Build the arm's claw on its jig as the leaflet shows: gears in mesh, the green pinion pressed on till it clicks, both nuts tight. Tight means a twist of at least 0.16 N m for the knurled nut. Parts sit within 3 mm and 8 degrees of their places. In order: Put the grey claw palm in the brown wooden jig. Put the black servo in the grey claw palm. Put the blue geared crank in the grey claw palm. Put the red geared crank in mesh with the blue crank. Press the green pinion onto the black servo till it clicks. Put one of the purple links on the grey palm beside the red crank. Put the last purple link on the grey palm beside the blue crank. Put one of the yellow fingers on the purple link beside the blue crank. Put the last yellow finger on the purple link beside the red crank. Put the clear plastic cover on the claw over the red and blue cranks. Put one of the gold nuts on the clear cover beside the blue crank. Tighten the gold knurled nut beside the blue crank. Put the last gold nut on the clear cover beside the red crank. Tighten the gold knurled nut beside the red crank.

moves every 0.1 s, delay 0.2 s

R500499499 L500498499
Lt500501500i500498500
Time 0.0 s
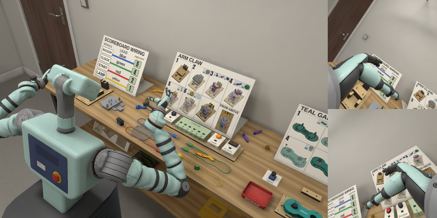C539 R495695515458511590588480543080t513490603i518589604m503589605e519749421 L368695562598503521520520404081t513510603i518411604m503411605e286727479

Lt500507497i500492496m500495498
R500498498 Lt500513493i500486493m500489494
Lt499517489i500482487m500483488
Lt499514489i500485489m500487490
Lt499509492i500491492m500491493
Li500495495m500494495
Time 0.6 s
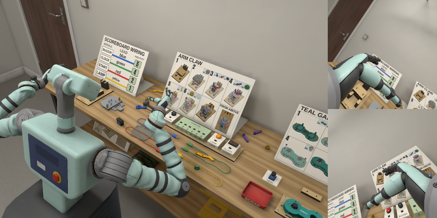C539 R495695515458511590588480543080t513490603i518589604m503589605e519749421 L368694562598503521520520404081t512525595i518397596m503397597e286727479

Li500498498m500496497
Lt501501499
R503501495498500496500
R507504489494499490500
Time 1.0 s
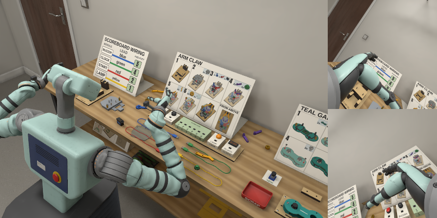C539 R495695515458511590588480543080t513490603i518589604m503589605e519749421 L368694562598503521520520404081t512531590i518390590m503390591e286727479

R512508483489499484500
R516511478486499479500
R518512476484498476500
R518513477484498475500
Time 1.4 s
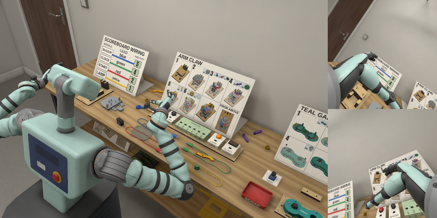C539 R499699510462529588583469547080t513490603i518589604m503589605e526739408 L368694562598503521520520404081t512531589i518390590m503389591e286727479

R517513477484498475500
R516513477483498475500 L499499499
R516514477483499475500
R517514477484499476500
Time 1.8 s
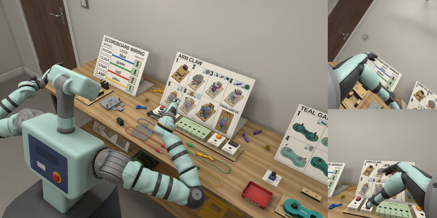C539 R508707500477561576565452559080t513490603i518589604m503590605e530721389 L368694562598503521520520404081t512531589i518390590m503389591e286727479

R517514478484499476500
R516515478483499475500
R516515477483498475500
R516515477484498476500
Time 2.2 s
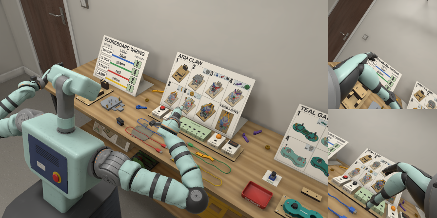C539 R516713491500580560547447570080t513490603i518589604m503590605e529710380 L368694561598503521520520404081t512531589i518390590m503389591e286727479

R516516478484499476500
R516516478484499475500
R516516477484499475500e491477488
R516515477484500477500e489452490
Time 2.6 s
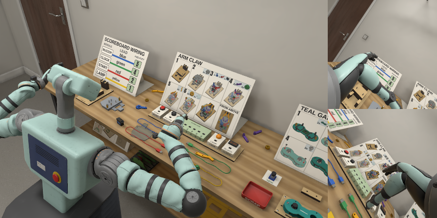C539 R525722480535586538523453585080t513490603i518589604m503590605e525703371 L368694562598503521520520404081t512531589i518390590m503389591e286727479

R513514481485499479500e491452498
R509512485488499482500e494465504
R507509489492500488500e497480504
R503504494496500495500
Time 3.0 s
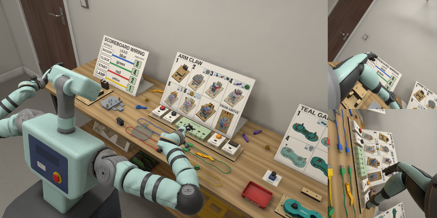C539 R532728471560577522508466594080t513490603i518589604m503590605e521690368 L368694561598503521520520404081t512531589i518390590m503389591e286727479

hold
R500499499
hold
R499497499 L499497499
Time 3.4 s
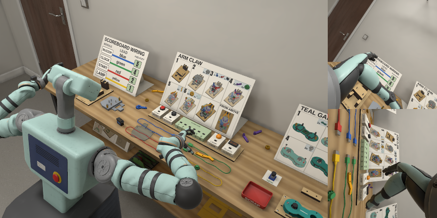C539 R534730468568571517504472596080t513490603i518589604m503590605e520685368 L368695562598503521520520404081t512531589i518390590m503389591e286727479

R499490498500500499500e500494499 L499490498e500497501
R499482498e500485499 L498482497501500500500e500492501
R499475497501500500500e499476500 L498476497e500486502
R499472497e498472500 L498473498e500484505
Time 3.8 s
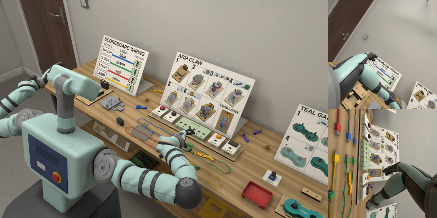C539 R534729468569571517504472596080t513490603i518589604m503590605e520685368 L368693562598503521520520404081t512531589i518390590m503389591e286726479

R499471499e498467502 L499472499500500500500e500482506
R500475500e497462504 L500475500e500482505
R500479500500500500500e496457507 L500479500e500484503
R500480499e494455509 L500480500e501485502
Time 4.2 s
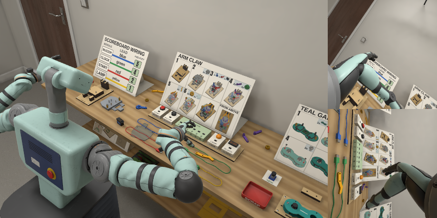C539 R534716468569570518504471596080t513490603i518589604m503590605e519668368 L368680561598502520520521404081t512531589i518390590m503389591e286717481

R500479499e493451510 L500479499e501484503
R500479499e492450513 L500479499e501483502
R500481499499500500500e492453515 L500482500e501483502
R499487500e494461516 L500487501e501486500
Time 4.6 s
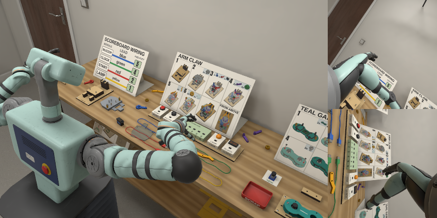C539 R534707468569570518504471596080t513490603i518589604m503590605e516647372 L368671561598502520520521404081t512531589i518390590m503389591e286710482

Re498480510 L500494500499500500500e502494500
R500499500500500501500
hold
L501497499
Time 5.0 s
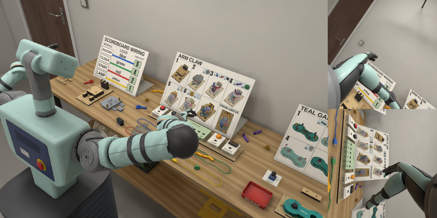C539 R534703468569570517504472596080t513490603i518589604m503590605e515637377 L368667561598502520520520404081t512531589i518390590m503389591e287707482

hold
L499498499
L496499501500499501500
L491502509500495501500e505508501
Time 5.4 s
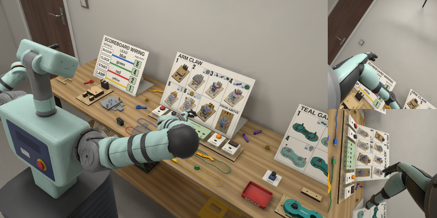C539 R535703468568571517505472596080t513490603i518589604m503590605e515637377 L368667562598503521520520404081t512531589i518390590m503389591e287707483

L482508522500490502500e513522503
L473516534499485503500e523532506
L468529543495480503500e534541509
L468545550490478504500e547547514
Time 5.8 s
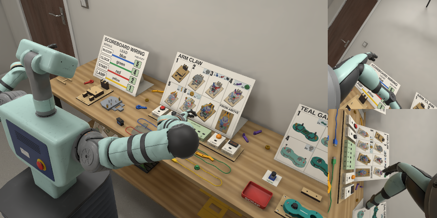C539 R534703468568571517505472596080t513490603i518589604m503590605e515637377 L364669567596505528527520406081t512531589i518390590m503389591e289711483

L478562552484479505500e562549520
L498579550477482507500e577544524
L525590545470487509500e589534529
L553590536466493513500e594518533
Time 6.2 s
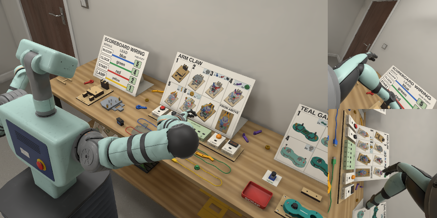C539 R534703468568571517505472596080t513490603i518589604m503590605e515637377 L350690589583516553553509415081t513531589i518390590m503389591e309730489

L576579523464499518500e594502535
L590561507465505523500e592488532
L593541493468508527500e588477527
L585522483472506530500e580468521
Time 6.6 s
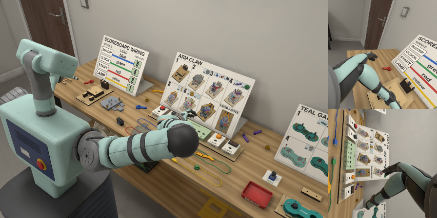C539 R534703468568571517505473596080t513490603i518589604m503590605e515637377 L370730605571555544562481424081t513531589i518390590m503389591e347739503

L569506478477503533500e570463515
L550491478484499533500e558463510
L535480480492497531500e545466506
L524476484497498526500e533472503
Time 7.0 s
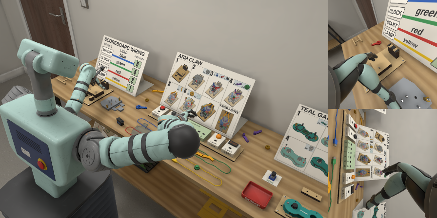C539 R535703468568571517505472596080t513490603i518589604m503590605e515637377 L406744599541591507566476429081t513531589i518390590m503389591e382727513

L515479489499498518500
L507487494500499510500
L501494498500500504500
hold
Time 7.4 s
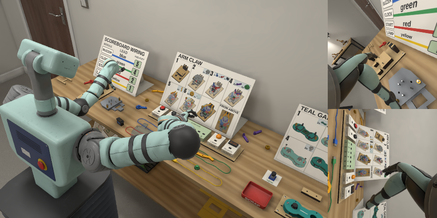C539 R535703468568571517505472596080t513490603i518589604m503590605e515637376 L417735592502600500574499433081t513531589i518390590m503389591e398714514

hold
hold
hold
hold
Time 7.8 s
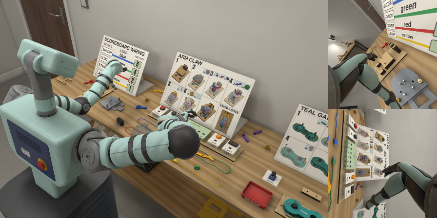C539 R535703468568571517505472596080t513490603i518589604m503590605e515637376 L417735592500600500574500433081t513531589i518390590m503389591e398714514

L498498499
L497498499
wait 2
L499501500i500502501
L499515500t500494505i500507506m500506505
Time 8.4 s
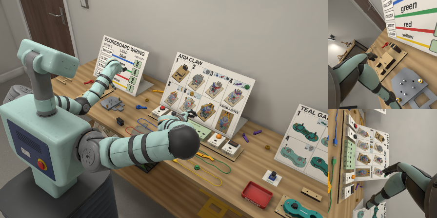C539 R535703468568571517505472596080t513490603i518589604m503590605e515637376 L417735592500600500574500433081t513531589i518390590m503389591e398714514

L499530500t500489509i500512509m500512509
L498537500t500491508i500501501m500501500
L498535499t500491505i500506502m500503500
L498521499t500503498i500504503m500504503
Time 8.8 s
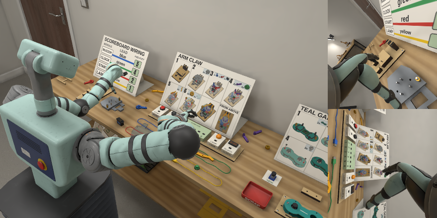C539 R535703468568571517505472596080t513490603i518589604m503590605e515637376 L417744592499600500574500433081t513524595i518398596m503397597e397716514

Lt500502498i500504503m500503503
Lt500501499i500502502m500503503
L499499499t500498501m500503502
Lt500495503i500504502m500501501
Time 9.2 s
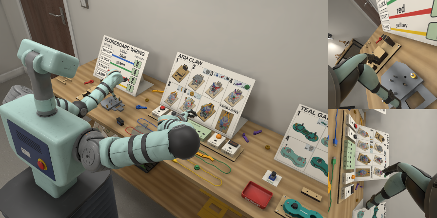C539 R535703468568571517505472596080t513490603i518589604m503590605e515637376 L417752592500600500574500433081t513523596i518401598m503399598e394719513

Lt500487506i500510504m500505502
Lt500499501i500499500m500501501
Lt500496502i500502501m500503501
L499500500t500505498i500495498m500499500
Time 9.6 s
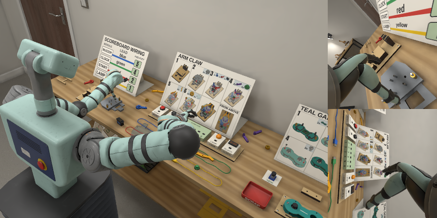C539 R535703468568571517505472596080t513490603i518589604m503590605e515637376 L417752592500600500574500433081t513514601i518407601m503403600e394719513

L500509499500499500500t500504498m500499500
L500519498
L500520499501499499500
L500516500
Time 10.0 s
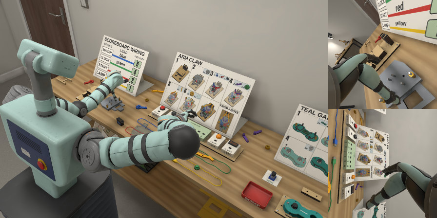C539 R535703468568571517505472596080t513490603i518589604m503590605e515637376 L417756591500600500575500433081t513518599i518403600m503402600e394719513

L499513499
L499512499
L499507499500500500500
hold
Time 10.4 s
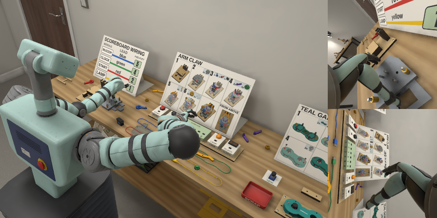C539 R535703468568571517505472596080t513490603i518589604m503590605e515637376 L418764591500600501575500434081t513519598i518402599m503402600e393720513

hold
Lt500497501i500504502m500503502
Lt500495503i500506504m500505503
Lm500505503
Li500507504m500505503
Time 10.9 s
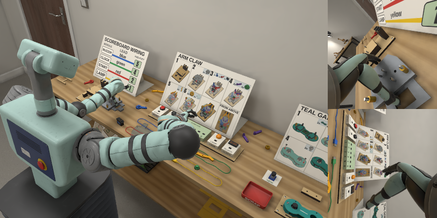C539 R535703468568571517505472596080t513490603i518589604m503590605e515637376 L418765591500600500575500434081t513518599i518404600m503403601e393720513

Lt500498501i500504501m500505502
Lt500495503i500502501m500505502
Lt500499501m500505501
Lm500504500
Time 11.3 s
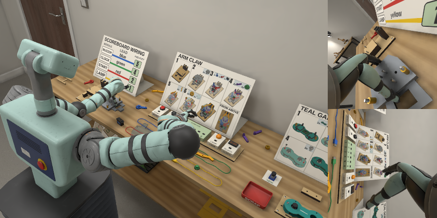C539 R535703468568571517505472596080t513490603i518589604m503590605e515637376 L418765591500600500575500434081t513515601i518410603m503409605e393720513

Lt500491503i500505502m500502500
Lt500482505i500510503m500504501
Lt500475505i500514503m500506501
Lm500507501
Lt500476505i499514504m500509501
hold
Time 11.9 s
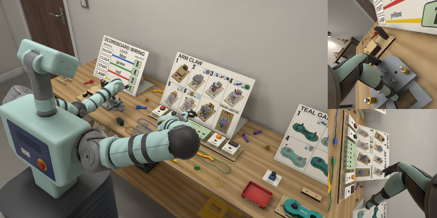C539 R535703468568571517505472596080t513490603i518589604m503590605e515637376 L418765591500600500575500434081t512513602i518411604m503411605e393720513

L498498500
L498494500
L498487500
L499475499
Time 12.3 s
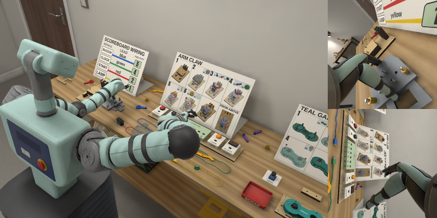C539 R535703468568571517505472596080t513490603i518589604m503590605e515637376 L418764591500600500575500434081t512513602i518411604m503412605e393720513

L499469499t501481502i500510502m500507500
L499478499t501489500i500507500m500505499
L499492499t500514497i501490497m500500499
Lt500514497i501490497m500504499
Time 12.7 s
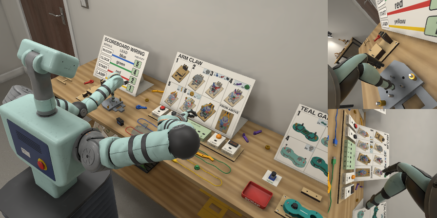C539 R535703468568571517505472596080t513490603i518589604m503590605e515637376 L418755591500600501575500434055t513490607i517425608m503420606e394719512

L498499500t500512498i501494498m500505500
Lt500502499i500502499
Lt500497500i500504500m500505501
Li500504500m500505500
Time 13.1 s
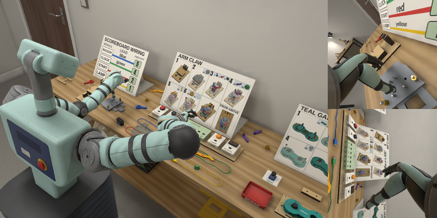C539 R535703468568571517505472596080t513490603i518589604m503590605e515637376 L418754591500600500575500434064t513499605i518419606m504425605e395719512

Lt500497500i500505500m500505500
Lt500497500m500505500
Li500504500m500505500
Lt500497500i500505500m500505500
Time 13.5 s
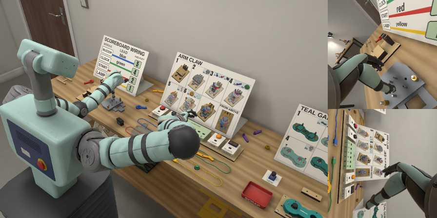C539 R535703468568571517505472596080t513490603i518589604m503590605e515637376 L418754591500600500575500434056t513496605i518425605m504431605e395719512

Lt500497500i500505500m500506500
Lt500497500i500505500m500505500
Lt500497500i500505500m500505500
Lt500497500i500505500m500506500
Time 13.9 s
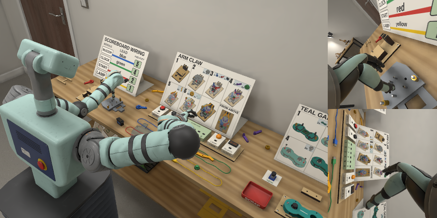C539 R535703468568571517505472596080t513490603i518589604m503590605e515637376 L418754591500600500575500434046t513493605i518431605m504438606e395719512

Lt500496500i500505500m500506500
Lt500496500i500505500m500506500
Lt500495500i500505500m500506500
Lt500495500i500505500m500506500
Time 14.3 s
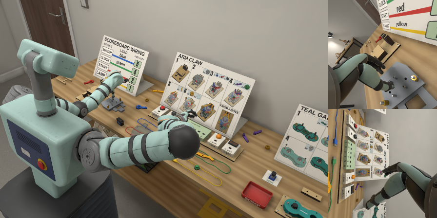C539 R535703468568571517505472596080t513490603i518589604m503590605e515637376 L418754591500600500575500434035t513489605i518437605m504445606e395719512

Lt500494500i500505500m500506500
Lt500494500i500505500m500506500
Lt500493500i500505500m500506500
Lt500493500i500506500m500505500
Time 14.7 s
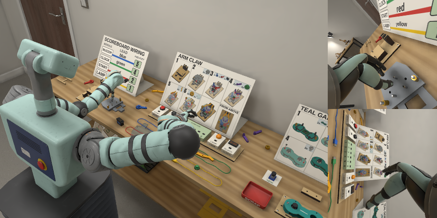C539 R535703468568571517505472596080t513490603i518589604m503590605e515637376 L418754591500600500575500434025t513484605i518442605m504452606e395719512

Lt500493500i500506500
Lt500493500i500506500
Lt499493500i500506500
Lt499493500i500506500
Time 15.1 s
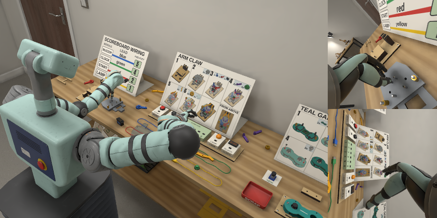C539 R535703468568571517505472596080t513490603i518589604m503590605e515637376 L418754591500600500575500434010t513476605i518449606m504458606e395719512

Lt500502500i500495500m500489500
L499498500t500509499i500487499m500484499
L499496500t500515499i500485499m500481499
L499494500t500518500i500481500m500482500
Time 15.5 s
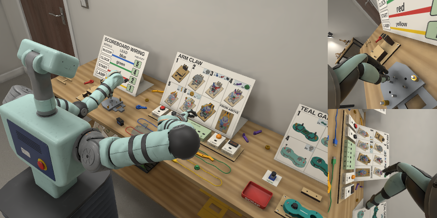C539 R535703468568571517505472596080t513490603i518589604m503590605e515637376 L418754591500600500575500434002t512470605i518454606m504456606e395719512

L500495498t500519500i500481500m500483500
L502498496499501500500t500519500i500481500m500481500
L503500495t500518500i500482500m500481500e499500501
Lt500518498i500483498m500481499
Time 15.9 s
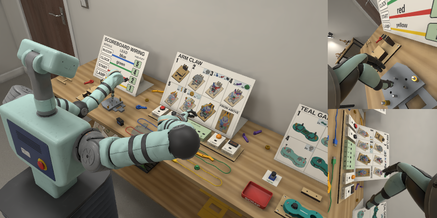C539 R535703468568571517505472596080t513490603i518589604m503590605e515637376 L418752591500600500575500434043t513489605i518432606m504433605e395718512

L499499499t500517495i500484494m500482496
Lt500514494i500488494m500486495
Li500492495
Li500495497
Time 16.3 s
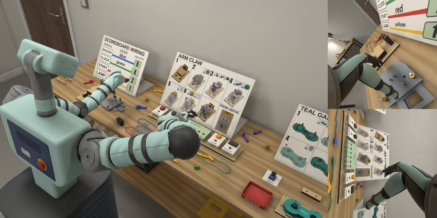C539 R535703468568571517505472596080t513490603i518589604m503590605e515637376 L419752590500600500575500433081t512511603i518409604m503409604e395719512

Lt500501499i500496497m500499499
Li500497497
Li500497497
L499504499i500497497
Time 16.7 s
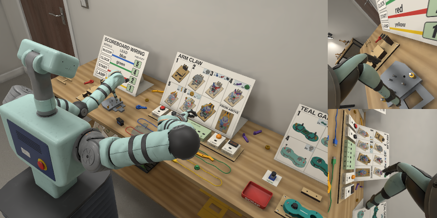C539 R535703468568571517505472596080t513490603i518589604m503590605e515637376 L419752590500600500575500433081t513519599i518405602m503401600e395719512

L499514499501501500500i500497497
L499520499i500497497
L499518499i500497497
L498515499i500497497
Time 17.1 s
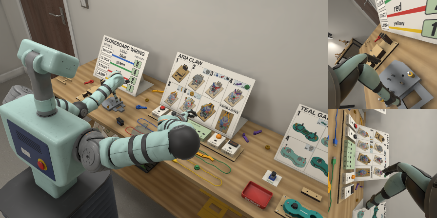C539 R535703468568571517505472596080t513490603i518589604m503590605e515637376 L419757590500600500574500433081t513519599i517405602m503401600e394720512

L498513499i500497497
L498510500i501497497
Li501497497
Li501497497
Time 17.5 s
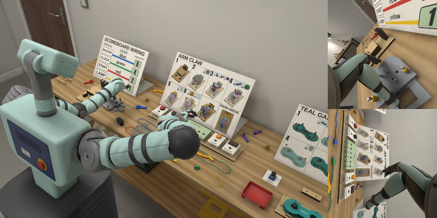C539 R535703468568571517505472596080t513490603i518589604m503590605e515637376 L419764589500600500574501433081t513519598i517405602m503401600e393721512

L499499499i500497497
Li500497497
Li500497497
Lt500498501i500502500m500503501
Lt500495503i500511504m500505503
Li500506503m500505503
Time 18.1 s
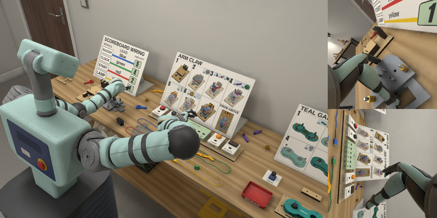C539 R535703468568571517505472596080t513490603i518589604m503590605e515637376 L419765590500600500574500433081t513519599i518405602m503401600e393721512

Lt500496502m500504503
Lt500500499m500505503
Lm500505502
Lm500506501
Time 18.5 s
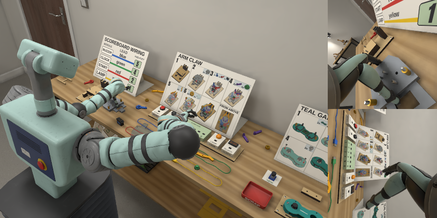C539 R535703468568571517505472596080t513490603i518589604m503590605e515637376 L419765589500600500574500433081t512517600i518412605m503407604e393721512

Lm500505500
Lm500505500
Lm500505500
Lt500499501i500501500m500501500
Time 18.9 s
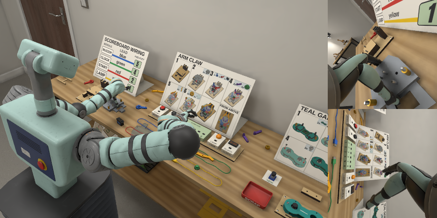C539 R535703468568571517505472596080t513490603i518589604m503590605e515637376 L419765590500600500574500433081t512518599i518412605m504414605e393721512

Lt500492504i500506502m500502501
L499498500t500484505i500510503m500505501
L499493500t500478505i500513503m500508500
L498487500i500513503m500508500
L498476499t499483503i499516503m500510500
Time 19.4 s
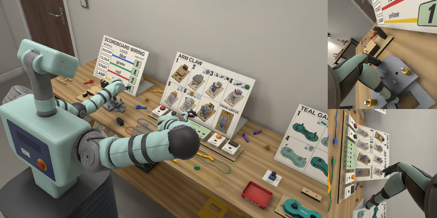C539 R535703468568571517505472596080t513490603i518589604m503590605e515637376 L419764590500600500574500433081t513515601i518413605m504414606e393720512

L499468499
L499476499t499484503m500511501
L499490499
hold
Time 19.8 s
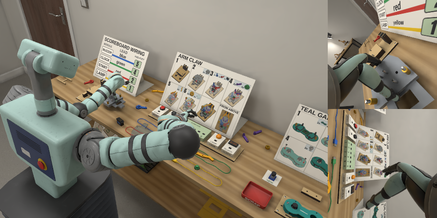C539 R535703468568571517505472596080t513490603i518589604m503590605e515637376 L419754589500600500574500433081t513514602i517413605m503413605e395720511

hold
L497485501500503500500
L495471503500507500500
L491467507500512500500t498484503i500515503
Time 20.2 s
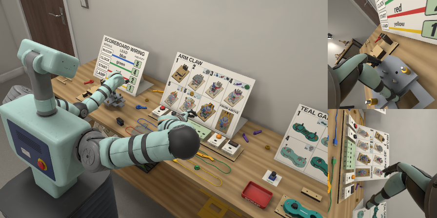C539 R535703468568571517505472596080t513490603i518589604m503590605e515637376 L419753590500600500573500432081t513514601i517413605m503414605e395720511

L487470511500518499500e484503510
L483480514499524499500e474507513
L480492517499528500500
L479497519500530499500e461508516
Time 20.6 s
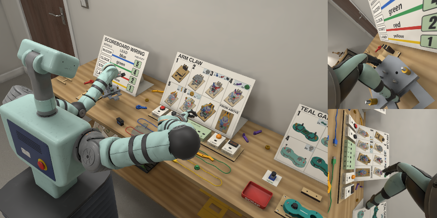C539 R535703468568571517505472596080t513490603i518589604m503590605e515637376 L416740593501600500556500417081t513514601i518413605m503414605e392720513

L478498520500531499500e458504517
L478499519500530499500e460500516
L478499519500530499500
L478499519499530499500
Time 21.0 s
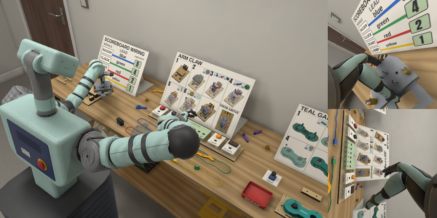C539 R535703468568571517505472596080t513490603i518589604m503590605e515637376 L407739602500600499514499401081t512514601i518413605m503414605e376724519

L478499519499530498500t498485503i500516503
L478499519499530498500
L478500519500530499500
L481508516500526499500
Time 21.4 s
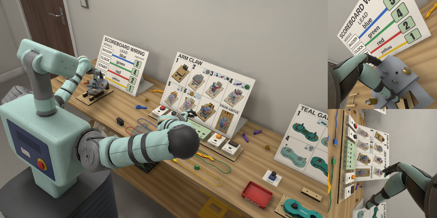C539 R534703468568571517505472596080t513490603i518589604m503590605e515637376 L396740611501600498462498407081t512514601i518414605m504414605e359718528

L485517513500520498500
L491523507500511499500
L497524501t500486503
L500515499
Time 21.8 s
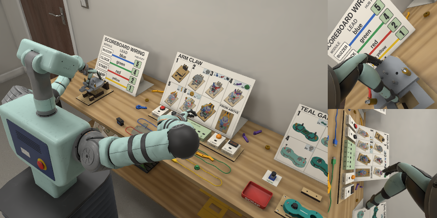C539 R534703468568571517505472596080t513490603i518589604m503590605e515637376 L390745617501600497437499422081t511514601i518414605m504414605e355713532

L500504498
hold
hold
hold
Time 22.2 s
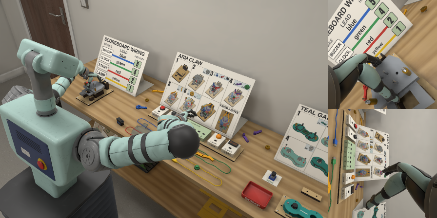C539 R534703468568571517505472596080t513490603i518589604m503590605e515637376 L390751617501600497436499423081t512515601i518414605m504414605e355713531

hold
hold
L500498499
hold
L500497498
Lt500487503i499516503
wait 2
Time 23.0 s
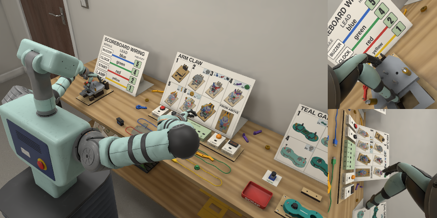C539 R534703468568571517505472596080t513490603i518589604m503590605e515637376 L390751617501600497436499423081t512515601i518414605m504414605e355713531

L498499499500499500500
L497501499501498500500
L498503499
L499506499
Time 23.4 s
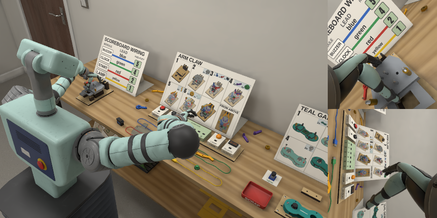C539 R534703468568571517505472596080t513490603i518589604m503590605e515637376 L390752617501600498437499422081t513515601i518414605m503415606e355713531

L499507499
L499508498
L499504499
hold
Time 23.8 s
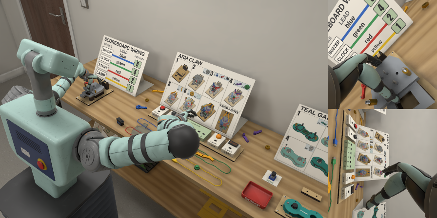C539 R534703468568571517505472596080t513490603i518589604m503590605e515637376 L390755617501600498437499422081t512515601i517414605m503415606e355714531

L499498498
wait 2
L499499498t500493502i500508502m500505501
Lt500499500i500501500m500500501
Lt500501499i500499500m500499500
Lt500502499i500499500m500499500
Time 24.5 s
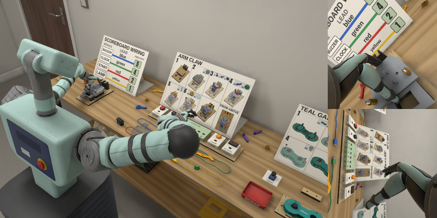C539 R534703468568571517505472596080t513490603i518589604m503590605e515637376 L390756617501600498437499422081t512515601i518413605m503414606e355714531

Lt500502499i500499500m500499500
Lt500503498i500499499m500498499
Lt498504497i500491495m500491495
Lt500502499i500490494
Lt501499501i500493496
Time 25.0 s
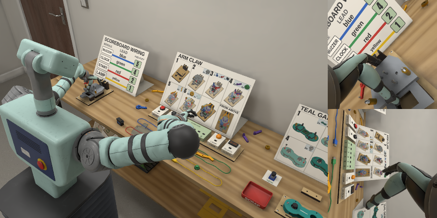C539 R534703468568571517505472596080t513490603i518589604m503590605e515637376 L390756617501600498437499422081t512518599i518411604m503412606e355715530

Lt502498501i500499499
L500496499
L500492499
L499485499
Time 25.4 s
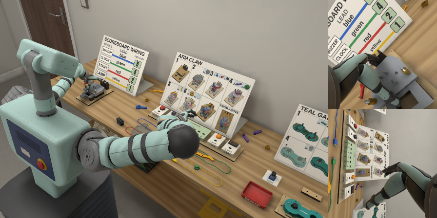C539 R534703468568571517505472596080t513490603i518589604m503590605e515637376 L390756617501600498437499422081t513519599i518402599m503403601e355715530

L499479499
L499481499
hold
L500497499
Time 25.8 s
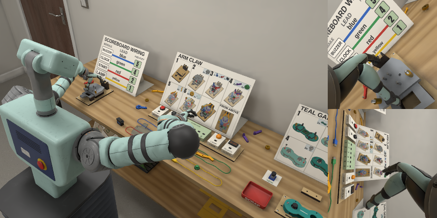C539 R534703468568571517505472596080t513490603i518589604m503590605e515637376 L390751617501600498438499422081t513518599i518403600m503403601e354714531

hold
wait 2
Lt500498502i501502502m500501501
Lt500496503i502505503m501503502
Lt500493504i502508505m502506504
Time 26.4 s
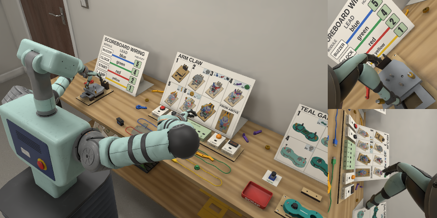C539 R534703468568571517505472596080t513490603i518589604m503590605e515637376 L390749617501600498438499422081t513518599i518403600m503403601e354713531

Li501506503m502506503
hold
Lt500498501
hold
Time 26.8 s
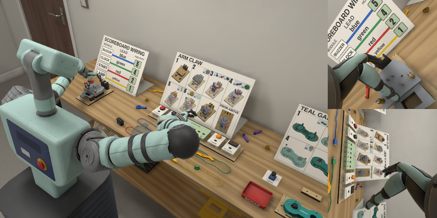C539 R534703468568571517505472596080t513490603i518589604m503590605e515637376 L390749617501600498437499422081t513513602i520410604m505408604e354713531

hold
L501486496t500494501i500509501m500507500
L505475491502500500500t500489501i500515501m500512500
L512476478510500500500t500487501i500514500m500513500
L520481465519501499500i500512500m500513501
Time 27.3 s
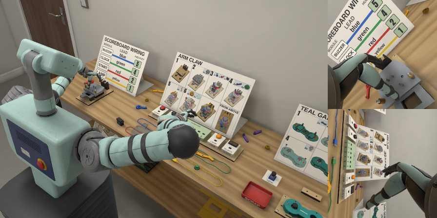C539 R534703468568571517505472596080t513490603i518589604m503590605e515637376 L390745616501600499438500422081t513509604i520416605m505414605e353714531

L523486458523501498500t500492500i500513500m500513500
L525489456525501498500t500496499i500506500m500512500e494539457
L525490456526501498500t500498498i500505500m500505500e498535455
L525491457525501498500t500493499i500503500m500505500
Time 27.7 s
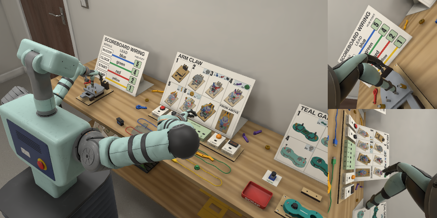C539 R534703468568571517505472596080t513490603i518589604m503590605e515637376 L398738604501597523437519425053t513496606i520431605m505428605e349728519

L525493457525501499500t500489500m500504500
L526494457523502499500t500496500i500502500
L526497458507502500500e510512473
L526502460488501501500t499500500i500499500e514502496
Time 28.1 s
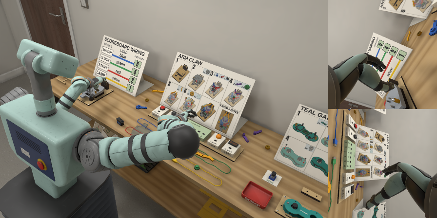C539 R535703468568571517505472596080t513490603i518589604m503590605e515637377 L411734584503579561437549440038t513487605i520437605m505437605e350743494

L526505462478501502500t500491499i500503500m500503499e516495511
L525507463475502502500t500498500i500501500m500499500e519493515
L525507464474502502500t500497500i500502500m500501500e522492515
L525508463473501503500t500501500i500499500m500498500e524491515
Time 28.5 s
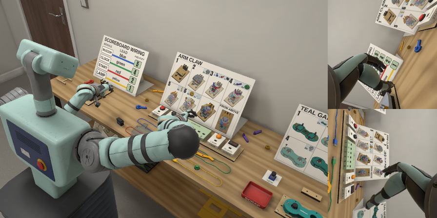C539 R535703468568571517505472596080t513490603i518589604m503590605e515637377 L422735569504586551435541436035t513486604i520438605m505439605e355743494

L525509463473501503500m500499500e524490514
L524510466475501503500e520491513
L517515476484501502500e506495510
L508519486e495500503
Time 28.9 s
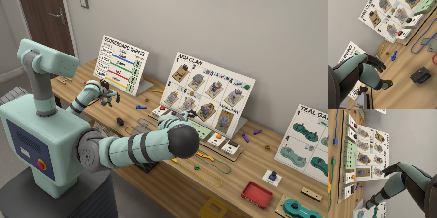C539 R535703468568571517505472596080t513490603i518589604m503590605e515637377 L433739552502599514433512426033t513484604i520438605m505438605e364740500

L502513493e495501499
L500504497
hold
L499500500
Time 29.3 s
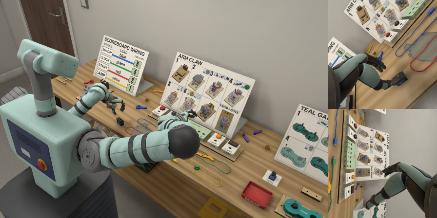C539 R535703468568571517505472596080t513490603i518589604m503590605e515637377 L439746544500600501433500426033t513484604i520438605m505438605e364739502

hold
hold
hold
hold
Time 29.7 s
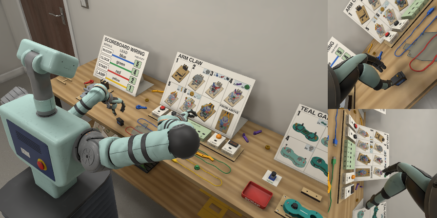C539 R535703468568571517505472596080t513490603i518589604m503590605e515637377 L439747544500600500433500426033t513484604i520438605m505438605e364739501

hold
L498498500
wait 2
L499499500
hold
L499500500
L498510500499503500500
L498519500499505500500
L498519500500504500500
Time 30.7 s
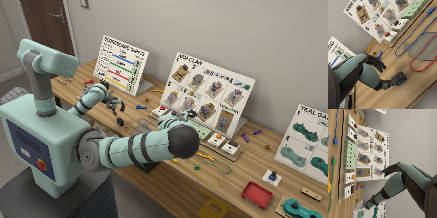C539 R535703468568571517505472596080t513490603i518589604m503590605e515637377 L439747544500600500433500426033t513484604i520438605m505438605e364739501

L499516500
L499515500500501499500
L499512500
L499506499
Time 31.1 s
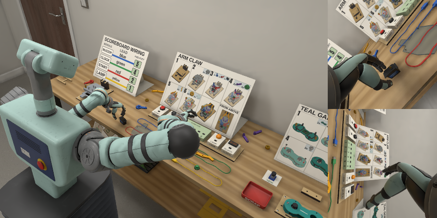C539 R535703468568571517505472596080t513490603i518589604m503590605e515637377 L438756544500600500429500430033t513484604i520438605m505438605e359740501

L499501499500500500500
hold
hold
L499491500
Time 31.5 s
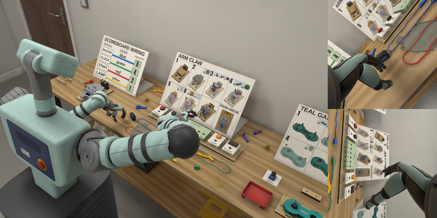C539 R535703468568571517505472596080t513490603i518589604m503590605e515637377 L438759544500600500428500430033t513484604i520438605m505438605e358740500

L499484500
L498482500
L501482501500501500500
L513483508500507500500
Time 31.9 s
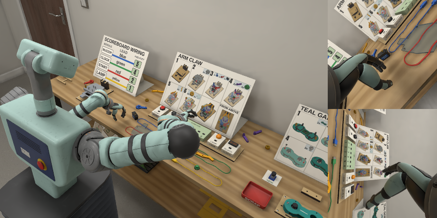C539 R535703468568571517505472596080t513490603i518589604m503590605e515637377 L438755544500600500428500430033t513484604i520438605m505438605e359740501

L525485517500513500500
L530487521500515500500
L530489520500514500500
L518493512500509499500
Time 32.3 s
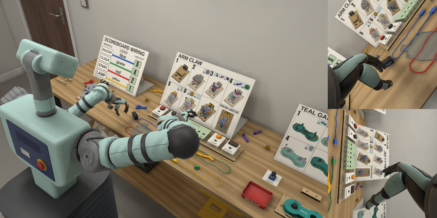C539 R535703468568571517505472596080t513490603i518589604m503590605e515637377 L444749548500600499421500438033t513484604i520438605m505438605e365736507

L505496504501503499500
hold
L499498499
hold
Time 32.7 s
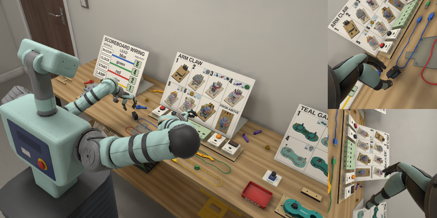C539 R535703468568571517505472596080t513490603i518589604m503590605e515637376 L453747554500600500414500449034t513484604i520438605m505438605e371730514

hold
hold
hold
L509498507500501500500
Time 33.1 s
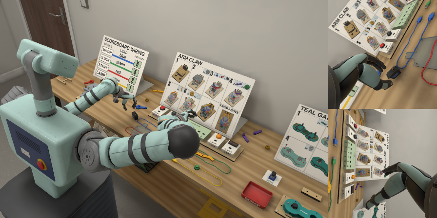C539 R535703468568571517505472596080t513490603i518589604m503590605e515637377 L453747554500600500414500449034t513484604i520438605m505438605e371730514

L519498513
L514498509
L505498504
hold
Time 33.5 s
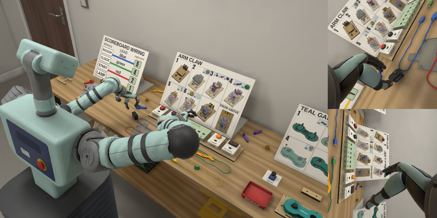C539 R534703468568571517505472596080t513490603i518589604m503590605e515637377 L457747557500600499413500450034t513484604i520438605m505438605e375727516

hold
hold
hold
hold
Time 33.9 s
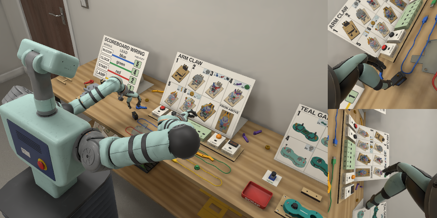C539 R535703468568571517505472596080t513490603i518589604m503590605e515637376 L459747558500600500413500450034t513484604i520438605m505438605e376726517

L499510500
L498520500
L498521499
L498517499
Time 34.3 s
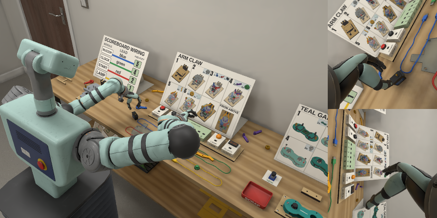C539 R535703468568571517505472596080t513490603i518589604m503590605e515637377 L459750558500600500413500450034t513484604i520438605m505438605e376726516

L499514500
L499512500
L499507499
hold
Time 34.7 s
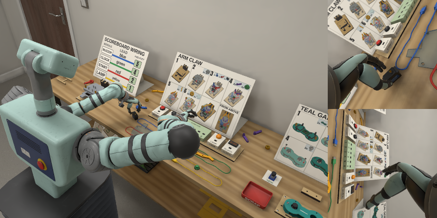C539 R535703468568571517505472596080t513490603i518589604m503590605e515637376 L459759558500600500413500450034t513484604i520438605m505438605e374728514

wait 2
Lt500495500i500504500m500504500
hold
Li500504500m500504500
Lt500496500i500504500m500504500
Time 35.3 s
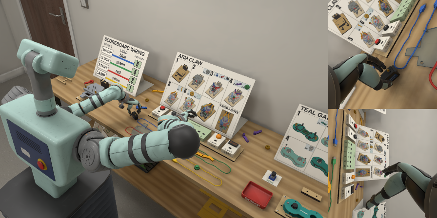C539 R535703468568571517505472596080t513490603i518589604m503590605e515637376 L459759558500600500413500450032t513483604i520439605m505438605e374729514

Li500504500m500504500
Lt500497500i500504500m500504500
Lt500496500i500504500m500504500
Li500504500m500504500
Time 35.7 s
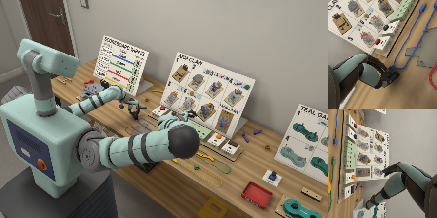C539 R535703468568571517505472596080t513490603i518589604m503590605e515637377 L459759558500600500413500450021t513478604i520444605m505444605e374729514

Lt499500500i501500500m500499500
Lt500494498i500502499m500502499
Lt501487496i499505498m500505498
Lt502484495i499507498m500507497
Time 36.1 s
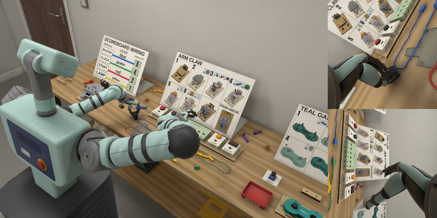C539 R535703468568571517505472596080t513490603i518589604m503590605e515637377 L459759558500600500413500450018t513477605i520446605m505446605e374729514

L498495500i499507498m499507497
L498490500i499508498m499508497
L499480500
L499469500
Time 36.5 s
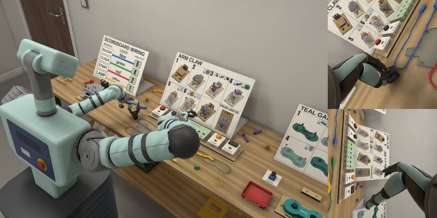C539 R535703468568571517505472596080t513490603i518589604m503590605e515637377 L459758558500600500413500450015t513475604i520447605m505447605e374729514

L499472500
L499486499500501500500
hold
L498498500500500500500
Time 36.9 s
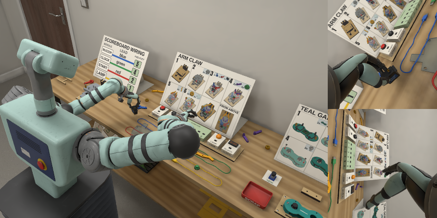C539 R535703468568571517505472596080t513490603i518589604m503590605e515637376 L459748558500600500413500451015t513475604i520447605m505447605e375726516

hold
L498491500
L497480501
L491470504500499500500
L482465509500497500500
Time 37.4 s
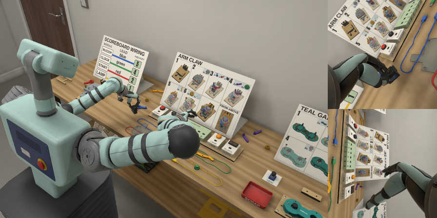C539 R535703468568571517505472596080t513490603i518589604m503590605e515637376 L458747558500600500413500451015t513475604i520447605m505447605e376726517

L473472516500496499500
L463486522500495499500
L457496524499494500500
L456498525500494500500
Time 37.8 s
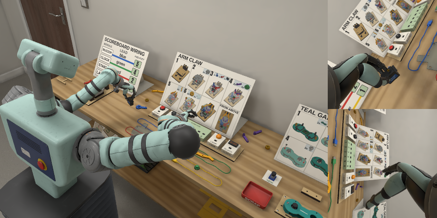C539 R535703468568571517505472596080t513490603i518589604m503590605e515637376 L450734563501600500415501447015t513475604i520447605m505447605e370723521

L456498526500494500500
L457499525500494500500
L457499525500494500500
L457498525500495500500e478499502
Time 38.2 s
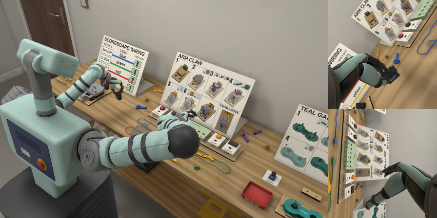C539 R535703468568571517505472596080t513490603i518589604m503590605e515637376 L433734573501600500420501440015t513475604i520447605m505447605e360724523

L457499525500495500500e480498501
L457499525500494500500e480496502
L457498525500494500500
L457499524500494500500
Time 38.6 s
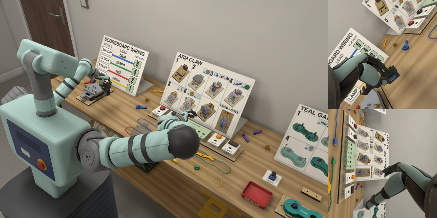C539 R535703468568571517505472596080t513490603i518589604m503590605e515637376 L414734584502600500425501434015t513475604i520447605m505447605e349723523

L457498524501494500500
L458498525501494500500
L461504523500494500500
L466515519500495500500
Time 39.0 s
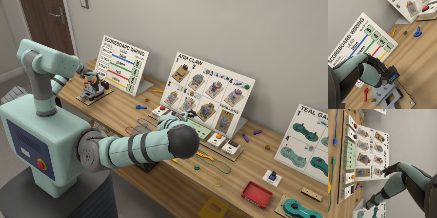C539 R534703468568571517505472596080t513490603i518589604m503590605e515637376 L394734595502600500432502427015t513475604i520447605m505447605e340720524

L477522513e498505495
L490526505
L498521500501499501500
L500509498
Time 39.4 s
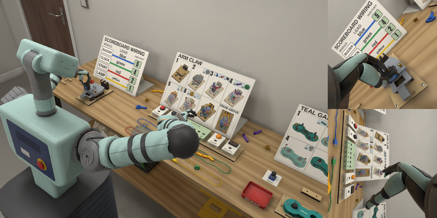C539 R534703468568571517505472596080t513490603i518589604m503590605e515637376 L379741604503600500437502423015t513475604i520447605m505447605e336721523

hold
hold
L500499499i498509497
hold
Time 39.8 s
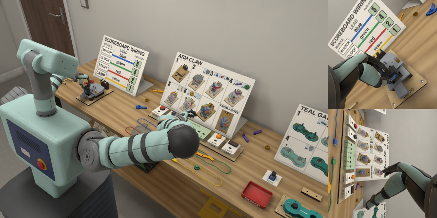C539 R534703468568571517505472596080t513490603i518589604m503590605e515637376 L379746604502600501437502422015t513475604i520447605m505447605e336722522

hold
hold
hold
hold
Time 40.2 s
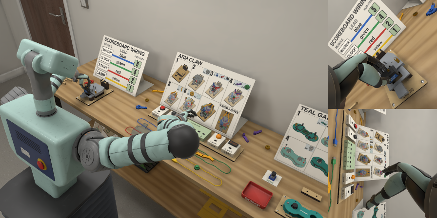C539 R534703468568571517505472596080t513490603i518589604m503590605e515637376 L379746604502600501437502422015t513475604i519447605m505447605e336722522

L500498499
hold
L500498499
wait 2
L499500498502501494500
L497502497504502489500t500486496m500506498
L496503497505502488500
L496503497505502489500
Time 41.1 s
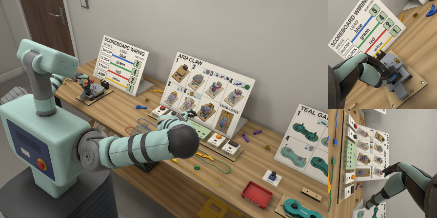C539 R535703468568571517505472596080t513490603i518589604m503590605e515637376 L380746604506600502437505423015t513475604i519447605m505447605e336723521

L498504498503501493500
L499504499
L497503499
L496500499
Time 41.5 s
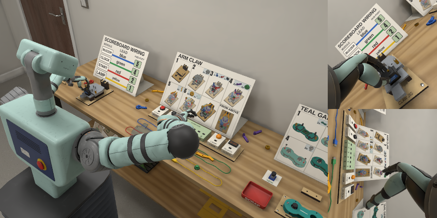C539 R534703468568571517505472596080t513490603i518589604m503590605e515637376 L379748603521598508437519425015t512475604i519448605m505447605e334727516

L499499499498500505500
L503499500496499510500
L505500502495499511500
L505501502495500511500
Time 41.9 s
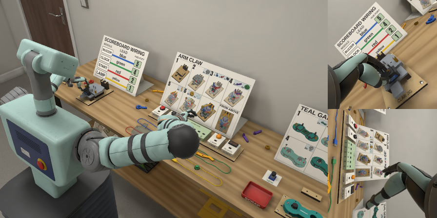C539 R534703468568571517505472596080t513490603i518589604m503590605e515637376 L378750603516599506436515425015t512475604i519448605m505447605e334725518

L503501500497500507500
L501500499
L500499499
L500499499
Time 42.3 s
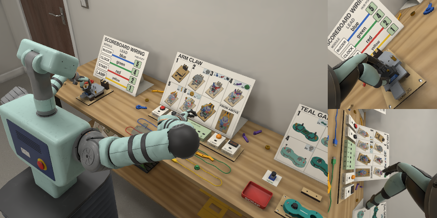C539 R535703468568571517505472596080t513490603i518589604m503590605e515637377 L380751604504600500435502424015t512475604i519448605m505447605e336723521

hold
hold
hold
L499501499
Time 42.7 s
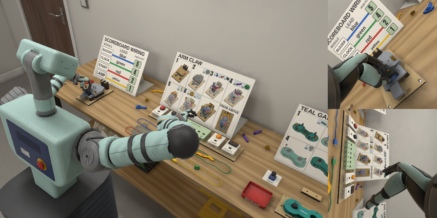C539 R534703468568571517505472596080t513490603i518589604m503590605e515637376 L380751604504600500436502424015t512475604i519448605m505447605e337723521

L499504499
L500506499
L500505499
hold
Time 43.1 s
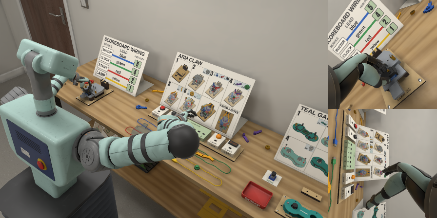C539 R534703468568571517505472596080t513490603i518589604m503590605e515637376 L380752604504600500435502424015t512475604i519448605m505447605e337723521

Lt502485495i500507497
hold
hold
L500500499t501492498i499504499m500503499
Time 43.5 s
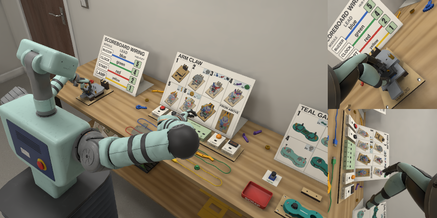C539 R534703468568571517505472596080t513490603i518589604m503590605e515637377 L380754604504600500436502424015t512475604i519448605m505448605e337723520

Lt499500500i499500500m500500501
Lt500501500i499499500m500499500
Lt500501500i500498500m500498500
Lt500501499i500497500m500497500
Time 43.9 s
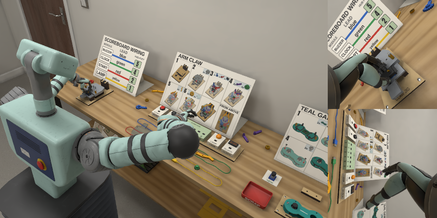C539 R534703468568571517505472596080t513490603i518589604m503590605e515637377 L380754604504600500436503424016t513477604i519448605m505448605e337724520

Lt500501500m500496501
Lt500501500i500496501m500496501
Lm500496501
L500497500i500496501m500495501
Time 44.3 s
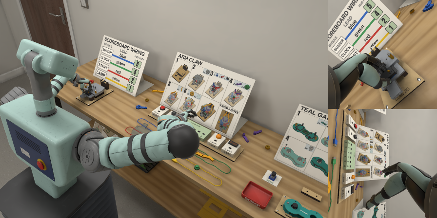C539 R534703468568571517505472596080t513490603i518589604m503590605e515637377 L380754604504600500436502424020t512479604i519447604m505447604e337724520

L500493500i501496501
L500487500i501496501m500497501
L499480499i501499500m500499500
L501475498m500501500
L507472496m500501500e504495506
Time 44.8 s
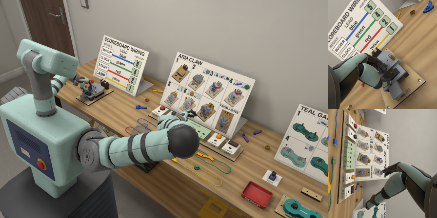C539 R535703468568571517505472596080t513490603i518589604m503590605e515637377 L380750604503600500435502424025t512480604i520442605m505442605e336722521

L518476492507500500500e507504499
L533483488517501499500t500499500
L542487484524501499500
L545489482526501499500
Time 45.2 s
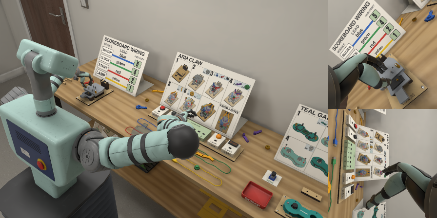C539 R534703468568571517505472596080t513490603i518589604m503590605e515637376 L384741603503600505435506424025t512480604i520443605m505443605e337722522

L546489481527501499500
L546490482527501499500
L546492482525502499500
L546494483521502499500
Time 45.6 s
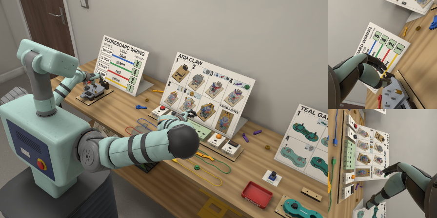C539 R534703468568571517505472596080t513490603i518589604m503590605e515637377 L406735596504589546435537434024t512479604i520442605m505443605e345734510

L546498485509502500500
L546502487490501501500
L546505488478501502500
L546506489474502503500e546478518
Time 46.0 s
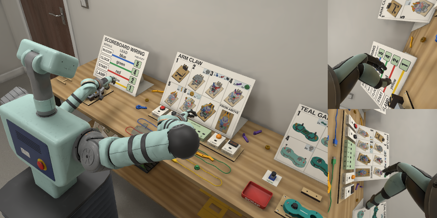C539 R535703468568571517505472596080t513490603i518589604m503590605e515637377 L424733591505577564433550445024t512479604i520442605m505443605e355738506

L546506488473502503500e540471524
L544506488474501503500e537466525
L541510489476501503500e533464522
L537517491479502502500e528465519
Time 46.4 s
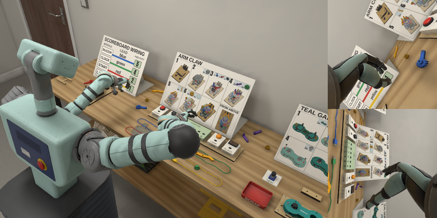C539 R535703468568571517505472596080t513490603i518589604m503590605e515637377 L445737586503595531431525432024t512479604i520442605m505443605e375729514

L526522493485501501500e519474512
L513524496e509489504
L504519499
L500509500
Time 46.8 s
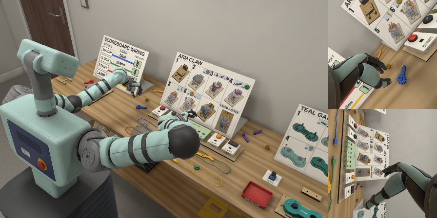C539 R535703468568571517505472596080t513490603i518589604m503590605e515637376 L462747581499600500430499429024t512479604i520442605m505443605e388714521

hold
L498499499
hold
hold
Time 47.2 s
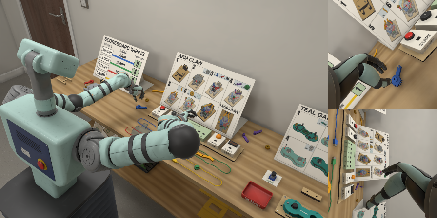C539 R535703468568571517505472596080t513490603i518589604m503590605e515637376 L463751581500600500429500429024t512479604i520442605m505443605e388715521

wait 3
L498499500
hold
L498498500
L498498500
hold
L499500500t500501500i500499500m500499500
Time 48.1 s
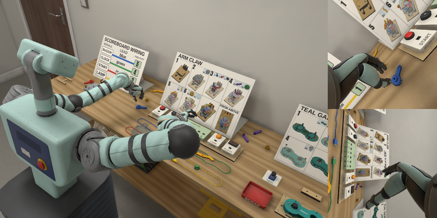C539 R535703468568571517505472596080t513490603i518589604m503590605e515637376 L463751581500600500429500429024t512479604i520442605m505443605e387715521

L499509501
L498519501500501500500
L498520501
L499516501
L499514500
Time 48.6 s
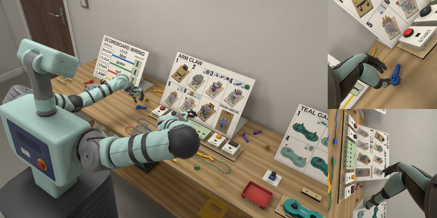C539 R535703468568571517505472596080t513490603i518589604m503590605e515637376 L463757582500600500429500430025t512479604i520442605m505442605e388715521

L498512499
L498506499
hold
hold
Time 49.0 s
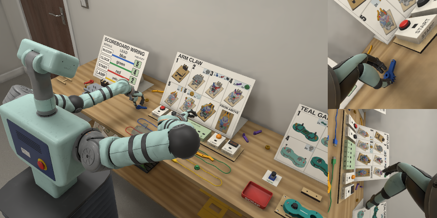C539 R535703468568571517505472596080t513490603i518589604m503590605e515637376 L463763582500600500429500430025t512480604i520442605m505442605e388715520

Lt500497500i500502500m500503500
Lt500495500i500508500m500505500
Li500510500
Lt500496500i500505500m500505500
Lt500496500i500504500m500505500
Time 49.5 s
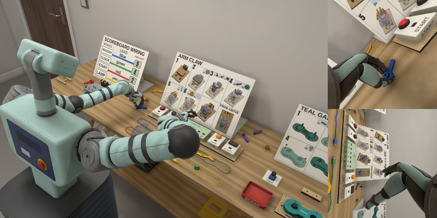C539 R535703468568571517505472596080t513490603i518589604m503590605e515637376 L463764582500600500429500430018t512476604i520446605m505445605e388716520

Lt500496500i500499500
Lt501499500i500501500m500500499
Lt501495499i499503499m500501499
Lt501495498i499505499
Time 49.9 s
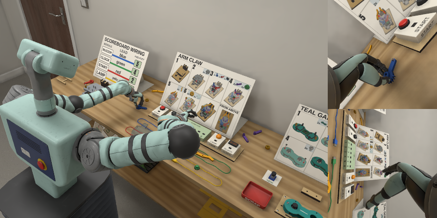C539 R535703468568571517505472596080t513490603i518589604m503590605e515637376 L463764582500600500429500430011t512473605i520449606m505450605e388716520

Lt501494498i499506498m500503499
hold
hold
Lt501494499m500501500
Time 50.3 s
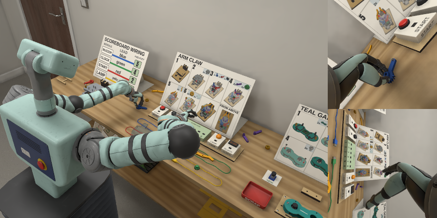C539 R535703468568571517505472596080t513490603i518589604m503590605e515637376 L463764582500600500429500430009t512473604i520450605m505451604e388716520

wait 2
L499493500
L499485500
L498474499
L498468499
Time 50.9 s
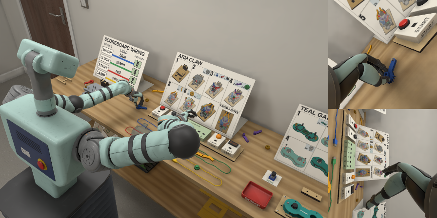C539 R535703468568571517505472596080t513490603i518589604m503590605e515637376 L463763582500600500429500430009t512473605i520451605m505451604e388715520

L498478499
hold
L499498500
hold
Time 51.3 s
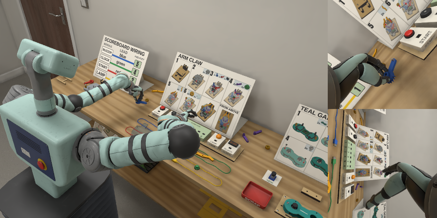C539 R535703468568571517505472596080t513490603i518589604m503590605e515637376 L463753582500600500429500430009t512473605i520451605m505451604e387715521

L499496500
L497485500499499500500
L493473501499496500500
L485467504500491500500
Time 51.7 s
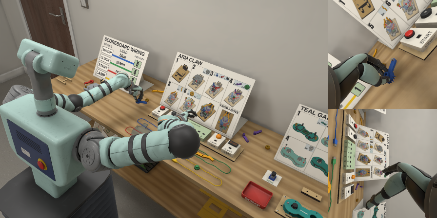C539 R535703468568571517505472596080t513490603i518589604m503590605e515637376 L463752582500600500429500430009t512473605i520451605m505451604e388715521

L475468508500485500500
L463480513500478500500
L454493518500473500500
L451499519500470500500
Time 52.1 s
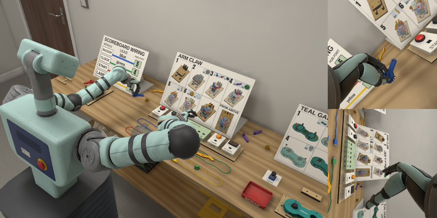C539 R535703468568571517505472596080t513490603i518589604m503590605e515637376 L457740584500600499439500421009t512473605i520451605m505451604e386715522

L450499519500470500500
L450499519500470500500
L451499518500470501500
L451499518500470501500e493501503
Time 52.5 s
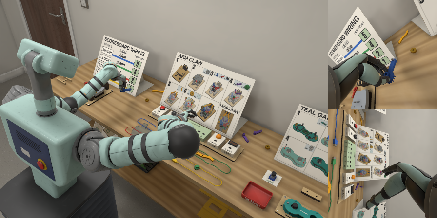C539 R535703468568571517505472596080t513490603i518589604m503590605e515637376 L436738592502600500478500403009t512473605i520451605m505451604e380720521

L450500518500470501500e493498505
L449499519500470501500
L450499519501470500500
L451499518501470500500
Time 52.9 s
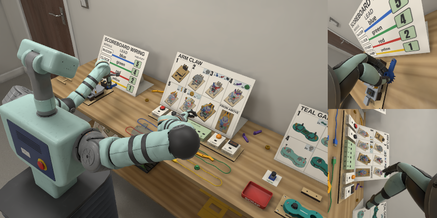C539 R535703468568571517505472596080t513490603i518589604m503590605e515637376 L415738600502600500523499403009t512473605i520451605m505452604e376721522

L451499518500470501500
L451500518500470501500
L455504516500472501500
L471513510501482501500
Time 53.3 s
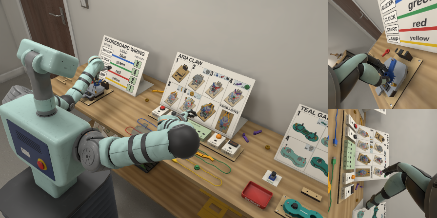C539 R535703468568571517505472596080t513490603i518589604m503590605e515637376 L393738608502600501563499423009t512473605i520451605m505452604e375717525

L488520504
L496514501e493501502
L498504499500500500500
hold
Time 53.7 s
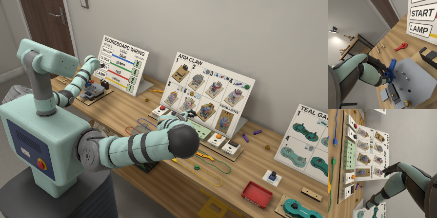C539 R534703468568571517505472596080t513490603i518589604m503590605e515637376 L380744612501600501582500442009t512473605i520450605m505452604e373713529

L499499499
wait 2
L500499499
hold
L500499499
L500499499
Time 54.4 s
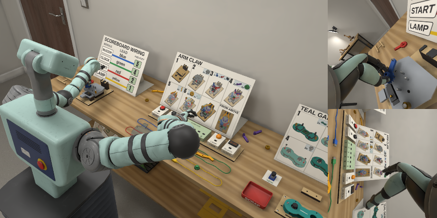C539 R535703468568571517505472596080t513490603i518589604m503590605e515637376 L380745613501600501582500442009t512473605i520450605m505452604e372713529

L500499499
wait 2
L499499499501500500500
L499501499502501500500
L499505499
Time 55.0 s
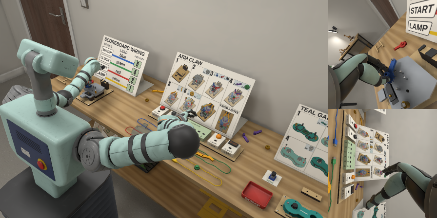C539 R535703468568571517505472596080t513490603i518589604m503590605e515637376 L381746613501600501582500442009t512473605i520450605m505452604e372713529

L498508499
L499509499
L499508499
L499504499
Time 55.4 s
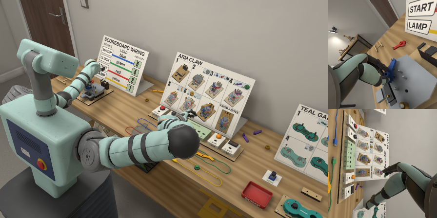C539 R534703468568571517505472596080t513490603i518589604m503590605e515637376 L380749613500600503581501442009t512472604i520450605m505452604e371715528

L499501499
hold
hold
hold
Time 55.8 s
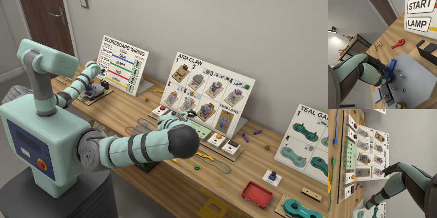C539 R535703468568571517505472596080t513490603i518589604m503590605e515637376 L380751613501600503581501442009t512472604i520450605m505452604e371715528

hold
hold
L499498499
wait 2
Lt501497499i499502499
Lt500499500i500500501
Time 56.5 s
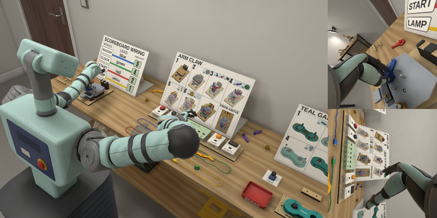C539 R535703468568571517505472596080t513490603i518589604m503590605e515637376 L380751613501600503581501442009t512472605i520450605m505452604e371715528

Lt500501500i500499500m500499500
Lt500502500i500499500m500498500
Lt500503500i500498499m500497500
Lt500503500i500497500m500496500
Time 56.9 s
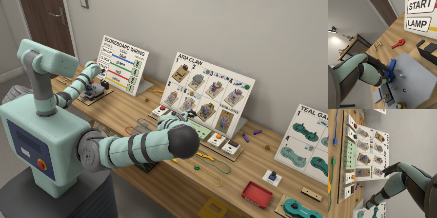C539 R535703468568571517505472596080t513490603i518589604m503590605e515637376 L380751613501600503581501442011t512473605i520449606m505451604e371715528

Lt500504500i500495500m500495501
Lm500495501
hold
hold
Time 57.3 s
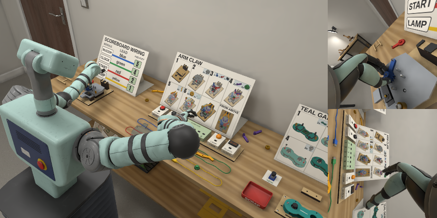C539 R535703468568571517505472596080t513490603i518589604m503590605e515637376 L380751613501600503581501442020t512478605i520444605m505445605e371715528

L499496499t501500500
L499492499
L499486499
L499480499
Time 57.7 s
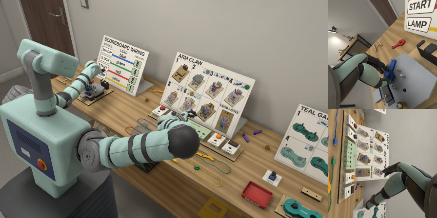C539 R535703468568571517505472596080t513490603i518589604m503590605e515637376 L380750612501600503581501442022t513478605i520443605m505444605e371715528

L501478496500504500500
L503481489499510500500
L506487478499517500500
L508492468499522501500
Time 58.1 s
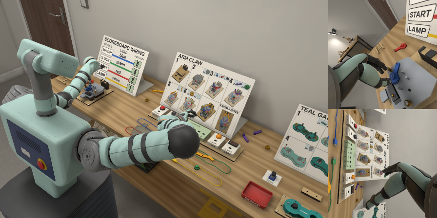C539 R535703468568571517505472596080t513490603i518589604m503590605e515637376 L381742611501600503578501438022t513478605i520443606m505444605e372715528

L510496462499525501500e487531474
L511497460499526500500e485527474
L512497460499526500500e487523474
L512498460499526501500e489519476
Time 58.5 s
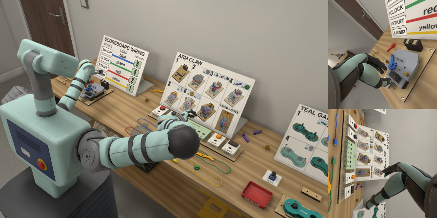C539 R535703468568571517505472596080t513490603i518589604m503590605e515637376 L385739597501600502553501415022t513478605i520443606m505444605e368727518

L510498464498524501500e491516479
L508498470498519500500e494511484
L506498480499513500500
L502499491499506500500
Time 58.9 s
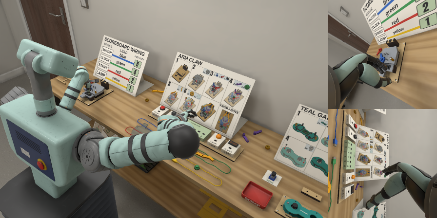C539 R535703468568571517505472596080t513490603i518589604m503590605e515637377 L391738580500600501516501401022t513478605i520443606m505444605e362738505

hold
hold
hold
hold
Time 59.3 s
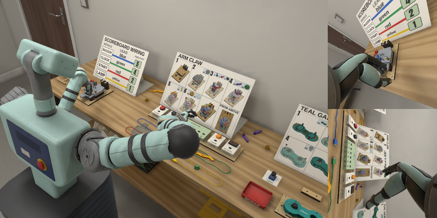C539 R535703468568571517505472596080t513490603i518589604m503590605e515637377 L392738578500600500510500401022t513478605i520443606m505444605e362738504

hold
B504504500
B511512500
B518521500
B525529500
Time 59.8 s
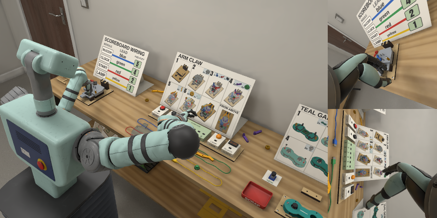C539 R535703469568571518505472596080t513490603i518589604m503590605e514637378 L391738578500600501510501401022t513478605i520443606m505444605e361738505

B532535501
B536540501
B539545501
B542547500
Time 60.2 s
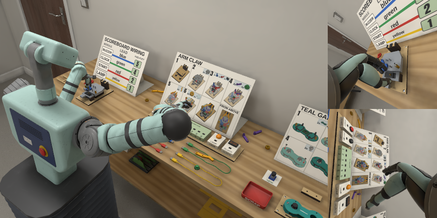C539 R529703491568571517504472596080t513490603i518589604m503590605e509637400 L385739600500600500511500401022t513478605i520443606m505444605e356738527

B543548500
B542547501
B540545501
B537541501
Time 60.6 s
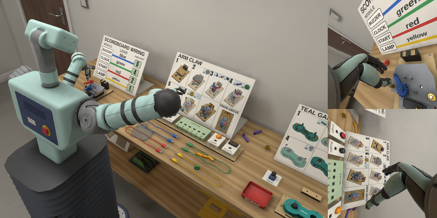C539 R523703515568571517504472596080t513490603i518589604m503590605e504637420 L379738624500600500511500401022t513478605i520443606m505444605e351738547

B532535500
B526529500
B519522500
B511513500
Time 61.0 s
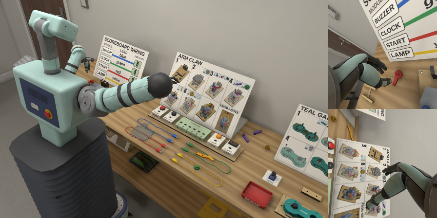C539 R516703540568571517504473596080t513490603i518589604m503590605e497637447 L373739649500600500511500401022t513478605i520443606m505444605e344738574

hold
hold
hold
hold
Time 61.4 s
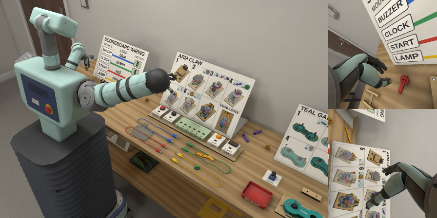C539 R515703544568571517504473596080t513490603i518589604m503590605e496638451 L371739653500600500511500401022t513478605i520443606m505444605e342738579

hold
hold
hold
hold
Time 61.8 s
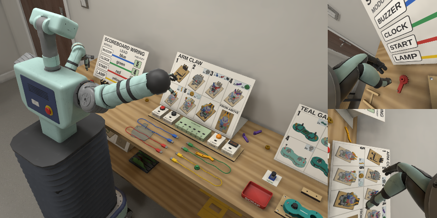C539 R516703544568571517504472596080t513490603i518589604m503590605e496637452 L372739652500600500511500401022t513478605i520443606m505444605e342738579

hold
hold
L501511501t500502500i500498500m500498500
L502524502
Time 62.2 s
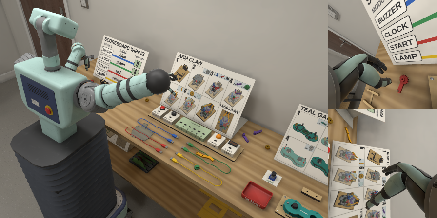C539 R515703543568571518504472596080t513490603i518589604m503590605e496637452 L372738652500600500511500401022t513478605i520443606m505444605e342738579

L502528502500501500500
L502524502
L501514500
L500504499
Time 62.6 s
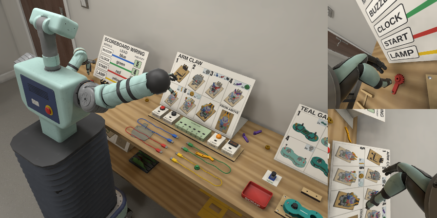C539 R515703543568571517504472596080t513490603i518589604m503590605e496637452 L373750653500600500510500401026t513480605i520441606m505442605e337740576

L499500499
L499499500
hold
hold
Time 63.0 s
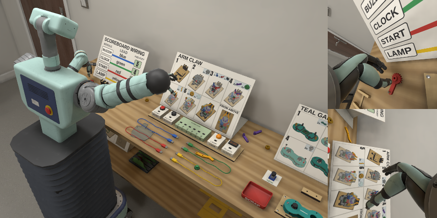C539 R515703543568571517504472596080t513490603i518589604m503590605e496637452 L374751653500600500510500401026t513480605i520441606m505442605e337740576

hold
L499510500
L499520500
L498520501e489501499
L498516500e491500500
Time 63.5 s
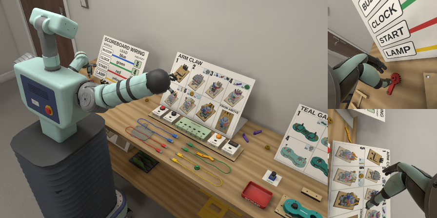C539 R515703543568571517504472596080t513490603i518589604m503590605e496637452 L374755653500600500510500401026t513480605i520441606m505442605e336740576

L499514500e494500498
L500512500e496500499
L499507499
hold
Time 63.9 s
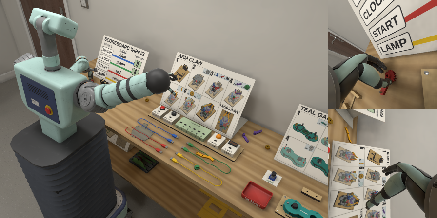C539 R515703543568571517504472596080t513490603i518589604m503590605e496637452 L373762654500600500510500401026t513480605i520441606m505442605e332741575

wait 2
Lt500494500i500506500m500505500
hold
Lt500494500i500506500m500505500
Lt500495500i499500500m500505500
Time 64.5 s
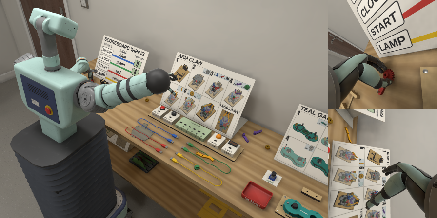C539 R515703543568571517504472596080t513490603i518589604m503590605e496637452 L373764654500600500510500401024t513479605i520442606m505443605e331741574

Lt500498499i499502499m500501499
Lt501494498i499505499m500501499
Lt501493498i500506499m500503499
hold
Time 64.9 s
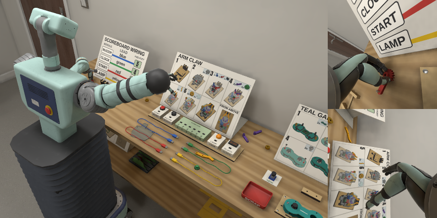C539 R515703543568571517504472596080t513490603i518589604m503590605e496637452 L373764654500600500510500401013t513473604i520447605m505449605e331741574

Lt500495499
Li499504499
Lt500495499
hold
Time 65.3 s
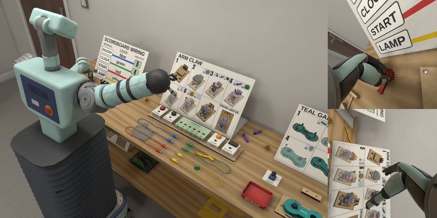C539 R515703543568571517504472596080t513490603i518589604m503590605e496637452 L373764654500600500510500401009t513471604i520449605m505450605e331741574

hold
hold
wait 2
L499496500
L499491500
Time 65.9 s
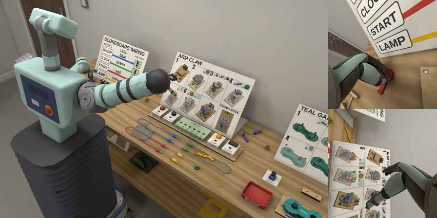C539 R515703543568571517504472596080t513490603i518589604m503590605e496637452 L373764654500600500510500401009t513471604i520450605m505450605e331741574

L499481499
L499470499
L500472499
L500485499
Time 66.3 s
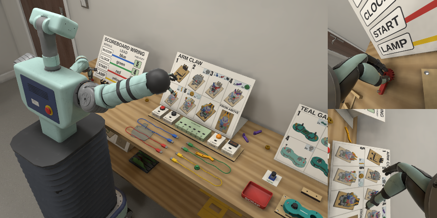C539 R515703543568571517504472596080t513490603i518589604m503590605e496637452 L373760654500600500510500401009t513471604i520449605m505450605e333741575

L499495500
hold
hold
hold
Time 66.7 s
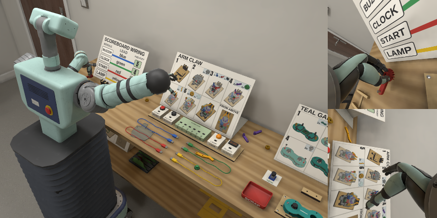C539 R515703543568571517504472596080t513490603i518589604m503590605e496637452 L373752654500600500510500401009t513471604i520450605m505450605e336740576

hold
L499499500
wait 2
L500485499500505500500
L501471498500512500500e500495510
L503468493500519500500e495494510
L503471489500525500500
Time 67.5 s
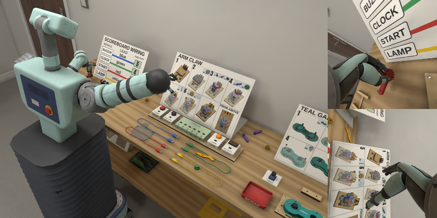C539 R515703543568571517504472596080t513490603i518589604m503590605e496637452 L373750654500600500507500400009t513471604i520450605m505450605e336740577

L503481488500529500500
L503491487500531500500
L502496486500531500500
L503498485499531500500
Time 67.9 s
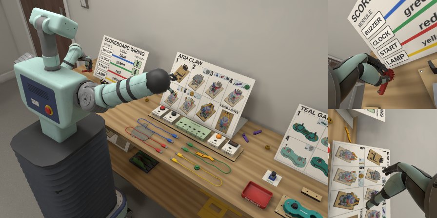C539 R515703543568571517504472596080t513490603i518589604m503590605e496637452 L376739649500600501466500406009t513471604i520450605m505450605e330737580

L504499485499531500500
L503500484499531499500
L503499484499532499500e490496504
L503499484500532499500e493495506
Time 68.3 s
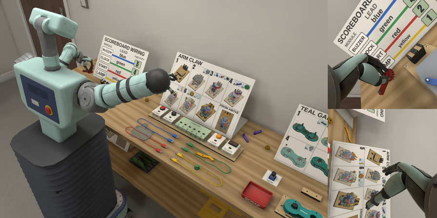C539 R515703543568571517504472596080t513490603i518589604m503590605e496637452 L377738644499600501431500428009t513471604i520450605m505450605e324736581

L503499484500531500500e494494508
L503499484499531500500e495492510
L504499485499531500500e496491511
L504499485499531500500e498490512
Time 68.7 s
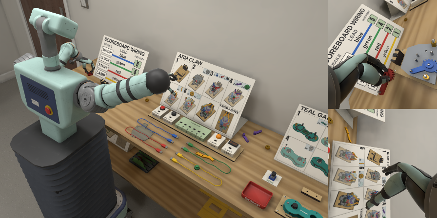C539 R515703543568571517504472596080t513490603i518589604m503590605e496637452 L379738636500600501404500474009t513471604i520450605m505450605e319733584

L503499484499532500500e499490512
L503499484499532499500t501494498m500503499
L504499484499531500500
L504499484500531500500
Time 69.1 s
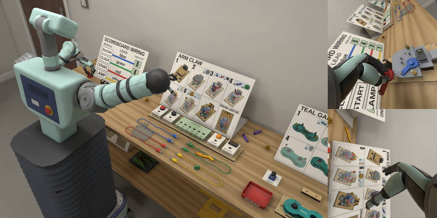C539 R515703543568571517504472596080t513490603i518589604m503590605e496637452 L381738630500600501401500516009t513471604i520450605m505450605e319730588

L503499484500531500500e504488514
L503499484499531500500e506488514
L504499484499531500500e504483517
L504499485500531500500e500476520
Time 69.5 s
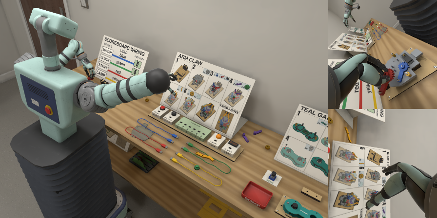C539 R515703543568571517504472596080t513490603i518589604m503590605e496637452 L383738624500600501419500559009t513471604i520450605m505450605e319724594

L503499484500531500500e501474520
L503498484499531500500e504473520
L503498484499531500500e508472520
L503499485500531500500e510472518
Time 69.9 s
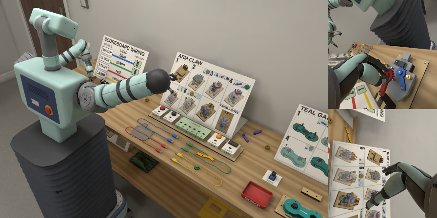C539 R515703543568571517504472596080t513490603i518589604m503590605e496637452 L385738616501600500462500592008t513471604i520450605m505450605e320712604

L503500486500531500500e513472517
L503503487499528500500e515476514
L501512491499517500500
L500519494500507500500
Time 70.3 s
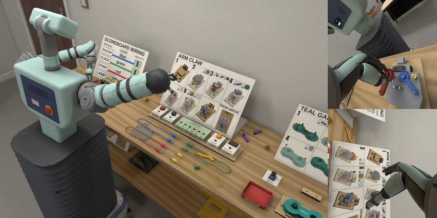C539 R515703543568571517504472596080t513490603i518589604m503590605e496637452 L387739610501600500503500600008t513471604i520450605m505450605e323703610

L499514497
L499504499
hold
L500499499
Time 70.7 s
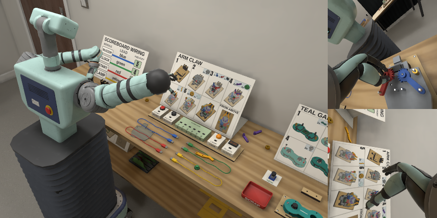C539 R515703543568571517504472596080t513490603i518589604m503590605e496637452 L387745608500600499520501598008t513471604i520450605m505450605e326703611

hold
hold
hold
L499500500499504500500e504496502
L500502501499508500500e507492504
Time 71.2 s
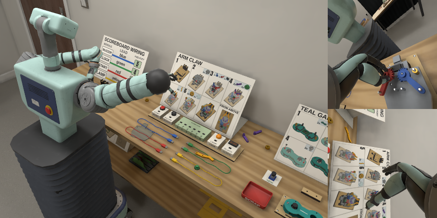C539 R515703543568571517504472596080t513490603i518589604m503590605e496637452 L388745608500600499519501598008t513471604i520450605m505450605e326704610

L500505501
L500508500
L499509499t500495499
L499508499
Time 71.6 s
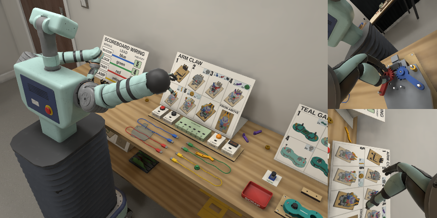C539 R515703543568571517504472596080t513490603i518589604m503590605e496637452 L388747608500600498526502596008t513471604i520450605m505450605e328702611

L499505499
L499501500500501499500
hold
L500499499500500500500
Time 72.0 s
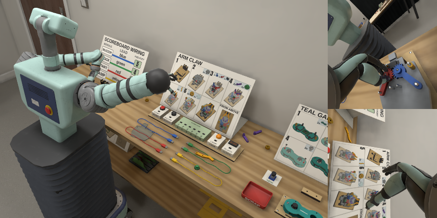C539 R515703543568571517504472596080t513490603i518589604m503590605e496637452 L388751608500600498526502597009t513471604i520450605m505450605e328705610

hold
hold
hold
hold
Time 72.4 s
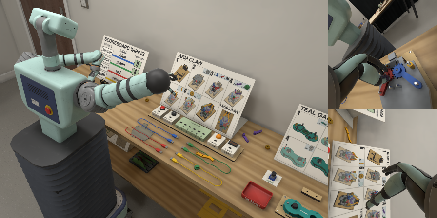C539 R515703543568571517504472596080t513490603i519589604m504590605e496637452 L388751608500600498527502596009t514471604i520450605m505450605e328705610

Ri501500500
Rm501500500
Ri502500500m502500500
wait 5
Lt499498499i500502499m500501499
Lt500501500i500501500m500501500
Li500499500m500499500
Lt500502500i500498500m500498500
Lt500502500i500497500m500497500
Lt500503500i500497500m500497500
Lt500504500i500496500m500495500
Lt500504500i500496500
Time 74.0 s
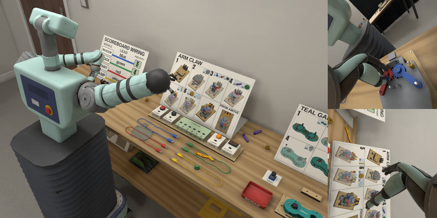C539 R515703543568571517504472596080t513490603i520589604m505590605e496637452 L388751608500600498527502596015t513474604i520447605m505447605e328705610

Li500498500
hold
L499496500
L499492500
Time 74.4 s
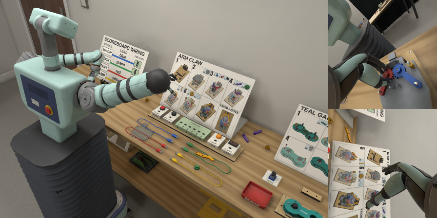C539 R515703543568571517504472596080t513490603i520589604m505590605e496637452 L388751608500600498527502596022t513478604i520443605m505443605e328705610

L499486499
L499480499
L498480500501496500500
L497485502503489500500
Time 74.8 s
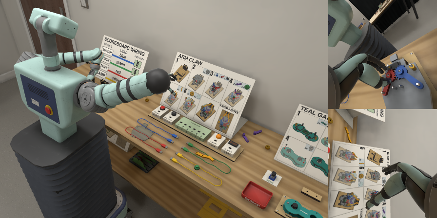C539 R515703543568571517504472596080t513490603i520589604m505590605e496637452 L388747608501600498527502596022t513478604i520443605m505443605e328703611

L495489505506482499500t499500500
L493491509508477498500
L491492511508474497500
L490493512508473496500
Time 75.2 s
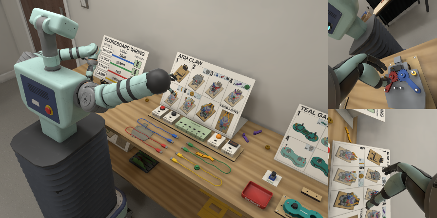C539 R516703543568571517504472596080t513490603i520589604m505590605e496637452 L387741610501600506507494600022t513478604i520443605m505443605e323699612

L491494513509473495500e472506489
L491494513509473494500e474507487
L491494513509473495500e475505487
L491494513509473495500
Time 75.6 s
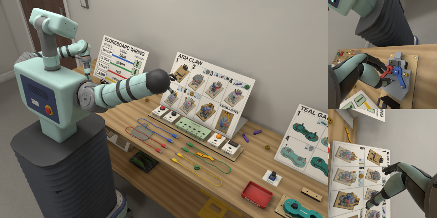C539 R515703543568571517504472596080t513490603i520589604m505590605e496637452 L383738616502598519465482592022t512478604i520443605m505443605e311700608

L491495512509474495500
L491495513510474495500
L491495513509474493500
L491494512509475489500
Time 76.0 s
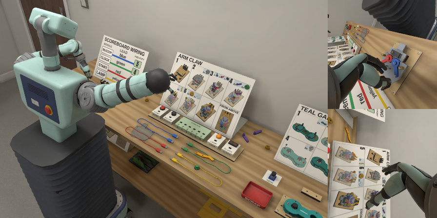C539 R515703543568571518504472596080t513490603i520589604m505590605e496637452 L378736624497594535426474563022t512478604i520443605m505443605e298701601

L491494512510477486500e479516476
L490494512510478485500e483522473
L490495513510477486500e487524472
L491495513511476486500
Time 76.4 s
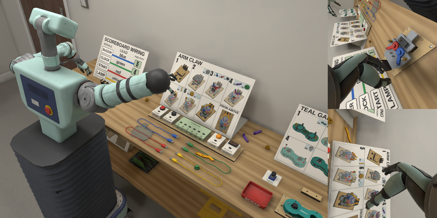C539 R515703543568571517504472596080t513490603i520589604m505590605e496637452 L374734630499588547405484528022t512478604i520443605m505443605e289707591

L492495512511477486500
L492495512510477486500
L492495513510477486500e512538468
L492495513511477486500
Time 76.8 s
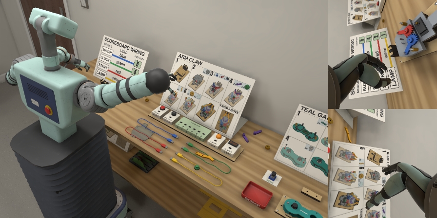C539 R515703543568571517504472596080t513490603i520589604m505590605e496637452 L370732636498580560400504491022t512478604i520443605m505443605e287718578

L493496511510478487500
L494497509508482489500
L496498506505488493500
hold
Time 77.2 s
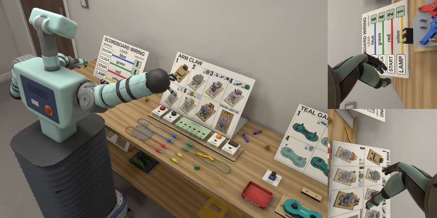C539 R515703543568571517504472596080t513490603i520589604m505590605e496637452 L367730642493573568409524465022t512478604i520443605m505443605e293731568

L500499499501499500500
L500499499
hold
hold
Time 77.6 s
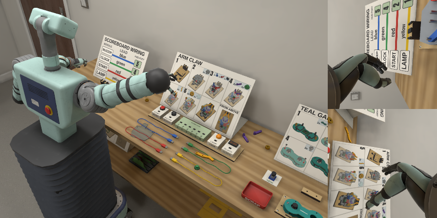C539 R515703543568571517504472596080t513490603i520589604m505590605e496637452 L366730643491571570413529460022t512478604i520443605m505443605e298735564

hold
L501499499
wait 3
R488498485
R478498474
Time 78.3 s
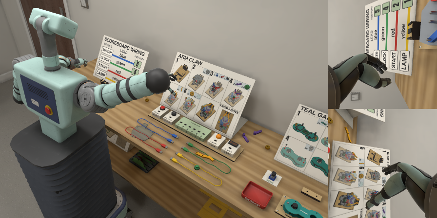C539 R515703543568571517504472596080t513490603i520589604m505590605e496637452 L367730643491571570413529460022t512478604i520443605m505443605e298735564

R484499480
R495499492
hold
hold
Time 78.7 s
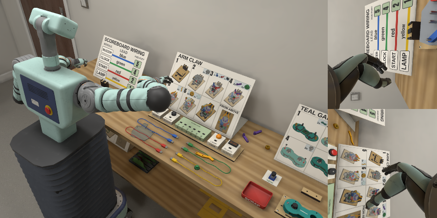C539 R510703536568571518504472596080t513490603i520589604m505590605e497650439 L367729642491571570413529460022t512478604i520443605m505443605e298735564

L499499501
R498498499
R499499498
R501502497498500500500
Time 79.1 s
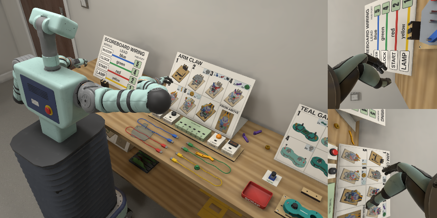C539 R510703537568571517504473596080t513490603i520589604m505590605e497650440 L367730643491571570413529460022t512478604i520443605m505443605e298735564

R503507495494500500500
R506512492490499500500
R508517488486499501500
R510521484482499501500
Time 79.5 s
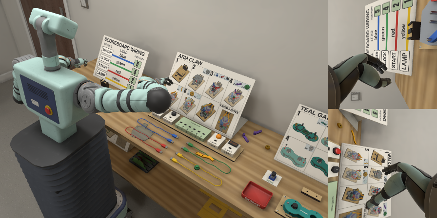C539 R510705535568572515504476597080t513490603i520589604m505590605e497649440 L367730643491571570413529460022t512478604i520443605m505443605e298735564

R513523480480498502500e500492505
R514523475478497503500e498492503
R516522470477497504500e496489504
R518520466478498505500e495486502
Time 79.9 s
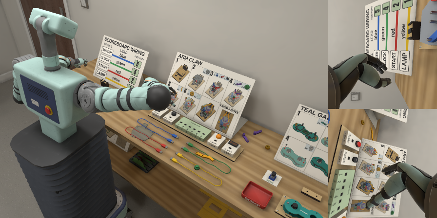C539 R516715528567574497502502600080t513490603i520589604m505590605e497648441 L367730643491571570413529460022t512478604i520443605m505443605e298735564

R519516463479498506500e494488500
R519512460481498508500e493489496
R518508457485498509500e491489492
R517505456490499509500e489491489
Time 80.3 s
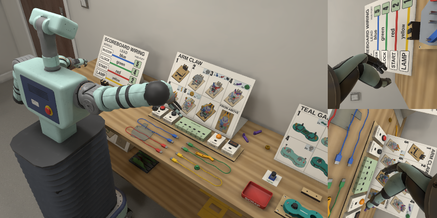C539 R525725511562574473494538592080t513490603i520589604m505590605e494641441 L367730643491571570413529460022t512478604i520443605m505443605e298735564

R517503457493500509500e489494488
R516501460497501508500e489496487
R514500462501502507500e488498485
R513501463504502506500e488500485
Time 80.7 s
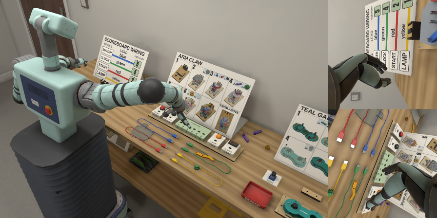C539 R532728494553577464487549586080t513490603i520589604m505590605e490638438 L367730643491571570413529460022t512478604i520443605m505443605e298735564

R512502465505503504500e488503484
R510503467506503501500e488505484
R508504471507503500500e489506485
R506505474506504500500e491507487
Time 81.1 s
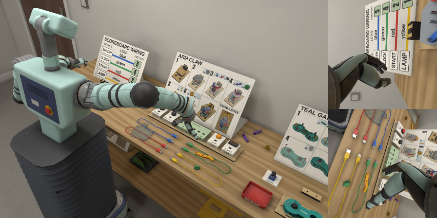C539 R538729479545583467486543589080t513490603i520589604m505590605e485638431 L367730643491571570413529460022t512478604i520443605m505443605e298735564

R504505478505503499500e492507489
R503505481505503499500
R502504485504502499500
R501502491502502499500
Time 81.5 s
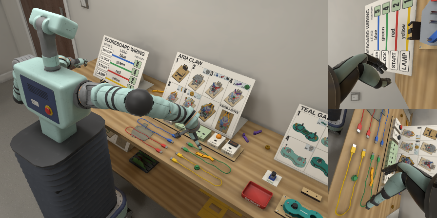C539 R542732468543586473491534594080t513490603i520589604m505590605e481641425 L367730643491571570413529460022t512478604i520443605m505443605e298735564

R500500495
hold
hold
hold
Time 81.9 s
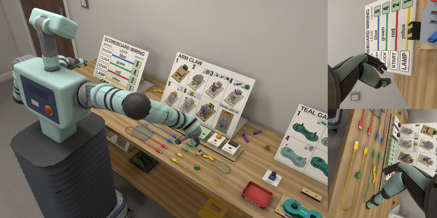C539 R543734463543587475494530595080t513490603i520589604m505590605e480642423 L367730643491571570413529460022t512478604i520443605m505443605e298735564

hold
R498498500
R498497500
R498496500
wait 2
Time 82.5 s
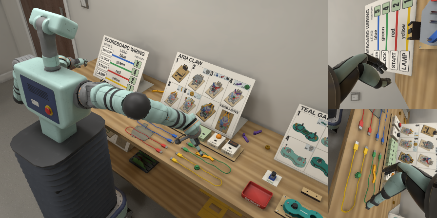C539 R542734463543587475494531595080t513490603i520589604m505590605e479642423 L367730643491571570413529460022t512478604i520443605m505443605e298735564

R499497499
R499488499
R499479500
R499484500
hold
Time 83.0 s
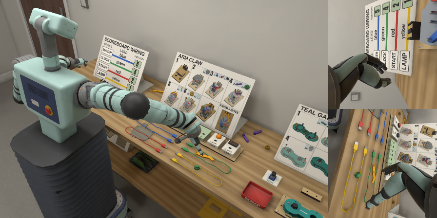C539 R542732463543587475494531595080t513490603i520589604m505590605e478642422 L367730643491571570413529460022t512478604i520443605m505443605e298735564

hold
hold
hold
hold
R498497502
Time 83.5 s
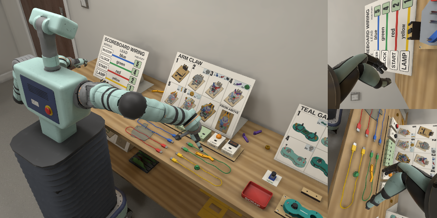C539 R542728463543587475494531595080t513490603i520589604m505590605e476641421 L367730643491571570413529460022t512478604i520443605m505443605e298735564

R498496508500499500500
R497494516500498501500
R496492525499498503500
R494492533499498504500
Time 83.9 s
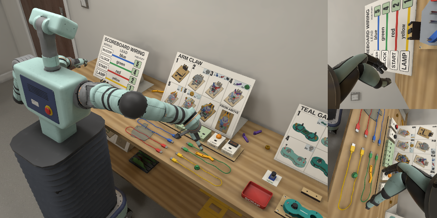C539 R542727467543587476492531595080t513490603i520589604m505590605e478640422 L367730643491571570413529460022t512478604i520443605m505443605e298735564

R490493540499497504500e516496516
R484494546499497505500e518496519
R478496550500497507500e519500520
R473498552500498507500e520505520
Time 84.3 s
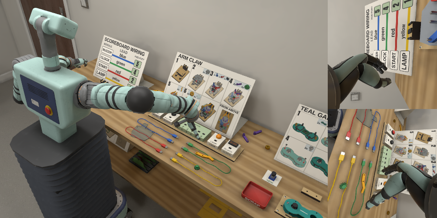C539 R537725484538589475486532594080t513490603i520589604m505590605e484639429 L367730643491571570413529460022t512478604i520443605m505443605e298735564

R467500552501499507500e520509519
R463500550502500508500e520513518
R460499547503501508500e519517515
R460498542505503508500e516519512
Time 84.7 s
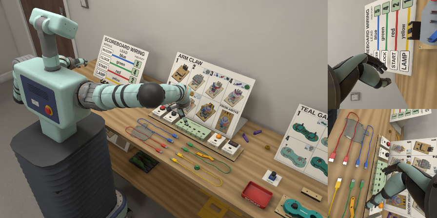C539 R525725505529592476481531593080t513490603i520589604m505590605e491641436 L367730643491571570413529460022t512478604i520443605m505443605e298736564

R461495536506506508500e513522508
R464491531507508507500e511525505
R469487526508510507500e508524500
R475486519509511506500e504522497
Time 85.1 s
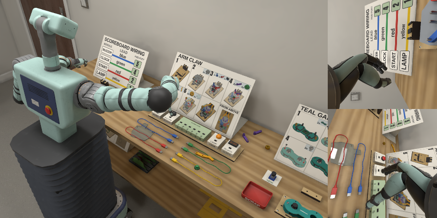C539 R506724524515597481486521597080t513490603i520589604m505590605e499652441 L367730643491571570413529460022t512478604i520443605m505443605e298735564

R481485514509512505500e502522495
R486484510509512505500e500519493
R491484506508511504500e498515492
R494486504507510503500e498513493
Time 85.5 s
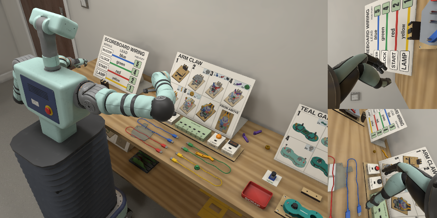C539 R497719531506599490500510600080t513490603i520589604m505590605e500659440 L367730643491571570413529460022t512478604i520443605m505443605e298735564

R496489502505508502500e499512494
R498492500503505502500
R499495499502502501500
hold
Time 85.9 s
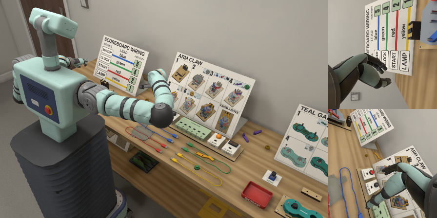C539 R495713532501600499514501599080t513490603i520589604m505590605e499665437 L367729643491571570413529460022t512478604i520443605m505443605e298735564

hold
R505502490499499493500t500501500i500496501m500498500
R511506478497497485500t500507501i500490501m500493500e490519483
R517508467495496479500t500512501i500486501m500488500e485530474
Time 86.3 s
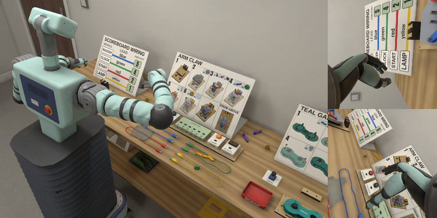C539 R495713532501600500515500599080t513490603i520589604m505589605e499666436 L367730643491571570413529460022t512478604i520443605m505443605e298735564

R522510460494496475500t500515501i500488500m500488500
R524511458494496473500t500513500i500489500m500488500
R524512458494496472500t500512500i500489500m500488500
R524514458493496472500t500513500i500489500m500488500e459526468
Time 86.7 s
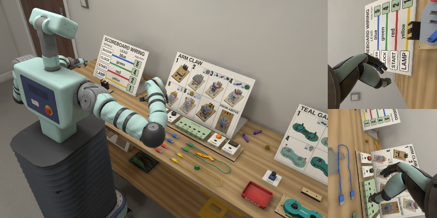C539 R505718517533594495509502600060t513503605i520574606m505577605e492678425 L367730643491571570413529460022t512478604i520443605m505443605e298735564

R523515459493496475500t500512500i500490500m500488500e459508469
R524518460496495491500i500494500m500495500e465491473
R525522460498495509500t500503500i500496500m500495500e478478481
R526524461500496519500m500498500e491481491
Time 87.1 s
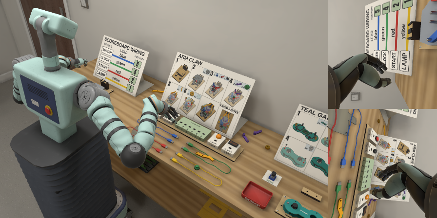C539 R517724499564576492504507600031t513517605i520561606m505562605e475689411 L367730643491571570413529460022t512478604i520443605m505443605e298735564

R528524463501497522500t501509498i500494499m500494499e498495497
R528524464502497523500t500502500i500499500m500499500e506508505
R526525464502496524500i500501500m500499500e514508510
R525526465502496524500e522508516
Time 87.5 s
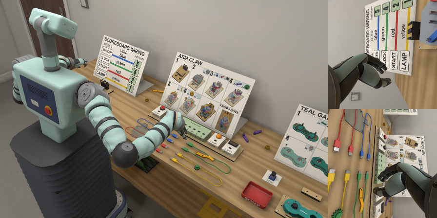C539 R529736483541591495496507600021t513523604i520556605m505558605e469683405 L367730643491571570413529460022t512478604i520443605m505443605e298736564

R525525466502497522500t500498500
R521519471501497517500
R515513478500498511500
R508506488499499505500
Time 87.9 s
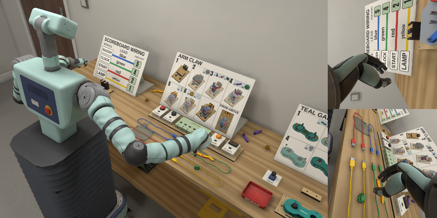C539 R540749466505600501487500599025t513521604i520558605m505558605e480688415 L367730643491571570413529460022t512478604i520443605m505443605e298735564

R502501496
hold
hold
hold
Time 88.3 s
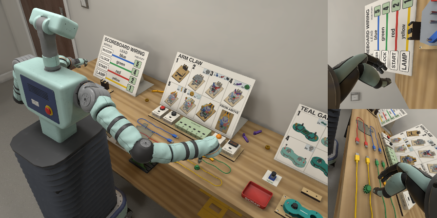C539 R543751463500600500486500599025t513520604i520558605m505558605e483690417 L367730643491571570413529460022t512478604i520443605m505443605e298735564

hold
R499509498500496500500
R499520497500493500500
R499520499500494500500
R499516500
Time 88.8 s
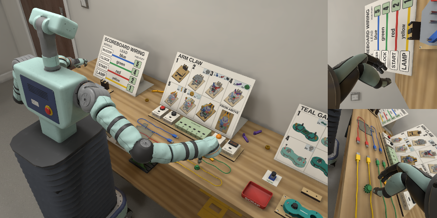C539 R542753463500600500484500599025t513520604i520558605m505558605e483691418 L367730643491571570413529460022t512478604i520443605m505443605e298735564

R498513500
R498511499
R499506500
hold
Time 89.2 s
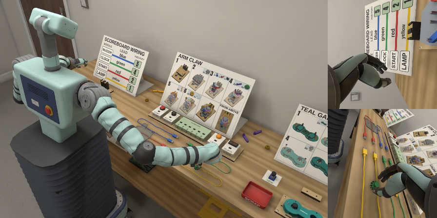C539 R542762463500600500479500598025t513520604i520558605m505558605e484697422 L367730643491571570413529460022t512478604i520443605m505443605e298735564

hold
hold
Rt500506500i500495500m500495500
Rt500510500m500490500
Rt500505500i500494500m500495500
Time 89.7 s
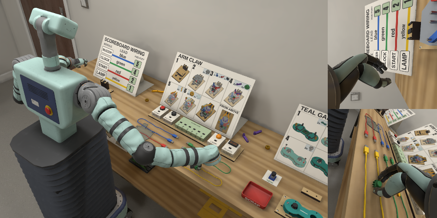C539 R542764463500600500479500598025t513520604i520558605m505558605e484698422 L367730643491571570413529460022t512478604i520443605m505443605e298735564

Rt500504500i500494500m500495500
Rt500502499i500499499m500498499
Rt500506498i500499499m500496498
Ri500500499
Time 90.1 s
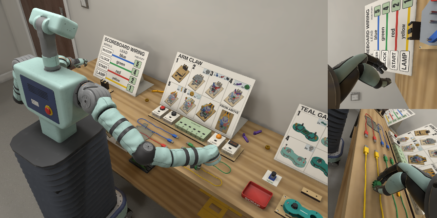C539 R542764463500600500479500598013t513526605i520552606m505552606e484698422 L367730643491571570413529460022t512478604i520443605m505443605e298735564

Rt500506499i500499500
hold
hold
hold
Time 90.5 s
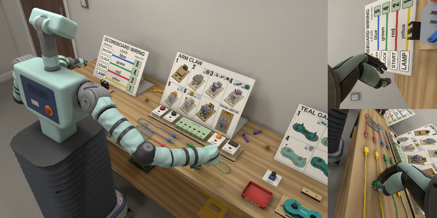C539 R542764463500600500479500598012t513527604i520551605m506552606e484698422 L367730643491571570413529460022t512478604i520443605m505443605e298735564

hold
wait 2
R499496500
R499490500
R499480500t500505498i499498499m500496499
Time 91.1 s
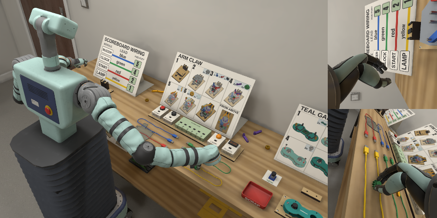C539 R542764463500600500479500598011t513528605i520551605m506552605e484698422 L367730643491571570413529460022t512478604i520443605m505443605e298735564

R498469500
R498471500
R499485500
hold
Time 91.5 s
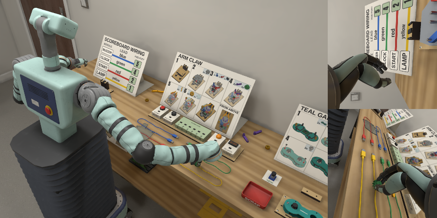C539 R542756463500600500479500598009t513529604i520550605m506551605e484693420 L367730643491571570413529460022t512478604i520443605m505443605e298735564

hold
hold
R497485501501499500500
R494471503e498479492
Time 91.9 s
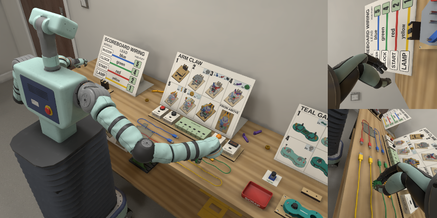C539 R543752463500600500479500598009t513529604i519550604m506551605e484691419 L367730643491571570413529460022t512478604i520443605m505443605e298735564

R485466511500498500500e495476489
R475468521500496500500e493480489
R467480529500494501500
R461493534500494501500
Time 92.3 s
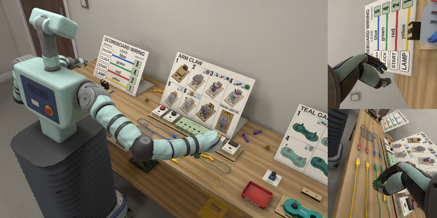C539 R540743465500600500477500597009t513529604i519550604m506551605e482684416 L367730643491571570413529460022t512478604i520443605m505443605e298735564

R459498536500494501500
R459498536501494501500
R459498536501493501500
R458499536501493501500e506494504
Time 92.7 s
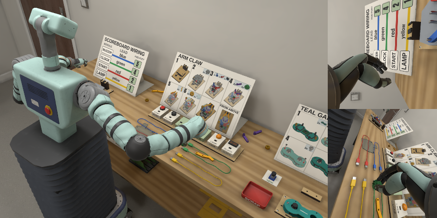C539 R524738479500600499469501595009t513529604i519550604m506551605e479681413 L367730643491571570413529460022t512478604i520443605m505443605e298735564

R458499536501494500500e509495508
R459498536501494500500e512495511
R459498536501494501500e517494514
R459498537501494501500e521492519
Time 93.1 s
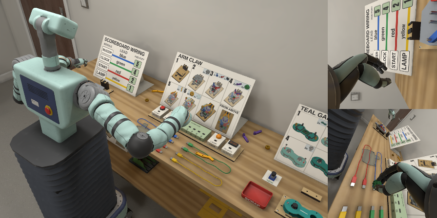C539 R503738496500600499459501591009t513529604i519550604m506551605e483678415 L367730643491571570413529460022t512478604i520443605m505443605e298735564

R459498537501493501500e525490525
R458498536501493501500e527490531
R458498536501494500500e526499534 Le501499499
R459498536501494500500e523520534 Le499500499
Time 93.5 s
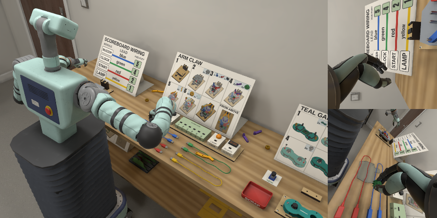C539 R488738510499600499451501587009t513529604i519550604m506551605e491674423 L367730643491571570413529460022t512478604i520443605m505443605e298736564

R460498536501494501500e519538535
R459498536501494501500e515548541
R458497537501493500500e512549549
R458497537501493500500e508544555
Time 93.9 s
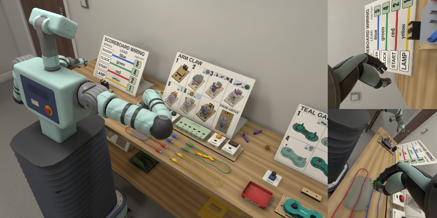C539 R470739526499600498443501582009t513529604i519550604m506551605e500681439 L367730643491571570413529460022t512478604i520443605m505443605e298735564

R458498537501494501500t499505499i501499500m499496498e503538559
R459498536501494500500e498532561
R459498535501494500500e493527562
R459498536501494501500e488521561
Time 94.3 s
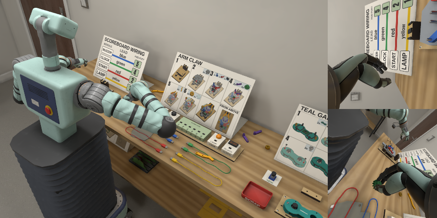C539 R449738544499600499434500575009t513529604i520550605m505550605e503704469 L367730643491571570413529460022t512478604i520443605m505443605e298735564

R459498536500494501500e484517560
R460498535500493500500e480513557
R459498535501493500500
R459498535501494501500
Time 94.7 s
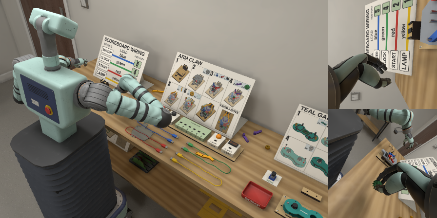C539 R433738558499600498428500570009t513529604i520550605m505550605e499710490 L367730643491571570413529460022t512478604i520443605m505443605e298735564

R460498535501494501500
R461499535501494500500
R461499535501494500500e465501541
R460498535501494501500e462500537
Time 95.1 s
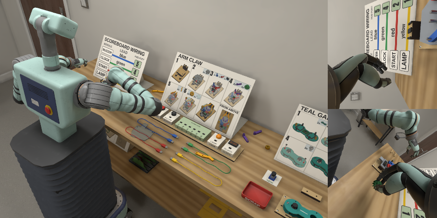C539 R413738575499600498421501561009t513529604i520550605m505550605e483712518 L367730643491571570413529460022t512478604i520443605m505443605e298735564

R460498535501494501500e461496535
R460499535501494501500e459493532
R462503534502495501500e457494527
R467508530502495501500e459496520
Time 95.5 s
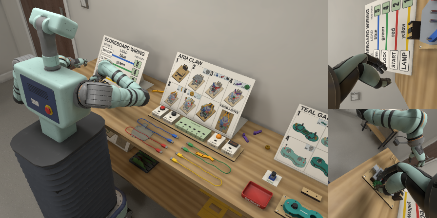C539 R395738591499600497415501553008t513529604i520550605m505550605e465709535 L367730643491571570413529460022t512478604i520443605m505443605e298736564

R480518518
R494524506
R501516500
R502505499t499504499i499500500m500497499
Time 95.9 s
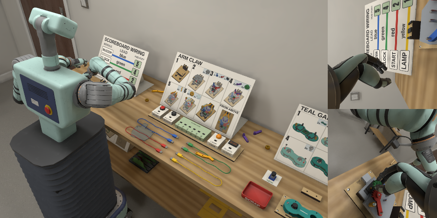C539 R383743601499600497412500548008t513529604i520550605m505550605e453709540 L366730643491571570413529460022t512478604i520443605m505443605e298735564

R501501499t499503499
hold
hold
hold
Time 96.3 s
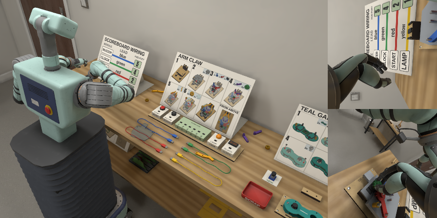C539 R383748601498600498412499548009t513529604i520550605m505550605e452711538 L367730643491571570413529460022t512478604i520443605m505443605e298735564

hold
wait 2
R501498498
R502498497
hold
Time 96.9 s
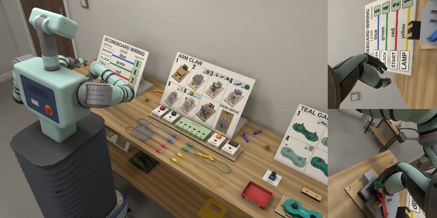C539 R383748601498600498412499548009t513528604i520550605m505550605e452711538 L367730643491571570413529460022t512478604i520443605m505443605e298735564

R500499498
hold
hold
R500499499500498499500
R500501499
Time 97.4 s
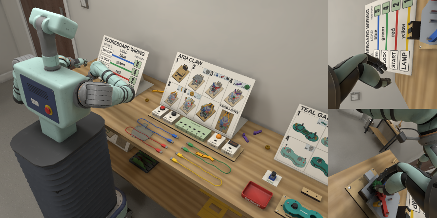C539 R383748601498600498412499548009t513528604i520550605m505550605e453712538 L367730643491571570413529460022t512478604i520443605m505443605e298735564

R500504499
R501506498500499500500
R501504498
hold
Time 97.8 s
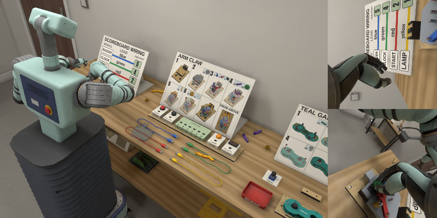C539 R383749601499600498412500547009t513528604i520550605m505550605e452712538 L367730643491571570413529460022t512478604i520443605m505443605e298735564

R500499499
hold
hold
R500501498
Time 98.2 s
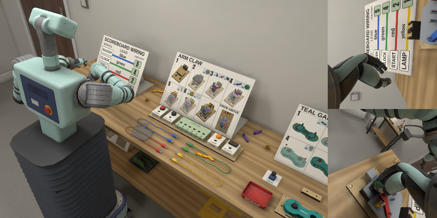C539 R383751601499600498411500546009t513528604i520550605m505550605e452712538 L367730643491571570413529460022t512478604i520443605m505443605e298735564

R500503498
R501505499
R501506499i500499500
R501507498t500505499
R501506499t500506499i500499500
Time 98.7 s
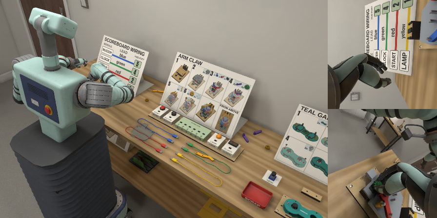C539 R383751601499600498411500546009t513528604i520550605m505550604e452712538 L367730643491571570413529460022t512478604i520443605m505443605e298735564

R501503499t501506499
R501499499
R501498499
R501497498
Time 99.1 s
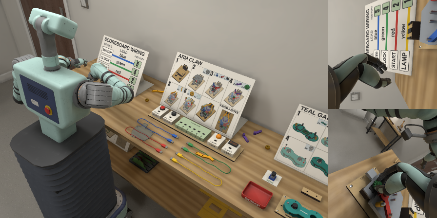C539 R383751601499600498411500546009t513528604i520549605m505550604e452712538 L367730643491571570413529460022t512478604i520443605m505443605e298735564

R501496498
Rm500496499
Rt499504498
hold
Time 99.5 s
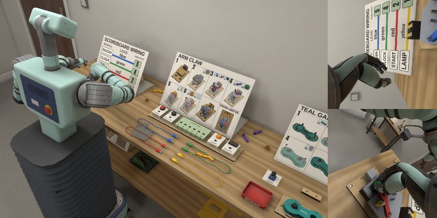C539 R383751601499600498411500546009t513529604i520550605m505550605e452712538 L367730643491571570413529460022t512478604i520443605m505443605e298735564

hold
hold
R500494498t500503500m500497499
R500491498
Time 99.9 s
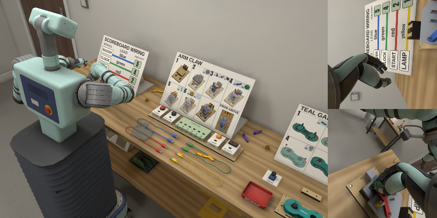C539 R383751601499600498411500546009t513528604i520550605m505550605e452712538 L367730643491571570413529460022t512478604i520443605m505443605e298735564

R500493499
R500496499
hold
hold
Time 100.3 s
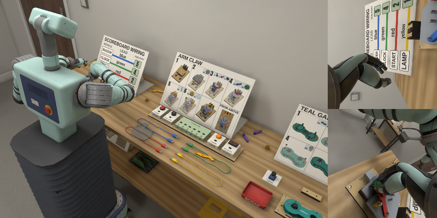C539 R383748601499600498411500546009t513528605i520550605m505550605e453711538 L367730643491571570413529460022t512478604i520443605m505443605e298735564

hold
R500498500500502500500
R500499501499503500500
R500503500
R500506499
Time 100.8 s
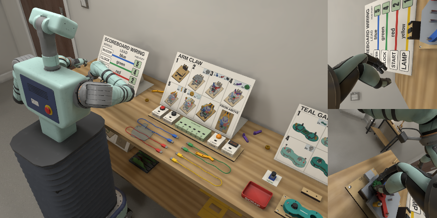C539 R383748601499600498412500547009t513528605i520550605m505550605e452711539 L367730643491571570413529460022t512478604i520443605m505443605e298735564

R500504498
Rt499503499i500501500
R500499499
hold
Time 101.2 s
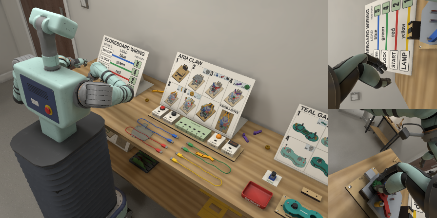C539 R383751602499600497412501548009t513528605i520550605m505550605e452712538 L367730643491571570413529460022t512478604i520443605m505443605e298735564

hold
R500500499
R500503498e501498501
R500505498e503497502
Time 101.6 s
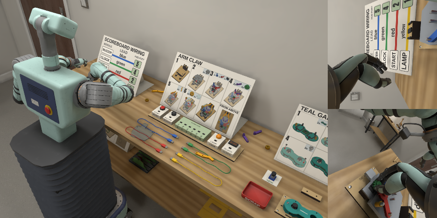C539 R383751602499600497412501548010t513527605i520551605m505550605e451712538 L367730643491571570413529460022t512478604i520443605m505443605e298735564

R501508499e502498501
hold
R502507498499501500500t501506499i500499500m500499501
R502503499
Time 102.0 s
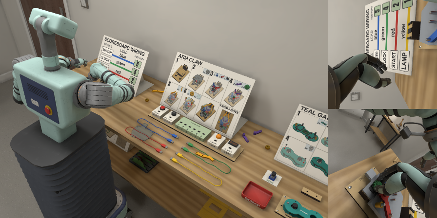C539 R382751602499600498412500548010t512527605i520551605m505548603e452710539 L367730643491571570413529460022t512478604i520443605m505443605e298736564

R501499499t501507498i500498499
R501497498m500498500
R501496498
Ri500499500m500497499
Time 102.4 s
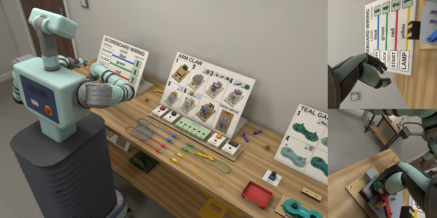C539 R383751602499600497413500549009t513527605i520550605m505549604e453710539 L367730643491571570413529460022t512478604i520443605m505443605e298736564

R500497499t500505499m500496499
hold
hold
R500498498
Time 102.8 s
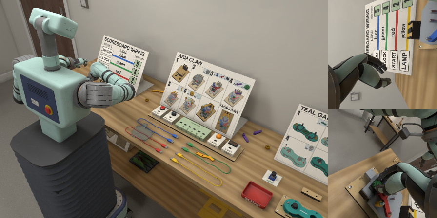C539 R383751602499600497413501549009t513528604i520550605m505550605e453710539 L367730643491571570413529460022t512478604i520443605m505443605e298735564

hold
hold
hold
R500494499
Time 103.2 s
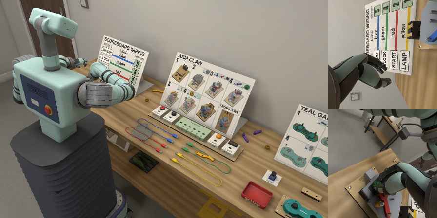C539 R383750602499600497413501549009t513528605i520549605m505550605e453710539 L367730643491571570413529460022t512478604i520443605m505443605e298735564

R500491499
R500493498
R501496498
Rm500495498
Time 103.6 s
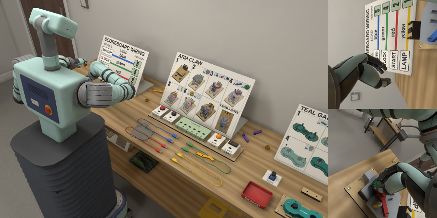C539 R383749602499600497413501549009t513528605i520549605m505550605e454709540 L367730643491571570413529460022t512478604i520443605m505443605e298735564

R500498499
hold
hold
R501499498500499501500t499503499i500501500m500497498
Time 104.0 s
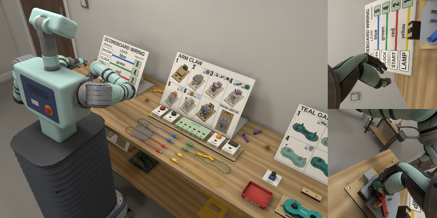C539 R383748602499600497413501549009t513528605i520549605m506549605e454708540 L367730643491571570413529460022t512478604i520443605m505443605e298735564

R501500498499498502500
R501503499
R500506499
R500504498
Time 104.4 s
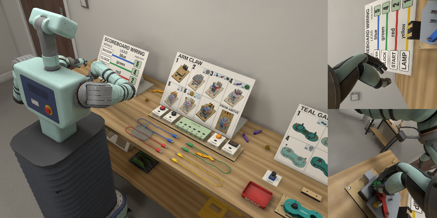C539 R383749602497600495412500547010t513527605i520550605m506550605e453709539 L367730643491571570413529460022t512478604i520443605m505443605e298735564

R500500498
R500499499
hold
hold
R500500499
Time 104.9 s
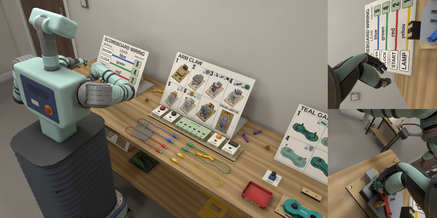C539 R383751602497600495412500547010t513527605i520550605m506550605e453710539 L367730643491571570413529460022t512478604i520443605m505443605e298735564

R500503499
R500506498
R501509498
R501510499
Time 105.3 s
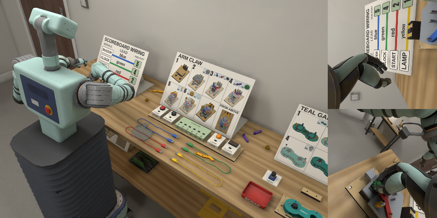C539 R383751602497600496412499547010t513527605i520550605m506549604e453710539 L367730643491571570413529460022t512478604i520443605m505443605e298735564

R501509499t501505499i500499500m500499501
R502504499t501506499
R502499498t501507498
R501497499i499499500
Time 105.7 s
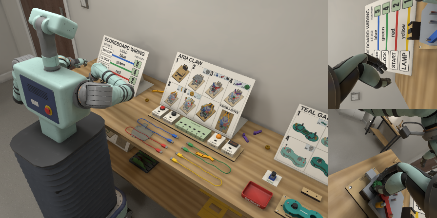C539 R383752602497600496412499547010t512527604i520550605m506548603e452710539 L367730643491571570413529460022t512478604i520443605m505443605e298735564

R500496499
R500496498m499497500
Ri500498499
Rt499505499m500497499
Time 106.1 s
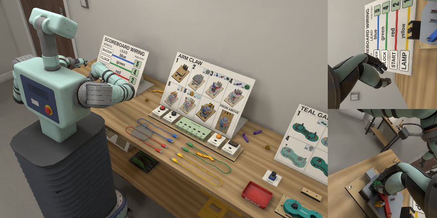C539 R383751602497600495412500547009t513528604i520550605m506550605e453710539 L367730643491571570413529460022t512478604i520443605m505443605e298736564

hold
hold
R501499498i500499500m500496498
R500500498
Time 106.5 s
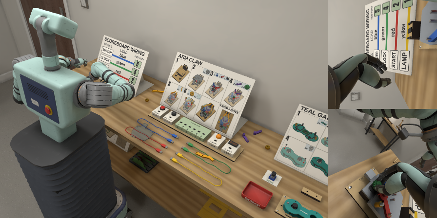C539 R383751602497600495412500547009t513528604i520549605m506550605e453710539 L367730643491571570413529460022t512478604i520443605m505443605e298735564

R500500499
hold
hold
Rt500504499i499500500 L502499500501497497500t500501500i500499500m500499500
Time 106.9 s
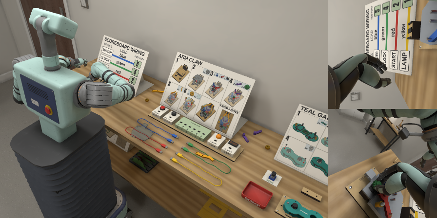C539 R383751602497600495412500547009t513528604i520549605m506549605e453710539 L367730643491571570413529460022t512478604i520443605m505443605e298735564

Rt500501500i499500500m500499500 L503499502501493493500
R500495498t500499500i500501500m500501500 L505499504501490489500
R500489498t500499500i501501500m500502500 L506499505501488487500
R501482499t500498500i501502500m500502500 L506499505502487487500
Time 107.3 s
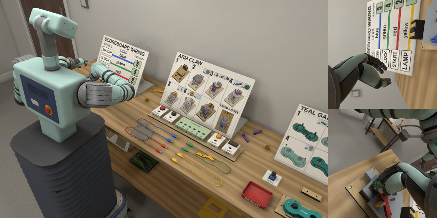C539 R383751602497600495412500547009t513527605i519549605m506549605e453710539 L367730644491571570417534456023t512478604i520443605m505443605e301738562

R502478498t500498500i500503500m500503500 L506499505502487487500
R509479494501501499500t500496500i500504500m500504500 L506499506502487486500
R519483489502504498500t500497500i500504500m500504500 L505500506502487486500e530508488
R531489483504507496500 L506500505501487487500e521504494
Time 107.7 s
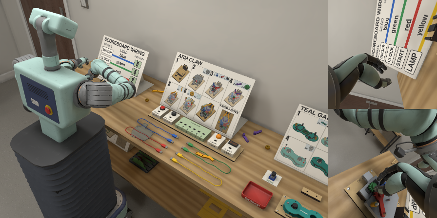C539 R383745601497600496412499547014t513525605i520552605m506552605e455707540 L370730647492571570435550442024t512479604i520442605m505442605e315745555

R540493478505510494500 L507499505501487487500e516502499
R543495475506511494500 L506499505502487487500e515502501
R544496475506512494500 L505500505502487487500e514502502
R544495476506512494500 L505499504501489489500e512500503
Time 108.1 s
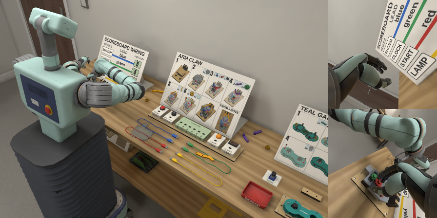C539 R396739595503600502417501556020t513522605i520555605m506556605e469706535 L372731650493571570460562433024t512479604i520442605m505442605e325747552

R544495476506512494500 L504499503501492491500e509499503
R544496476506512493500 L502498501501495495500e505500503
R544496476506511493500
R544496477505511494500
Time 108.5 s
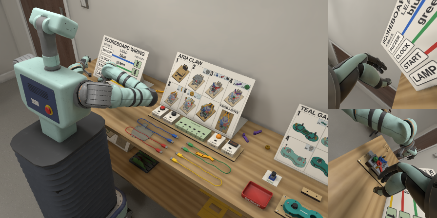C539 R416738586512599511429501570021t513522605i520556605m506556605e485707521 L374732652494571570483569429024t512479604i520442605m505442605e330747553

R544496477505512494500
R544496476506512493500
R544496476506512493500e516498457
R544496477506512493500
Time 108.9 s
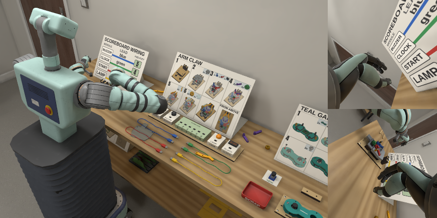C539 R438736575525595518444499583021t513522605i520556605m506556605e498705500 L375731652494571570485569429024t512479604i520442605m505442605e331748554

R544496477506512493500
R543496477506512493500
R543496477507512494500
R543496477507512494500
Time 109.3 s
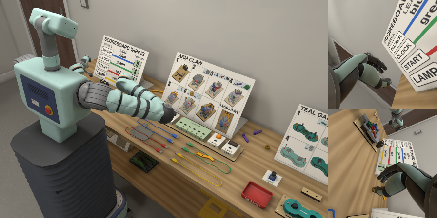C539 R456734567535591521458495590021t513522605i520556605m506556605e503703485 L375731652494571570484569429024t512479604i520442605m505442605e331747554

R543496477506512493500
R543495477506512493500
R543495478506512493500
R543496478506512493500
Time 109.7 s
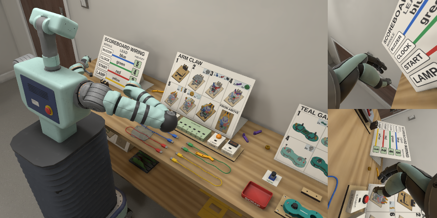C539 R476733557547585523474489596021t513522605i520556605m506556605e505697465 L375731652494571570484569429024t512479604i520442605m505442605e331747554

R543496478507512493500
R543495478507512493500e495478473
R541495478506512494500e495478479
R535496482505510495500
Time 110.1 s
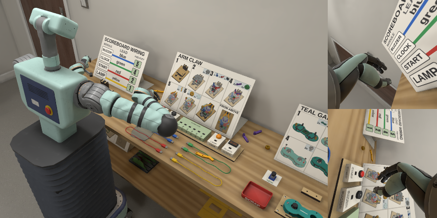C539 R496731548559578522490480598021t513522605i520556605m506556605e504688449 L375731652494571570484569429024t512479604i520442605m505442605e331747554

R526497486504507495500
R513498492502504497500
R503498497
hold
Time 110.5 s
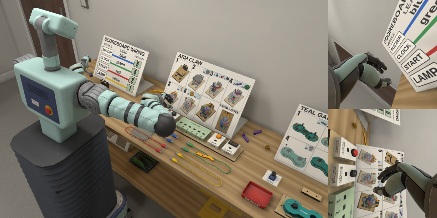C539 R512730540567572519502473596021t513522605i520556605m506556605e502680442 L375731652494571570484569429024t512479604i520442605m505442605e331747554

R499498500
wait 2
R498498500 L498499500
R497498501 L497499500
hold
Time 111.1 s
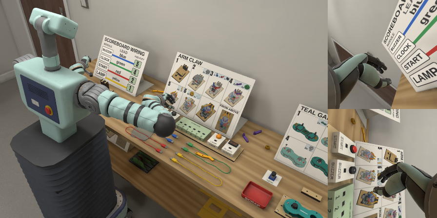C539 R514729539568571518503472596021t513522605i520556605m506556605e502680441 L375731652494571570484569429024t512479604i520442605m505442605e331747554

hold
hold
Le490498508
Le472493522
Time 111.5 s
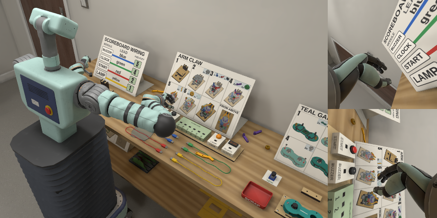C539 R513729540568571518503472596021t513522605i520556605m506556605e502680441 L374731652494571570484569429024t512479604i520442605m505442605e330747554

Le462486532
Le461480536
Le464476537
R499499499 Le468472538
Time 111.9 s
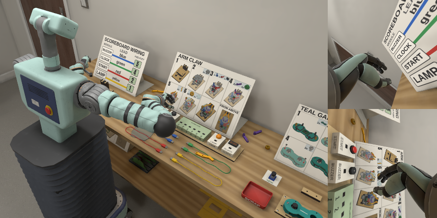C539 R513729540568571518503472596021t513522605i520556605m506556605e502680441 L375731652493570571484569430024t512479604i520442605m505442605e320744562

Le473469538
Le478466537
Le483463536
Le489469527
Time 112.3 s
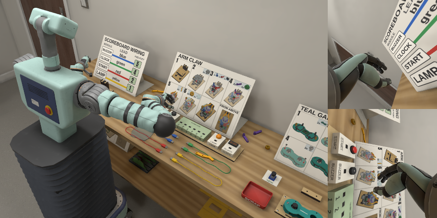C539 R513730539568571518503472596021t513522605i520556605m506556605e502680441 L374731652493570571484569430024t512479604i520442605m505442605e305732578

hold
hold
hold
hold
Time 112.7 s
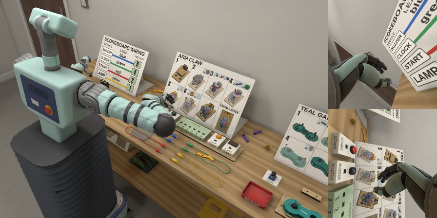C539 R513729540568571518503472596021t513522605i520556605m506556605e502680441 L374731653494571571484569429024t512479604i520442605m505442605e300721588

B492501500
B479502500
B471503500
B472503500
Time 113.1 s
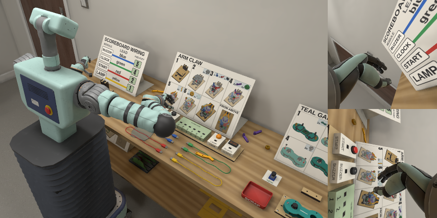C539 R512730539568571518503473596021t513522605i520556605m506556605e501680440 L374732652493571570484569429024t512479604i520442605m505442605e299721587

B484501500
B495500495
B500500484
B501500471
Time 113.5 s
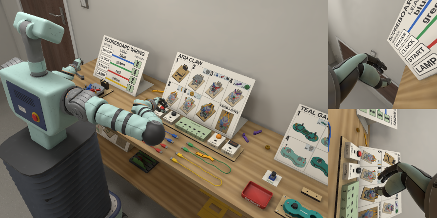C539 R504728528569570519503472596021t513522605i520556605m506556605e494680432 L365730641494570571485570430024t512479604i520442605m505442605e293721579

B501500459
B500500449
B500500439
B500500432
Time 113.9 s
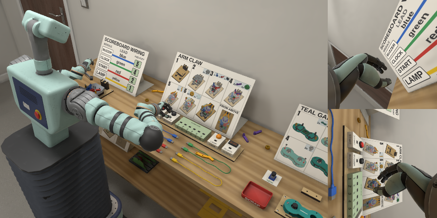C539 R510730517569571511513473595021t513522605i520556605m506556605e489680422 L383732644501571570477569431024t512479604i520442605m505442605e301721586

B500500428
B500500426
B500500427
B500500430
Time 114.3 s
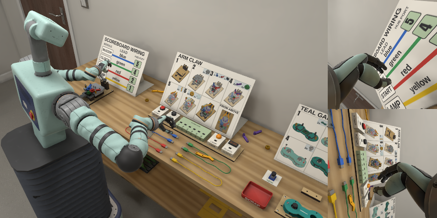C539 R512730487570571496533473590021t513522605i520556605m506556605e473680400 L415731637516571569463569438024t512479604i520442605m505442605e322721597

B500500435
B500500443
B500500453
B500500465
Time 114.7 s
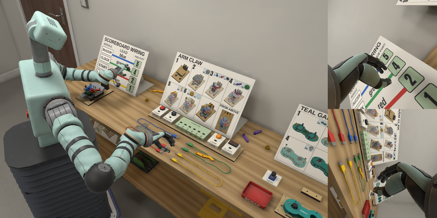C539 R508729457568571482551472582021t513522605i520556605m506556605e452680379 L445731624530571564451569447024t512479604i520442605m505442605e346721605

B500500477
B500500490
B502498498
B505493501
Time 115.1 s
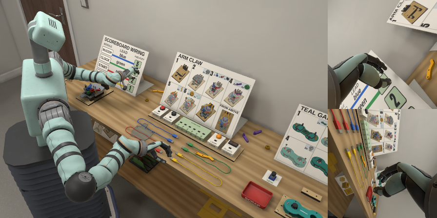C539 R505730444566571475558472576021t513522605i520556605m506556605e439680371 L458731616536571561446569451024t512479604i520442605m505442605e359721607

B508487501
B511481501
B515476500
B518471500
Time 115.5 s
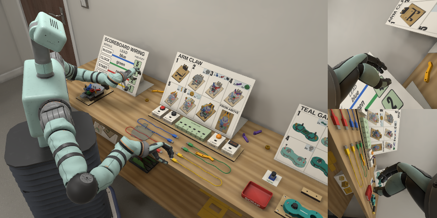C539 R508729442566571475558473576021t513522605i520556605m506556605e442680369 L461732614536571561446569451024t512479604i520442605m505442605e363721605

B521466500
B524462501
B526457501
B528453500
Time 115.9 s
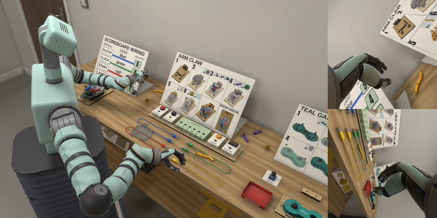C539 R521729432566571475558473576021t513522605i520556605m506556605e453680359 L474731604536571561446569451024t512479604i520442605m505442605e374721596

B531450500
B533447500
B534445501
B535443501
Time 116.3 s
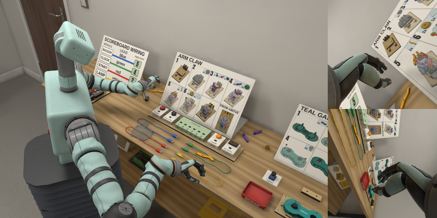C539 R541729416566571475558472576021t513522605i520556605m506556605e472680345 L493731589536571561446569451024t512479604i520442605m505442605e393721581

B537441500
B537439500
B537439501
B538440501
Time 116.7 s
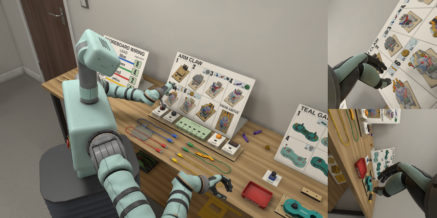C539 R568729396566571475558473577021t513522605i520556605m506556605e502680322 L520731568536571561446569451024t512479604i520442605m505442605e423721558

B537440500
B536440500
B536442500
B534445501
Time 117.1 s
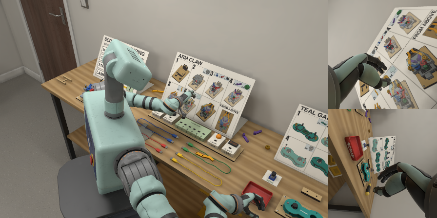C539 R590730379566571475558473577021t513522605i520556605m506556605e521680307 L542731551535571561446569451024t512479604i520442605m505442605e441721544

B533447501
B531450500
B529454500
B526458500
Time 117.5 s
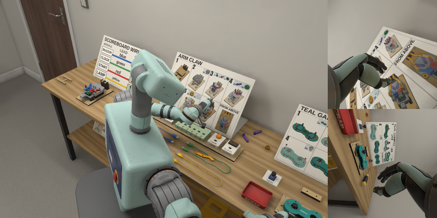C539 R616730359566571476558472577021t513522605i520556605m506556605e550680286 L567731532535571561447569451024t512479604i520442605m505442605e470721522

B523462500
B520466501
B518471501
B515476500
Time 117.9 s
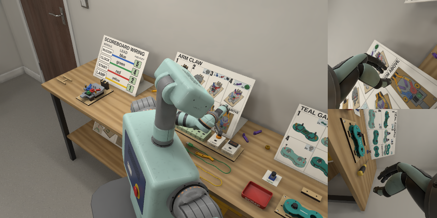C539 R630730348566571476558472577021t513522605i520556605m506556605e563680276 L582731521535571561447569451024t512479604i520442605m505442605e482721512

B511482500
B508487500
B505493500
hold
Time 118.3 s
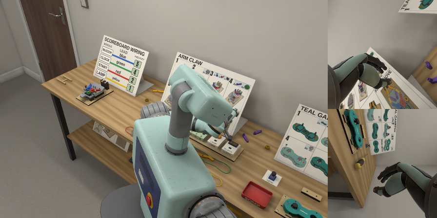C539 R640730342566571476558472577021t513522605i520556605m506556605e573680268 L591731514535571561447569451024t512479604i520442605m505442605e492721505

hold
hold
hold
hold
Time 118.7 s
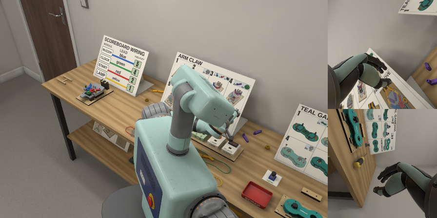C539 R640729341566571476558472577021t513522605i520556605m506556605e575680267 L591731514535571561447569451024t512479604i520442605m505442605e494721503

L510504502495500503500
L521509506489500507500
L529513509484500510500
L535517511480501512500e537493501
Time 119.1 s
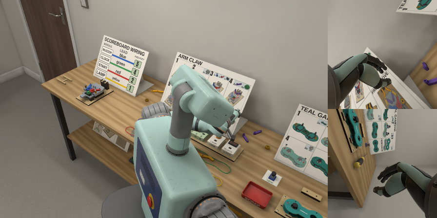C539 R640729341566571476558472577021t513522605i520556605m506556605e575680267 L595733514533575557445564447024t512479604i520442605m505442605e496721503

L538518512479501512500e541488501
L539518512479500512500e544487497
L539518512479501512500
L538517511479501512500
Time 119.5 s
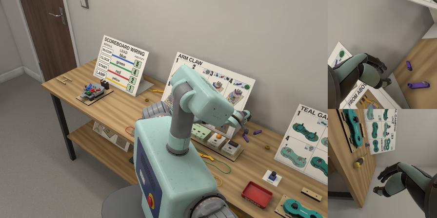C539 R640729341566571476558472577021t513522605i520556605m506556605e575680267 L612743520516594529435532431024t512479604i520442605m505442605e516717503

L531514509482500510500
L523510507486500507500
L512504504493501503500
L503500502498501501500
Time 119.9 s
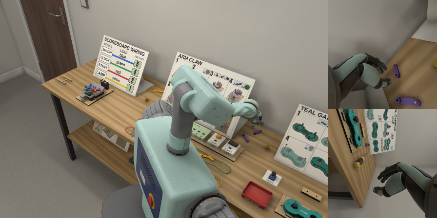C539 R640730341566571476558473577021t513522605i520556605m506556605e575680267 L626751523501600502432502427024t512479604i520442605m505442605e535710498

hold
hold
L499499500
hold
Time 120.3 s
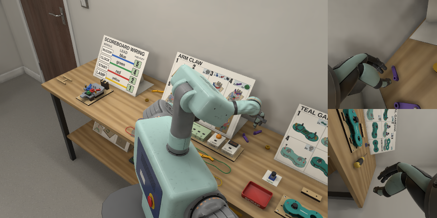C539 R640729341566571476558472577021t513522605i520556605m506556605e575680267 L627751523500600500431500427024t512479604i520442605m505442605e537709498

hold
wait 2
L499509500500499499500
L500520501500498499500
L500520501
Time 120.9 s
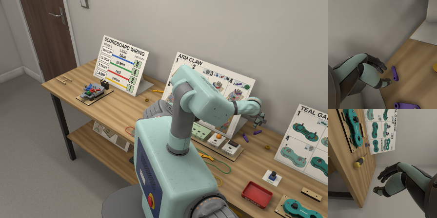C539 R640729341566571476558472577021t513522605i520556605m506556605e575680267 L627752523500600500432500427024t512479604i520442605m505442605e537710497

L499516501
L499513500
L499511499
L499506500
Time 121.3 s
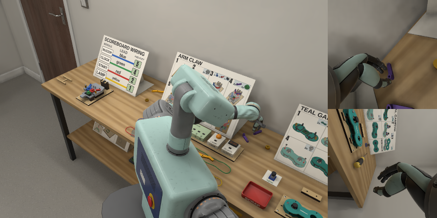C539 R640730341566571476558472577021t513522605i520556605m506556605e575680267 L627760524500600500433500426024t512479604i520442605m505442605e538711495

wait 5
L499499499
hold
hold
hold
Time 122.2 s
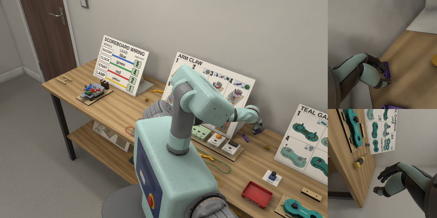C539 R640729341566571476558472577021t513522605i520556605m506556605e575680267 L628764524500600500433500426024t512479604i520443605m505442605e538712494

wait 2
Lt500496500i500504500m500503500
Lt500495500i500505500m500504500
Li500505500m500504500
Lt500496500i500506500m500505500
Lt500496500i500506500m500504500
Lt500498500m500505500
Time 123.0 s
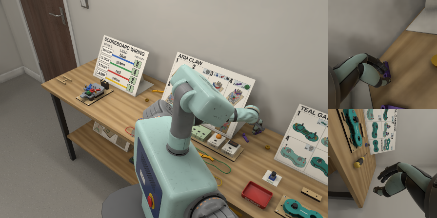C539 R640729341566571476558472577021t513522605i520556605m506556605e575680267 L628764523500600500433500426016t512475604i520447605m505446605e538712494

Li499501500m501500500
Lt501495498i499502499m500501499
hold
Lt501494498i500503499m500503499
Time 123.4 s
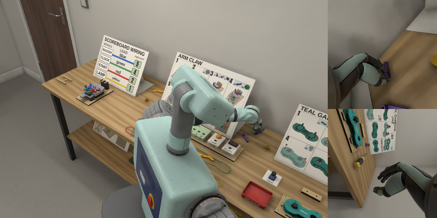C539 R640729341566571476558472577021t513522605i520556605m506556605e575680267 L628764523500600500433500426009t512473605i520452606m505450605e538712494

hold
hold
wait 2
L499496500
L499491500
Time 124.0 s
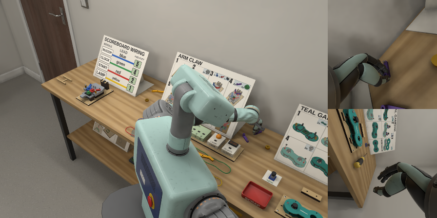C539 R640729341566571476558472577021t513522605i520556605m506556605e575680267 L628764523500600500433500426006t513471604i520453605m506451605e538712494

L498484500
L498473500
L499469500
L499481500
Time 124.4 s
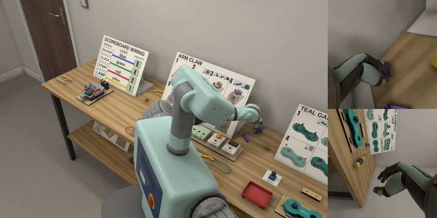C539 R640730341566571476558472577021t513522605i520556605m506556605e575680267 L627759523500600500433500426006t513471604i520453605m506451605e537711496

L499493500
L499498500
hold
hold
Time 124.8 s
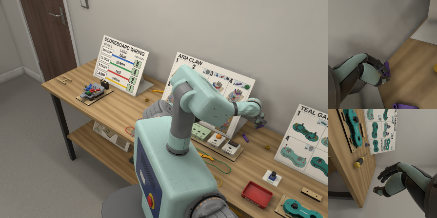C539 R640729341566571476558472577021t513522605i520556605m506556605e575680267 L628752523500600500433500426006t513471604i520453605m506451605e537710497

L493489498500502500500e494497507
L485480496500506500500
L473480494500515499500
L462483491500523499500
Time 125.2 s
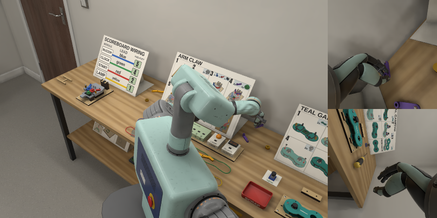C539 R640730341566571476558472577021t513522605i520556605m506556605e575680267 L625748523500600500430501429006t513471604i520453605m506451605e533709500

L457484489499526499500
L456485489499527499500
L457485489499527499500
L458486489499526499500
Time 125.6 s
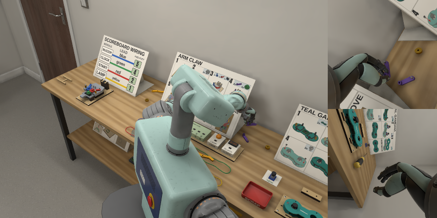C539 R640729341566571476558472577021t513522605i520556605m506556605e575680267 L610742518503600500411503455006t513470604i520453605m506451605e517710507

L464488491499523499500
L472490493499518500500
L484493496499510500500
hold
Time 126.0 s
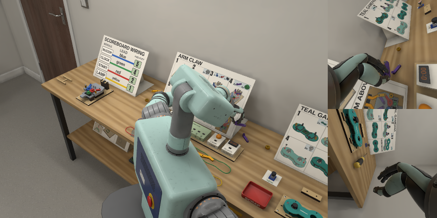C539 R640729341566571476558472577021t513522605i520556605m506556605e575680267 L593737514505600499400505492006t513470604i520453605m506451605e495703514

hold
hold
B499499500
B495497500
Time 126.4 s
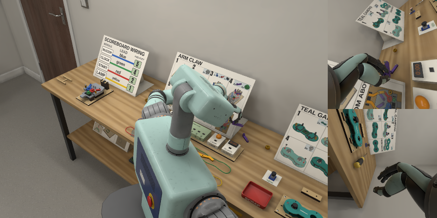C539 R640729341566571476558473577021t513522605i520556605m506556605e575680267 L592736513505600498400505495006t513470604i520453605m506451605e494702515

B489494500
Lt500497499i499503499 B488493500
B493496501
B498499509
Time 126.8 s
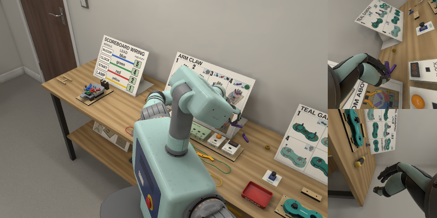C539 R638729338566571476558472577021t513522605i520556605m506556605e572680264 L589736510505600498400505495006t513470604i520453605m506451605e491702511

B500500521
B501500534
B501500546
B500500556
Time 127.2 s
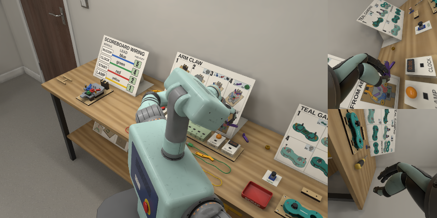C539 R639730344567571479554472579021t513522605i520556605m506556605e575680266 L583736513505600499401504490006t513471604i520453605m506451605e487702510

B500500564
B500500569
B500500573
B500500574
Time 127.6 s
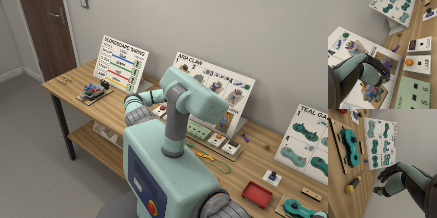C539 R643729369570571491539472588021t513522605i520556605m506556605e594680279 L557736525505600500404505473006t513471604i520453605m506451605e465702506

B500500571
B500501567
B500500560
B500500551
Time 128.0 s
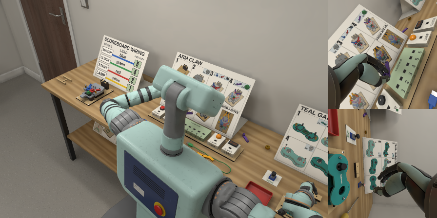C539 R642730404570571508517473595021t513522605i520556605m506556605e618680308 L521736535505600501414505450006t513471604i520453605m506451605e433702491

B500500541
B500500529
L500499499 B500500515
B500502504
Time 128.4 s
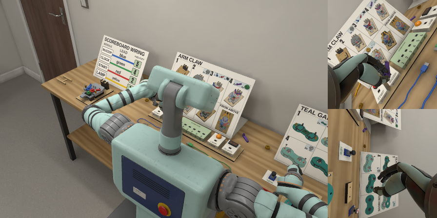C539 R638729421569571517505473596021t513522605i520556605m506556605e625680321 L502736536505600501420505440006t513471604i520453605m506451605e421702483

B500507500
B501515500
B501523500
B502531500
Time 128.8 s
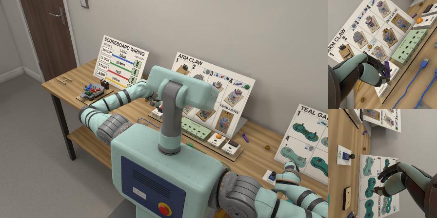C539 R637730424568571518503472596021t513522605i520556605m506556605e625680325 L498736536504600501421504438006t513471604i520453605m506451605e417702481

B502538500
B502545500
B502550500
B502556501
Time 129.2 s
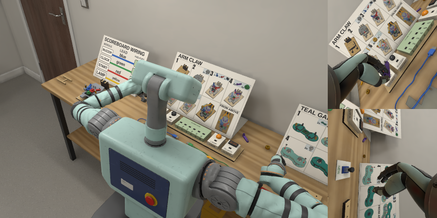C539 R624730433568571518503472596021t513522605i520556605m506556605e615680334 L486736546505600501421504438006t513471604i520453605m506451605e406702489

B503560501
B503564501
B503566501
B503569501
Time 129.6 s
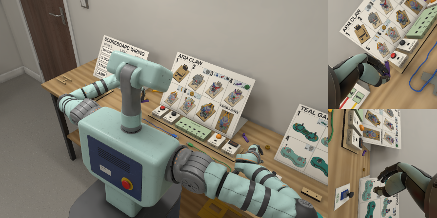C539 R601730451568571518503472596021t513522605i520556605m506556605e590680353 L462736563505600501422504438006t513471604i520453605m506451605e381702508

B503570501
B503569501
B503569501
B503567501
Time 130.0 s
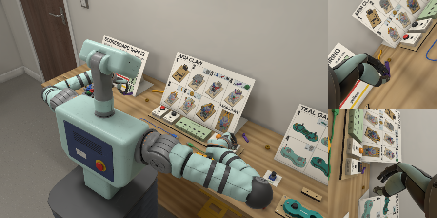C539 R579729467568571518503472596021t513522605i520556605m506556605e571680366 L440736579505600501422505438006t513471604i520453605m506451605e362702521

B503564501
B503560501
B503555501
B502550501
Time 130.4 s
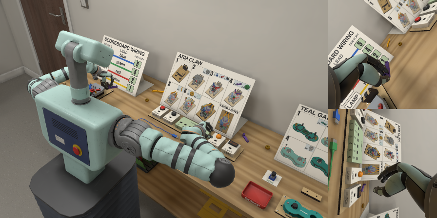C539 R552729487568571518502473596021t513522605i520556605m506556605e542680388 L413737599505600501422505438006t513471604i520453605m506451605e333702542

B502544500
B502538500
B501531501
B501523501
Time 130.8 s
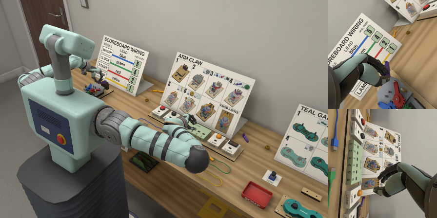C539 R536729499568571519502473596021t513522605i520556605m506556605e526680400 L396736610505600501422505438006t513471604i520453605m506451605e316702554

B501515500
B500507500
hold
hold
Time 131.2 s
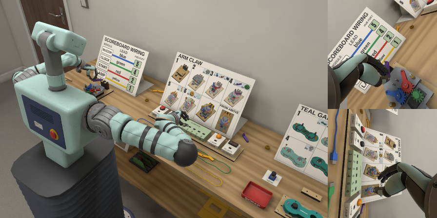C539 R530729504568571519502473596021t513522605i520556605m506556605e521680404 L390737615505600501422505438006t513471604i520453605m506451605e311702558

hold
hold
hold
L499517501
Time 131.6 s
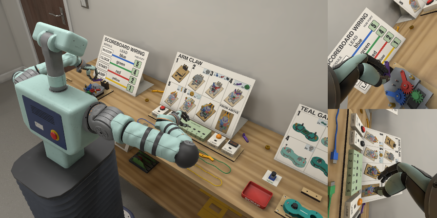C539 R531730503568571519502472596021t513522605i520556605m506556605e520680405 L391736614505600501422505437006t513471604i520453605m506451605e310702558

L499531501500501500500
L499522501
L499507500
hold
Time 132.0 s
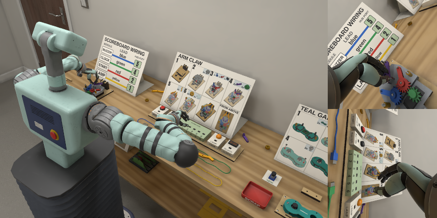C539 R530729503568571519502473596021t513522605i520556605m506556605e520680405 L390745615505600501422504438006t513471604i520453605m506451605e311706557

hold
L500498499
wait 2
L501499499499498499500
L501501499499496498500
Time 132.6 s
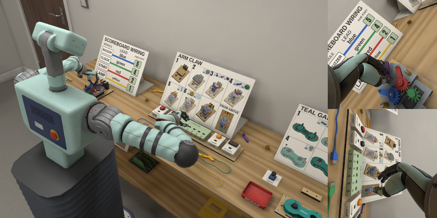C539 R530729503568571519502472596021t513522605i520556605m506556605e520680405 L390746615505600501422504438006t513471604i520453605m506451605e312707556

L500505499
L500508499500499500500
L499509499
L499508499
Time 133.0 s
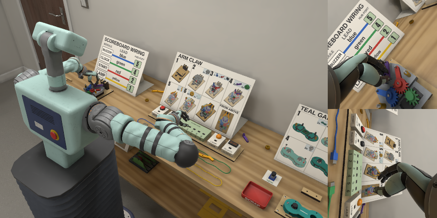C539 R530729503568571519502472596021t513522605i520556605m506556605e520680405 L391748615506600500424505435006t513471604i520453605m506451605e312708556

L500504499
L500501499
hold
hold
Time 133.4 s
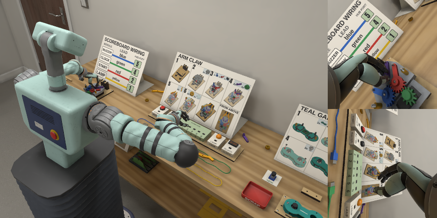C539 R530729503568571519502472596021t513522605i520556605m506556605e520680405 L391751615506600500424505435006t513471604i520454605m506451605e312710555

hold
R502502503505504501500t500499500i500502501m500502501 Lt500498500i500501500
R504505508510509503500 Lt500499500i500499500m500501500
R506508512513513504500i500502500m500502500 L500494499t500501500m500499500
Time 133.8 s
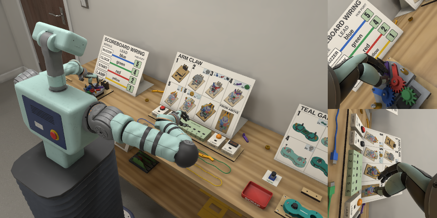C539 R531730503568571519503471596021t513522605i520556605m506556605e520680405 L391751615506600500424505435006t512471604i520454605m506451605e313710555

R508510515516516504500 L500489499t500502500i500498500m500498500
R508510516518517504500 L499483499t500503500i500498500m500497500
R507510516518517505500 L499478499501500500500t500503500i500497500m500497500
R507510516518516505500 L497481496506501501500i500494500m500497500
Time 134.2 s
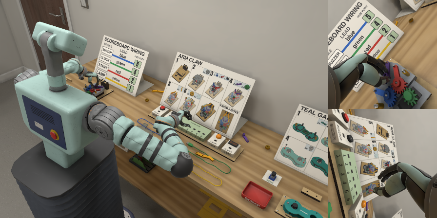C539 R534734510567571520525453585024t513522605i520558605m506558605e517699408 L391748615506600500424505435010t512473604i520452605m506449605e312709556

R508510516518516504500e480540524 L496486493512502502500m500497500
R506508513515514503500e483531523 L494487489518503504500
R504507510511511503500 L493485486522504506500t501501500i500498500
R502503505507506501500 L492485485524504507500e488509482
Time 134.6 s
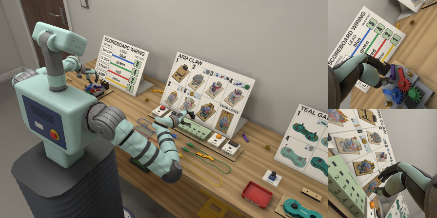C539 R537739517567571522548437561024t513522605i520558605m506558605e509719417 L390741613504599513423511438017t512475604i520446605m506446605e309706555

L492485485524503507500
R500499499500500500500 L492485485524503507500
L492487485524504507500
L494489488521503505500
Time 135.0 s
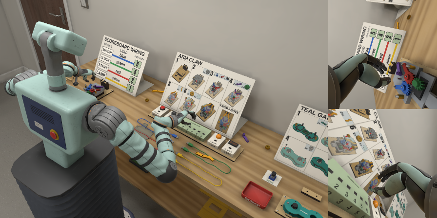C539 R538741519567571523553433552024t513522605i520558605m506558605e504725422 L386734608495588547417523448018t513476604i520445605m506445605e303709547

L495491491516502504500
L497495495508501503500
L499498498
hold
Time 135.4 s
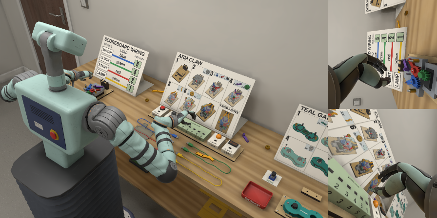C539 R538741519567571523553433552024t513522605i520558605m506558605e505725422 L384730604491571570413529459018t513476604i520445605m506445605e299713539

hold
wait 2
R500498498 L499498499
R501498498
hold
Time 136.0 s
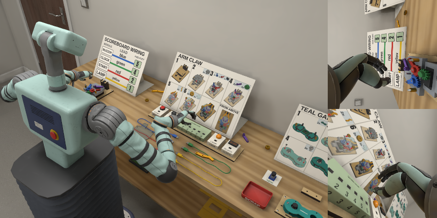C539 R538741519567571523553433552024t513522605i520558605m506558605e505725422 L384730604491571570413529459018t513476604i520445605m506445605e299713539

hold
hold
B501497500
B503488500
L501498498501500500500 B505476500
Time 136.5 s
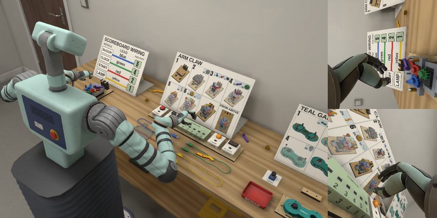C539 R538741519567571523553433552024t513522605i520558605m506558605e505725422 L384729604491571570413529459018t513476604i520445605m506445605e299713539

B508464500
B511453500
B513446500
B514442500
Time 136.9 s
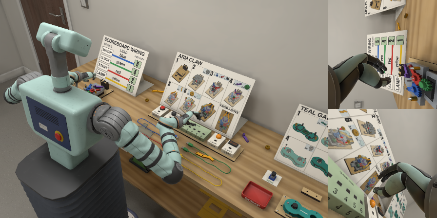C539 R547740516567571522553433552024t513522605i520558605m506558605e514725418 L392730601491571570413529460018t513476604i520445605m506445605e309714535

B514441500
B513442500
B512447500
B510456500
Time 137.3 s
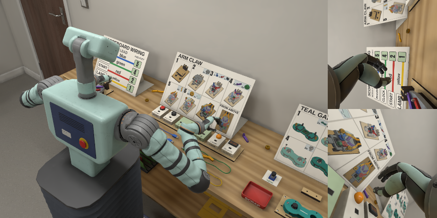C539 R572741507567571523553433552024t513522605i520558605m506558605e538725410 L418729592491570570413529460018t513476604i520445605m506445605e333713526

B508465500
B505477500
B502490500
hold
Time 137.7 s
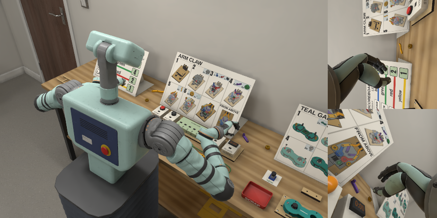C539 R592741499567571523553433552024t513522605i520558605m506558605e558725402 L437729584490570571413529460018t513476604i520445605m506445605e352713519

L496500501
hold
hold
hold
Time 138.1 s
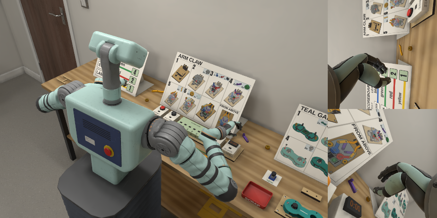C539 R593740499567571523553433552024t513522605i520558605m506558605e560725402 L438730584491570570413529460018t513476604i520445605m506445605e354713518

hold
hold
hold
R505501505498500506500
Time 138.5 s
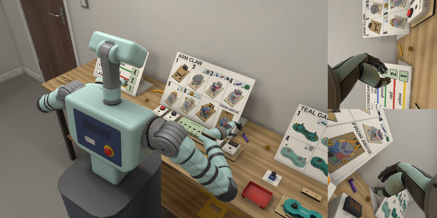C539 R594741498567571523553433552024t513522605i520558605m506558605e560725402 L439729584491570570413529460018t513476604i520445605m506445605e355713518

R512504512496500512500
R517506518494500518500
R520507521493500522500
R520507522493500523500e516486531
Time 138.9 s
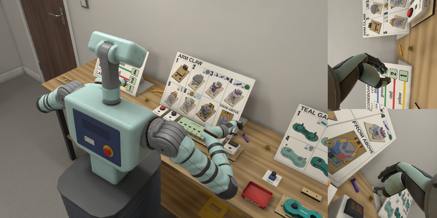C539 R596742501560577520559440554024t513522605i520558605m506558605e561724405 L439729584491570570413529460018t513476604i520445605m506445605e354713518

R520507522493500523500e516483533
R521506522493500523500
R521506521494500523500
R517506518495500519500
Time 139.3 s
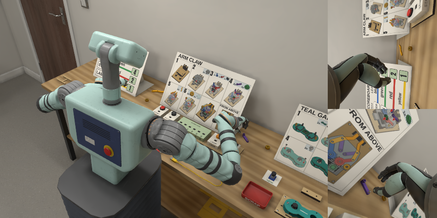C539 R604747511531595510575469559024t513521605i520558605m506558605e567719418 L439730584491570570413529460018t513476604i520445605m506445605e354714518

R512505513496500515500
R506502506498500508500
R502499501
R500498499500500500500
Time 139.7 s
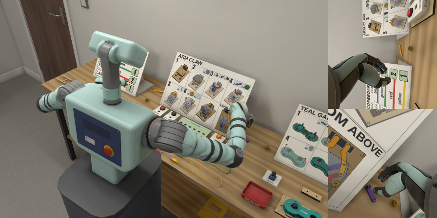C539 R611751520501600500580500561024t513521605i520558605m506558605e570712434 L439730584491570570413529460018t513476604i520445605m506445605e354713518

hold
hold
hold
R500510499500497500500
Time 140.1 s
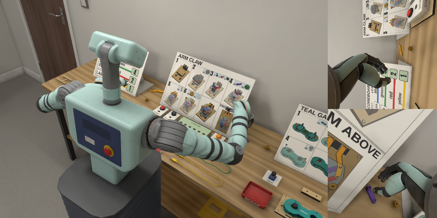C539 R611751520500600500580500561024t513521605i520558605m506558605e570712434 L439729584491570570413529460018t513476604i520445605m506445605e354713518

R500521498500495500500
R500521498
R500516498501499499500
R500514499
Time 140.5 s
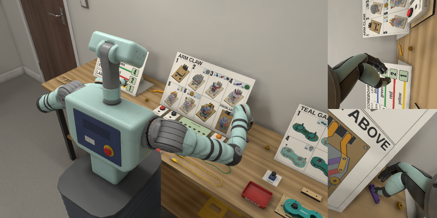C539 R612757520500600499577501564024t513521605i520558605m506558605e569713434 L439730584491570570413529460018t513476604i520445605m506445605e354713518

R499513499500499500500
R499507499
hold
hold
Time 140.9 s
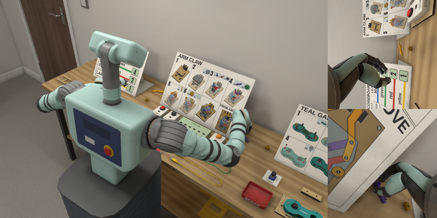C539 R612764519500600500576500565024t513521605i520558605m506558605e568715434 L439730584491570570413529460018t513476604i520445605m506445605e354713518

Rt500504500i500498500m500497500
Rt500506500i500496500m500495500
Ri500496500
Rt500505500i500495500m500495500
Rt500505500i500495500m500495500
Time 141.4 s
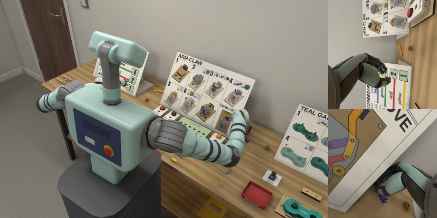C539 R612764519500600500576500565017t513525605i520555605m506555605e568715434 L439730584491570570413529460018t513476604i520445605m506445605e354713518

Ri500495500m500495500
Rt500501500m500498500
Rt500505498i499499499m499499499
Rt500507498i499499499m499498499
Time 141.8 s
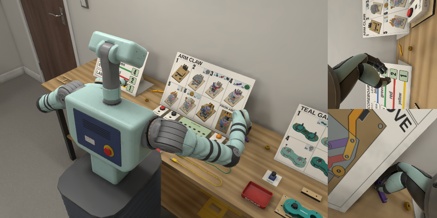C539 R612764519500600500576500565008t513530605i520550605m506550605e568715434 L439730584491570570413529460018t513476604i520445605m506445605e354713518

Rt500508498i499498499m500497499
Rt501506498i500496499m500497499
hold
hold
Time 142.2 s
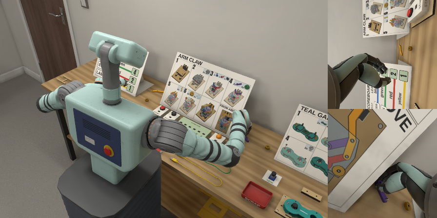C539 R612764519500600500576500565006t513532604i520551605m505550605e568715434 L439730584491570570413529460018t513476604i520445605m506445605e354713518

hold
hold
hold
R500497499
R500493499
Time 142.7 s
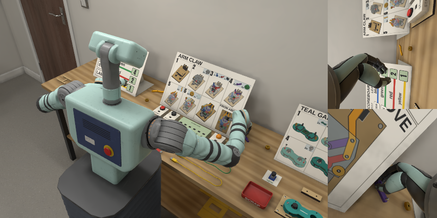C539 R612764519500600500576500565005t513532604i521550605m505549605e568715434 L439730584491570570413529460018t513476604i520445605m506445605e354713518

R499486499
R499475499
R500468499
R500478499
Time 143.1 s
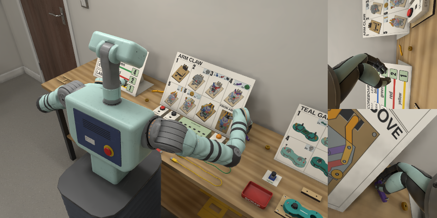C539 R612760519500600500576500565005t513532604i521550605m505549605e568715434 L439730584491570570413529460018t513476604i520445605m506445605e354713518

R499492499
hold
hold
R497489496500496500500
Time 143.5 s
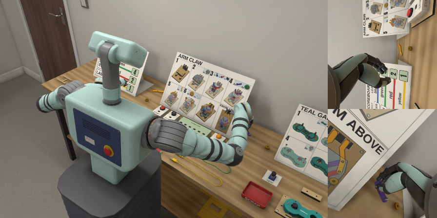C539 R612753519500600500576500565005t513532604i521550605m505549605e570712433 L439730584491570570413529460018t513476604i520445605m506445605e354713518

R492481490500491500500
R481486477500483500500t500504499i499497499
R470494468500474500500e506496452
R462496471501470500500
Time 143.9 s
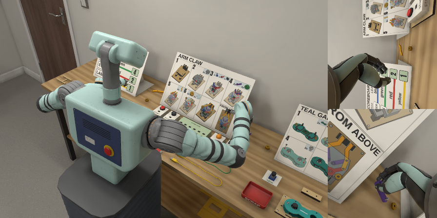C539 R609748516501600500569499572005t513532604i521550605m505549605e571711430 L439730584491570570413529460018t513476604i520445605m506445605e354713518

R456496479500469500500
R451495488500469500500
R448495494500469501500
R448494496500469501500
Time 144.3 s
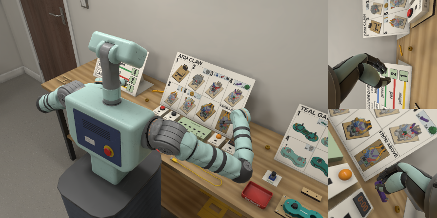C539 R592747505502600501531498595005t513531604i520550605m505549605e573710411 L439729583491570571413529460018t513476604i520445605m506445605e354713518

R448494496500469501500
R447494496500469501500
R447494496500469501500
R448494496500468501500e499504511
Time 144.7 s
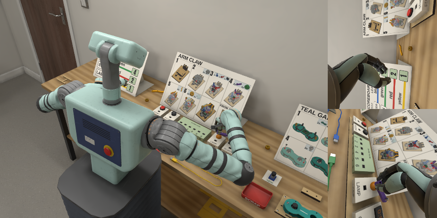C539 R569745503502600502485498599005t513531604i520550605m505549605e574708407 L439730584491570570413529460018t513476604i520445605m506445605e354713518

R448494497501469501500
R448493497501469501500
R447493496500468501500
R447494496500469501500
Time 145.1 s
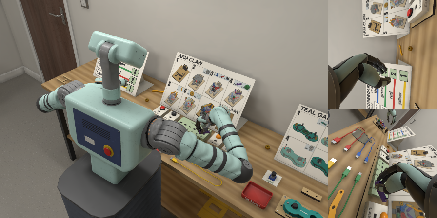C539 R546743502501600504442497581005t513531604i520550605m505549605e573709411 L439730584491570570413529460018t513476604i520445605m506445605e354713518

R447494497500469502500
R447493497500469502500e494507536
R448493497500469501500e491507539
R448494496500469501500
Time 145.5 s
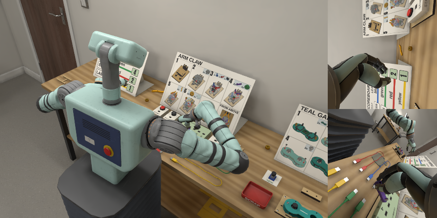C539 R523740500498600504411497546005t513531604i520550605m505549605e573710422 L439730584491570570413529460018t513476604i520445605m506445605e354713518

R447494496501469501500
R447493496501469501500
R450493496500470501500
R457494497500475501500
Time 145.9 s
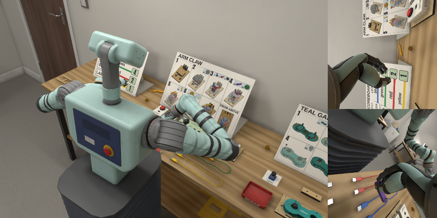C539 R500738498496600503400496500005t513531604i520550605m505549605e568712440 L439730584491570570413529460018t513476604i520445605m506445605e354713518

R467495497500481501500
R482497497500489500500e487502516
Re494503504
hold
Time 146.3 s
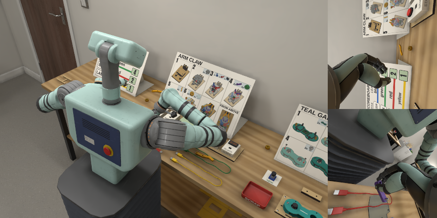C539 R483736497495600501406495466005t513531604i520550605m505549605e559711458 L439730584491570570413529459018t513476604i520445605m506445605e354713518

hold
hold
hold
B500501500
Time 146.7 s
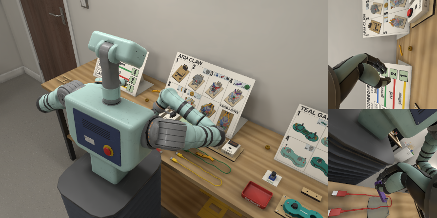C539 R483736497495600501406495465005t513531604i520550605m505549605e557711459 L439730584491570570413529460018t513476604i520445605m506445605e354713518

B500506500
B500514500
B499521500
R496499501500500500500 B499528500
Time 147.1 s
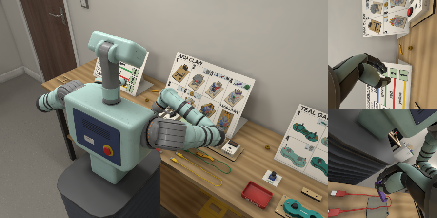C539 R482736498494600501406495465005t513531604i520550605m505549605e556711460 L438729584491570571413529460018t513476604i520445605m506445605e353713518

B499535500
B499541500
B498546500
B498551499
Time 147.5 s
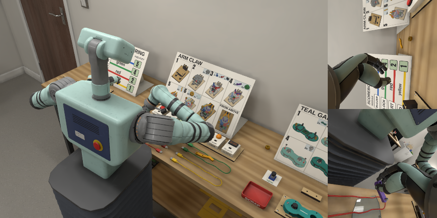C539 R470736505494600501406495465005t513531604i520550605m505549605e546712466 L426729592491570570413529460018t513476604i520445605m506445605e343713524

B499556499
B498561500
B498564500
B498567500
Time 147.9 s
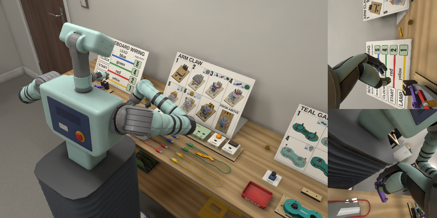C539 R450736517494600501406495466005t513531604i520550605m505549605e527712478 L406729604491570571413529460018t513476604i520445605m506445605e324713536

B498568500
B498570500
B498571500
B497570500
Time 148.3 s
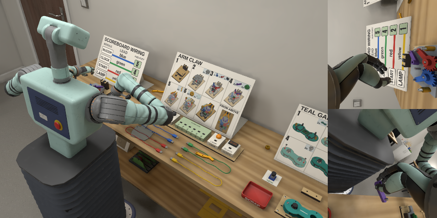C539 R424736533494600501406495466005t513531604i520550605m505549605e502712493 L380730620491570570413529460018t513476604i520445605m506445605e299713552

B497569500
B498568500
B498566499
B498562499
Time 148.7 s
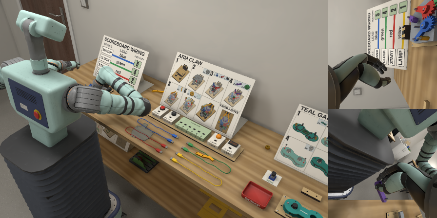C539 R398736549494600501406495466005t513531604i520550605m505549605e475712509 L354730636491570570413529460018t513476604i520445605m506445605e273713568

B499558500
B499554500
B498549500
B498543500
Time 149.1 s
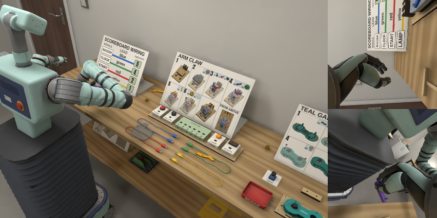C539 R372736565494600501406495466005t513531604i520550605m505549605e447712527 L328730652491570570413529460018t513476604i520445605m506445605e244713586

R501498498 B499537500
B499531500
B499524500
B500517500
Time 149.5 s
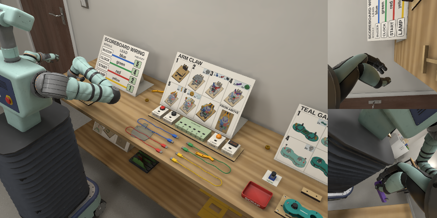C539 R359736573494600501406495466005t513531604i520550605m505549605e435712534 L315730660491570570413529460018t513476604i520445605m506445605e233713593

B500510500
hold
hold
R510499508
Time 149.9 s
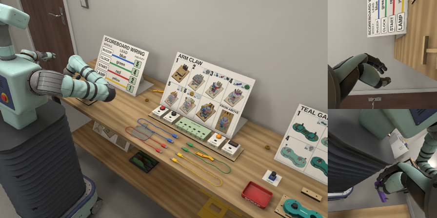C539 R354736577494600501406495466005t513531604i520550605m505549605e428712538 L310730664491571570413529460018t513476604i520445605m506445605e226714598

R518500521
R525500530
R530500536
R533501538
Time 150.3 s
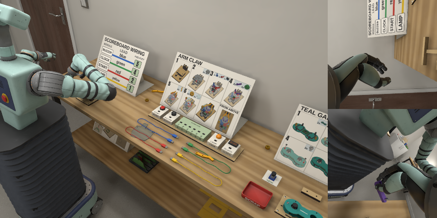C539 R359737583494600501406495466005t513531604i520550605m505549605e429710539 L310729663491570570413529460018t513476604i520445605m506445605e225713598

R535501537e494490515
R535500537
R534500538
R533502538502500499500
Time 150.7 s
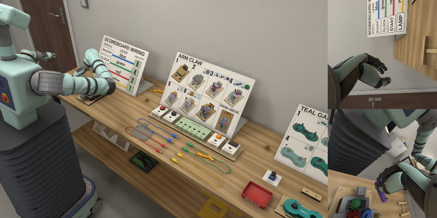C539 R374738600493600500406494466005t513531604i520550605m505549605e428705545 L310730663491570570413529460018t513476604i520445605m506445605e225713597

R531505535
R520514522
R508521507501500499500
R502515500
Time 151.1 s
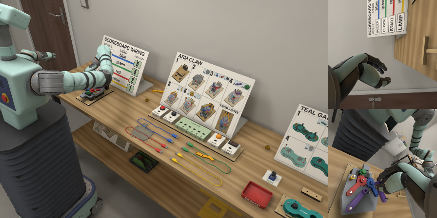C539 R387740617493600501406494465005t513531604i520549605m505549605e421698554 L310730663491570570413529460018t513476604i520445605m506445605e225713597

hold
R500500499
hold
hold
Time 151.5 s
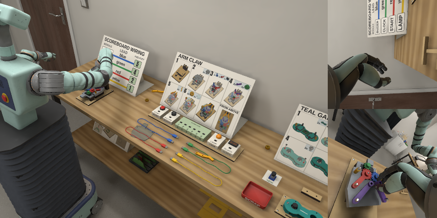C539 R388746618494600502406495465005t513531604i520549605m505549605e418700556 L310730663491570570413529460018t513476604i520445605m506445605e225713597

hold
hold
R500499498502500500500
R500501499503500500500
R500505499
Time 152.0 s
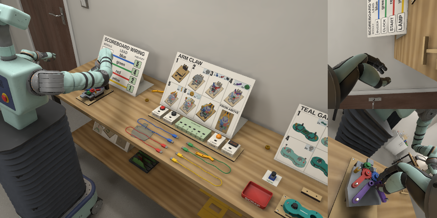C539 R388746618494600502406495465005t513531604i520549605m505549605e418700556 L310730663491570570413529460018t513476604i520445605m506445605e225713597

R500508499501500500500
R500509499
R500508498
R500504498
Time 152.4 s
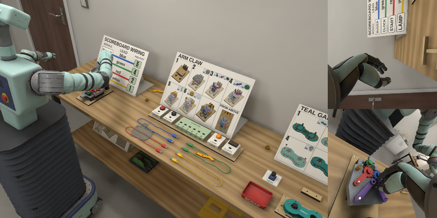C539 R388750618494600505406496465005t513531604i520549605m505549605e417702555 L310730663491570570413529460018t513476604i520445605m506445605e225713597

hold
hold
R501499499
hold
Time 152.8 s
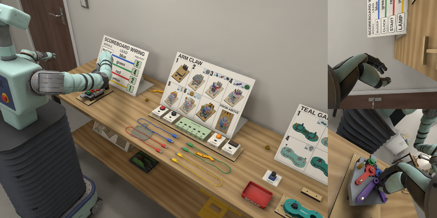C539 R388751618494600505406496465005t513531604i520549605m505549605e417703555 L310730663491570570413529460018t513476604i520445605m506445605e225713597

hold
R500498498t500503499
Rt500501500i500499500m500499500
Rt500499500i500501500m500501500
Rt500499500i500502500m500502500
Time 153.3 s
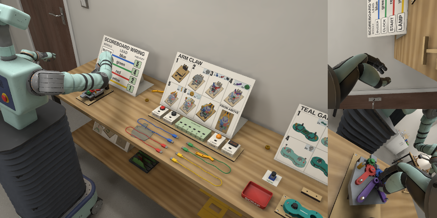C539 R388751618494600505406496465006t513531604i520549605m505549605e417703555 L310730663491570570413529460018t513476604i520445605m506445605e225713597

Rt500498500i500502500m500502500
Rt500497500i500503500m500503500
Rt500496500i500504500m500504500
Rt500495500i500503500
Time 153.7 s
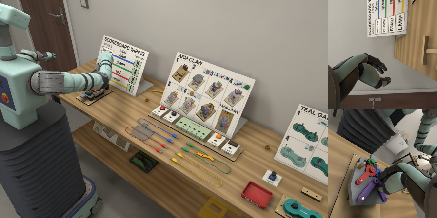C539 R388751618494600505406496465009t512529604i520551605m505551605e417703555 L310730663491570570413529460018t513476604i520445605m506445605e225713597

Ri500501500
hold
hold
hold
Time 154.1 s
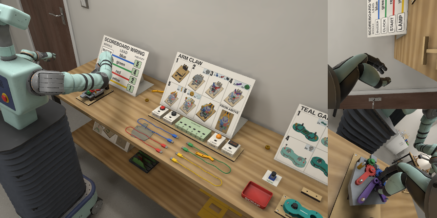C539 R388751618494600505406496465017t512525604i520554605m505555605e417703555 L310730663491570570413529460018t513476604i520445605m506445605e225713597

R500498499
R500493499
R500488498
R500487494i500501500
R499488491
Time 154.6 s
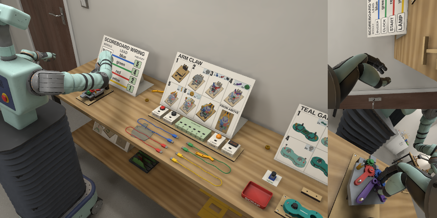C539 R388750618494600505406496465018t512524604i520554605m505555605e417702555 L310730663491570570413529460018t513476604i520445605m506445605e225713597

R499494489
R498500488
R499504492
R500505497
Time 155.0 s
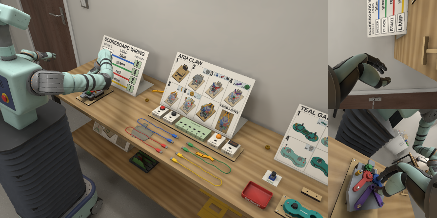C539 R388747615494600505406497465018t512524604i520555605m505555605e421702553 L310730663491570570413529460018t513476604i520445605m506445605e225713597

R500505499
R500504499
R500503498
R500501498
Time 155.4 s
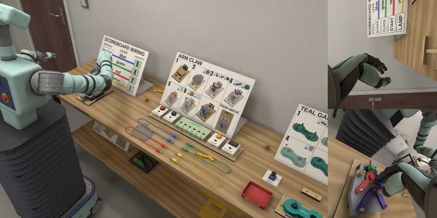C539 R387749614494600505406496465018t512524604i520555605m505555605e421704551 L310730663491570570413529460018t513476604i520445605m506445605e225713597

R500492498
R500484499t501500500
R500486499
R500493498
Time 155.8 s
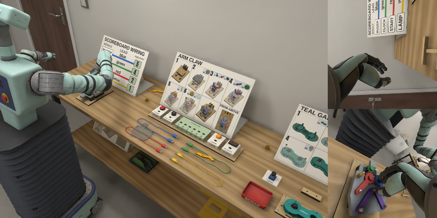C539 R387747614494600505406496465019t512524604i520555605m505555605e422704551 L310730663491570570413529460018t513476604i520445605m506445605e225713597

hold
hold
hold
R500494498506500497500t500497500i500503500m500504500
R500490497511500493500t500496500
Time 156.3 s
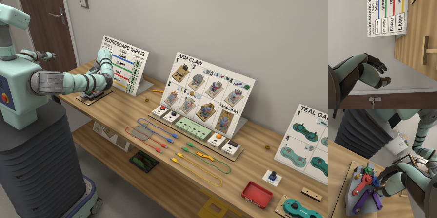C539 R387744614494600505406496465019t513524604i520555605m505555605e422702551 L310730663491570570413529460018t513476604i520445605m506445605e225713597

R499488496516500490500t500497500
R498487496519500489500
R499485496521500488500
R499486496521499487500
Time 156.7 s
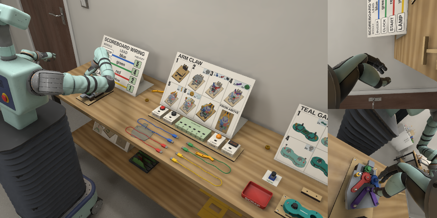C539 R387741614504598520407510466025t513521604i520558605m505558605e427704547 L310730663491570570413529460018t513476604i520445605m506445605e225713597

R498487496520499488500
R499487497520500488500e502512486
R499489497517500490500
R499491497513500493500
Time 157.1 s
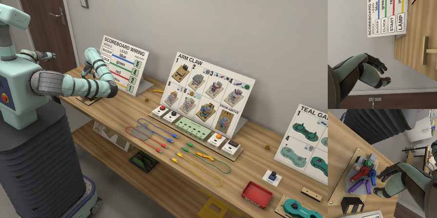C539 R387735613520584550411538473025t513520604i520558605m505559605e431707539 L310730663491570570413529460018t513476604i520445605m506445605e225713597

R500494498507500496500
hold
hold
hold
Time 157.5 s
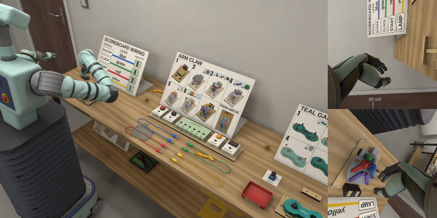C539 R387731613529570565416552482025t513520604i520558605m505559605e431710535 L310730663491570570413529460018t513476604i520445605m506445605e225713597

hold
hold
B500501504
B500501515
B500500530
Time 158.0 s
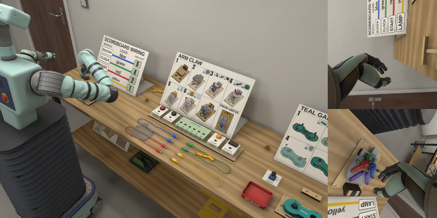C539 R387731613529570565416552482025t513520604i520558605m505559605e431710535 L310730663491570570413529460018t513476604i520445605m506445605e225713597

B500500545
B500500556
B500500564
B500500567
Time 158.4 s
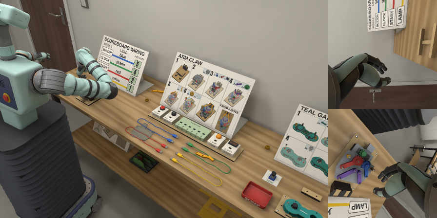C539 R379731619523570568418552475025t513520604i520558605m505559605e429710545 L297730662485570569417529452018t513476604i520445605m506445605e219713589

B500500567
B500500563
B500500554
B500500541
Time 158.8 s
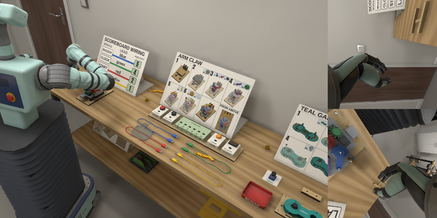C539 R357731628510570571425552459025t513520604i520558605m505559605e422710566 L269730654472570565428529437018t513476604i520445605m506445605e207713567

B500500527
B500499511
B498491502
B496478499
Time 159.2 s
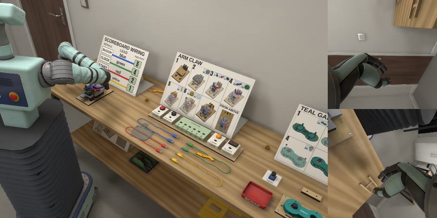C539 R343731632500570572431552449025t513520604i520558605m505559605e415710579 L252730646463570561437529428018t513476604i520445605m506445605e201713551

B493464499
B491453499
B490448499
B490449499
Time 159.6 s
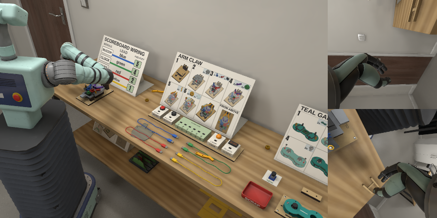C539 R350731630500570571432552449025t513520604i520558605m505559605e424710575 L259730643463571560437529428018t513476604i520445605m506445605e210714548

R497499500 B491455499
B494467499
B497481500
hold
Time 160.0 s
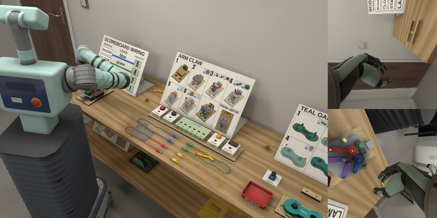C539 R375731620500570572431552450025t513520604i520558605m505559605e447710567 L285729634463570561437529428018t513476604i520445605m506445605e234713540

hold
hold
hold
hold
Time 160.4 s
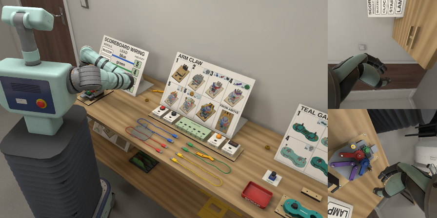C539 R377731620500570571431552449025t513520604i520558605m505559605e449710567 L286730634463570561437529428018t513476604i520445605m506445605e235713539

hold
hold
hold
R513499496498506504500
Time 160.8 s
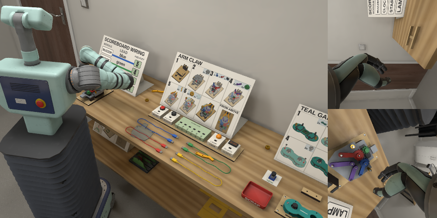C539 R377731619500570572431552449025t513520604i520558605m505559605e449710566 L286729634463570561437529428018t513476604i520445605m506445605e236713539

R528500492496513509500
R541500488494518513500
R549500486492522515500e533510461
R551501486492523516500
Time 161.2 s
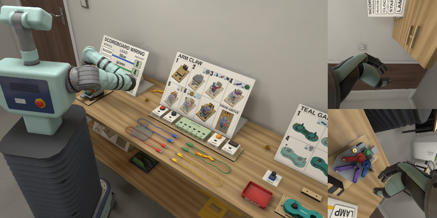C539 R382731618502572569423546455025t513520604i520558605m505559605e454712562 L285730634463571561437529428018t513476604i520445605m506445605e235713539

R550501487492523516500
R550501487492524516500
R551502487492524516500e521502453
R551502487492524516500e516501454
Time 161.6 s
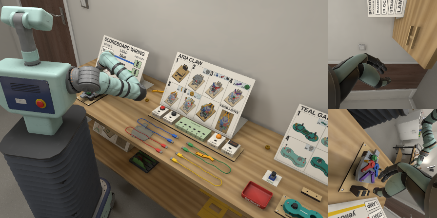C539 R407732612506582556403517485025t513520604i520558605m505559605e472715538 L286729634463570561437529428018t513476604i520445605m506445605e235713539

R551501487492524515500e514498456
R552501487492524515500e511496459
R551502486492524514500e508495461
R551502487492525512500e507493465
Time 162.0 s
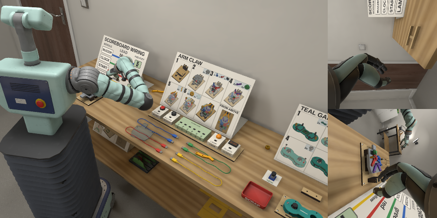C539 R430734606503590543402493521025t513520604i520558605m505559605e479714518 L286729634463570561437529428018t513476604i520445605m506445605e235713539

R550502488491526510500e507491471
R549502490490527509500e506489477
R549501495491528508500e506488485
R544500510491528506500e506489502
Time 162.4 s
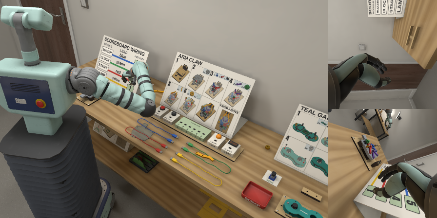C539 R453735601500595530421482558025t513520604i520558605m505559605e482710505 L286730634463570561437529428018t513476604i520445605m506445605e235713539

R539500525490529504500e506490522
R535499536491529502500
R533499540491529502500
R532499540491528502500
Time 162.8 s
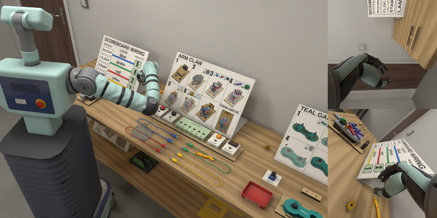C539 R472736607501599515454487588025t513520604i520558605m505559605e485705512 L286729634463570561437529428018t513476604i520445605m506445605e236713539

R530502538492527502500
R522518528495520501500
R512533516497511500500
R504536507
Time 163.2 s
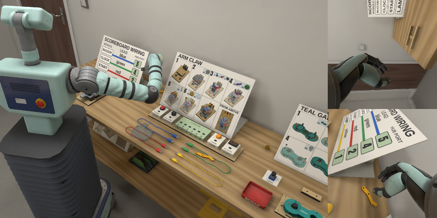C539 R484737622500600502490498599025t513520604i520558605m505559605e484702526 L286730634463570561437529428018t513476604i520445605m506445605e236713539

R500530502
R498517500
R498505500
hold
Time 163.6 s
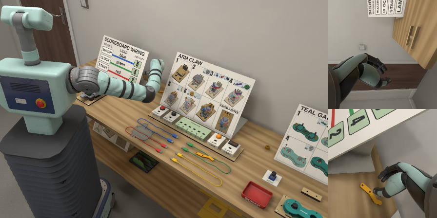C539 R488752627499600499500501600025t513520604i520558605m505559605e479708531 L286729634463570561437529428018t513476604i520445605m506445605e235713539

hold
hold
R500509497500499500500
R500520496501498500500
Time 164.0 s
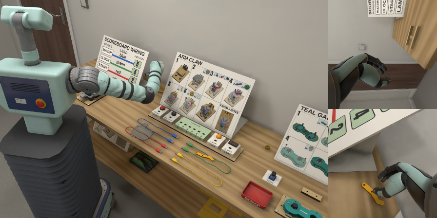C539 R488753627500600500499500600025t513520604i520558605m505559605e479709532 L286730634463570561437529428018t513476604i520445605m506445605e236713539

R500520497
R499516498500499499500
R500514498
R499512499
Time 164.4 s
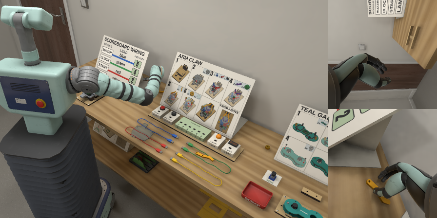C539 R488761626500600500497500600025t513520604i520558605m505559605e477712531 L286729634463570561437529428018t513476604i520445605m506445605e235713539

R499507499
hold
hold
hold
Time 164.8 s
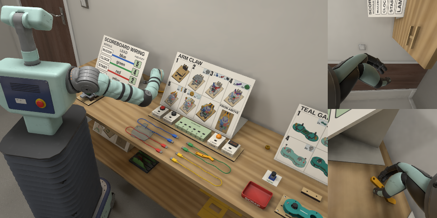C539 R488765626501600500497500600025t513520604i520558605m505559605e475714532 L286729634463570561437529428018t513476604i520445605m506445605e235713539

Rt500502500i500499500m500497500
Rt500508500i500493500m500492500
Rt500502500i499500500m500499500
Rt501507499i499498500m500498499
Rt501511497i499496499m500496498
hold
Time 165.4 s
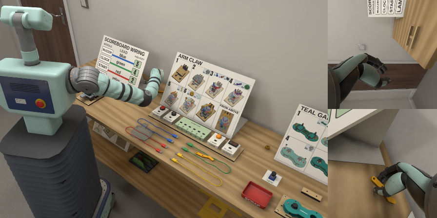C539 R488765626501600500497500600018t513523605i520554605m505554605e475714532 L286729634463570561437529428018t513476604i520445605m506445605e236713539

Rm500497499
Rt500504499
Rm500498499
Rm500497499
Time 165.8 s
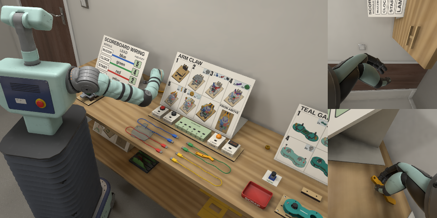C539 R488766626501600500497500600010t513529603i519553605m505552604e475714532 L286730634463570561437529428018t513476604i520445605m506445605e236713539

R500498499t500505499
R500493499
R500486499
R499474499i500497499
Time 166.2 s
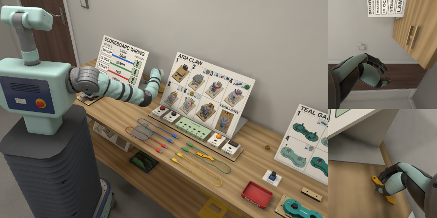C539 R488765626501600500497500600010t513529603i519553605m505552604e476713531 L286730634463570561437529428018t513476604i520445605m506445605e235713539

R499468499t500506498
R500477499
hold
hold
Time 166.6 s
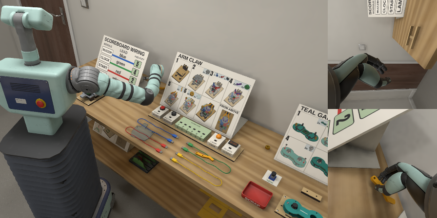C539 R488756626501600500497500600010t513529604i520552604m505552604e478710530 L286729634463570561437529428018t513476604i520445605m506445605e235713539

hold
hold
R499484500
R498469500500499500500
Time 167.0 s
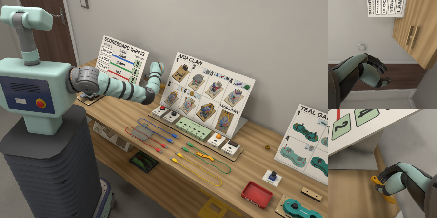C539 R488755626501600500497500600010t513529603i520552604m505552604e479709530 L286730634463570561437529428018t513476604i520445605m506445605e236713539

R495459497500498500500e508486500
R490455492500497500500
R480468479500495500500
R471486465500493501500
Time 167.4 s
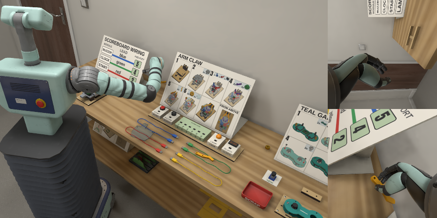C539 R486741625501600500495500600010t513529603i520552604m505552604e483703529 L286730634463570561437529428018t513476604i520445605m506445605e235713539

R466495459500492501500
R464498459499492500500
R461499462499491500500e503498471
R458499470499491501500
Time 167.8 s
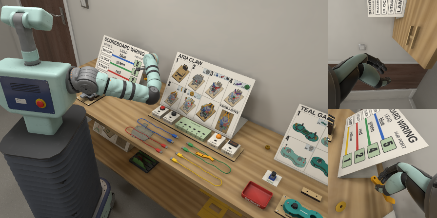C539 R476735613501600501486499599010t513529603i520552604m505552604e486700517 L286729634463570561437529428018t513476604i520445605m506445605e235713539

R454500489499491501500
R450500506499492501500
R448499515499492501500e491515534
R449498518500492501500
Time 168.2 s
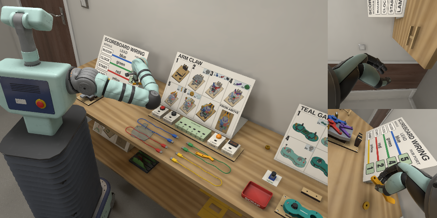C539 R457735601502600501474500596010t513529603i520552604m505552604e487700510 L286729633463570561437529428018t513476604i520445605m506445605e235713539

R449498519501492501500
R450499518500492500500
R450498518500492500500t502506498m500496499
R450498518501492501500e474514540
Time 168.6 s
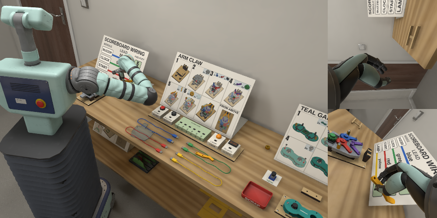C539 R435735609501600501462500593010t513529603i520552604m505552604e482707526 L286730634463570561437529428018t513476604i520445605m506445605e236713539

R449498518501492501500e471513538
R450498518500493500500e470509538
R450498518500492500500
R451500518501492500500
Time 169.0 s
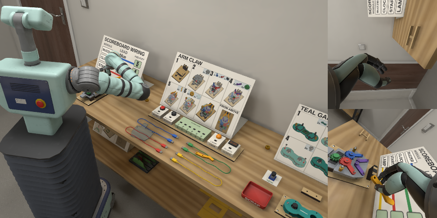C539 R412735617501600501451500587010t514529603i520553604m506551604e471712544 L286730634463570561437529428018t513476604i520445605m506445605e235713539

R456508516501493501500
R464517513501495501500
R480524507501497500500
R494526501t499506498
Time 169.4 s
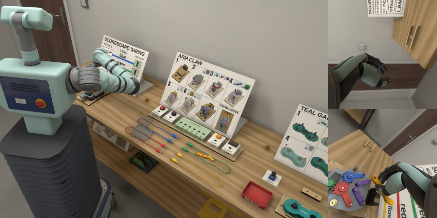C539 R391737625502600500442501581010t514529603i520553604m506551604e456714559 L286730634463570561437529428018t513476604i520445605m506445605e235713539

R501517498
R502506498
hold
hold
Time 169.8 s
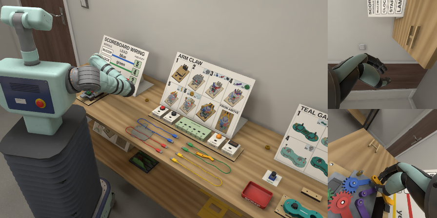C539 R385747627502600501439501580010t514529603i520553604m506551604e451718559 L286730634463570561437529428018t513476604i520445605m506445605e235713539

hold
R501500499501497500500
R502502498502495500500
R502503498502496500500
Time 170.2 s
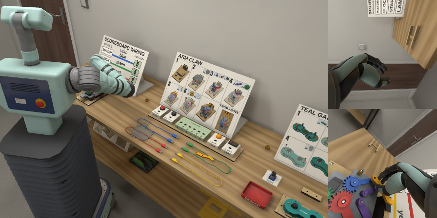C539 R385747627502600501440500580010t514529603i520552604m506551604e451718558 L286730634463570561437529428018t513476604i520445605m506445605e235713539

R502503499
hold
R500500499
R500500498501500499500
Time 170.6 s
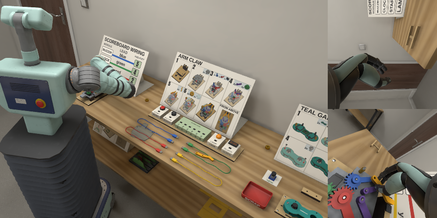C539 R386749627502600503435499576010t514529603i520552604m506551604e452719557 L286730634463570561437529428018t513476604i520445605m506445605e235713539

R500500498503500498500
R500501498
hold
hold
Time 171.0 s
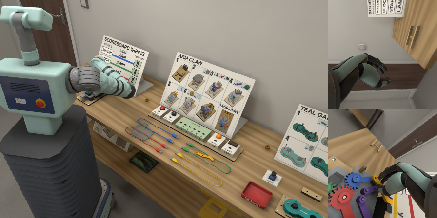C539 R386749627503600505435498576010t513529603i520552604m506552604e452720557 L286730634463570561437529428018t513476604i520445605m506445605e235713539

hold
L501498499
hold
hold
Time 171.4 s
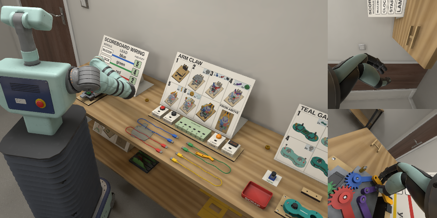C539 R386750627504600506435498576010t513529603i520552604m506551604e451720557 L286730634463570561437529428018t513476604i520445605m506445605e235713539

R500496499
R500492499500501499500t502506499
R500493499500501495500
R499496499500501493500
R499497499500500495500
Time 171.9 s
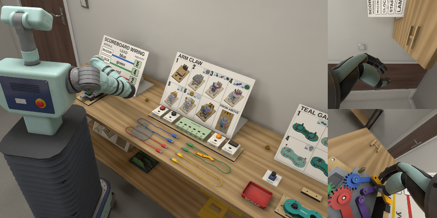C539 R386748627505600506436499577010t514529604i520552604m506551604e451719557 L286730634463570561437529428018t513476604i520445605m506445605e236713539

R500499498
hold
hold
hold
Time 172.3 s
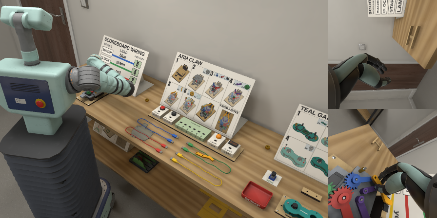C539 R385748626512599506436503577010t514529604i520553604m506551604e450718559 L286730634463570561437529428018t513476604i520445605m506445605e235713539

Rt500507498i499497500m499496499
R500496499
R502484499
R505471499500501500500t500507498i500495499m500496498
R514463495500503500500e510486505
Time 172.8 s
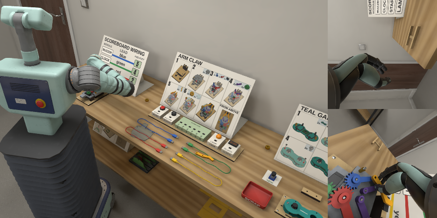C539 R385747626512599506436503577010t514529604i519553605m505551605e450718559 L286730634463570561437529428018t513476604i520445605m506445605e235713539

R524462491500504500500
R536475485500505499500
R546490480499506499500
R551497479499507500500
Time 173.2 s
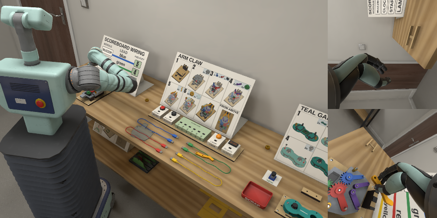C539 R391733625512599506439503579010t514529604i520552605m505551604e456712561 L286730634463570561437529428018t513476604i520445605m506445605e235713539

R551499479499508500500
R551499478499508499500e529494461
R551500478499507499500
R550500478500507499500t500508497
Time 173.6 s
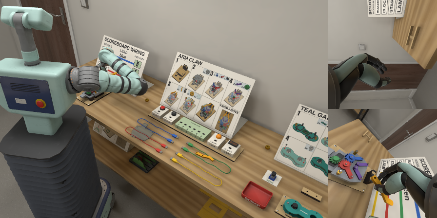C539 R412731617512599504448503585010t514529604i520552605m505551604e471708548 L286729634463570561437529428018t513476604i520445605m506445605e235713539

R551500478500507499500
R551499478499507499500e519486458
R550499479499508499500
R550499479499508499500
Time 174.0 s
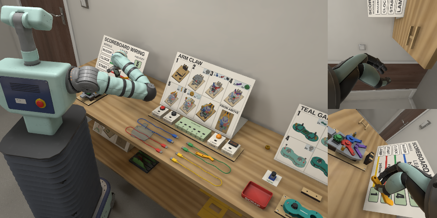C539 R438731607514599502458504591010t514529604i520552605m505551604e484702524 L286729634463570561437529428018t513476604i520445605m506445605e235713539

R549499483499507499500
R548499497500508499500e503492483
R546499514500508499500e499502503
R541499529499508499500
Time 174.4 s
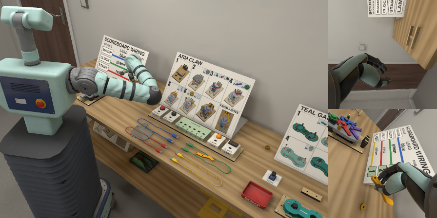C539 R457731600514599500467505594010t514529604i520552605m505551604e488696511 L286729634463570561437529428018t513476604i520445605m506445605e235713539

R536499538499508499500
R534499542500507499500
R532502540501507499500
R524517530501506499500
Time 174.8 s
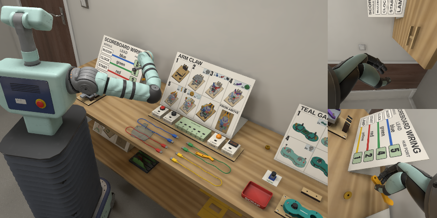C539 R476731611514599497479506598010t514529604i520552605m505551604e487697519 L286729634463570561437529428018t513476604i520445605m506445605e236713539

R515535519
R506546509501501498500
R500549503
R498543501
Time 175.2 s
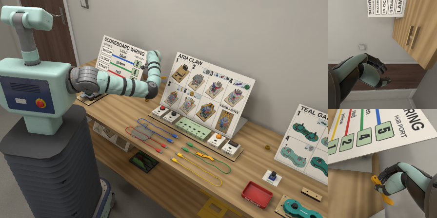C539 R487740624514599496487506599010t514529604i520552605m505551604e483702531 L286729634463570561437529428018t513476604i520445605m506445605e236713539

R498533500
R497518500
R498505499
hold
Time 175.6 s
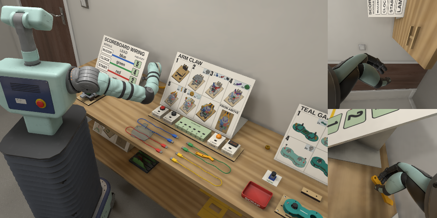C539 R488759625515599496487506599010t514529604i520552605m505551604e478710532 L286729634463570561437529428018t513476604i520445605m506445605e235713539

hold
R499499500
hold
hold
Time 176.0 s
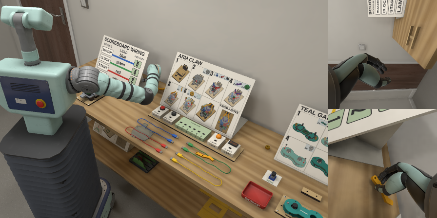C539 R487760625515599496487506599010t514529604i520552605m505551604e477711532 L286729634463570561437529428018t513476604i520445605m506445605e236713539

R500498499
R500499499
R500503499
R499507499
R500509499
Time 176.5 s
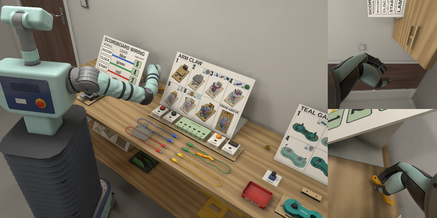C539 R487761626515599497487505599010t514529604i520552605m505551604e477711532 L286729634463570561437529428018t513476604i520445605m506445605e236713539

R500509499
R499505499
hold
hold
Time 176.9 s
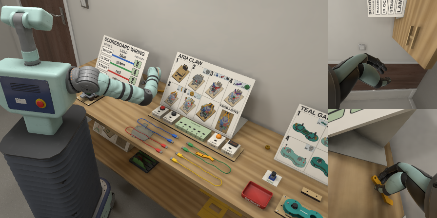C539 R487765626515599497487505599010t514529604i520552605m505551604e476713532 L286729634463570561437529428018t513476604i520445605m506445605e236713539

Rt500504499i500498500m500498500
Rt501500500i500499500m500499500
Rt500499500i500501500m500501500
Rt500499500i500502500m500502500
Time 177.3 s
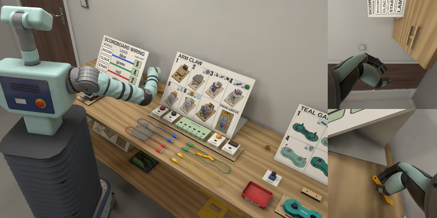C539 R487765626515599497487505599010t513528604i520551605m505551605e476713532 L286729634463570561437529428018t513476604i520445605m506445605e236713539

Rt500499500i500503500m500503500
Rt500498500i500504500m500503500
Ri500505501
Ri500505501
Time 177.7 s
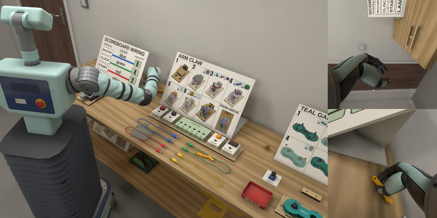C539 R487765626515599497487505599014t514526604i520552605m505553605e476713532 L286729634463570561437529428018t513476604i520445605m506445605e236713539

Ri501506501
Ri501506501
R500498499i501506501
R500494499
R500487499i501504501
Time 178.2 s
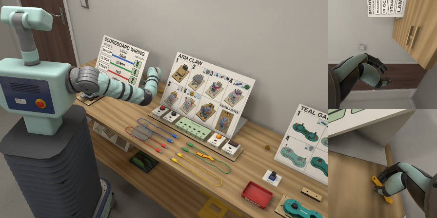C539 R487765625515599497487505599017t513525604i520555605m505555605e476713532 L286729634463570561437529428018t513476604i520445605m506445605e236713539

R500479499t500499500i500499500m500501500
R500477499501502502500t500498500i500497500
R501482499502505507500t499498500m500501500
R502487500503506509500t499498500
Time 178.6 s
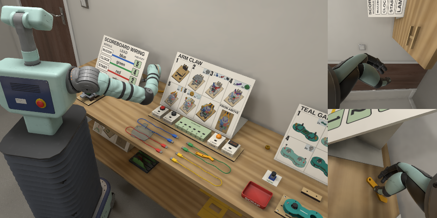C539 R487759625515599497488505599020t513525604i520559606m505555605e477711532 L286729634463570561437529428018t513476604i520445605m506445605e236713539

R502488500503506510500
R501491499502505508500m500501500
R501495499
R500497499
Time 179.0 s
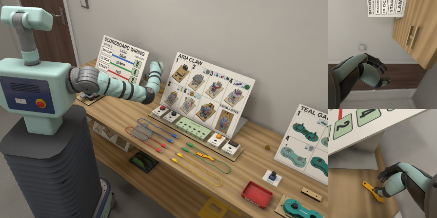C539 R488754626501600500496500600021t513523604i520556606m505556605e479709531 L286729634463570561437529428018t513476604i520445605m506445605e236713539

hold
hold
hold
R500509499501495500500t500498500i500502499m500502500
R500520499501490500500
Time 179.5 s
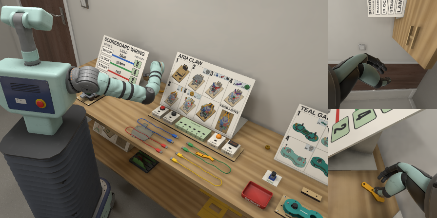C539 R488753626500600500497500600022t513522604i520556606m505557605e479709530 L286729634463570561437529428018t513476604i520445605m506445605e236713539

R500521499500492500500i500502500
R500516499500496500500
R500514499
R500512499
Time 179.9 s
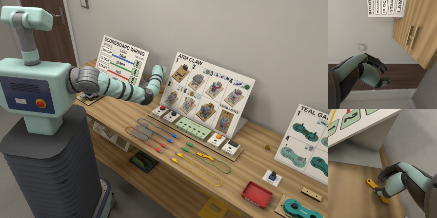C539 R488761626499600500487500599025t512521604i520558605m505559605e477711532 L286729634463570561437529428018t513476604i520445605m506445605e236713539

R500506499
hold
R499499499
hold
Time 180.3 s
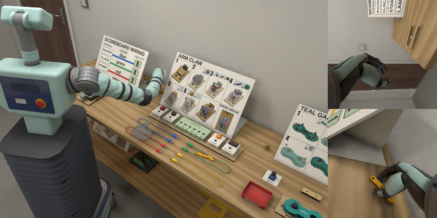C539 R488765626499600501486499599026t512520604i520559605m505559605e475713533 L286729634463570561437529428018t513476604i520445605m506445605e236713539

hold
Rt501499501
Rt501505500i500495500m500495500
Rt501510500m500490500
Rt500505500i500495500m500495500
Rt500504500i500494500m500495500
Rt500504500i500495500m500497500
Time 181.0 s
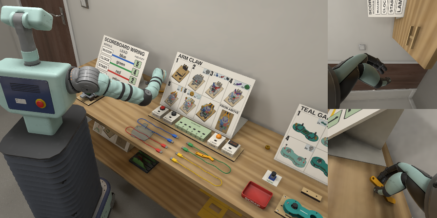C539 R488765626500600500486500599014t513526605i520554605m505552605e475713533 L286729634463570561437529428018t513476604i520445605m506445605e236713539

Rt500504499i499498499m500498499
Rt501508498i499498499m500497499
Rt501510497i499498499m500496498
Rt501510497i499496499m500495498
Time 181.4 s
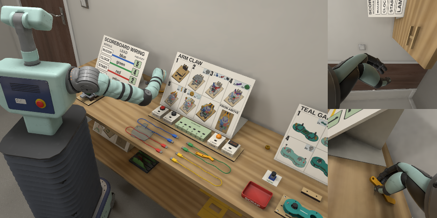C539 R488765626500600500486500599011t513527605i520551605m506550605e475713533 L286729634463570561437529428018t513476604i520445605m506445605e236713539

hold
R500496500m499495498
R500491499
R500480499
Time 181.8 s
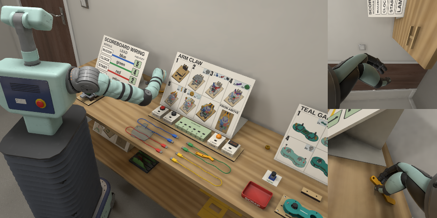C539 R488765626500600500486500599010t513528604i520551605m506550605e475713533 L286729634463570561437529428018t513476604i520445605m506445605e236713539

R500469499
R499472499
R499485499
hold
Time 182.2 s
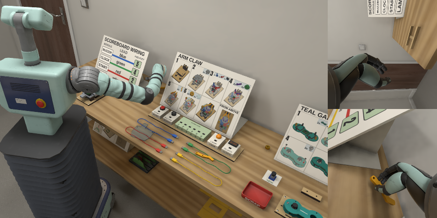C539 R488755626500600501486499599010t513528604i520551605m505550605e478709531 L286729634463570561437529428018t513476604i520445605m506445605e235713539

hold
hold
R500485499t499508497e501498501
R499471498500499500500
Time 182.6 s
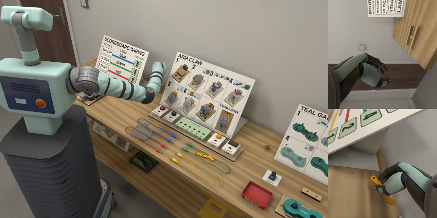C539 R488754626500600501486499599010t513528604i520551605m505550605e479709531 L286729634463570561437529428018t513476604i520445605m506445605e236713539

R497461496
R494457492500498500500
R484468480500496500500
R473483468500494500500
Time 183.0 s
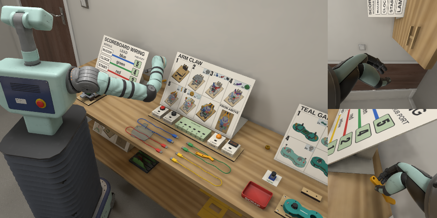C539 R487739624500600501484499599010t512528604i519551605m505550605e482703529 L286729634463570561437529428018t513476604i520445605m506445605e236713539

R469493462499493501500
R468497461499493501500
R466499462500493501500
R464500466499493501500e501499473
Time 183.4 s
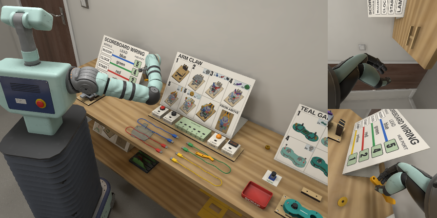C539 R474735609500600501475499597010t512528604i519551605m505550605e487700514 L286729634463570561437529428018t513476604i520445605m506445605e235713539

R459500480499493501500
R454499497499493501500
R452499510499493501500
R452499516500493501500
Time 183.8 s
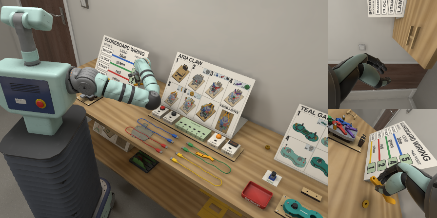C539 R460735600500600501467500594010t512528604i519551605m505550605e487700508 L286729633463570561437529428018t513476604i520445605m506445605e236713539

R453498518500493501500e489516535
R453498518500494501500e486517538
R453498517500494501500e484514538
R453498518500493500500e482512538
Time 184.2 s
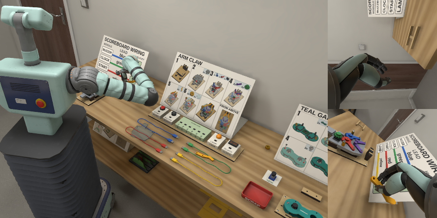C539 R436735608500600499456500590010t512528604i519551605m505550605e482706525 L286729634463570561437529428018t513476604i520445605m506445605e236713539

R454498518501493500500e478511538
R454498518501494501500e476511537
R454498518500494501500e474509536
R454498518500494501500
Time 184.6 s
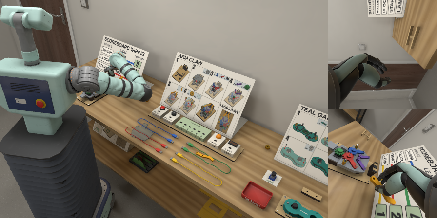C539 R418735615500600499449500586010t512528604i519551605m505550605e476710538 L286729634463570561437529428018t513476604i520445605m506445605e236713539

R454498517501494501500
R455500517501494500500
R461509515501494500500
R469519512501495501500
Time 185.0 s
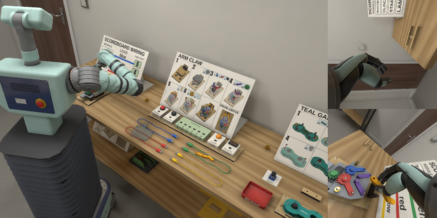C539 R397735623499600499441500581010t512528604i519551605m505550605e463712554 L286730634463570561437529428018t513476604i520445605m506445605e236713539

R482524506
R495525501
R502516498
R502505498
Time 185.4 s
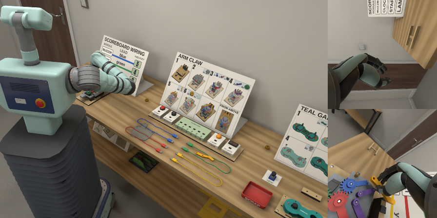C539 R385744628499600499436500577010t512528604i519551605m505550605e452716560 L286730634463570561437529428018t513476604i520445605m506445605e236713539

R501500499
hold
hold
hold
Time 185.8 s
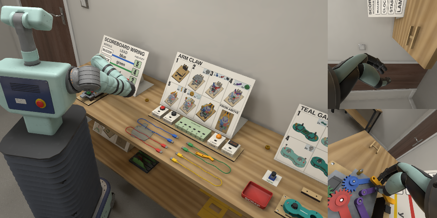C539 R386747627499600500436500577010t512528604i519551605m505550605e451718558 L286729634463570561437529428018t513476604i520445605m506445605e235713539

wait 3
R501499499
Rt501508498i500497499m500495498
R501498499
hold
hold
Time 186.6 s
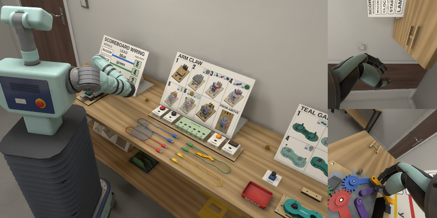C539 R386747627499600500436500577010t512528604i520550605m505550605e451718558 L286730634463570561437529428018t513476604i520445605m506445605e235713539

R501500498500502501500
R501501498501503502500
R501502499
R501503499
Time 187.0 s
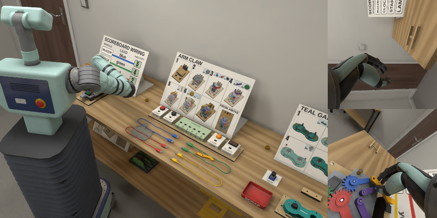C539 R386748627498600500438499578010t512528604i520550605m505550605e451718558 L286730634463570561437529428018t513476604i520445605m506445605e235713539

R500502499500501500500
R499501499
R500500499502501499500
R500500499503501498500
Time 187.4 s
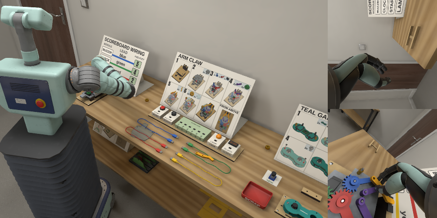C539 R386749627497600500439498579010t512528604i520550605m505550605e451720557 L286730634463570561437529428018t513476604i520445605m506445605e235713539

R500500498502500498500
hold
hold
hold
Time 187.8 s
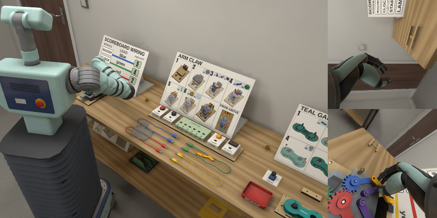C539 R385750627500600503440497580010t512528604i520551605m505550605e451720556 L286730634463570561437529428018t513476604i520445605m506445605e235713539

hold
R501500499499500500500
R501501500498500501500
R500501500498499501500
R500500500499498501500
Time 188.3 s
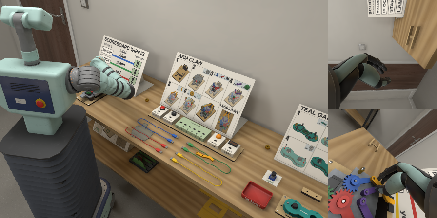C539 R386750627499600502439498580010t512528604i520551605m505550605e451720556 L286730634463570561437529428018t513476604i520445605m506445605e235713539

R499499499499497501500
R499499499499497501500
hold
hold
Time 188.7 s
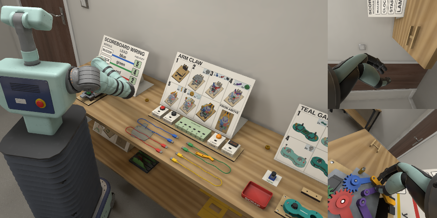C539 R385751628498600500437499577010t513528604i520551605m505550605e451720557 L286730634463570561437529428018t513476604i520445605m506445605e235713539

R501499499500501500500
R502499498501502499500
R502499498502503498500
R502499498502503498500
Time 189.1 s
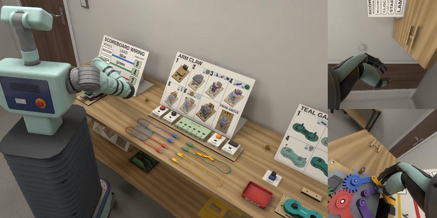C539 R385751628498600500437499578010t513528604i520551605m505549605e451720557 L286730634463570561437529428018t513476604i520445605m506445605e235713539

hold
hold
hold
hold
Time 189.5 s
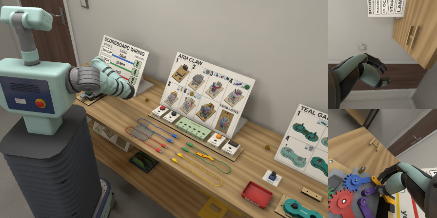C539 R386751627500600502439499580010t513528604i520551605m505550605e451720557 L286730634463570561437529428018t513476604i520445605m506445605e235713539

hold
Rt500504499i500498500m500497499
Rt500499500i500499500m500499500
Ri500501500m500501500
Rt500498500i500502500m500502500
Rt500498500i500503500m500503500
Rt500497500i500503500m500503500
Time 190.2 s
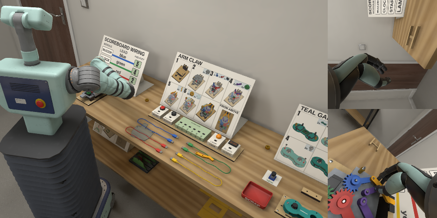C539 R386751627500600502439499580012t513527604i520551605m505550605e451720557 L286730634463570561437529428018t513476604i520445605m506445605e235713539

R501499499t500496500i500503500m500503500
Rt500495500
hold
hold
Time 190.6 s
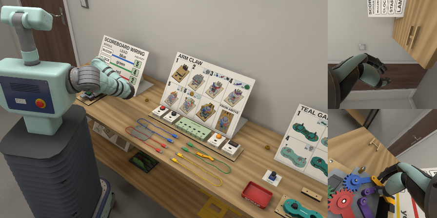C539 R386751627500600502439499580017t512525604i520555605m506554605e451720557 L286730634463570561437529428018t513476604i520445605m506445605e235713539

hold
hold
R501497499
R501493499
R500486499t500500501m500501500e499498502
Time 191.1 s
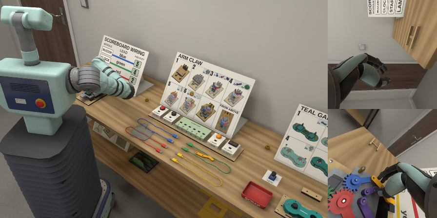C539 R386751627500600502439499580021t512522604i520556605m506555605e451720557 L286730634463570561437529428018t513476604i520445605m506445605e235713539

R500479499t500501501
R500479498504500500500i500501500m500501500
R500485498510500498500m500501500
R500489497515500497500
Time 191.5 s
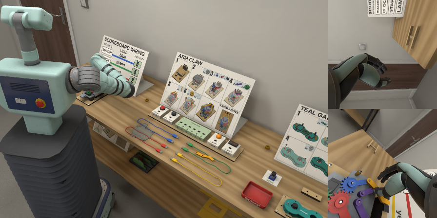C539 R386744627500600503439498580022t512521605i520556605m506556605e451719558 L286729634463570561437529428018t513476604i520445605m506445605e236713539

R500489496520500496500
R500487496523500495500
R500486496524500495500
R500487496524500495500
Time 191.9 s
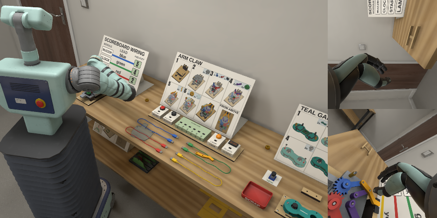C539 R386739627505596528439481577022t512522605i520557605m506557605e452722554 L286730634463570561437529428018t513476604i520445605m506445605e236713539

R500488496524500495500
R500489496522500495500
R500490497519500496500
R500493498513500498500
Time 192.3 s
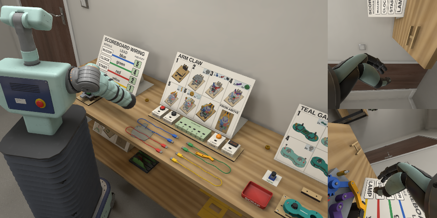C539 R386733627512577563436457564022t512522605i520557605m506557605e453729543 L286730634463570561437529428018t513476604i520445605m506445605e236713539

hold
hold
hold
hold
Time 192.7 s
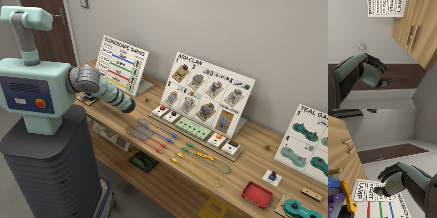C539 R386731627513569571436451559022t512522605i520557605m506557605e452731540 L286730634463570561437529428018t513476604i520445605m506445605e236713539

hold
B495503500
B489506500
B488506500
B494503498
B499501490
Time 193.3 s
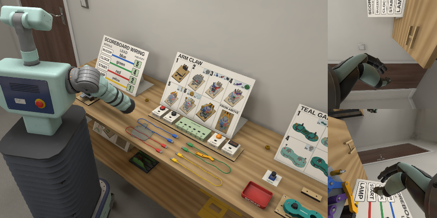C539 R384732625513570571436451559022t512522605i520557605m506557605e450731537 L284730631463570561437529428018t513476604i520445605m506445605e233713536

B500500477
R504501503500500500500 B500500463
B500500451
B500500441
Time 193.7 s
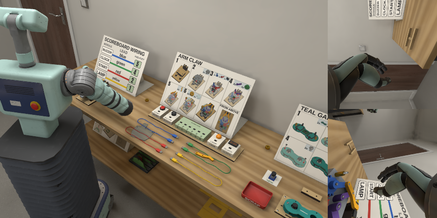C539 R387731622515569570438451561022t512522605i520557605m506557605e451731533 L287730633465570562435529430018t513476604i520445605m506445605e234713540

B500500434
B500500430
B500500428
B500500430
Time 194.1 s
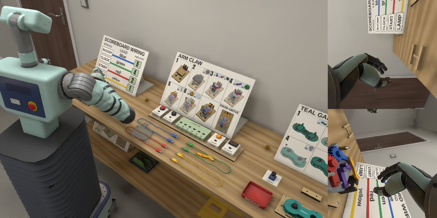C539 R410731613529569566451451572022t512522605i520557605m506557605e455731510 L315729643478570568422529445018t513476604i520445605m506445605e246713566

B500500436
B500500445
B500500455
B500500467
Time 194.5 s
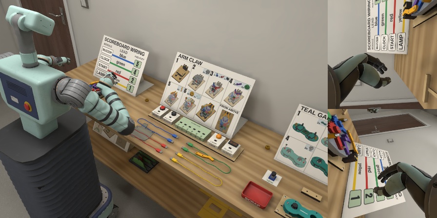C539 R430731601541569559465451580022t512522605i520557605m506557605e455731494 L342730648491570570413529460018t513476604i520445605m506445605e257713582

B500500482
B500498495
B499490500
B497478501
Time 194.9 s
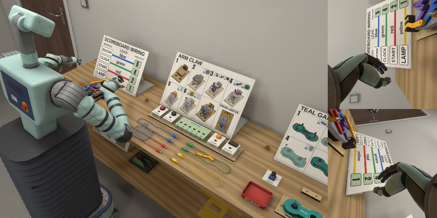C539 R439731592547569555474451583022t512522605i520557605m506557605e453731483 L357729648498570571409529469018t513476604i520445605m506445605e266713591

B495466501
B494456500
B493448500
B493442500
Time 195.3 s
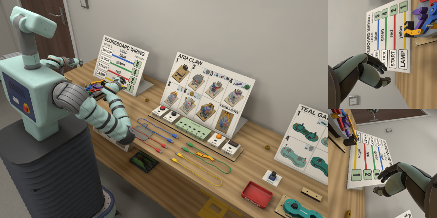C539 R445731586547569555474452584022t512522605i520557605m506557605e460731476 L362730642499571571409529469018t513476604i520445605m506445605e272714585

B492438500
B492437500
B492439500
B492444500
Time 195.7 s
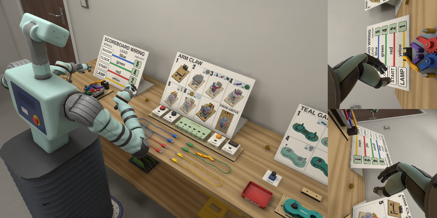C539 R465731564547569555474451583022t512522605i520557605m506557605e482731453 L383730620499570571409529469018t513476604i520445605m506445605e294713561

B493450500
B495458500
B496470500
B497481500
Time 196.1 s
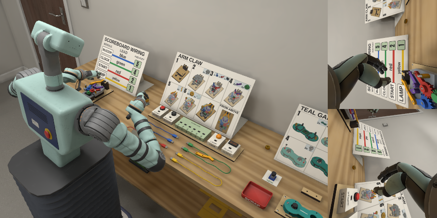C539 R482731546547569555474451583022t512522605i520557605m506557605e497731436 L399729602498570571409529469018t513476604i520445605m506445605e309713545

hold
hold
hold
hold
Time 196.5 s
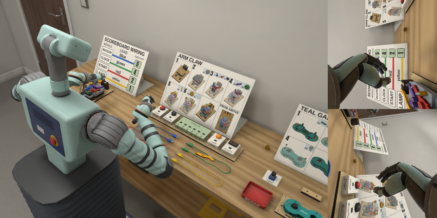C539 R487731541547569555474451583022t512522605i520557605m506557605e500731433 L404729597498570571409529469018t513476604i520445605m506445605e312713541

hold
R503499496t500501500i500498500m500499500
R509501490499503503500
R517503482497506507500
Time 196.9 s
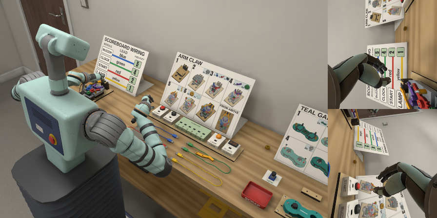C539 R486731542547569555474451583022t512522605i520557605m506557605e500731432 L403730598499570571409529469018t513476604i520445605m506445605e312713541

R526506475495509509500m500499500
R533508470494511511500
R536509467494512512500
R536508466494512512500e509490473
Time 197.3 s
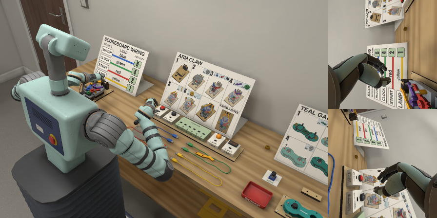C539 R493733535545575548485453587019t513523605i520555605m506556605e501731426 L403730598499570571409529469018t513476604i520445605m506445605e312713541

R535508467494512512500
R535509468493512512500
R535509467493511512500
R535509467494511512500
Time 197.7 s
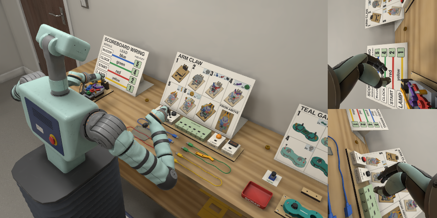C539 R509738520537587533509461592019t513523605i520555605m506555605e505727414 L403729597499570571409529469018t513476604i520445605m506445605e312713541

R535509468494512511500
R536509467493512511500
R536508467493512512500
R536508468494512512500
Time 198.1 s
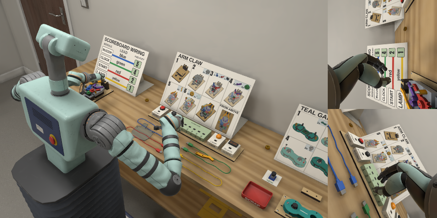C539 R525743506524595518531474591019t513523605i520555605m506555605e508721404 L403729597499570571409529469018t513476604i520445605m506445605e312713541

R535509468494511512500
R534510468494511511500
R527511475495508508500
R518512483497505504500
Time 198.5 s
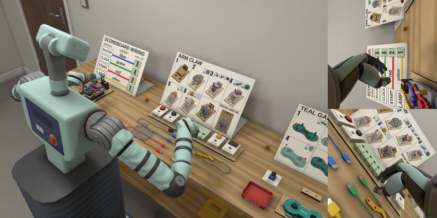C539 R542749490506600504552493585019t513523605i520555605m506555605e512710395 L404729597499570571409529469018t513476604i520445605m506445605e312713541

R509507490
hold
R499499499500500500500
hold
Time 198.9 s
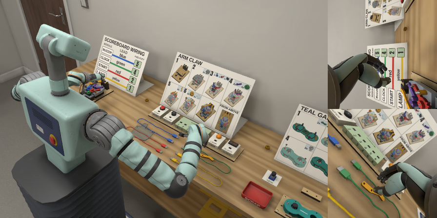C539 R549753483500600501558499582019t513523605i520555605m506555605e512709394 L404729597499570571409529469018t513476604i520445605m506445605e312713541

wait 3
R499499500
hold
R499499500
hold
hold
R498509499
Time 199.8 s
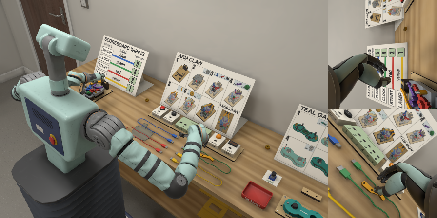C539 R549753483500600501558500582019t513523605i520555605m506555605e512709394 L404729597499570571409529469018t513476604i520445605m506445605e312713541

R497519499499500500500
R498520499
R499516500
R499514500
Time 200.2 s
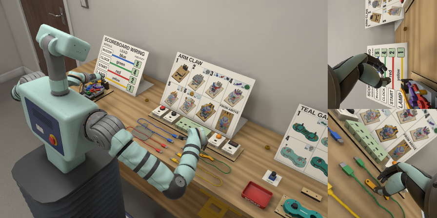C539 R549759483500600500558500582019t513523605i520555605m506555605e511712395 L404729597499570571409529469018t513476604i520445605m506445605e312713541

R499512500
R500506499
hold
hold
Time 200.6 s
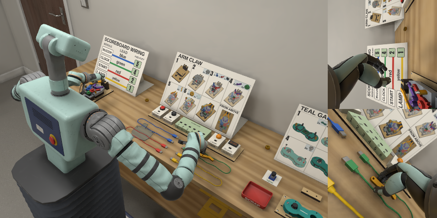C539 R549765484500600500558500582019t513523605i520555605m506555605e509715396 L404729597499570571409529469018t513476604i520445605m506445605e312713541

Rt500506500i500494500m500495500
hold
Rt500507500m500495500
Rt500506498i499497499m500498499
Rt501510496i499496498m500497498
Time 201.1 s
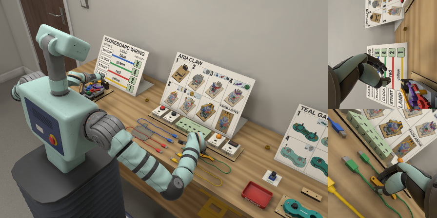C539 R549765483500600500558501582012t513526605i520550606m506551605e509715396 L403729597499570571409529469018t513476604i520445605m506445605e312713541

hold
Rt501510497m499496498
R499499499i499495499
hold
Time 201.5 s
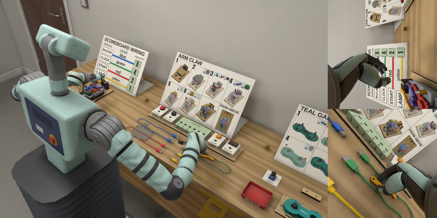C539 R549765483500600500558501582010t513528604i520550605m506551605e509715396 L404729597499570571409529469018t513476604i520445605m506445605e312713541

hold
hold
hold
R499496500
R499491499
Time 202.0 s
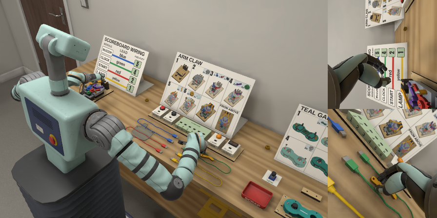C539 R549765483500600500558500582010t513528604i520550606m505550605e509715396 L403729597499570571409529469018t513476604i520445605m506445605e312713541

R500480499
R500469500
R499472500
R499486499
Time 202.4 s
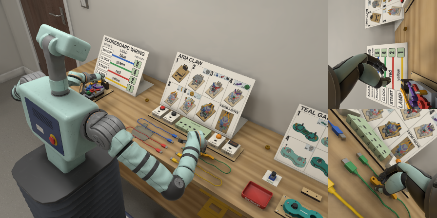C539 R549760483500600500558500582010t513528604i520550606m505550605e511711395 L404729597499570571409529469018t513476604i520445605m506445605e312713541

hold
hold
R500483500
R499467500
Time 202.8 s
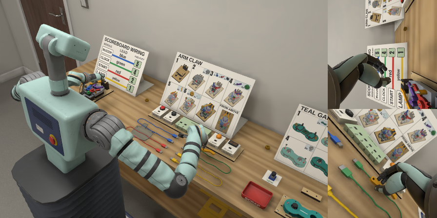C539 R549754483500600500558500582010t513528604i520550606m505550605e512710394 L403729597499570571409529469018t513476604i520445605m506445605e312713541

R499462499
R499465499
R499478499
R499492500
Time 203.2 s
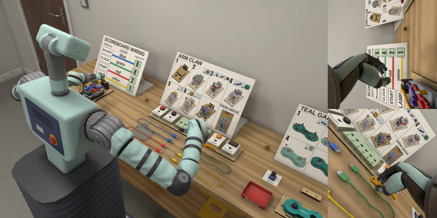C539 R549744483500600500558500582010t513528604i520550606m505550605e515703393 L404729597499570571409529469018t513476604i520445605m506445605e312713541

hold
hold
hold
B501505500
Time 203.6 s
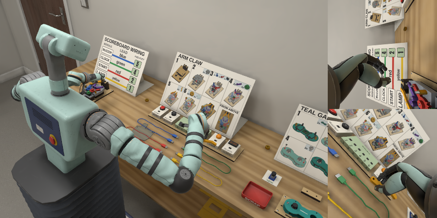C539 R549738483500600500558500582010t513528604i520550606m505550605e517700393 L404729597499570571409529469018t513476604i520445605m506445605e312713541

Rt500509498i499494498 B502513500
B503523500
B504532500
B505541500
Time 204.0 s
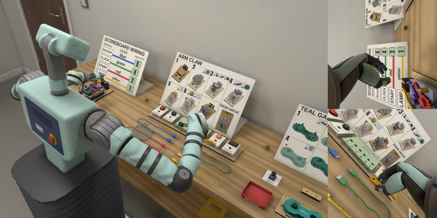C539 R547739485499600500558500582010t512528605i520550606m505550605e515700395 L402729599498570571409529469018t513476604i520445605m506445605e311713543

B506548500
B507554500
B508559500
B508563500
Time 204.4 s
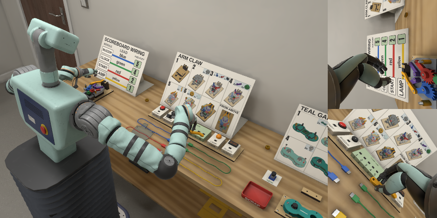C539 R533738500500600500558500582010t512528605i520549605m505550605e503700408 L388729614498570571409529469018t513476604i520445605m506445605e298713556

B508566500
B508567500
B509566500
B508565500
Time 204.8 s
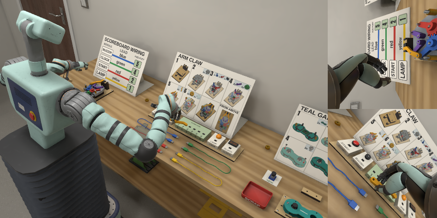C539 R513738521500600500558500582010t512528605i520549605m505550605e484700428 L368729635498570571409529469018t513476604i520445605m506445605e280713576

B508562500
B507557500
B506550500
B506544500
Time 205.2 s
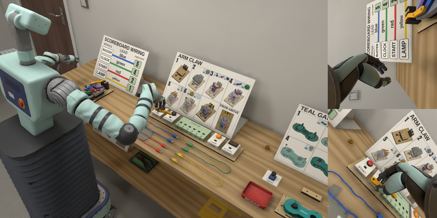C539 R494738542500600500558500582010t512528605i520549605m505550605e464700449 L349730656499571571409529469018t513476604i520445605m506445605e260713597

B505536501
B504528501
B502519500
B501509499
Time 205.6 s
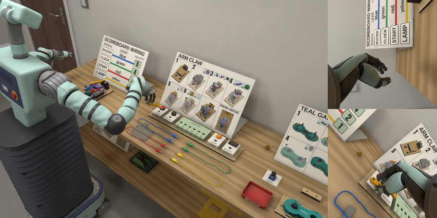C539 R481738556500600499558500582010t512528605i520549605m505550605e450700464 L336730670499571571409529469018t513476604i520445605m506445605e246713612

hold
hold
hold
hold
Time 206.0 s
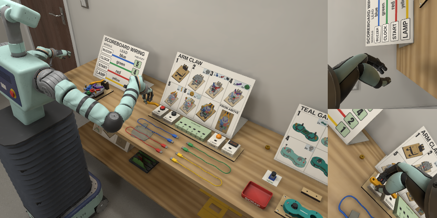C539 R479738558500600500558500582010t512528605i520549605m505550605e447700467 L334729672499570571409529469018t513476604i520445605m506445605e243713616

hold
hold
hold
hold
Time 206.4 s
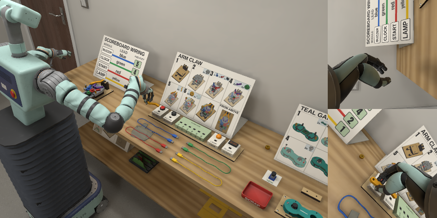C539 R479738558500600500558500582010t512528605i520549605m505550605e447700467 L334730672499570571409529469018t513476604i520445605m506445605e243713616

R490499507500493500500
R479499516500486500500
R470499524500481501500
R464499529501476501500
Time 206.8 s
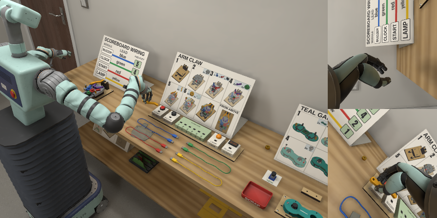C539 R475739561500600499549501587010t512528605i520549605m505550605e448701469 L334729672498570571409529469018t513476604i520445605m506445605e243713616

R461499531501474501500
R461499531501474501500e504512527
R461499530501474501500m500497499e503513530
R461499530501474501500e502511533
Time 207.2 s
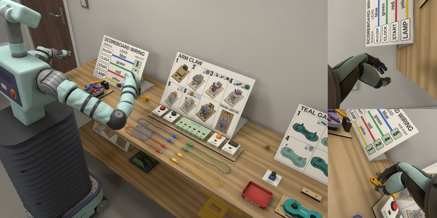C539 R460739573499600500518501598010t512528605i520549605m505550605e449703476 L334729672498570571409529469018t513476604i520445605m506445605e243713616

R462499531500474501500e502509536
R461499531500474502500e501508539
R461500530500474502500e499507541
R462499530500475501500e496505543
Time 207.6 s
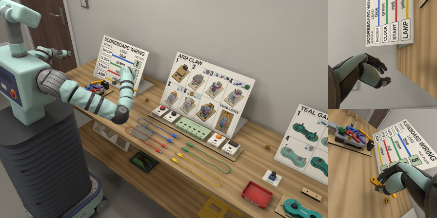C539 R443739586498600499478501598010t512528605i520549605m505551605e450708491 L334729672498570571409529469018t513476604i520445605m506445605e243713616

R462499530500475501500
R462499530501475501500
R462499530501475501500
R462499530500474501500
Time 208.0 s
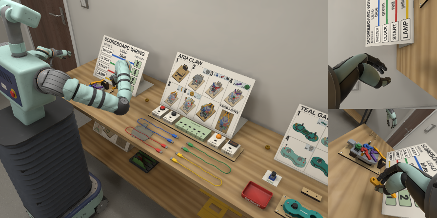C539 R426740600497600497442500582010t512528605i520549605m505551605e448710510 L334729672498570571409529469018t513476604i520445605m506445605e243713615

R462499530500474501500
R464500529500476501500
R474506520500483500500
R485511510501491500500
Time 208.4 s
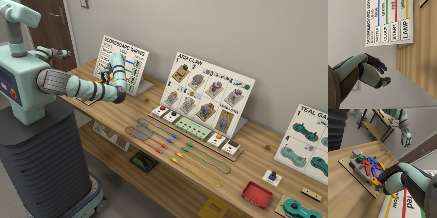C539 R409740614496600496415499553010t512528605i520549605m505551605e442709532 L334730672498570571409529469018t513476604i520445605m506445605e243713615

R494508503501496500500
R499502499
hold
Rt502509497
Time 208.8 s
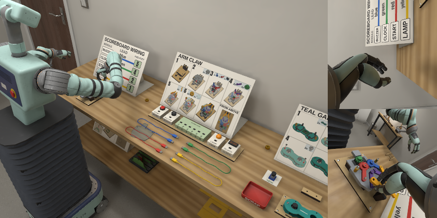C539 R403744618497600495409499541010t512528605i520549605m505551605e435708542 L334730672499570571409529469018t513476604i520445605m506445605e243713615

hold
hold
hold
hold
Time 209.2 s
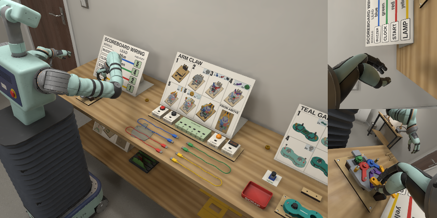C539 R403744618497600495409499541010t512528604i520549605m505551605e435708542 L334730672499570571409529469018t513476604i520445605m506445605e243713615

hold
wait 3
R498501496499501501500
R496503494498502502500
R495503493498502503500
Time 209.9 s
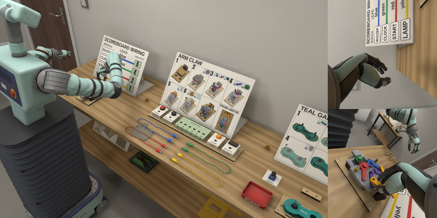C539 R403744618497600495409499541010t512528604i520549605m505551605e435708541 L334730672499570571409529469018t513476604i520445605m506445605e243713615

R495503493499502503500
R497504496
R499505498
R499504499
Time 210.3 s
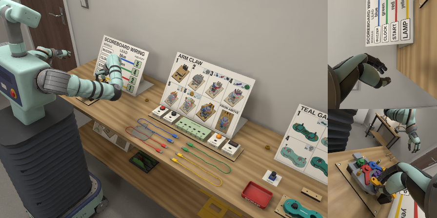C539 R401747616493599493410497544010t512528604i520549605m505551605e435711539 L334730672499570571409529469018t513476604i520445605m506445605e243713615

R500503499
R500502498
hold
R501498498500499500500
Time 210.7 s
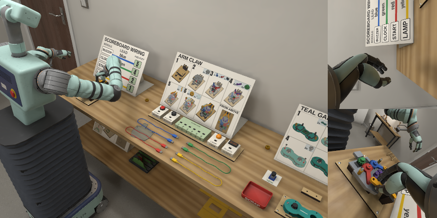C539 R400749616493599493410497544010t512528604i520549605m505551605e434712539 L334730672499570571409529469018t513476604i520445605m506445605e243713615

R501498497500497500500
hold
R500499498
R500500498502500498500e498505498
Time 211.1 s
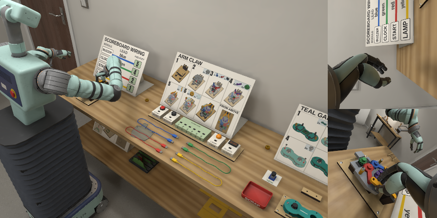C539 R401749615493599493409497542010t512528604i520549605m505551605e434712539 L334730672499570571409529469018t513476604i520445605m506445605e243713615

R499500498505500496500
R499500498504500497500
R500501498
hold
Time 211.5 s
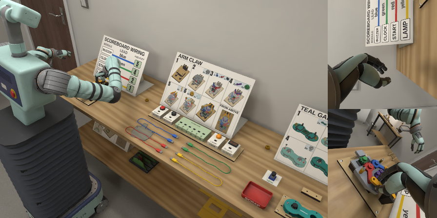C539 R400749615496600497409498542010t512528604i520549605m505551605e434713538 L334730672499570571409529469018t513476604i520445605m506445605e243713615

hold
hold
R500494499
R501488500
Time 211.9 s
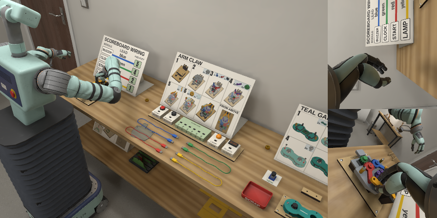C539 R400749615497600497409498541009t512528604i520549605m505551605e434714538 L334730672499570571409529469018t513476604i520445605m506445605e243713615

R505487504503501498500
R507490507506501496500
R505494505504501497500
hold
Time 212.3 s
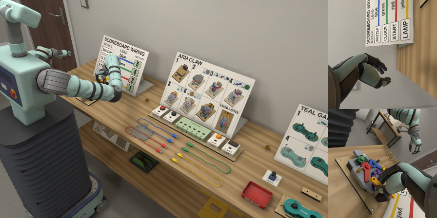C539 R402746617499600500409499542010t512528604i520549605m505551605e435712538 L334730672499570571409529469018t513476604i520445605m506445605e243713615

R501498499
hold
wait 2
R498500496
R495502493499501501500
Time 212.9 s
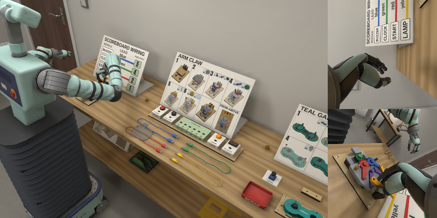C539 R403745618501600502410500543010t512528604i520549605m505551605e436711538 L334730672499570571409529469018t513476604i520445605m506445605e243713615

R495502492497501501500
R496502493497500501500
R497504495499500501500
R499505497
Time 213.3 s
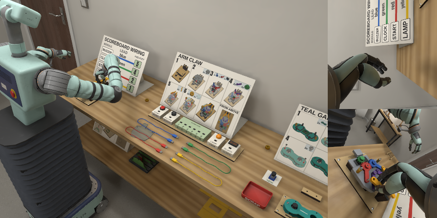C539 R401746616500600500410500543010t512528604i520549605m505551605e436712537 L334729672499570571409529469018t513476604i520445605m506445605e243713615

R500504499
R500503499
hold
R500500499
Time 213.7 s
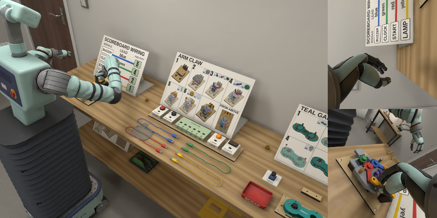C539 R401748615499600499410499544010t512528604i520549605m505551605e435713537 L334730672499570571409529469018t513476604i520445605m506445605e243713615

R500499499500501500500
hold
hold
R500499499
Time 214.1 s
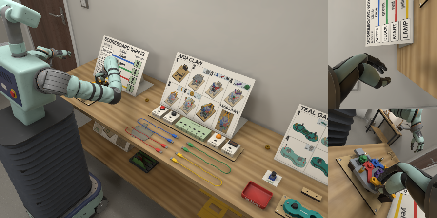C539 R401749615499600499410500544010t512528604i520549605m505551605e435714537 L334730672499570571409529469018t513476604i520445605m506445605e243713615

R499500498503500498500
R499500498505500496500
R500500498
R500500498501500499500
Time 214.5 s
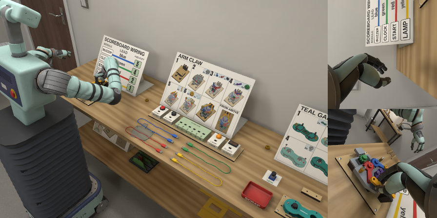C539 R400749615501600502410500544010t512528604i520549605m505551605e435714536 L334730672499570571409529469018t513476604i520445605m506445605e243713615

hold
hold
hold
R500499498
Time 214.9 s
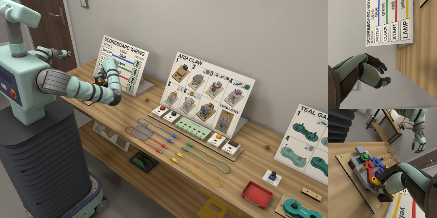C539 R400750615503600504410501544010t512528604i520549605m505551605e435715535 L334730672499570571409529469018t513476604i520445605m506445605e243713615

R500500498501500501500
R500500499500500501500
R500500501499498501500
R500500501499497501500
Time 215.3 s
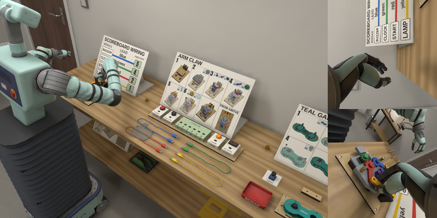C539 R400750615502600504410500544010t512528604i520549605m505551605e435716534 L334730672499570571409529469018t513476604i520445605m506445605e243713615

R500499501499497501500
hold
R500499499
R500499498501501500500
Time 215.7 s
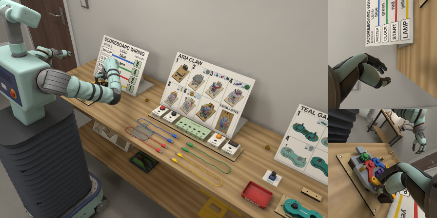C539 R400751616500600502409500541010t513528604i520550605m505551605e434715537 L334730672499570571409529469018t513476604i520445605m506445605e243713615

R500499497501503499500
R500499496502503498500
R500499497502502499500
hold
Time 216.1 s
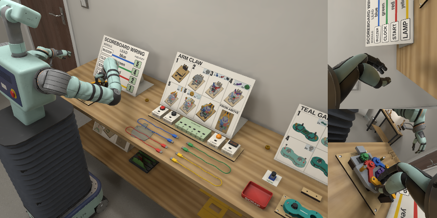C539 R400751615502600504410500544010t512528604i520550605m505551605e434716535 L334730672499570571409529469018t513476604i520445605m506445605e243713615

R500499498500501500500
hold
hold
hold
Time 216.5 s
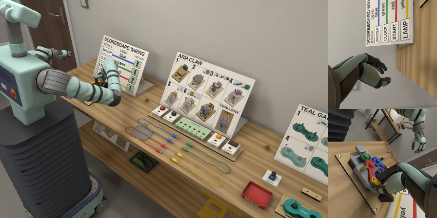C539 R400751615502600504411500545010t512528604i520549605m505551605e435716534 L334730672499570571409529469018t513476604i520445605m506445605e243713615

Rt501504499i500497499m500498499 L508499488498503500500t500507500i500493500m500493500
Rt501500500i500499500m500499500 L516500476495506500500t500511500i500489500m500489500
R501499498t500499500i500501500m500501500 L522501467492508500500
R501498498t500499500i500502500m500502500 L527502461490510500500
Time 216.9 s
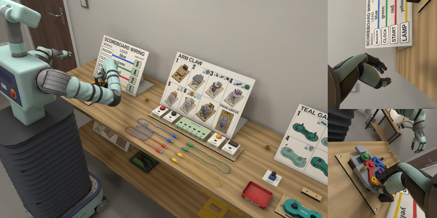C539 R400751615502600504411500545010t512527604i520549605m505551605e435716534 L336730669501572569408528471025t513479604i520442605m506442605e243714616

R500495498t500498500i500503500m500503500 L529502459489511500500
R500489499t500497500i500503500m500503500 L530502459489511501500
R500482499t500496500i500505500m500504500 L530502458489511501500
R501478498501501499500 L530502458489511500500
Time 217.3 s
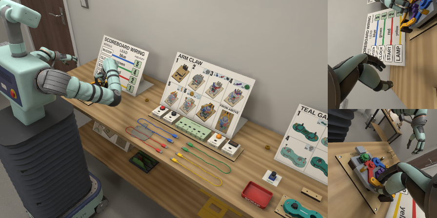C539 R401750615502600504411500545015t512525605i520552606m505553605e435716534 L349732652510581557405525481040t513487604i520434605m506434605e249716619

R507479492502505497500 L529502458489511500500
R516483484503511496500t501500500 L529502458489511500500
R527488475506516494500e515504463 L530502458489511500500
R535491468509519492500e514508451 L530502458489511500500
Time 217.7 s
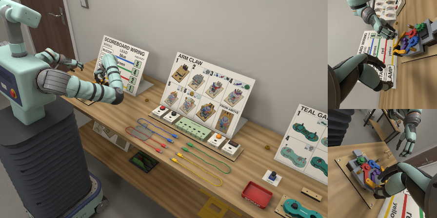C539 R403741613506600506414502550022t512522605i520556606m505557605e439712533 L362734634517589541403522493040t513487604i520434605m506434605e262722623

R538492465510520492500e512507447 L530502458489511500500
R538493465509519492500e507505448 L530502459489511500500
R538493466509520491500 L529503460489511500500
R537493467509520491500 L529503460489511500500
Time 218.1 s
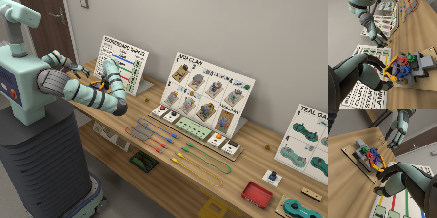C539 R421737598522596517434502576022t513522605i520556606m505557605e446715507 L378736613523595521403522507040t513487604i520434605m506434605e281728624

R537494467509520491500 L529503459489511500500
R537493467510520491500e489505454 L528503460490511499500
R537493467510520491500e484507457 L524502467491509499500
R538494467509521491500e482507460 L518501474493507500500
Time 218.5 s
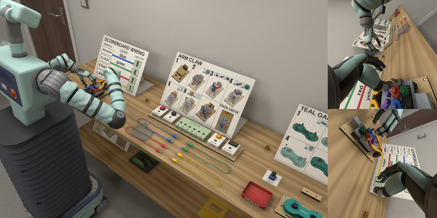C539 R437735586538590521457497590022t513522605i520556606m505557605e446715490 L390738597525597504404524518040t513487604i520434605m506434605e292730623

R537494468509521491500e480508464 L509500486496504500500
R537493468510521491500e477510468 L502499496
R537493468510521491500e474512473
R536494469509520491500e473514480
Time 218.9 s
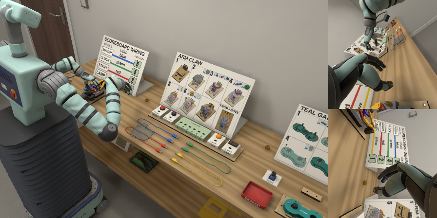C539 R455732571555581520486486598022t513522605i520556606m505557605e438717472 L397739588525597494406525524040t513487604i520434605m506434605e302732620

R531495473507517492500
R524496479506514494500
R513498489503508496500
hold
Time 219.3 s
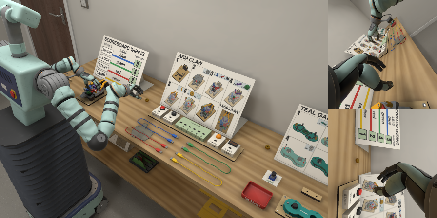C539 R470729559568572514510473596022t513522605i520556606m505557605e428722462 L397739588525597494406526524040t513487604i520434605m506434605e302732620

R500500500
R499499500500501500500
hold
hold
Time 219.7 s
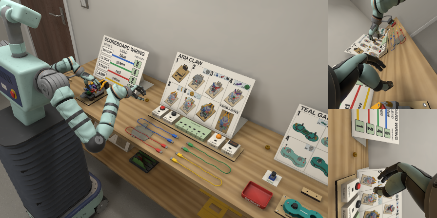C539 R473729557570571511514471595022t513522605i520556606m505557605e425724461 L397739588525597494406526524040t513487604i520434605m506434605e302732620

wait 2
R498499501
L498499501
R498498501
hold
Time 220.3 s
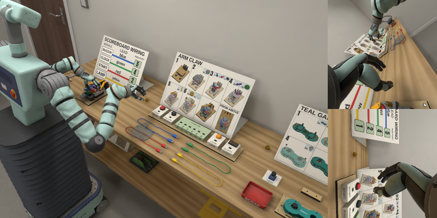C539 R472729557570571511514471595022t513522605i520556606m505557605e425724461 L397739588525597494406526524040t513487604i520434605m506434605e302732620

hold
hold
B500498500
B501492500
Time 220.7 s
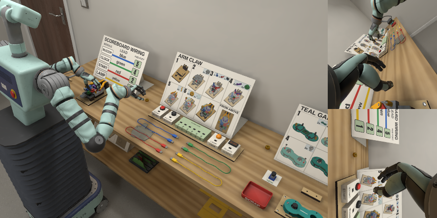C539 R472729558570571511514471595022t513522605i520556606m505557605e425724462 L397739588525597494406526524040t513487604i520434605m506434605e301732620

B501482500
L502499498500500500500 B501471500
B502461500
B503453500
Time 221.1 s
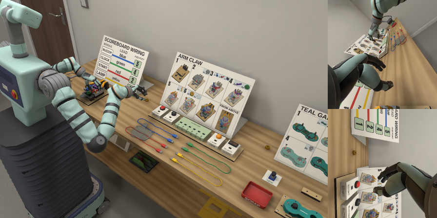C539 R476729555570570511514472595022t513522605i520556606m505557605e428724459 L400739586525596493406526524040t513487604i520434605m506434605e305732618

B504446501
B504441501
B504437500
B504434500
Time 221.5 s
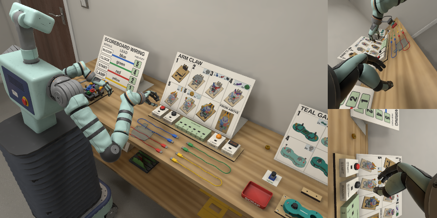C539 R494729542570571511514471595022t513522605i520556606m505557605e445724448 L419739572525597494406526524040t513487604i520434605m506434605e321732606

B504434500
B504435500
B503438500
B503442501
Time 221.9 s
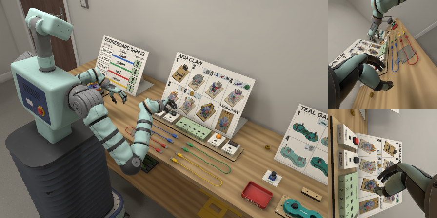C539 R518729525570571511514471595022t513522605i520556606m505557605e468724431 L442739555525597494406526524040t513487604i520434605m506434605e344732589

B503448501
B503456500
B502464500
B502474500
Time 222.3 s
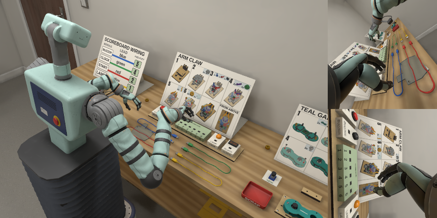C539 R538729510570571512514471595022t513522605i520556606m505557605e489724416 L462739540525597494406526524040t513487604i520434605m506434605e364732574

B501485500
B500494500
hold
hold
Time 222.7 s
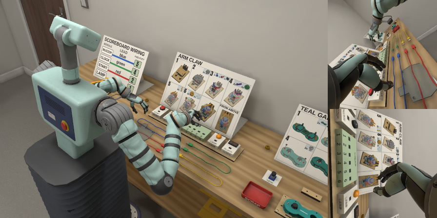C539 R546729504570571512514471595022t513522605i520556606m505557605e499725409 L470739535525597494406526523040t513487604i520434605m506434605e374732567

hold
hold
L501513498
L500528498
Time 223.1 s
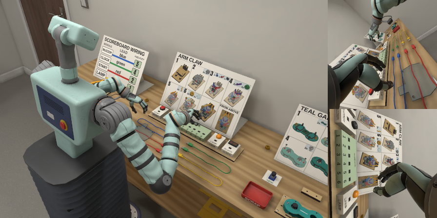C539 R546729505570571511514471595022t513522605i520556606m505557605e499724408 L470739535525597494406526524040t513487604i520434605m506434605e375732566

L499532499
L498529499
L499518499
hold
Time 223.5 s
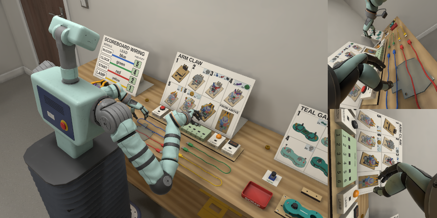C539 R546729504570571511514471595022t513522605i520556606m505557605e499724408 L470751534525597494406526524040t513487604i520434605m506434605e371735563

hold
L499499500
hold
hold
hold
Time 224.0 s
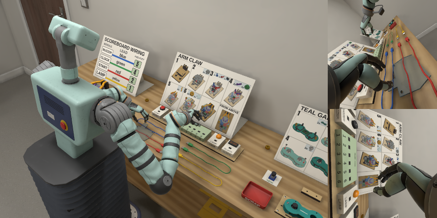C539 R546729505570571511514471595022t513522605i520556606m505557605e499724409 L470754534525597494406526523040t513487604i520434605m506434605e370736561

L498508500
L498518500
L498519500500501500500
L498515501
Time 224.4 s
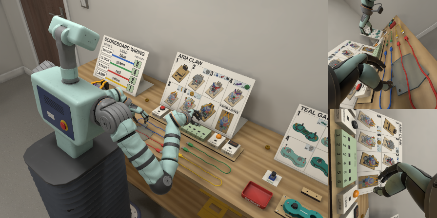C539 R546729505570571511514471595022t513522605i520556606m505557605e499724408 L470757534525597494406526524040t513487604i520434605m506434605e369736561

L498511501
L499507500
L499503500
L499503500t500501501
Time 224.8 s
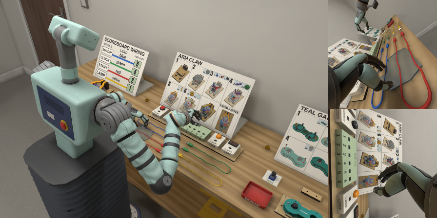C539 R546729505570571511514471595022t513522605i520556606m505557605e499724409 L470763535525597493406526524040t513486604i520434605m506434605e367737559

L497503502
L494503504
L490502507t499504501
L487502509t498507501
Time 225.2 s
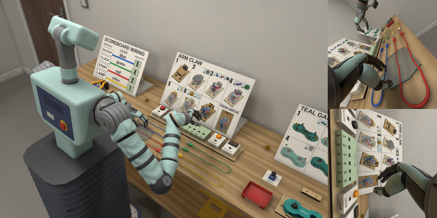C539 R546729504570571511514471595022t513522605i520556606m505557605e499724409 L469763535524597493406525524036t514483604i520434605m506434605e367737560

L486501509t498509501
L486501509t498510501
L487501509t498511501
L487502509t498512501
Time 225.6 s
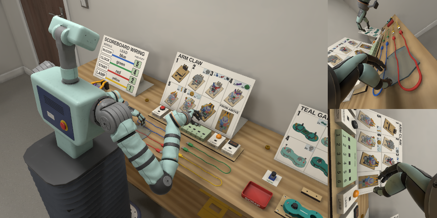C539 R546729504570571511514471595022t513522605i520556606m505557605e499724409 L464764539525597493406526524034t514481604i520434605m506434605e362736562

L487502509t498513501e486498501
L486502510t498514501
L486502510t497515501
L487502510
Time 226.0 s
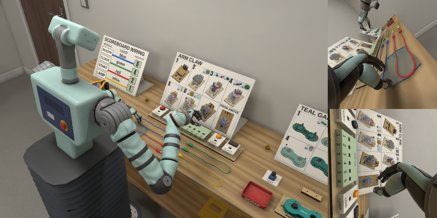C539 R546729504570571511514471595022t513522605i520556606m505557605e499724409 L459763543525597493406526524036t513483604i520434605m506434605e355734564

L489503508t498515500
L491503506
L493503504
Lt499515499
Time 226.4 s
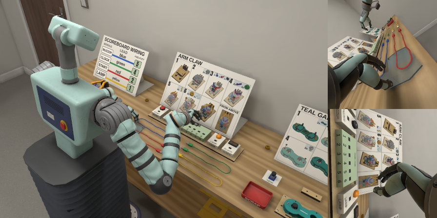C539 R546729504570571511514471595022t513522605i520556606m505557605e499724409 L455763545525597494406526524038t512485605i520434605m506434605e351732565

hold
hold
hold
Lt500512500
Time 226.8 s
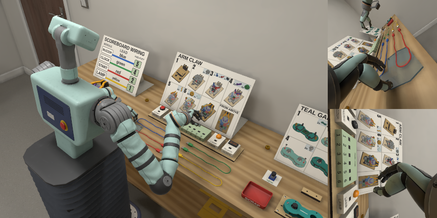C539 R546729504570571511514471595022t513522605i520556606m505557605e499724409 L454763546525597494406525524041t511488604i520434605m506434605e350731566

L497503501
L496502503t501512500
L494501505
L490501508t501511500
L486501510
L483501512t500509500
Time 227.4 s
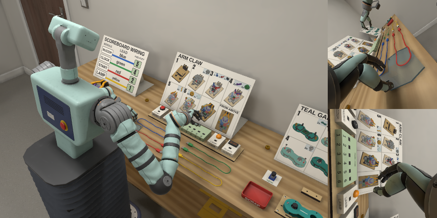C539 R546729504570571511514471595022t513522605i520556606m505557605e499724409 L453763547525597494406525524043t512489604i520434605m506434605e349730567

L482501513t500506500
L482501514
L483500514t499498500
L483499514t499493500
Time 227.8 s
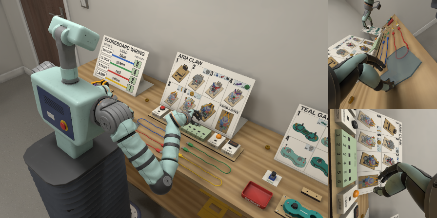C539 R546729504570571511514471595022t513522605i520556606m505557605e499724409 L447763552525597494406525524047t514494605i520434605m506434605e342726569

L485499514t499492500
L488498516t499494500
L489498518t500497500
L490499518
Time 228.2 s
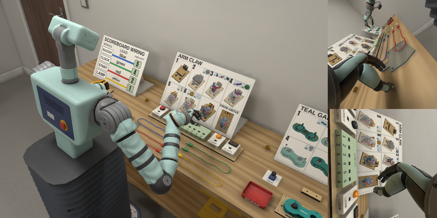C539 R546729505570571511514471595022t513522605i520556606m505557605e499724409 L439763559525597493406526524042t513489605i520434605m506434605e334718573

L491499518
L493499515
L495498511
L497494506
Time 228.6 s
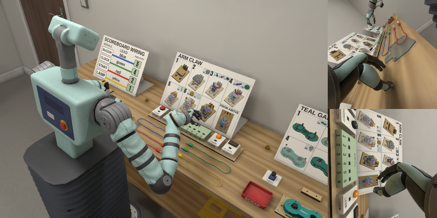C539 R546729505570571511514471595022t513522605i520556606m505557605e499724409 L435763566525597493407526524041t513487605i520434605m506434605e332713576

L499490502501500501500
L502490500502504504500
L504491500503508507500
L505492500504510510500
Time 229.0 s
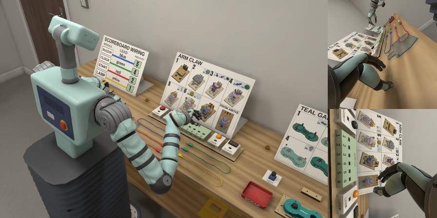C539 R545729505570571511514471595022t513522605i520556606m505557605e499724409 L434761570524597494406525524041t513487605i520434605m506434605e331710577

L506493501504511511500
L507493501504511511500
L506494500505510510500
L502495500503506507500
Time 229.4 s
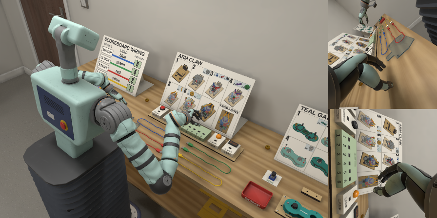C539 R546729505570571511514471595022t513522605i520556606m505557605e499724409 L436758571508600497409509541041t513487605i520434605m506434605e342704586

L500497500
hold
hold
hold
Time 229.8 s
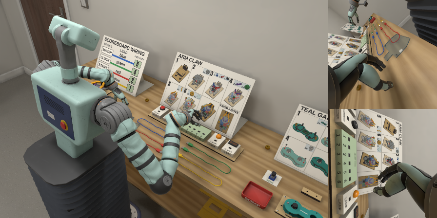C539 R546729505570571511514471595022t513522605i520556606m505557605e499724408 L437757571500600500412500548041t513487605i520434605m506434605e346703588

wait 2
L500498499
L500498498
hold
L500499499
hold
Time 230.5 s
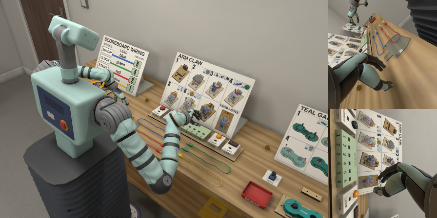C539 R546729505570571511514471595022t513522605i520556606m505557605e499724408 L438757571500600500412500547041t513487605i520434605m506434605e347703588

hold
Lt500501500i500499501m500501500
Lt500505501i499493502m499509497
Lt500514501i496485501m498524482
Lt500519499i494483499m499527466
Lt501518498i495485497m501518467
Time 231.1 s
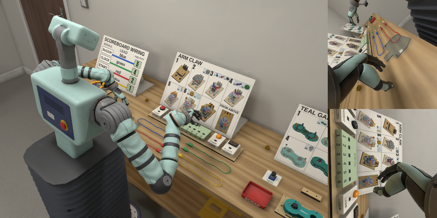C539 R546729505570571511514471595022t513522605i520556606m505557605e499724408 L438757571500600500412500547045t512493606i519426607m504445600e347703588

Lt500511498i496491498m501506476
Lm500502491
Lm500500495
hold
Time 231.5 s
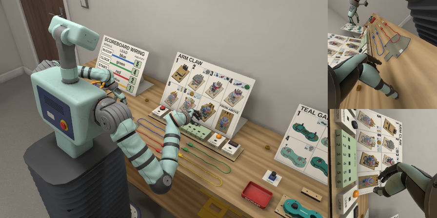C539 R546729505570571511514471595022t513522605i520556606m505557605e499724408 L438757571500600500412500547060t513510603i513412604m505463565e347703588

L504499493t500492500i500505501
L513501481500499499500t500488497i500510496
L519502473t500486490i500512491e520518495
L521502470500498500500t500487487i500509488
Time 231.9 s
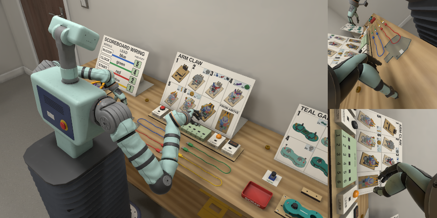C539 R545729505570571511514471595022t513522605i520556606m505557605e499724408 L441758567500600500412500547050t513503604i513419606m505463563e350705588

L520502470501497500500t500489490i500509489
L520503470t500498499i500501500
L515502477500499499500t500492499i501509499m500500498
L506500489t500498498i500503497m501500500
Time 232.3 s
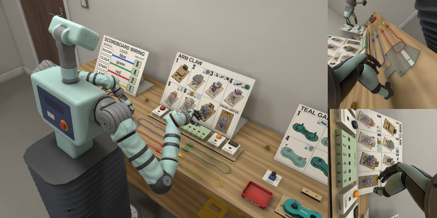C539 R546729505570571511514471595022t513522605i520556606m505557605e499724409 L449759556500600501410500544030t513489592i513431593m505463563e357711586

Li500501496
Lt500500498i500499498m500500501
hold
Li500501500
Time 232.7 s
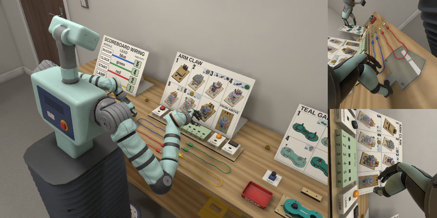C539 R546729505570571511514471595022t513522605i520556606m505557605e499724408 L452760551500600500410500544026t513487591i513434592m506463562e362714584

Li500501500
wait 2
L500508500500499501500
L500517500
L499517499
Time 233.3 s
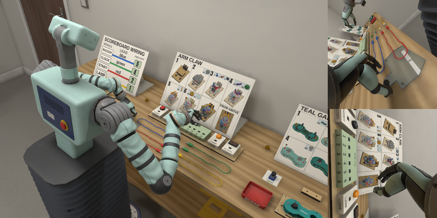C539 R546729505570571511514471595022t513522605i520556606m505557605e499724408 L452760551500600500410500544025t513486590i513435592m505463562e362714584

L499513499
L499510500
L499508500
L499504499
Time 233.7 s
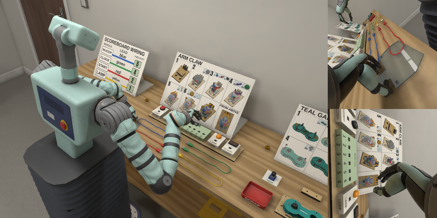C539 R546729505570571511514471595022t513522605i520556606m505557605e499724408 L452768551500600500410500543025t513486590i513435592m505463562e362717582

hold
hold
Lt501496500i501505500
hold
hold
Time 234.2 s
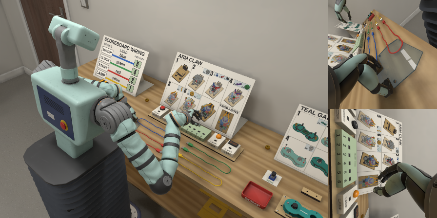C539 R546729505570571511514471595022t513522605i520556606m505557605e499724408 L453769551500600500410500543024t513485590i513436591m505463562e362718581

Li500504501
Lt500498500i500504501
Li500504501
Lt500497500i500504500
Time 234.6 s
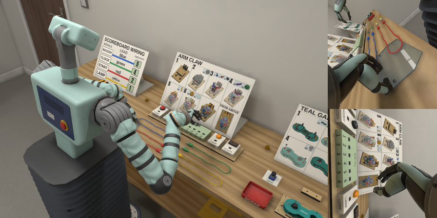C539 R546729505570571511514471595022t513522605i520556606m505557605e499724408 L453769551500600500410500543018t514482590i514441591m505463562e362718581

Lt501496500i501505500
Lt500501500i500501500
Lt500498499i500502499m500500499
Lt500497499i500503499m500500497
Lt500496499
Li500504499m500500497
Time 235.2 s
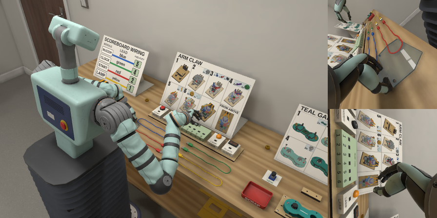C539 R546729505570571511514471595022t513522605i520556606m505557605e499724408 L452769551500600500410500543014t514480590i514444591m505463561e362718581

Li501505499m500500497
Lt500496499
L499500500i501506498m500500497
hold
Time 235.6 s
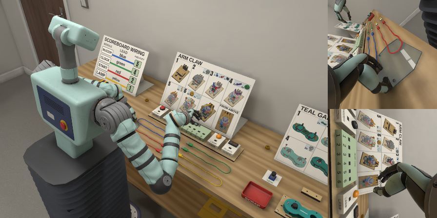C539 R546729505570571511514471595022t513522605i520556606m505557605e499724409 L452769551500600500410500543014t514480590i514443591m505463558e362718581

hold
L499499500m500500498
L499497500
L499495499502500499500
L499491498507500496500m500499498
L497489500510499495500
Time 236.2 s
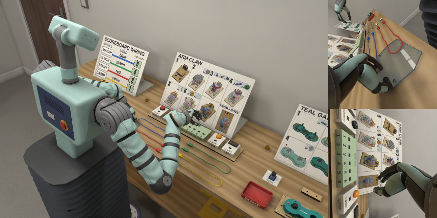C539 R546729505570571511514471595022t513522605i520556606m505557605e499724409 L452769551500600501410499543014t514480591i514443591m505463554e362718581

L494490503509498495500
L492493507507497496500
L490495510504496498500
L489496513503495499500
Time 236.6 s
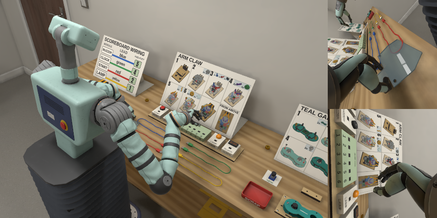C539 R546729504570571511514471595022t513522605i520556606m505557605e499724408 L451765553506599515409500540014t514480591i514444591m505462553e358719580

L488497513502495499500
L488497513502495499500
L489497513502495499500
L489497513503495499500
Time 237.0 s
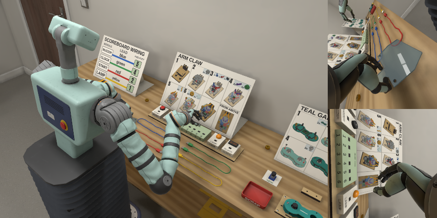C539 R546729505570571511514471595022t513522605i520556606m505557605e499724408 L446764558507598518406500534014t514480591i514444591m505462553e353718580

L488495512505494499500
L488494512507494498500
L488493512508494497500
L492493513508492498500
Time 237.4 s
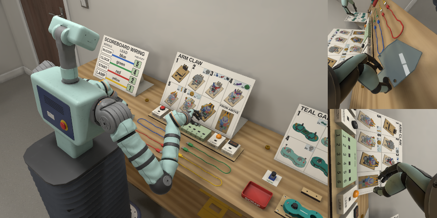C539 R546729505570571511514471595022t513522605i520556606m505557605e499724408 L441762565507596526403500525014t514480591i514444591m505462553e345716579

L498494511507490499500
L503494510506488500500
L506495509506487500500
L508495508506486499500
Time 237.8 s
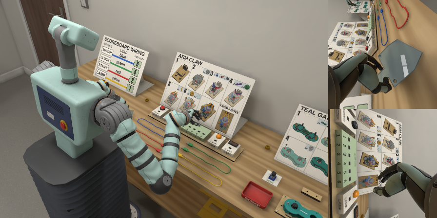C539 R545729505570571511514471595022t513522605i520556606m505557605e499724408 L439760570504593536401500513014t514480591i514444591m505462553e343718577

L508495509505486499500
L508496509504486500500
L509497509504486500500
L510497510503486500500
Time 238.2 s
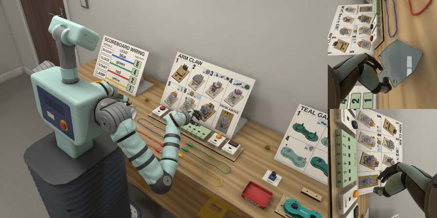C539 R546729505570571511514471595022t513522605i520556606m505557605e499724409 L442759575496590542400500492014t514480591i514444591m505462553e349724573

L510497511501486500500
L510498511500486500500
L509499510500486500500
L509499510501486500500
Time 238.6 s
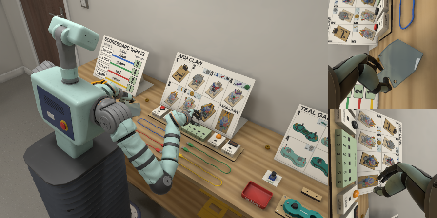C539 R546729505570571511514471595022t513522605i520556606m505557605e499724409 L447758580485589542405499468014t514480591i514444591m505462553e360731568

L510498511501486500500
L510498511501486500500
L511499510500486499500
L511498510500486499500t501495497
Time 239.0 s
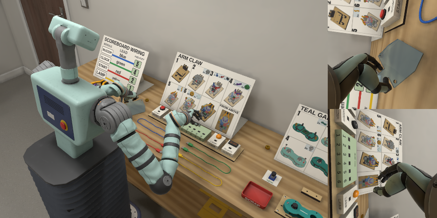C539 R546729505570571511514471595022t513522605i520556606m505557605e499724409 L451758585476589539415499448014t514480591i514444591m505462553e370735563

L511498511501486500500
L511499510501486500500
L511498510501486499500
L511498510500486500500
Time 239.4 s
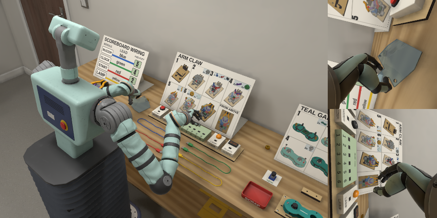C539 R546729505570571511514471595022t513522605i520556606m505557605e499724409 L456758590469589533426499433014t515479591i514443592m505462553e378735560

L511498510500486500500
L511498510501486499500
L512498510501486499500e525489499
L511498510500488500500
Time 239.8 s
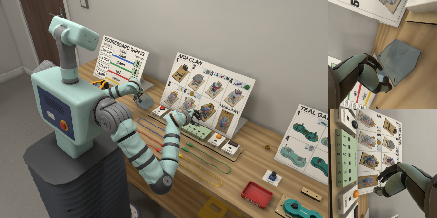C539 R546729505570571511514471595022t513522605i520556606m505557605e499724408 L461758594462589525443499418014t515479591i514443592m505462553e390734556

L508498508500490500500
L504499505499493497500
L498502503497497492500t499496498i501506498
L495504502496500489500
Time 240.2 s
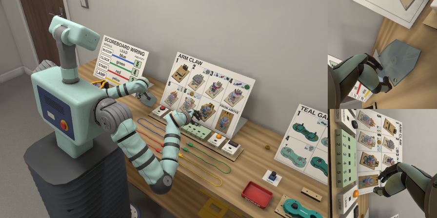C539 R546729505570571511514471595022t513522605i520556606m505557605e499724408 L465758598459590517459499409014t515479591i514443592m505462553e401729555

L494504502495501489500
L494504502495500489500e483505507
L495505502495500489500e481503509
R499498500 L496506501495500489500e482503507
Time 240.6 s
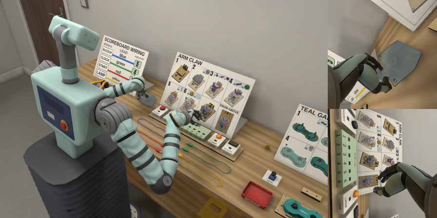C539 R546729505570571511514471595022t513522605i520556606m505557605e499724408 L464761599475596511459500409014t514479591i514443592m505462553e394732557

L496506501494500488500
L496505501494500488500
L496505501495500489500
L497503501496500492500
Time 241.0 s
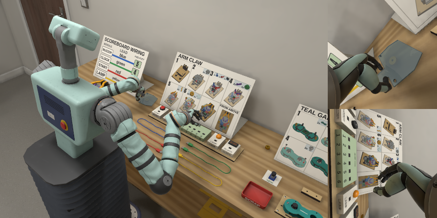C539 R546729505570571511514471595022t513522605i520556606m505557605e499724408 L464764599490599504459500409014t514479591i514443592m505462553e388733559

L498501500498500496500
hold
hold
hold
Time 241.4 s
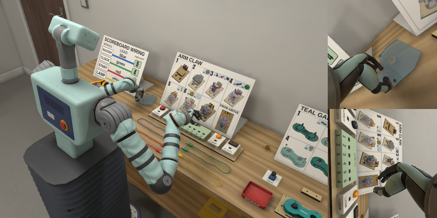C539 R546729505570571511514471595022t513522605i520556606m505557605e499724408 L463765599500600500459500409014t514479591i514443592m505462553e382735559

hold
Lt499498499i500503499
Lt499500500i500501500
Lt500501500i500499500
Lt500502500i500498500
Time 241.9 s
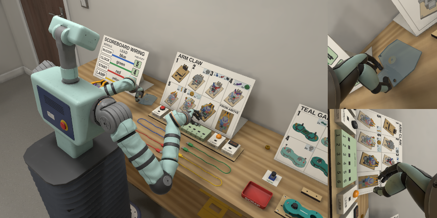C539 R546729505570571511514471595022t513522605i520556606m505557605e499724408 L463765599500600500459500409014t514479591i514443592m505462553e382735559

Lt500503500i500497500
Lt500505500i500495500m500501502
Lt499506500i499493499m500501505
Lm500502506
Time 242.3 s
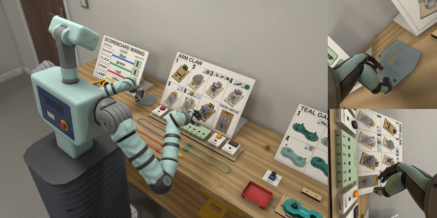C539 R546729505570571511514471595022t513522605i520556606m505557605e499724408 L463765599500600500459500409017t514481591i514441592m505462553e382735559

Lm500501506
Lt500501500m500500505
hold
hold
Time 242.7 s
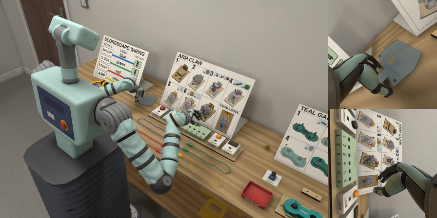C539 R546729505570571511514471595022t513522605i520556606m505557605e499724408 L463765599500600500459500409025t513487591i513435591m505464559e382735559

L499495500m500500501
L499489500
L499482500
L498475500
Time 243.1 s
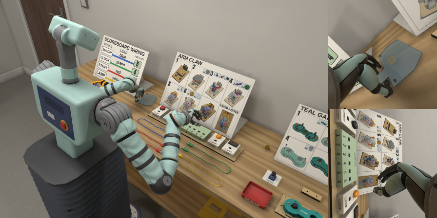C539 R546729505570571511514471595022t513522605i520556606m505557605e499724408 L463764599500600500459500409025t513487591i513434591m505464562e383735559

L498477500
L499488500
L500496500
L499498500
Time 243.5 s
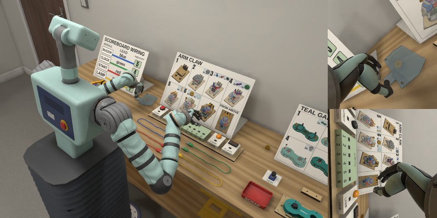C539 R546729505570571511514471595022t513522605i520556606m505557605e499724408 L463756599500600500459500409025t513487591i513434591m505464562e385734559

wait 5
L498498500
hold
hold
hold
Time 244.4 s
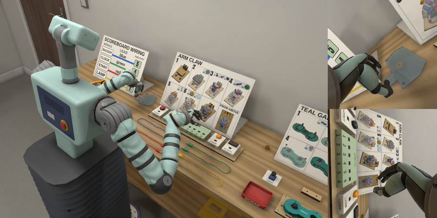C539 R546729505570571511514471595022t513522605i520556606m505557605e499724408 L463755599500600500459500409025t513487591i513434591m505464562e385734559

Lt500501501i500498501m500500501
L499499500t500508507i500488504m499496510
Lt501521510i501472504m498479528
Lt500532505i503464499m498445532
Lt499536491i505469494m499433517
Lm500450502
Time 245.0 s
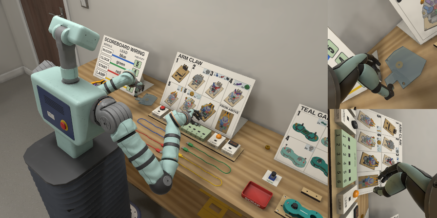C539 R546729505570571511514471595022t513522605i520556606m505557605e499724408 L463755599500600500459500409054t514500600i513414596m504454583e385734559

Lm501476494
Lm500490496
Lm500494497
L500494499500504500500t500494506i500505505m500505505
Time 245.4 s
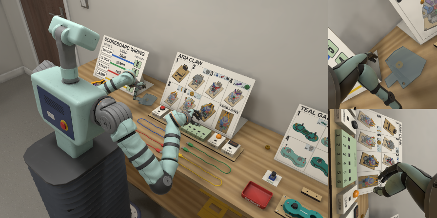C539 R546729505570571511514471595022t513522605i520556606m505557605e499724408 L463755599500600500459500409081t513531589i518391590m504393593e385734559

L504486499500512500500t500488510i500511509m500512509e497493513
L506484499500519499500i500512509m500512509
L506489500500525499500t500492505i500510506m500506503
L506494500499529499500i500507504m500505503
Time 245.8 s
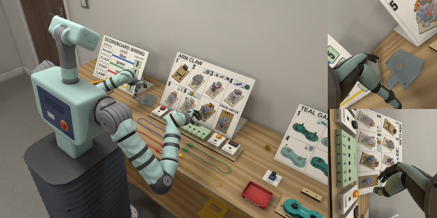C539 R546729505570571511514471595022t513522605i520556606m505557605e499724408 L465752599500600500448500414081t512524596i518397596m503399598e384733561

L506497500499530499500t500497502
L506498500500531499500i500499500m500499500
L506498499500531499500t500502498i500503501m500502500
L506498499500530499500t500504497i500501501m500501501
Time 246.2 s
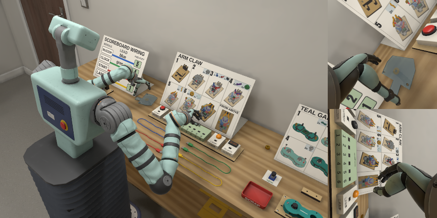C539 R546729505570571511514471595022t513522605i520556606m505557605e499724408 L468750599500600500417500444081t513517600i518406601m503405602e380728570

L506498499500530499500t500498501
L506498500499530499500t500498501i500501500m500499500
L507499500499530499500t501500500i500501500m500501500
L506499499500530499500t500498501
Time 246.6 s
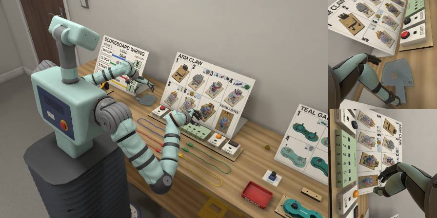C539 R546729505570571511514471595022t513522605i520556606m505557605e499724408 L471750599501600500401501487081t513518599i518406602m503405603e379722576

L506499499500530499500t500499500i500502501m500503501
L507502499500524499500t499500500i500499500m500500501
L508508499500515500500t500499500i500501500m500501500
L506510499500507500500t500494502i500503501m500502500
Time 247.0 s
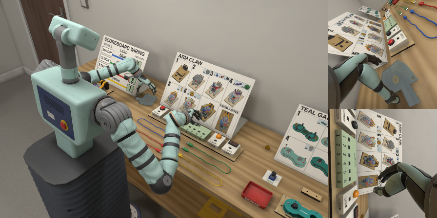C539 R546729505570571511514471595022t513522605i520556606m505557605e499724408 L475751598502600499406502535081t513516600i518408602m503407603e388715580

L503504499t500499501i500499500m500499500
L500500499501500500500
hold
hold
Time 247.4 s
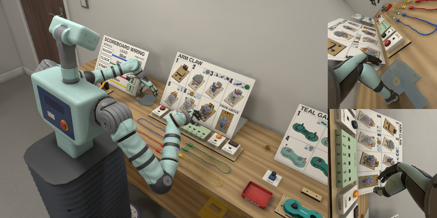C539 R546729505570571511514471595022t513522605i520556606m505557605e499724408 L477754598501600499409502541081t512514601i518407602m503406603e391714579

hold
L499504500
L500510500
L500514500
L499515500500500499500
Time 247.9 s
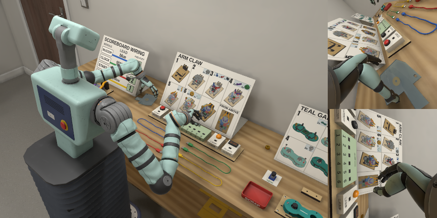C539 R546729505570571511514471595022t513522605i520556606m505557605e499724408 L477755598501600499409502541081t512515601i518406602m503405603e392715578

L499513499
L499509499
L499505500
L499503500
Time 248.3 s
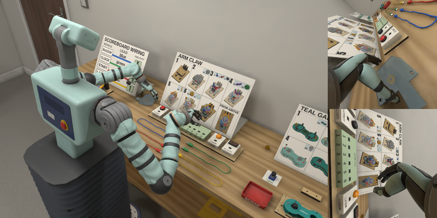C539 R546729505570571511514471595022t513522605i520556606m505557605e499724408 L477762598502600499409502541081t512515601i518406602m503405603e393716576

L499501500
hold
hold
Lt500497502i500505502m500504502
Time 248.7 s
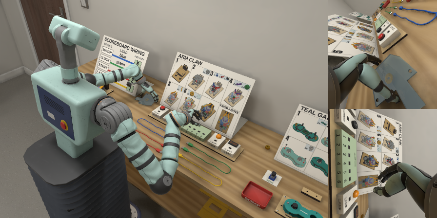C539 R546729505570571511514471595022t513522605i520556606m505557605e499724408 L477764598502600499409502541081t512515601i518406602m503405603e393717576

Lt500492503i500510503m500510502
Lt500487504i500513503m500513502
Lt500488502m500512500
Lt501500500i500504501m500500501
Lt501496501i500505501
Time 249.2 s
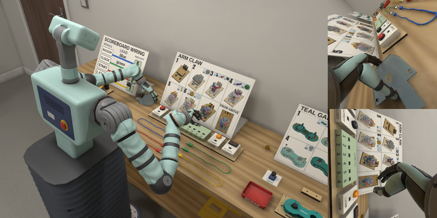C539 R546729505570571511514471595022t513522605i520556606m505557605e499724408 L477764598502600499409502541081t512511603i518414604m503413605e393717576

Lm500499500
Lt500494502i500504501m500501500
Lt499496501
hold
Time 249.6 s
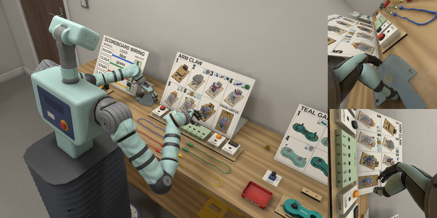C539 R546729505570571511514471595022t513522605i520556606m505557605e499724408 L477764598502600499409502541081t513511603i518415605m503413606e393717576

hold
L499498499
L499497499
L499496500
L499494500
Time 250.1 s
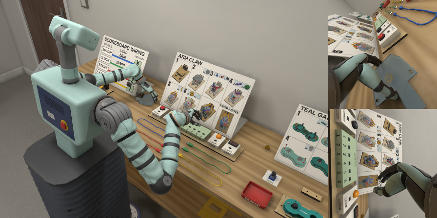C539 R546729505570571511514471595022t513522605i520556606m505557605e499724408 L477764598502600499409502541081t512511603i518415605m503414606e393717576

L499493500
L498492499
L498490499
L499490500
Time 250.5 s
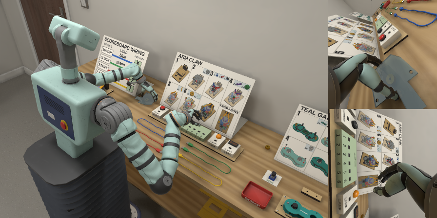C539 R546729505570571511514471595022t513522605i520556606m505557605e499724408 L478762598502600499409502541081t512511603i518415605m503414606e393716576

L499490500
L499489499
L499490499t501496501
L499491500
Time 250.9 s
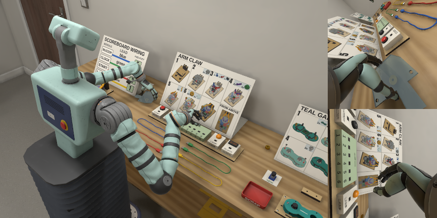C539 R546729505570571511514471595022t513522605i520556606m505557605e499724408 L477758598502600499409502541081t512511603i518415605m503414606e392715577

L498492500
L498493500
L499495500
L499496499
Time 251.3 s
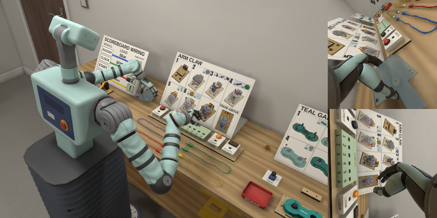C539 R546729505570571511514471595022t513522605i520556606m505557605e499724408 L477755598502600499409502541081t513511603i518414605m503414606e392715578

L499497499
hold
Lt499496501i499505501
hold
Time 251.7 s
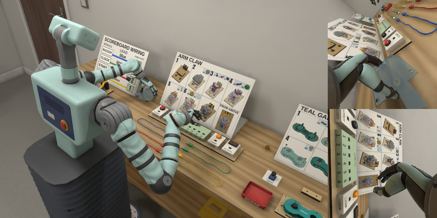C539 R546729505570571511514471595022t513522605i520556606m505557605e499724408 L478754598502600499409502541081t513511603i518414605m503414606e392714578

hold
L498494500
L498490500
L497486500500499500500
L497482500
L496478500500498500500e498496503
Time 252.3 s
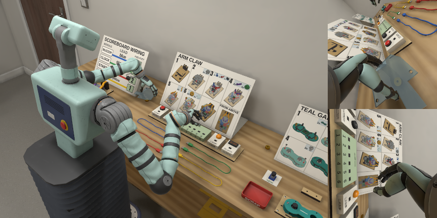C539 R546729505570571511514471595022t513522605i520556606m505557605e499724408 L477752599502600499409502541081t512511603i517415605m503414606e391714579

L495474500500497500500
L490474501500496500500
L484477503499494500500
L479485504499492500500
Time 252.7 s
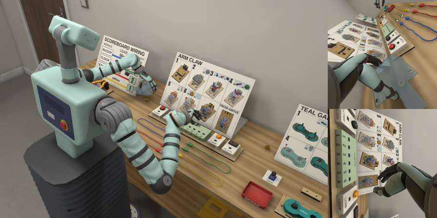C539 R546729505570571511514471595022t513522605i520556606m505557605e499724408 L476744599502600499408502538081t512511603i517415605m503414606e389712581

L477492505499490500500
L475496506500489500500
L474498506500489500500
L473499506499490500500
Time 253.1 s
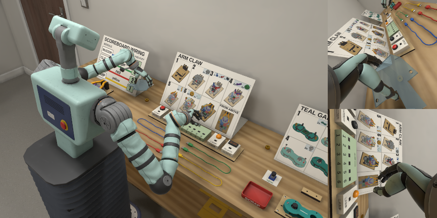C539 R546729505570571511514471595022t513522605i520556606m505557605e499724408 L468737600502600499404502526081t512511603i517415605m503414606e380712584

L473499505499490500500
L473499505500489500500
L473498506499489500500
L473499506499489500500e476504496
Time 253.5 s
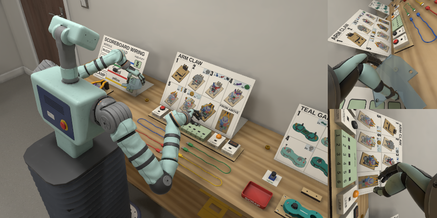C539 R546729505570571511514471595022t513522605i520556606m505557605e499724408 L457737603503600499401503510081t512511603i517415605m503414606e367714584

L474499506500489500500e477504495
L474499505500490501500e477501496
L473499505499490501500
L473498506499489500500t499495501i501504501
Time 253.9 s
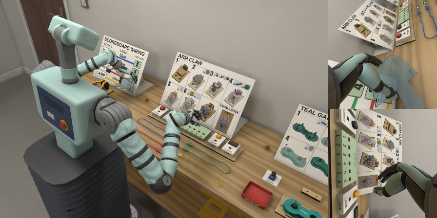C539 R545729505570571511514471595022t513522605i520556606m505557605e499724408 L445737605503600499400503493081t512511603i517415605m503414606e355716582

L474498506500489500500
L474499505500489500500
L473499505500489500500
L473499505499490500500
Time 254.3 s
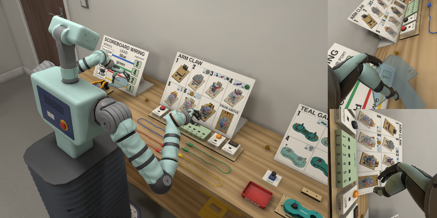C539 R545729505570571511514471595022t513522605i520556606m505557605e499724408 L433737608503600499403503476081t512510603i518414604m503413605e344715579

L474499506499490500500e481499491
L474499506500489501500e481500490
L474498505500489501500
L474498505500489500500
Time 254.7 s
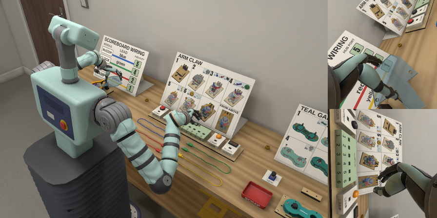C539 R545729505570571511514471595022t513522605i520556606m505557605e499724408 L421737610504600499408503461081t512510603i519414604m503413605e334714575

L474499505500489500500
L474499505500489500500
L473498506500489500500t500497501i499505501m500503500
L473499505499489500500
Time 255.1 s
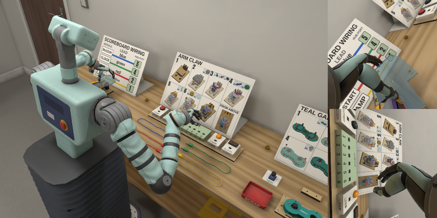C539 R545729505570571511514471595022t513522605i520556606m505557605e499724409 L408737613504600500417503444081t512510603i519414604m503413605e323712569

L474499505499489501500e486498488
L474499506500489501500
L475499505500490500500t501494502m500501500
L479503504500491500500
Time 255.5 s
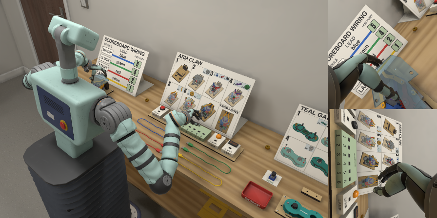C539 R545729505570571511514471595022t513522605i520556606m505557605e499724409 L398737615504600499427502432081t512512603i518415605m503414605e317711565

L485507503500493501500
L492511501
L497514500
L499511499
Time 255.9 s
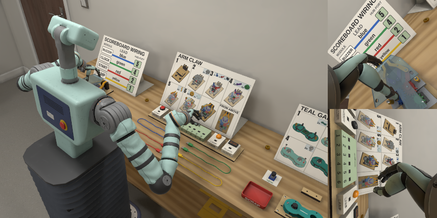C539 R545729505570571511514471595022t513522605i520556606m505557605e499724409 L389739617504600499436502423081t512511603i518415605m503414605e313711560

L499507499
L500503499
hold
L500499499
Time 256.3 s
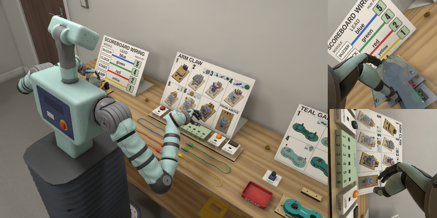C539 R545729505570571511514471595022t513522605i520556606m505557605e499724409 L388744618503600499437502423081t512511603i518415605m503414605e313714558

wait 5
L500498498
hold
L500498499
hold
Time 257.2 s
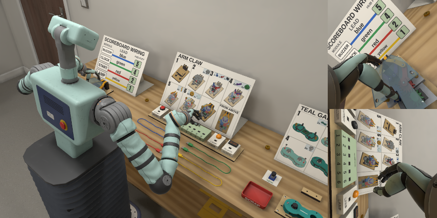C539 R545729505570571511514471595022t513522605i520556606m505557605e499724409 L388745618503600499437502423081t512511603i518415605m503414605e313714557

hold
L501503500499499498500
L501507501498499497500
L500506501
L500504500499500499500
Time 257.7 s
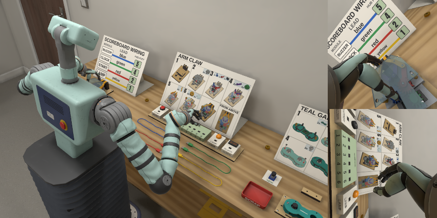C539 R545729505570571511514471595022t513522605i520556606m505557605e499724409 L389746618505600498437502422081t512511603i518415605m503414605e314715557

L500503499
L499502499
L499501499
L500500499
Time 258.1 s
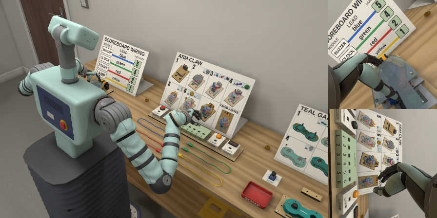C539 R545729505570571511514471595022t513522605i520556606m505557605e499724409 L389749618506600497437502422081t512511603i518415605m503414605e314716556

L500500499
hold
hold
hold
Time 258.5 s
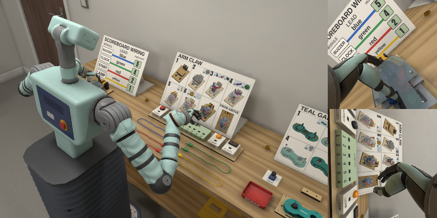C539 R545729505570571511514471595022t513522605i520556606m505557605e499724409 L389750618506600497438502422081t512511603i518415604m503414605e314717556

hold
L499499499
L499500499
hold
L500499499t499495501
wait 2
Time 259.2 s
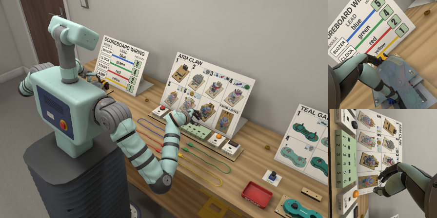C539 R545729505570571511514471595022t513522605i520556606m505557605e499724409 L389750618506600497438502422081t512511603i518415604m503414605e314717556

Lt500496501i500503501
Lt500499500i500501500m500501500
Lt500501500i500499500m500499500
Lt500502500i500499500m500498500
Lt500502500i500498500m500497500
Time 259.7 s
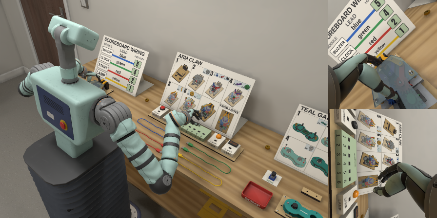C539 R545729505570571511514471595022t513522605i520556606m505557605e499724409 L389750618506600497438502422081t512511603i518414604m503414605e314717556

Lt500502499i500498500m500497500
Lt500504498i500494498m500494498
Lt500502499m500492497
Li500497498m500492496
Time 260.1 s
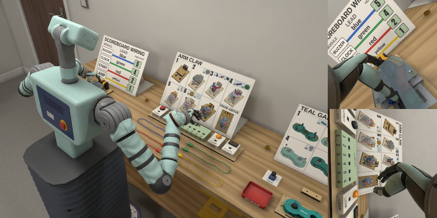C539 R545729505570571511514471595022t513522605i520556606m505557605e499724409 L389750618506600497437502422081t512514602i518411604m504411605e314717556

Lt501499501m499493497
L499498500m498494498
L499495500t500498500
L499489499t500498500m500503501e500499503
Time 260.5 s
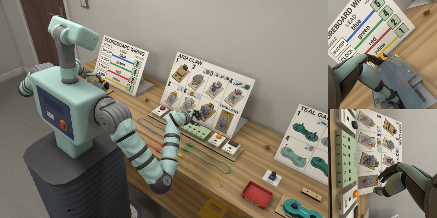C539 R545729505570571511514471595022t513522605i520556606m505557605e499724409 L389750618506600497437502422081t513515601i518407602m504403601e314717556

L500482499i500501501m500505503
L500479499
L500485499
hold
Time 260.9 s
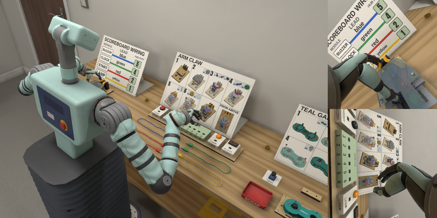C539 R545729505570570511514471595022t513522605i520556606m505557605e499725409 L389744618506600497438502422081t513513601i518408603m503406604e313714558

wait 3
Lt500499501m501501500
Lt500498501i501501501m501502500
Lt500497502i502502502m502503501
Lm502503501
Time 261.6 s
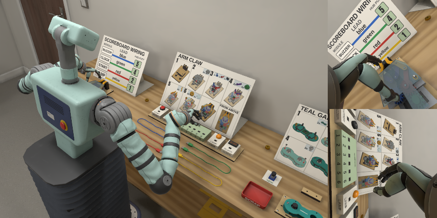C539 R545729505570571511514471595022t513522605i520556606m505557605e499725409 L389743618506600497438502422081t513514602i518408603m503407604e313714559

hold
hold
hold
hold
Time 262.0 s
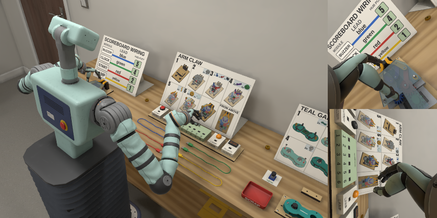C539 R545729505570571511514471595022t513522605i520556606m505557605e499725409 L389743618506600497438502422081t513511603i520412605m506410605e313714559

L510493496504499500500t500490501i500506501m500506500
L522488492509499499500t500485501i500511501m500511500
L533488488516499497500t500485501i500511500m500512500
L542489486522499495500t500488500m500512500e527535488
L545489485525498494500t500488500i500507499m500512500
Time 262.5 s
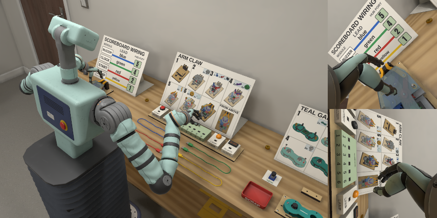C539 R545729505570571511514471595022t513522605i520556606m505557605e499725409 L396740616507600507438510422067t513499605i520421607m506418605e315715559

L545490484526498494500i500511500m500512500
L545490484526499493500t500496500i500511500m500505500
L545491485525499494500t500497500i500505500m500505500
L546493485518499496500t500499500i500500499m500501500
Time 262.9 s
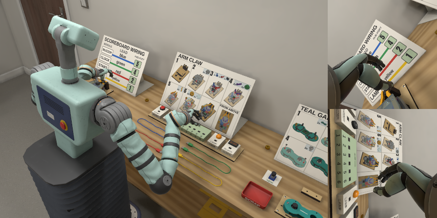C539 R545729505570571511514471595022t513522605i520556606m505557605e499724409 L416736612514589543443543430042t513487605i520432606m506433605e330731553

L546497487508499499500t500496500i500501500m500503500
L546502489493498502500t500500499m500501500e556511501
L546505491481498505500t500496499i500504500m500503499
L547506491476499506500t500501500i500501500m500501500e568497506
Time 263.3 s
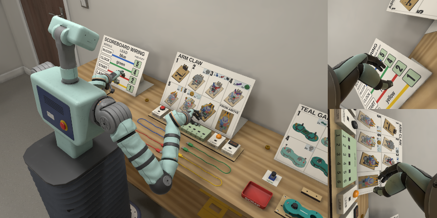C539 R545729505570571511514471595022t513522605i520556606m505557605e499724409 L439734606515581557446555436036t513484604i520436605m506436605e355742548

L547507490475499506500e561487515
L546507490475499506500e554480521
L544508491476499506500e548476523
L538515492480500505500e533476524
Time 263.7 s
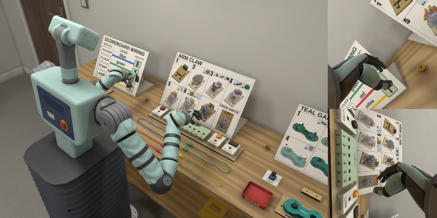C539 R546729505570571511514471595022t513522605i520556606m505557605e499724409 L458738602507596528444527422035t513485604i520437605m506437605e377740552

L530523494485500503500e517478524
L517526497492499501500e503486518
L505525499e495495509
L499516500499500499500
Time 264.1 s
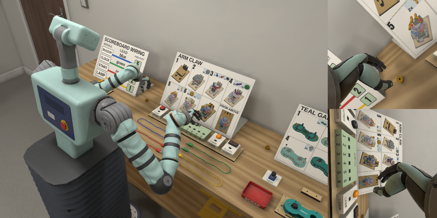C539 R546729505570571511514471595022t513522605i520556606m505557605e499724409 L474747598500600502444501417036t513485604i520437605m506437605e392730562

L498505500
L499500500
hold
hold
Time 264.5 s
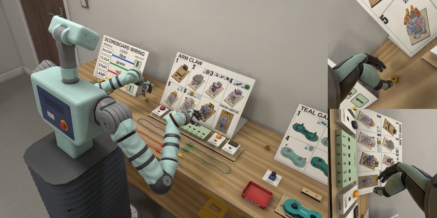C539 R546729505570571511514471595022t513522605i520556606m505557605e499724408 L475753598500600500444500417036t513485604i520437605m506437605e391729564

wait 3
L498499500
hold
L498498500
hold
hold
L498510502
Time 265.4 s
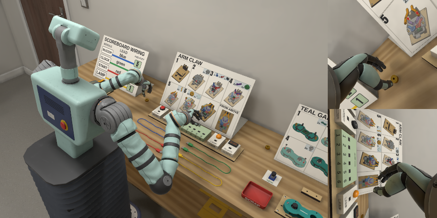C539 R546729505570571511514471595022t513522605i520556606m505557605e499724408 L475753598500600500444500417036t513485604i520437605m506437605e391729564

L498520503
L498520502500501500500
L498516501
L498514500
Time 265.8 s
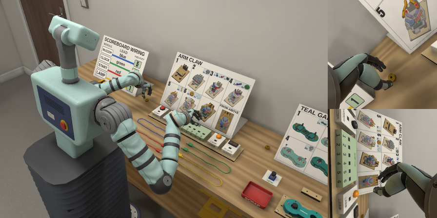C539 R546729505570571511514471595022t513522605i520556606m505557605e499724408 L474760599500600500444500417036t513485604i520437605m506437605e389730564

L499512499
L499506499
hold
L499499500
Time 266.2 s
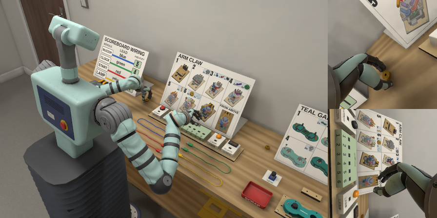C539 R546729505570571511514471595022t513522605i520556606m505557605e499724408 L474765599500600500444500417036t513485604i520437605m506437605e389730563

hold
Lt500497500i500503500m500503500
Lt500495500i500505500m500505500
Lm500505500
Lt500496500i500505500m500505500
Lt500496500i500505500m500505500
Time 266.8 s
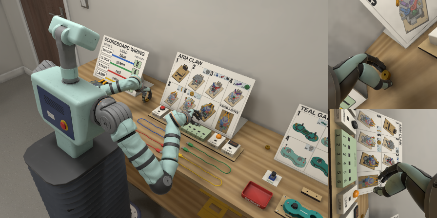C539 R546729505570571511514471595022t513522605i520556606m505557605e499724408 L474765599500600500444500417031t513483604i520439605m506439605e389730563

Lt500496500i500505500m500505500
Lt500496500i500505500m500505500
Lt499500500i500501500m500501500
Lt500496499i500502499m500501499
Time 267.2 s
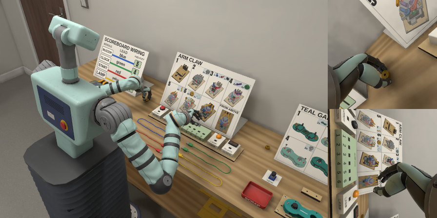C539 R546729505570571511514471595022t513522605i520556606m505557605e499724408 L474765599500600500444500417021t513478605i520445606m506445605e389730563

Lt501492498i500503499m500502499
hold
Li499504499m500504499
hold
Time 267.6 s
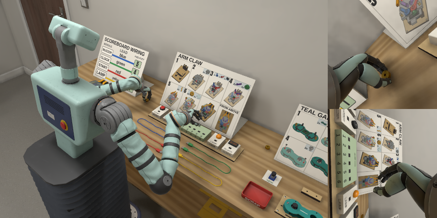C539 R546729505570571511514471595022t513522605i520556606m505557605e499724408 L474765599500600500444500417019t513478605i520446605m506446605e389730563

hold
hold
hold
hold
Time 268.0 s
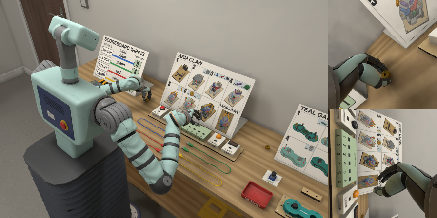C539 R546729505570571511514471595022t513522605i520556606m505557605e499724408 L474765599500600500444500417019t513477604i520446605m506446605e389730563

hold
L498498500
L498493500
L499485500
L499474499
L499469499e506495505
L499478500
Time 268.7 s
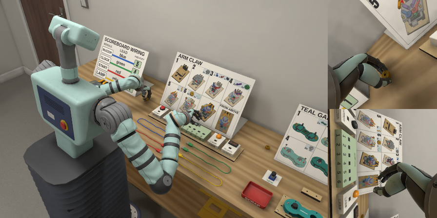C539 R546729505570571511514471595022t513522605i520556606m505557605e499724408 L474761599500600500444500417019t513477604i520446605m506446605e389730563

hold
hold
hold
L497485500
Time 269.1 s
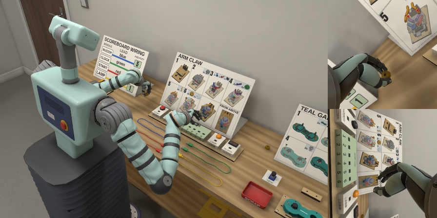C539 R546729505570571511514471595022t513522605i520556606m505557605e499724408 L474754599500600500444500417019t513477604i520446605m506446605e390729565

L493472501
L483467503500499500500
L472469505500498500500
L460480508500497500500
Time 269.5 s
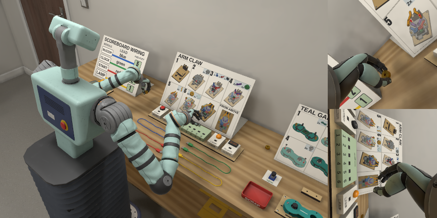C539 R546729505570571511514471595022t513522605i520556606m505557605e499724408 L472746600500600500444500417019t513477604i520446605m506446605e390729565

L452492510e469510501
L449498510499498501500e463509500
L448500510499497501500e463508498
L448499511500497501500
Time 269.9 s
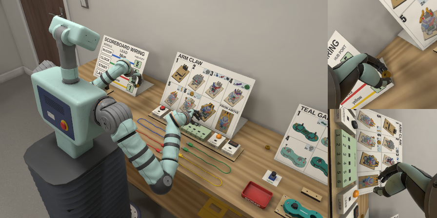C539 R546729505570571511514471595022t513522605i520556606m505557605e499724408 L457740602501600501446501416019t513477604i520446605m506446605e382732565

L449500510500497501500
L449500510500497500500
L448500510499497500500
L448499510499497501500
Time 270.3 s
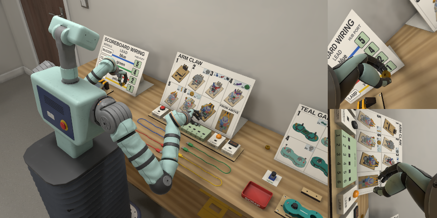C539 R546729505570571511514471595022t513522605i520556606m505557605e499724408 L435740607500600500450501414019t513477604i520446605m506446605e365735563

L449499510500497501500
L449499510
L449499510500498501500
L450499510500497500500
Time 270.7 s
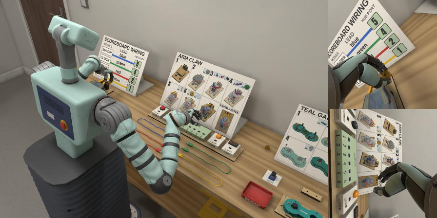C539 R545729505570571511514471595022t513522605i520556606m505557605e499724408 L413740611501600500453500412019t513477604i520446605m506446605e347735559

L449500510500497500500
L449499510500497501500
L452500509500497501500e476494484
L466507507
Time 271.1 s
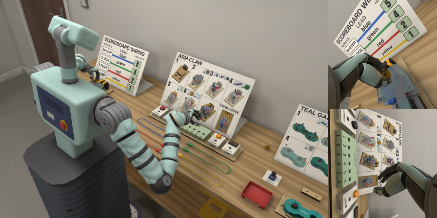C539 R545729505570571511514471595022t513522605i520556606m505557605e499724409 L390740615501600500456500410019t513477604i520446605m506446605e330732553

L481513503500499500500
L492510501
hold
L500499499
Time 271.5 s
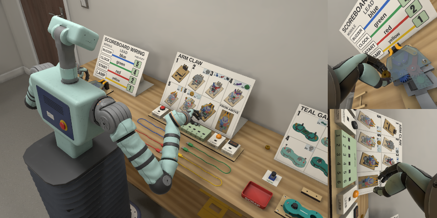C539 R545729505570571511514471595022t513522605i520556606m505557605e499724409 L375743618501600500459500409019t513477604i520446605m506446605e323731546

hold
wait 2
Lt499493498i500504499
L500498498
hold
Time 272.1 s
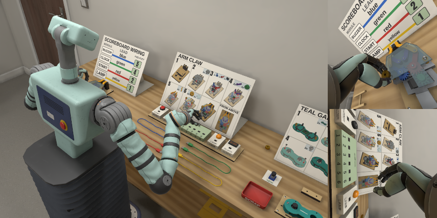C539 R545729505570571511514471595022t513522605i520556606m505557605e499724409 L374744618500600500459500409019t513477604i520446605m506446605e323731545

L500499499
hold
hold
L500499499t502493499
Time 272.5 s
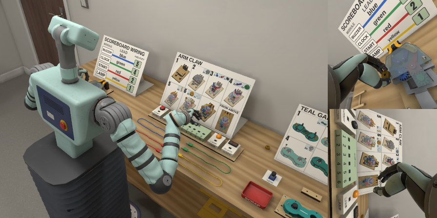C539 R545729505570571511514471595022t513522605i520556606m505557605e499724409 L374744618500600500459500409018t512477604i520446605m506446605e323731545

L500500499500499499500
L499502499
L499503499501500499500
hold
L500500499
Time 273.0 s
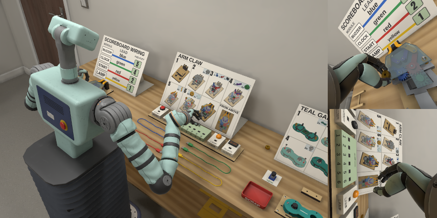C539 R545729505570571511514471595022t513522605i520556606m505557605e499724409 L375745618501600500460500408018t513477604i520446605m506446605e324732544

hold
hold
Lt501494499
Lt501495499i499502500m500503499
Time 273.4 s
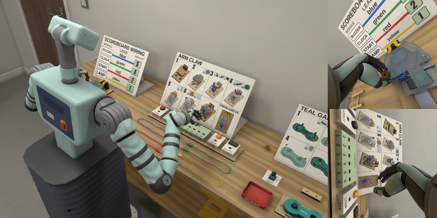C539 R545729505570571511514471595022t513522605i520556606m505557605e499724409 L375746618502600500459501409019t513478605i520446606m506446605e324732543

hold
Lt501494499
L499499499500504500500t501493499i499503499
L500499499500523500500t501495499e490491505
L500499499499543501500e485483513
L500499499500551500500
L499498500500552499500t499494498e494480526
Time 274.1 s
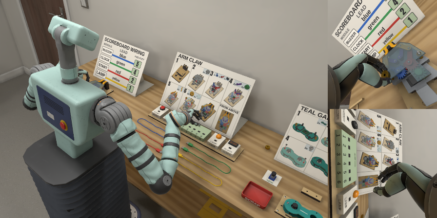C539 R545729505570571511514471595022t513522605i520556606m505557605e499724409 L375746618501600500438500421019t513478605i519447605m506446605e322731544

L499498500500553499500
L500498500500553500500t498493498m499504498e507479536
L500498500500553500500
L500498499500553500500t498494499
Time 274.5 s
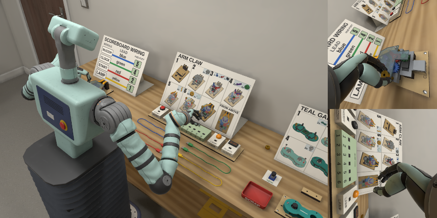C539 R545729505570571511514471595022t513522605i520556606m505557605e499724409 L375747618501600499401501490018t515477604i519447605m506446605e318722555

L501498499500554500500m500503499e521476538
L501498500500554501500
L501498500500553501500e521469534
L501498499500553501500t496493498e519463532
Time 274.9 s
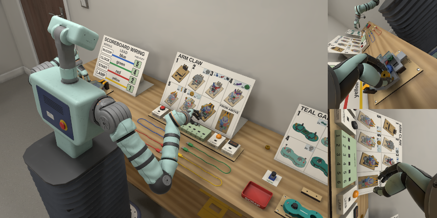C539 R545729505570570511514471595022t513522605i520556606m505557605e499724409 L375747618501600499424501566018t515478605i519448605m505447605e324712571

L501498499500554501500e519462528
L500498499500553500500e519465523
L501498499501553500500e517470517
L501498498501553501500e515476513
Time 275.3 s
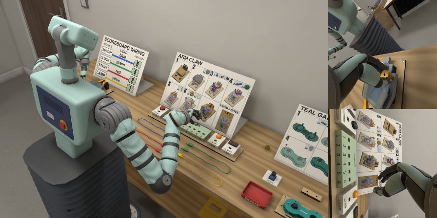C539 R545729505570570511514471595022t513522605i520556606m505557605e499724409 L375747618499600499496501600018t515477604i519447605m505447605e332697585

L501498498500554501500e511480509
L501498498500550500500e506483506
L501498498500531500500
hold
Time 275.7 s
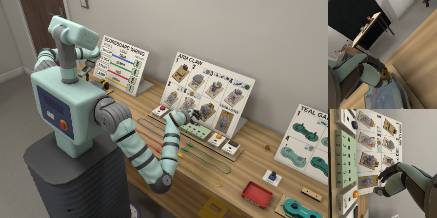C539 R545729505570570511514471595022t513522605i520556606m505557605e499724409 L374747618499600500569501573018t515477604i519447605m505447605e338686591

L501498498501502500500
hold
hold
L501497499500500500500t497495499i500502499m500502499
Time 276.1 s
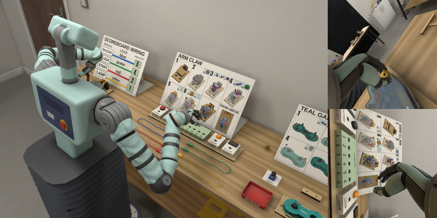C539 R545729505570570511514471595022t513522605i520556606m505557605e499724408 L374747618499600500581501559018t514477604i519447605m505447605e338683591

L500497499500496499500t499498500i500501500m500501500e502495502
L500497499500478499500t500501500i500499500m500499500e502491502
L500498499500458500500t500502500i500499500
L500498499501449500500t500502500i500498500m500499500
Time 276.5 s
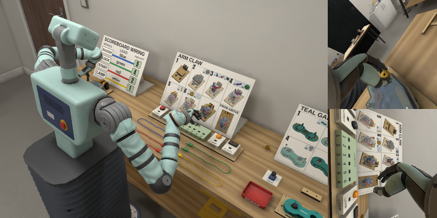C539 R545729505570571511514471595022t513522605i520556606m505557605e499724408 L374746618500600500576500565019t514477605i520446605m505446605e338682591

L500498499501447500500t501502500i500498500m500498500
L499498499500447500500t500505500i500494500m500494500
L499498499500447499500i500495500
L499499498500447499500t499502500
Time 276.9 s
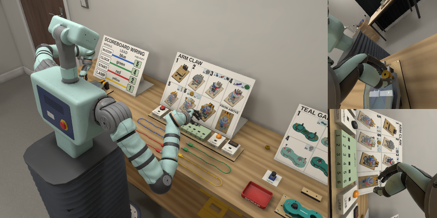C539 R545729505570571511514471595022t513522605i520556606m505557605e499724408 L375746618499600500509500600024t514480605i520444605m505444605e336679591

L499499498500447499500t499500500
L499498499500447499500
L500498499500447499500
L500498498500447500500
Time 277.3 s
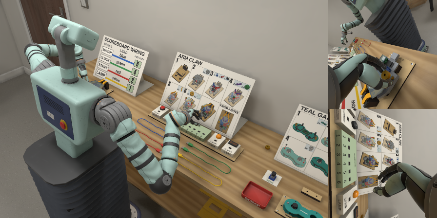C539 R545729505570571511514471595022t513522605i520556606m505557605e499724408 L375746618500600500434500575031t513483604i520439605m505439605e324675585

L500498498500447500500
L500498498501447499500
L499499498501450500500
L500499497500463500500
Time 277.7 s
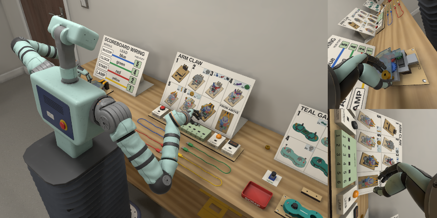C539 R545729505570570511514471595022t513522605i520556606m505557605e499724409 L375746618499600499400499502031t513483604i520439605m505439605e314663576

L501498497501477499500
L501498498501483499500
L500499498500485500500
L500499498500485500500
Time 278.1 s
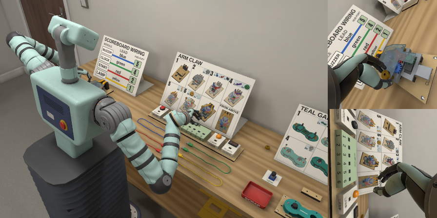C539 R545729505570571511514471595022t513522605i520556606m505557605e499724409 L374746618499600500413499451031t513483604i520439605m505439605e313653573

L500498498500484500500
L500498499500480500500
L500498500500474500500
L501498500501469499500
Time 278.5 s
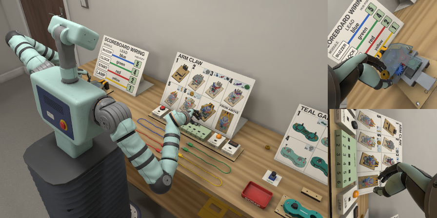C539 R545729505570571511514471595022t513522605i520556606m505557605e499724409 L374746617499600499425499433031t513483604i520439605m505439605e313653572

L501498500501465499500
L500498500501458500500
L500499499500450500500e508526514
L500499499500447500500
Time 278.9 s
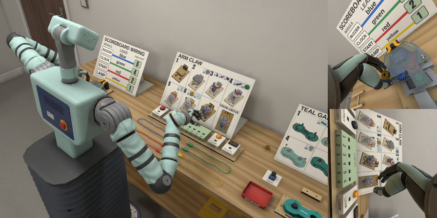C539 R545729505570571511514471595022t513522605i520556606m505557605e499724409 L375746618500600500475500403031t513483604i520439605m505439605e313657574

L500498499500452501500
L500498498500471501500
L500499498500490501500
hold
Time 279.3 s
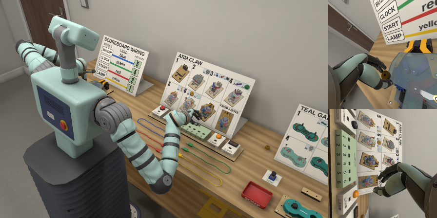C539 R546729505570571511514471595022t513522605i520556606m505557605e499725409 L375746618501600501539500408031t513483604i520439605m505439605e318669580

hold
hold
hold
Lt499496500i500504500m500503500
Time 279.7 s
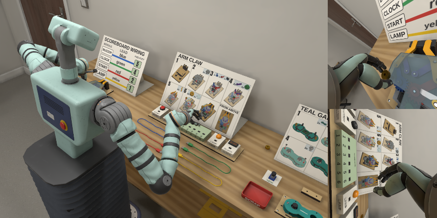C539 R545729505570570511514471595022t513522605i520556606m505557605e499725409 L375746618500600500540500408031t513483604i520439605m505439605e319670581

Lt499495500i500505500m500505500
Lt500495500i500506500m500505500
L499498498500504500500t500495500i500506500m500505500
L499499498500522500500t500496500i500506500m500505500
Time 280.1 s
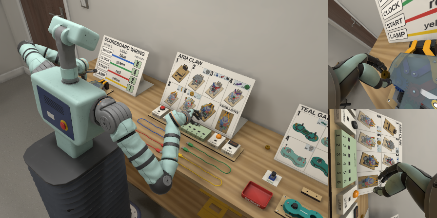C539 R545729505570571511514471595022t513522605i520556606m505557605e499725409 L375746618500600500540500408024t512479604i520443606m505442605e319670581

L500499499500541500500t500501500i500501500m500505500
L500498498500550500500t500495499i499504499m500502499
L499498498500551500500t501489497i499506498m500503498
L500499498499547500500t501484495i499508497m500506497
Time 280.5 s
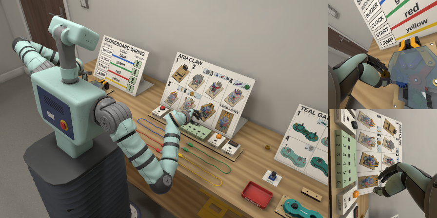C539 R545729505570570511514471595022t513522605i520556606m505557605e499725409 L375746618499600500490500401020t513478605i520446606m505446606e314660575

L500499498499543500500i499508497
L499498498499536499500t501485495i499509497m500507497
L499498498500526499500m500508497
L500498499501519499500t502486496
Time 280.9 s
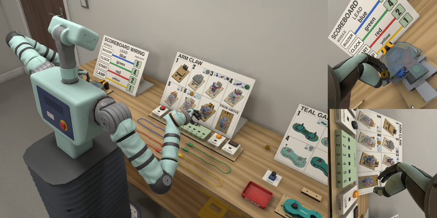C539 R545729505570571511514471595022t513522605i520556606m505557605e499725409 L375746618499600499436499423017t513475604i520447605m505445605e313653572

L500498499500516500500
L500498499500516500500
L500498499500516500500
L500498498500519500500
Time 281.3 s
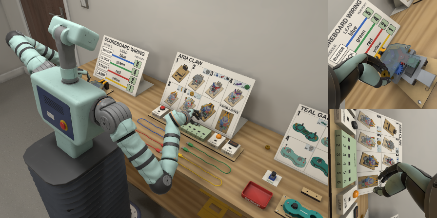C539 R545729505570571511514471595022t513522605i520556606m505557605e499725409 L374746618499600499417499445016t513475604i521447605m505446605e313653572

L500499498500530500500
L500498498500541499500
L500498499500548499500
L500498499500550499500
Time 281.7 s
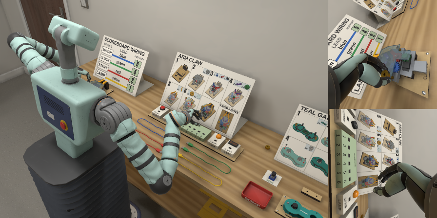C539 R545729505570571511514471595022t513522605i520556606m505557605e499725409 L374746618499600500401499489016t514476604i521447605m505446605e314658575

L500498499501551500500
L500498498501552501500
L500498498500552501500
L500498499500551501500t500485496
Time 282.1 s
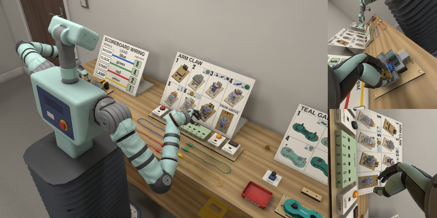C539 R545729505570571511514471595022t513522605i520556606m505557605e499725409 L374746618501600500416501554016t514476604i521447605m505446605e317669579

L500499499501551501500
L500498499501552501500e530510515
L500498499501552502500
L500498499501551502500e523502510
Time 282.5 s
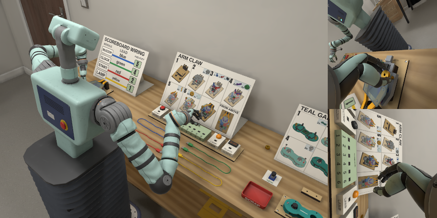C539 R545729505570571511514471595022t513522605i520556606m505557605e499725409 L374746618502600500480501598016t513476605i521448605m505447605e328679587

L500498499501551501500
L500498499501550501500
L500498499501534501500
L501498499501513501500
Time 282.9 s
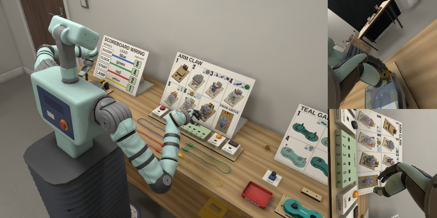C539 R545729505570571511514471595022t513522605i520556606m505557605e499724408 L374746618501600499555500584016t513476605i521448605m505447605e337680591

Lt499486495i498506498m501505498
Lt499489496m501504498
Lt499491498i498505499m501504499
Lt500496499i499502499m500502499
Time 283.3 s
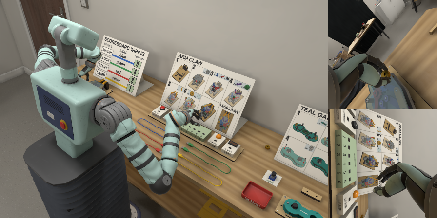C539 R545729505570571511514471595022t513522605i520556606m505557605e499724408 L374746618500600500571500570017t513476604i521447605m505446605e339681592

L499498498500498500500t500500501i501500500m499501500
L499498498500482500500t500501500i500499500m499500500
L500499499500462500500t500501500i500499500m500499500
L500499499500452500500t500502500i500498500m500497500
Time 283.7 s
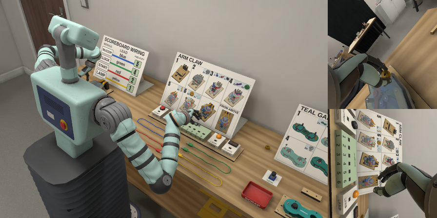C539 R545729505570571511514471595022t513522605i520556606m505557605e499724408 L374746618500600500567500574019t513478605i521446605m505446605e339681592

L499498499500449500500t501504500i500495500m500495500
L498498499501448499500t500505500i499494500m500495500
L499498499501449499500
L499498499500449499500t500501500m501498500
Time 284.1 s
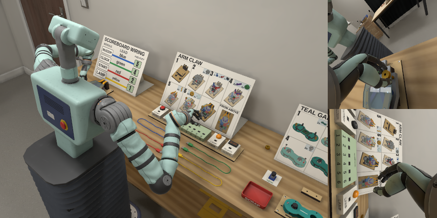C539 R545729505570571511514471595022t513522605i520556606m505557605e499724408 L375746618500600500491500600028t513481605i521441606m505441605e332679589

L499498499500448499500
L500498499500448500500
L500498498500448499500e475473483
L500498499500448499500
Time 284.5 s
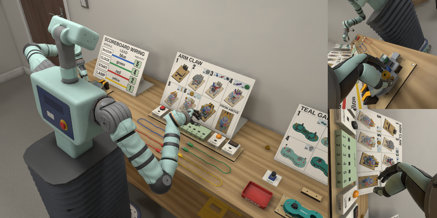C539 R545729505570571511514471595022t513522605i520556606m505557605e499724408 L374746618499600500430499571031t513483605i520439605m505439605e323675584

L499499499500449499500
L499499499501451499500
L499499499501452500500
L500498498501460500500
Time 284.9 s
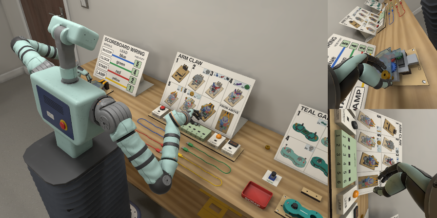C539 R545729505570570511514471595022t513522605i520556606m505557605e499724409 L374746618499600500400499492031t513483605i520439605m506439605e313659575

L501497498501474499500
L501498498500482499500
L500499498500484500500
L500498498500484500500
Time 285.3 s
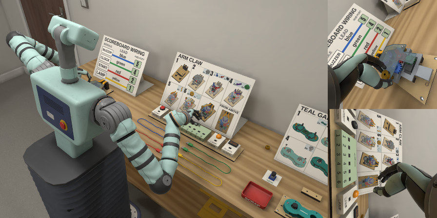C539 R545729505570571511514471595022t513522605i520556606m505557605e499724409 L374746618499600500413499451031t513483605i520439605m506439605e313654573

L500498499500484500500
L500498499500481500500
L500498500501472500500
L501498501501464500500
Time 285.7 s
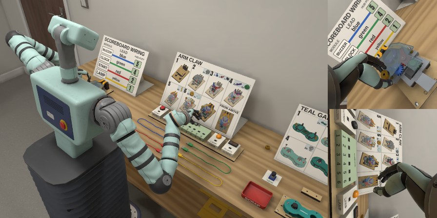C539 R545729505570571511514471595022t513522605i520556606m505557605e499724409 L374746617499600499427499431031t513483605i520439605m506439605e313653572

L501498500501457499500
L500498500501452500500
L500499500500449500500e510529516
L499499499500448500500
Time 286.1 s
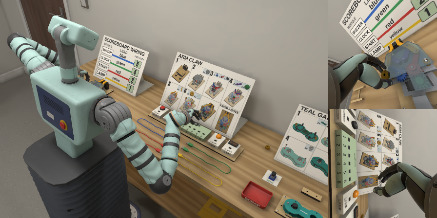C539 R545729505570571511514471595022t513522605i520556606m505557605e499724409 L375746618500600500486500401031t513483605i520439605m506439605e314659575

L500498498500462501500
L500498498500483502500
hold
hold
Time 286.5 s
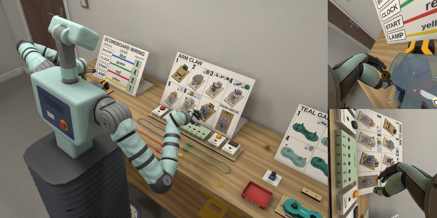C539 R546729505570571511514471595022t513522605i520556606m505557605e499724409 L375746618500600500540500408031t513483605i520439605m506439605e319669581

hold
hold
Lt500497500i500501500m500501500
L500499499t500493500i500506500m500505500
hold
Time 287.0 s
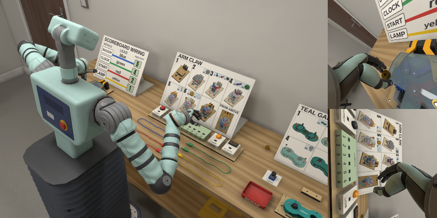C539 R545729505570571511514471595022t513522605i520556606m505557605e499724409 L375746618500600500540500408031t513483605i520439605m506439605e319669581

Lt499494500i500506500m500505500
L499499499500504500500t499499500i500506500m500505500
L499499499500522500500i500506500m500501500
L500499499500541499500t500493498i499502499m500502499
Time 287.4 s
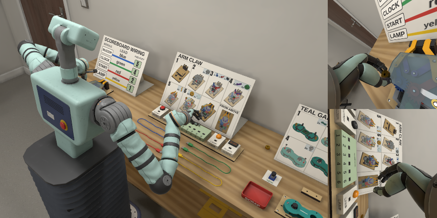C539 R545729505570571511514471595022t513522605i520556606m505557605e499724409 L375746618500600500540500408020t513477605i520445606m506444605e319669581

L499499498500549499500t501486496i499503498m500504498
L499498498500551500500t501481494i499505497m499506497
L499498499500548500500i499508497m499507497
L499498499499543500500t500484495
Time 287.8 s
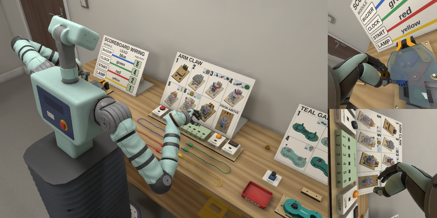C539 R545729505570571511514471595022t513522605i520556606m505557605e499724409 L375747618500600500490500401019t513476605i520446606m506445605e314660576

L499498499499536499500m500508497
L500498499500526499500
L500498499501518499500
L499498499500516499500
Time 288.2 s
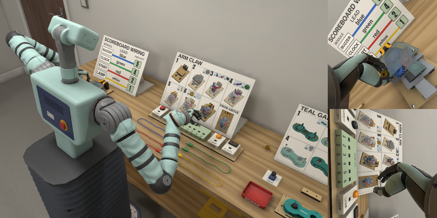C539 R545729505570571511514471595022t513522605i520556606m505557605e499724409 L374747617499600499428499430017t513474604i520446605m505445605e313653572

L499498500500516500500
L500498500501516500500
L500498499500518500500
L500498499500528500500
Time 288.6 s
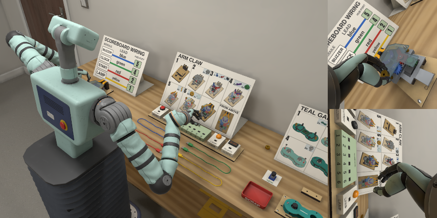C539 R545729505570571511514471595022t513522605i520556606m505557605e499724409 L374747618499600500415499447017t513475604i520446605m505445605e313653573

L500498499500540499500
L501498499500548499500
L501498499500551500500
L500498499500552500500
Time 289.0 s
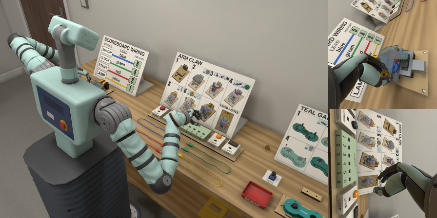C539 R545729505570571511514471595022t513522605i520556606m505557605e499724409 L374747618499600500401499487016t513475604i520447605m505445605e314658574

L501498499500552500500
L501498499500552501500
L501498499500552501500e530521519
L501498498501552501500
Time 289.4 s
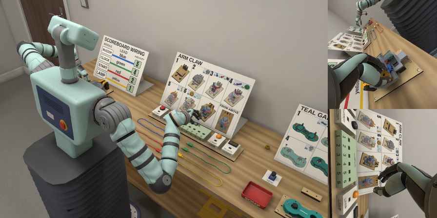C539 R545729505570571511514471595022t513522605i520556606m505557605e499724409 L374747618501600500420501561016t514475605i520447605m505445605e319671581

L501498498501552501500
L501498498501552501500
L501498498501552502500t497484495i499505499m500506498e524503510
L501498499501552502500
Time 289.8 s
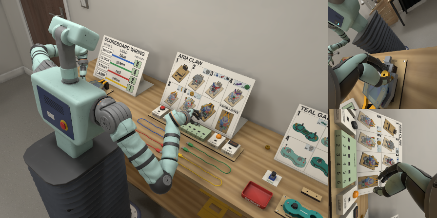C539 R545729505570570511514471595022t513522605i520556606m505557605e499725409 L374747618502600500497500600016t515475605i520447605m505446605e333680590

L501498498501551501500
L501499498501536501500
L501499498501516501500
hold
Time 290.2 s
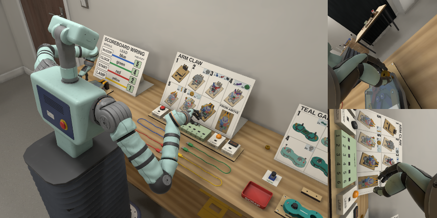C539 R545729505570571511514471595022t513522605i520556606m505557605e499724408 L374746618501600500561500580016t515475605i520447605m505446605e338680591

hold
Lt498490497i499504499m500504499
L500498498500496501500t499498500i500501500m500501500
L500498498500478500500t500501500i500499500m500499500
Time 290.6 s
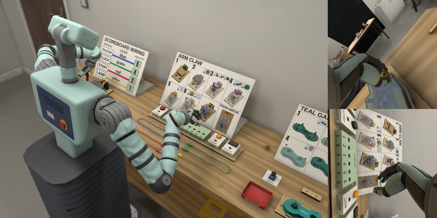C539 R545729505570571511514471595022t513522605i520556606m505557605e499724408 L374746618501600500571500570016t515475605i520447605m505446605e338680592

L500499498501459500500t500501500i500498500m500498500
L500499498501450501500t500501500i500498500m500498500
L499498499500449500500t500501500i500498500m500497500
L498498499500449500500t500505499i500494500m500495500
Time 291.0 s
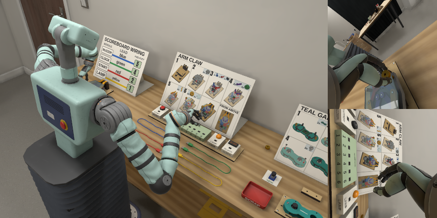C539 R545729505570571511514471595022t513522605i520556606m505557605e499724408 L375747618500600500536500593021t514478605i521445605m505444605e338679591

L498498499500448500500t500505499
L499498499500448500500t499504499
L499499499500449500500t499501500
L499499499500449500500i499500500e474475483
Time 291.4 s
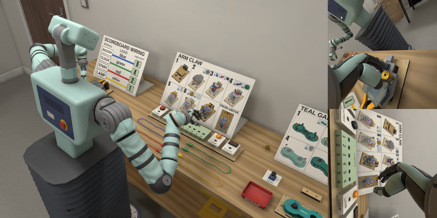C539 R545729505570571511514471595022t513522605i520556606m505557605e499724408 L375746618500600500450500587032t514483604i521439605m505439605e326675586

L499498499501449499500
L499498499501448499500
L499498498500449500500t500499500
L499499498500452500500
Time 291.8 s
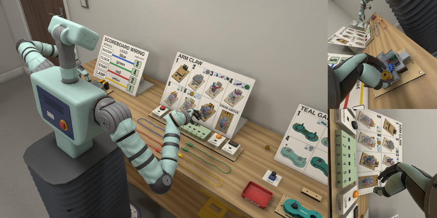C539 R545729505570571511514471595022t513522605i520556606m505557605e499724409 L375747618500600500406500535032t513483605i520439605m505439605e318667580

L499499498501455500500
L500499498501464500500
L501498498501476499500
L501498498500483499500
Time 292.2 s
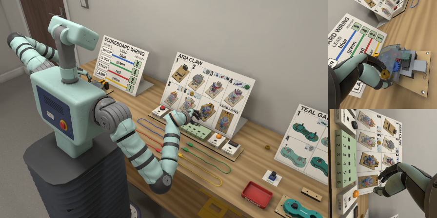C539 R545729505570570511514471595022t513522605i520556606m505557605e499724409 L374747618498600500406498465031t513482605i520439605m505439605e313656574

L500498498500485500500
L500498498500485500500
L500498499500485500500
L500499499500482500500
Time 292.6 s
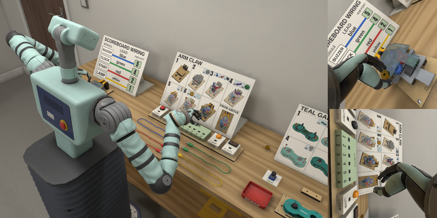C539 R545729505570571511514471595022t513522605i520556606m505557605e499724409 L374747618499600499419499441031t513482605i520439605m505439605e313653572

L500499499500473500500
L500498500501464500500
L501497501501458500500
L501498500501452500500
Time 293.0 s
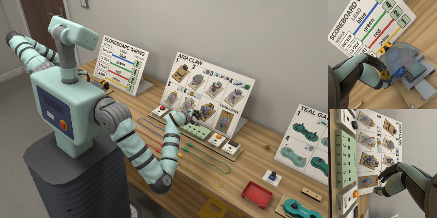C539 R545729505570571511514471595022t513522605i520556606m505557605e499724409 L374747617499600499444499417031t513482605i520439605m505439605e313653572

L500499499501449500500
L499499499500448500500e517532519
L500499498500460501500
L500498498500481502500
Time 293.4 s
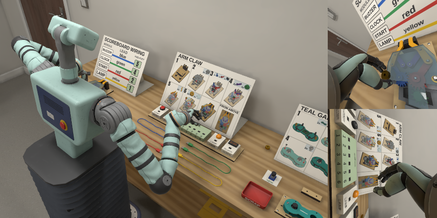C539 R545729505570571511514471595022t513522605i520556606m505557605e499724409 L374746618501600500524500403031t513482605i520439605m505439605e317665579

hold
L499499498
hold
hold
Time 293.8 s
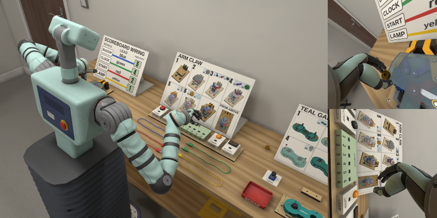C539 R545729505570571511514471595022t513522605i520556606m505557605e499725409 L375746618500600500540500408031t513482605i520439605m505439605e319668581

hold
hold
Lt500497500i500503500m500503500
Lt500495500i500505500m500505500
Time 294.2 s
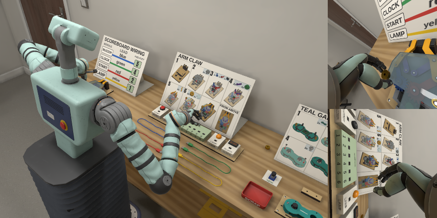C539 R545729505570571511514471595022t513522605i520556606m505557605e499725409 L375746618500600500540500408031t513482605i520439605m505439605e319668581

Lm500505500
L500499499500504500500t500495500i500505500m500505500
L500499500500522500500t500496500i500505500m500505500
L500499499500540499500t500496500i500501500m500500499
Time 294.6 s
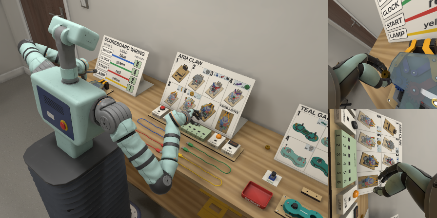C539 R545729505570571511514471595022t513522605i520556606m505557605e499725409 L375746618499600500537500407021t513478605i520444605m505444606e319668581

L499498498500549499500t500497499i500501499m500501499
L499498498500551500500t499492497i500503498m500504498
L499498499500547500500t499487496i499507498m500508498
L498498499499543499500t499487495i499507498m500508497
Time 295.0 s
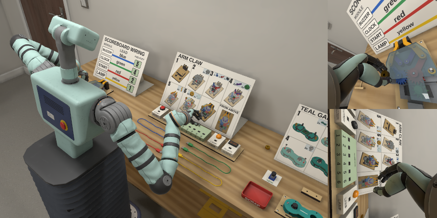C539 R545729505570571511514471595022t513522605i520556606m505557605e499724409 L375747618499600500480500402019t514476605i520445605m505444605e314659576

L499498499499536499500t499487496
L499498499500526499500
L499498499500519499500
L499498499500516500500
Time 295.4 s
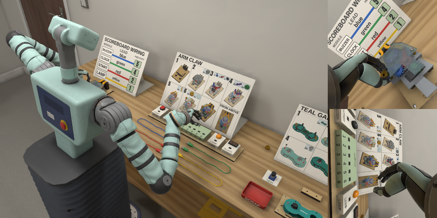C539 R545729505570571511514471595022t513522605i520556606m505557605e499725409 L375747618499600499426499433016t514475604i520447605m506445605e313653572

L499498499501515500500
L499498500500515500500
L499498500500516500500
L499498500500526500500
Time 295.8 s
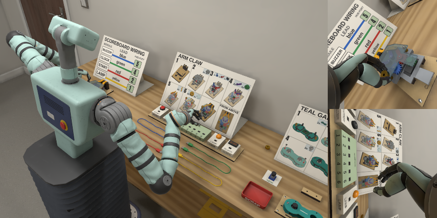C539 R545729505570571511514471595022t513522605i520556606m505557605e499725409 L374747618499600500412499452016t514475604i520447605m506445605e313653573

L500498499500537499500
L500498499499545499500
L500498500499549499500
L500498500500551500500
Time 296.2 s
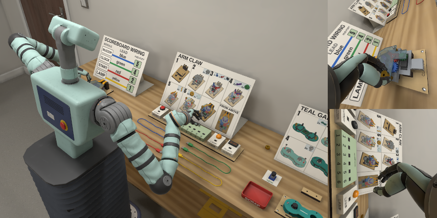C539 R545729505570571511514471595022t513522605i520556606m505557605e499724409 L374747618499600500400499502016t514475604i520447605m506445605e314660576

L501498499500552500500
L501498499500552501500
L501498499500552501500e530522520
L501498499500552501500
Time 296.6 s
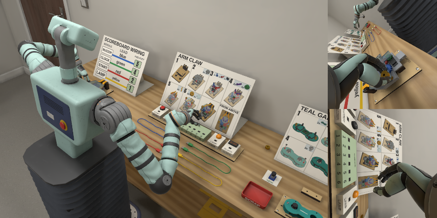C539 R545729505570571511514471595022t513522605i520556606m505557605e499724409 L374747618501600500424501565016t514475604i520447605m506445605e319670581

L501498499500552501500
L501498498501552501500
L501498498501552501500t497487496i499504499e523504510
L501498498500552501500
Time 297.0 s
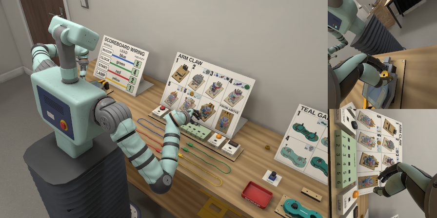C539 R545729505570570511514471595022t513522605i520556606m505557605e499725409 L374747618501600500502500600016t515475604i520448604m506446605e333679590

L502498498500552501500
L502498498501540501500
L501498498501520501500
hold
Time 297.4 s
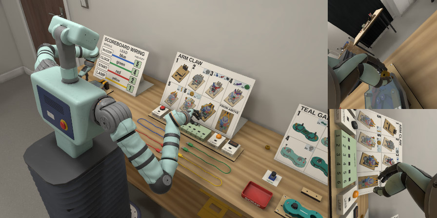C539 R545729505570571511514471595022t513522605i520556606m505557605e499724409 L374747618501600499564500577016t515475604i520447605m506446605e338679592

hold
Lt497490497i500504499m500505499
L501498497500496500500t499497499i500501500m500502500
L501498497500478500500t500501500i500499500m500499500
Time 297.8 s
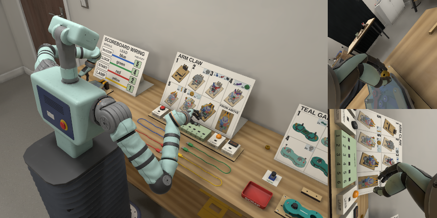C539 R545729505570571511514471595022t513522605i520556606m505557605e499724408 L374747618500600500571500570016t515475604i520447605m506446605e339680592

L500498497500459500500t500501500i499499500
L500498498500450501500t500501500i499498500m500498500
L500498499500449500500t500501500i500498500m500497500
L499498499500449500500t501503500i500496500m500496500
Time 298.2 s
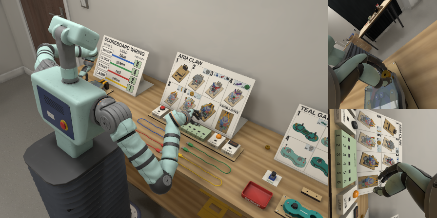C539 R545729505570571511514471595022t513522605i520556606m505557605e499724408 L374747618500600500536500593021t514478604i520445605m506444605e338679592

L498499499500448500500
L499498499500448500500
L499498499500449499500t499501500i500498500m500499500e473482485
L499498499501449499500t498501500m500499500
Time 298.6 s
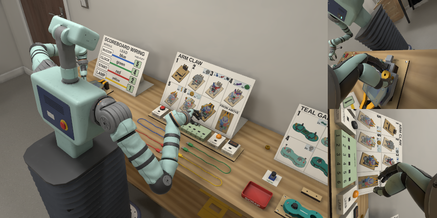C539 R545729505570571511514471595022t513522605i520556606m505557605e499724408 L375747618499600500459500591027t515481604i519442605m506441605e329676588

L500498498500448500500
L500498498500448499500i501499500
L499499498500449499500m500499500
L499498498500452500500
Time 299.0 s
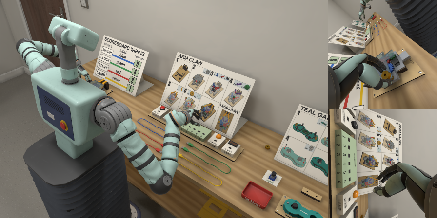C539 R545729505570570511514471595022t513522605i520556606m505557605e499725409 L375747618499600500406499535029t513482604i519440605m506440605e318667580

L499499498501455500500
L500499498501464500500
L501498498500476499500
L501498498500483499500
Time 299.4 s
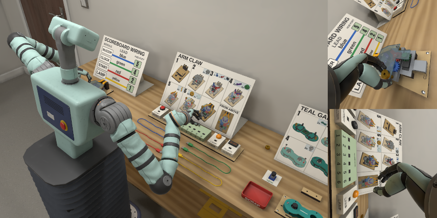C539 R545729505570570511514471595022t513522605i520556606m505557605e499725409 L374747618499600500406499465030t513482604i520439605m506439605e313656574

L500499498500485500500
L500498498500486500500
L500498499500485500500
L500498499501483500500
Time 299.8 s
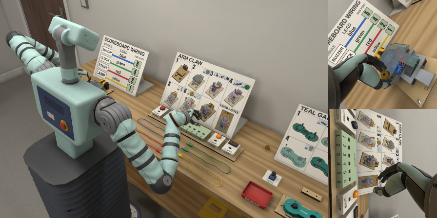C539 R545729505570571511514471595022t513522605i520556606m505557605e499725409 L374747618499600499419499441030t513482604i520439605m506439605e313653572

L500498500501474500500
L500498501501465500500
L501498500501458500500
L501498500500453500500
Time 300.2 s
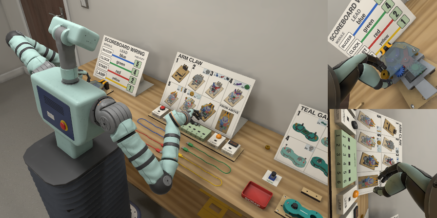C539 R545729505570571511514471595022t513522605i520556606m505557605e499725409 L374747618499600500449499414030t513482604i520439605m506439605e313654573

L500499500500449500500e511525517
L499499499500448500500
L500498498500459501500
L500499498500479502500
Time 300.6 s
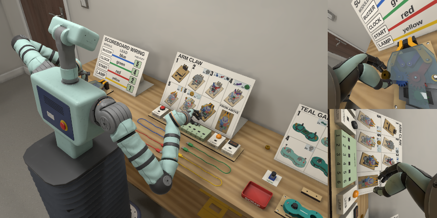C539 R545729505570571511514471595022t513522605i520556606m505557605e499725409 L375746618501600500512500401030t513482604i520439605m506439605e315661577

L500499498
hold
L499499498500500500500
hold
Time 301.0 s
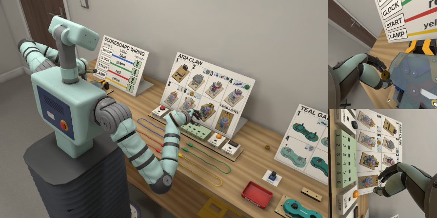C539 R545729505570571511514471595022t513522605i520556606m505557605e499725409 L375746618500600500540500408030t513482604i520439605m506439605e320667581

hold
Lt500495500i500504500m500505500
hold
Lt500495500i500504500m500505500
L500498499500504500500t499496500i500504500m500505500
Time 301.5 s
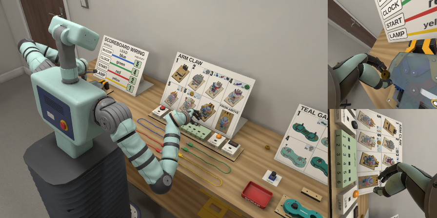C539 R545729505570571511514471595022t513522605i520556606m505557605e499725409 L375747618500600500540500408024t513479604i520442605m506442605e320667581

L500499499500522500500t499496500i500504500m499500500
L499499499500540500500t500501500i499505500
L499498499500549500500i499505500
L499498498500551499500t500495498i499501499m500503499
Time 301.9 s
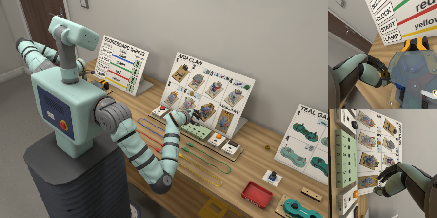C539 R545729505570571511514471595022t513522605i520556606m505557605e499725409 L375747618500600500518500402019t513477605i521446605m505444606e318665580

L499498498500548499500t500488497i499503498m500506498
L499499498499543500500t500483495i499506497m500508497
L499498499499536500500i499508498
L499498499500526499500m500508497
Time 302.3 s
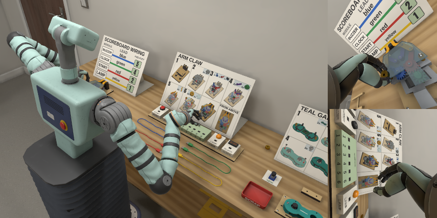C539 R545729505570571511514471595022t513522605i520556606m505557605e499725409 L375747617499600499441499419018t514475604i520445605m505444605e313653573

L499498499500518499500t499487496
L499498500500516499500
L499498500501515499500
L499498500501515500500
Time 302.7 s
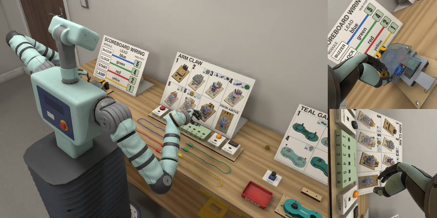C539 R545729505570571511514471595022t513522605i520556606m505557605e499725409 L374747617499600499420499440017t514475604i520446605m505444605e313653572

L500498500500516500500
L499499500499524500500
L500499499500536500500
L500498499500545499500
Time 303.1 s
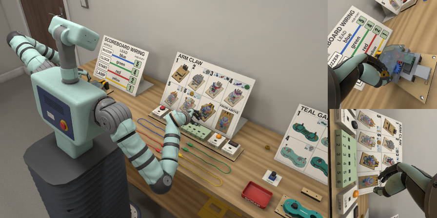C539 R545729505570571511514471595022t513522605i520556606m505557605e499725409 L374747618499600500408499462017t514475604i520446605m505444605e313654573

L500498500500549499500
L500498500500551500500
L501498499500552500500
L501498499500552501500
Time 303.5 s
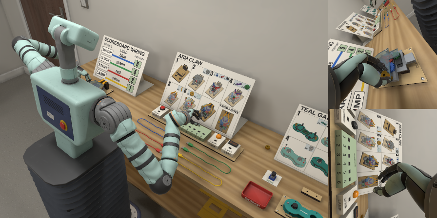C539 R545729505570570511514471595022t513522605i520556606m505557605e499725409 L374747618500600501404500529016t514475604i520447605m505445605e315662577

L501498499500552501500e530521520
L501498499500552501500
L502498499500552501500
L502499499500552501500t498486495i500505498m500506498
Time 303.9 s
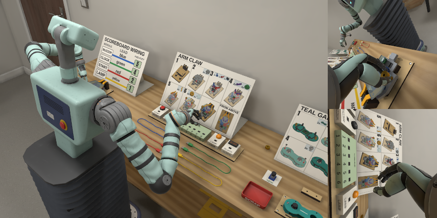C539 R545729505570570511514471595022t513522605i520556606m505557605e499724409 L374747618501600500453500588016t514475604i520447605m505445605e325673585

L502498499501552501500
L502498498501552501500e517502507
L501498498501552501500
L501498498501542501500t497486496
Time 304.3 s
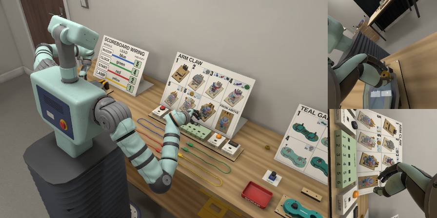C539 R545729505570571511514471595022t513522605i520556606m505557605e499724409 L374747618501600500530500595016t514475604i521448605m505446605e336678591

L502498498500521501500
L501498497500506501500
hold
hold
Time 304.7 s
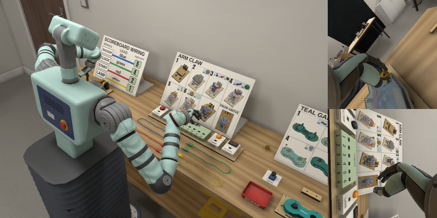C539 R545729505570570511514471595022t513522605i520556606m505557605e499724408 L374747618501600499571500571016t514475604i521447605m505445605e339679592

Lt498492498i499502499m500503499
L501498497501496500500t500499500i500501500m500501500
L501498497501478500500t500501500i500499500m500499500
L500498498500459500500t500501500i500498500m500498500
L500498499500451500500t499502500i500498500m500497500
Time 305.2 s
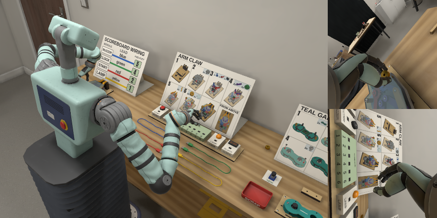C539 R545729505570570511514471595022t513522605i520556606m505557605e499724408 L374747618501600500569500572018t515476604i521447605m506445605e339679592

L499499499500449500500t500502500i500497500m500497500
L499499499500449500500t500504500i500495500m500496500
L499498499500449500500t499504499i499495500
L499498499500448500500
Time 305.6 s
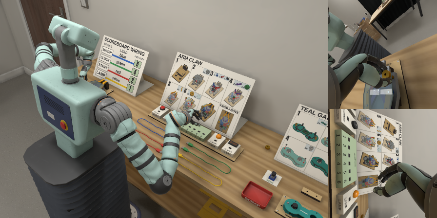C539 R545729505570571511514471595022t513522605i520556606m505557605e499724408 L375747618500600500507500600023t514479605i521444605m506442605e335677590

L499498498500448500500t499501500e473480484
L499498498500448499500m500499500
L500498499500449499500
L500499499500449499500
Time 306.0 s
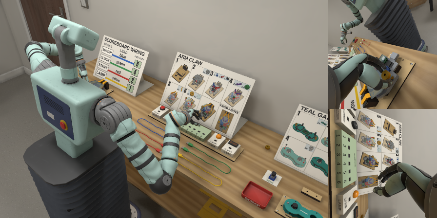C539 R545729505570571511514471595022t513522605i520556606m505557605e499724408 L374747618499600500434499575031t513483604i520440605m506440605e324671584

L500498499500449499500
L499498498500451500500
L499499498501454501500
L500499498501464500500
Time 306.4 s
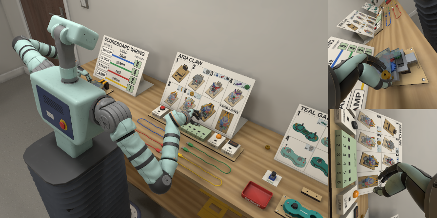C539 R545729505570571511514471595022t513522605i520556606m505557605e499724409 L374747618499600499400499497031t513483604i520439605m506439605e314658575

L501498498501477499500
L501498498500484499500
L500498498500485499500
L500498498500485500500
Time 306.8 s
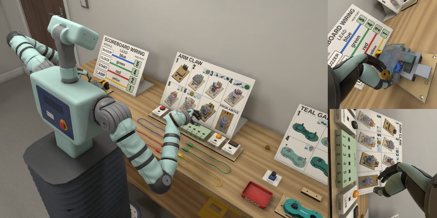C539 R545729505570571511514471595022t513522605i520556606m505557605e499724409 L374747618499600500411499454031t513483604i520439605m506439605e313654573

L500498498500485500500
L500498499501484500500
L500499500501476500500
L501499500500466500500
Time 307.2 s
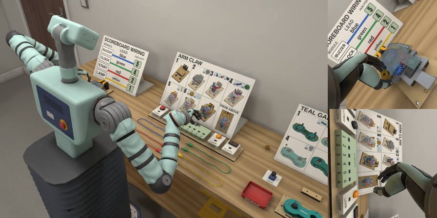C539 R545729505570571511514471595022t513522605i520556606m505557605e499724409 L374747617499600499424499435031t513483604i520439605m506439605e313652573

L501498500500459499500
L500498500501453500500
L500498500501449500500e512523516
L500498499500449500500
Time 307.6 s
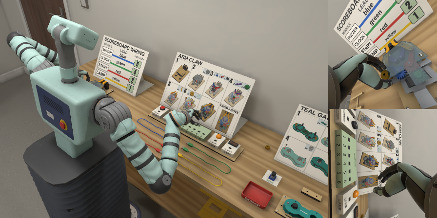C539 R545729505570571511514471595022t513522605i520556606m505557605e499724409 L375747618500600499471499404031t513483604i520439605m506439605e314658575

L500498498500457501500
L500498498500476502500
hold
hold
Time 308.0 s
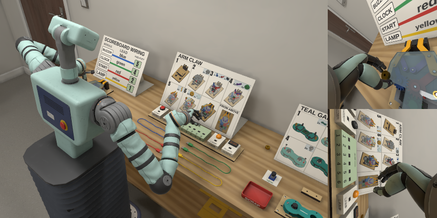C539 R546729505570571511514471595022t513522605i520556606m505557605e499724409 L375747618501600500537500407031t513483604i520439605m506439605e320666581

hold
hold
hold
Lt500495500i500503500m500504500
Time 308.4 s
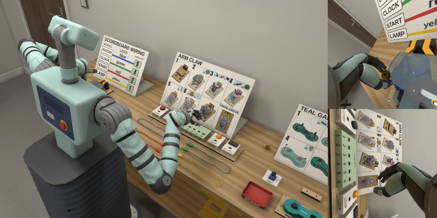C539 R545729505570570511514471595022t513522605i520556606m505557605e499724409 L375747618500600500540500408031t513483604i520439605m506439605e320667582

hold
Lt500495500i500503500m500504500
L499499499500504500500t500496500i500503500m500504500
L499499499500522500500t500496500i500503500m500504500
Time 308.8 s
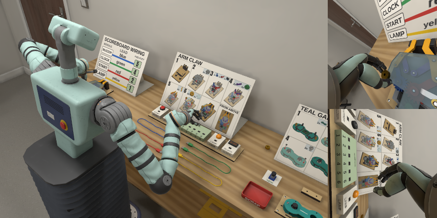C539 R545729505570571511514471595022t513522605i520556606m505557605e499724409 L375747618500600500540500408024t513479604i520442605m506442605e320667582

L500499499500541499500t499501500i500503500m500502500
L499498499500549499500i500503501m500499500
L499498498500551500500i500503501
L499498498500548500500t500498500i500499500m500501500
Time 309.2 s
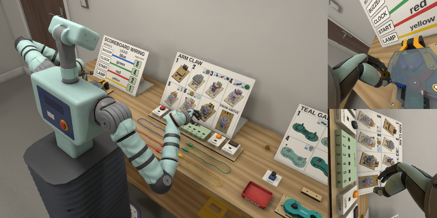C539 R546729505570571511514471595022t513522605i520556606m505557605e499724409 L375747618500600500509500400020t514477605i520445605m506445605e316662578

L499499498499543499500t501493499i499503499m500504499
L500499498499536499500t501487497i499505498m500507498
L500498499500526499500t501485495i499507497m500508497
L500498499500518499500i499507498
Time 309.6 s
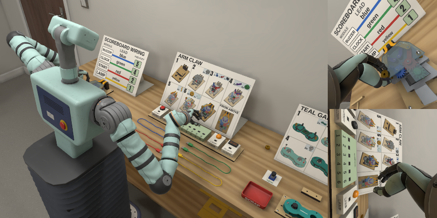C539 R545729505570571511514471595022t513522605i520556606m505557605e499724409 L374747618499600499441499419020t513476605i520445606m505444605e313653573

L500498499500515500500i499507498m499508497
L500497499501515500500
L500498499501515500500
L500498499500515500500
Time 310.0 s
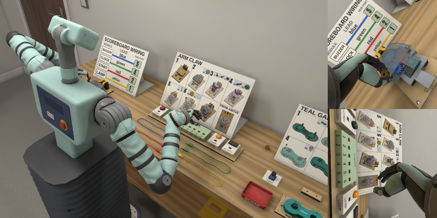C539 R545729505570571511514471595022t513522605i520556606m505557605e499724409 L374747618499600499419499442017t514474604i520446605m505445605e313653573

L500498499500522500500t499491498i499505499m500506498
L500498499500534500500t498491498
L500498499500543499500t498490497
L500498499500548499500t499487496i499506498m500507498
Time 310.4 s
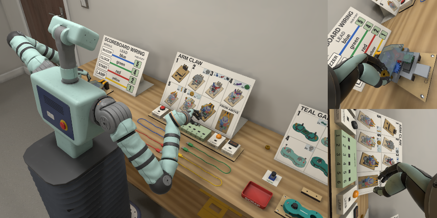C539 R545729505570571511514471595022t513522605i520556606m505557605e499724409 L374747618499600500406499465017t514475604i520446605m505445605e314654574

L500498499500551500500t500486495
L500498499500552500500
L500498499500552501500m500507497
L501498499500552501500t499486496e529523520
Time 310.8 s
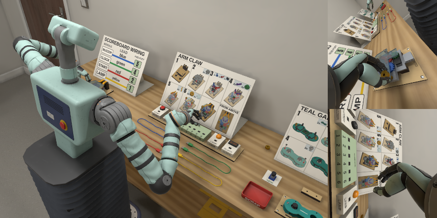C539 R545729505570571511514471595022t513522605i520556606m505557605e499724409 L374747618500600501406500535017t513475604i520447605m505446605e317664579

L501499499500552501500
L501498498501551501500
L501498498501551502500
L501498499501552502500
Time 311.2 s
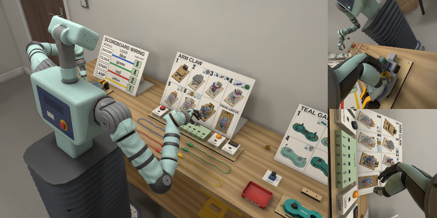C539 R545729505570571511514471595022t513522605i520556606m505557605e499724409 L374747618502600500459501591016t513476604i520447605m505446605e328675587

L501498499501552501500e521502509
L501499498501552501500
L501498498501545501500
L501498498501526501500
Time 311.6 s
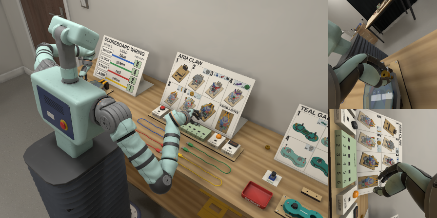C539 R545729505570570511514471595022t513522605i520556606m505557605e499724409 L374747618501600500535500594016t514476604i520447605m505446605e337678592

hold
Lt497485495
hold
Lt498490497i500503499m500504498
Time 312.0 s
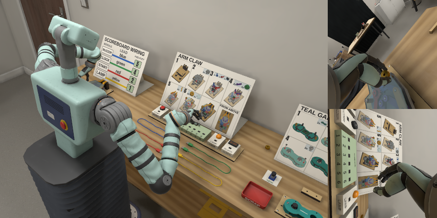C539 R545729505570570511514471595022t513522605i520556606m505557605e499724408 L374747618501600499571500570016t514476604i520447605m505446605e339678592

L500498498t500498500i500501500m500501500
L500498498501493501500t500501500i500499500m500499500
L500498498501474501500t500501500i500498500m500499500
L500498498500456500500t500501500i500498500m500498500
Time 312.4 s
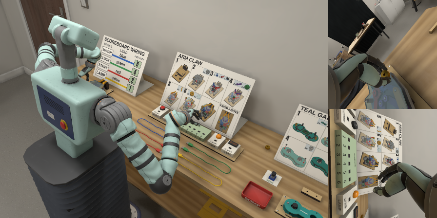C539 R545729505570571511514471595022t513522605i520556606m505557605e499724408 L374747618500600499570500571018t514477605i520446605m505445605e339678592

L499498499500450500500t500502500i500498500m500497500
L499499499500449500500t500505500i500495500m500495500
L498499499500448500500t499505499
L498498499500448500500
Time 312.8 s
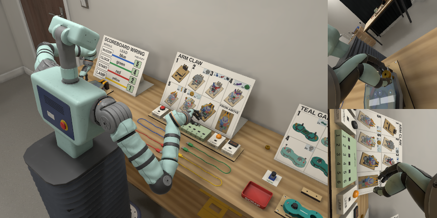C539 R545729505570571511514471595022t513522605i520556606m505557605e499724408 L375747618500600500513500599024t514480605i520444605m505443605e335677590

L499498499501448500500t499501500e473485486
L500498499501449500500m501499500
L499499499500449500500t500499500
L499499499500448499500t500499500
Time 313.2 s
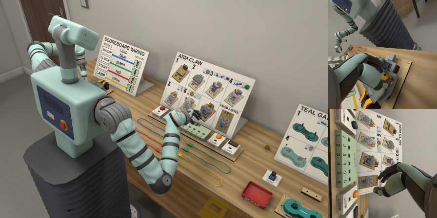C539 R545729505570570511514471595022t513522605i520556606m505557605e499724408 L375747618499600500439500579031t513484604i520440605m505440605e323670584

L500498499500448499500
L499498498500449500500
L499499498501452500500
L499499498501456500500
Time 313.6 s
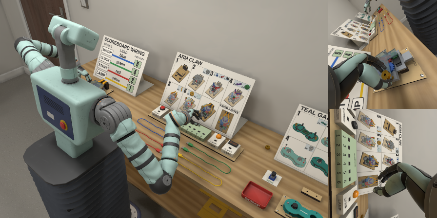C539 R545729505570570511514471595022t513522605i520556606m505557605e499724409 L375747618500600499402500522031t513483604i520440605m506439605e316663578

L500498498501467500500
L501498498501479499500i500499500
L501498499500484499500
L501498498500485500500
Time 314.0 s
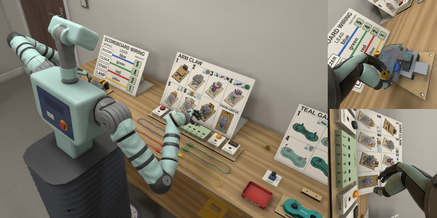C539 R545729505570571511514471595022t513522605i520556606m505557605e499724409 L374747618499600500409499459031t513483604i520440605m506439605e313654573

L500499498500486500500
L500498499500486499500
L500498499500483500500
L500499499501474500500
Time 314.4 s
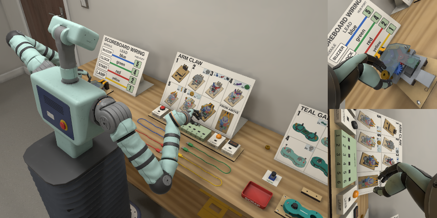C539 R545729505570571511514471595022t513522605i520556606m505557605e499724409 L374747617499600499422499437031t513483604i520439605m506439605e313653573

L500498500501465500500
L500497501501459500500
L500498500500453500500e509515513
L500499499500449500500
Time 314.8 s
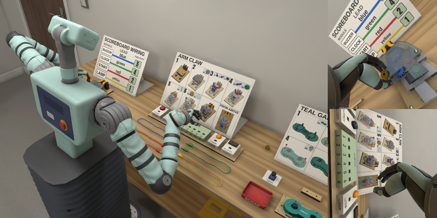C539 R545729505570571511514471595022t513522605i520556606m505557605e499724409 L374747618500600499449499414031t513483604i520439605m506439605e313654573

L500499499500448501500
L500499498500458501500
L500498498500479501500
L500498499500494501500
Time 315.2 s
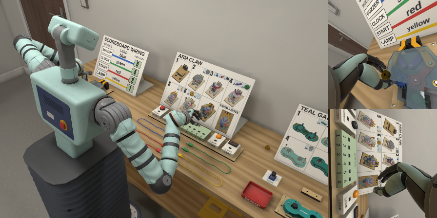C539 R545729505570571511514471595022t513522605i520556606m505557605e499724409 L375747618501600500529499404031t513483604i520439605m506439605e320664581

hold
L499499498
hold
hold
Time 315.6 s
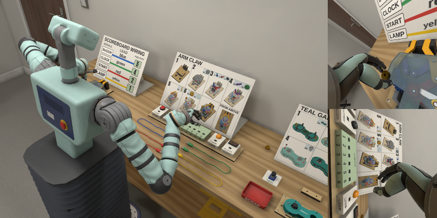C539 R545729505570571511514471595022t513522605i520556606m505557605e499724409 L375747618500600500540500408031t513483604i520439605m506439605e321665582

Lt500495500i500504500m500505500
hold
Li500504500m500505500
L499499499500504500500t500496500i500504500m500505500
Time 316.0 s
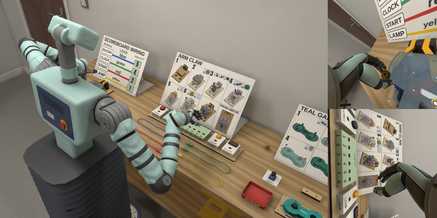C539 R545729505570571511514471595022t513522605i520556606m505557605e499724409 L375747618500600500539500408027t513480604i520440605m506441605e321666582

L500499499500522500500t500496500i500504500m499500500
L500499499500541500500t500499500i500504500m500499500
L499498499500549500500t500501500i500505500
L499498498500551499500t499499500i500501500m500501500
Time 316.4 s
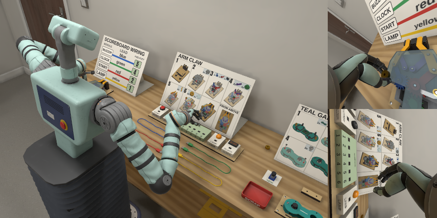C539 R545729505570571511514471595022t513522605i520556606m505557605e499724409 L375747618500600500508500400020t513477605i520446605m505443605e317661578

L499498498500547499500t499493498i499502499m500503499
L499499498500543500500t500487496i499505498m500506498
L499499499499536499500t501485495i499507498m500508497
L499498499500525499500
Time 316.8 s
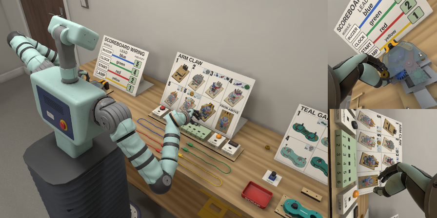C539 R545729505570571511514471595022t513522605i520556606m505557605e499724409 L375747618499600500447499415018t513476604i520446605m505443605e314654574

L499498499500517499500
L499498499500515500500t499490498i499505499
L500498500500515500500t499492498i499504499m499506498
L500498500500515500500
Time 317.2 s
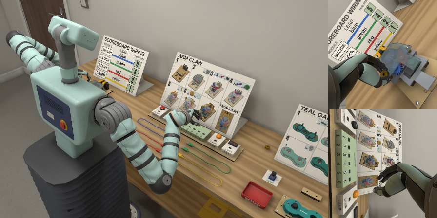C539 R545729505570571511514471595022t513522605i520556606m505557605e499724409 L374747618499600500419499442016t514474604i521447605m506444605e313653573

L500498499500515500500t499490497i499505498m500506498
L499499499500520500500t499488496i499506498m500507497
L499499499500533500500
L500498499500543499500
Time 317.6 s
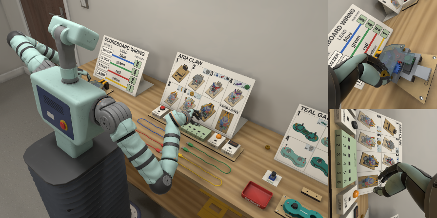C539 R545729505570571511514471595022t513522605i520556606m505557605e499724409 L374747618499600500407499464016t514474604i520447605m505444605e314654574

L501498500500548499500t498488496
L500498500500551499500
L500498499500552500500
L501498499500552501500
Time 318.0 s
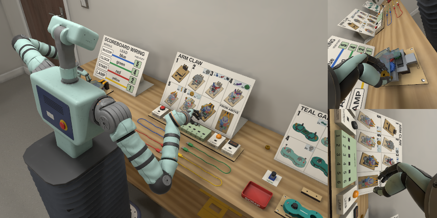C539 R545729505570570511514471595022t513522605i520556606m505557605e499724409 L374747618500600500403500523016t514475604i520447605m505445605e316660577

L501498499500552501500
L501498499501552501500e530518519
L501498499501552501500
L501498498501552501500
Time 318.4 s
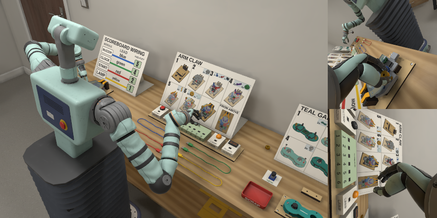C539 R545729505570570511514471595022t513522605i520556606m505557605e499724409 L374747618501600500448501585016t514475604i520448605m505445604e325672585

L501498498501552501500
L501499498501552502500
L501499498501552502500t497486496i499504499m500505499e518500507
L501498498501548501500
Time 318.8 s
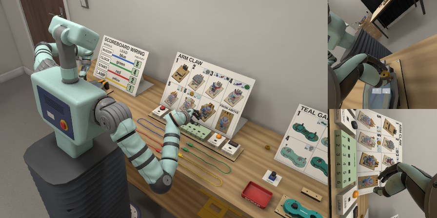C539 R545729505570570511514471595022t513522605i520556606m505557605e499725409 L374747618502600500523500597016t515475604i520448605m505446604e335677591

L501498498501528501500
L501498498501509501500t495486495
L500498498500502501500
hold
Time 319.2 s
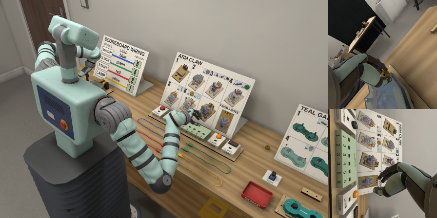C539 R545729505570571511514471595022t513522605i520556606m505557605e499724408 L374747618501600500570500572016t516475604i520447605m505446605e339676592

hold
Lt495491497i499504499m500503499
L500498498501497500500t498497500i500501500m500501500
L500498498501479501500t500501500i500499500m500499500
L500498498501460501500t500501500i500498500m500498500
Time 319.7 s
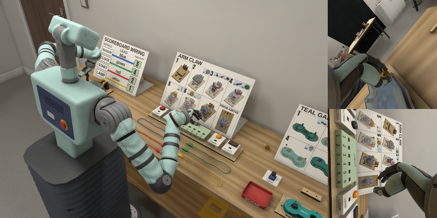C539 R545729505570571511514471595022t513522605i520556606m505557605e499724408 L374747618501600499570500571016t516475604i520447605m505446605e340677593

L500499498501451500500t500501500i500498500m500498500
L499499499500450500500t500501500i500498500m500497500
L498498499500450500500t500504500i500495500m500496500
L498498499500449500500t499504499i500495500m500496500
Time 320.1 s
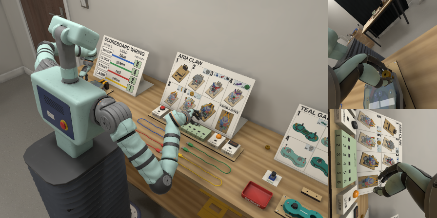C539 R545729505570571511514471595022t513522605i520556606m505557605e499724408 L375747618500600500517500599022t515479605i520445605m505444605e336675591

L499498499500449500500t498503499i500496500
L499498499500449500500t498501500
L499499499500450500500
Re501500501 L499499499500453500500e478477484
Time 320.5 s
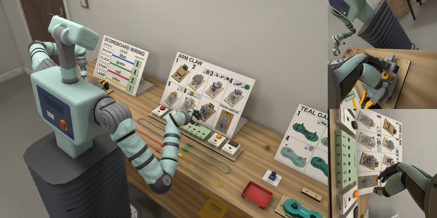C539 R545729505570571511514471595022t513522605i520556606m505557605e499724408 L375747618500600500452500588030t514482604i520440605m505440605e328672587

L499498499501470500500
L499498499501490499500
hold
hold
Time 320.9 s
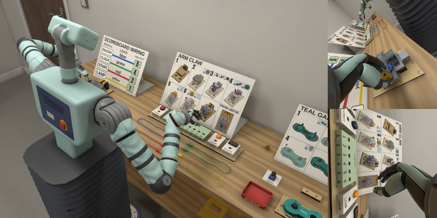C539 R545729505570570511514471595022t513522605i520556606m505557605e499724409 L374747618499600500409499540031t513482605i520439605m505439605e319664580

hold
hold
hold
hold
Lt500495500i500505500m500505500
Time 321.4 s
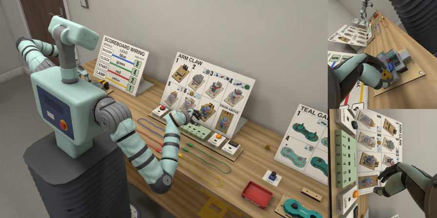C539 R545729505570571511514471595022t513522605i520556606m505557605e499724409 L374747618500600500409500540031t513482605i520439605m505439605e319664580

hold
Lt500495500i500505500m500505500
L500498498500502500500t499495500i500505500m500505500
L500498498500513500500i500505500m500505500
L500499499500523500500t500501500i500505500m501500500
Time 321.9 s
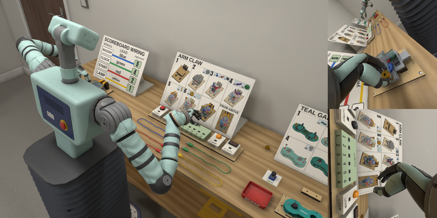C539 R545729505570571511514471595022t513522605i520556606m505557605e499724409 L374747618500600500409500540022t513478605i520444605m505444605e319664580

L500499500500528500500i500506500
L500498500500529501500t500492498i499503499m500504498
L500498500500529501500t501480494i498507497m499510496
L500498500501529500500t501470489i498511495m499513495
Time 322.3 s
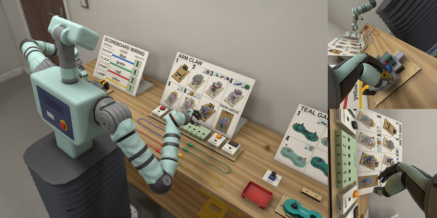C539 R545729505570571511514471595022t513522605i520556606m505557605e499724409 L374747618501600500424501566020t513479605i521448606m506445606e322669583

L500498499501530500500t500470488i498513495m499513495
L501498499500530500500t498472488m500513494
L501498499500529501500e518505509
L501498499501529501500t495475488m501514493
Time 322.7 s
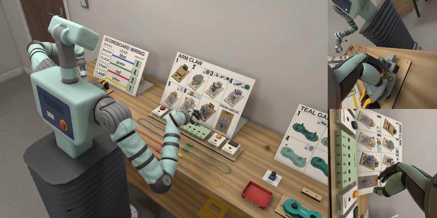C539 R545729505570570511514471595022t513522605i520556606m505557605e499724409 L374747618501600500460500592013t517474604i521450605m504447605e329674587

L501498498500530500500t494475489
L501498498500530500500
L503498499500530500500
L503498499501528500500t491477490m498513494
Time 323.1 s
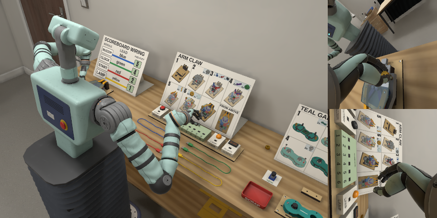C539 R545729505570570511514471595022t513522605i520556606m505557605e499724409 L374747618500600500504500600010t520472604i520451605m506447605e335676591

L504498499501517500500t496478490m498512495
L504498499500506500500t495481491i498510496m499514495
L504497498
hold
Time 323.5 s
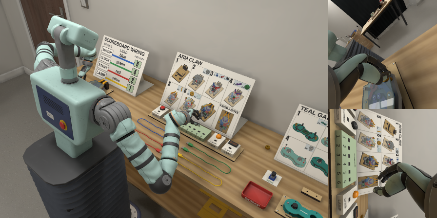C539 R545729505570570511514471595022t513522605i520556606m505557605e499724409 L373747618500600500539500592001t522464601i520454604m504448604e338677592

Lt496483492i498510496m500514494
Lt496491496i499504498m500508496
L504498499t493507501i500493500m500498499
Lt492518503i501487501m500491500
L504498499501497500500t491520503i501486501m500490500
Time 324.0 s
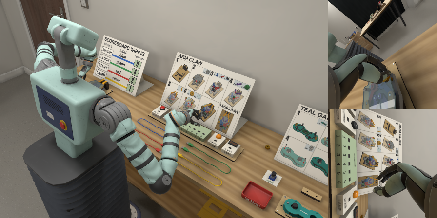C539 R545729505570570511514471595022t513522605i520556606m505557605e499724409 L373747618500600499541500591000t524463601i520454604m506449605e338677592

L504498498501484500500t489522503i500490501m500491501
L502498498500471500500t488516501i499496500m500497500
L499498499500465500500t494504500i499499500
L498498499500464500500t498498500m500501500
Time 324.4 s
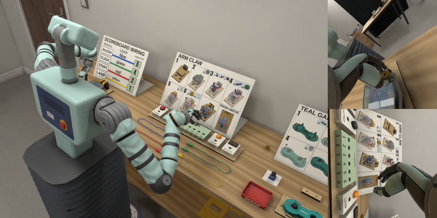C539 R546729505570571511514471595022t513522605i520556606m505557605e499724408 L375747618500600500525500597032t515484604i521439605m505438605e337676591

L499498499500464499500t501495500
L499498499500466499500e484492493
L499498499500479500500
L500498499500492500500
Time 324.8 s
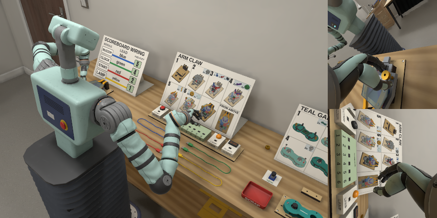C539 R545729505570570511514471595022t513522605i520556606m505557605e499724408 L374747618500600500477500597033t512484604i520439605m505439605e332675589

hold
hold
hold
L500499498t500498500i500502500m500502500
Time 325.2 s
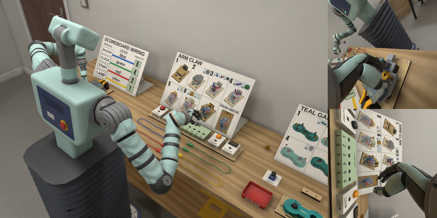C539 R545729505570571511514471595022t513522605i520556606m505557605e499724409 L374747618500600500458500591031t512483604i520439605m505439605e329673588

L502499498t500496500i500504500m500505500
L502499499500501500500t500496500i500504500
Lt500496500i500504500m500505500
Lt500501500i500504500m500505500
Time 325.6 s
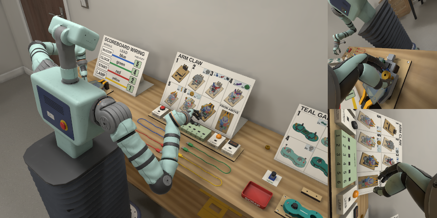C539 R545729505570570511514471595022t513522605i520556606m505557605e499724408 L375747618500600500459500591027t513481604i520441605m505442605e329673588

L500498498501503500500i500504500m500505500
L499498498501514500500i500504500m500505500
L500498499500526500500i500504500m500505500
L501499499500533500500i500504500m500499500
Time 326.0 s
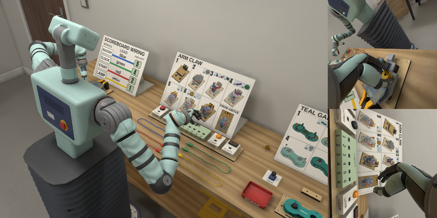C539 R545729505570571511514471595022t513522605i520556606m505557605e499724409 L375747618500600500464500593021t512481604i520446605m505447605e329673588

L500499499500534500500t501495499i500502499m500502499
L499499500500534500500t501485497i499506498m500506497
L499499500500531500500t502475492i498511496m499511495
L499499499500519501500t501476492i498512496m499511495
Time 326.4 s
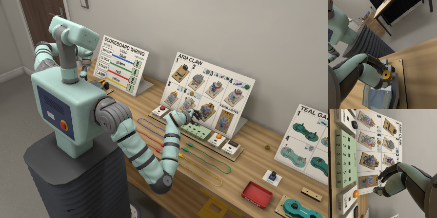C539 R546729505570571511514471595022t513522605i520556606m505557605e499725409 L375747618501600500512500599020t513480604i520447605m505449605e335676591

Li498514495m499511495
Lt502476491i498516494m500511495
Lt502475490i497516494
L498498500t503472488i496517493m500510494
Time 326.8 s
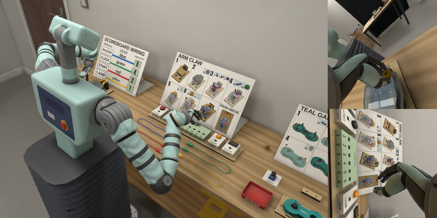C539 R546729505570571511514471595022t513522605i520556606m505557605e499724408 L375747618500600500536500593014t513476604i521447605m504453604e338677592

L498498500500501500500t503470487i496518493m500511494
L498498500500503500500t504468486i497521492m500513494
L498498500501512500500
L498498500501521500500i496521491m499513493
L498499500500524500500e506498502
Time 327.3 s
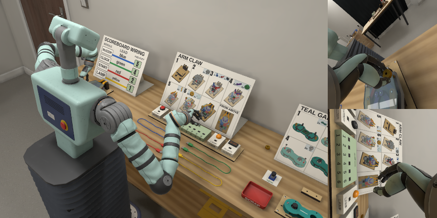C539 R546729505570571511514471595022t513522605i520556606m505557605e499724408 L375747617500600499540501591012t512475604i522448606m505455604e339677592

L497499500500525500500i493521490m500510494
L497498501500526500500
L497498502501524500500t503469485i492522490m499508495
L497498503501515499500
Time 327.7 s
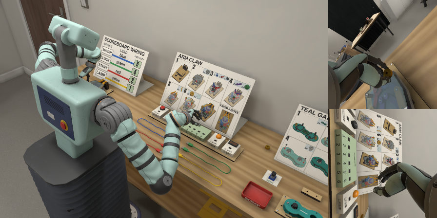C539 R546729504570571511514471595022t513522605i520556606m505557605e499724408 L376747617500600499571501571010t514475604i524448606m506457603e340677593

Lt503469485m498506496
Lt509474488i491526488m498508496
hold
Lt508480492i494519493m499506497
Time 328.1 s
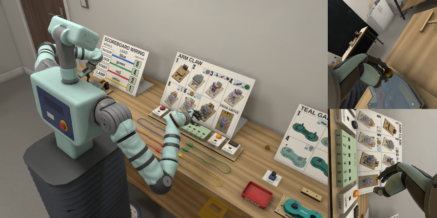C539 R546729504570571512514471595022t513522605i520556606m505557605e499724409 L375747616500600500583500556002t509469602i524447606m506461601e340677592

Lt503494498i499507498m500500499
Lt501501500i501500500m500498500
Lt501502500i501499499m500497500
Lt501502500i501499499m501496500
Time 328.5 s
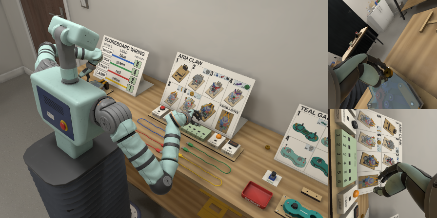C539 R546729504570571511514471595022t513522605i520556606m505557605e499724409 L375747617500600500583500556002t508469602i523446606m505463601e340677592

L497499502500499500500t501503500i500500499m501495501
Lt501506500i500497499m501489502
Lt503513501i499493499m502480504
Lt503511502i496492499m501476505
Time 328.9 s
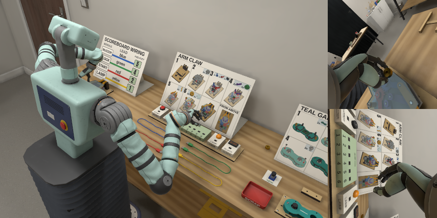C539 R546729505570571511514471595022t513522605i520556606m505557605e499724409 L376747617500600500583500556007t508472602i524443606m505461600e340677593

L496500501t503506502i496496500m501472506
Lt502502501i497500500m500472505
Li499502500m499491502
R500499500501501500500t500498500i500502500m500502500 Lt501503500i500499500m499502500
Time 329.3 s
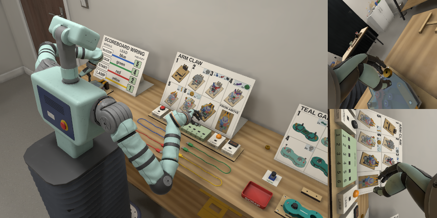C539 R546729504570571511514471595022t513522605i520556606m505557605e499724408 L375747617500600500583500557033t511483604i521435605m506440604e340677593

R502504500505504501500t500493500i500507500m500507500 Li500499500m500507500
R503508502509508502500 L500497498
R505511504513513502500 L500494499
R506514505517516502500 L499490499
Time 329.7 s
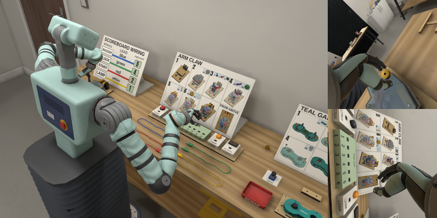C539 R546730505570571512516468593026t513520605i520559606m505559605e497726409 L375747618500600500582500557038t512485604i520436605m505433605e340677592

R506515505518517502500 L499483499
R506515505517517502500 L500479499501499500500
R505513504515515502500 L502484499502493499500
R504510503512511502500 L506492499503485497500
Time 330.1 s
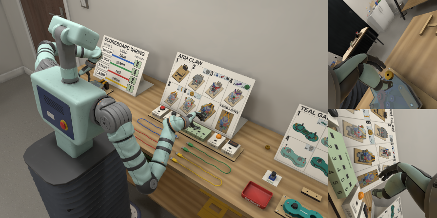C539 R549736508569571513537449578035t513516605i520563606m505564605e482739419 L375743618500600500582500557038t512486604i520436605m505435605e339674592

R502505502506506501500 L508495499504478495500
L509495498505473494500
L510495498506471494500
R500498498 L511495498506471494500
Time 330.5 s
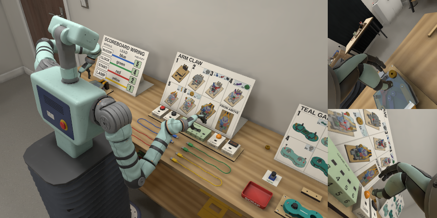C539 R550741510569571513551439561035t513515605i520563606m505564605e471745430 L378739618505600506564492576038t512486604i520436605m505435605e337671592

L510495498506471494500
L510495498506471494500
L511495498506471494500
L511495498506472494500
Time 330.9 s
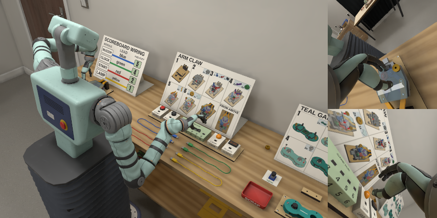C539 R550741509569571513551439561035t513515605i520563606m505564605e471745429 L382737618507598519524480595038t512486604i520436605m506435605e332669589

L511494497507472494500
L511495497507471494500
L511495498506471494500
L511495498506472493500
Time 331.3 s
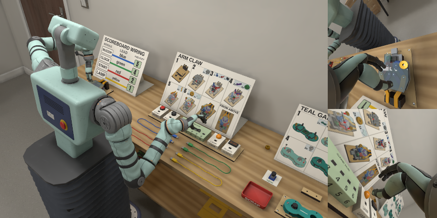C539 R550741510569571513551439561035t513515605i520563606m505564605e471745430 L387736618505595530485471594038t512486604i520436605m506435605e328667587

L511495498506474489500
L510495498506475485500
L510495497506475483500
L510495498507476483500
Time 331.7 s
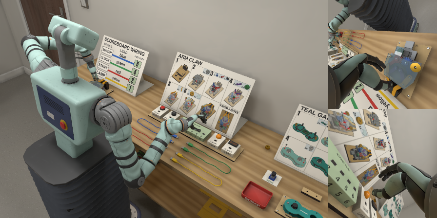C539 R550741510569571513551439561035t513515605i520563606m505564605e471745430 L392734618500592540444467576038t512486604i520436605m506435605e323663583

L510496498507476484500
L510496498507476484500
L510496497507478484500
L509496496506481485500
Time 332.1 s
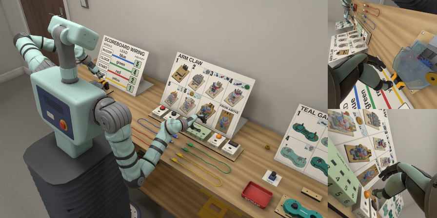C539 R550741509569571513551439561035t513515605i520563606m505564605e471745430 L397733619504586552411480540038t512486604i520436605m506435605e317657578

L510497496505481486500e492516497
L511496497506478485500
L511495498507475483500
L512494499508475482500
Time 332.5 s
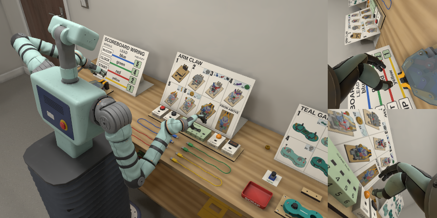C539 R550741509569571513551439561035t513515605i520563606m505564605e471745430 L401732618505580559401496513038t512486604i520436605m506435605e315660576

L511494499507477484500
L509495499506481487500
L505497499505487492500
L502498499
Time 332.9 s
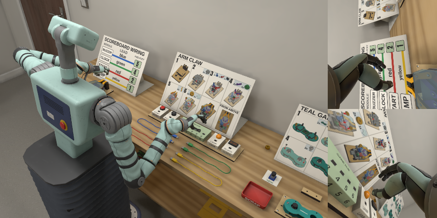C539 R550741509569571513551439561035t513515605i520563606m505564605e471745430 L406730619501574568405521478038t512486604i520436605m506435605e313680575

hold
L500499498500500500500
hold
hold
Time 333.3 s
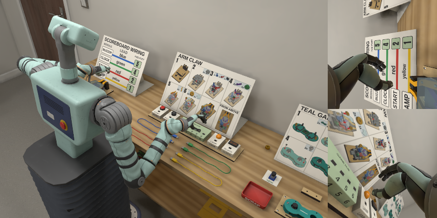C539 R550741509569571513551439561035t513515605i520563606m505564605e471745430 L407729619498571571410529469038t512486604i520436605m506435605e314689574

hold
R501499498
R501499497
hold
R500499499
hold
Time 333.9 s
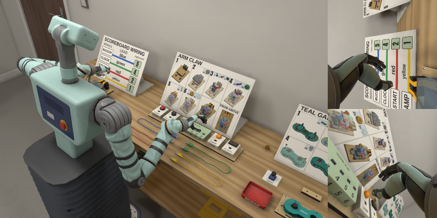C539 R551741509569571513551439561035t513515605i520563606m505564605e471745429 L407729619498571571410529469038t512486604i520436605m506435605e314689574

hold
B500494500
B500484500
R502500497501500500500 B500473500
R504501495 B500463500
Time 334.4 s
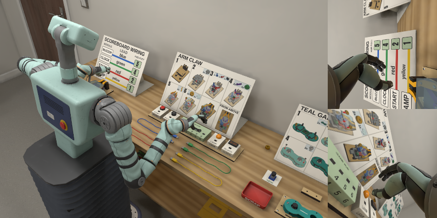C539 R551741509570571513551439561035t513515605i520563606m505564605e472745429 L408730618498571570410529468038t512486604i520436605m506435605e315689574

B500453500
B500445500
B501440501
B501437501
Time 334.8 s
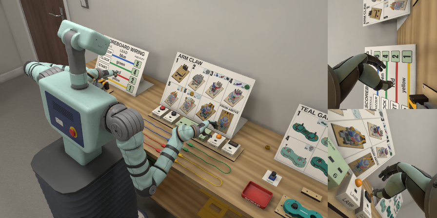C539 R566741496570571513551439560035t513515605i520563606m505564605e484745418 L422729606498571570410529469038t512486604i520436605m506435605e328690564

B500436500
B500438500
B500441500
B500446500
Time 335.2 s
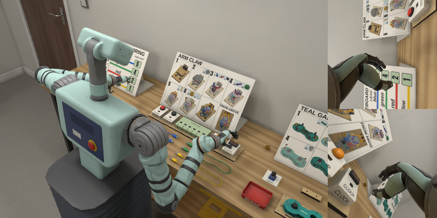C539 R588741479569571513551439561035t513515605i520563606m505564605e505745401 L444729589498571571410529468038t512486604i520436605m506435605e348689547

B501453500
B501463500
B500474500
B500486500
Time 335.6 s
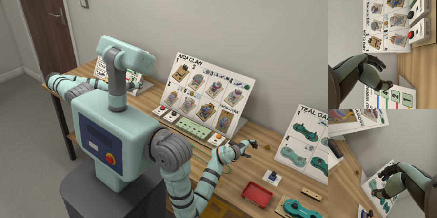C539 R606741464569571514551439560035t513515605i520563606m505564605e524745386 L462729574498571571410529469038t512486604i520436605m506435605e367689531

hold
hold
hold
hold
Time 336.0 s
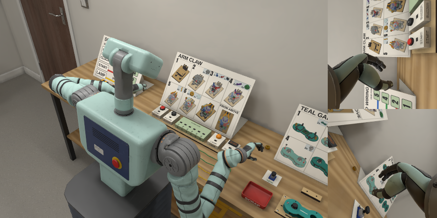C539 R609741462569571514551439560035t513515605i520563606m505564605e529745382 L466729571498571571410529468038t512486604i520436605m506435605e373689527

hold
hold
hold
hold
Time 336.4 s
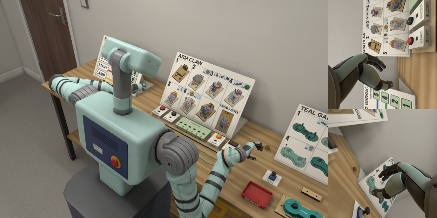C539 R609741462569571513551439561035t513515605i520563606m505564605e529745382 L465729571498571571410529468038t512486604i520436605m506435605e373689527

R508500509499500506500
R518503520498500513500
R527507529497500518500
R532507534496500522500
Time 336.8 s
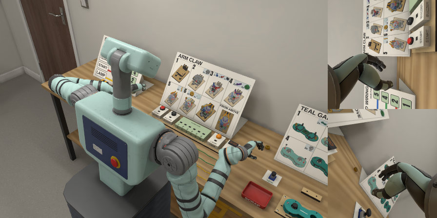C539 R612742465565575513555443561035t513515605i520563606m505564605e532745384 L465729571498571571410529468038t512486604i520436605m506435605e373689527

R533506536496500524500
R533506537496500524500
R533506537496500524500
R532507536496500524500
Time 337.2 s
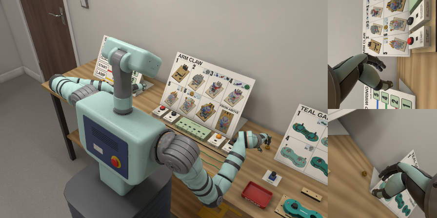C539 R626747483532594506571472564035t513515605i520563606m505564605e553737410 L465729571498571570410529468038t512486604i520436605m506435605e373689527

R526509529497500520500
R518509520498500515500
R509505509499500508500
R502500501500500502500
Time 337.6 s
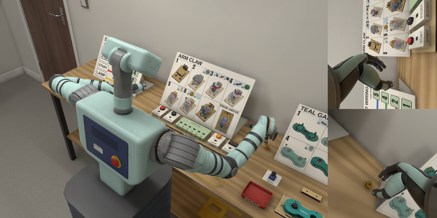C539 R636752495505600500576496565035t513515605i520563606m505564605e565723426 L465729571498571570410529468038t512486604i520436605m506435605e373689527

R500498499
hold
hold
hold
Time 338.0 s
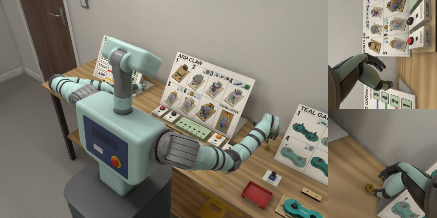C539 R637752497500600500576500565035t513515605i520563606m505564605e568717430 L465729571498571571410529468038t512486604i520436605m506435605e372689527

R500511499
R501521498
R501520498
R500516498
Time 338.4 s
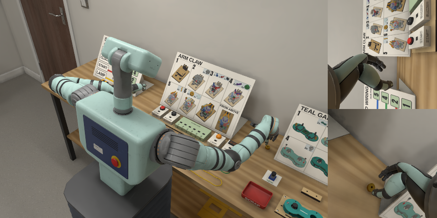C539 R638756497500600500576500565035t513515605i520563606m505564605e568717430 L465729571498571571410529468038t512486604i520436605m506435605e372689527

R499514499
R499512499
R499507499
hold
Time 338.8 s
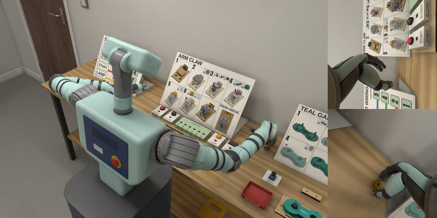C539 R638765497500600500576500565035t513515605i520563606m505564605e568718430 L465729571498571571410529468038t512486604i520436605m506435605e372689527

hold
Rt500504500i500497500m500497500
Rt500507500i500495500m500495500
Ri500494500
Rt500506500i500494500m500495500
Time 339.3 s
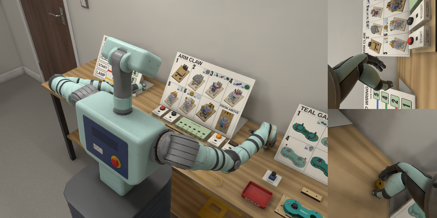C539 R638765497500600500576500565035t513516605i520563606m505563605e568718430 L465729571498571571410529468038t512486604i520436605m506435605e373689527

Rt500505500i500494500m500495500
Rt500505500i500494500m500495500
Rt500506500i500494500m500495500
Rt500501499i500499499m500495500
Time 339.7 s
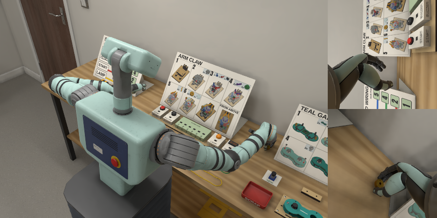C539 R638765497500600500576500565023t513521605i520556606m505557605e567718430 L465729571498571571410529468038t512486604i520436605m506435605e373689527

Rt500504499i500497499m500499500
R500500498t501508498i499496499m500499499
R500499498t501511498i499494499m500498499
R500494498i499495499m500498499
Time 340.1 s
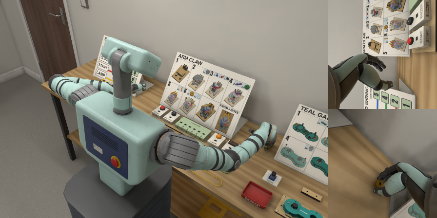C539 R638765497500600500576500565019t512521605i520553605m505553606e568718430 L465729571498571571410529468038t512486604i520436605m506435605e373689527

R500486499
R500475499t501508498
R500468499t501506499
R499477499
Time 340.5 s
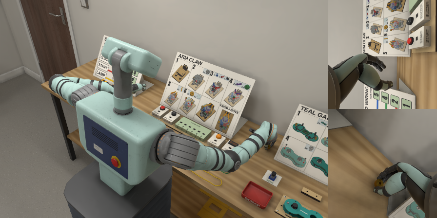C539 R638763497500600500576500565018t512523605i520553606m505554605e568718430 L465729571498571571410529468038t512486604i520436605m506435605e373689527

R499491499
Rt501507498
hold
R499497498
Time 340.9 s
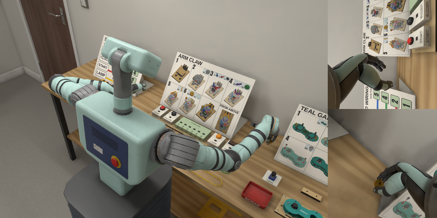C539 R638754497500600500576500565018t512522605i520553606m505553605e568717430 L465729571498571571410529468038t512486604i520436605m506435605e372689527

R495488494501499500500
R490480489501497500500
R482481478500494500500
R474485469500490500500t501508499
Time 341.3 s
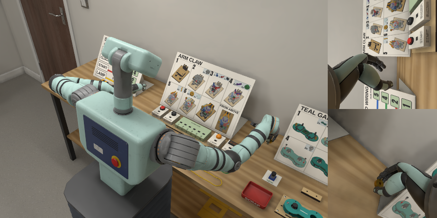C539 R636751495500600501575499566018t512523605i520553606m505553605e567720428 L465729571498571570410529468038t512486604i520436605m506435605e372689527

R471487465501488500500t501509498i499494498m500497499
R470488465501488501500e488520471
R470488464500488501500
R471489465500488501500
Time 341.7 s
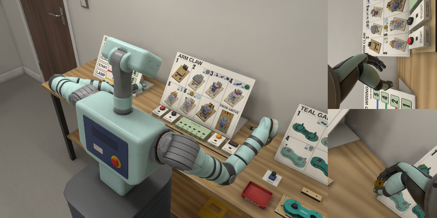C539 R627746484501600502566498575018t512523605i520553606m505553605e562728419 L465729571498571571410529468038t512486604i520436605m506435605e372689527

R471489465500487501500
R471488466500488501500
R475489470500490501500
R481492477500492501500
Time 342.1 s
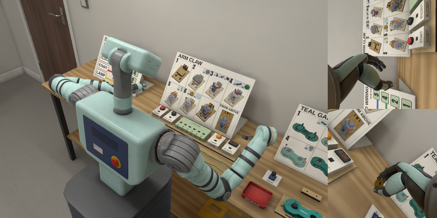C539 R614741469501600503551497586018t512523605i520553606m505553605e557735406 L465729571498571571410529468038t512486604i520436605m506435605e373689527

R489496487500495501500e497502492
hold
Rt501508499m500498499
Rt501507499i499495499
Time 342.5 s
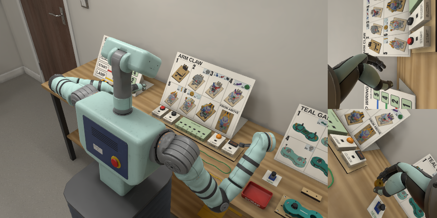C539 R606738459501600503541496591018t512523605i520553606m505553605e554738398 L465729571498571571410529468038t512486604i520436605m506435605e373689527

hold
B500502500
B499506500
B499511500
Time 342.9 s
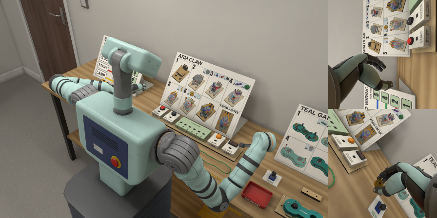C539 R606738459501600503541497591018t512523605i520553606m505553605e554738398 L465729571498571571410529468038t512486604i520436605m506435605e373689527

B499516500
B498521500
B497526500
B497530500
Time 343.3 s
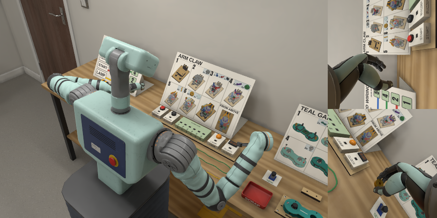C539 R603738461500600503541497591018t512523605i520553606m505553605e550738401 L462729573498571571410529469038t512486604i520436605m506435605e369689529

B497534500
B497538500
B496542501
B495546501
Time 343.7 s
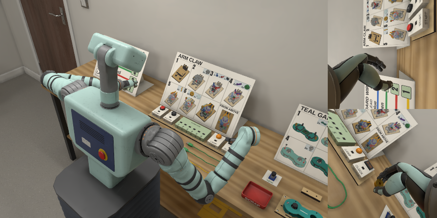C539 R592738469500600503541497591018t512523605i520553606m505553605e539738408 L451729581498571571410529468038t512486604i520436605m506435605e358689537

B495549500
B495553500
B495556500
B495559500
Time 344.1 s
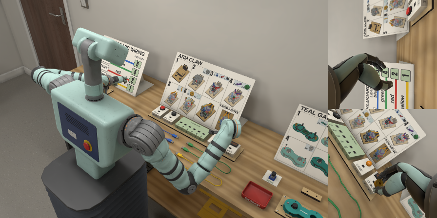C539 R575738480500600503540497591018t512523605i520553606m505553605e523738420 L434729592498571571410529468038t512486604i520436605m506435605e341689548

B494561500
B494564501
B494566501
B494568500
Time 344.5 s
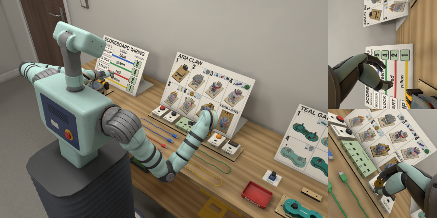C539 R553738495500600503540497591018t512523605i520553606m505553605e501738434 L412729607498571571410529468038t512486604i520436605m506435605e319689562

B493570500
B493571500
B493572500
B493573501
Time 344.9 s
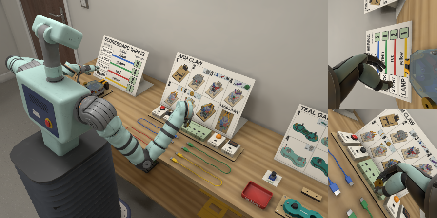C539 R525738514500600503540497591018t512523605i520553606m505553605e469738456 L383729626498571571410529468038t512486604i520436605m506435605e287689584

B493574501
B493573500
B493573500
B493573500
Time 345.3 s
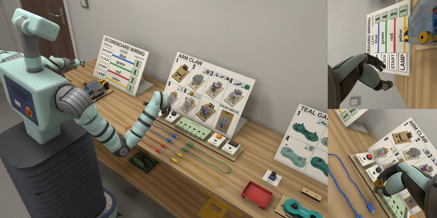C539 R497738533500600503540497592018t512523605i520553606m505553605e442738474 L356729644498571571410529468038t512486604i520436605m506435605e260689602

B494572500
B494571501
B493569501
B493568500
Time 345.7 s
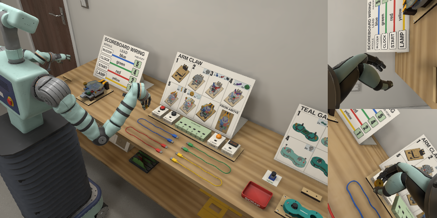C539 R474738548501600503540497592018t512523605i520553606m505553605e422738487 L332729660498571571410529468038t512486604i520436605m506435605e240689615

B494566500
B494563500
B494560500
B495558501
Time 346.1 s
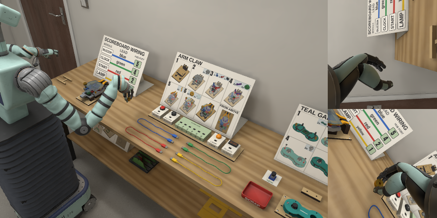C539 R445738567501600503540497592018t512523605i520553606m505553605e391738508 L303729679498571570410529468038t512486604i520436605m506435605e208689636

B495556501
B495553500
B495549500
B496544500
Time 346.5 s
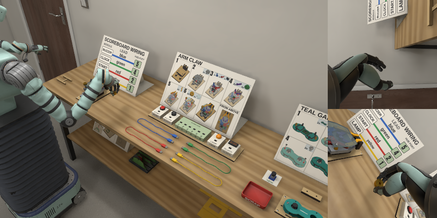C539 R426738580500600503540497592018t512523605i520553606m505553605e375738519 L285729691498571570410529468038t512486604i520436605m506435605e192689646

B496541500
B496537500
B497533500
B498528500
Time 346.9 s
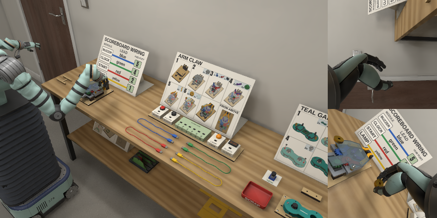C539 R409738591501600503540497592018t512523605i520553606m505553605e358738530 L267729702498571570410529468038t512486604i520436605m506435605e175689657

B498524500
Rt502507498m500499499 B498520500
B498515500
B499510500
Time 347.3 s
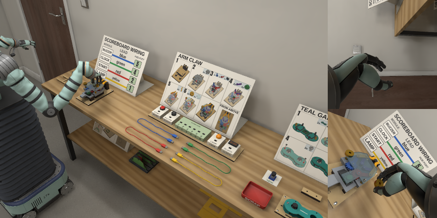C539 R398738599501600503540497592018t512523605i520553606m505553605e347738537 L257729710498571570410529468038t512486604i520436605m506435605e165689665

B500506500
hold
hold
hold
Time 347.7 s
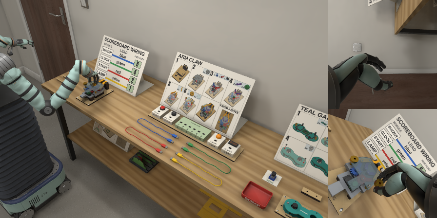C539 R394738601501600503540497592018t513523605i520553606m505554605e342738540 L252729712498571571410529468038t512486604i520436605m506435605e160689667

hold
R499498499
hold
hold
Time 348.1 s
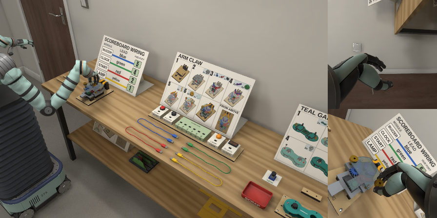C539 R394738601500600503540497592018t513523605i520553606m505554605e342738540 L253729712497571571410529468038t512486604i520436605m506435605e160689667

hold
R498511501
R497521503
R498515502500501500500
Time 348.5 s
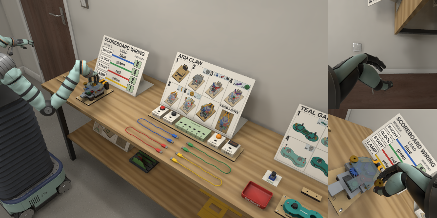C539 R394738602501600503540497592018t513523605i520553606m505554605e342738540 L253729712498571571410529468038t512486604i520436605m506435605e160689667

hold
R499500499
hold
hold
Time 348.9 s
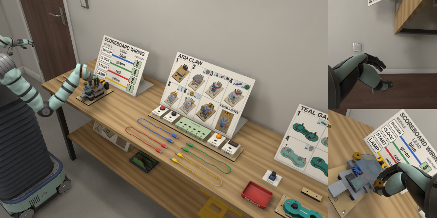C539 R394744602500600503541497591018t513523605i520553606m505554605e339740540 L253729712498571571410529468038t512486604i520436605m506435605e160689667

hold
R500500499500500501500
R500501500499500502500
R500502500
R500503499
R499502499t500506499i499494498m500499500
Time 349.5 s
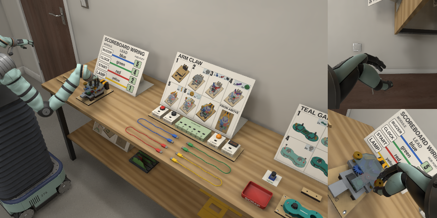C539 R394745602499600502541499591018t513523605i520553606m505554605e339740540 L253729712498571571410529468038t512486604i520436605m506435605e160689667

hold
Rt500507499
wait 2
R499500499500518500500t501507498i499493498m500498500e487506509
R499500499500537500500
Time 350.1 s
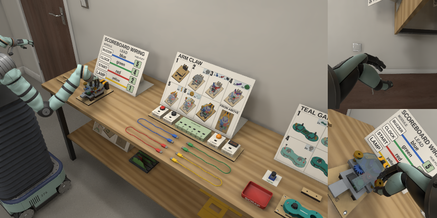C539 R394746603499600502541499591018t512523605i520554606m505554605e339740540 L253729712498571571410529468038t512486604i520436605m506435605e160689667

R499499498500544500500e481508512
R499499499500544500500t503508498m500497499e491503504
R499500499500544500500e497500506
R499500499500544500500e501498512
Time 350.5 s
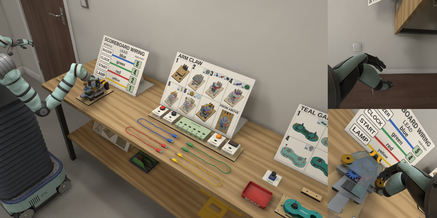C539 R393747603499600502581499559018t511524604i521553606m505555606e331743545 L252729713498571570410529468038t512486604i520436605m506435605e160689667

R499499499500544499500e503497518
R499499499500541499500e499497525
R499499499500526499500
hold
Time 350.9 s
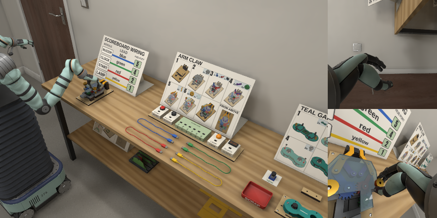C539 R393747602501600503600499497017t512524604i521554606m505554605e331742552 L253729712497571570410529468038t512486604i520436605m506435605e160689667

R499499499500502500500
hold
Rt502505499i499495498m500498499
R500498500498499501500t501502500i499498500m500499500
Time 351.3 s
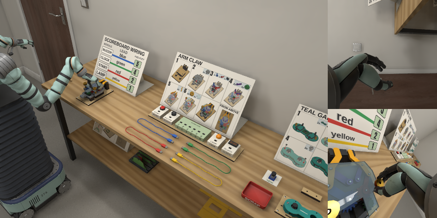C539 R393747602502600503598499481017t512524604i521554606m505554605e330742555 L253729712498571571410529468038t512486604i520436605m506435605e160689667

R500497500497496502500t500499500i500501500m500501500
R500498500498479501500t500499500i500501500m500501500e514498478
R500498500500460500500t500498500i500502500m500502500
R500498498501452501500t500497500i500502500m500502500
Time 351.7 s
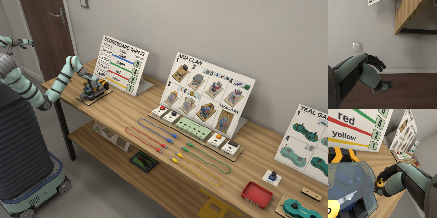C539 R393746603500600500599500484019t512523605i521555606m505555606e331741556 L253729712498571570410529468038t512486604i520436605m506435605e160689667

R500499498501450501500t500494500i500506500m500505500
R500499499501449500500t500496500
R500498499501449500500i499504500
R500498498501449501500
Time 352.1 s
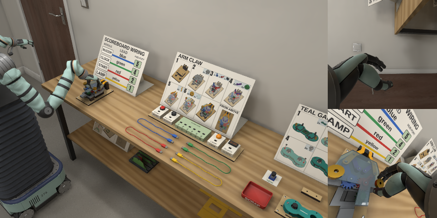C539 R393747603500600499582500557028t512519605i521559606m505559606e345736530 L253729712498571571410529468038t512486604i520436605m506435605e160689667

R500498498501450501500t501500500e521481488
R500497499501450501500i500499500
R500497499501449501500i500499499e523481509
R501498499501449501500
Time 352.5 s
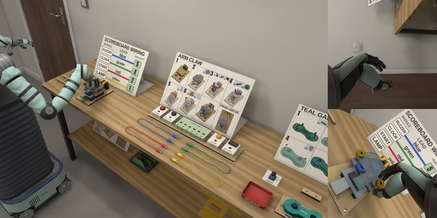C539 R393747603501600499529501596031t512517605i520562606m505561606e352729523 L253729712498571571410529468038t512486604i520436605m506435605e160689667

R500498499501450500500e524479523
R500497499500450500500
R500497500500450501500
R500497499500449501500e520475536
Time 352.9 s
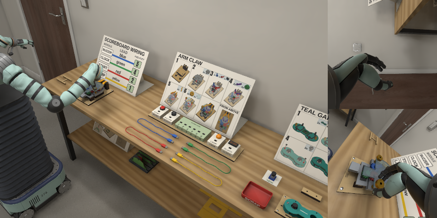C539 R393747602500600500454500589031t513517605i520561605m505561606e362720529 L253729712498571571410529468038t512486604i520436605m506435605e160689667

R500498499500449500500
R500498501500450499500e518467532
R500497500500450499500e518460528
R500497499500450500500e513462528
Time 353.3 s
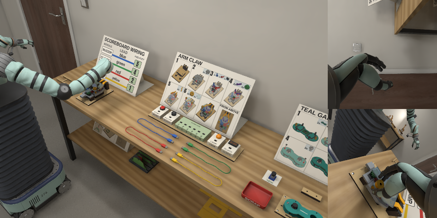C539 R393747602499600501405499531031t513517605i520561605m505561606e370709543 L253729712497571571410529468038t512486604i520436605m506435605e160689667

R500497499500450500500e508467527
R499498499499450499500e505472523
R500498498499454499500e503478517
R500498498500472500500
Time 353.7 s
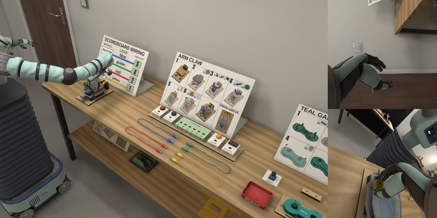C539 R393746603499600501410500456031t513517605i520561605m505561606e376694555 L253729712497571571410529468038t512486604i520436605m506435605e160689667

R499499499500490500500e500494505
hold
hold
hold
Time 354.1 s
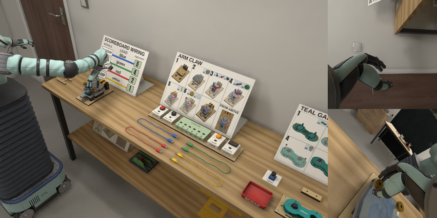C539 R394746603500600500439500421031t513517605i520561605m505561606e377687559 L253729712498571571410529468038t512486604i520436605m506435605e160689667

hold
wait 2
R498498499
hold
hold
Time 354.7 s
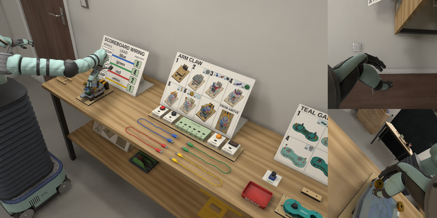C539 R393746603500600500438500421031t513517605i520561605m505561606e377687559 L253729712498571571410529468038t512486604i520436605m506435605e160689667

hold
Rt500505500i500496500m500494499
hold
Rt500505500i500496500m500494500e501496504
R499499499500504500500t500505500i500496500m500495500
R499499499500523500500t499500500i500496500m500495500
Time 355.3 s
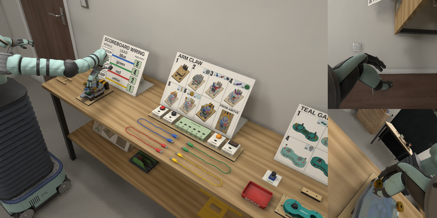C539 R393746603500600500438500421024t513521605i520558605m505557605e377687559 L253729712498571571410529468038t512486604i520436605m506435605e160689667

R499499498500543500500t500499500i500496500m500495500
R500499498500551500500i500499500m500495500
R500498498501553500500t501507499i500499500m500499500
R500499498501553500500t502514497i499497499m500497498
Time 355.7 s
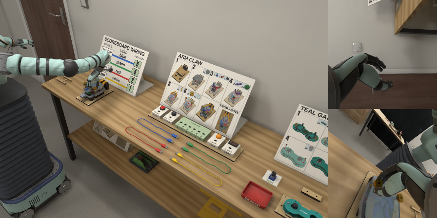C539 R393746603500600500416500446019t512521605i520554605m505552606e378685556 L253729713498571570410529468038t512486604i520436605m506435605e160689667

R500499498501553500500t503520495i499494498m500495497
R499498498501554501500m500494497
R498498497501554501500t505517495
R498498497501553500500
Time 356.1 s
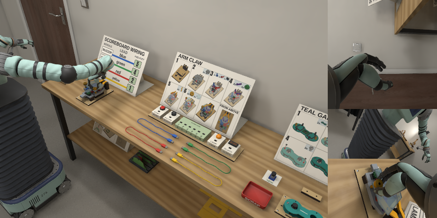C539 R393746603501600500403501523017t510522605i520553605m505551605e380686540 L253729712498571570410529468038t512486604i520436605m506435605e160689667

R498498498501554500500
R498499498500554500500t507516495m499493496
R497499498500552500500
R496498498501547500500
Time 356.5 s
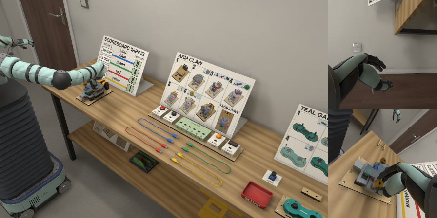C539 R394746603501600499451501587016t510523604i520553605m506552606e378681521 L253729712497571571410529468038t512486604i520436605m506435605e160689667

R495498499502541500500
R495499500501539500500t505514496i499492498m500492497
R495499500500542500500e499517499
R496498500501547500500e500526504
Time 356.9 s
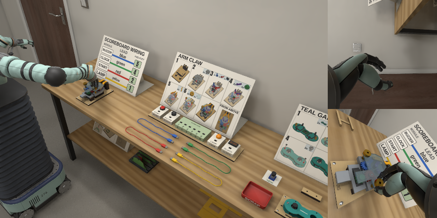C539 R394747602500600499521501598016t512525604i520554605m505553605e376671515 L253729712497571571410529468038t512486604i520436605m506435605e160689667

R497498501501551499500
R497498501501553499500
R497498502500554499500
R498498502499550499500
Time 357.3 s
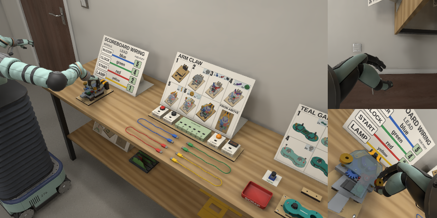C539 R394747602499600500585501553016t513525604i521555605m505553605e377683519 L253729712497571571410529468038t512486604i520436605m506435605e160689667

R498498502500530498500
R498498502500510498500
hold
hold
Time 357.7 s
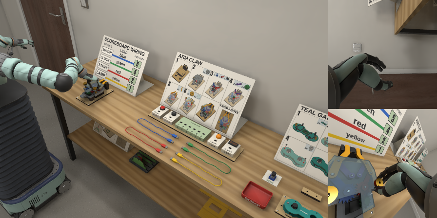C539 R393746602500600500600500500016t513525604i521555605m505552605e378689529 L253729712497571571410529468038t512486604i520436605m506435605e160689667

Rt502510498i498493498m500494498
R498498501500496500500t501503499i499498499m500498499
R498498501500478501500t500499500i500501500m500501500
R498499501500458501500t500499500i501501500m500501500e497482471
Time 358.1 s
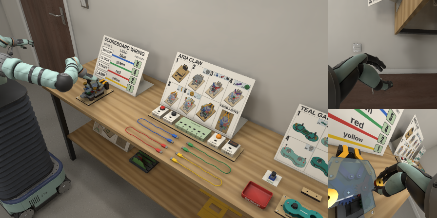C539 R393746602501600500600499498016t513525604i520555605m505552605e378689530 L253729712497571571410529468038t512486604i520436605m506435605e160689667

R498498500500449500500t500498500i501501500m500502500
R498498499501447500500t500497500i500502500m500501500
R498498500501448500500t500494500i500505500m500505500
R498498499501450501500i499505500m501506499
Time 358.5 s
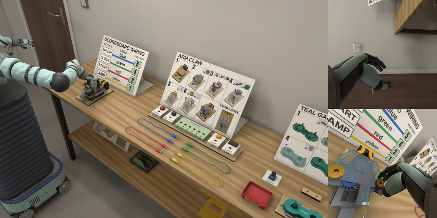C539 R393747603500600499587501549020t513523604i521557606m504556606e377682519 L253729712498571571410529468038t512486604i520436605m506435605e160689667

R499498499501454501500t500497500i499502500
R502497499501459500500m501502500
R502498499500460500500e502508506
R501499499500455500500m500499500
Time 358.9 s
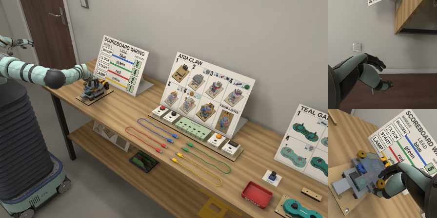C539 R392747603500600499530501595031t513518604i520562606m505562605e376674514 L253729712497571571410529468038t512486604i520436605m506435605e160689667

R499498500501449501500
R498498500501447502500
R498498500500446501500
R499498500500446500500
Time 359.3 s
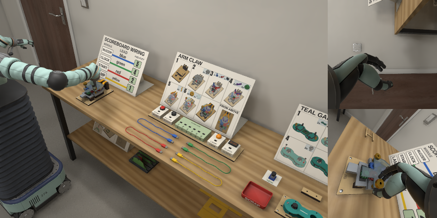C539 R393746602501600500463501593031t513518604i520561606m505561605e377680518 L253729712498571571410529468038t512486604i520436605m506435605e160689667

R499498499499446500500
R499498499499447499500
R499498499499447499500
R499499499498446499500
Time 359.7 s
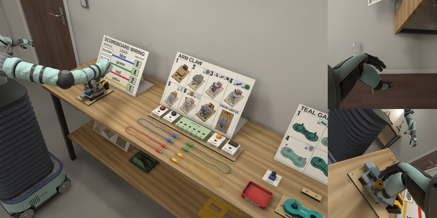C539 R393746603499600501404499527031t513518604i520561606m505561605e379689541 L253729712497571571410529468038t512486604i520436605m506435605e160689667

R500499500498446499500e496492540
R500498500499446498500
R500497499499451498500e498489521
R500498499499470499500
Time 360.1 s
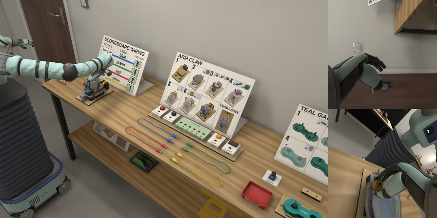C539 R393747603499600501414500449031t513518604i520561606m505561605e378687556 L253729712497571571410529468038t512486604i520436605m506435605e160689667

hold
hold
hold
hold
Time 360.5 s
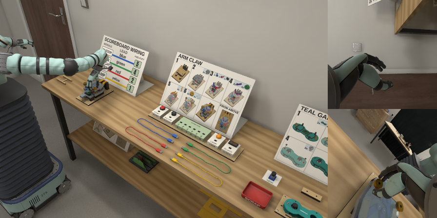C539 R393746603499600500438500421031t513518604i520561606m505561605e378685559 L253729712498571570410529468038t512486604i520436605m506435605e160689667

hold
Rt500503500i500496500m500497500
Rt500505500i500494500m500495500
Ri500494500
R500498499500504500500t500504500i500494500m500495500
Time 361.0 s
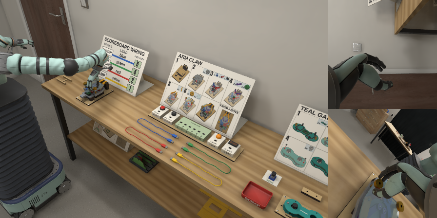C539 R393746603500600500438500422028t513519604i520559606m505560605e378685559 L253729712498571571410529468038t512486604i520436605m506435605e160689667

R500498499500522500500t500501500i500494500m500495500
R499499498500542500500t500499500i500499499m500495500
R499499498500551500500m500495500
R499499499500553500500t501502500i500497499m501500500
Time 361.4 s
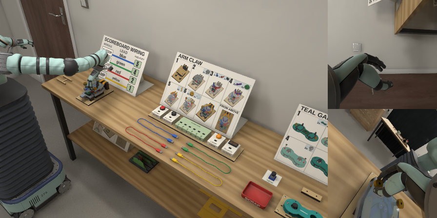C539 R393746603500600500427500432020t512522605i520554606m505554605e378684558 L253729712498571570410529468038t512486604i520436605m506435605e160689667

R500499499501553500500t501509498i500494499m500498498
R500499498501553500500t502514497i499492499m500495498
R499498498501554500500t502517496i498491498m499493497e501492454
R499498499501554500500
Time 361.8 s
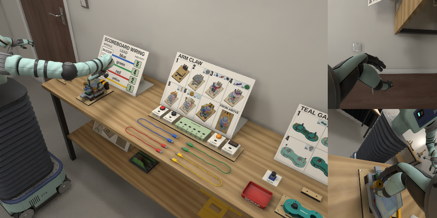C539 R393747603500600499401500514018t512522604i521552605m506553605e380684541 L253729712498571571410529468038t512486604i520436605m506435605e160689667

R499499499501553500500t504516496i498491497
R499498499501553500500
R499499498501552500500e494475471
R499499498501550499500
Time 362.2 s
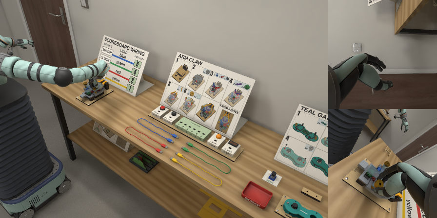C539 R393747603500600499435501576017t511523605i520552606m505552605e379680526 L253729712498571571410529468038t512486604i520436605m506435605e160689667

R499499498501544499500
R497499498502537500500
R497499499501535501500e498501494
R497499499500539501500e498518494
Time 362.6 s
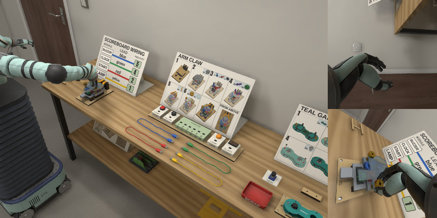C539 R394747603501600499504501600016t511524604i520553606m505553605e377669517 L253729712498571571410529468038t512486604i520436605m506435605e160689667

R497499499500545499500
R498499499501549498500t506513496i498489496m500492497
R498499500501552499500
R498499500500553499500
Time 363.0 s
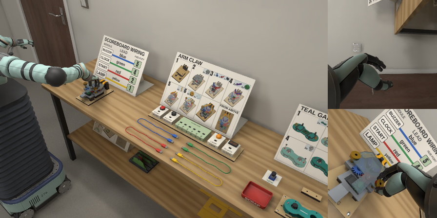C539 R393747603499600499560501580016t510524604i520553606m505553605e377673516 L253729712497571571410529468038t512486604i520436605m506435605e160689667

R498499500499553499500
R498498500499539499500
R497498500499517499500
hold
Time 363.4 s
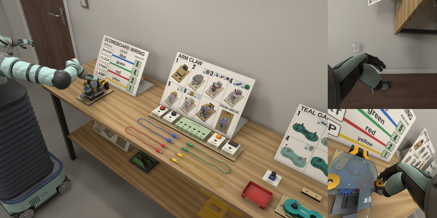C539 R394747602499600501599501513016t513523604i520553606m505552605e379683527 L253729712497571571410529468038t512486604i520436605m506435605e160689667

hold
Rt503513496m500494498
Rt501506499i499494499m500497499
R498498501500496500500t500499500i500499500m500500499
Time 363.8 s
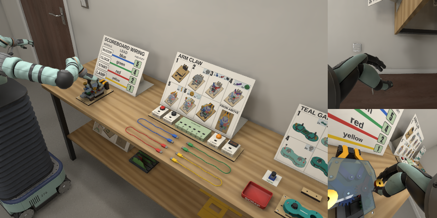C539 R394746602500600500600500498016t513524604i520553606m505552605e379685530 L253729712497571571410529468038t512486604i520436605m506435605e160689667

R498499500500477500500i500501500m500501500e499491485
R498499500500458500500t500498500i500501500m500501500
R498498499500449500500t500498500i500502500m500502500
R498498499500446500500t500497500i500503500m500503500
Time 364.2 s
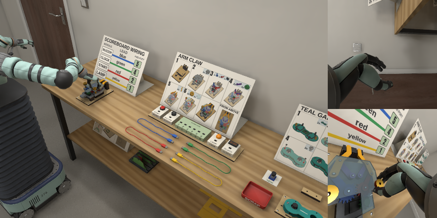C539 R394747603500600500599500512019t512522604i520555606m505553605e379683527 L253729712498571571410529468038t512486604i520436605m506435605e160689667

R497499500500448501500t500496500i499507499m500507500
R498499500501452501500i499506499m501507500
R500498499501456500500i500503499m501505500
R501497499501460500500m501501500
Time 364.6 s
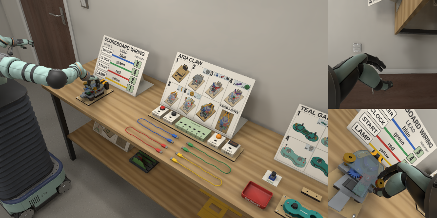C539 R393747603500600498555502584028t512519604i520560606m505559605e377673515 L253729712498571571410529468038t512486604i520436605m506435605e160689667

R501497499501463500500m500499500
R500498499500458500500e502518507
R499499500500451501500
R498498500501447502500
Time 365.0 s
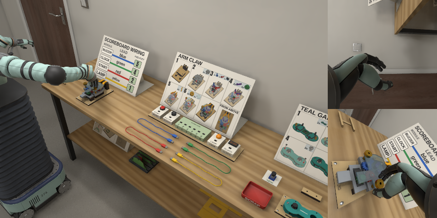C539 R393747602501600499505501600032t512518604i520562605m506562605e377671516 L253729712498571571410529468038t512486604i520436605m506435605e160689667

R498498500501446501500
R499498500500446501500
R499499500499446500500
R499499500499446499500
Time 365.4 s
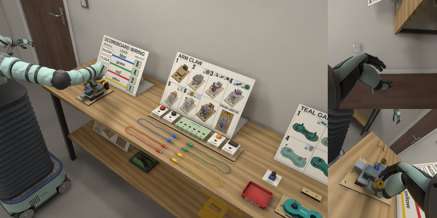C539 R393747602500600501426500567031t512517604i520562605m505562605e379684530 L253729712497571571410529468038t512486604i520436605m506435605e160689667

R499498500499447499500e501501550
R499498499499447499500
R499498499499446499500
R499498500498446499500
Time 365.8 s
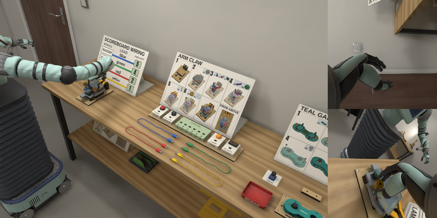C539 R393747603499600501400499503031t512517604i520562605m505562605e379686545 L253729712497571571410529468038t512486604i520436605m506435605e160689667

R500498500498448499500e496494526
R500498499499464499500
hold
R500498499499497499500
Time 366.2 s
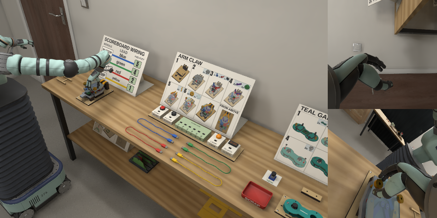C539 R393747603499600501429500430031t512517604i520562605m505562605e378685558 L253729712497571571410529468038t512486604i520436605m506435605e160689667

R500499499
hold
hold
Rt500502500i500499500m500498500
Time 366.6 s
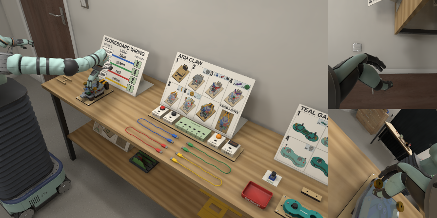C539 R393746603499600500438499421031t512517604i520562605m505562605e378685559 L253729712497571571410529468038t512486604i520436605m506435605e160689667

Rt500505500i500496500m500495500
Rm500495500
R500498499501504500500t500504500i500496500m500495500
R500498498501523500500t500499500i500496500m500495500
R499499498500542500500i500496500m500495500
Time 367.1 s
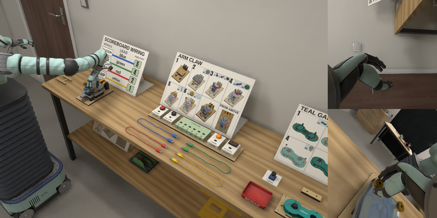C539 R393747603500600499438499421025t512521604i520559605m505558605e378685559 L253729712498571571410529468038t512486604i520436605m506435605e160689667

R499499498500551500500i500496500m500495500
R500499498500553500500i500496500m500500499
R500499499500554500500i500496500
R500499499501554500500i500495500e502495458
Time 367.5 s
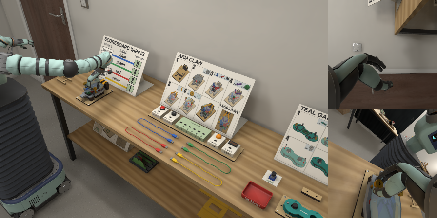C539 R393747603500600500407500464021t512520605i520554605m505553606e379685554 L253729712498571570410529468038t512486604i520436605m506435605e160689667

R499498499501554500500t501503500i499499500m500498500
R499498499501554500500t501509498i499498499m500495499
R500498499502553500500t501514497i498495498m500492498
R500498499501553500500t501515496i499494498m499492497e494480462
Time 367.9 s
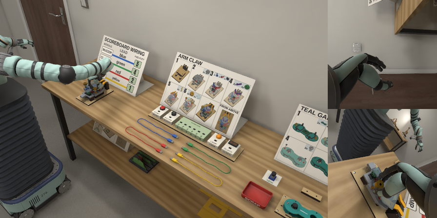C539 R393747602500600499410501543020t512520605i521551606m505555605e380683536 L253729712498571571410529468038t512486604i520436605m506435605e160689667

R500499499501553500500t501515496i499493497m499490496
R500499499501551499500t501514496
R500498498501545500500
R499498498502538500500
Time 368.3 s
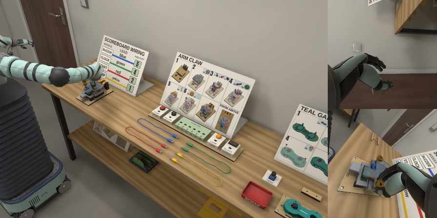C539 R393747603500600499469502595017t513523604i520551605m505554606e378675519 L253729712498571571410529468038t512486604i520436605m506435605e160689667

R498499499501535500500
R498499499501539500500e498516494
R499498499501545500500
R500498498501550499500
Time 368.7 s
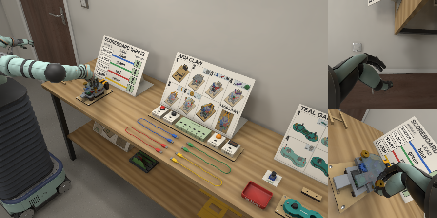C539 R393747603500600499536501593016t512524604i521551605m505554606e377671515 L253729713497571570410529468038t512486604i520436605m506435605e160689667

R500498499500552499500
R499499499500553499500
R499499499500553499500
R499498499500539499500
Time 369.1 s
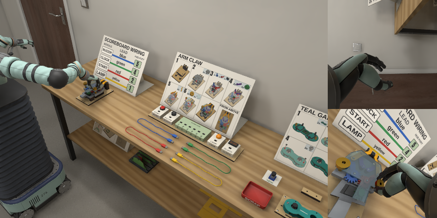C539 R393747603499600500591501542016t513524604i521552605m505554606e378681523 L253729712497571571410529468038t512486604i520436605m506435605e160689667

R498498499499517499500
hold
hold
Rt501511497i498492498
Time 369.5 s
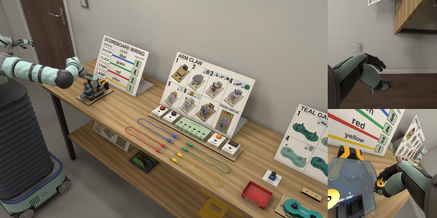C539 R394747603500600500600500498016t513524604i521552605m505554605e379685530 L253729713497571570410529468038t512486604i520436605m506435605e160689667

Rt500505499i499496499m500495498
R498498498500496500500t500499500i500500499m500500501
R498498498500478500500i500501500m500501500
R498499499500458500500t500498500i500501500m500501500
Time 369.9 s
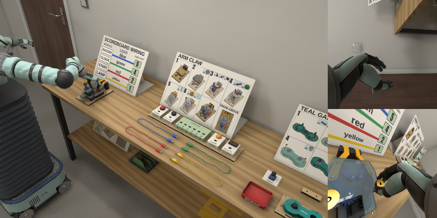C539 R393747603500600500600500501018t513523604i521553605m505555606e379685530 L253729712497571570410529468038t512486604i520436605m506435605e160689667

R498499499500448500500t500498500i500502500m500502499
R499498498501447500500t500497500i500503500m500503500e494475472
R499498499501449501500t500495500i499506499m500505499
R499498499500451501500t500497501i499506500
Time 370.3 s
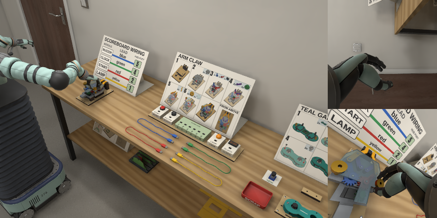C539 R393747603500600499582501557022t513521604i521556605m505557606e378680520 L253729712498571571410529468038t512486604i520436605m506435605e160689667

R500498499501456500500t500498500
R501498499502461500500i499501500m501501500
R501498500501462500500
R501498500500458500500i500499500e502519507
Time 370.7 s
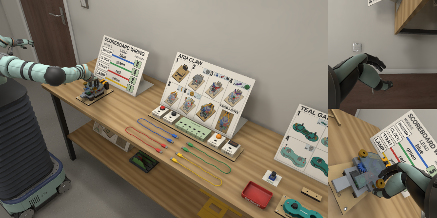C539 R393747602500600498526501597031t513518604i520562605m505561605e376671515 L253729712498571571410529468038t512486604i520436605m506435605e160689667

R499498500501451501500
R498498500501447502500
R499498500501447501500
R500498500500447500500
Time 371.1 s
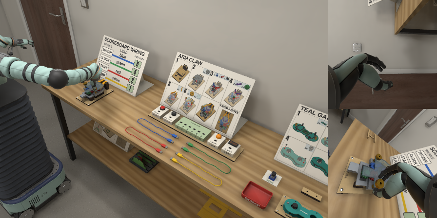C539 R393747602500600499459501591030t513518604i520561605m506561605e377677518 L253729712498571571410529468038t512486604i520436605m506435605e160689667

R499498500499446500500
R499498500499446500500
R499498499499447499500
R499498499499447498500e499499545
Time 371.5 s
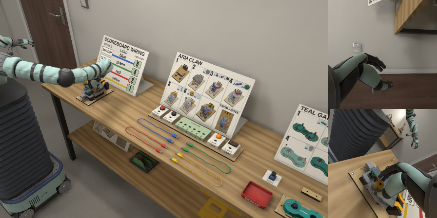C539 R393747603499600501405499532030t513518604i520561605m506561605e379686535 L253729712497571571410529468038t512486604i520436605m506435605e160689667

R500499500499447498500
R500498499499447499500e497494534
R500498499498448499500
R500498499499465498500
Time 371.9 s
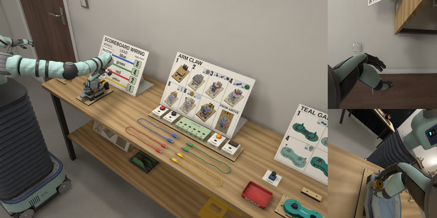C539 R393747603499600502411500454030t513518604i520561605m506561605e378687553 L253729712497571571410529468038t512486604i520436605m506435605e160689667

R500498499499486498500
hold
hold
R500499499
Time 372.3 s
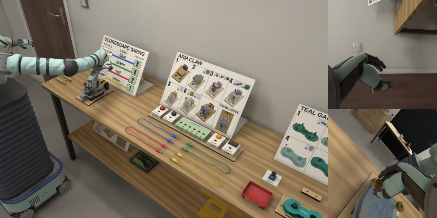C539 R393746603499600500438500421030t513518604i520561605m506561605e378685559 L253729712498571571410529468038t512486604i520436605m506435605e160689667

hold
Rt500501500i500499500m500499500
Rt500504500i500496500m500495500
Ri500496500
Ri500496500m500495500
R500499499500502500500t500503500i500496500m500495500
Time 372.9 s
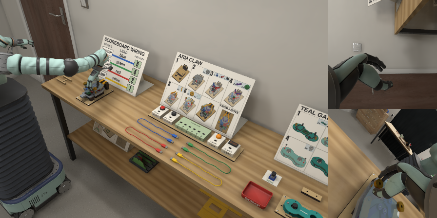C539 R393747603500600500438500421028t513519604i520559605m506560605e378685559 L253729712498571571410529468038t512486604i520436605m506435605e160689667

R500499499500519500500i500496500m500495500
R499499499500539500500t500501500i500496500m499500500
R499499498500550500500t500503500i499499500m500498499
R500499498501553500500t501509498i499497499m500497498
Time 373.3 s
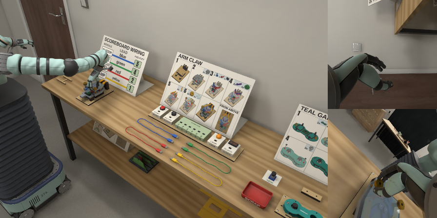C539 R393747603500600500429500430020t513522604i520555605m506554606e378685559 L253729712498571570410529468038t512486604i520436605m506435605e160689667

R500498498501553500500t503515496i499495498m500494497e504497464
R499498498501553500500
R499498498501553500500t504515496i499493498m499493498
R499498498501553501500
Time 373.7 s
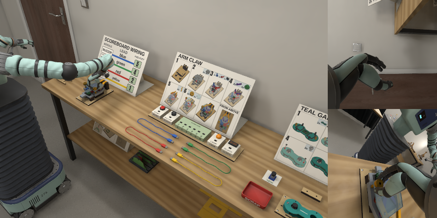C539 R393747603500600500400500500018t511523604i520553605m506553604e380685547 L253729712498571571410529468038t512486604i520436605m506435605e160689667

R499498498501553501500e496485457
R499498498501553500500t505514496
R498499498501553499500
R498499498500552499500
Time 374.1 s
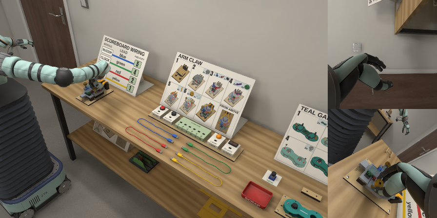C539 R394747603500600499431501573017t511524604i520553605m505553605e379680527 L253729712498571571410529468038t512486604i520436605m506435605e160689667

R498499498501546500500
R497498499502538500500
R496499499501534501500
R496499499500537501500e498513494
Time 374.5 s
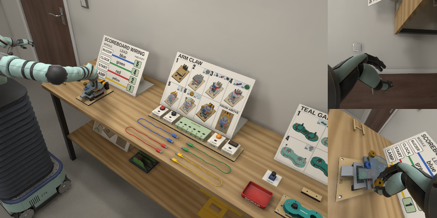C539 R394747602501600499508501600016t513524604i520554605m505553605e377669517 L253729712498571571410529468038t512486604i520436605m506435605e160689667

R497499500500544500500e499524498
R498499500501549499500
R498498500501552498500
R498499501500553499500
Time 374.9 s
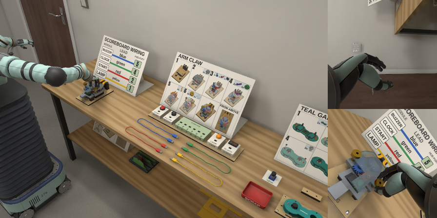C539 R394747602499600499556502583016t512525604i520554605m504553605e377673515 L253729712497571571410529468038t512486604i520436605m506435605e160689667

R498499501500553499500
R498498501499543499500
R499498501499522499500
R499498501
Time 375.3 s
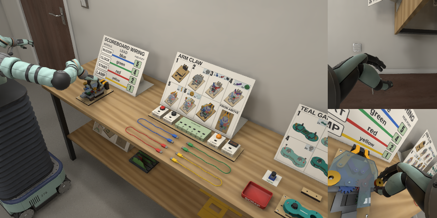C539 R393747602499600501599501517016t513524604i520554605m505552605e378684526 L253729712497571571410529468038t512486604i520436605m506435605e160689667

hold
hold
Rt501507498i499495499m500497499
R499498501500496500500t500501500i500499500m500499500
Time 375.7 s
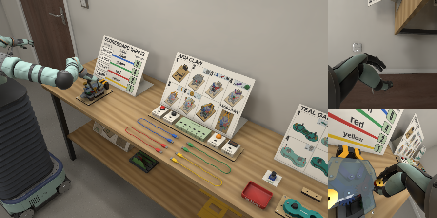C539 R394747602500600500600500497016t513524604i520554605m505552605e379686530 L253729712498571571410529468038t512486604i520436605m506435605e160689667

R499498501500477500500t500499500i500501500m500501500e499491484
R498499500500457500500t500499500i500502500m500502500
R498499499500449500500t500498500i500502500m500502500
R498498499501447500500t500497500i500502500m500502500
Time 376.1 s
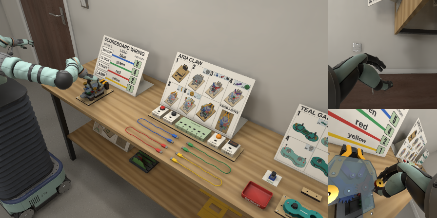C539 R394747603500600500599500512019t513523604i520555606m504553605e379684527 L253729712498571571410529468038t512486604i520436605m506435605e160689667

R498498499501448501500t500496500i500505499m500506499
R498499499500450501500m501506499e498477491
R499498499501455500500i500503500
R501497499502460500500t500498500m501502500
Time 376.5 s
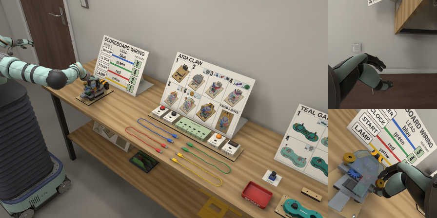C539 R393747602500600499562501579025t513520604i520559605m504558605e377675515 L253729712498571571410529468038t512486604i520436605m506435605e160689667

R502498499501463500500
R501498500500458500500m500499500e502522507
R499498500500450501500
R498499499501446502500
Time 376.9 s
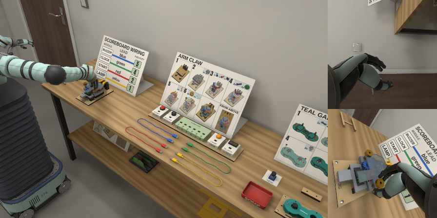C539 R394747602501600499495501600031t513518604i520562605m505562605e377674517 L253729712498571571410529468038t512486604i520436605m506435605e160689667

R499498500501447501500m500500501
R499498500500447500500
R499498500499446500500
R499499500499446499500
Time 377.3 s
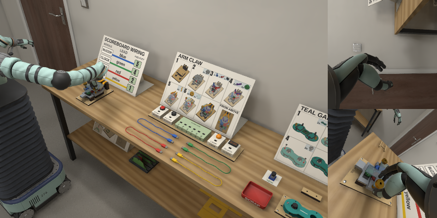C539 R393747602500600501432499573031t513518604i520562605m505561605e378683525 L253729712497571571410529468038t512486604i520436605m506435605e160689667

R499499500499447499500e500501549
R499498499498446499500
R499498499498446498500
R500498499499447498500
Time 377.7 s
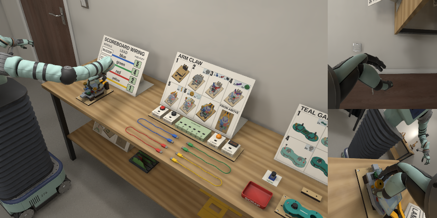C539 R393747603499600502400499501031t513517604i520562605m505561606e379687546 L253729712497571571410529468038t512486604i520436605m506435605e160689667

R500498499499449499500e497494523
R500498499499466499500
R500498499499487499500
hold
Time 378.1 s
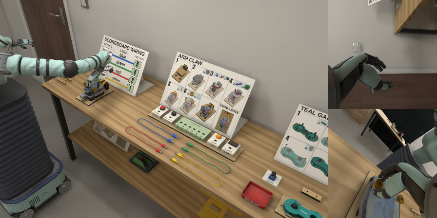C539 R393747603499600501430500429031t513517604i520562605m505561606e378686558 L253729712497571571410529468038t512486604i520436605m506435605e160689667

hold
hold
hold
R500498499
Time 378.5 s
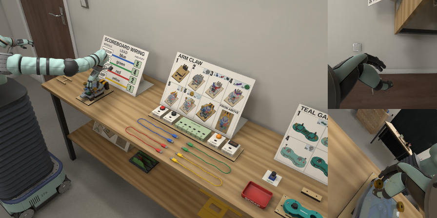C539 R393747603499600500438500421031t513517604i520562605m505561606e378685559 L253729712497571571410529468038t512486604i520436605m506435605e160689667

hold
R500499499
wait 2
Rt500501501i500497500m500497500
Rt500504501i500495500m500494500
Ri500495500
R500498499500504499500t500506500i500495500m500494500
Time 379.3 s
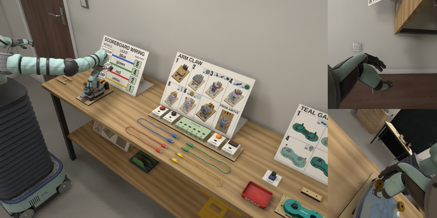C539 R394747603499600500438500422028t513518605i520559605m505559606e378685559 L253729712498571571410529468038t512486604i520436605m506435605e160689667

R500499499500523499500t500506500i500495500m500494500
R499499498500542500500t500501500i500494500m500494500
R499499498500551501500t500500499i500494500m500499499
R499499499501553500500t501508498i499498499m500496498
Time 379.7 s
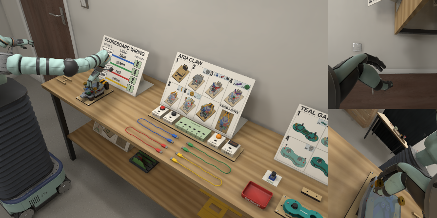C539 R394747603500600500421500439019t512522605i520554606m505554606e378685558 L253729713498571570410529468038t512486604i520436605m506435605e160689667

R500499499501553500500t502515496i499498499m500494497
R500498499501553500500t502520494i498496497m500491496e502495458
R500498499501554500500t502517495i499494498
R499498499501554500500m499490496
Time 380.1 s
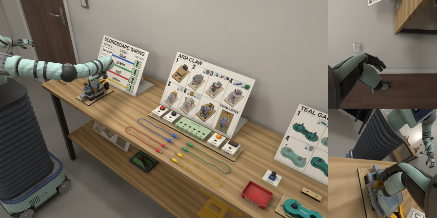C539 R394747602500600499401500514017t512524605i520552605m506554606e380685546 L253729712498571571410529468038t512486604i520436605m506435605e160689667

R499498499501554500500
R500498499501553500500e494480462
R500498499501553500500
R500499499501552499500
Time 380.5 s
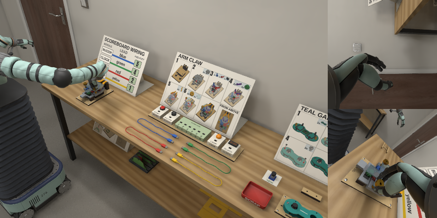C539 R393747602501600499443502582016t513524604i520552605m505554606e379680526 L253729712498571571410529468038t512486604i520436605m506435605e160689667

R499499499502546500500
R499498498502538500500
R498499498501534500500
R498499499500539500500e498516495
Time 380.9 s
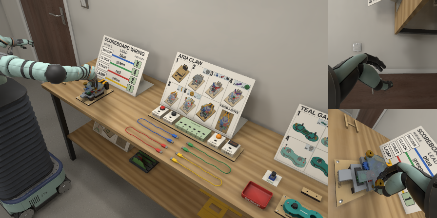C539 R393747603500600499518501598016t514525604i520553605m505554606e377669517 L253729712498571571410529468038t512486604i520436605m506435605e160689667

R499498499500546500500
R500498499501550499500
R500499499501552498500
R500499499500553499500
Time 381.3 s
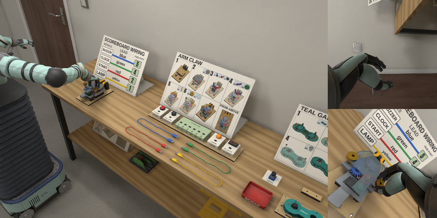C539 R393747603499600499568501573016t513525604i521553605m505555606e377674516 L253729712497571571410529468038t512486604i520436605m506435605e160689667

R500499499499553499500t499514496
R500498499499537499500
R499498499499515499500
Rt499512497i499496499m500491497
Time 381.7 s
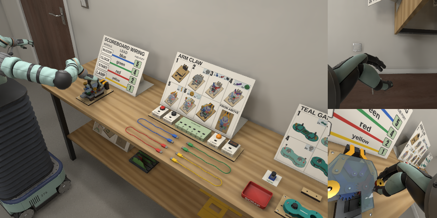C539 R394747603500600500600500505016t513525604i521553605m505554606e379684527 L253729713497571570410529468038t512486604i520436605m506435605e160689667

Rt500511497m500492497
hold
Rt500505499i499498500m500496499
R499498499500499500500t500499500i500500499m499500500
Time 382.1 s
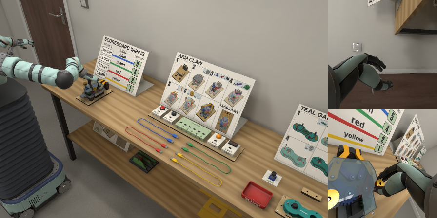C539 R394747603500600500600500498017t513524605i520553605m506554606e379686531 L253729712497571571410529468038t512486604i520436605m506435605e160689667

R499499498500484500500i500501500m500501500
R499499498500463500500t500498500i500501500m500501500
R499498498500450500500t500498500i500502500m500502500
R499498498501447500500t499496500i500503500m500504500e495474471
R499499499501448501500t499495500i500507499m500506499
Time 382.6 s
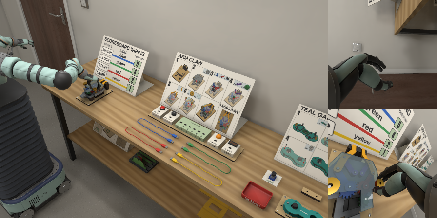C539 R393747603500600499597500525020t514522605i521555606m505556606e378683525 L253729712498571570410529468038t512486604i520436605m506435605e160689667

R499499499500451501500i499506499m500504499
R500498500501454501500t500498500i499504500
R501498499501459501500i500500501
R502497499502463500500
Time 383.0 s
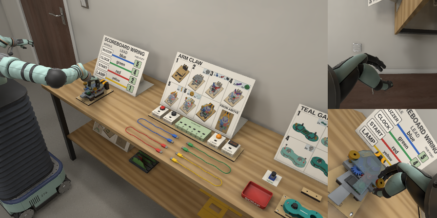C539 R393747602500600498552502586030t513518605i520561605m505561605e377673515 L253729712498571571410529468038t512486604i520436605m506435605e160689667

R501498499501460500500i500499500e501516504
R500498500501453500500
R499498500501448501500
R499498501501446501500
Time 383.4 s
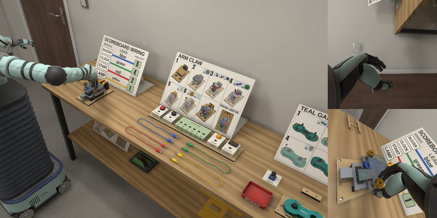C539 R394747602501600499484502599032t513517605i520561606m505561605e377676517 L253729712498571571410529468038t512486604i520436605m506435605e160689667

R499498501500446500500
R499498500499447500500
R499498500499447500500
R499498500499447499500
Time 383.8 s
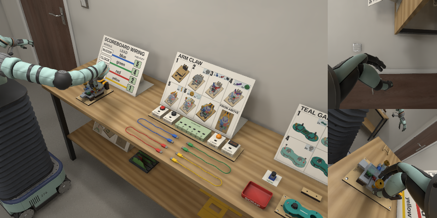C539 R394747602500600501423499564032t513517605i520561605m505562605e379684528 L253729712497571571410529468038t512486604i520436605m506435605e160689667

R500499499499447499500e499498548
R500499499499447499500
R500498500499447498500
R500498499499447498500
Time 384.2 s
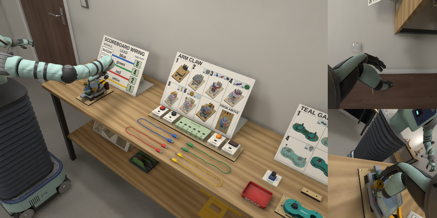C539 R393747602499600502401499488032t513517605i520561605m505562605e379687548 L253729712497571571410529468038t512486604i520436605m506435605e160689667

R500498499498459498500e498494517
R500498499498479499500
hold
R500498499500500499500
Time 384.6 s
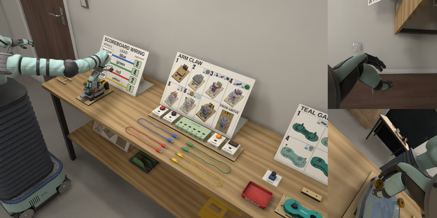C539 R393747603499600501434500425032t513517605i520561605m505562605e378686559 L253729712497571571410529468038t512486604i520436605m506435605e160689667

hold
hold
Rt500504500i500497500m500497500
Rt500506500i500494500m500495500
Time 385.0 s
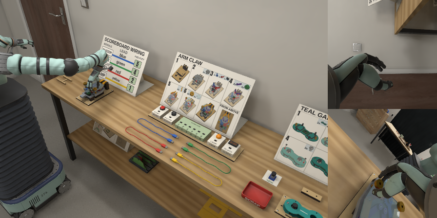C539 R394747602500600500438500422032t513517605i520561605m505562605e378685559 L253729712497571571410529468038t512486604i520436605m506435605e160689667

Rt500506500m500495500
R500499499500504500500t500506500i500494500m500495500
R499499499500523500500t500501500i500494500m500495500
R499499498500542500500i500494500m500494500
R499499498500551500500t500505499i500498499m500498499
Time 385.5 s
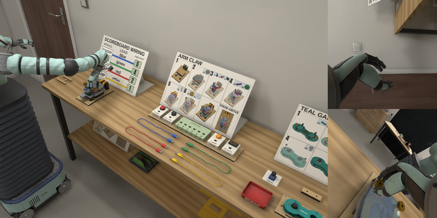C539 R394747603500600500432500426020t513523605i520555606m505556606e378685558 L253729712498571571410529468038t512486604i520436605m506435605e160689667

R499499499501553500500t501513497i499497499m500497498
R500499499501553500500t502518495i499496498m500495497
R500498499501553500500t503518494i499494498m500493497
R499498499501553500500t503517495i499492498m500491497e500493455
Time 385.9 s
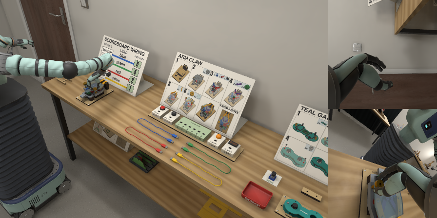C539 R393747602500600500401500484018t512523605i520552605m505554606e379685550 L253729712498571571410529468038t512486604i520436605m506435605e160689667

R499498499501553500500
R499498499501553500500i498492497
R499498499501553500500
R499499499501554500500e494475470
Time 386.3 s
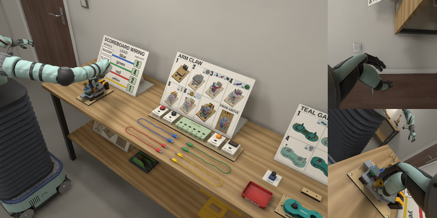C539 R394747603501600499427501568016t513525605i521552606m506555606e379680526 L253729712498571571410529468038t512486604i520436605m506435605e160689667

R500499499501552499500
R499499499501545500500
R498499499502537500500
R498499499501534500500e498502495
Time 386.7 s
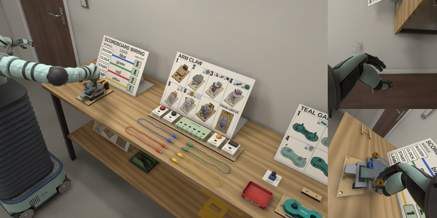C539 R394747603501600498489502599016t514525605i521553605m506555606e378672518 L253729712498571571410529468038t512486604i520436605m506435605e160689667

R498499499500539500500e498517494
R499499499500545499500
R500498499501550499500
R500498500501553499500
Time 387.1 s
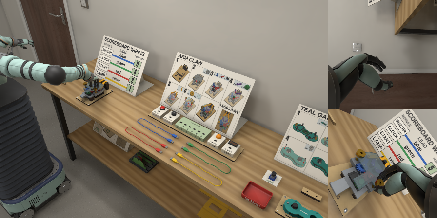C539 R393747603499600499545502589016t513525605i520553605m506555606e377672515 L253729712497571571410529468038t512486604i520436605m506435605e160689667

R500499500500553499500
R500499499499552499500
R500498499499537499500
R499498499499515499500
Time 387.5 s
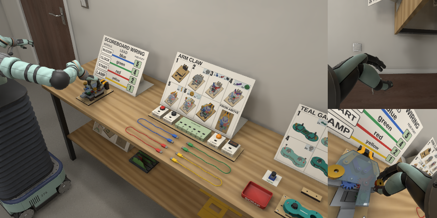C539 R393747603499600501595501531016t514525605i521553605m506555606e378682523 L253729712497571571410529468038t512486604i520436605m506435605e160689667

R499498499499503499500
hold
Rt500514495i499493498
Rt500507498i499497499m499496498
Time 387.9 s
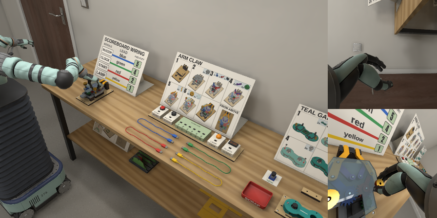C539 R394747603500600500600500498016t514525605i520553605m506555606e379686530 L253729713498571570410529468038t512486604i520436605m506435605e160689667

R500498499500499500500t500499500i500501500m500501500
R500499499500484500500
R499499498500463500500t500499500i500502500m501502500
R499499497500451500500t500498500i500502500m500502500
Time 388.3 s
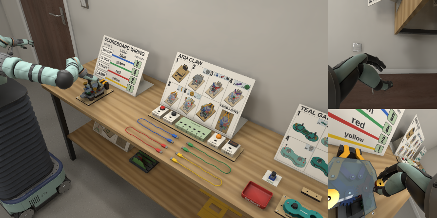C539 R394747603500600500600500502019t514523605i520554605m506556606e379686530 L253729712497571570410529468038t512486604i520436605m506435605e160689667

R499498498500447500500t500496500i500504500m500504500
R499498499500447501500t499494500i500507500m500505500
R499499499501449501500t499496500e497474487
R500498499501453501500i499503500m499502500
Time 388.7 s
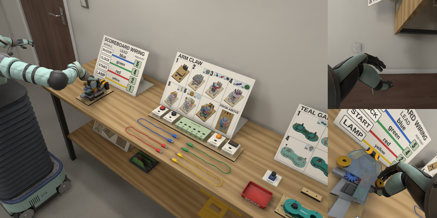C539 R393747602500600498573501568025t514520605i521557605m506559606e377679518 L253729712498571571410529468038t512486604i520436605m506435605e160689667

R501498499501459500500
R502498499501463500500
R501498499501460500500i500499500e501520504
R499498500501453501500
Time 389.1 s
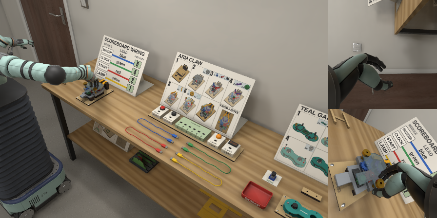C539 R393747602501600498514501599032t513517605i520562605m505561606e377670516 L253729712498571570410529468038t512486604i520436605m506435605e160689667

R499498500501448502500
R499498500501446501500
R499499500500447500500
R499499500499447500500
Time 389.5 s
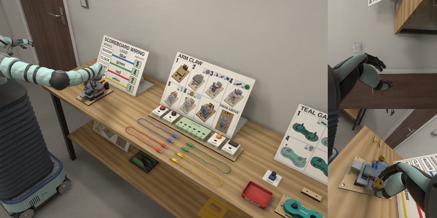C539 R394747602500600500445500583031t513517605i520561605m505561606e378680521 L253729712497571571410529468038t512486604i520436605m506435605e160689667

R499498500499447500500e504506551
R499498500499447499500
R500498499499446499500
R500498499499447499500
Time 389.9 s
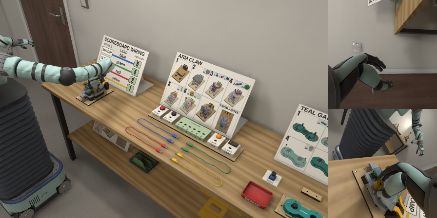C539 R393747602499600502400499507031t513517605i520561605m505561606e379687544 L253729712497571571410529468038t512486604i520436605m506435605e160689667

R500498499499447498500e496495534
R500498499499447498500
R500498499498461498500
R500498500498482498500
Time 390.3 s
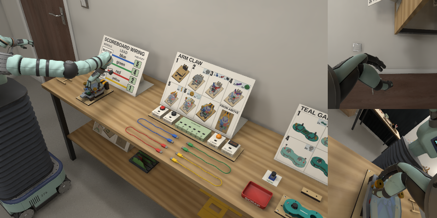C539 R394747602498600501426500433031t513517605i520561605m505561606e378686558 L253729712497571571410529468038t512486604i520436605m506435605e160689667

R500498499499495499500
hold
hold
hold
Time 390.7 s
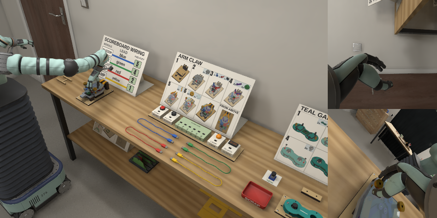C539 R394747602499600500438499422031t513517605i520561605m505561606e377686559 L253729712498571571410529468038t512486604i520436605m506435605e160689667

Rt499502500m500499500
Rt499506500i500495500m500494500
hold
Rt500506500i500495500m500494500
R499499499500504500500t500503500i500495500m500494500
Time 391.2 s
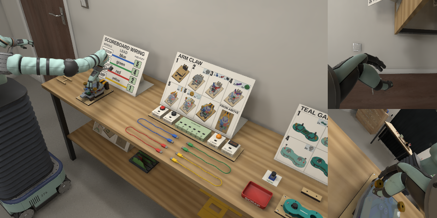C539 R394747602500600500438499422025t513520605i520559605m505558606e377686559 L253729712498571571410529468038t512486604i520436605m506435605e160689667

R499499499500523500500t500500499i500495500m500494500
R499499498500542500500i500495500m500499499
R500499498501551500500t501507498i500499499m500497498
R500498499501553500500t502514497i499498499m500495498e505497471
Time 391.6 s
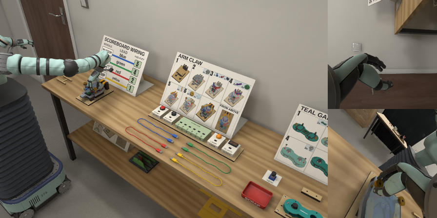C539 R393747602500600499421499439020t512521605i520553606m505554606e378686558 L253729712498571570410529468038t512486604i520436605m506435605e160689667

R500498499500553500500t502519495i499496498m500492497
R500498499500553500500i499494498m500491496
R499498499501553500500
R499498499501553500500
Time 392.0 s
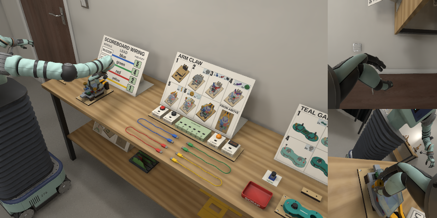C539 R394747603500600499401500515017t512524604i520553605m505554606e380685546 L253729712498571571410529468038t512486604i520436605m506435605e160689667

R500498498501553500500e496484457
R500498498501553499500t503516496
R499499499501553499500
R500499499501552499500
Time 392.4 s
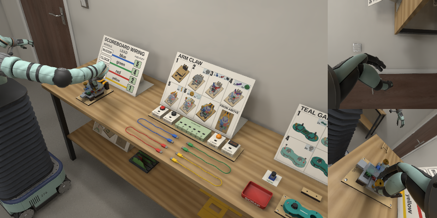C539 R394747602500600499443501582016t512525604i521554605m505554605e379680526 L253729712498571571410529468038t512486604i520436605m506435605e160689667

R499498499501545500500
R498498499502537500500t501514496i498492498
R497499499501535500500
R498499499500539500500e498517495
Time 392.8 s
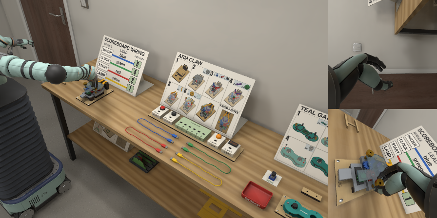C539 R394747602500600499518501598016t513525605i521554605m505554605e377669516 L253729712498571571410529468038t512486604i520436605m506435605e160689667

R499499499500545500500
R499499499501550499500
R499499500501552498500
R500499500500553499500
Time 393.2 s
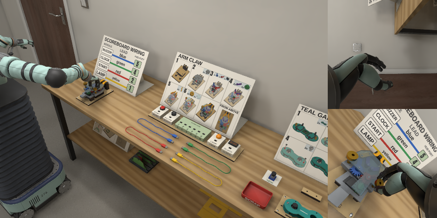C539 R393747602499600499575501566016t513525605i521554605m505554605e377676517 L253729712497571571410529468038t512486604i520436605m506435605e160689667

R500498500499553499500
R500498500499537498500
R499498500499515498500
hold
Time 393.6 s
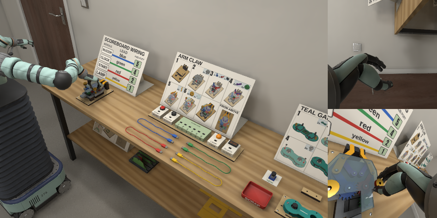C539 R393747603499600500600501505016t513525605i521554605m505554605e379684527 L253729712497571570410529468038t512486604i520436605m506435605e160689667

R499498499500500500500
hold
Rt502514496m500493498
Rt501506498i499497499m500497499
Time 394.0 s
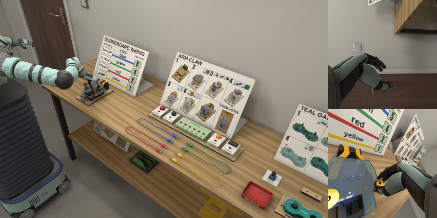C539 R393747603500600500600500498016t513525605i521554605m505554605e379686530 L253729712497571571410529468038t512486604i520436605m506435605e160689667

R500498499500499500500t500499500i500501500m500500499
R500499499500485500500t500499500m500501500
R499499499500466500500t500499500i500502500m500502500
R499498498500456500500t500498500i500502500m500502500e496480470
R499498498500452500500t500496500i500504500m500503500
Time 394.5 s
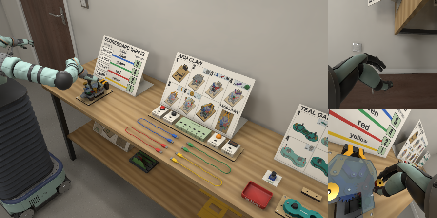C539 R394747603500600500599500515020t513523605i521555606m505555605e379685528 L253729713498571570410529468038t512486604i520436605m506435605e160689667

R499499499501451500500t500494500i500505500m500506500
R499499499501452501500t500496500i499504500m500504500
R500498498500455501500
R501498499501460501500
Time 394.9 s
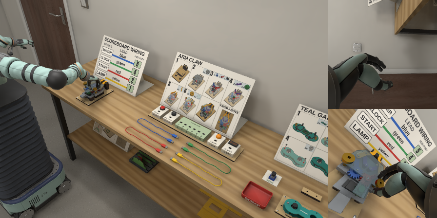C539 R393747602500600499557501582030t513518605i521560605m505561605e376675515 L253729712498571571410529468038t512486604i520436605m506435605e160689667

R501499499501463500500
R501499499501463500500e501508503
R500498500501462501500
R499498500501471501500
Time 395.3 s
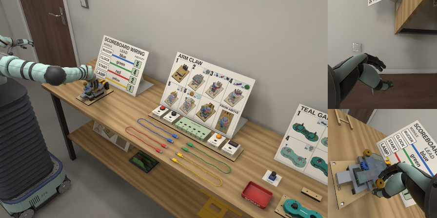C539 R394747602501600499509501600031t513517605i520561606m505561605e377671515 L253729712498571571410529468038t512486604i520436605m506435605e160689667

R499498500501486500500
hold
hold
hold
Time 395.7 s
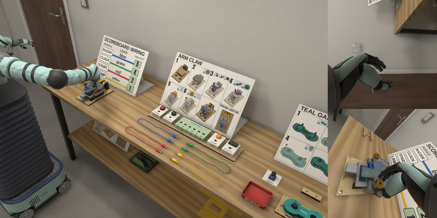C539 R394747603500600501475499597031t513517605i520561606m505561605e377677517 L253729712497571571410529468038t512486604i520436605m506435605e160689667

Rt500503500i500499500m500499500
R500499500t500508500i500494500m500495500
hold
R499498500500501500500t500506500i500494500m500495500
R499498500500503500500t500501500i500494500m500495500
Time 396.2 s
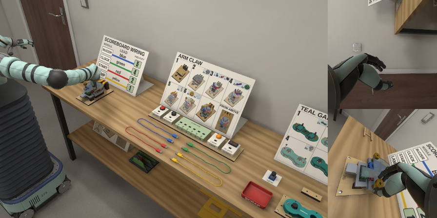C539 R394747603500600500475500597024t513522605i520558606m505558605e377677517 L253729712497571571410529468038t512486604i520436605m506435605e160689667

R499499500500514500500i500494500m500495500
R499499499499526500500t500508498i500497499m500497499
R499499499500531500500t502521493i499493497m500493496
R499499499500532500500t504532487i498488495m499487494
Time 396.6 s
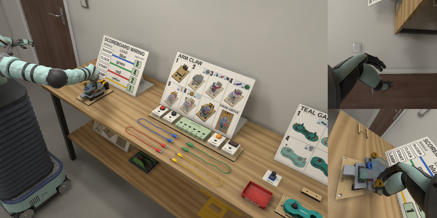C539 R393747603500600499496501600018t512522605i520553606m505554606e377673516 L253729712497571571410529468038t512486604i520436605m506435605e160689667

R499498499500532500500t505534484i497485494m499485492
R499498500500532500500t505532485m499484492
R499498501501532500500
R500498500501533499500
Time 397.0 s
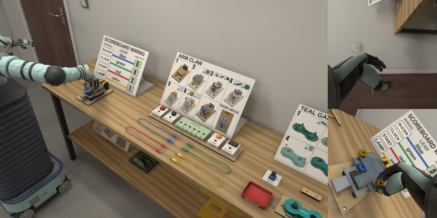C539 R393747603500600499538501593015t512526604i520552605m504555605e377671515 L253729712497571571410529468038t512486604i520436605m506435605e160689667

R500498500500533499500
R500498500500533499500
R500498500500533500500
R500498500500530500500
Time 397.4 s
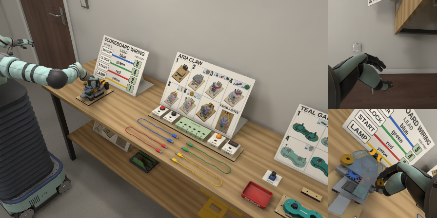C539 R393747603500600500581500559015t511526604i520552605m504555605e377678518 L253729712497571571410529468038t512486604i520436605m506435605e160689667

R500498499499519499500
hold
Rt510531485
hold
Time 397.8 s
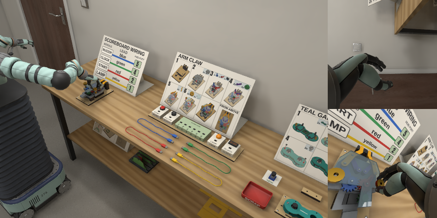C539 R393747603501600500594499533014t508527604i520552605m504555605e378682523 L253729713497571570410529468038t512486604i520436605m506435605e160689667

Rt508524490i498489496m500487495
Rt502509498i499496499m500496499
R501498499500497501500t499500500i500501500m500501500
R501499499500480501500t500499500m500501500
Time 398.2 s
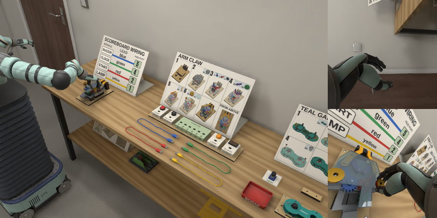C539 R393747603501600500594499533014t509526604i521552605m504555605e378682523 L253729712498571571410529468038t512486604i520436605m506435605e160689667

R500499498500462500500t500499500i500502500m500502500
R499499498500453500500t500499499i500503500m500502500
R499499498500451501500t500494499i500506500m500505500
R500498498500456501500t502492499i499507500m501506500
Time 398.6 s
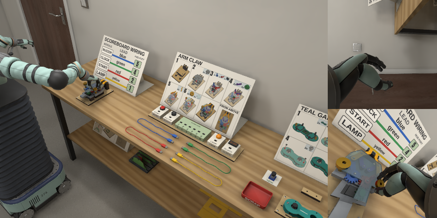C539 R393747603500600499568500573021t509523605i521554605m504557606e377676516 L253729712498571571410529468038t512486604i520436605m506435605e160689667

R501498499501461500500t503495500m501506500
R502498499501463500500m502504500
R502498499501464500500t502501501m501501500
R500498500501464500500m501499500e502519507
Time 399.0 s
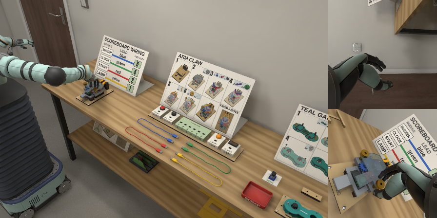C539 R393747603500600499520501598033t511517604i520561605m504563605e377671515 L253729712497571571410529468038t512486604i520436605m506435605e160689667

R499498500501473501500m500497500
R499498500501488501500
hold
hold
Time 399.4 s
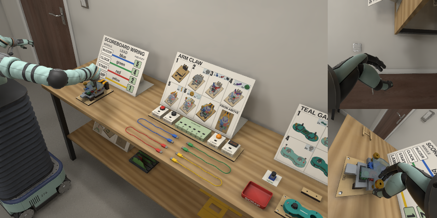C539 R393747603500600500475500597031t512518605i520561605m505562605e377676517 L253729712497571571410529468038t512486604i520436605m506435605e160689667

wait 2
Rt501505500i500496500m500496500
Rt501506500i500495500m500495500
R499499499500501500500t500506500i500495500m500495500
R499498499500503500500t500501500i500495500m500495500
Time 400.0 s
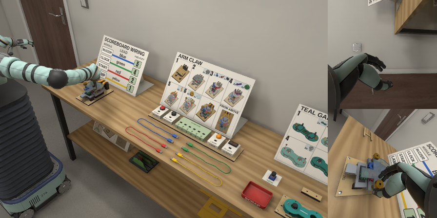C539 R393747603500600500475500597029t512519605i520561605m505560605e377677518 L253729712497571571410529468038t512486604i520436605m506435605e160689667

R499498499500514500500i500495500m500495500
R500499499500526500500i500495500m500497500
R499499499500531500500t501504499i500499500m500499499
R499499499500532500500t502516496i499495498m500494497
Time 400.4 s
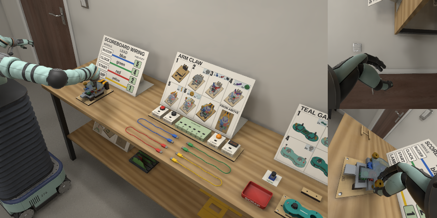C539 R394747603500600500490500600020t512521605i520554605m505554606e377673516 L253729712497571571410529468038t512486604i520436605m506435605e160689667

R499499499500532500500t503526491i498489496m499488495
R499498499500532500500t504531486i498486494m499483492
R500498499500533499500t504523491i498490496m499485494
R501498500501533499500t506524490m499485493
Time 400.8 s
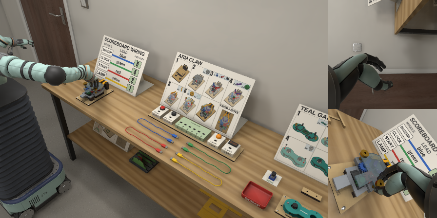C539 R393747603499600499532501595016t511525604i520552605m506555606e377671515 L253729712498571571410529468038t512486604i520436605m506435605e160689667

R501498500501533499500t508525490i497490496m499484493
R501498499500533500500t510528488i497489496m499483492
R502498499500533500500t511529487i497488495m499482491
R502498499500531500500t512529487
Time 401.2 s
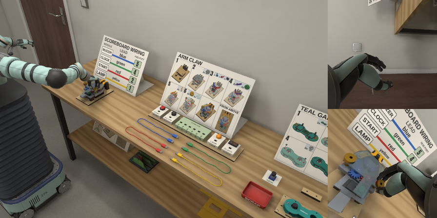C539 R393747603500600500573500569014t507526604i521551604m505555606e377676517 L253729712498571570410529468038t512486604i520436605m506435605e160689667

R501498498500519500500
R501498498500507499500t514529486m501483492
R501498497
Rt516530486
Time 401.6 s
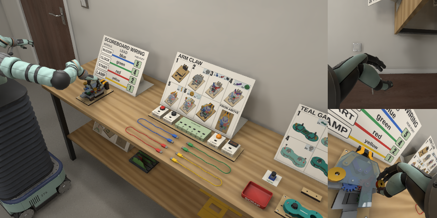C539 R393747603500600500594500534013t505526603i521550604m503554605e378682523 L253729713498571570410529468038t512486604i520436605m506435605e160689667

Rt513523491i498492497m501487494
Rt504508498i499497499m500495498
Rt500499500i500501500m499500500
Rt500499500i499501500m499501500
Rt500499500i499501500m499502500
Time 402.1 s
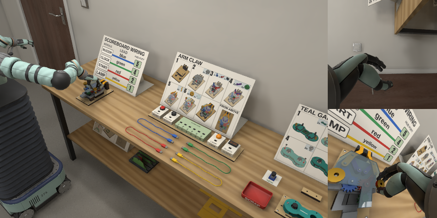C539 R393747603501600500594499534014t505526603i521550604m505555605e378682523 L253729713498571570410529468038t512486604i520436605m506435605e160689667

R499499499500500501500t500499500i499501500m500503500
R499499499t501494500i500505500m500506500
Rt505492500i500510500m501506500
Rt506494501i499510501m501504500
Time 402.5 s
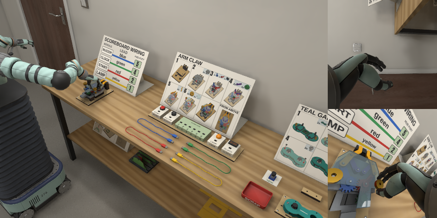C539 R394747603501600500594499533019t505523604i521553605m504557605e378682523 L253729712498571571410529468038t512486604i520436605m506435605e160689667

Ri499505501m501501500
Rt503500501m501500500
Ri500499500
Rt502501500
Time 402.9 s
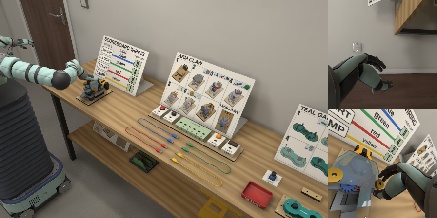C539 R394747603500600500594500533034t511516605i520563606m505562605e378682523 L253729712498571571410529468038t512486604i520436605m506435605e160689667

hold
R499498500
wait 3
R499495499t500495500i500505500m500505500
R499490499t500494500
R500482499
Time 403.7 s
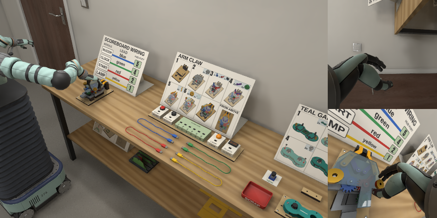C539 R393747603500600500594500533033t513517605i520562606m505562605e378681523 L253729712498571571410529468038t512486604i520436605m506435605e160689667

R499478499499499499500i500502500m500502500
R497482497498494496500
R494487495497488493500
R492487492495483490500
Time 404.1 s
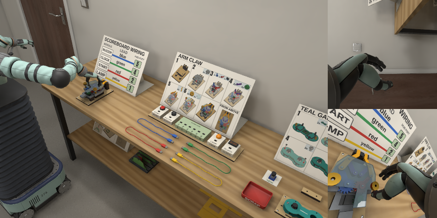C539 R393741603501600500594499534043t513511605i520567606m505567605e378678522 L253729712497571571410529468038t512486604i520436605m506435605e160689667

R491485490494479487500
R489485490493477486500
R489486490493476487500
R489485490493476487500
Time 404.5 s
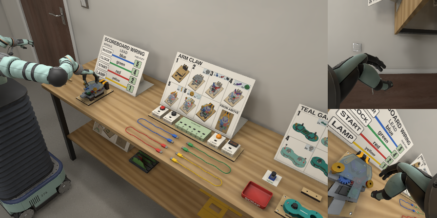C539 R391735600517598495582489556044t513511605i520567606m505568605e377674517 L253729712498571571410529468038t512486604i520436605m506435605e160689667

R489485489493477486500
R490486489493477486500
R490486490494478487500
R492489491495483490500
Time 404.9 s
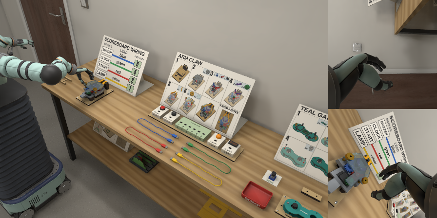C539 R387728595540592495553482583044t513511605i520567606m505568605e374666510 L253729712498571571410529468038t512486604i520436605m506435605e160689667

R494492493496488493500
R496493495497490494500
R496493495497490495500
R496493494497489494500e491494488
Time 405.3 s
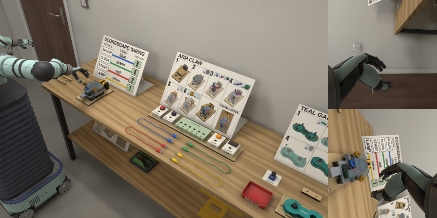C539 R384723592556583502523482596044t513511605i520567606m505568605e370657503 L253729712498571571410529468038t512486604i520436605m506435605e160689667

R495492493497488493500e489495487
R495492493497489494500e490488492
R496495497499494497500
hold
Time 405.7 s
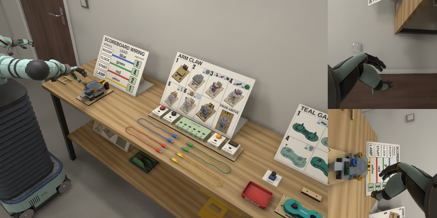C539 R383721590562578507507485599044t513511605i520567606m505568605e366654499 L253729712498571571410529468038t512486604i520436605m506435605e160689667

R500499500500500500500
hold
hold
hold
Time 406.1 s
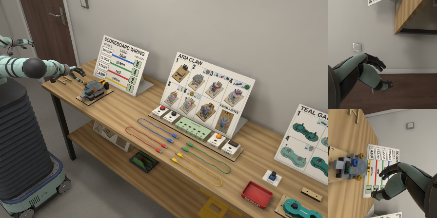C539 R382720590564577510501486599044t513511605i520567606m505568605e365652499 L253729712497571570410529468038t512486604i520436605m506435605e160690667

hold
hold
hold
hold
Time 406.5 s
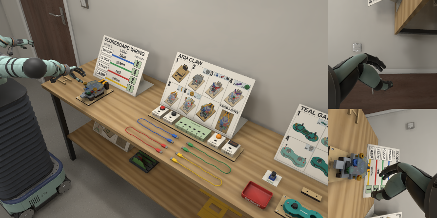C539 R382720590564577510501486599044t513511605i520567606m505568605e365652499 L253729712498571571410529468038t512486604i520436605m506435605e160689667

hold
hold
hold
hold
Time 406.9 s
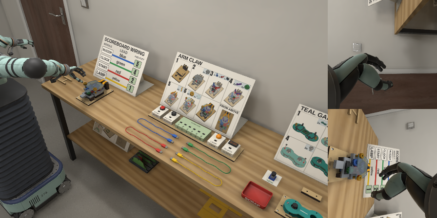C539 R382720590563577510502486599044t513511605i520567606m505568605e365652499 L253729712497571571410529468038t512486604i520436605m506435605e160689667

hold
hold
hold
hold
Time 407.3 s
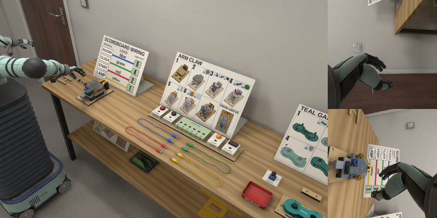C539 R382720590563577510502486599044t513511605i520567606m505568605e365652499 L253729712498571571410529468038t512486604i520436605m506435605e160689667

done
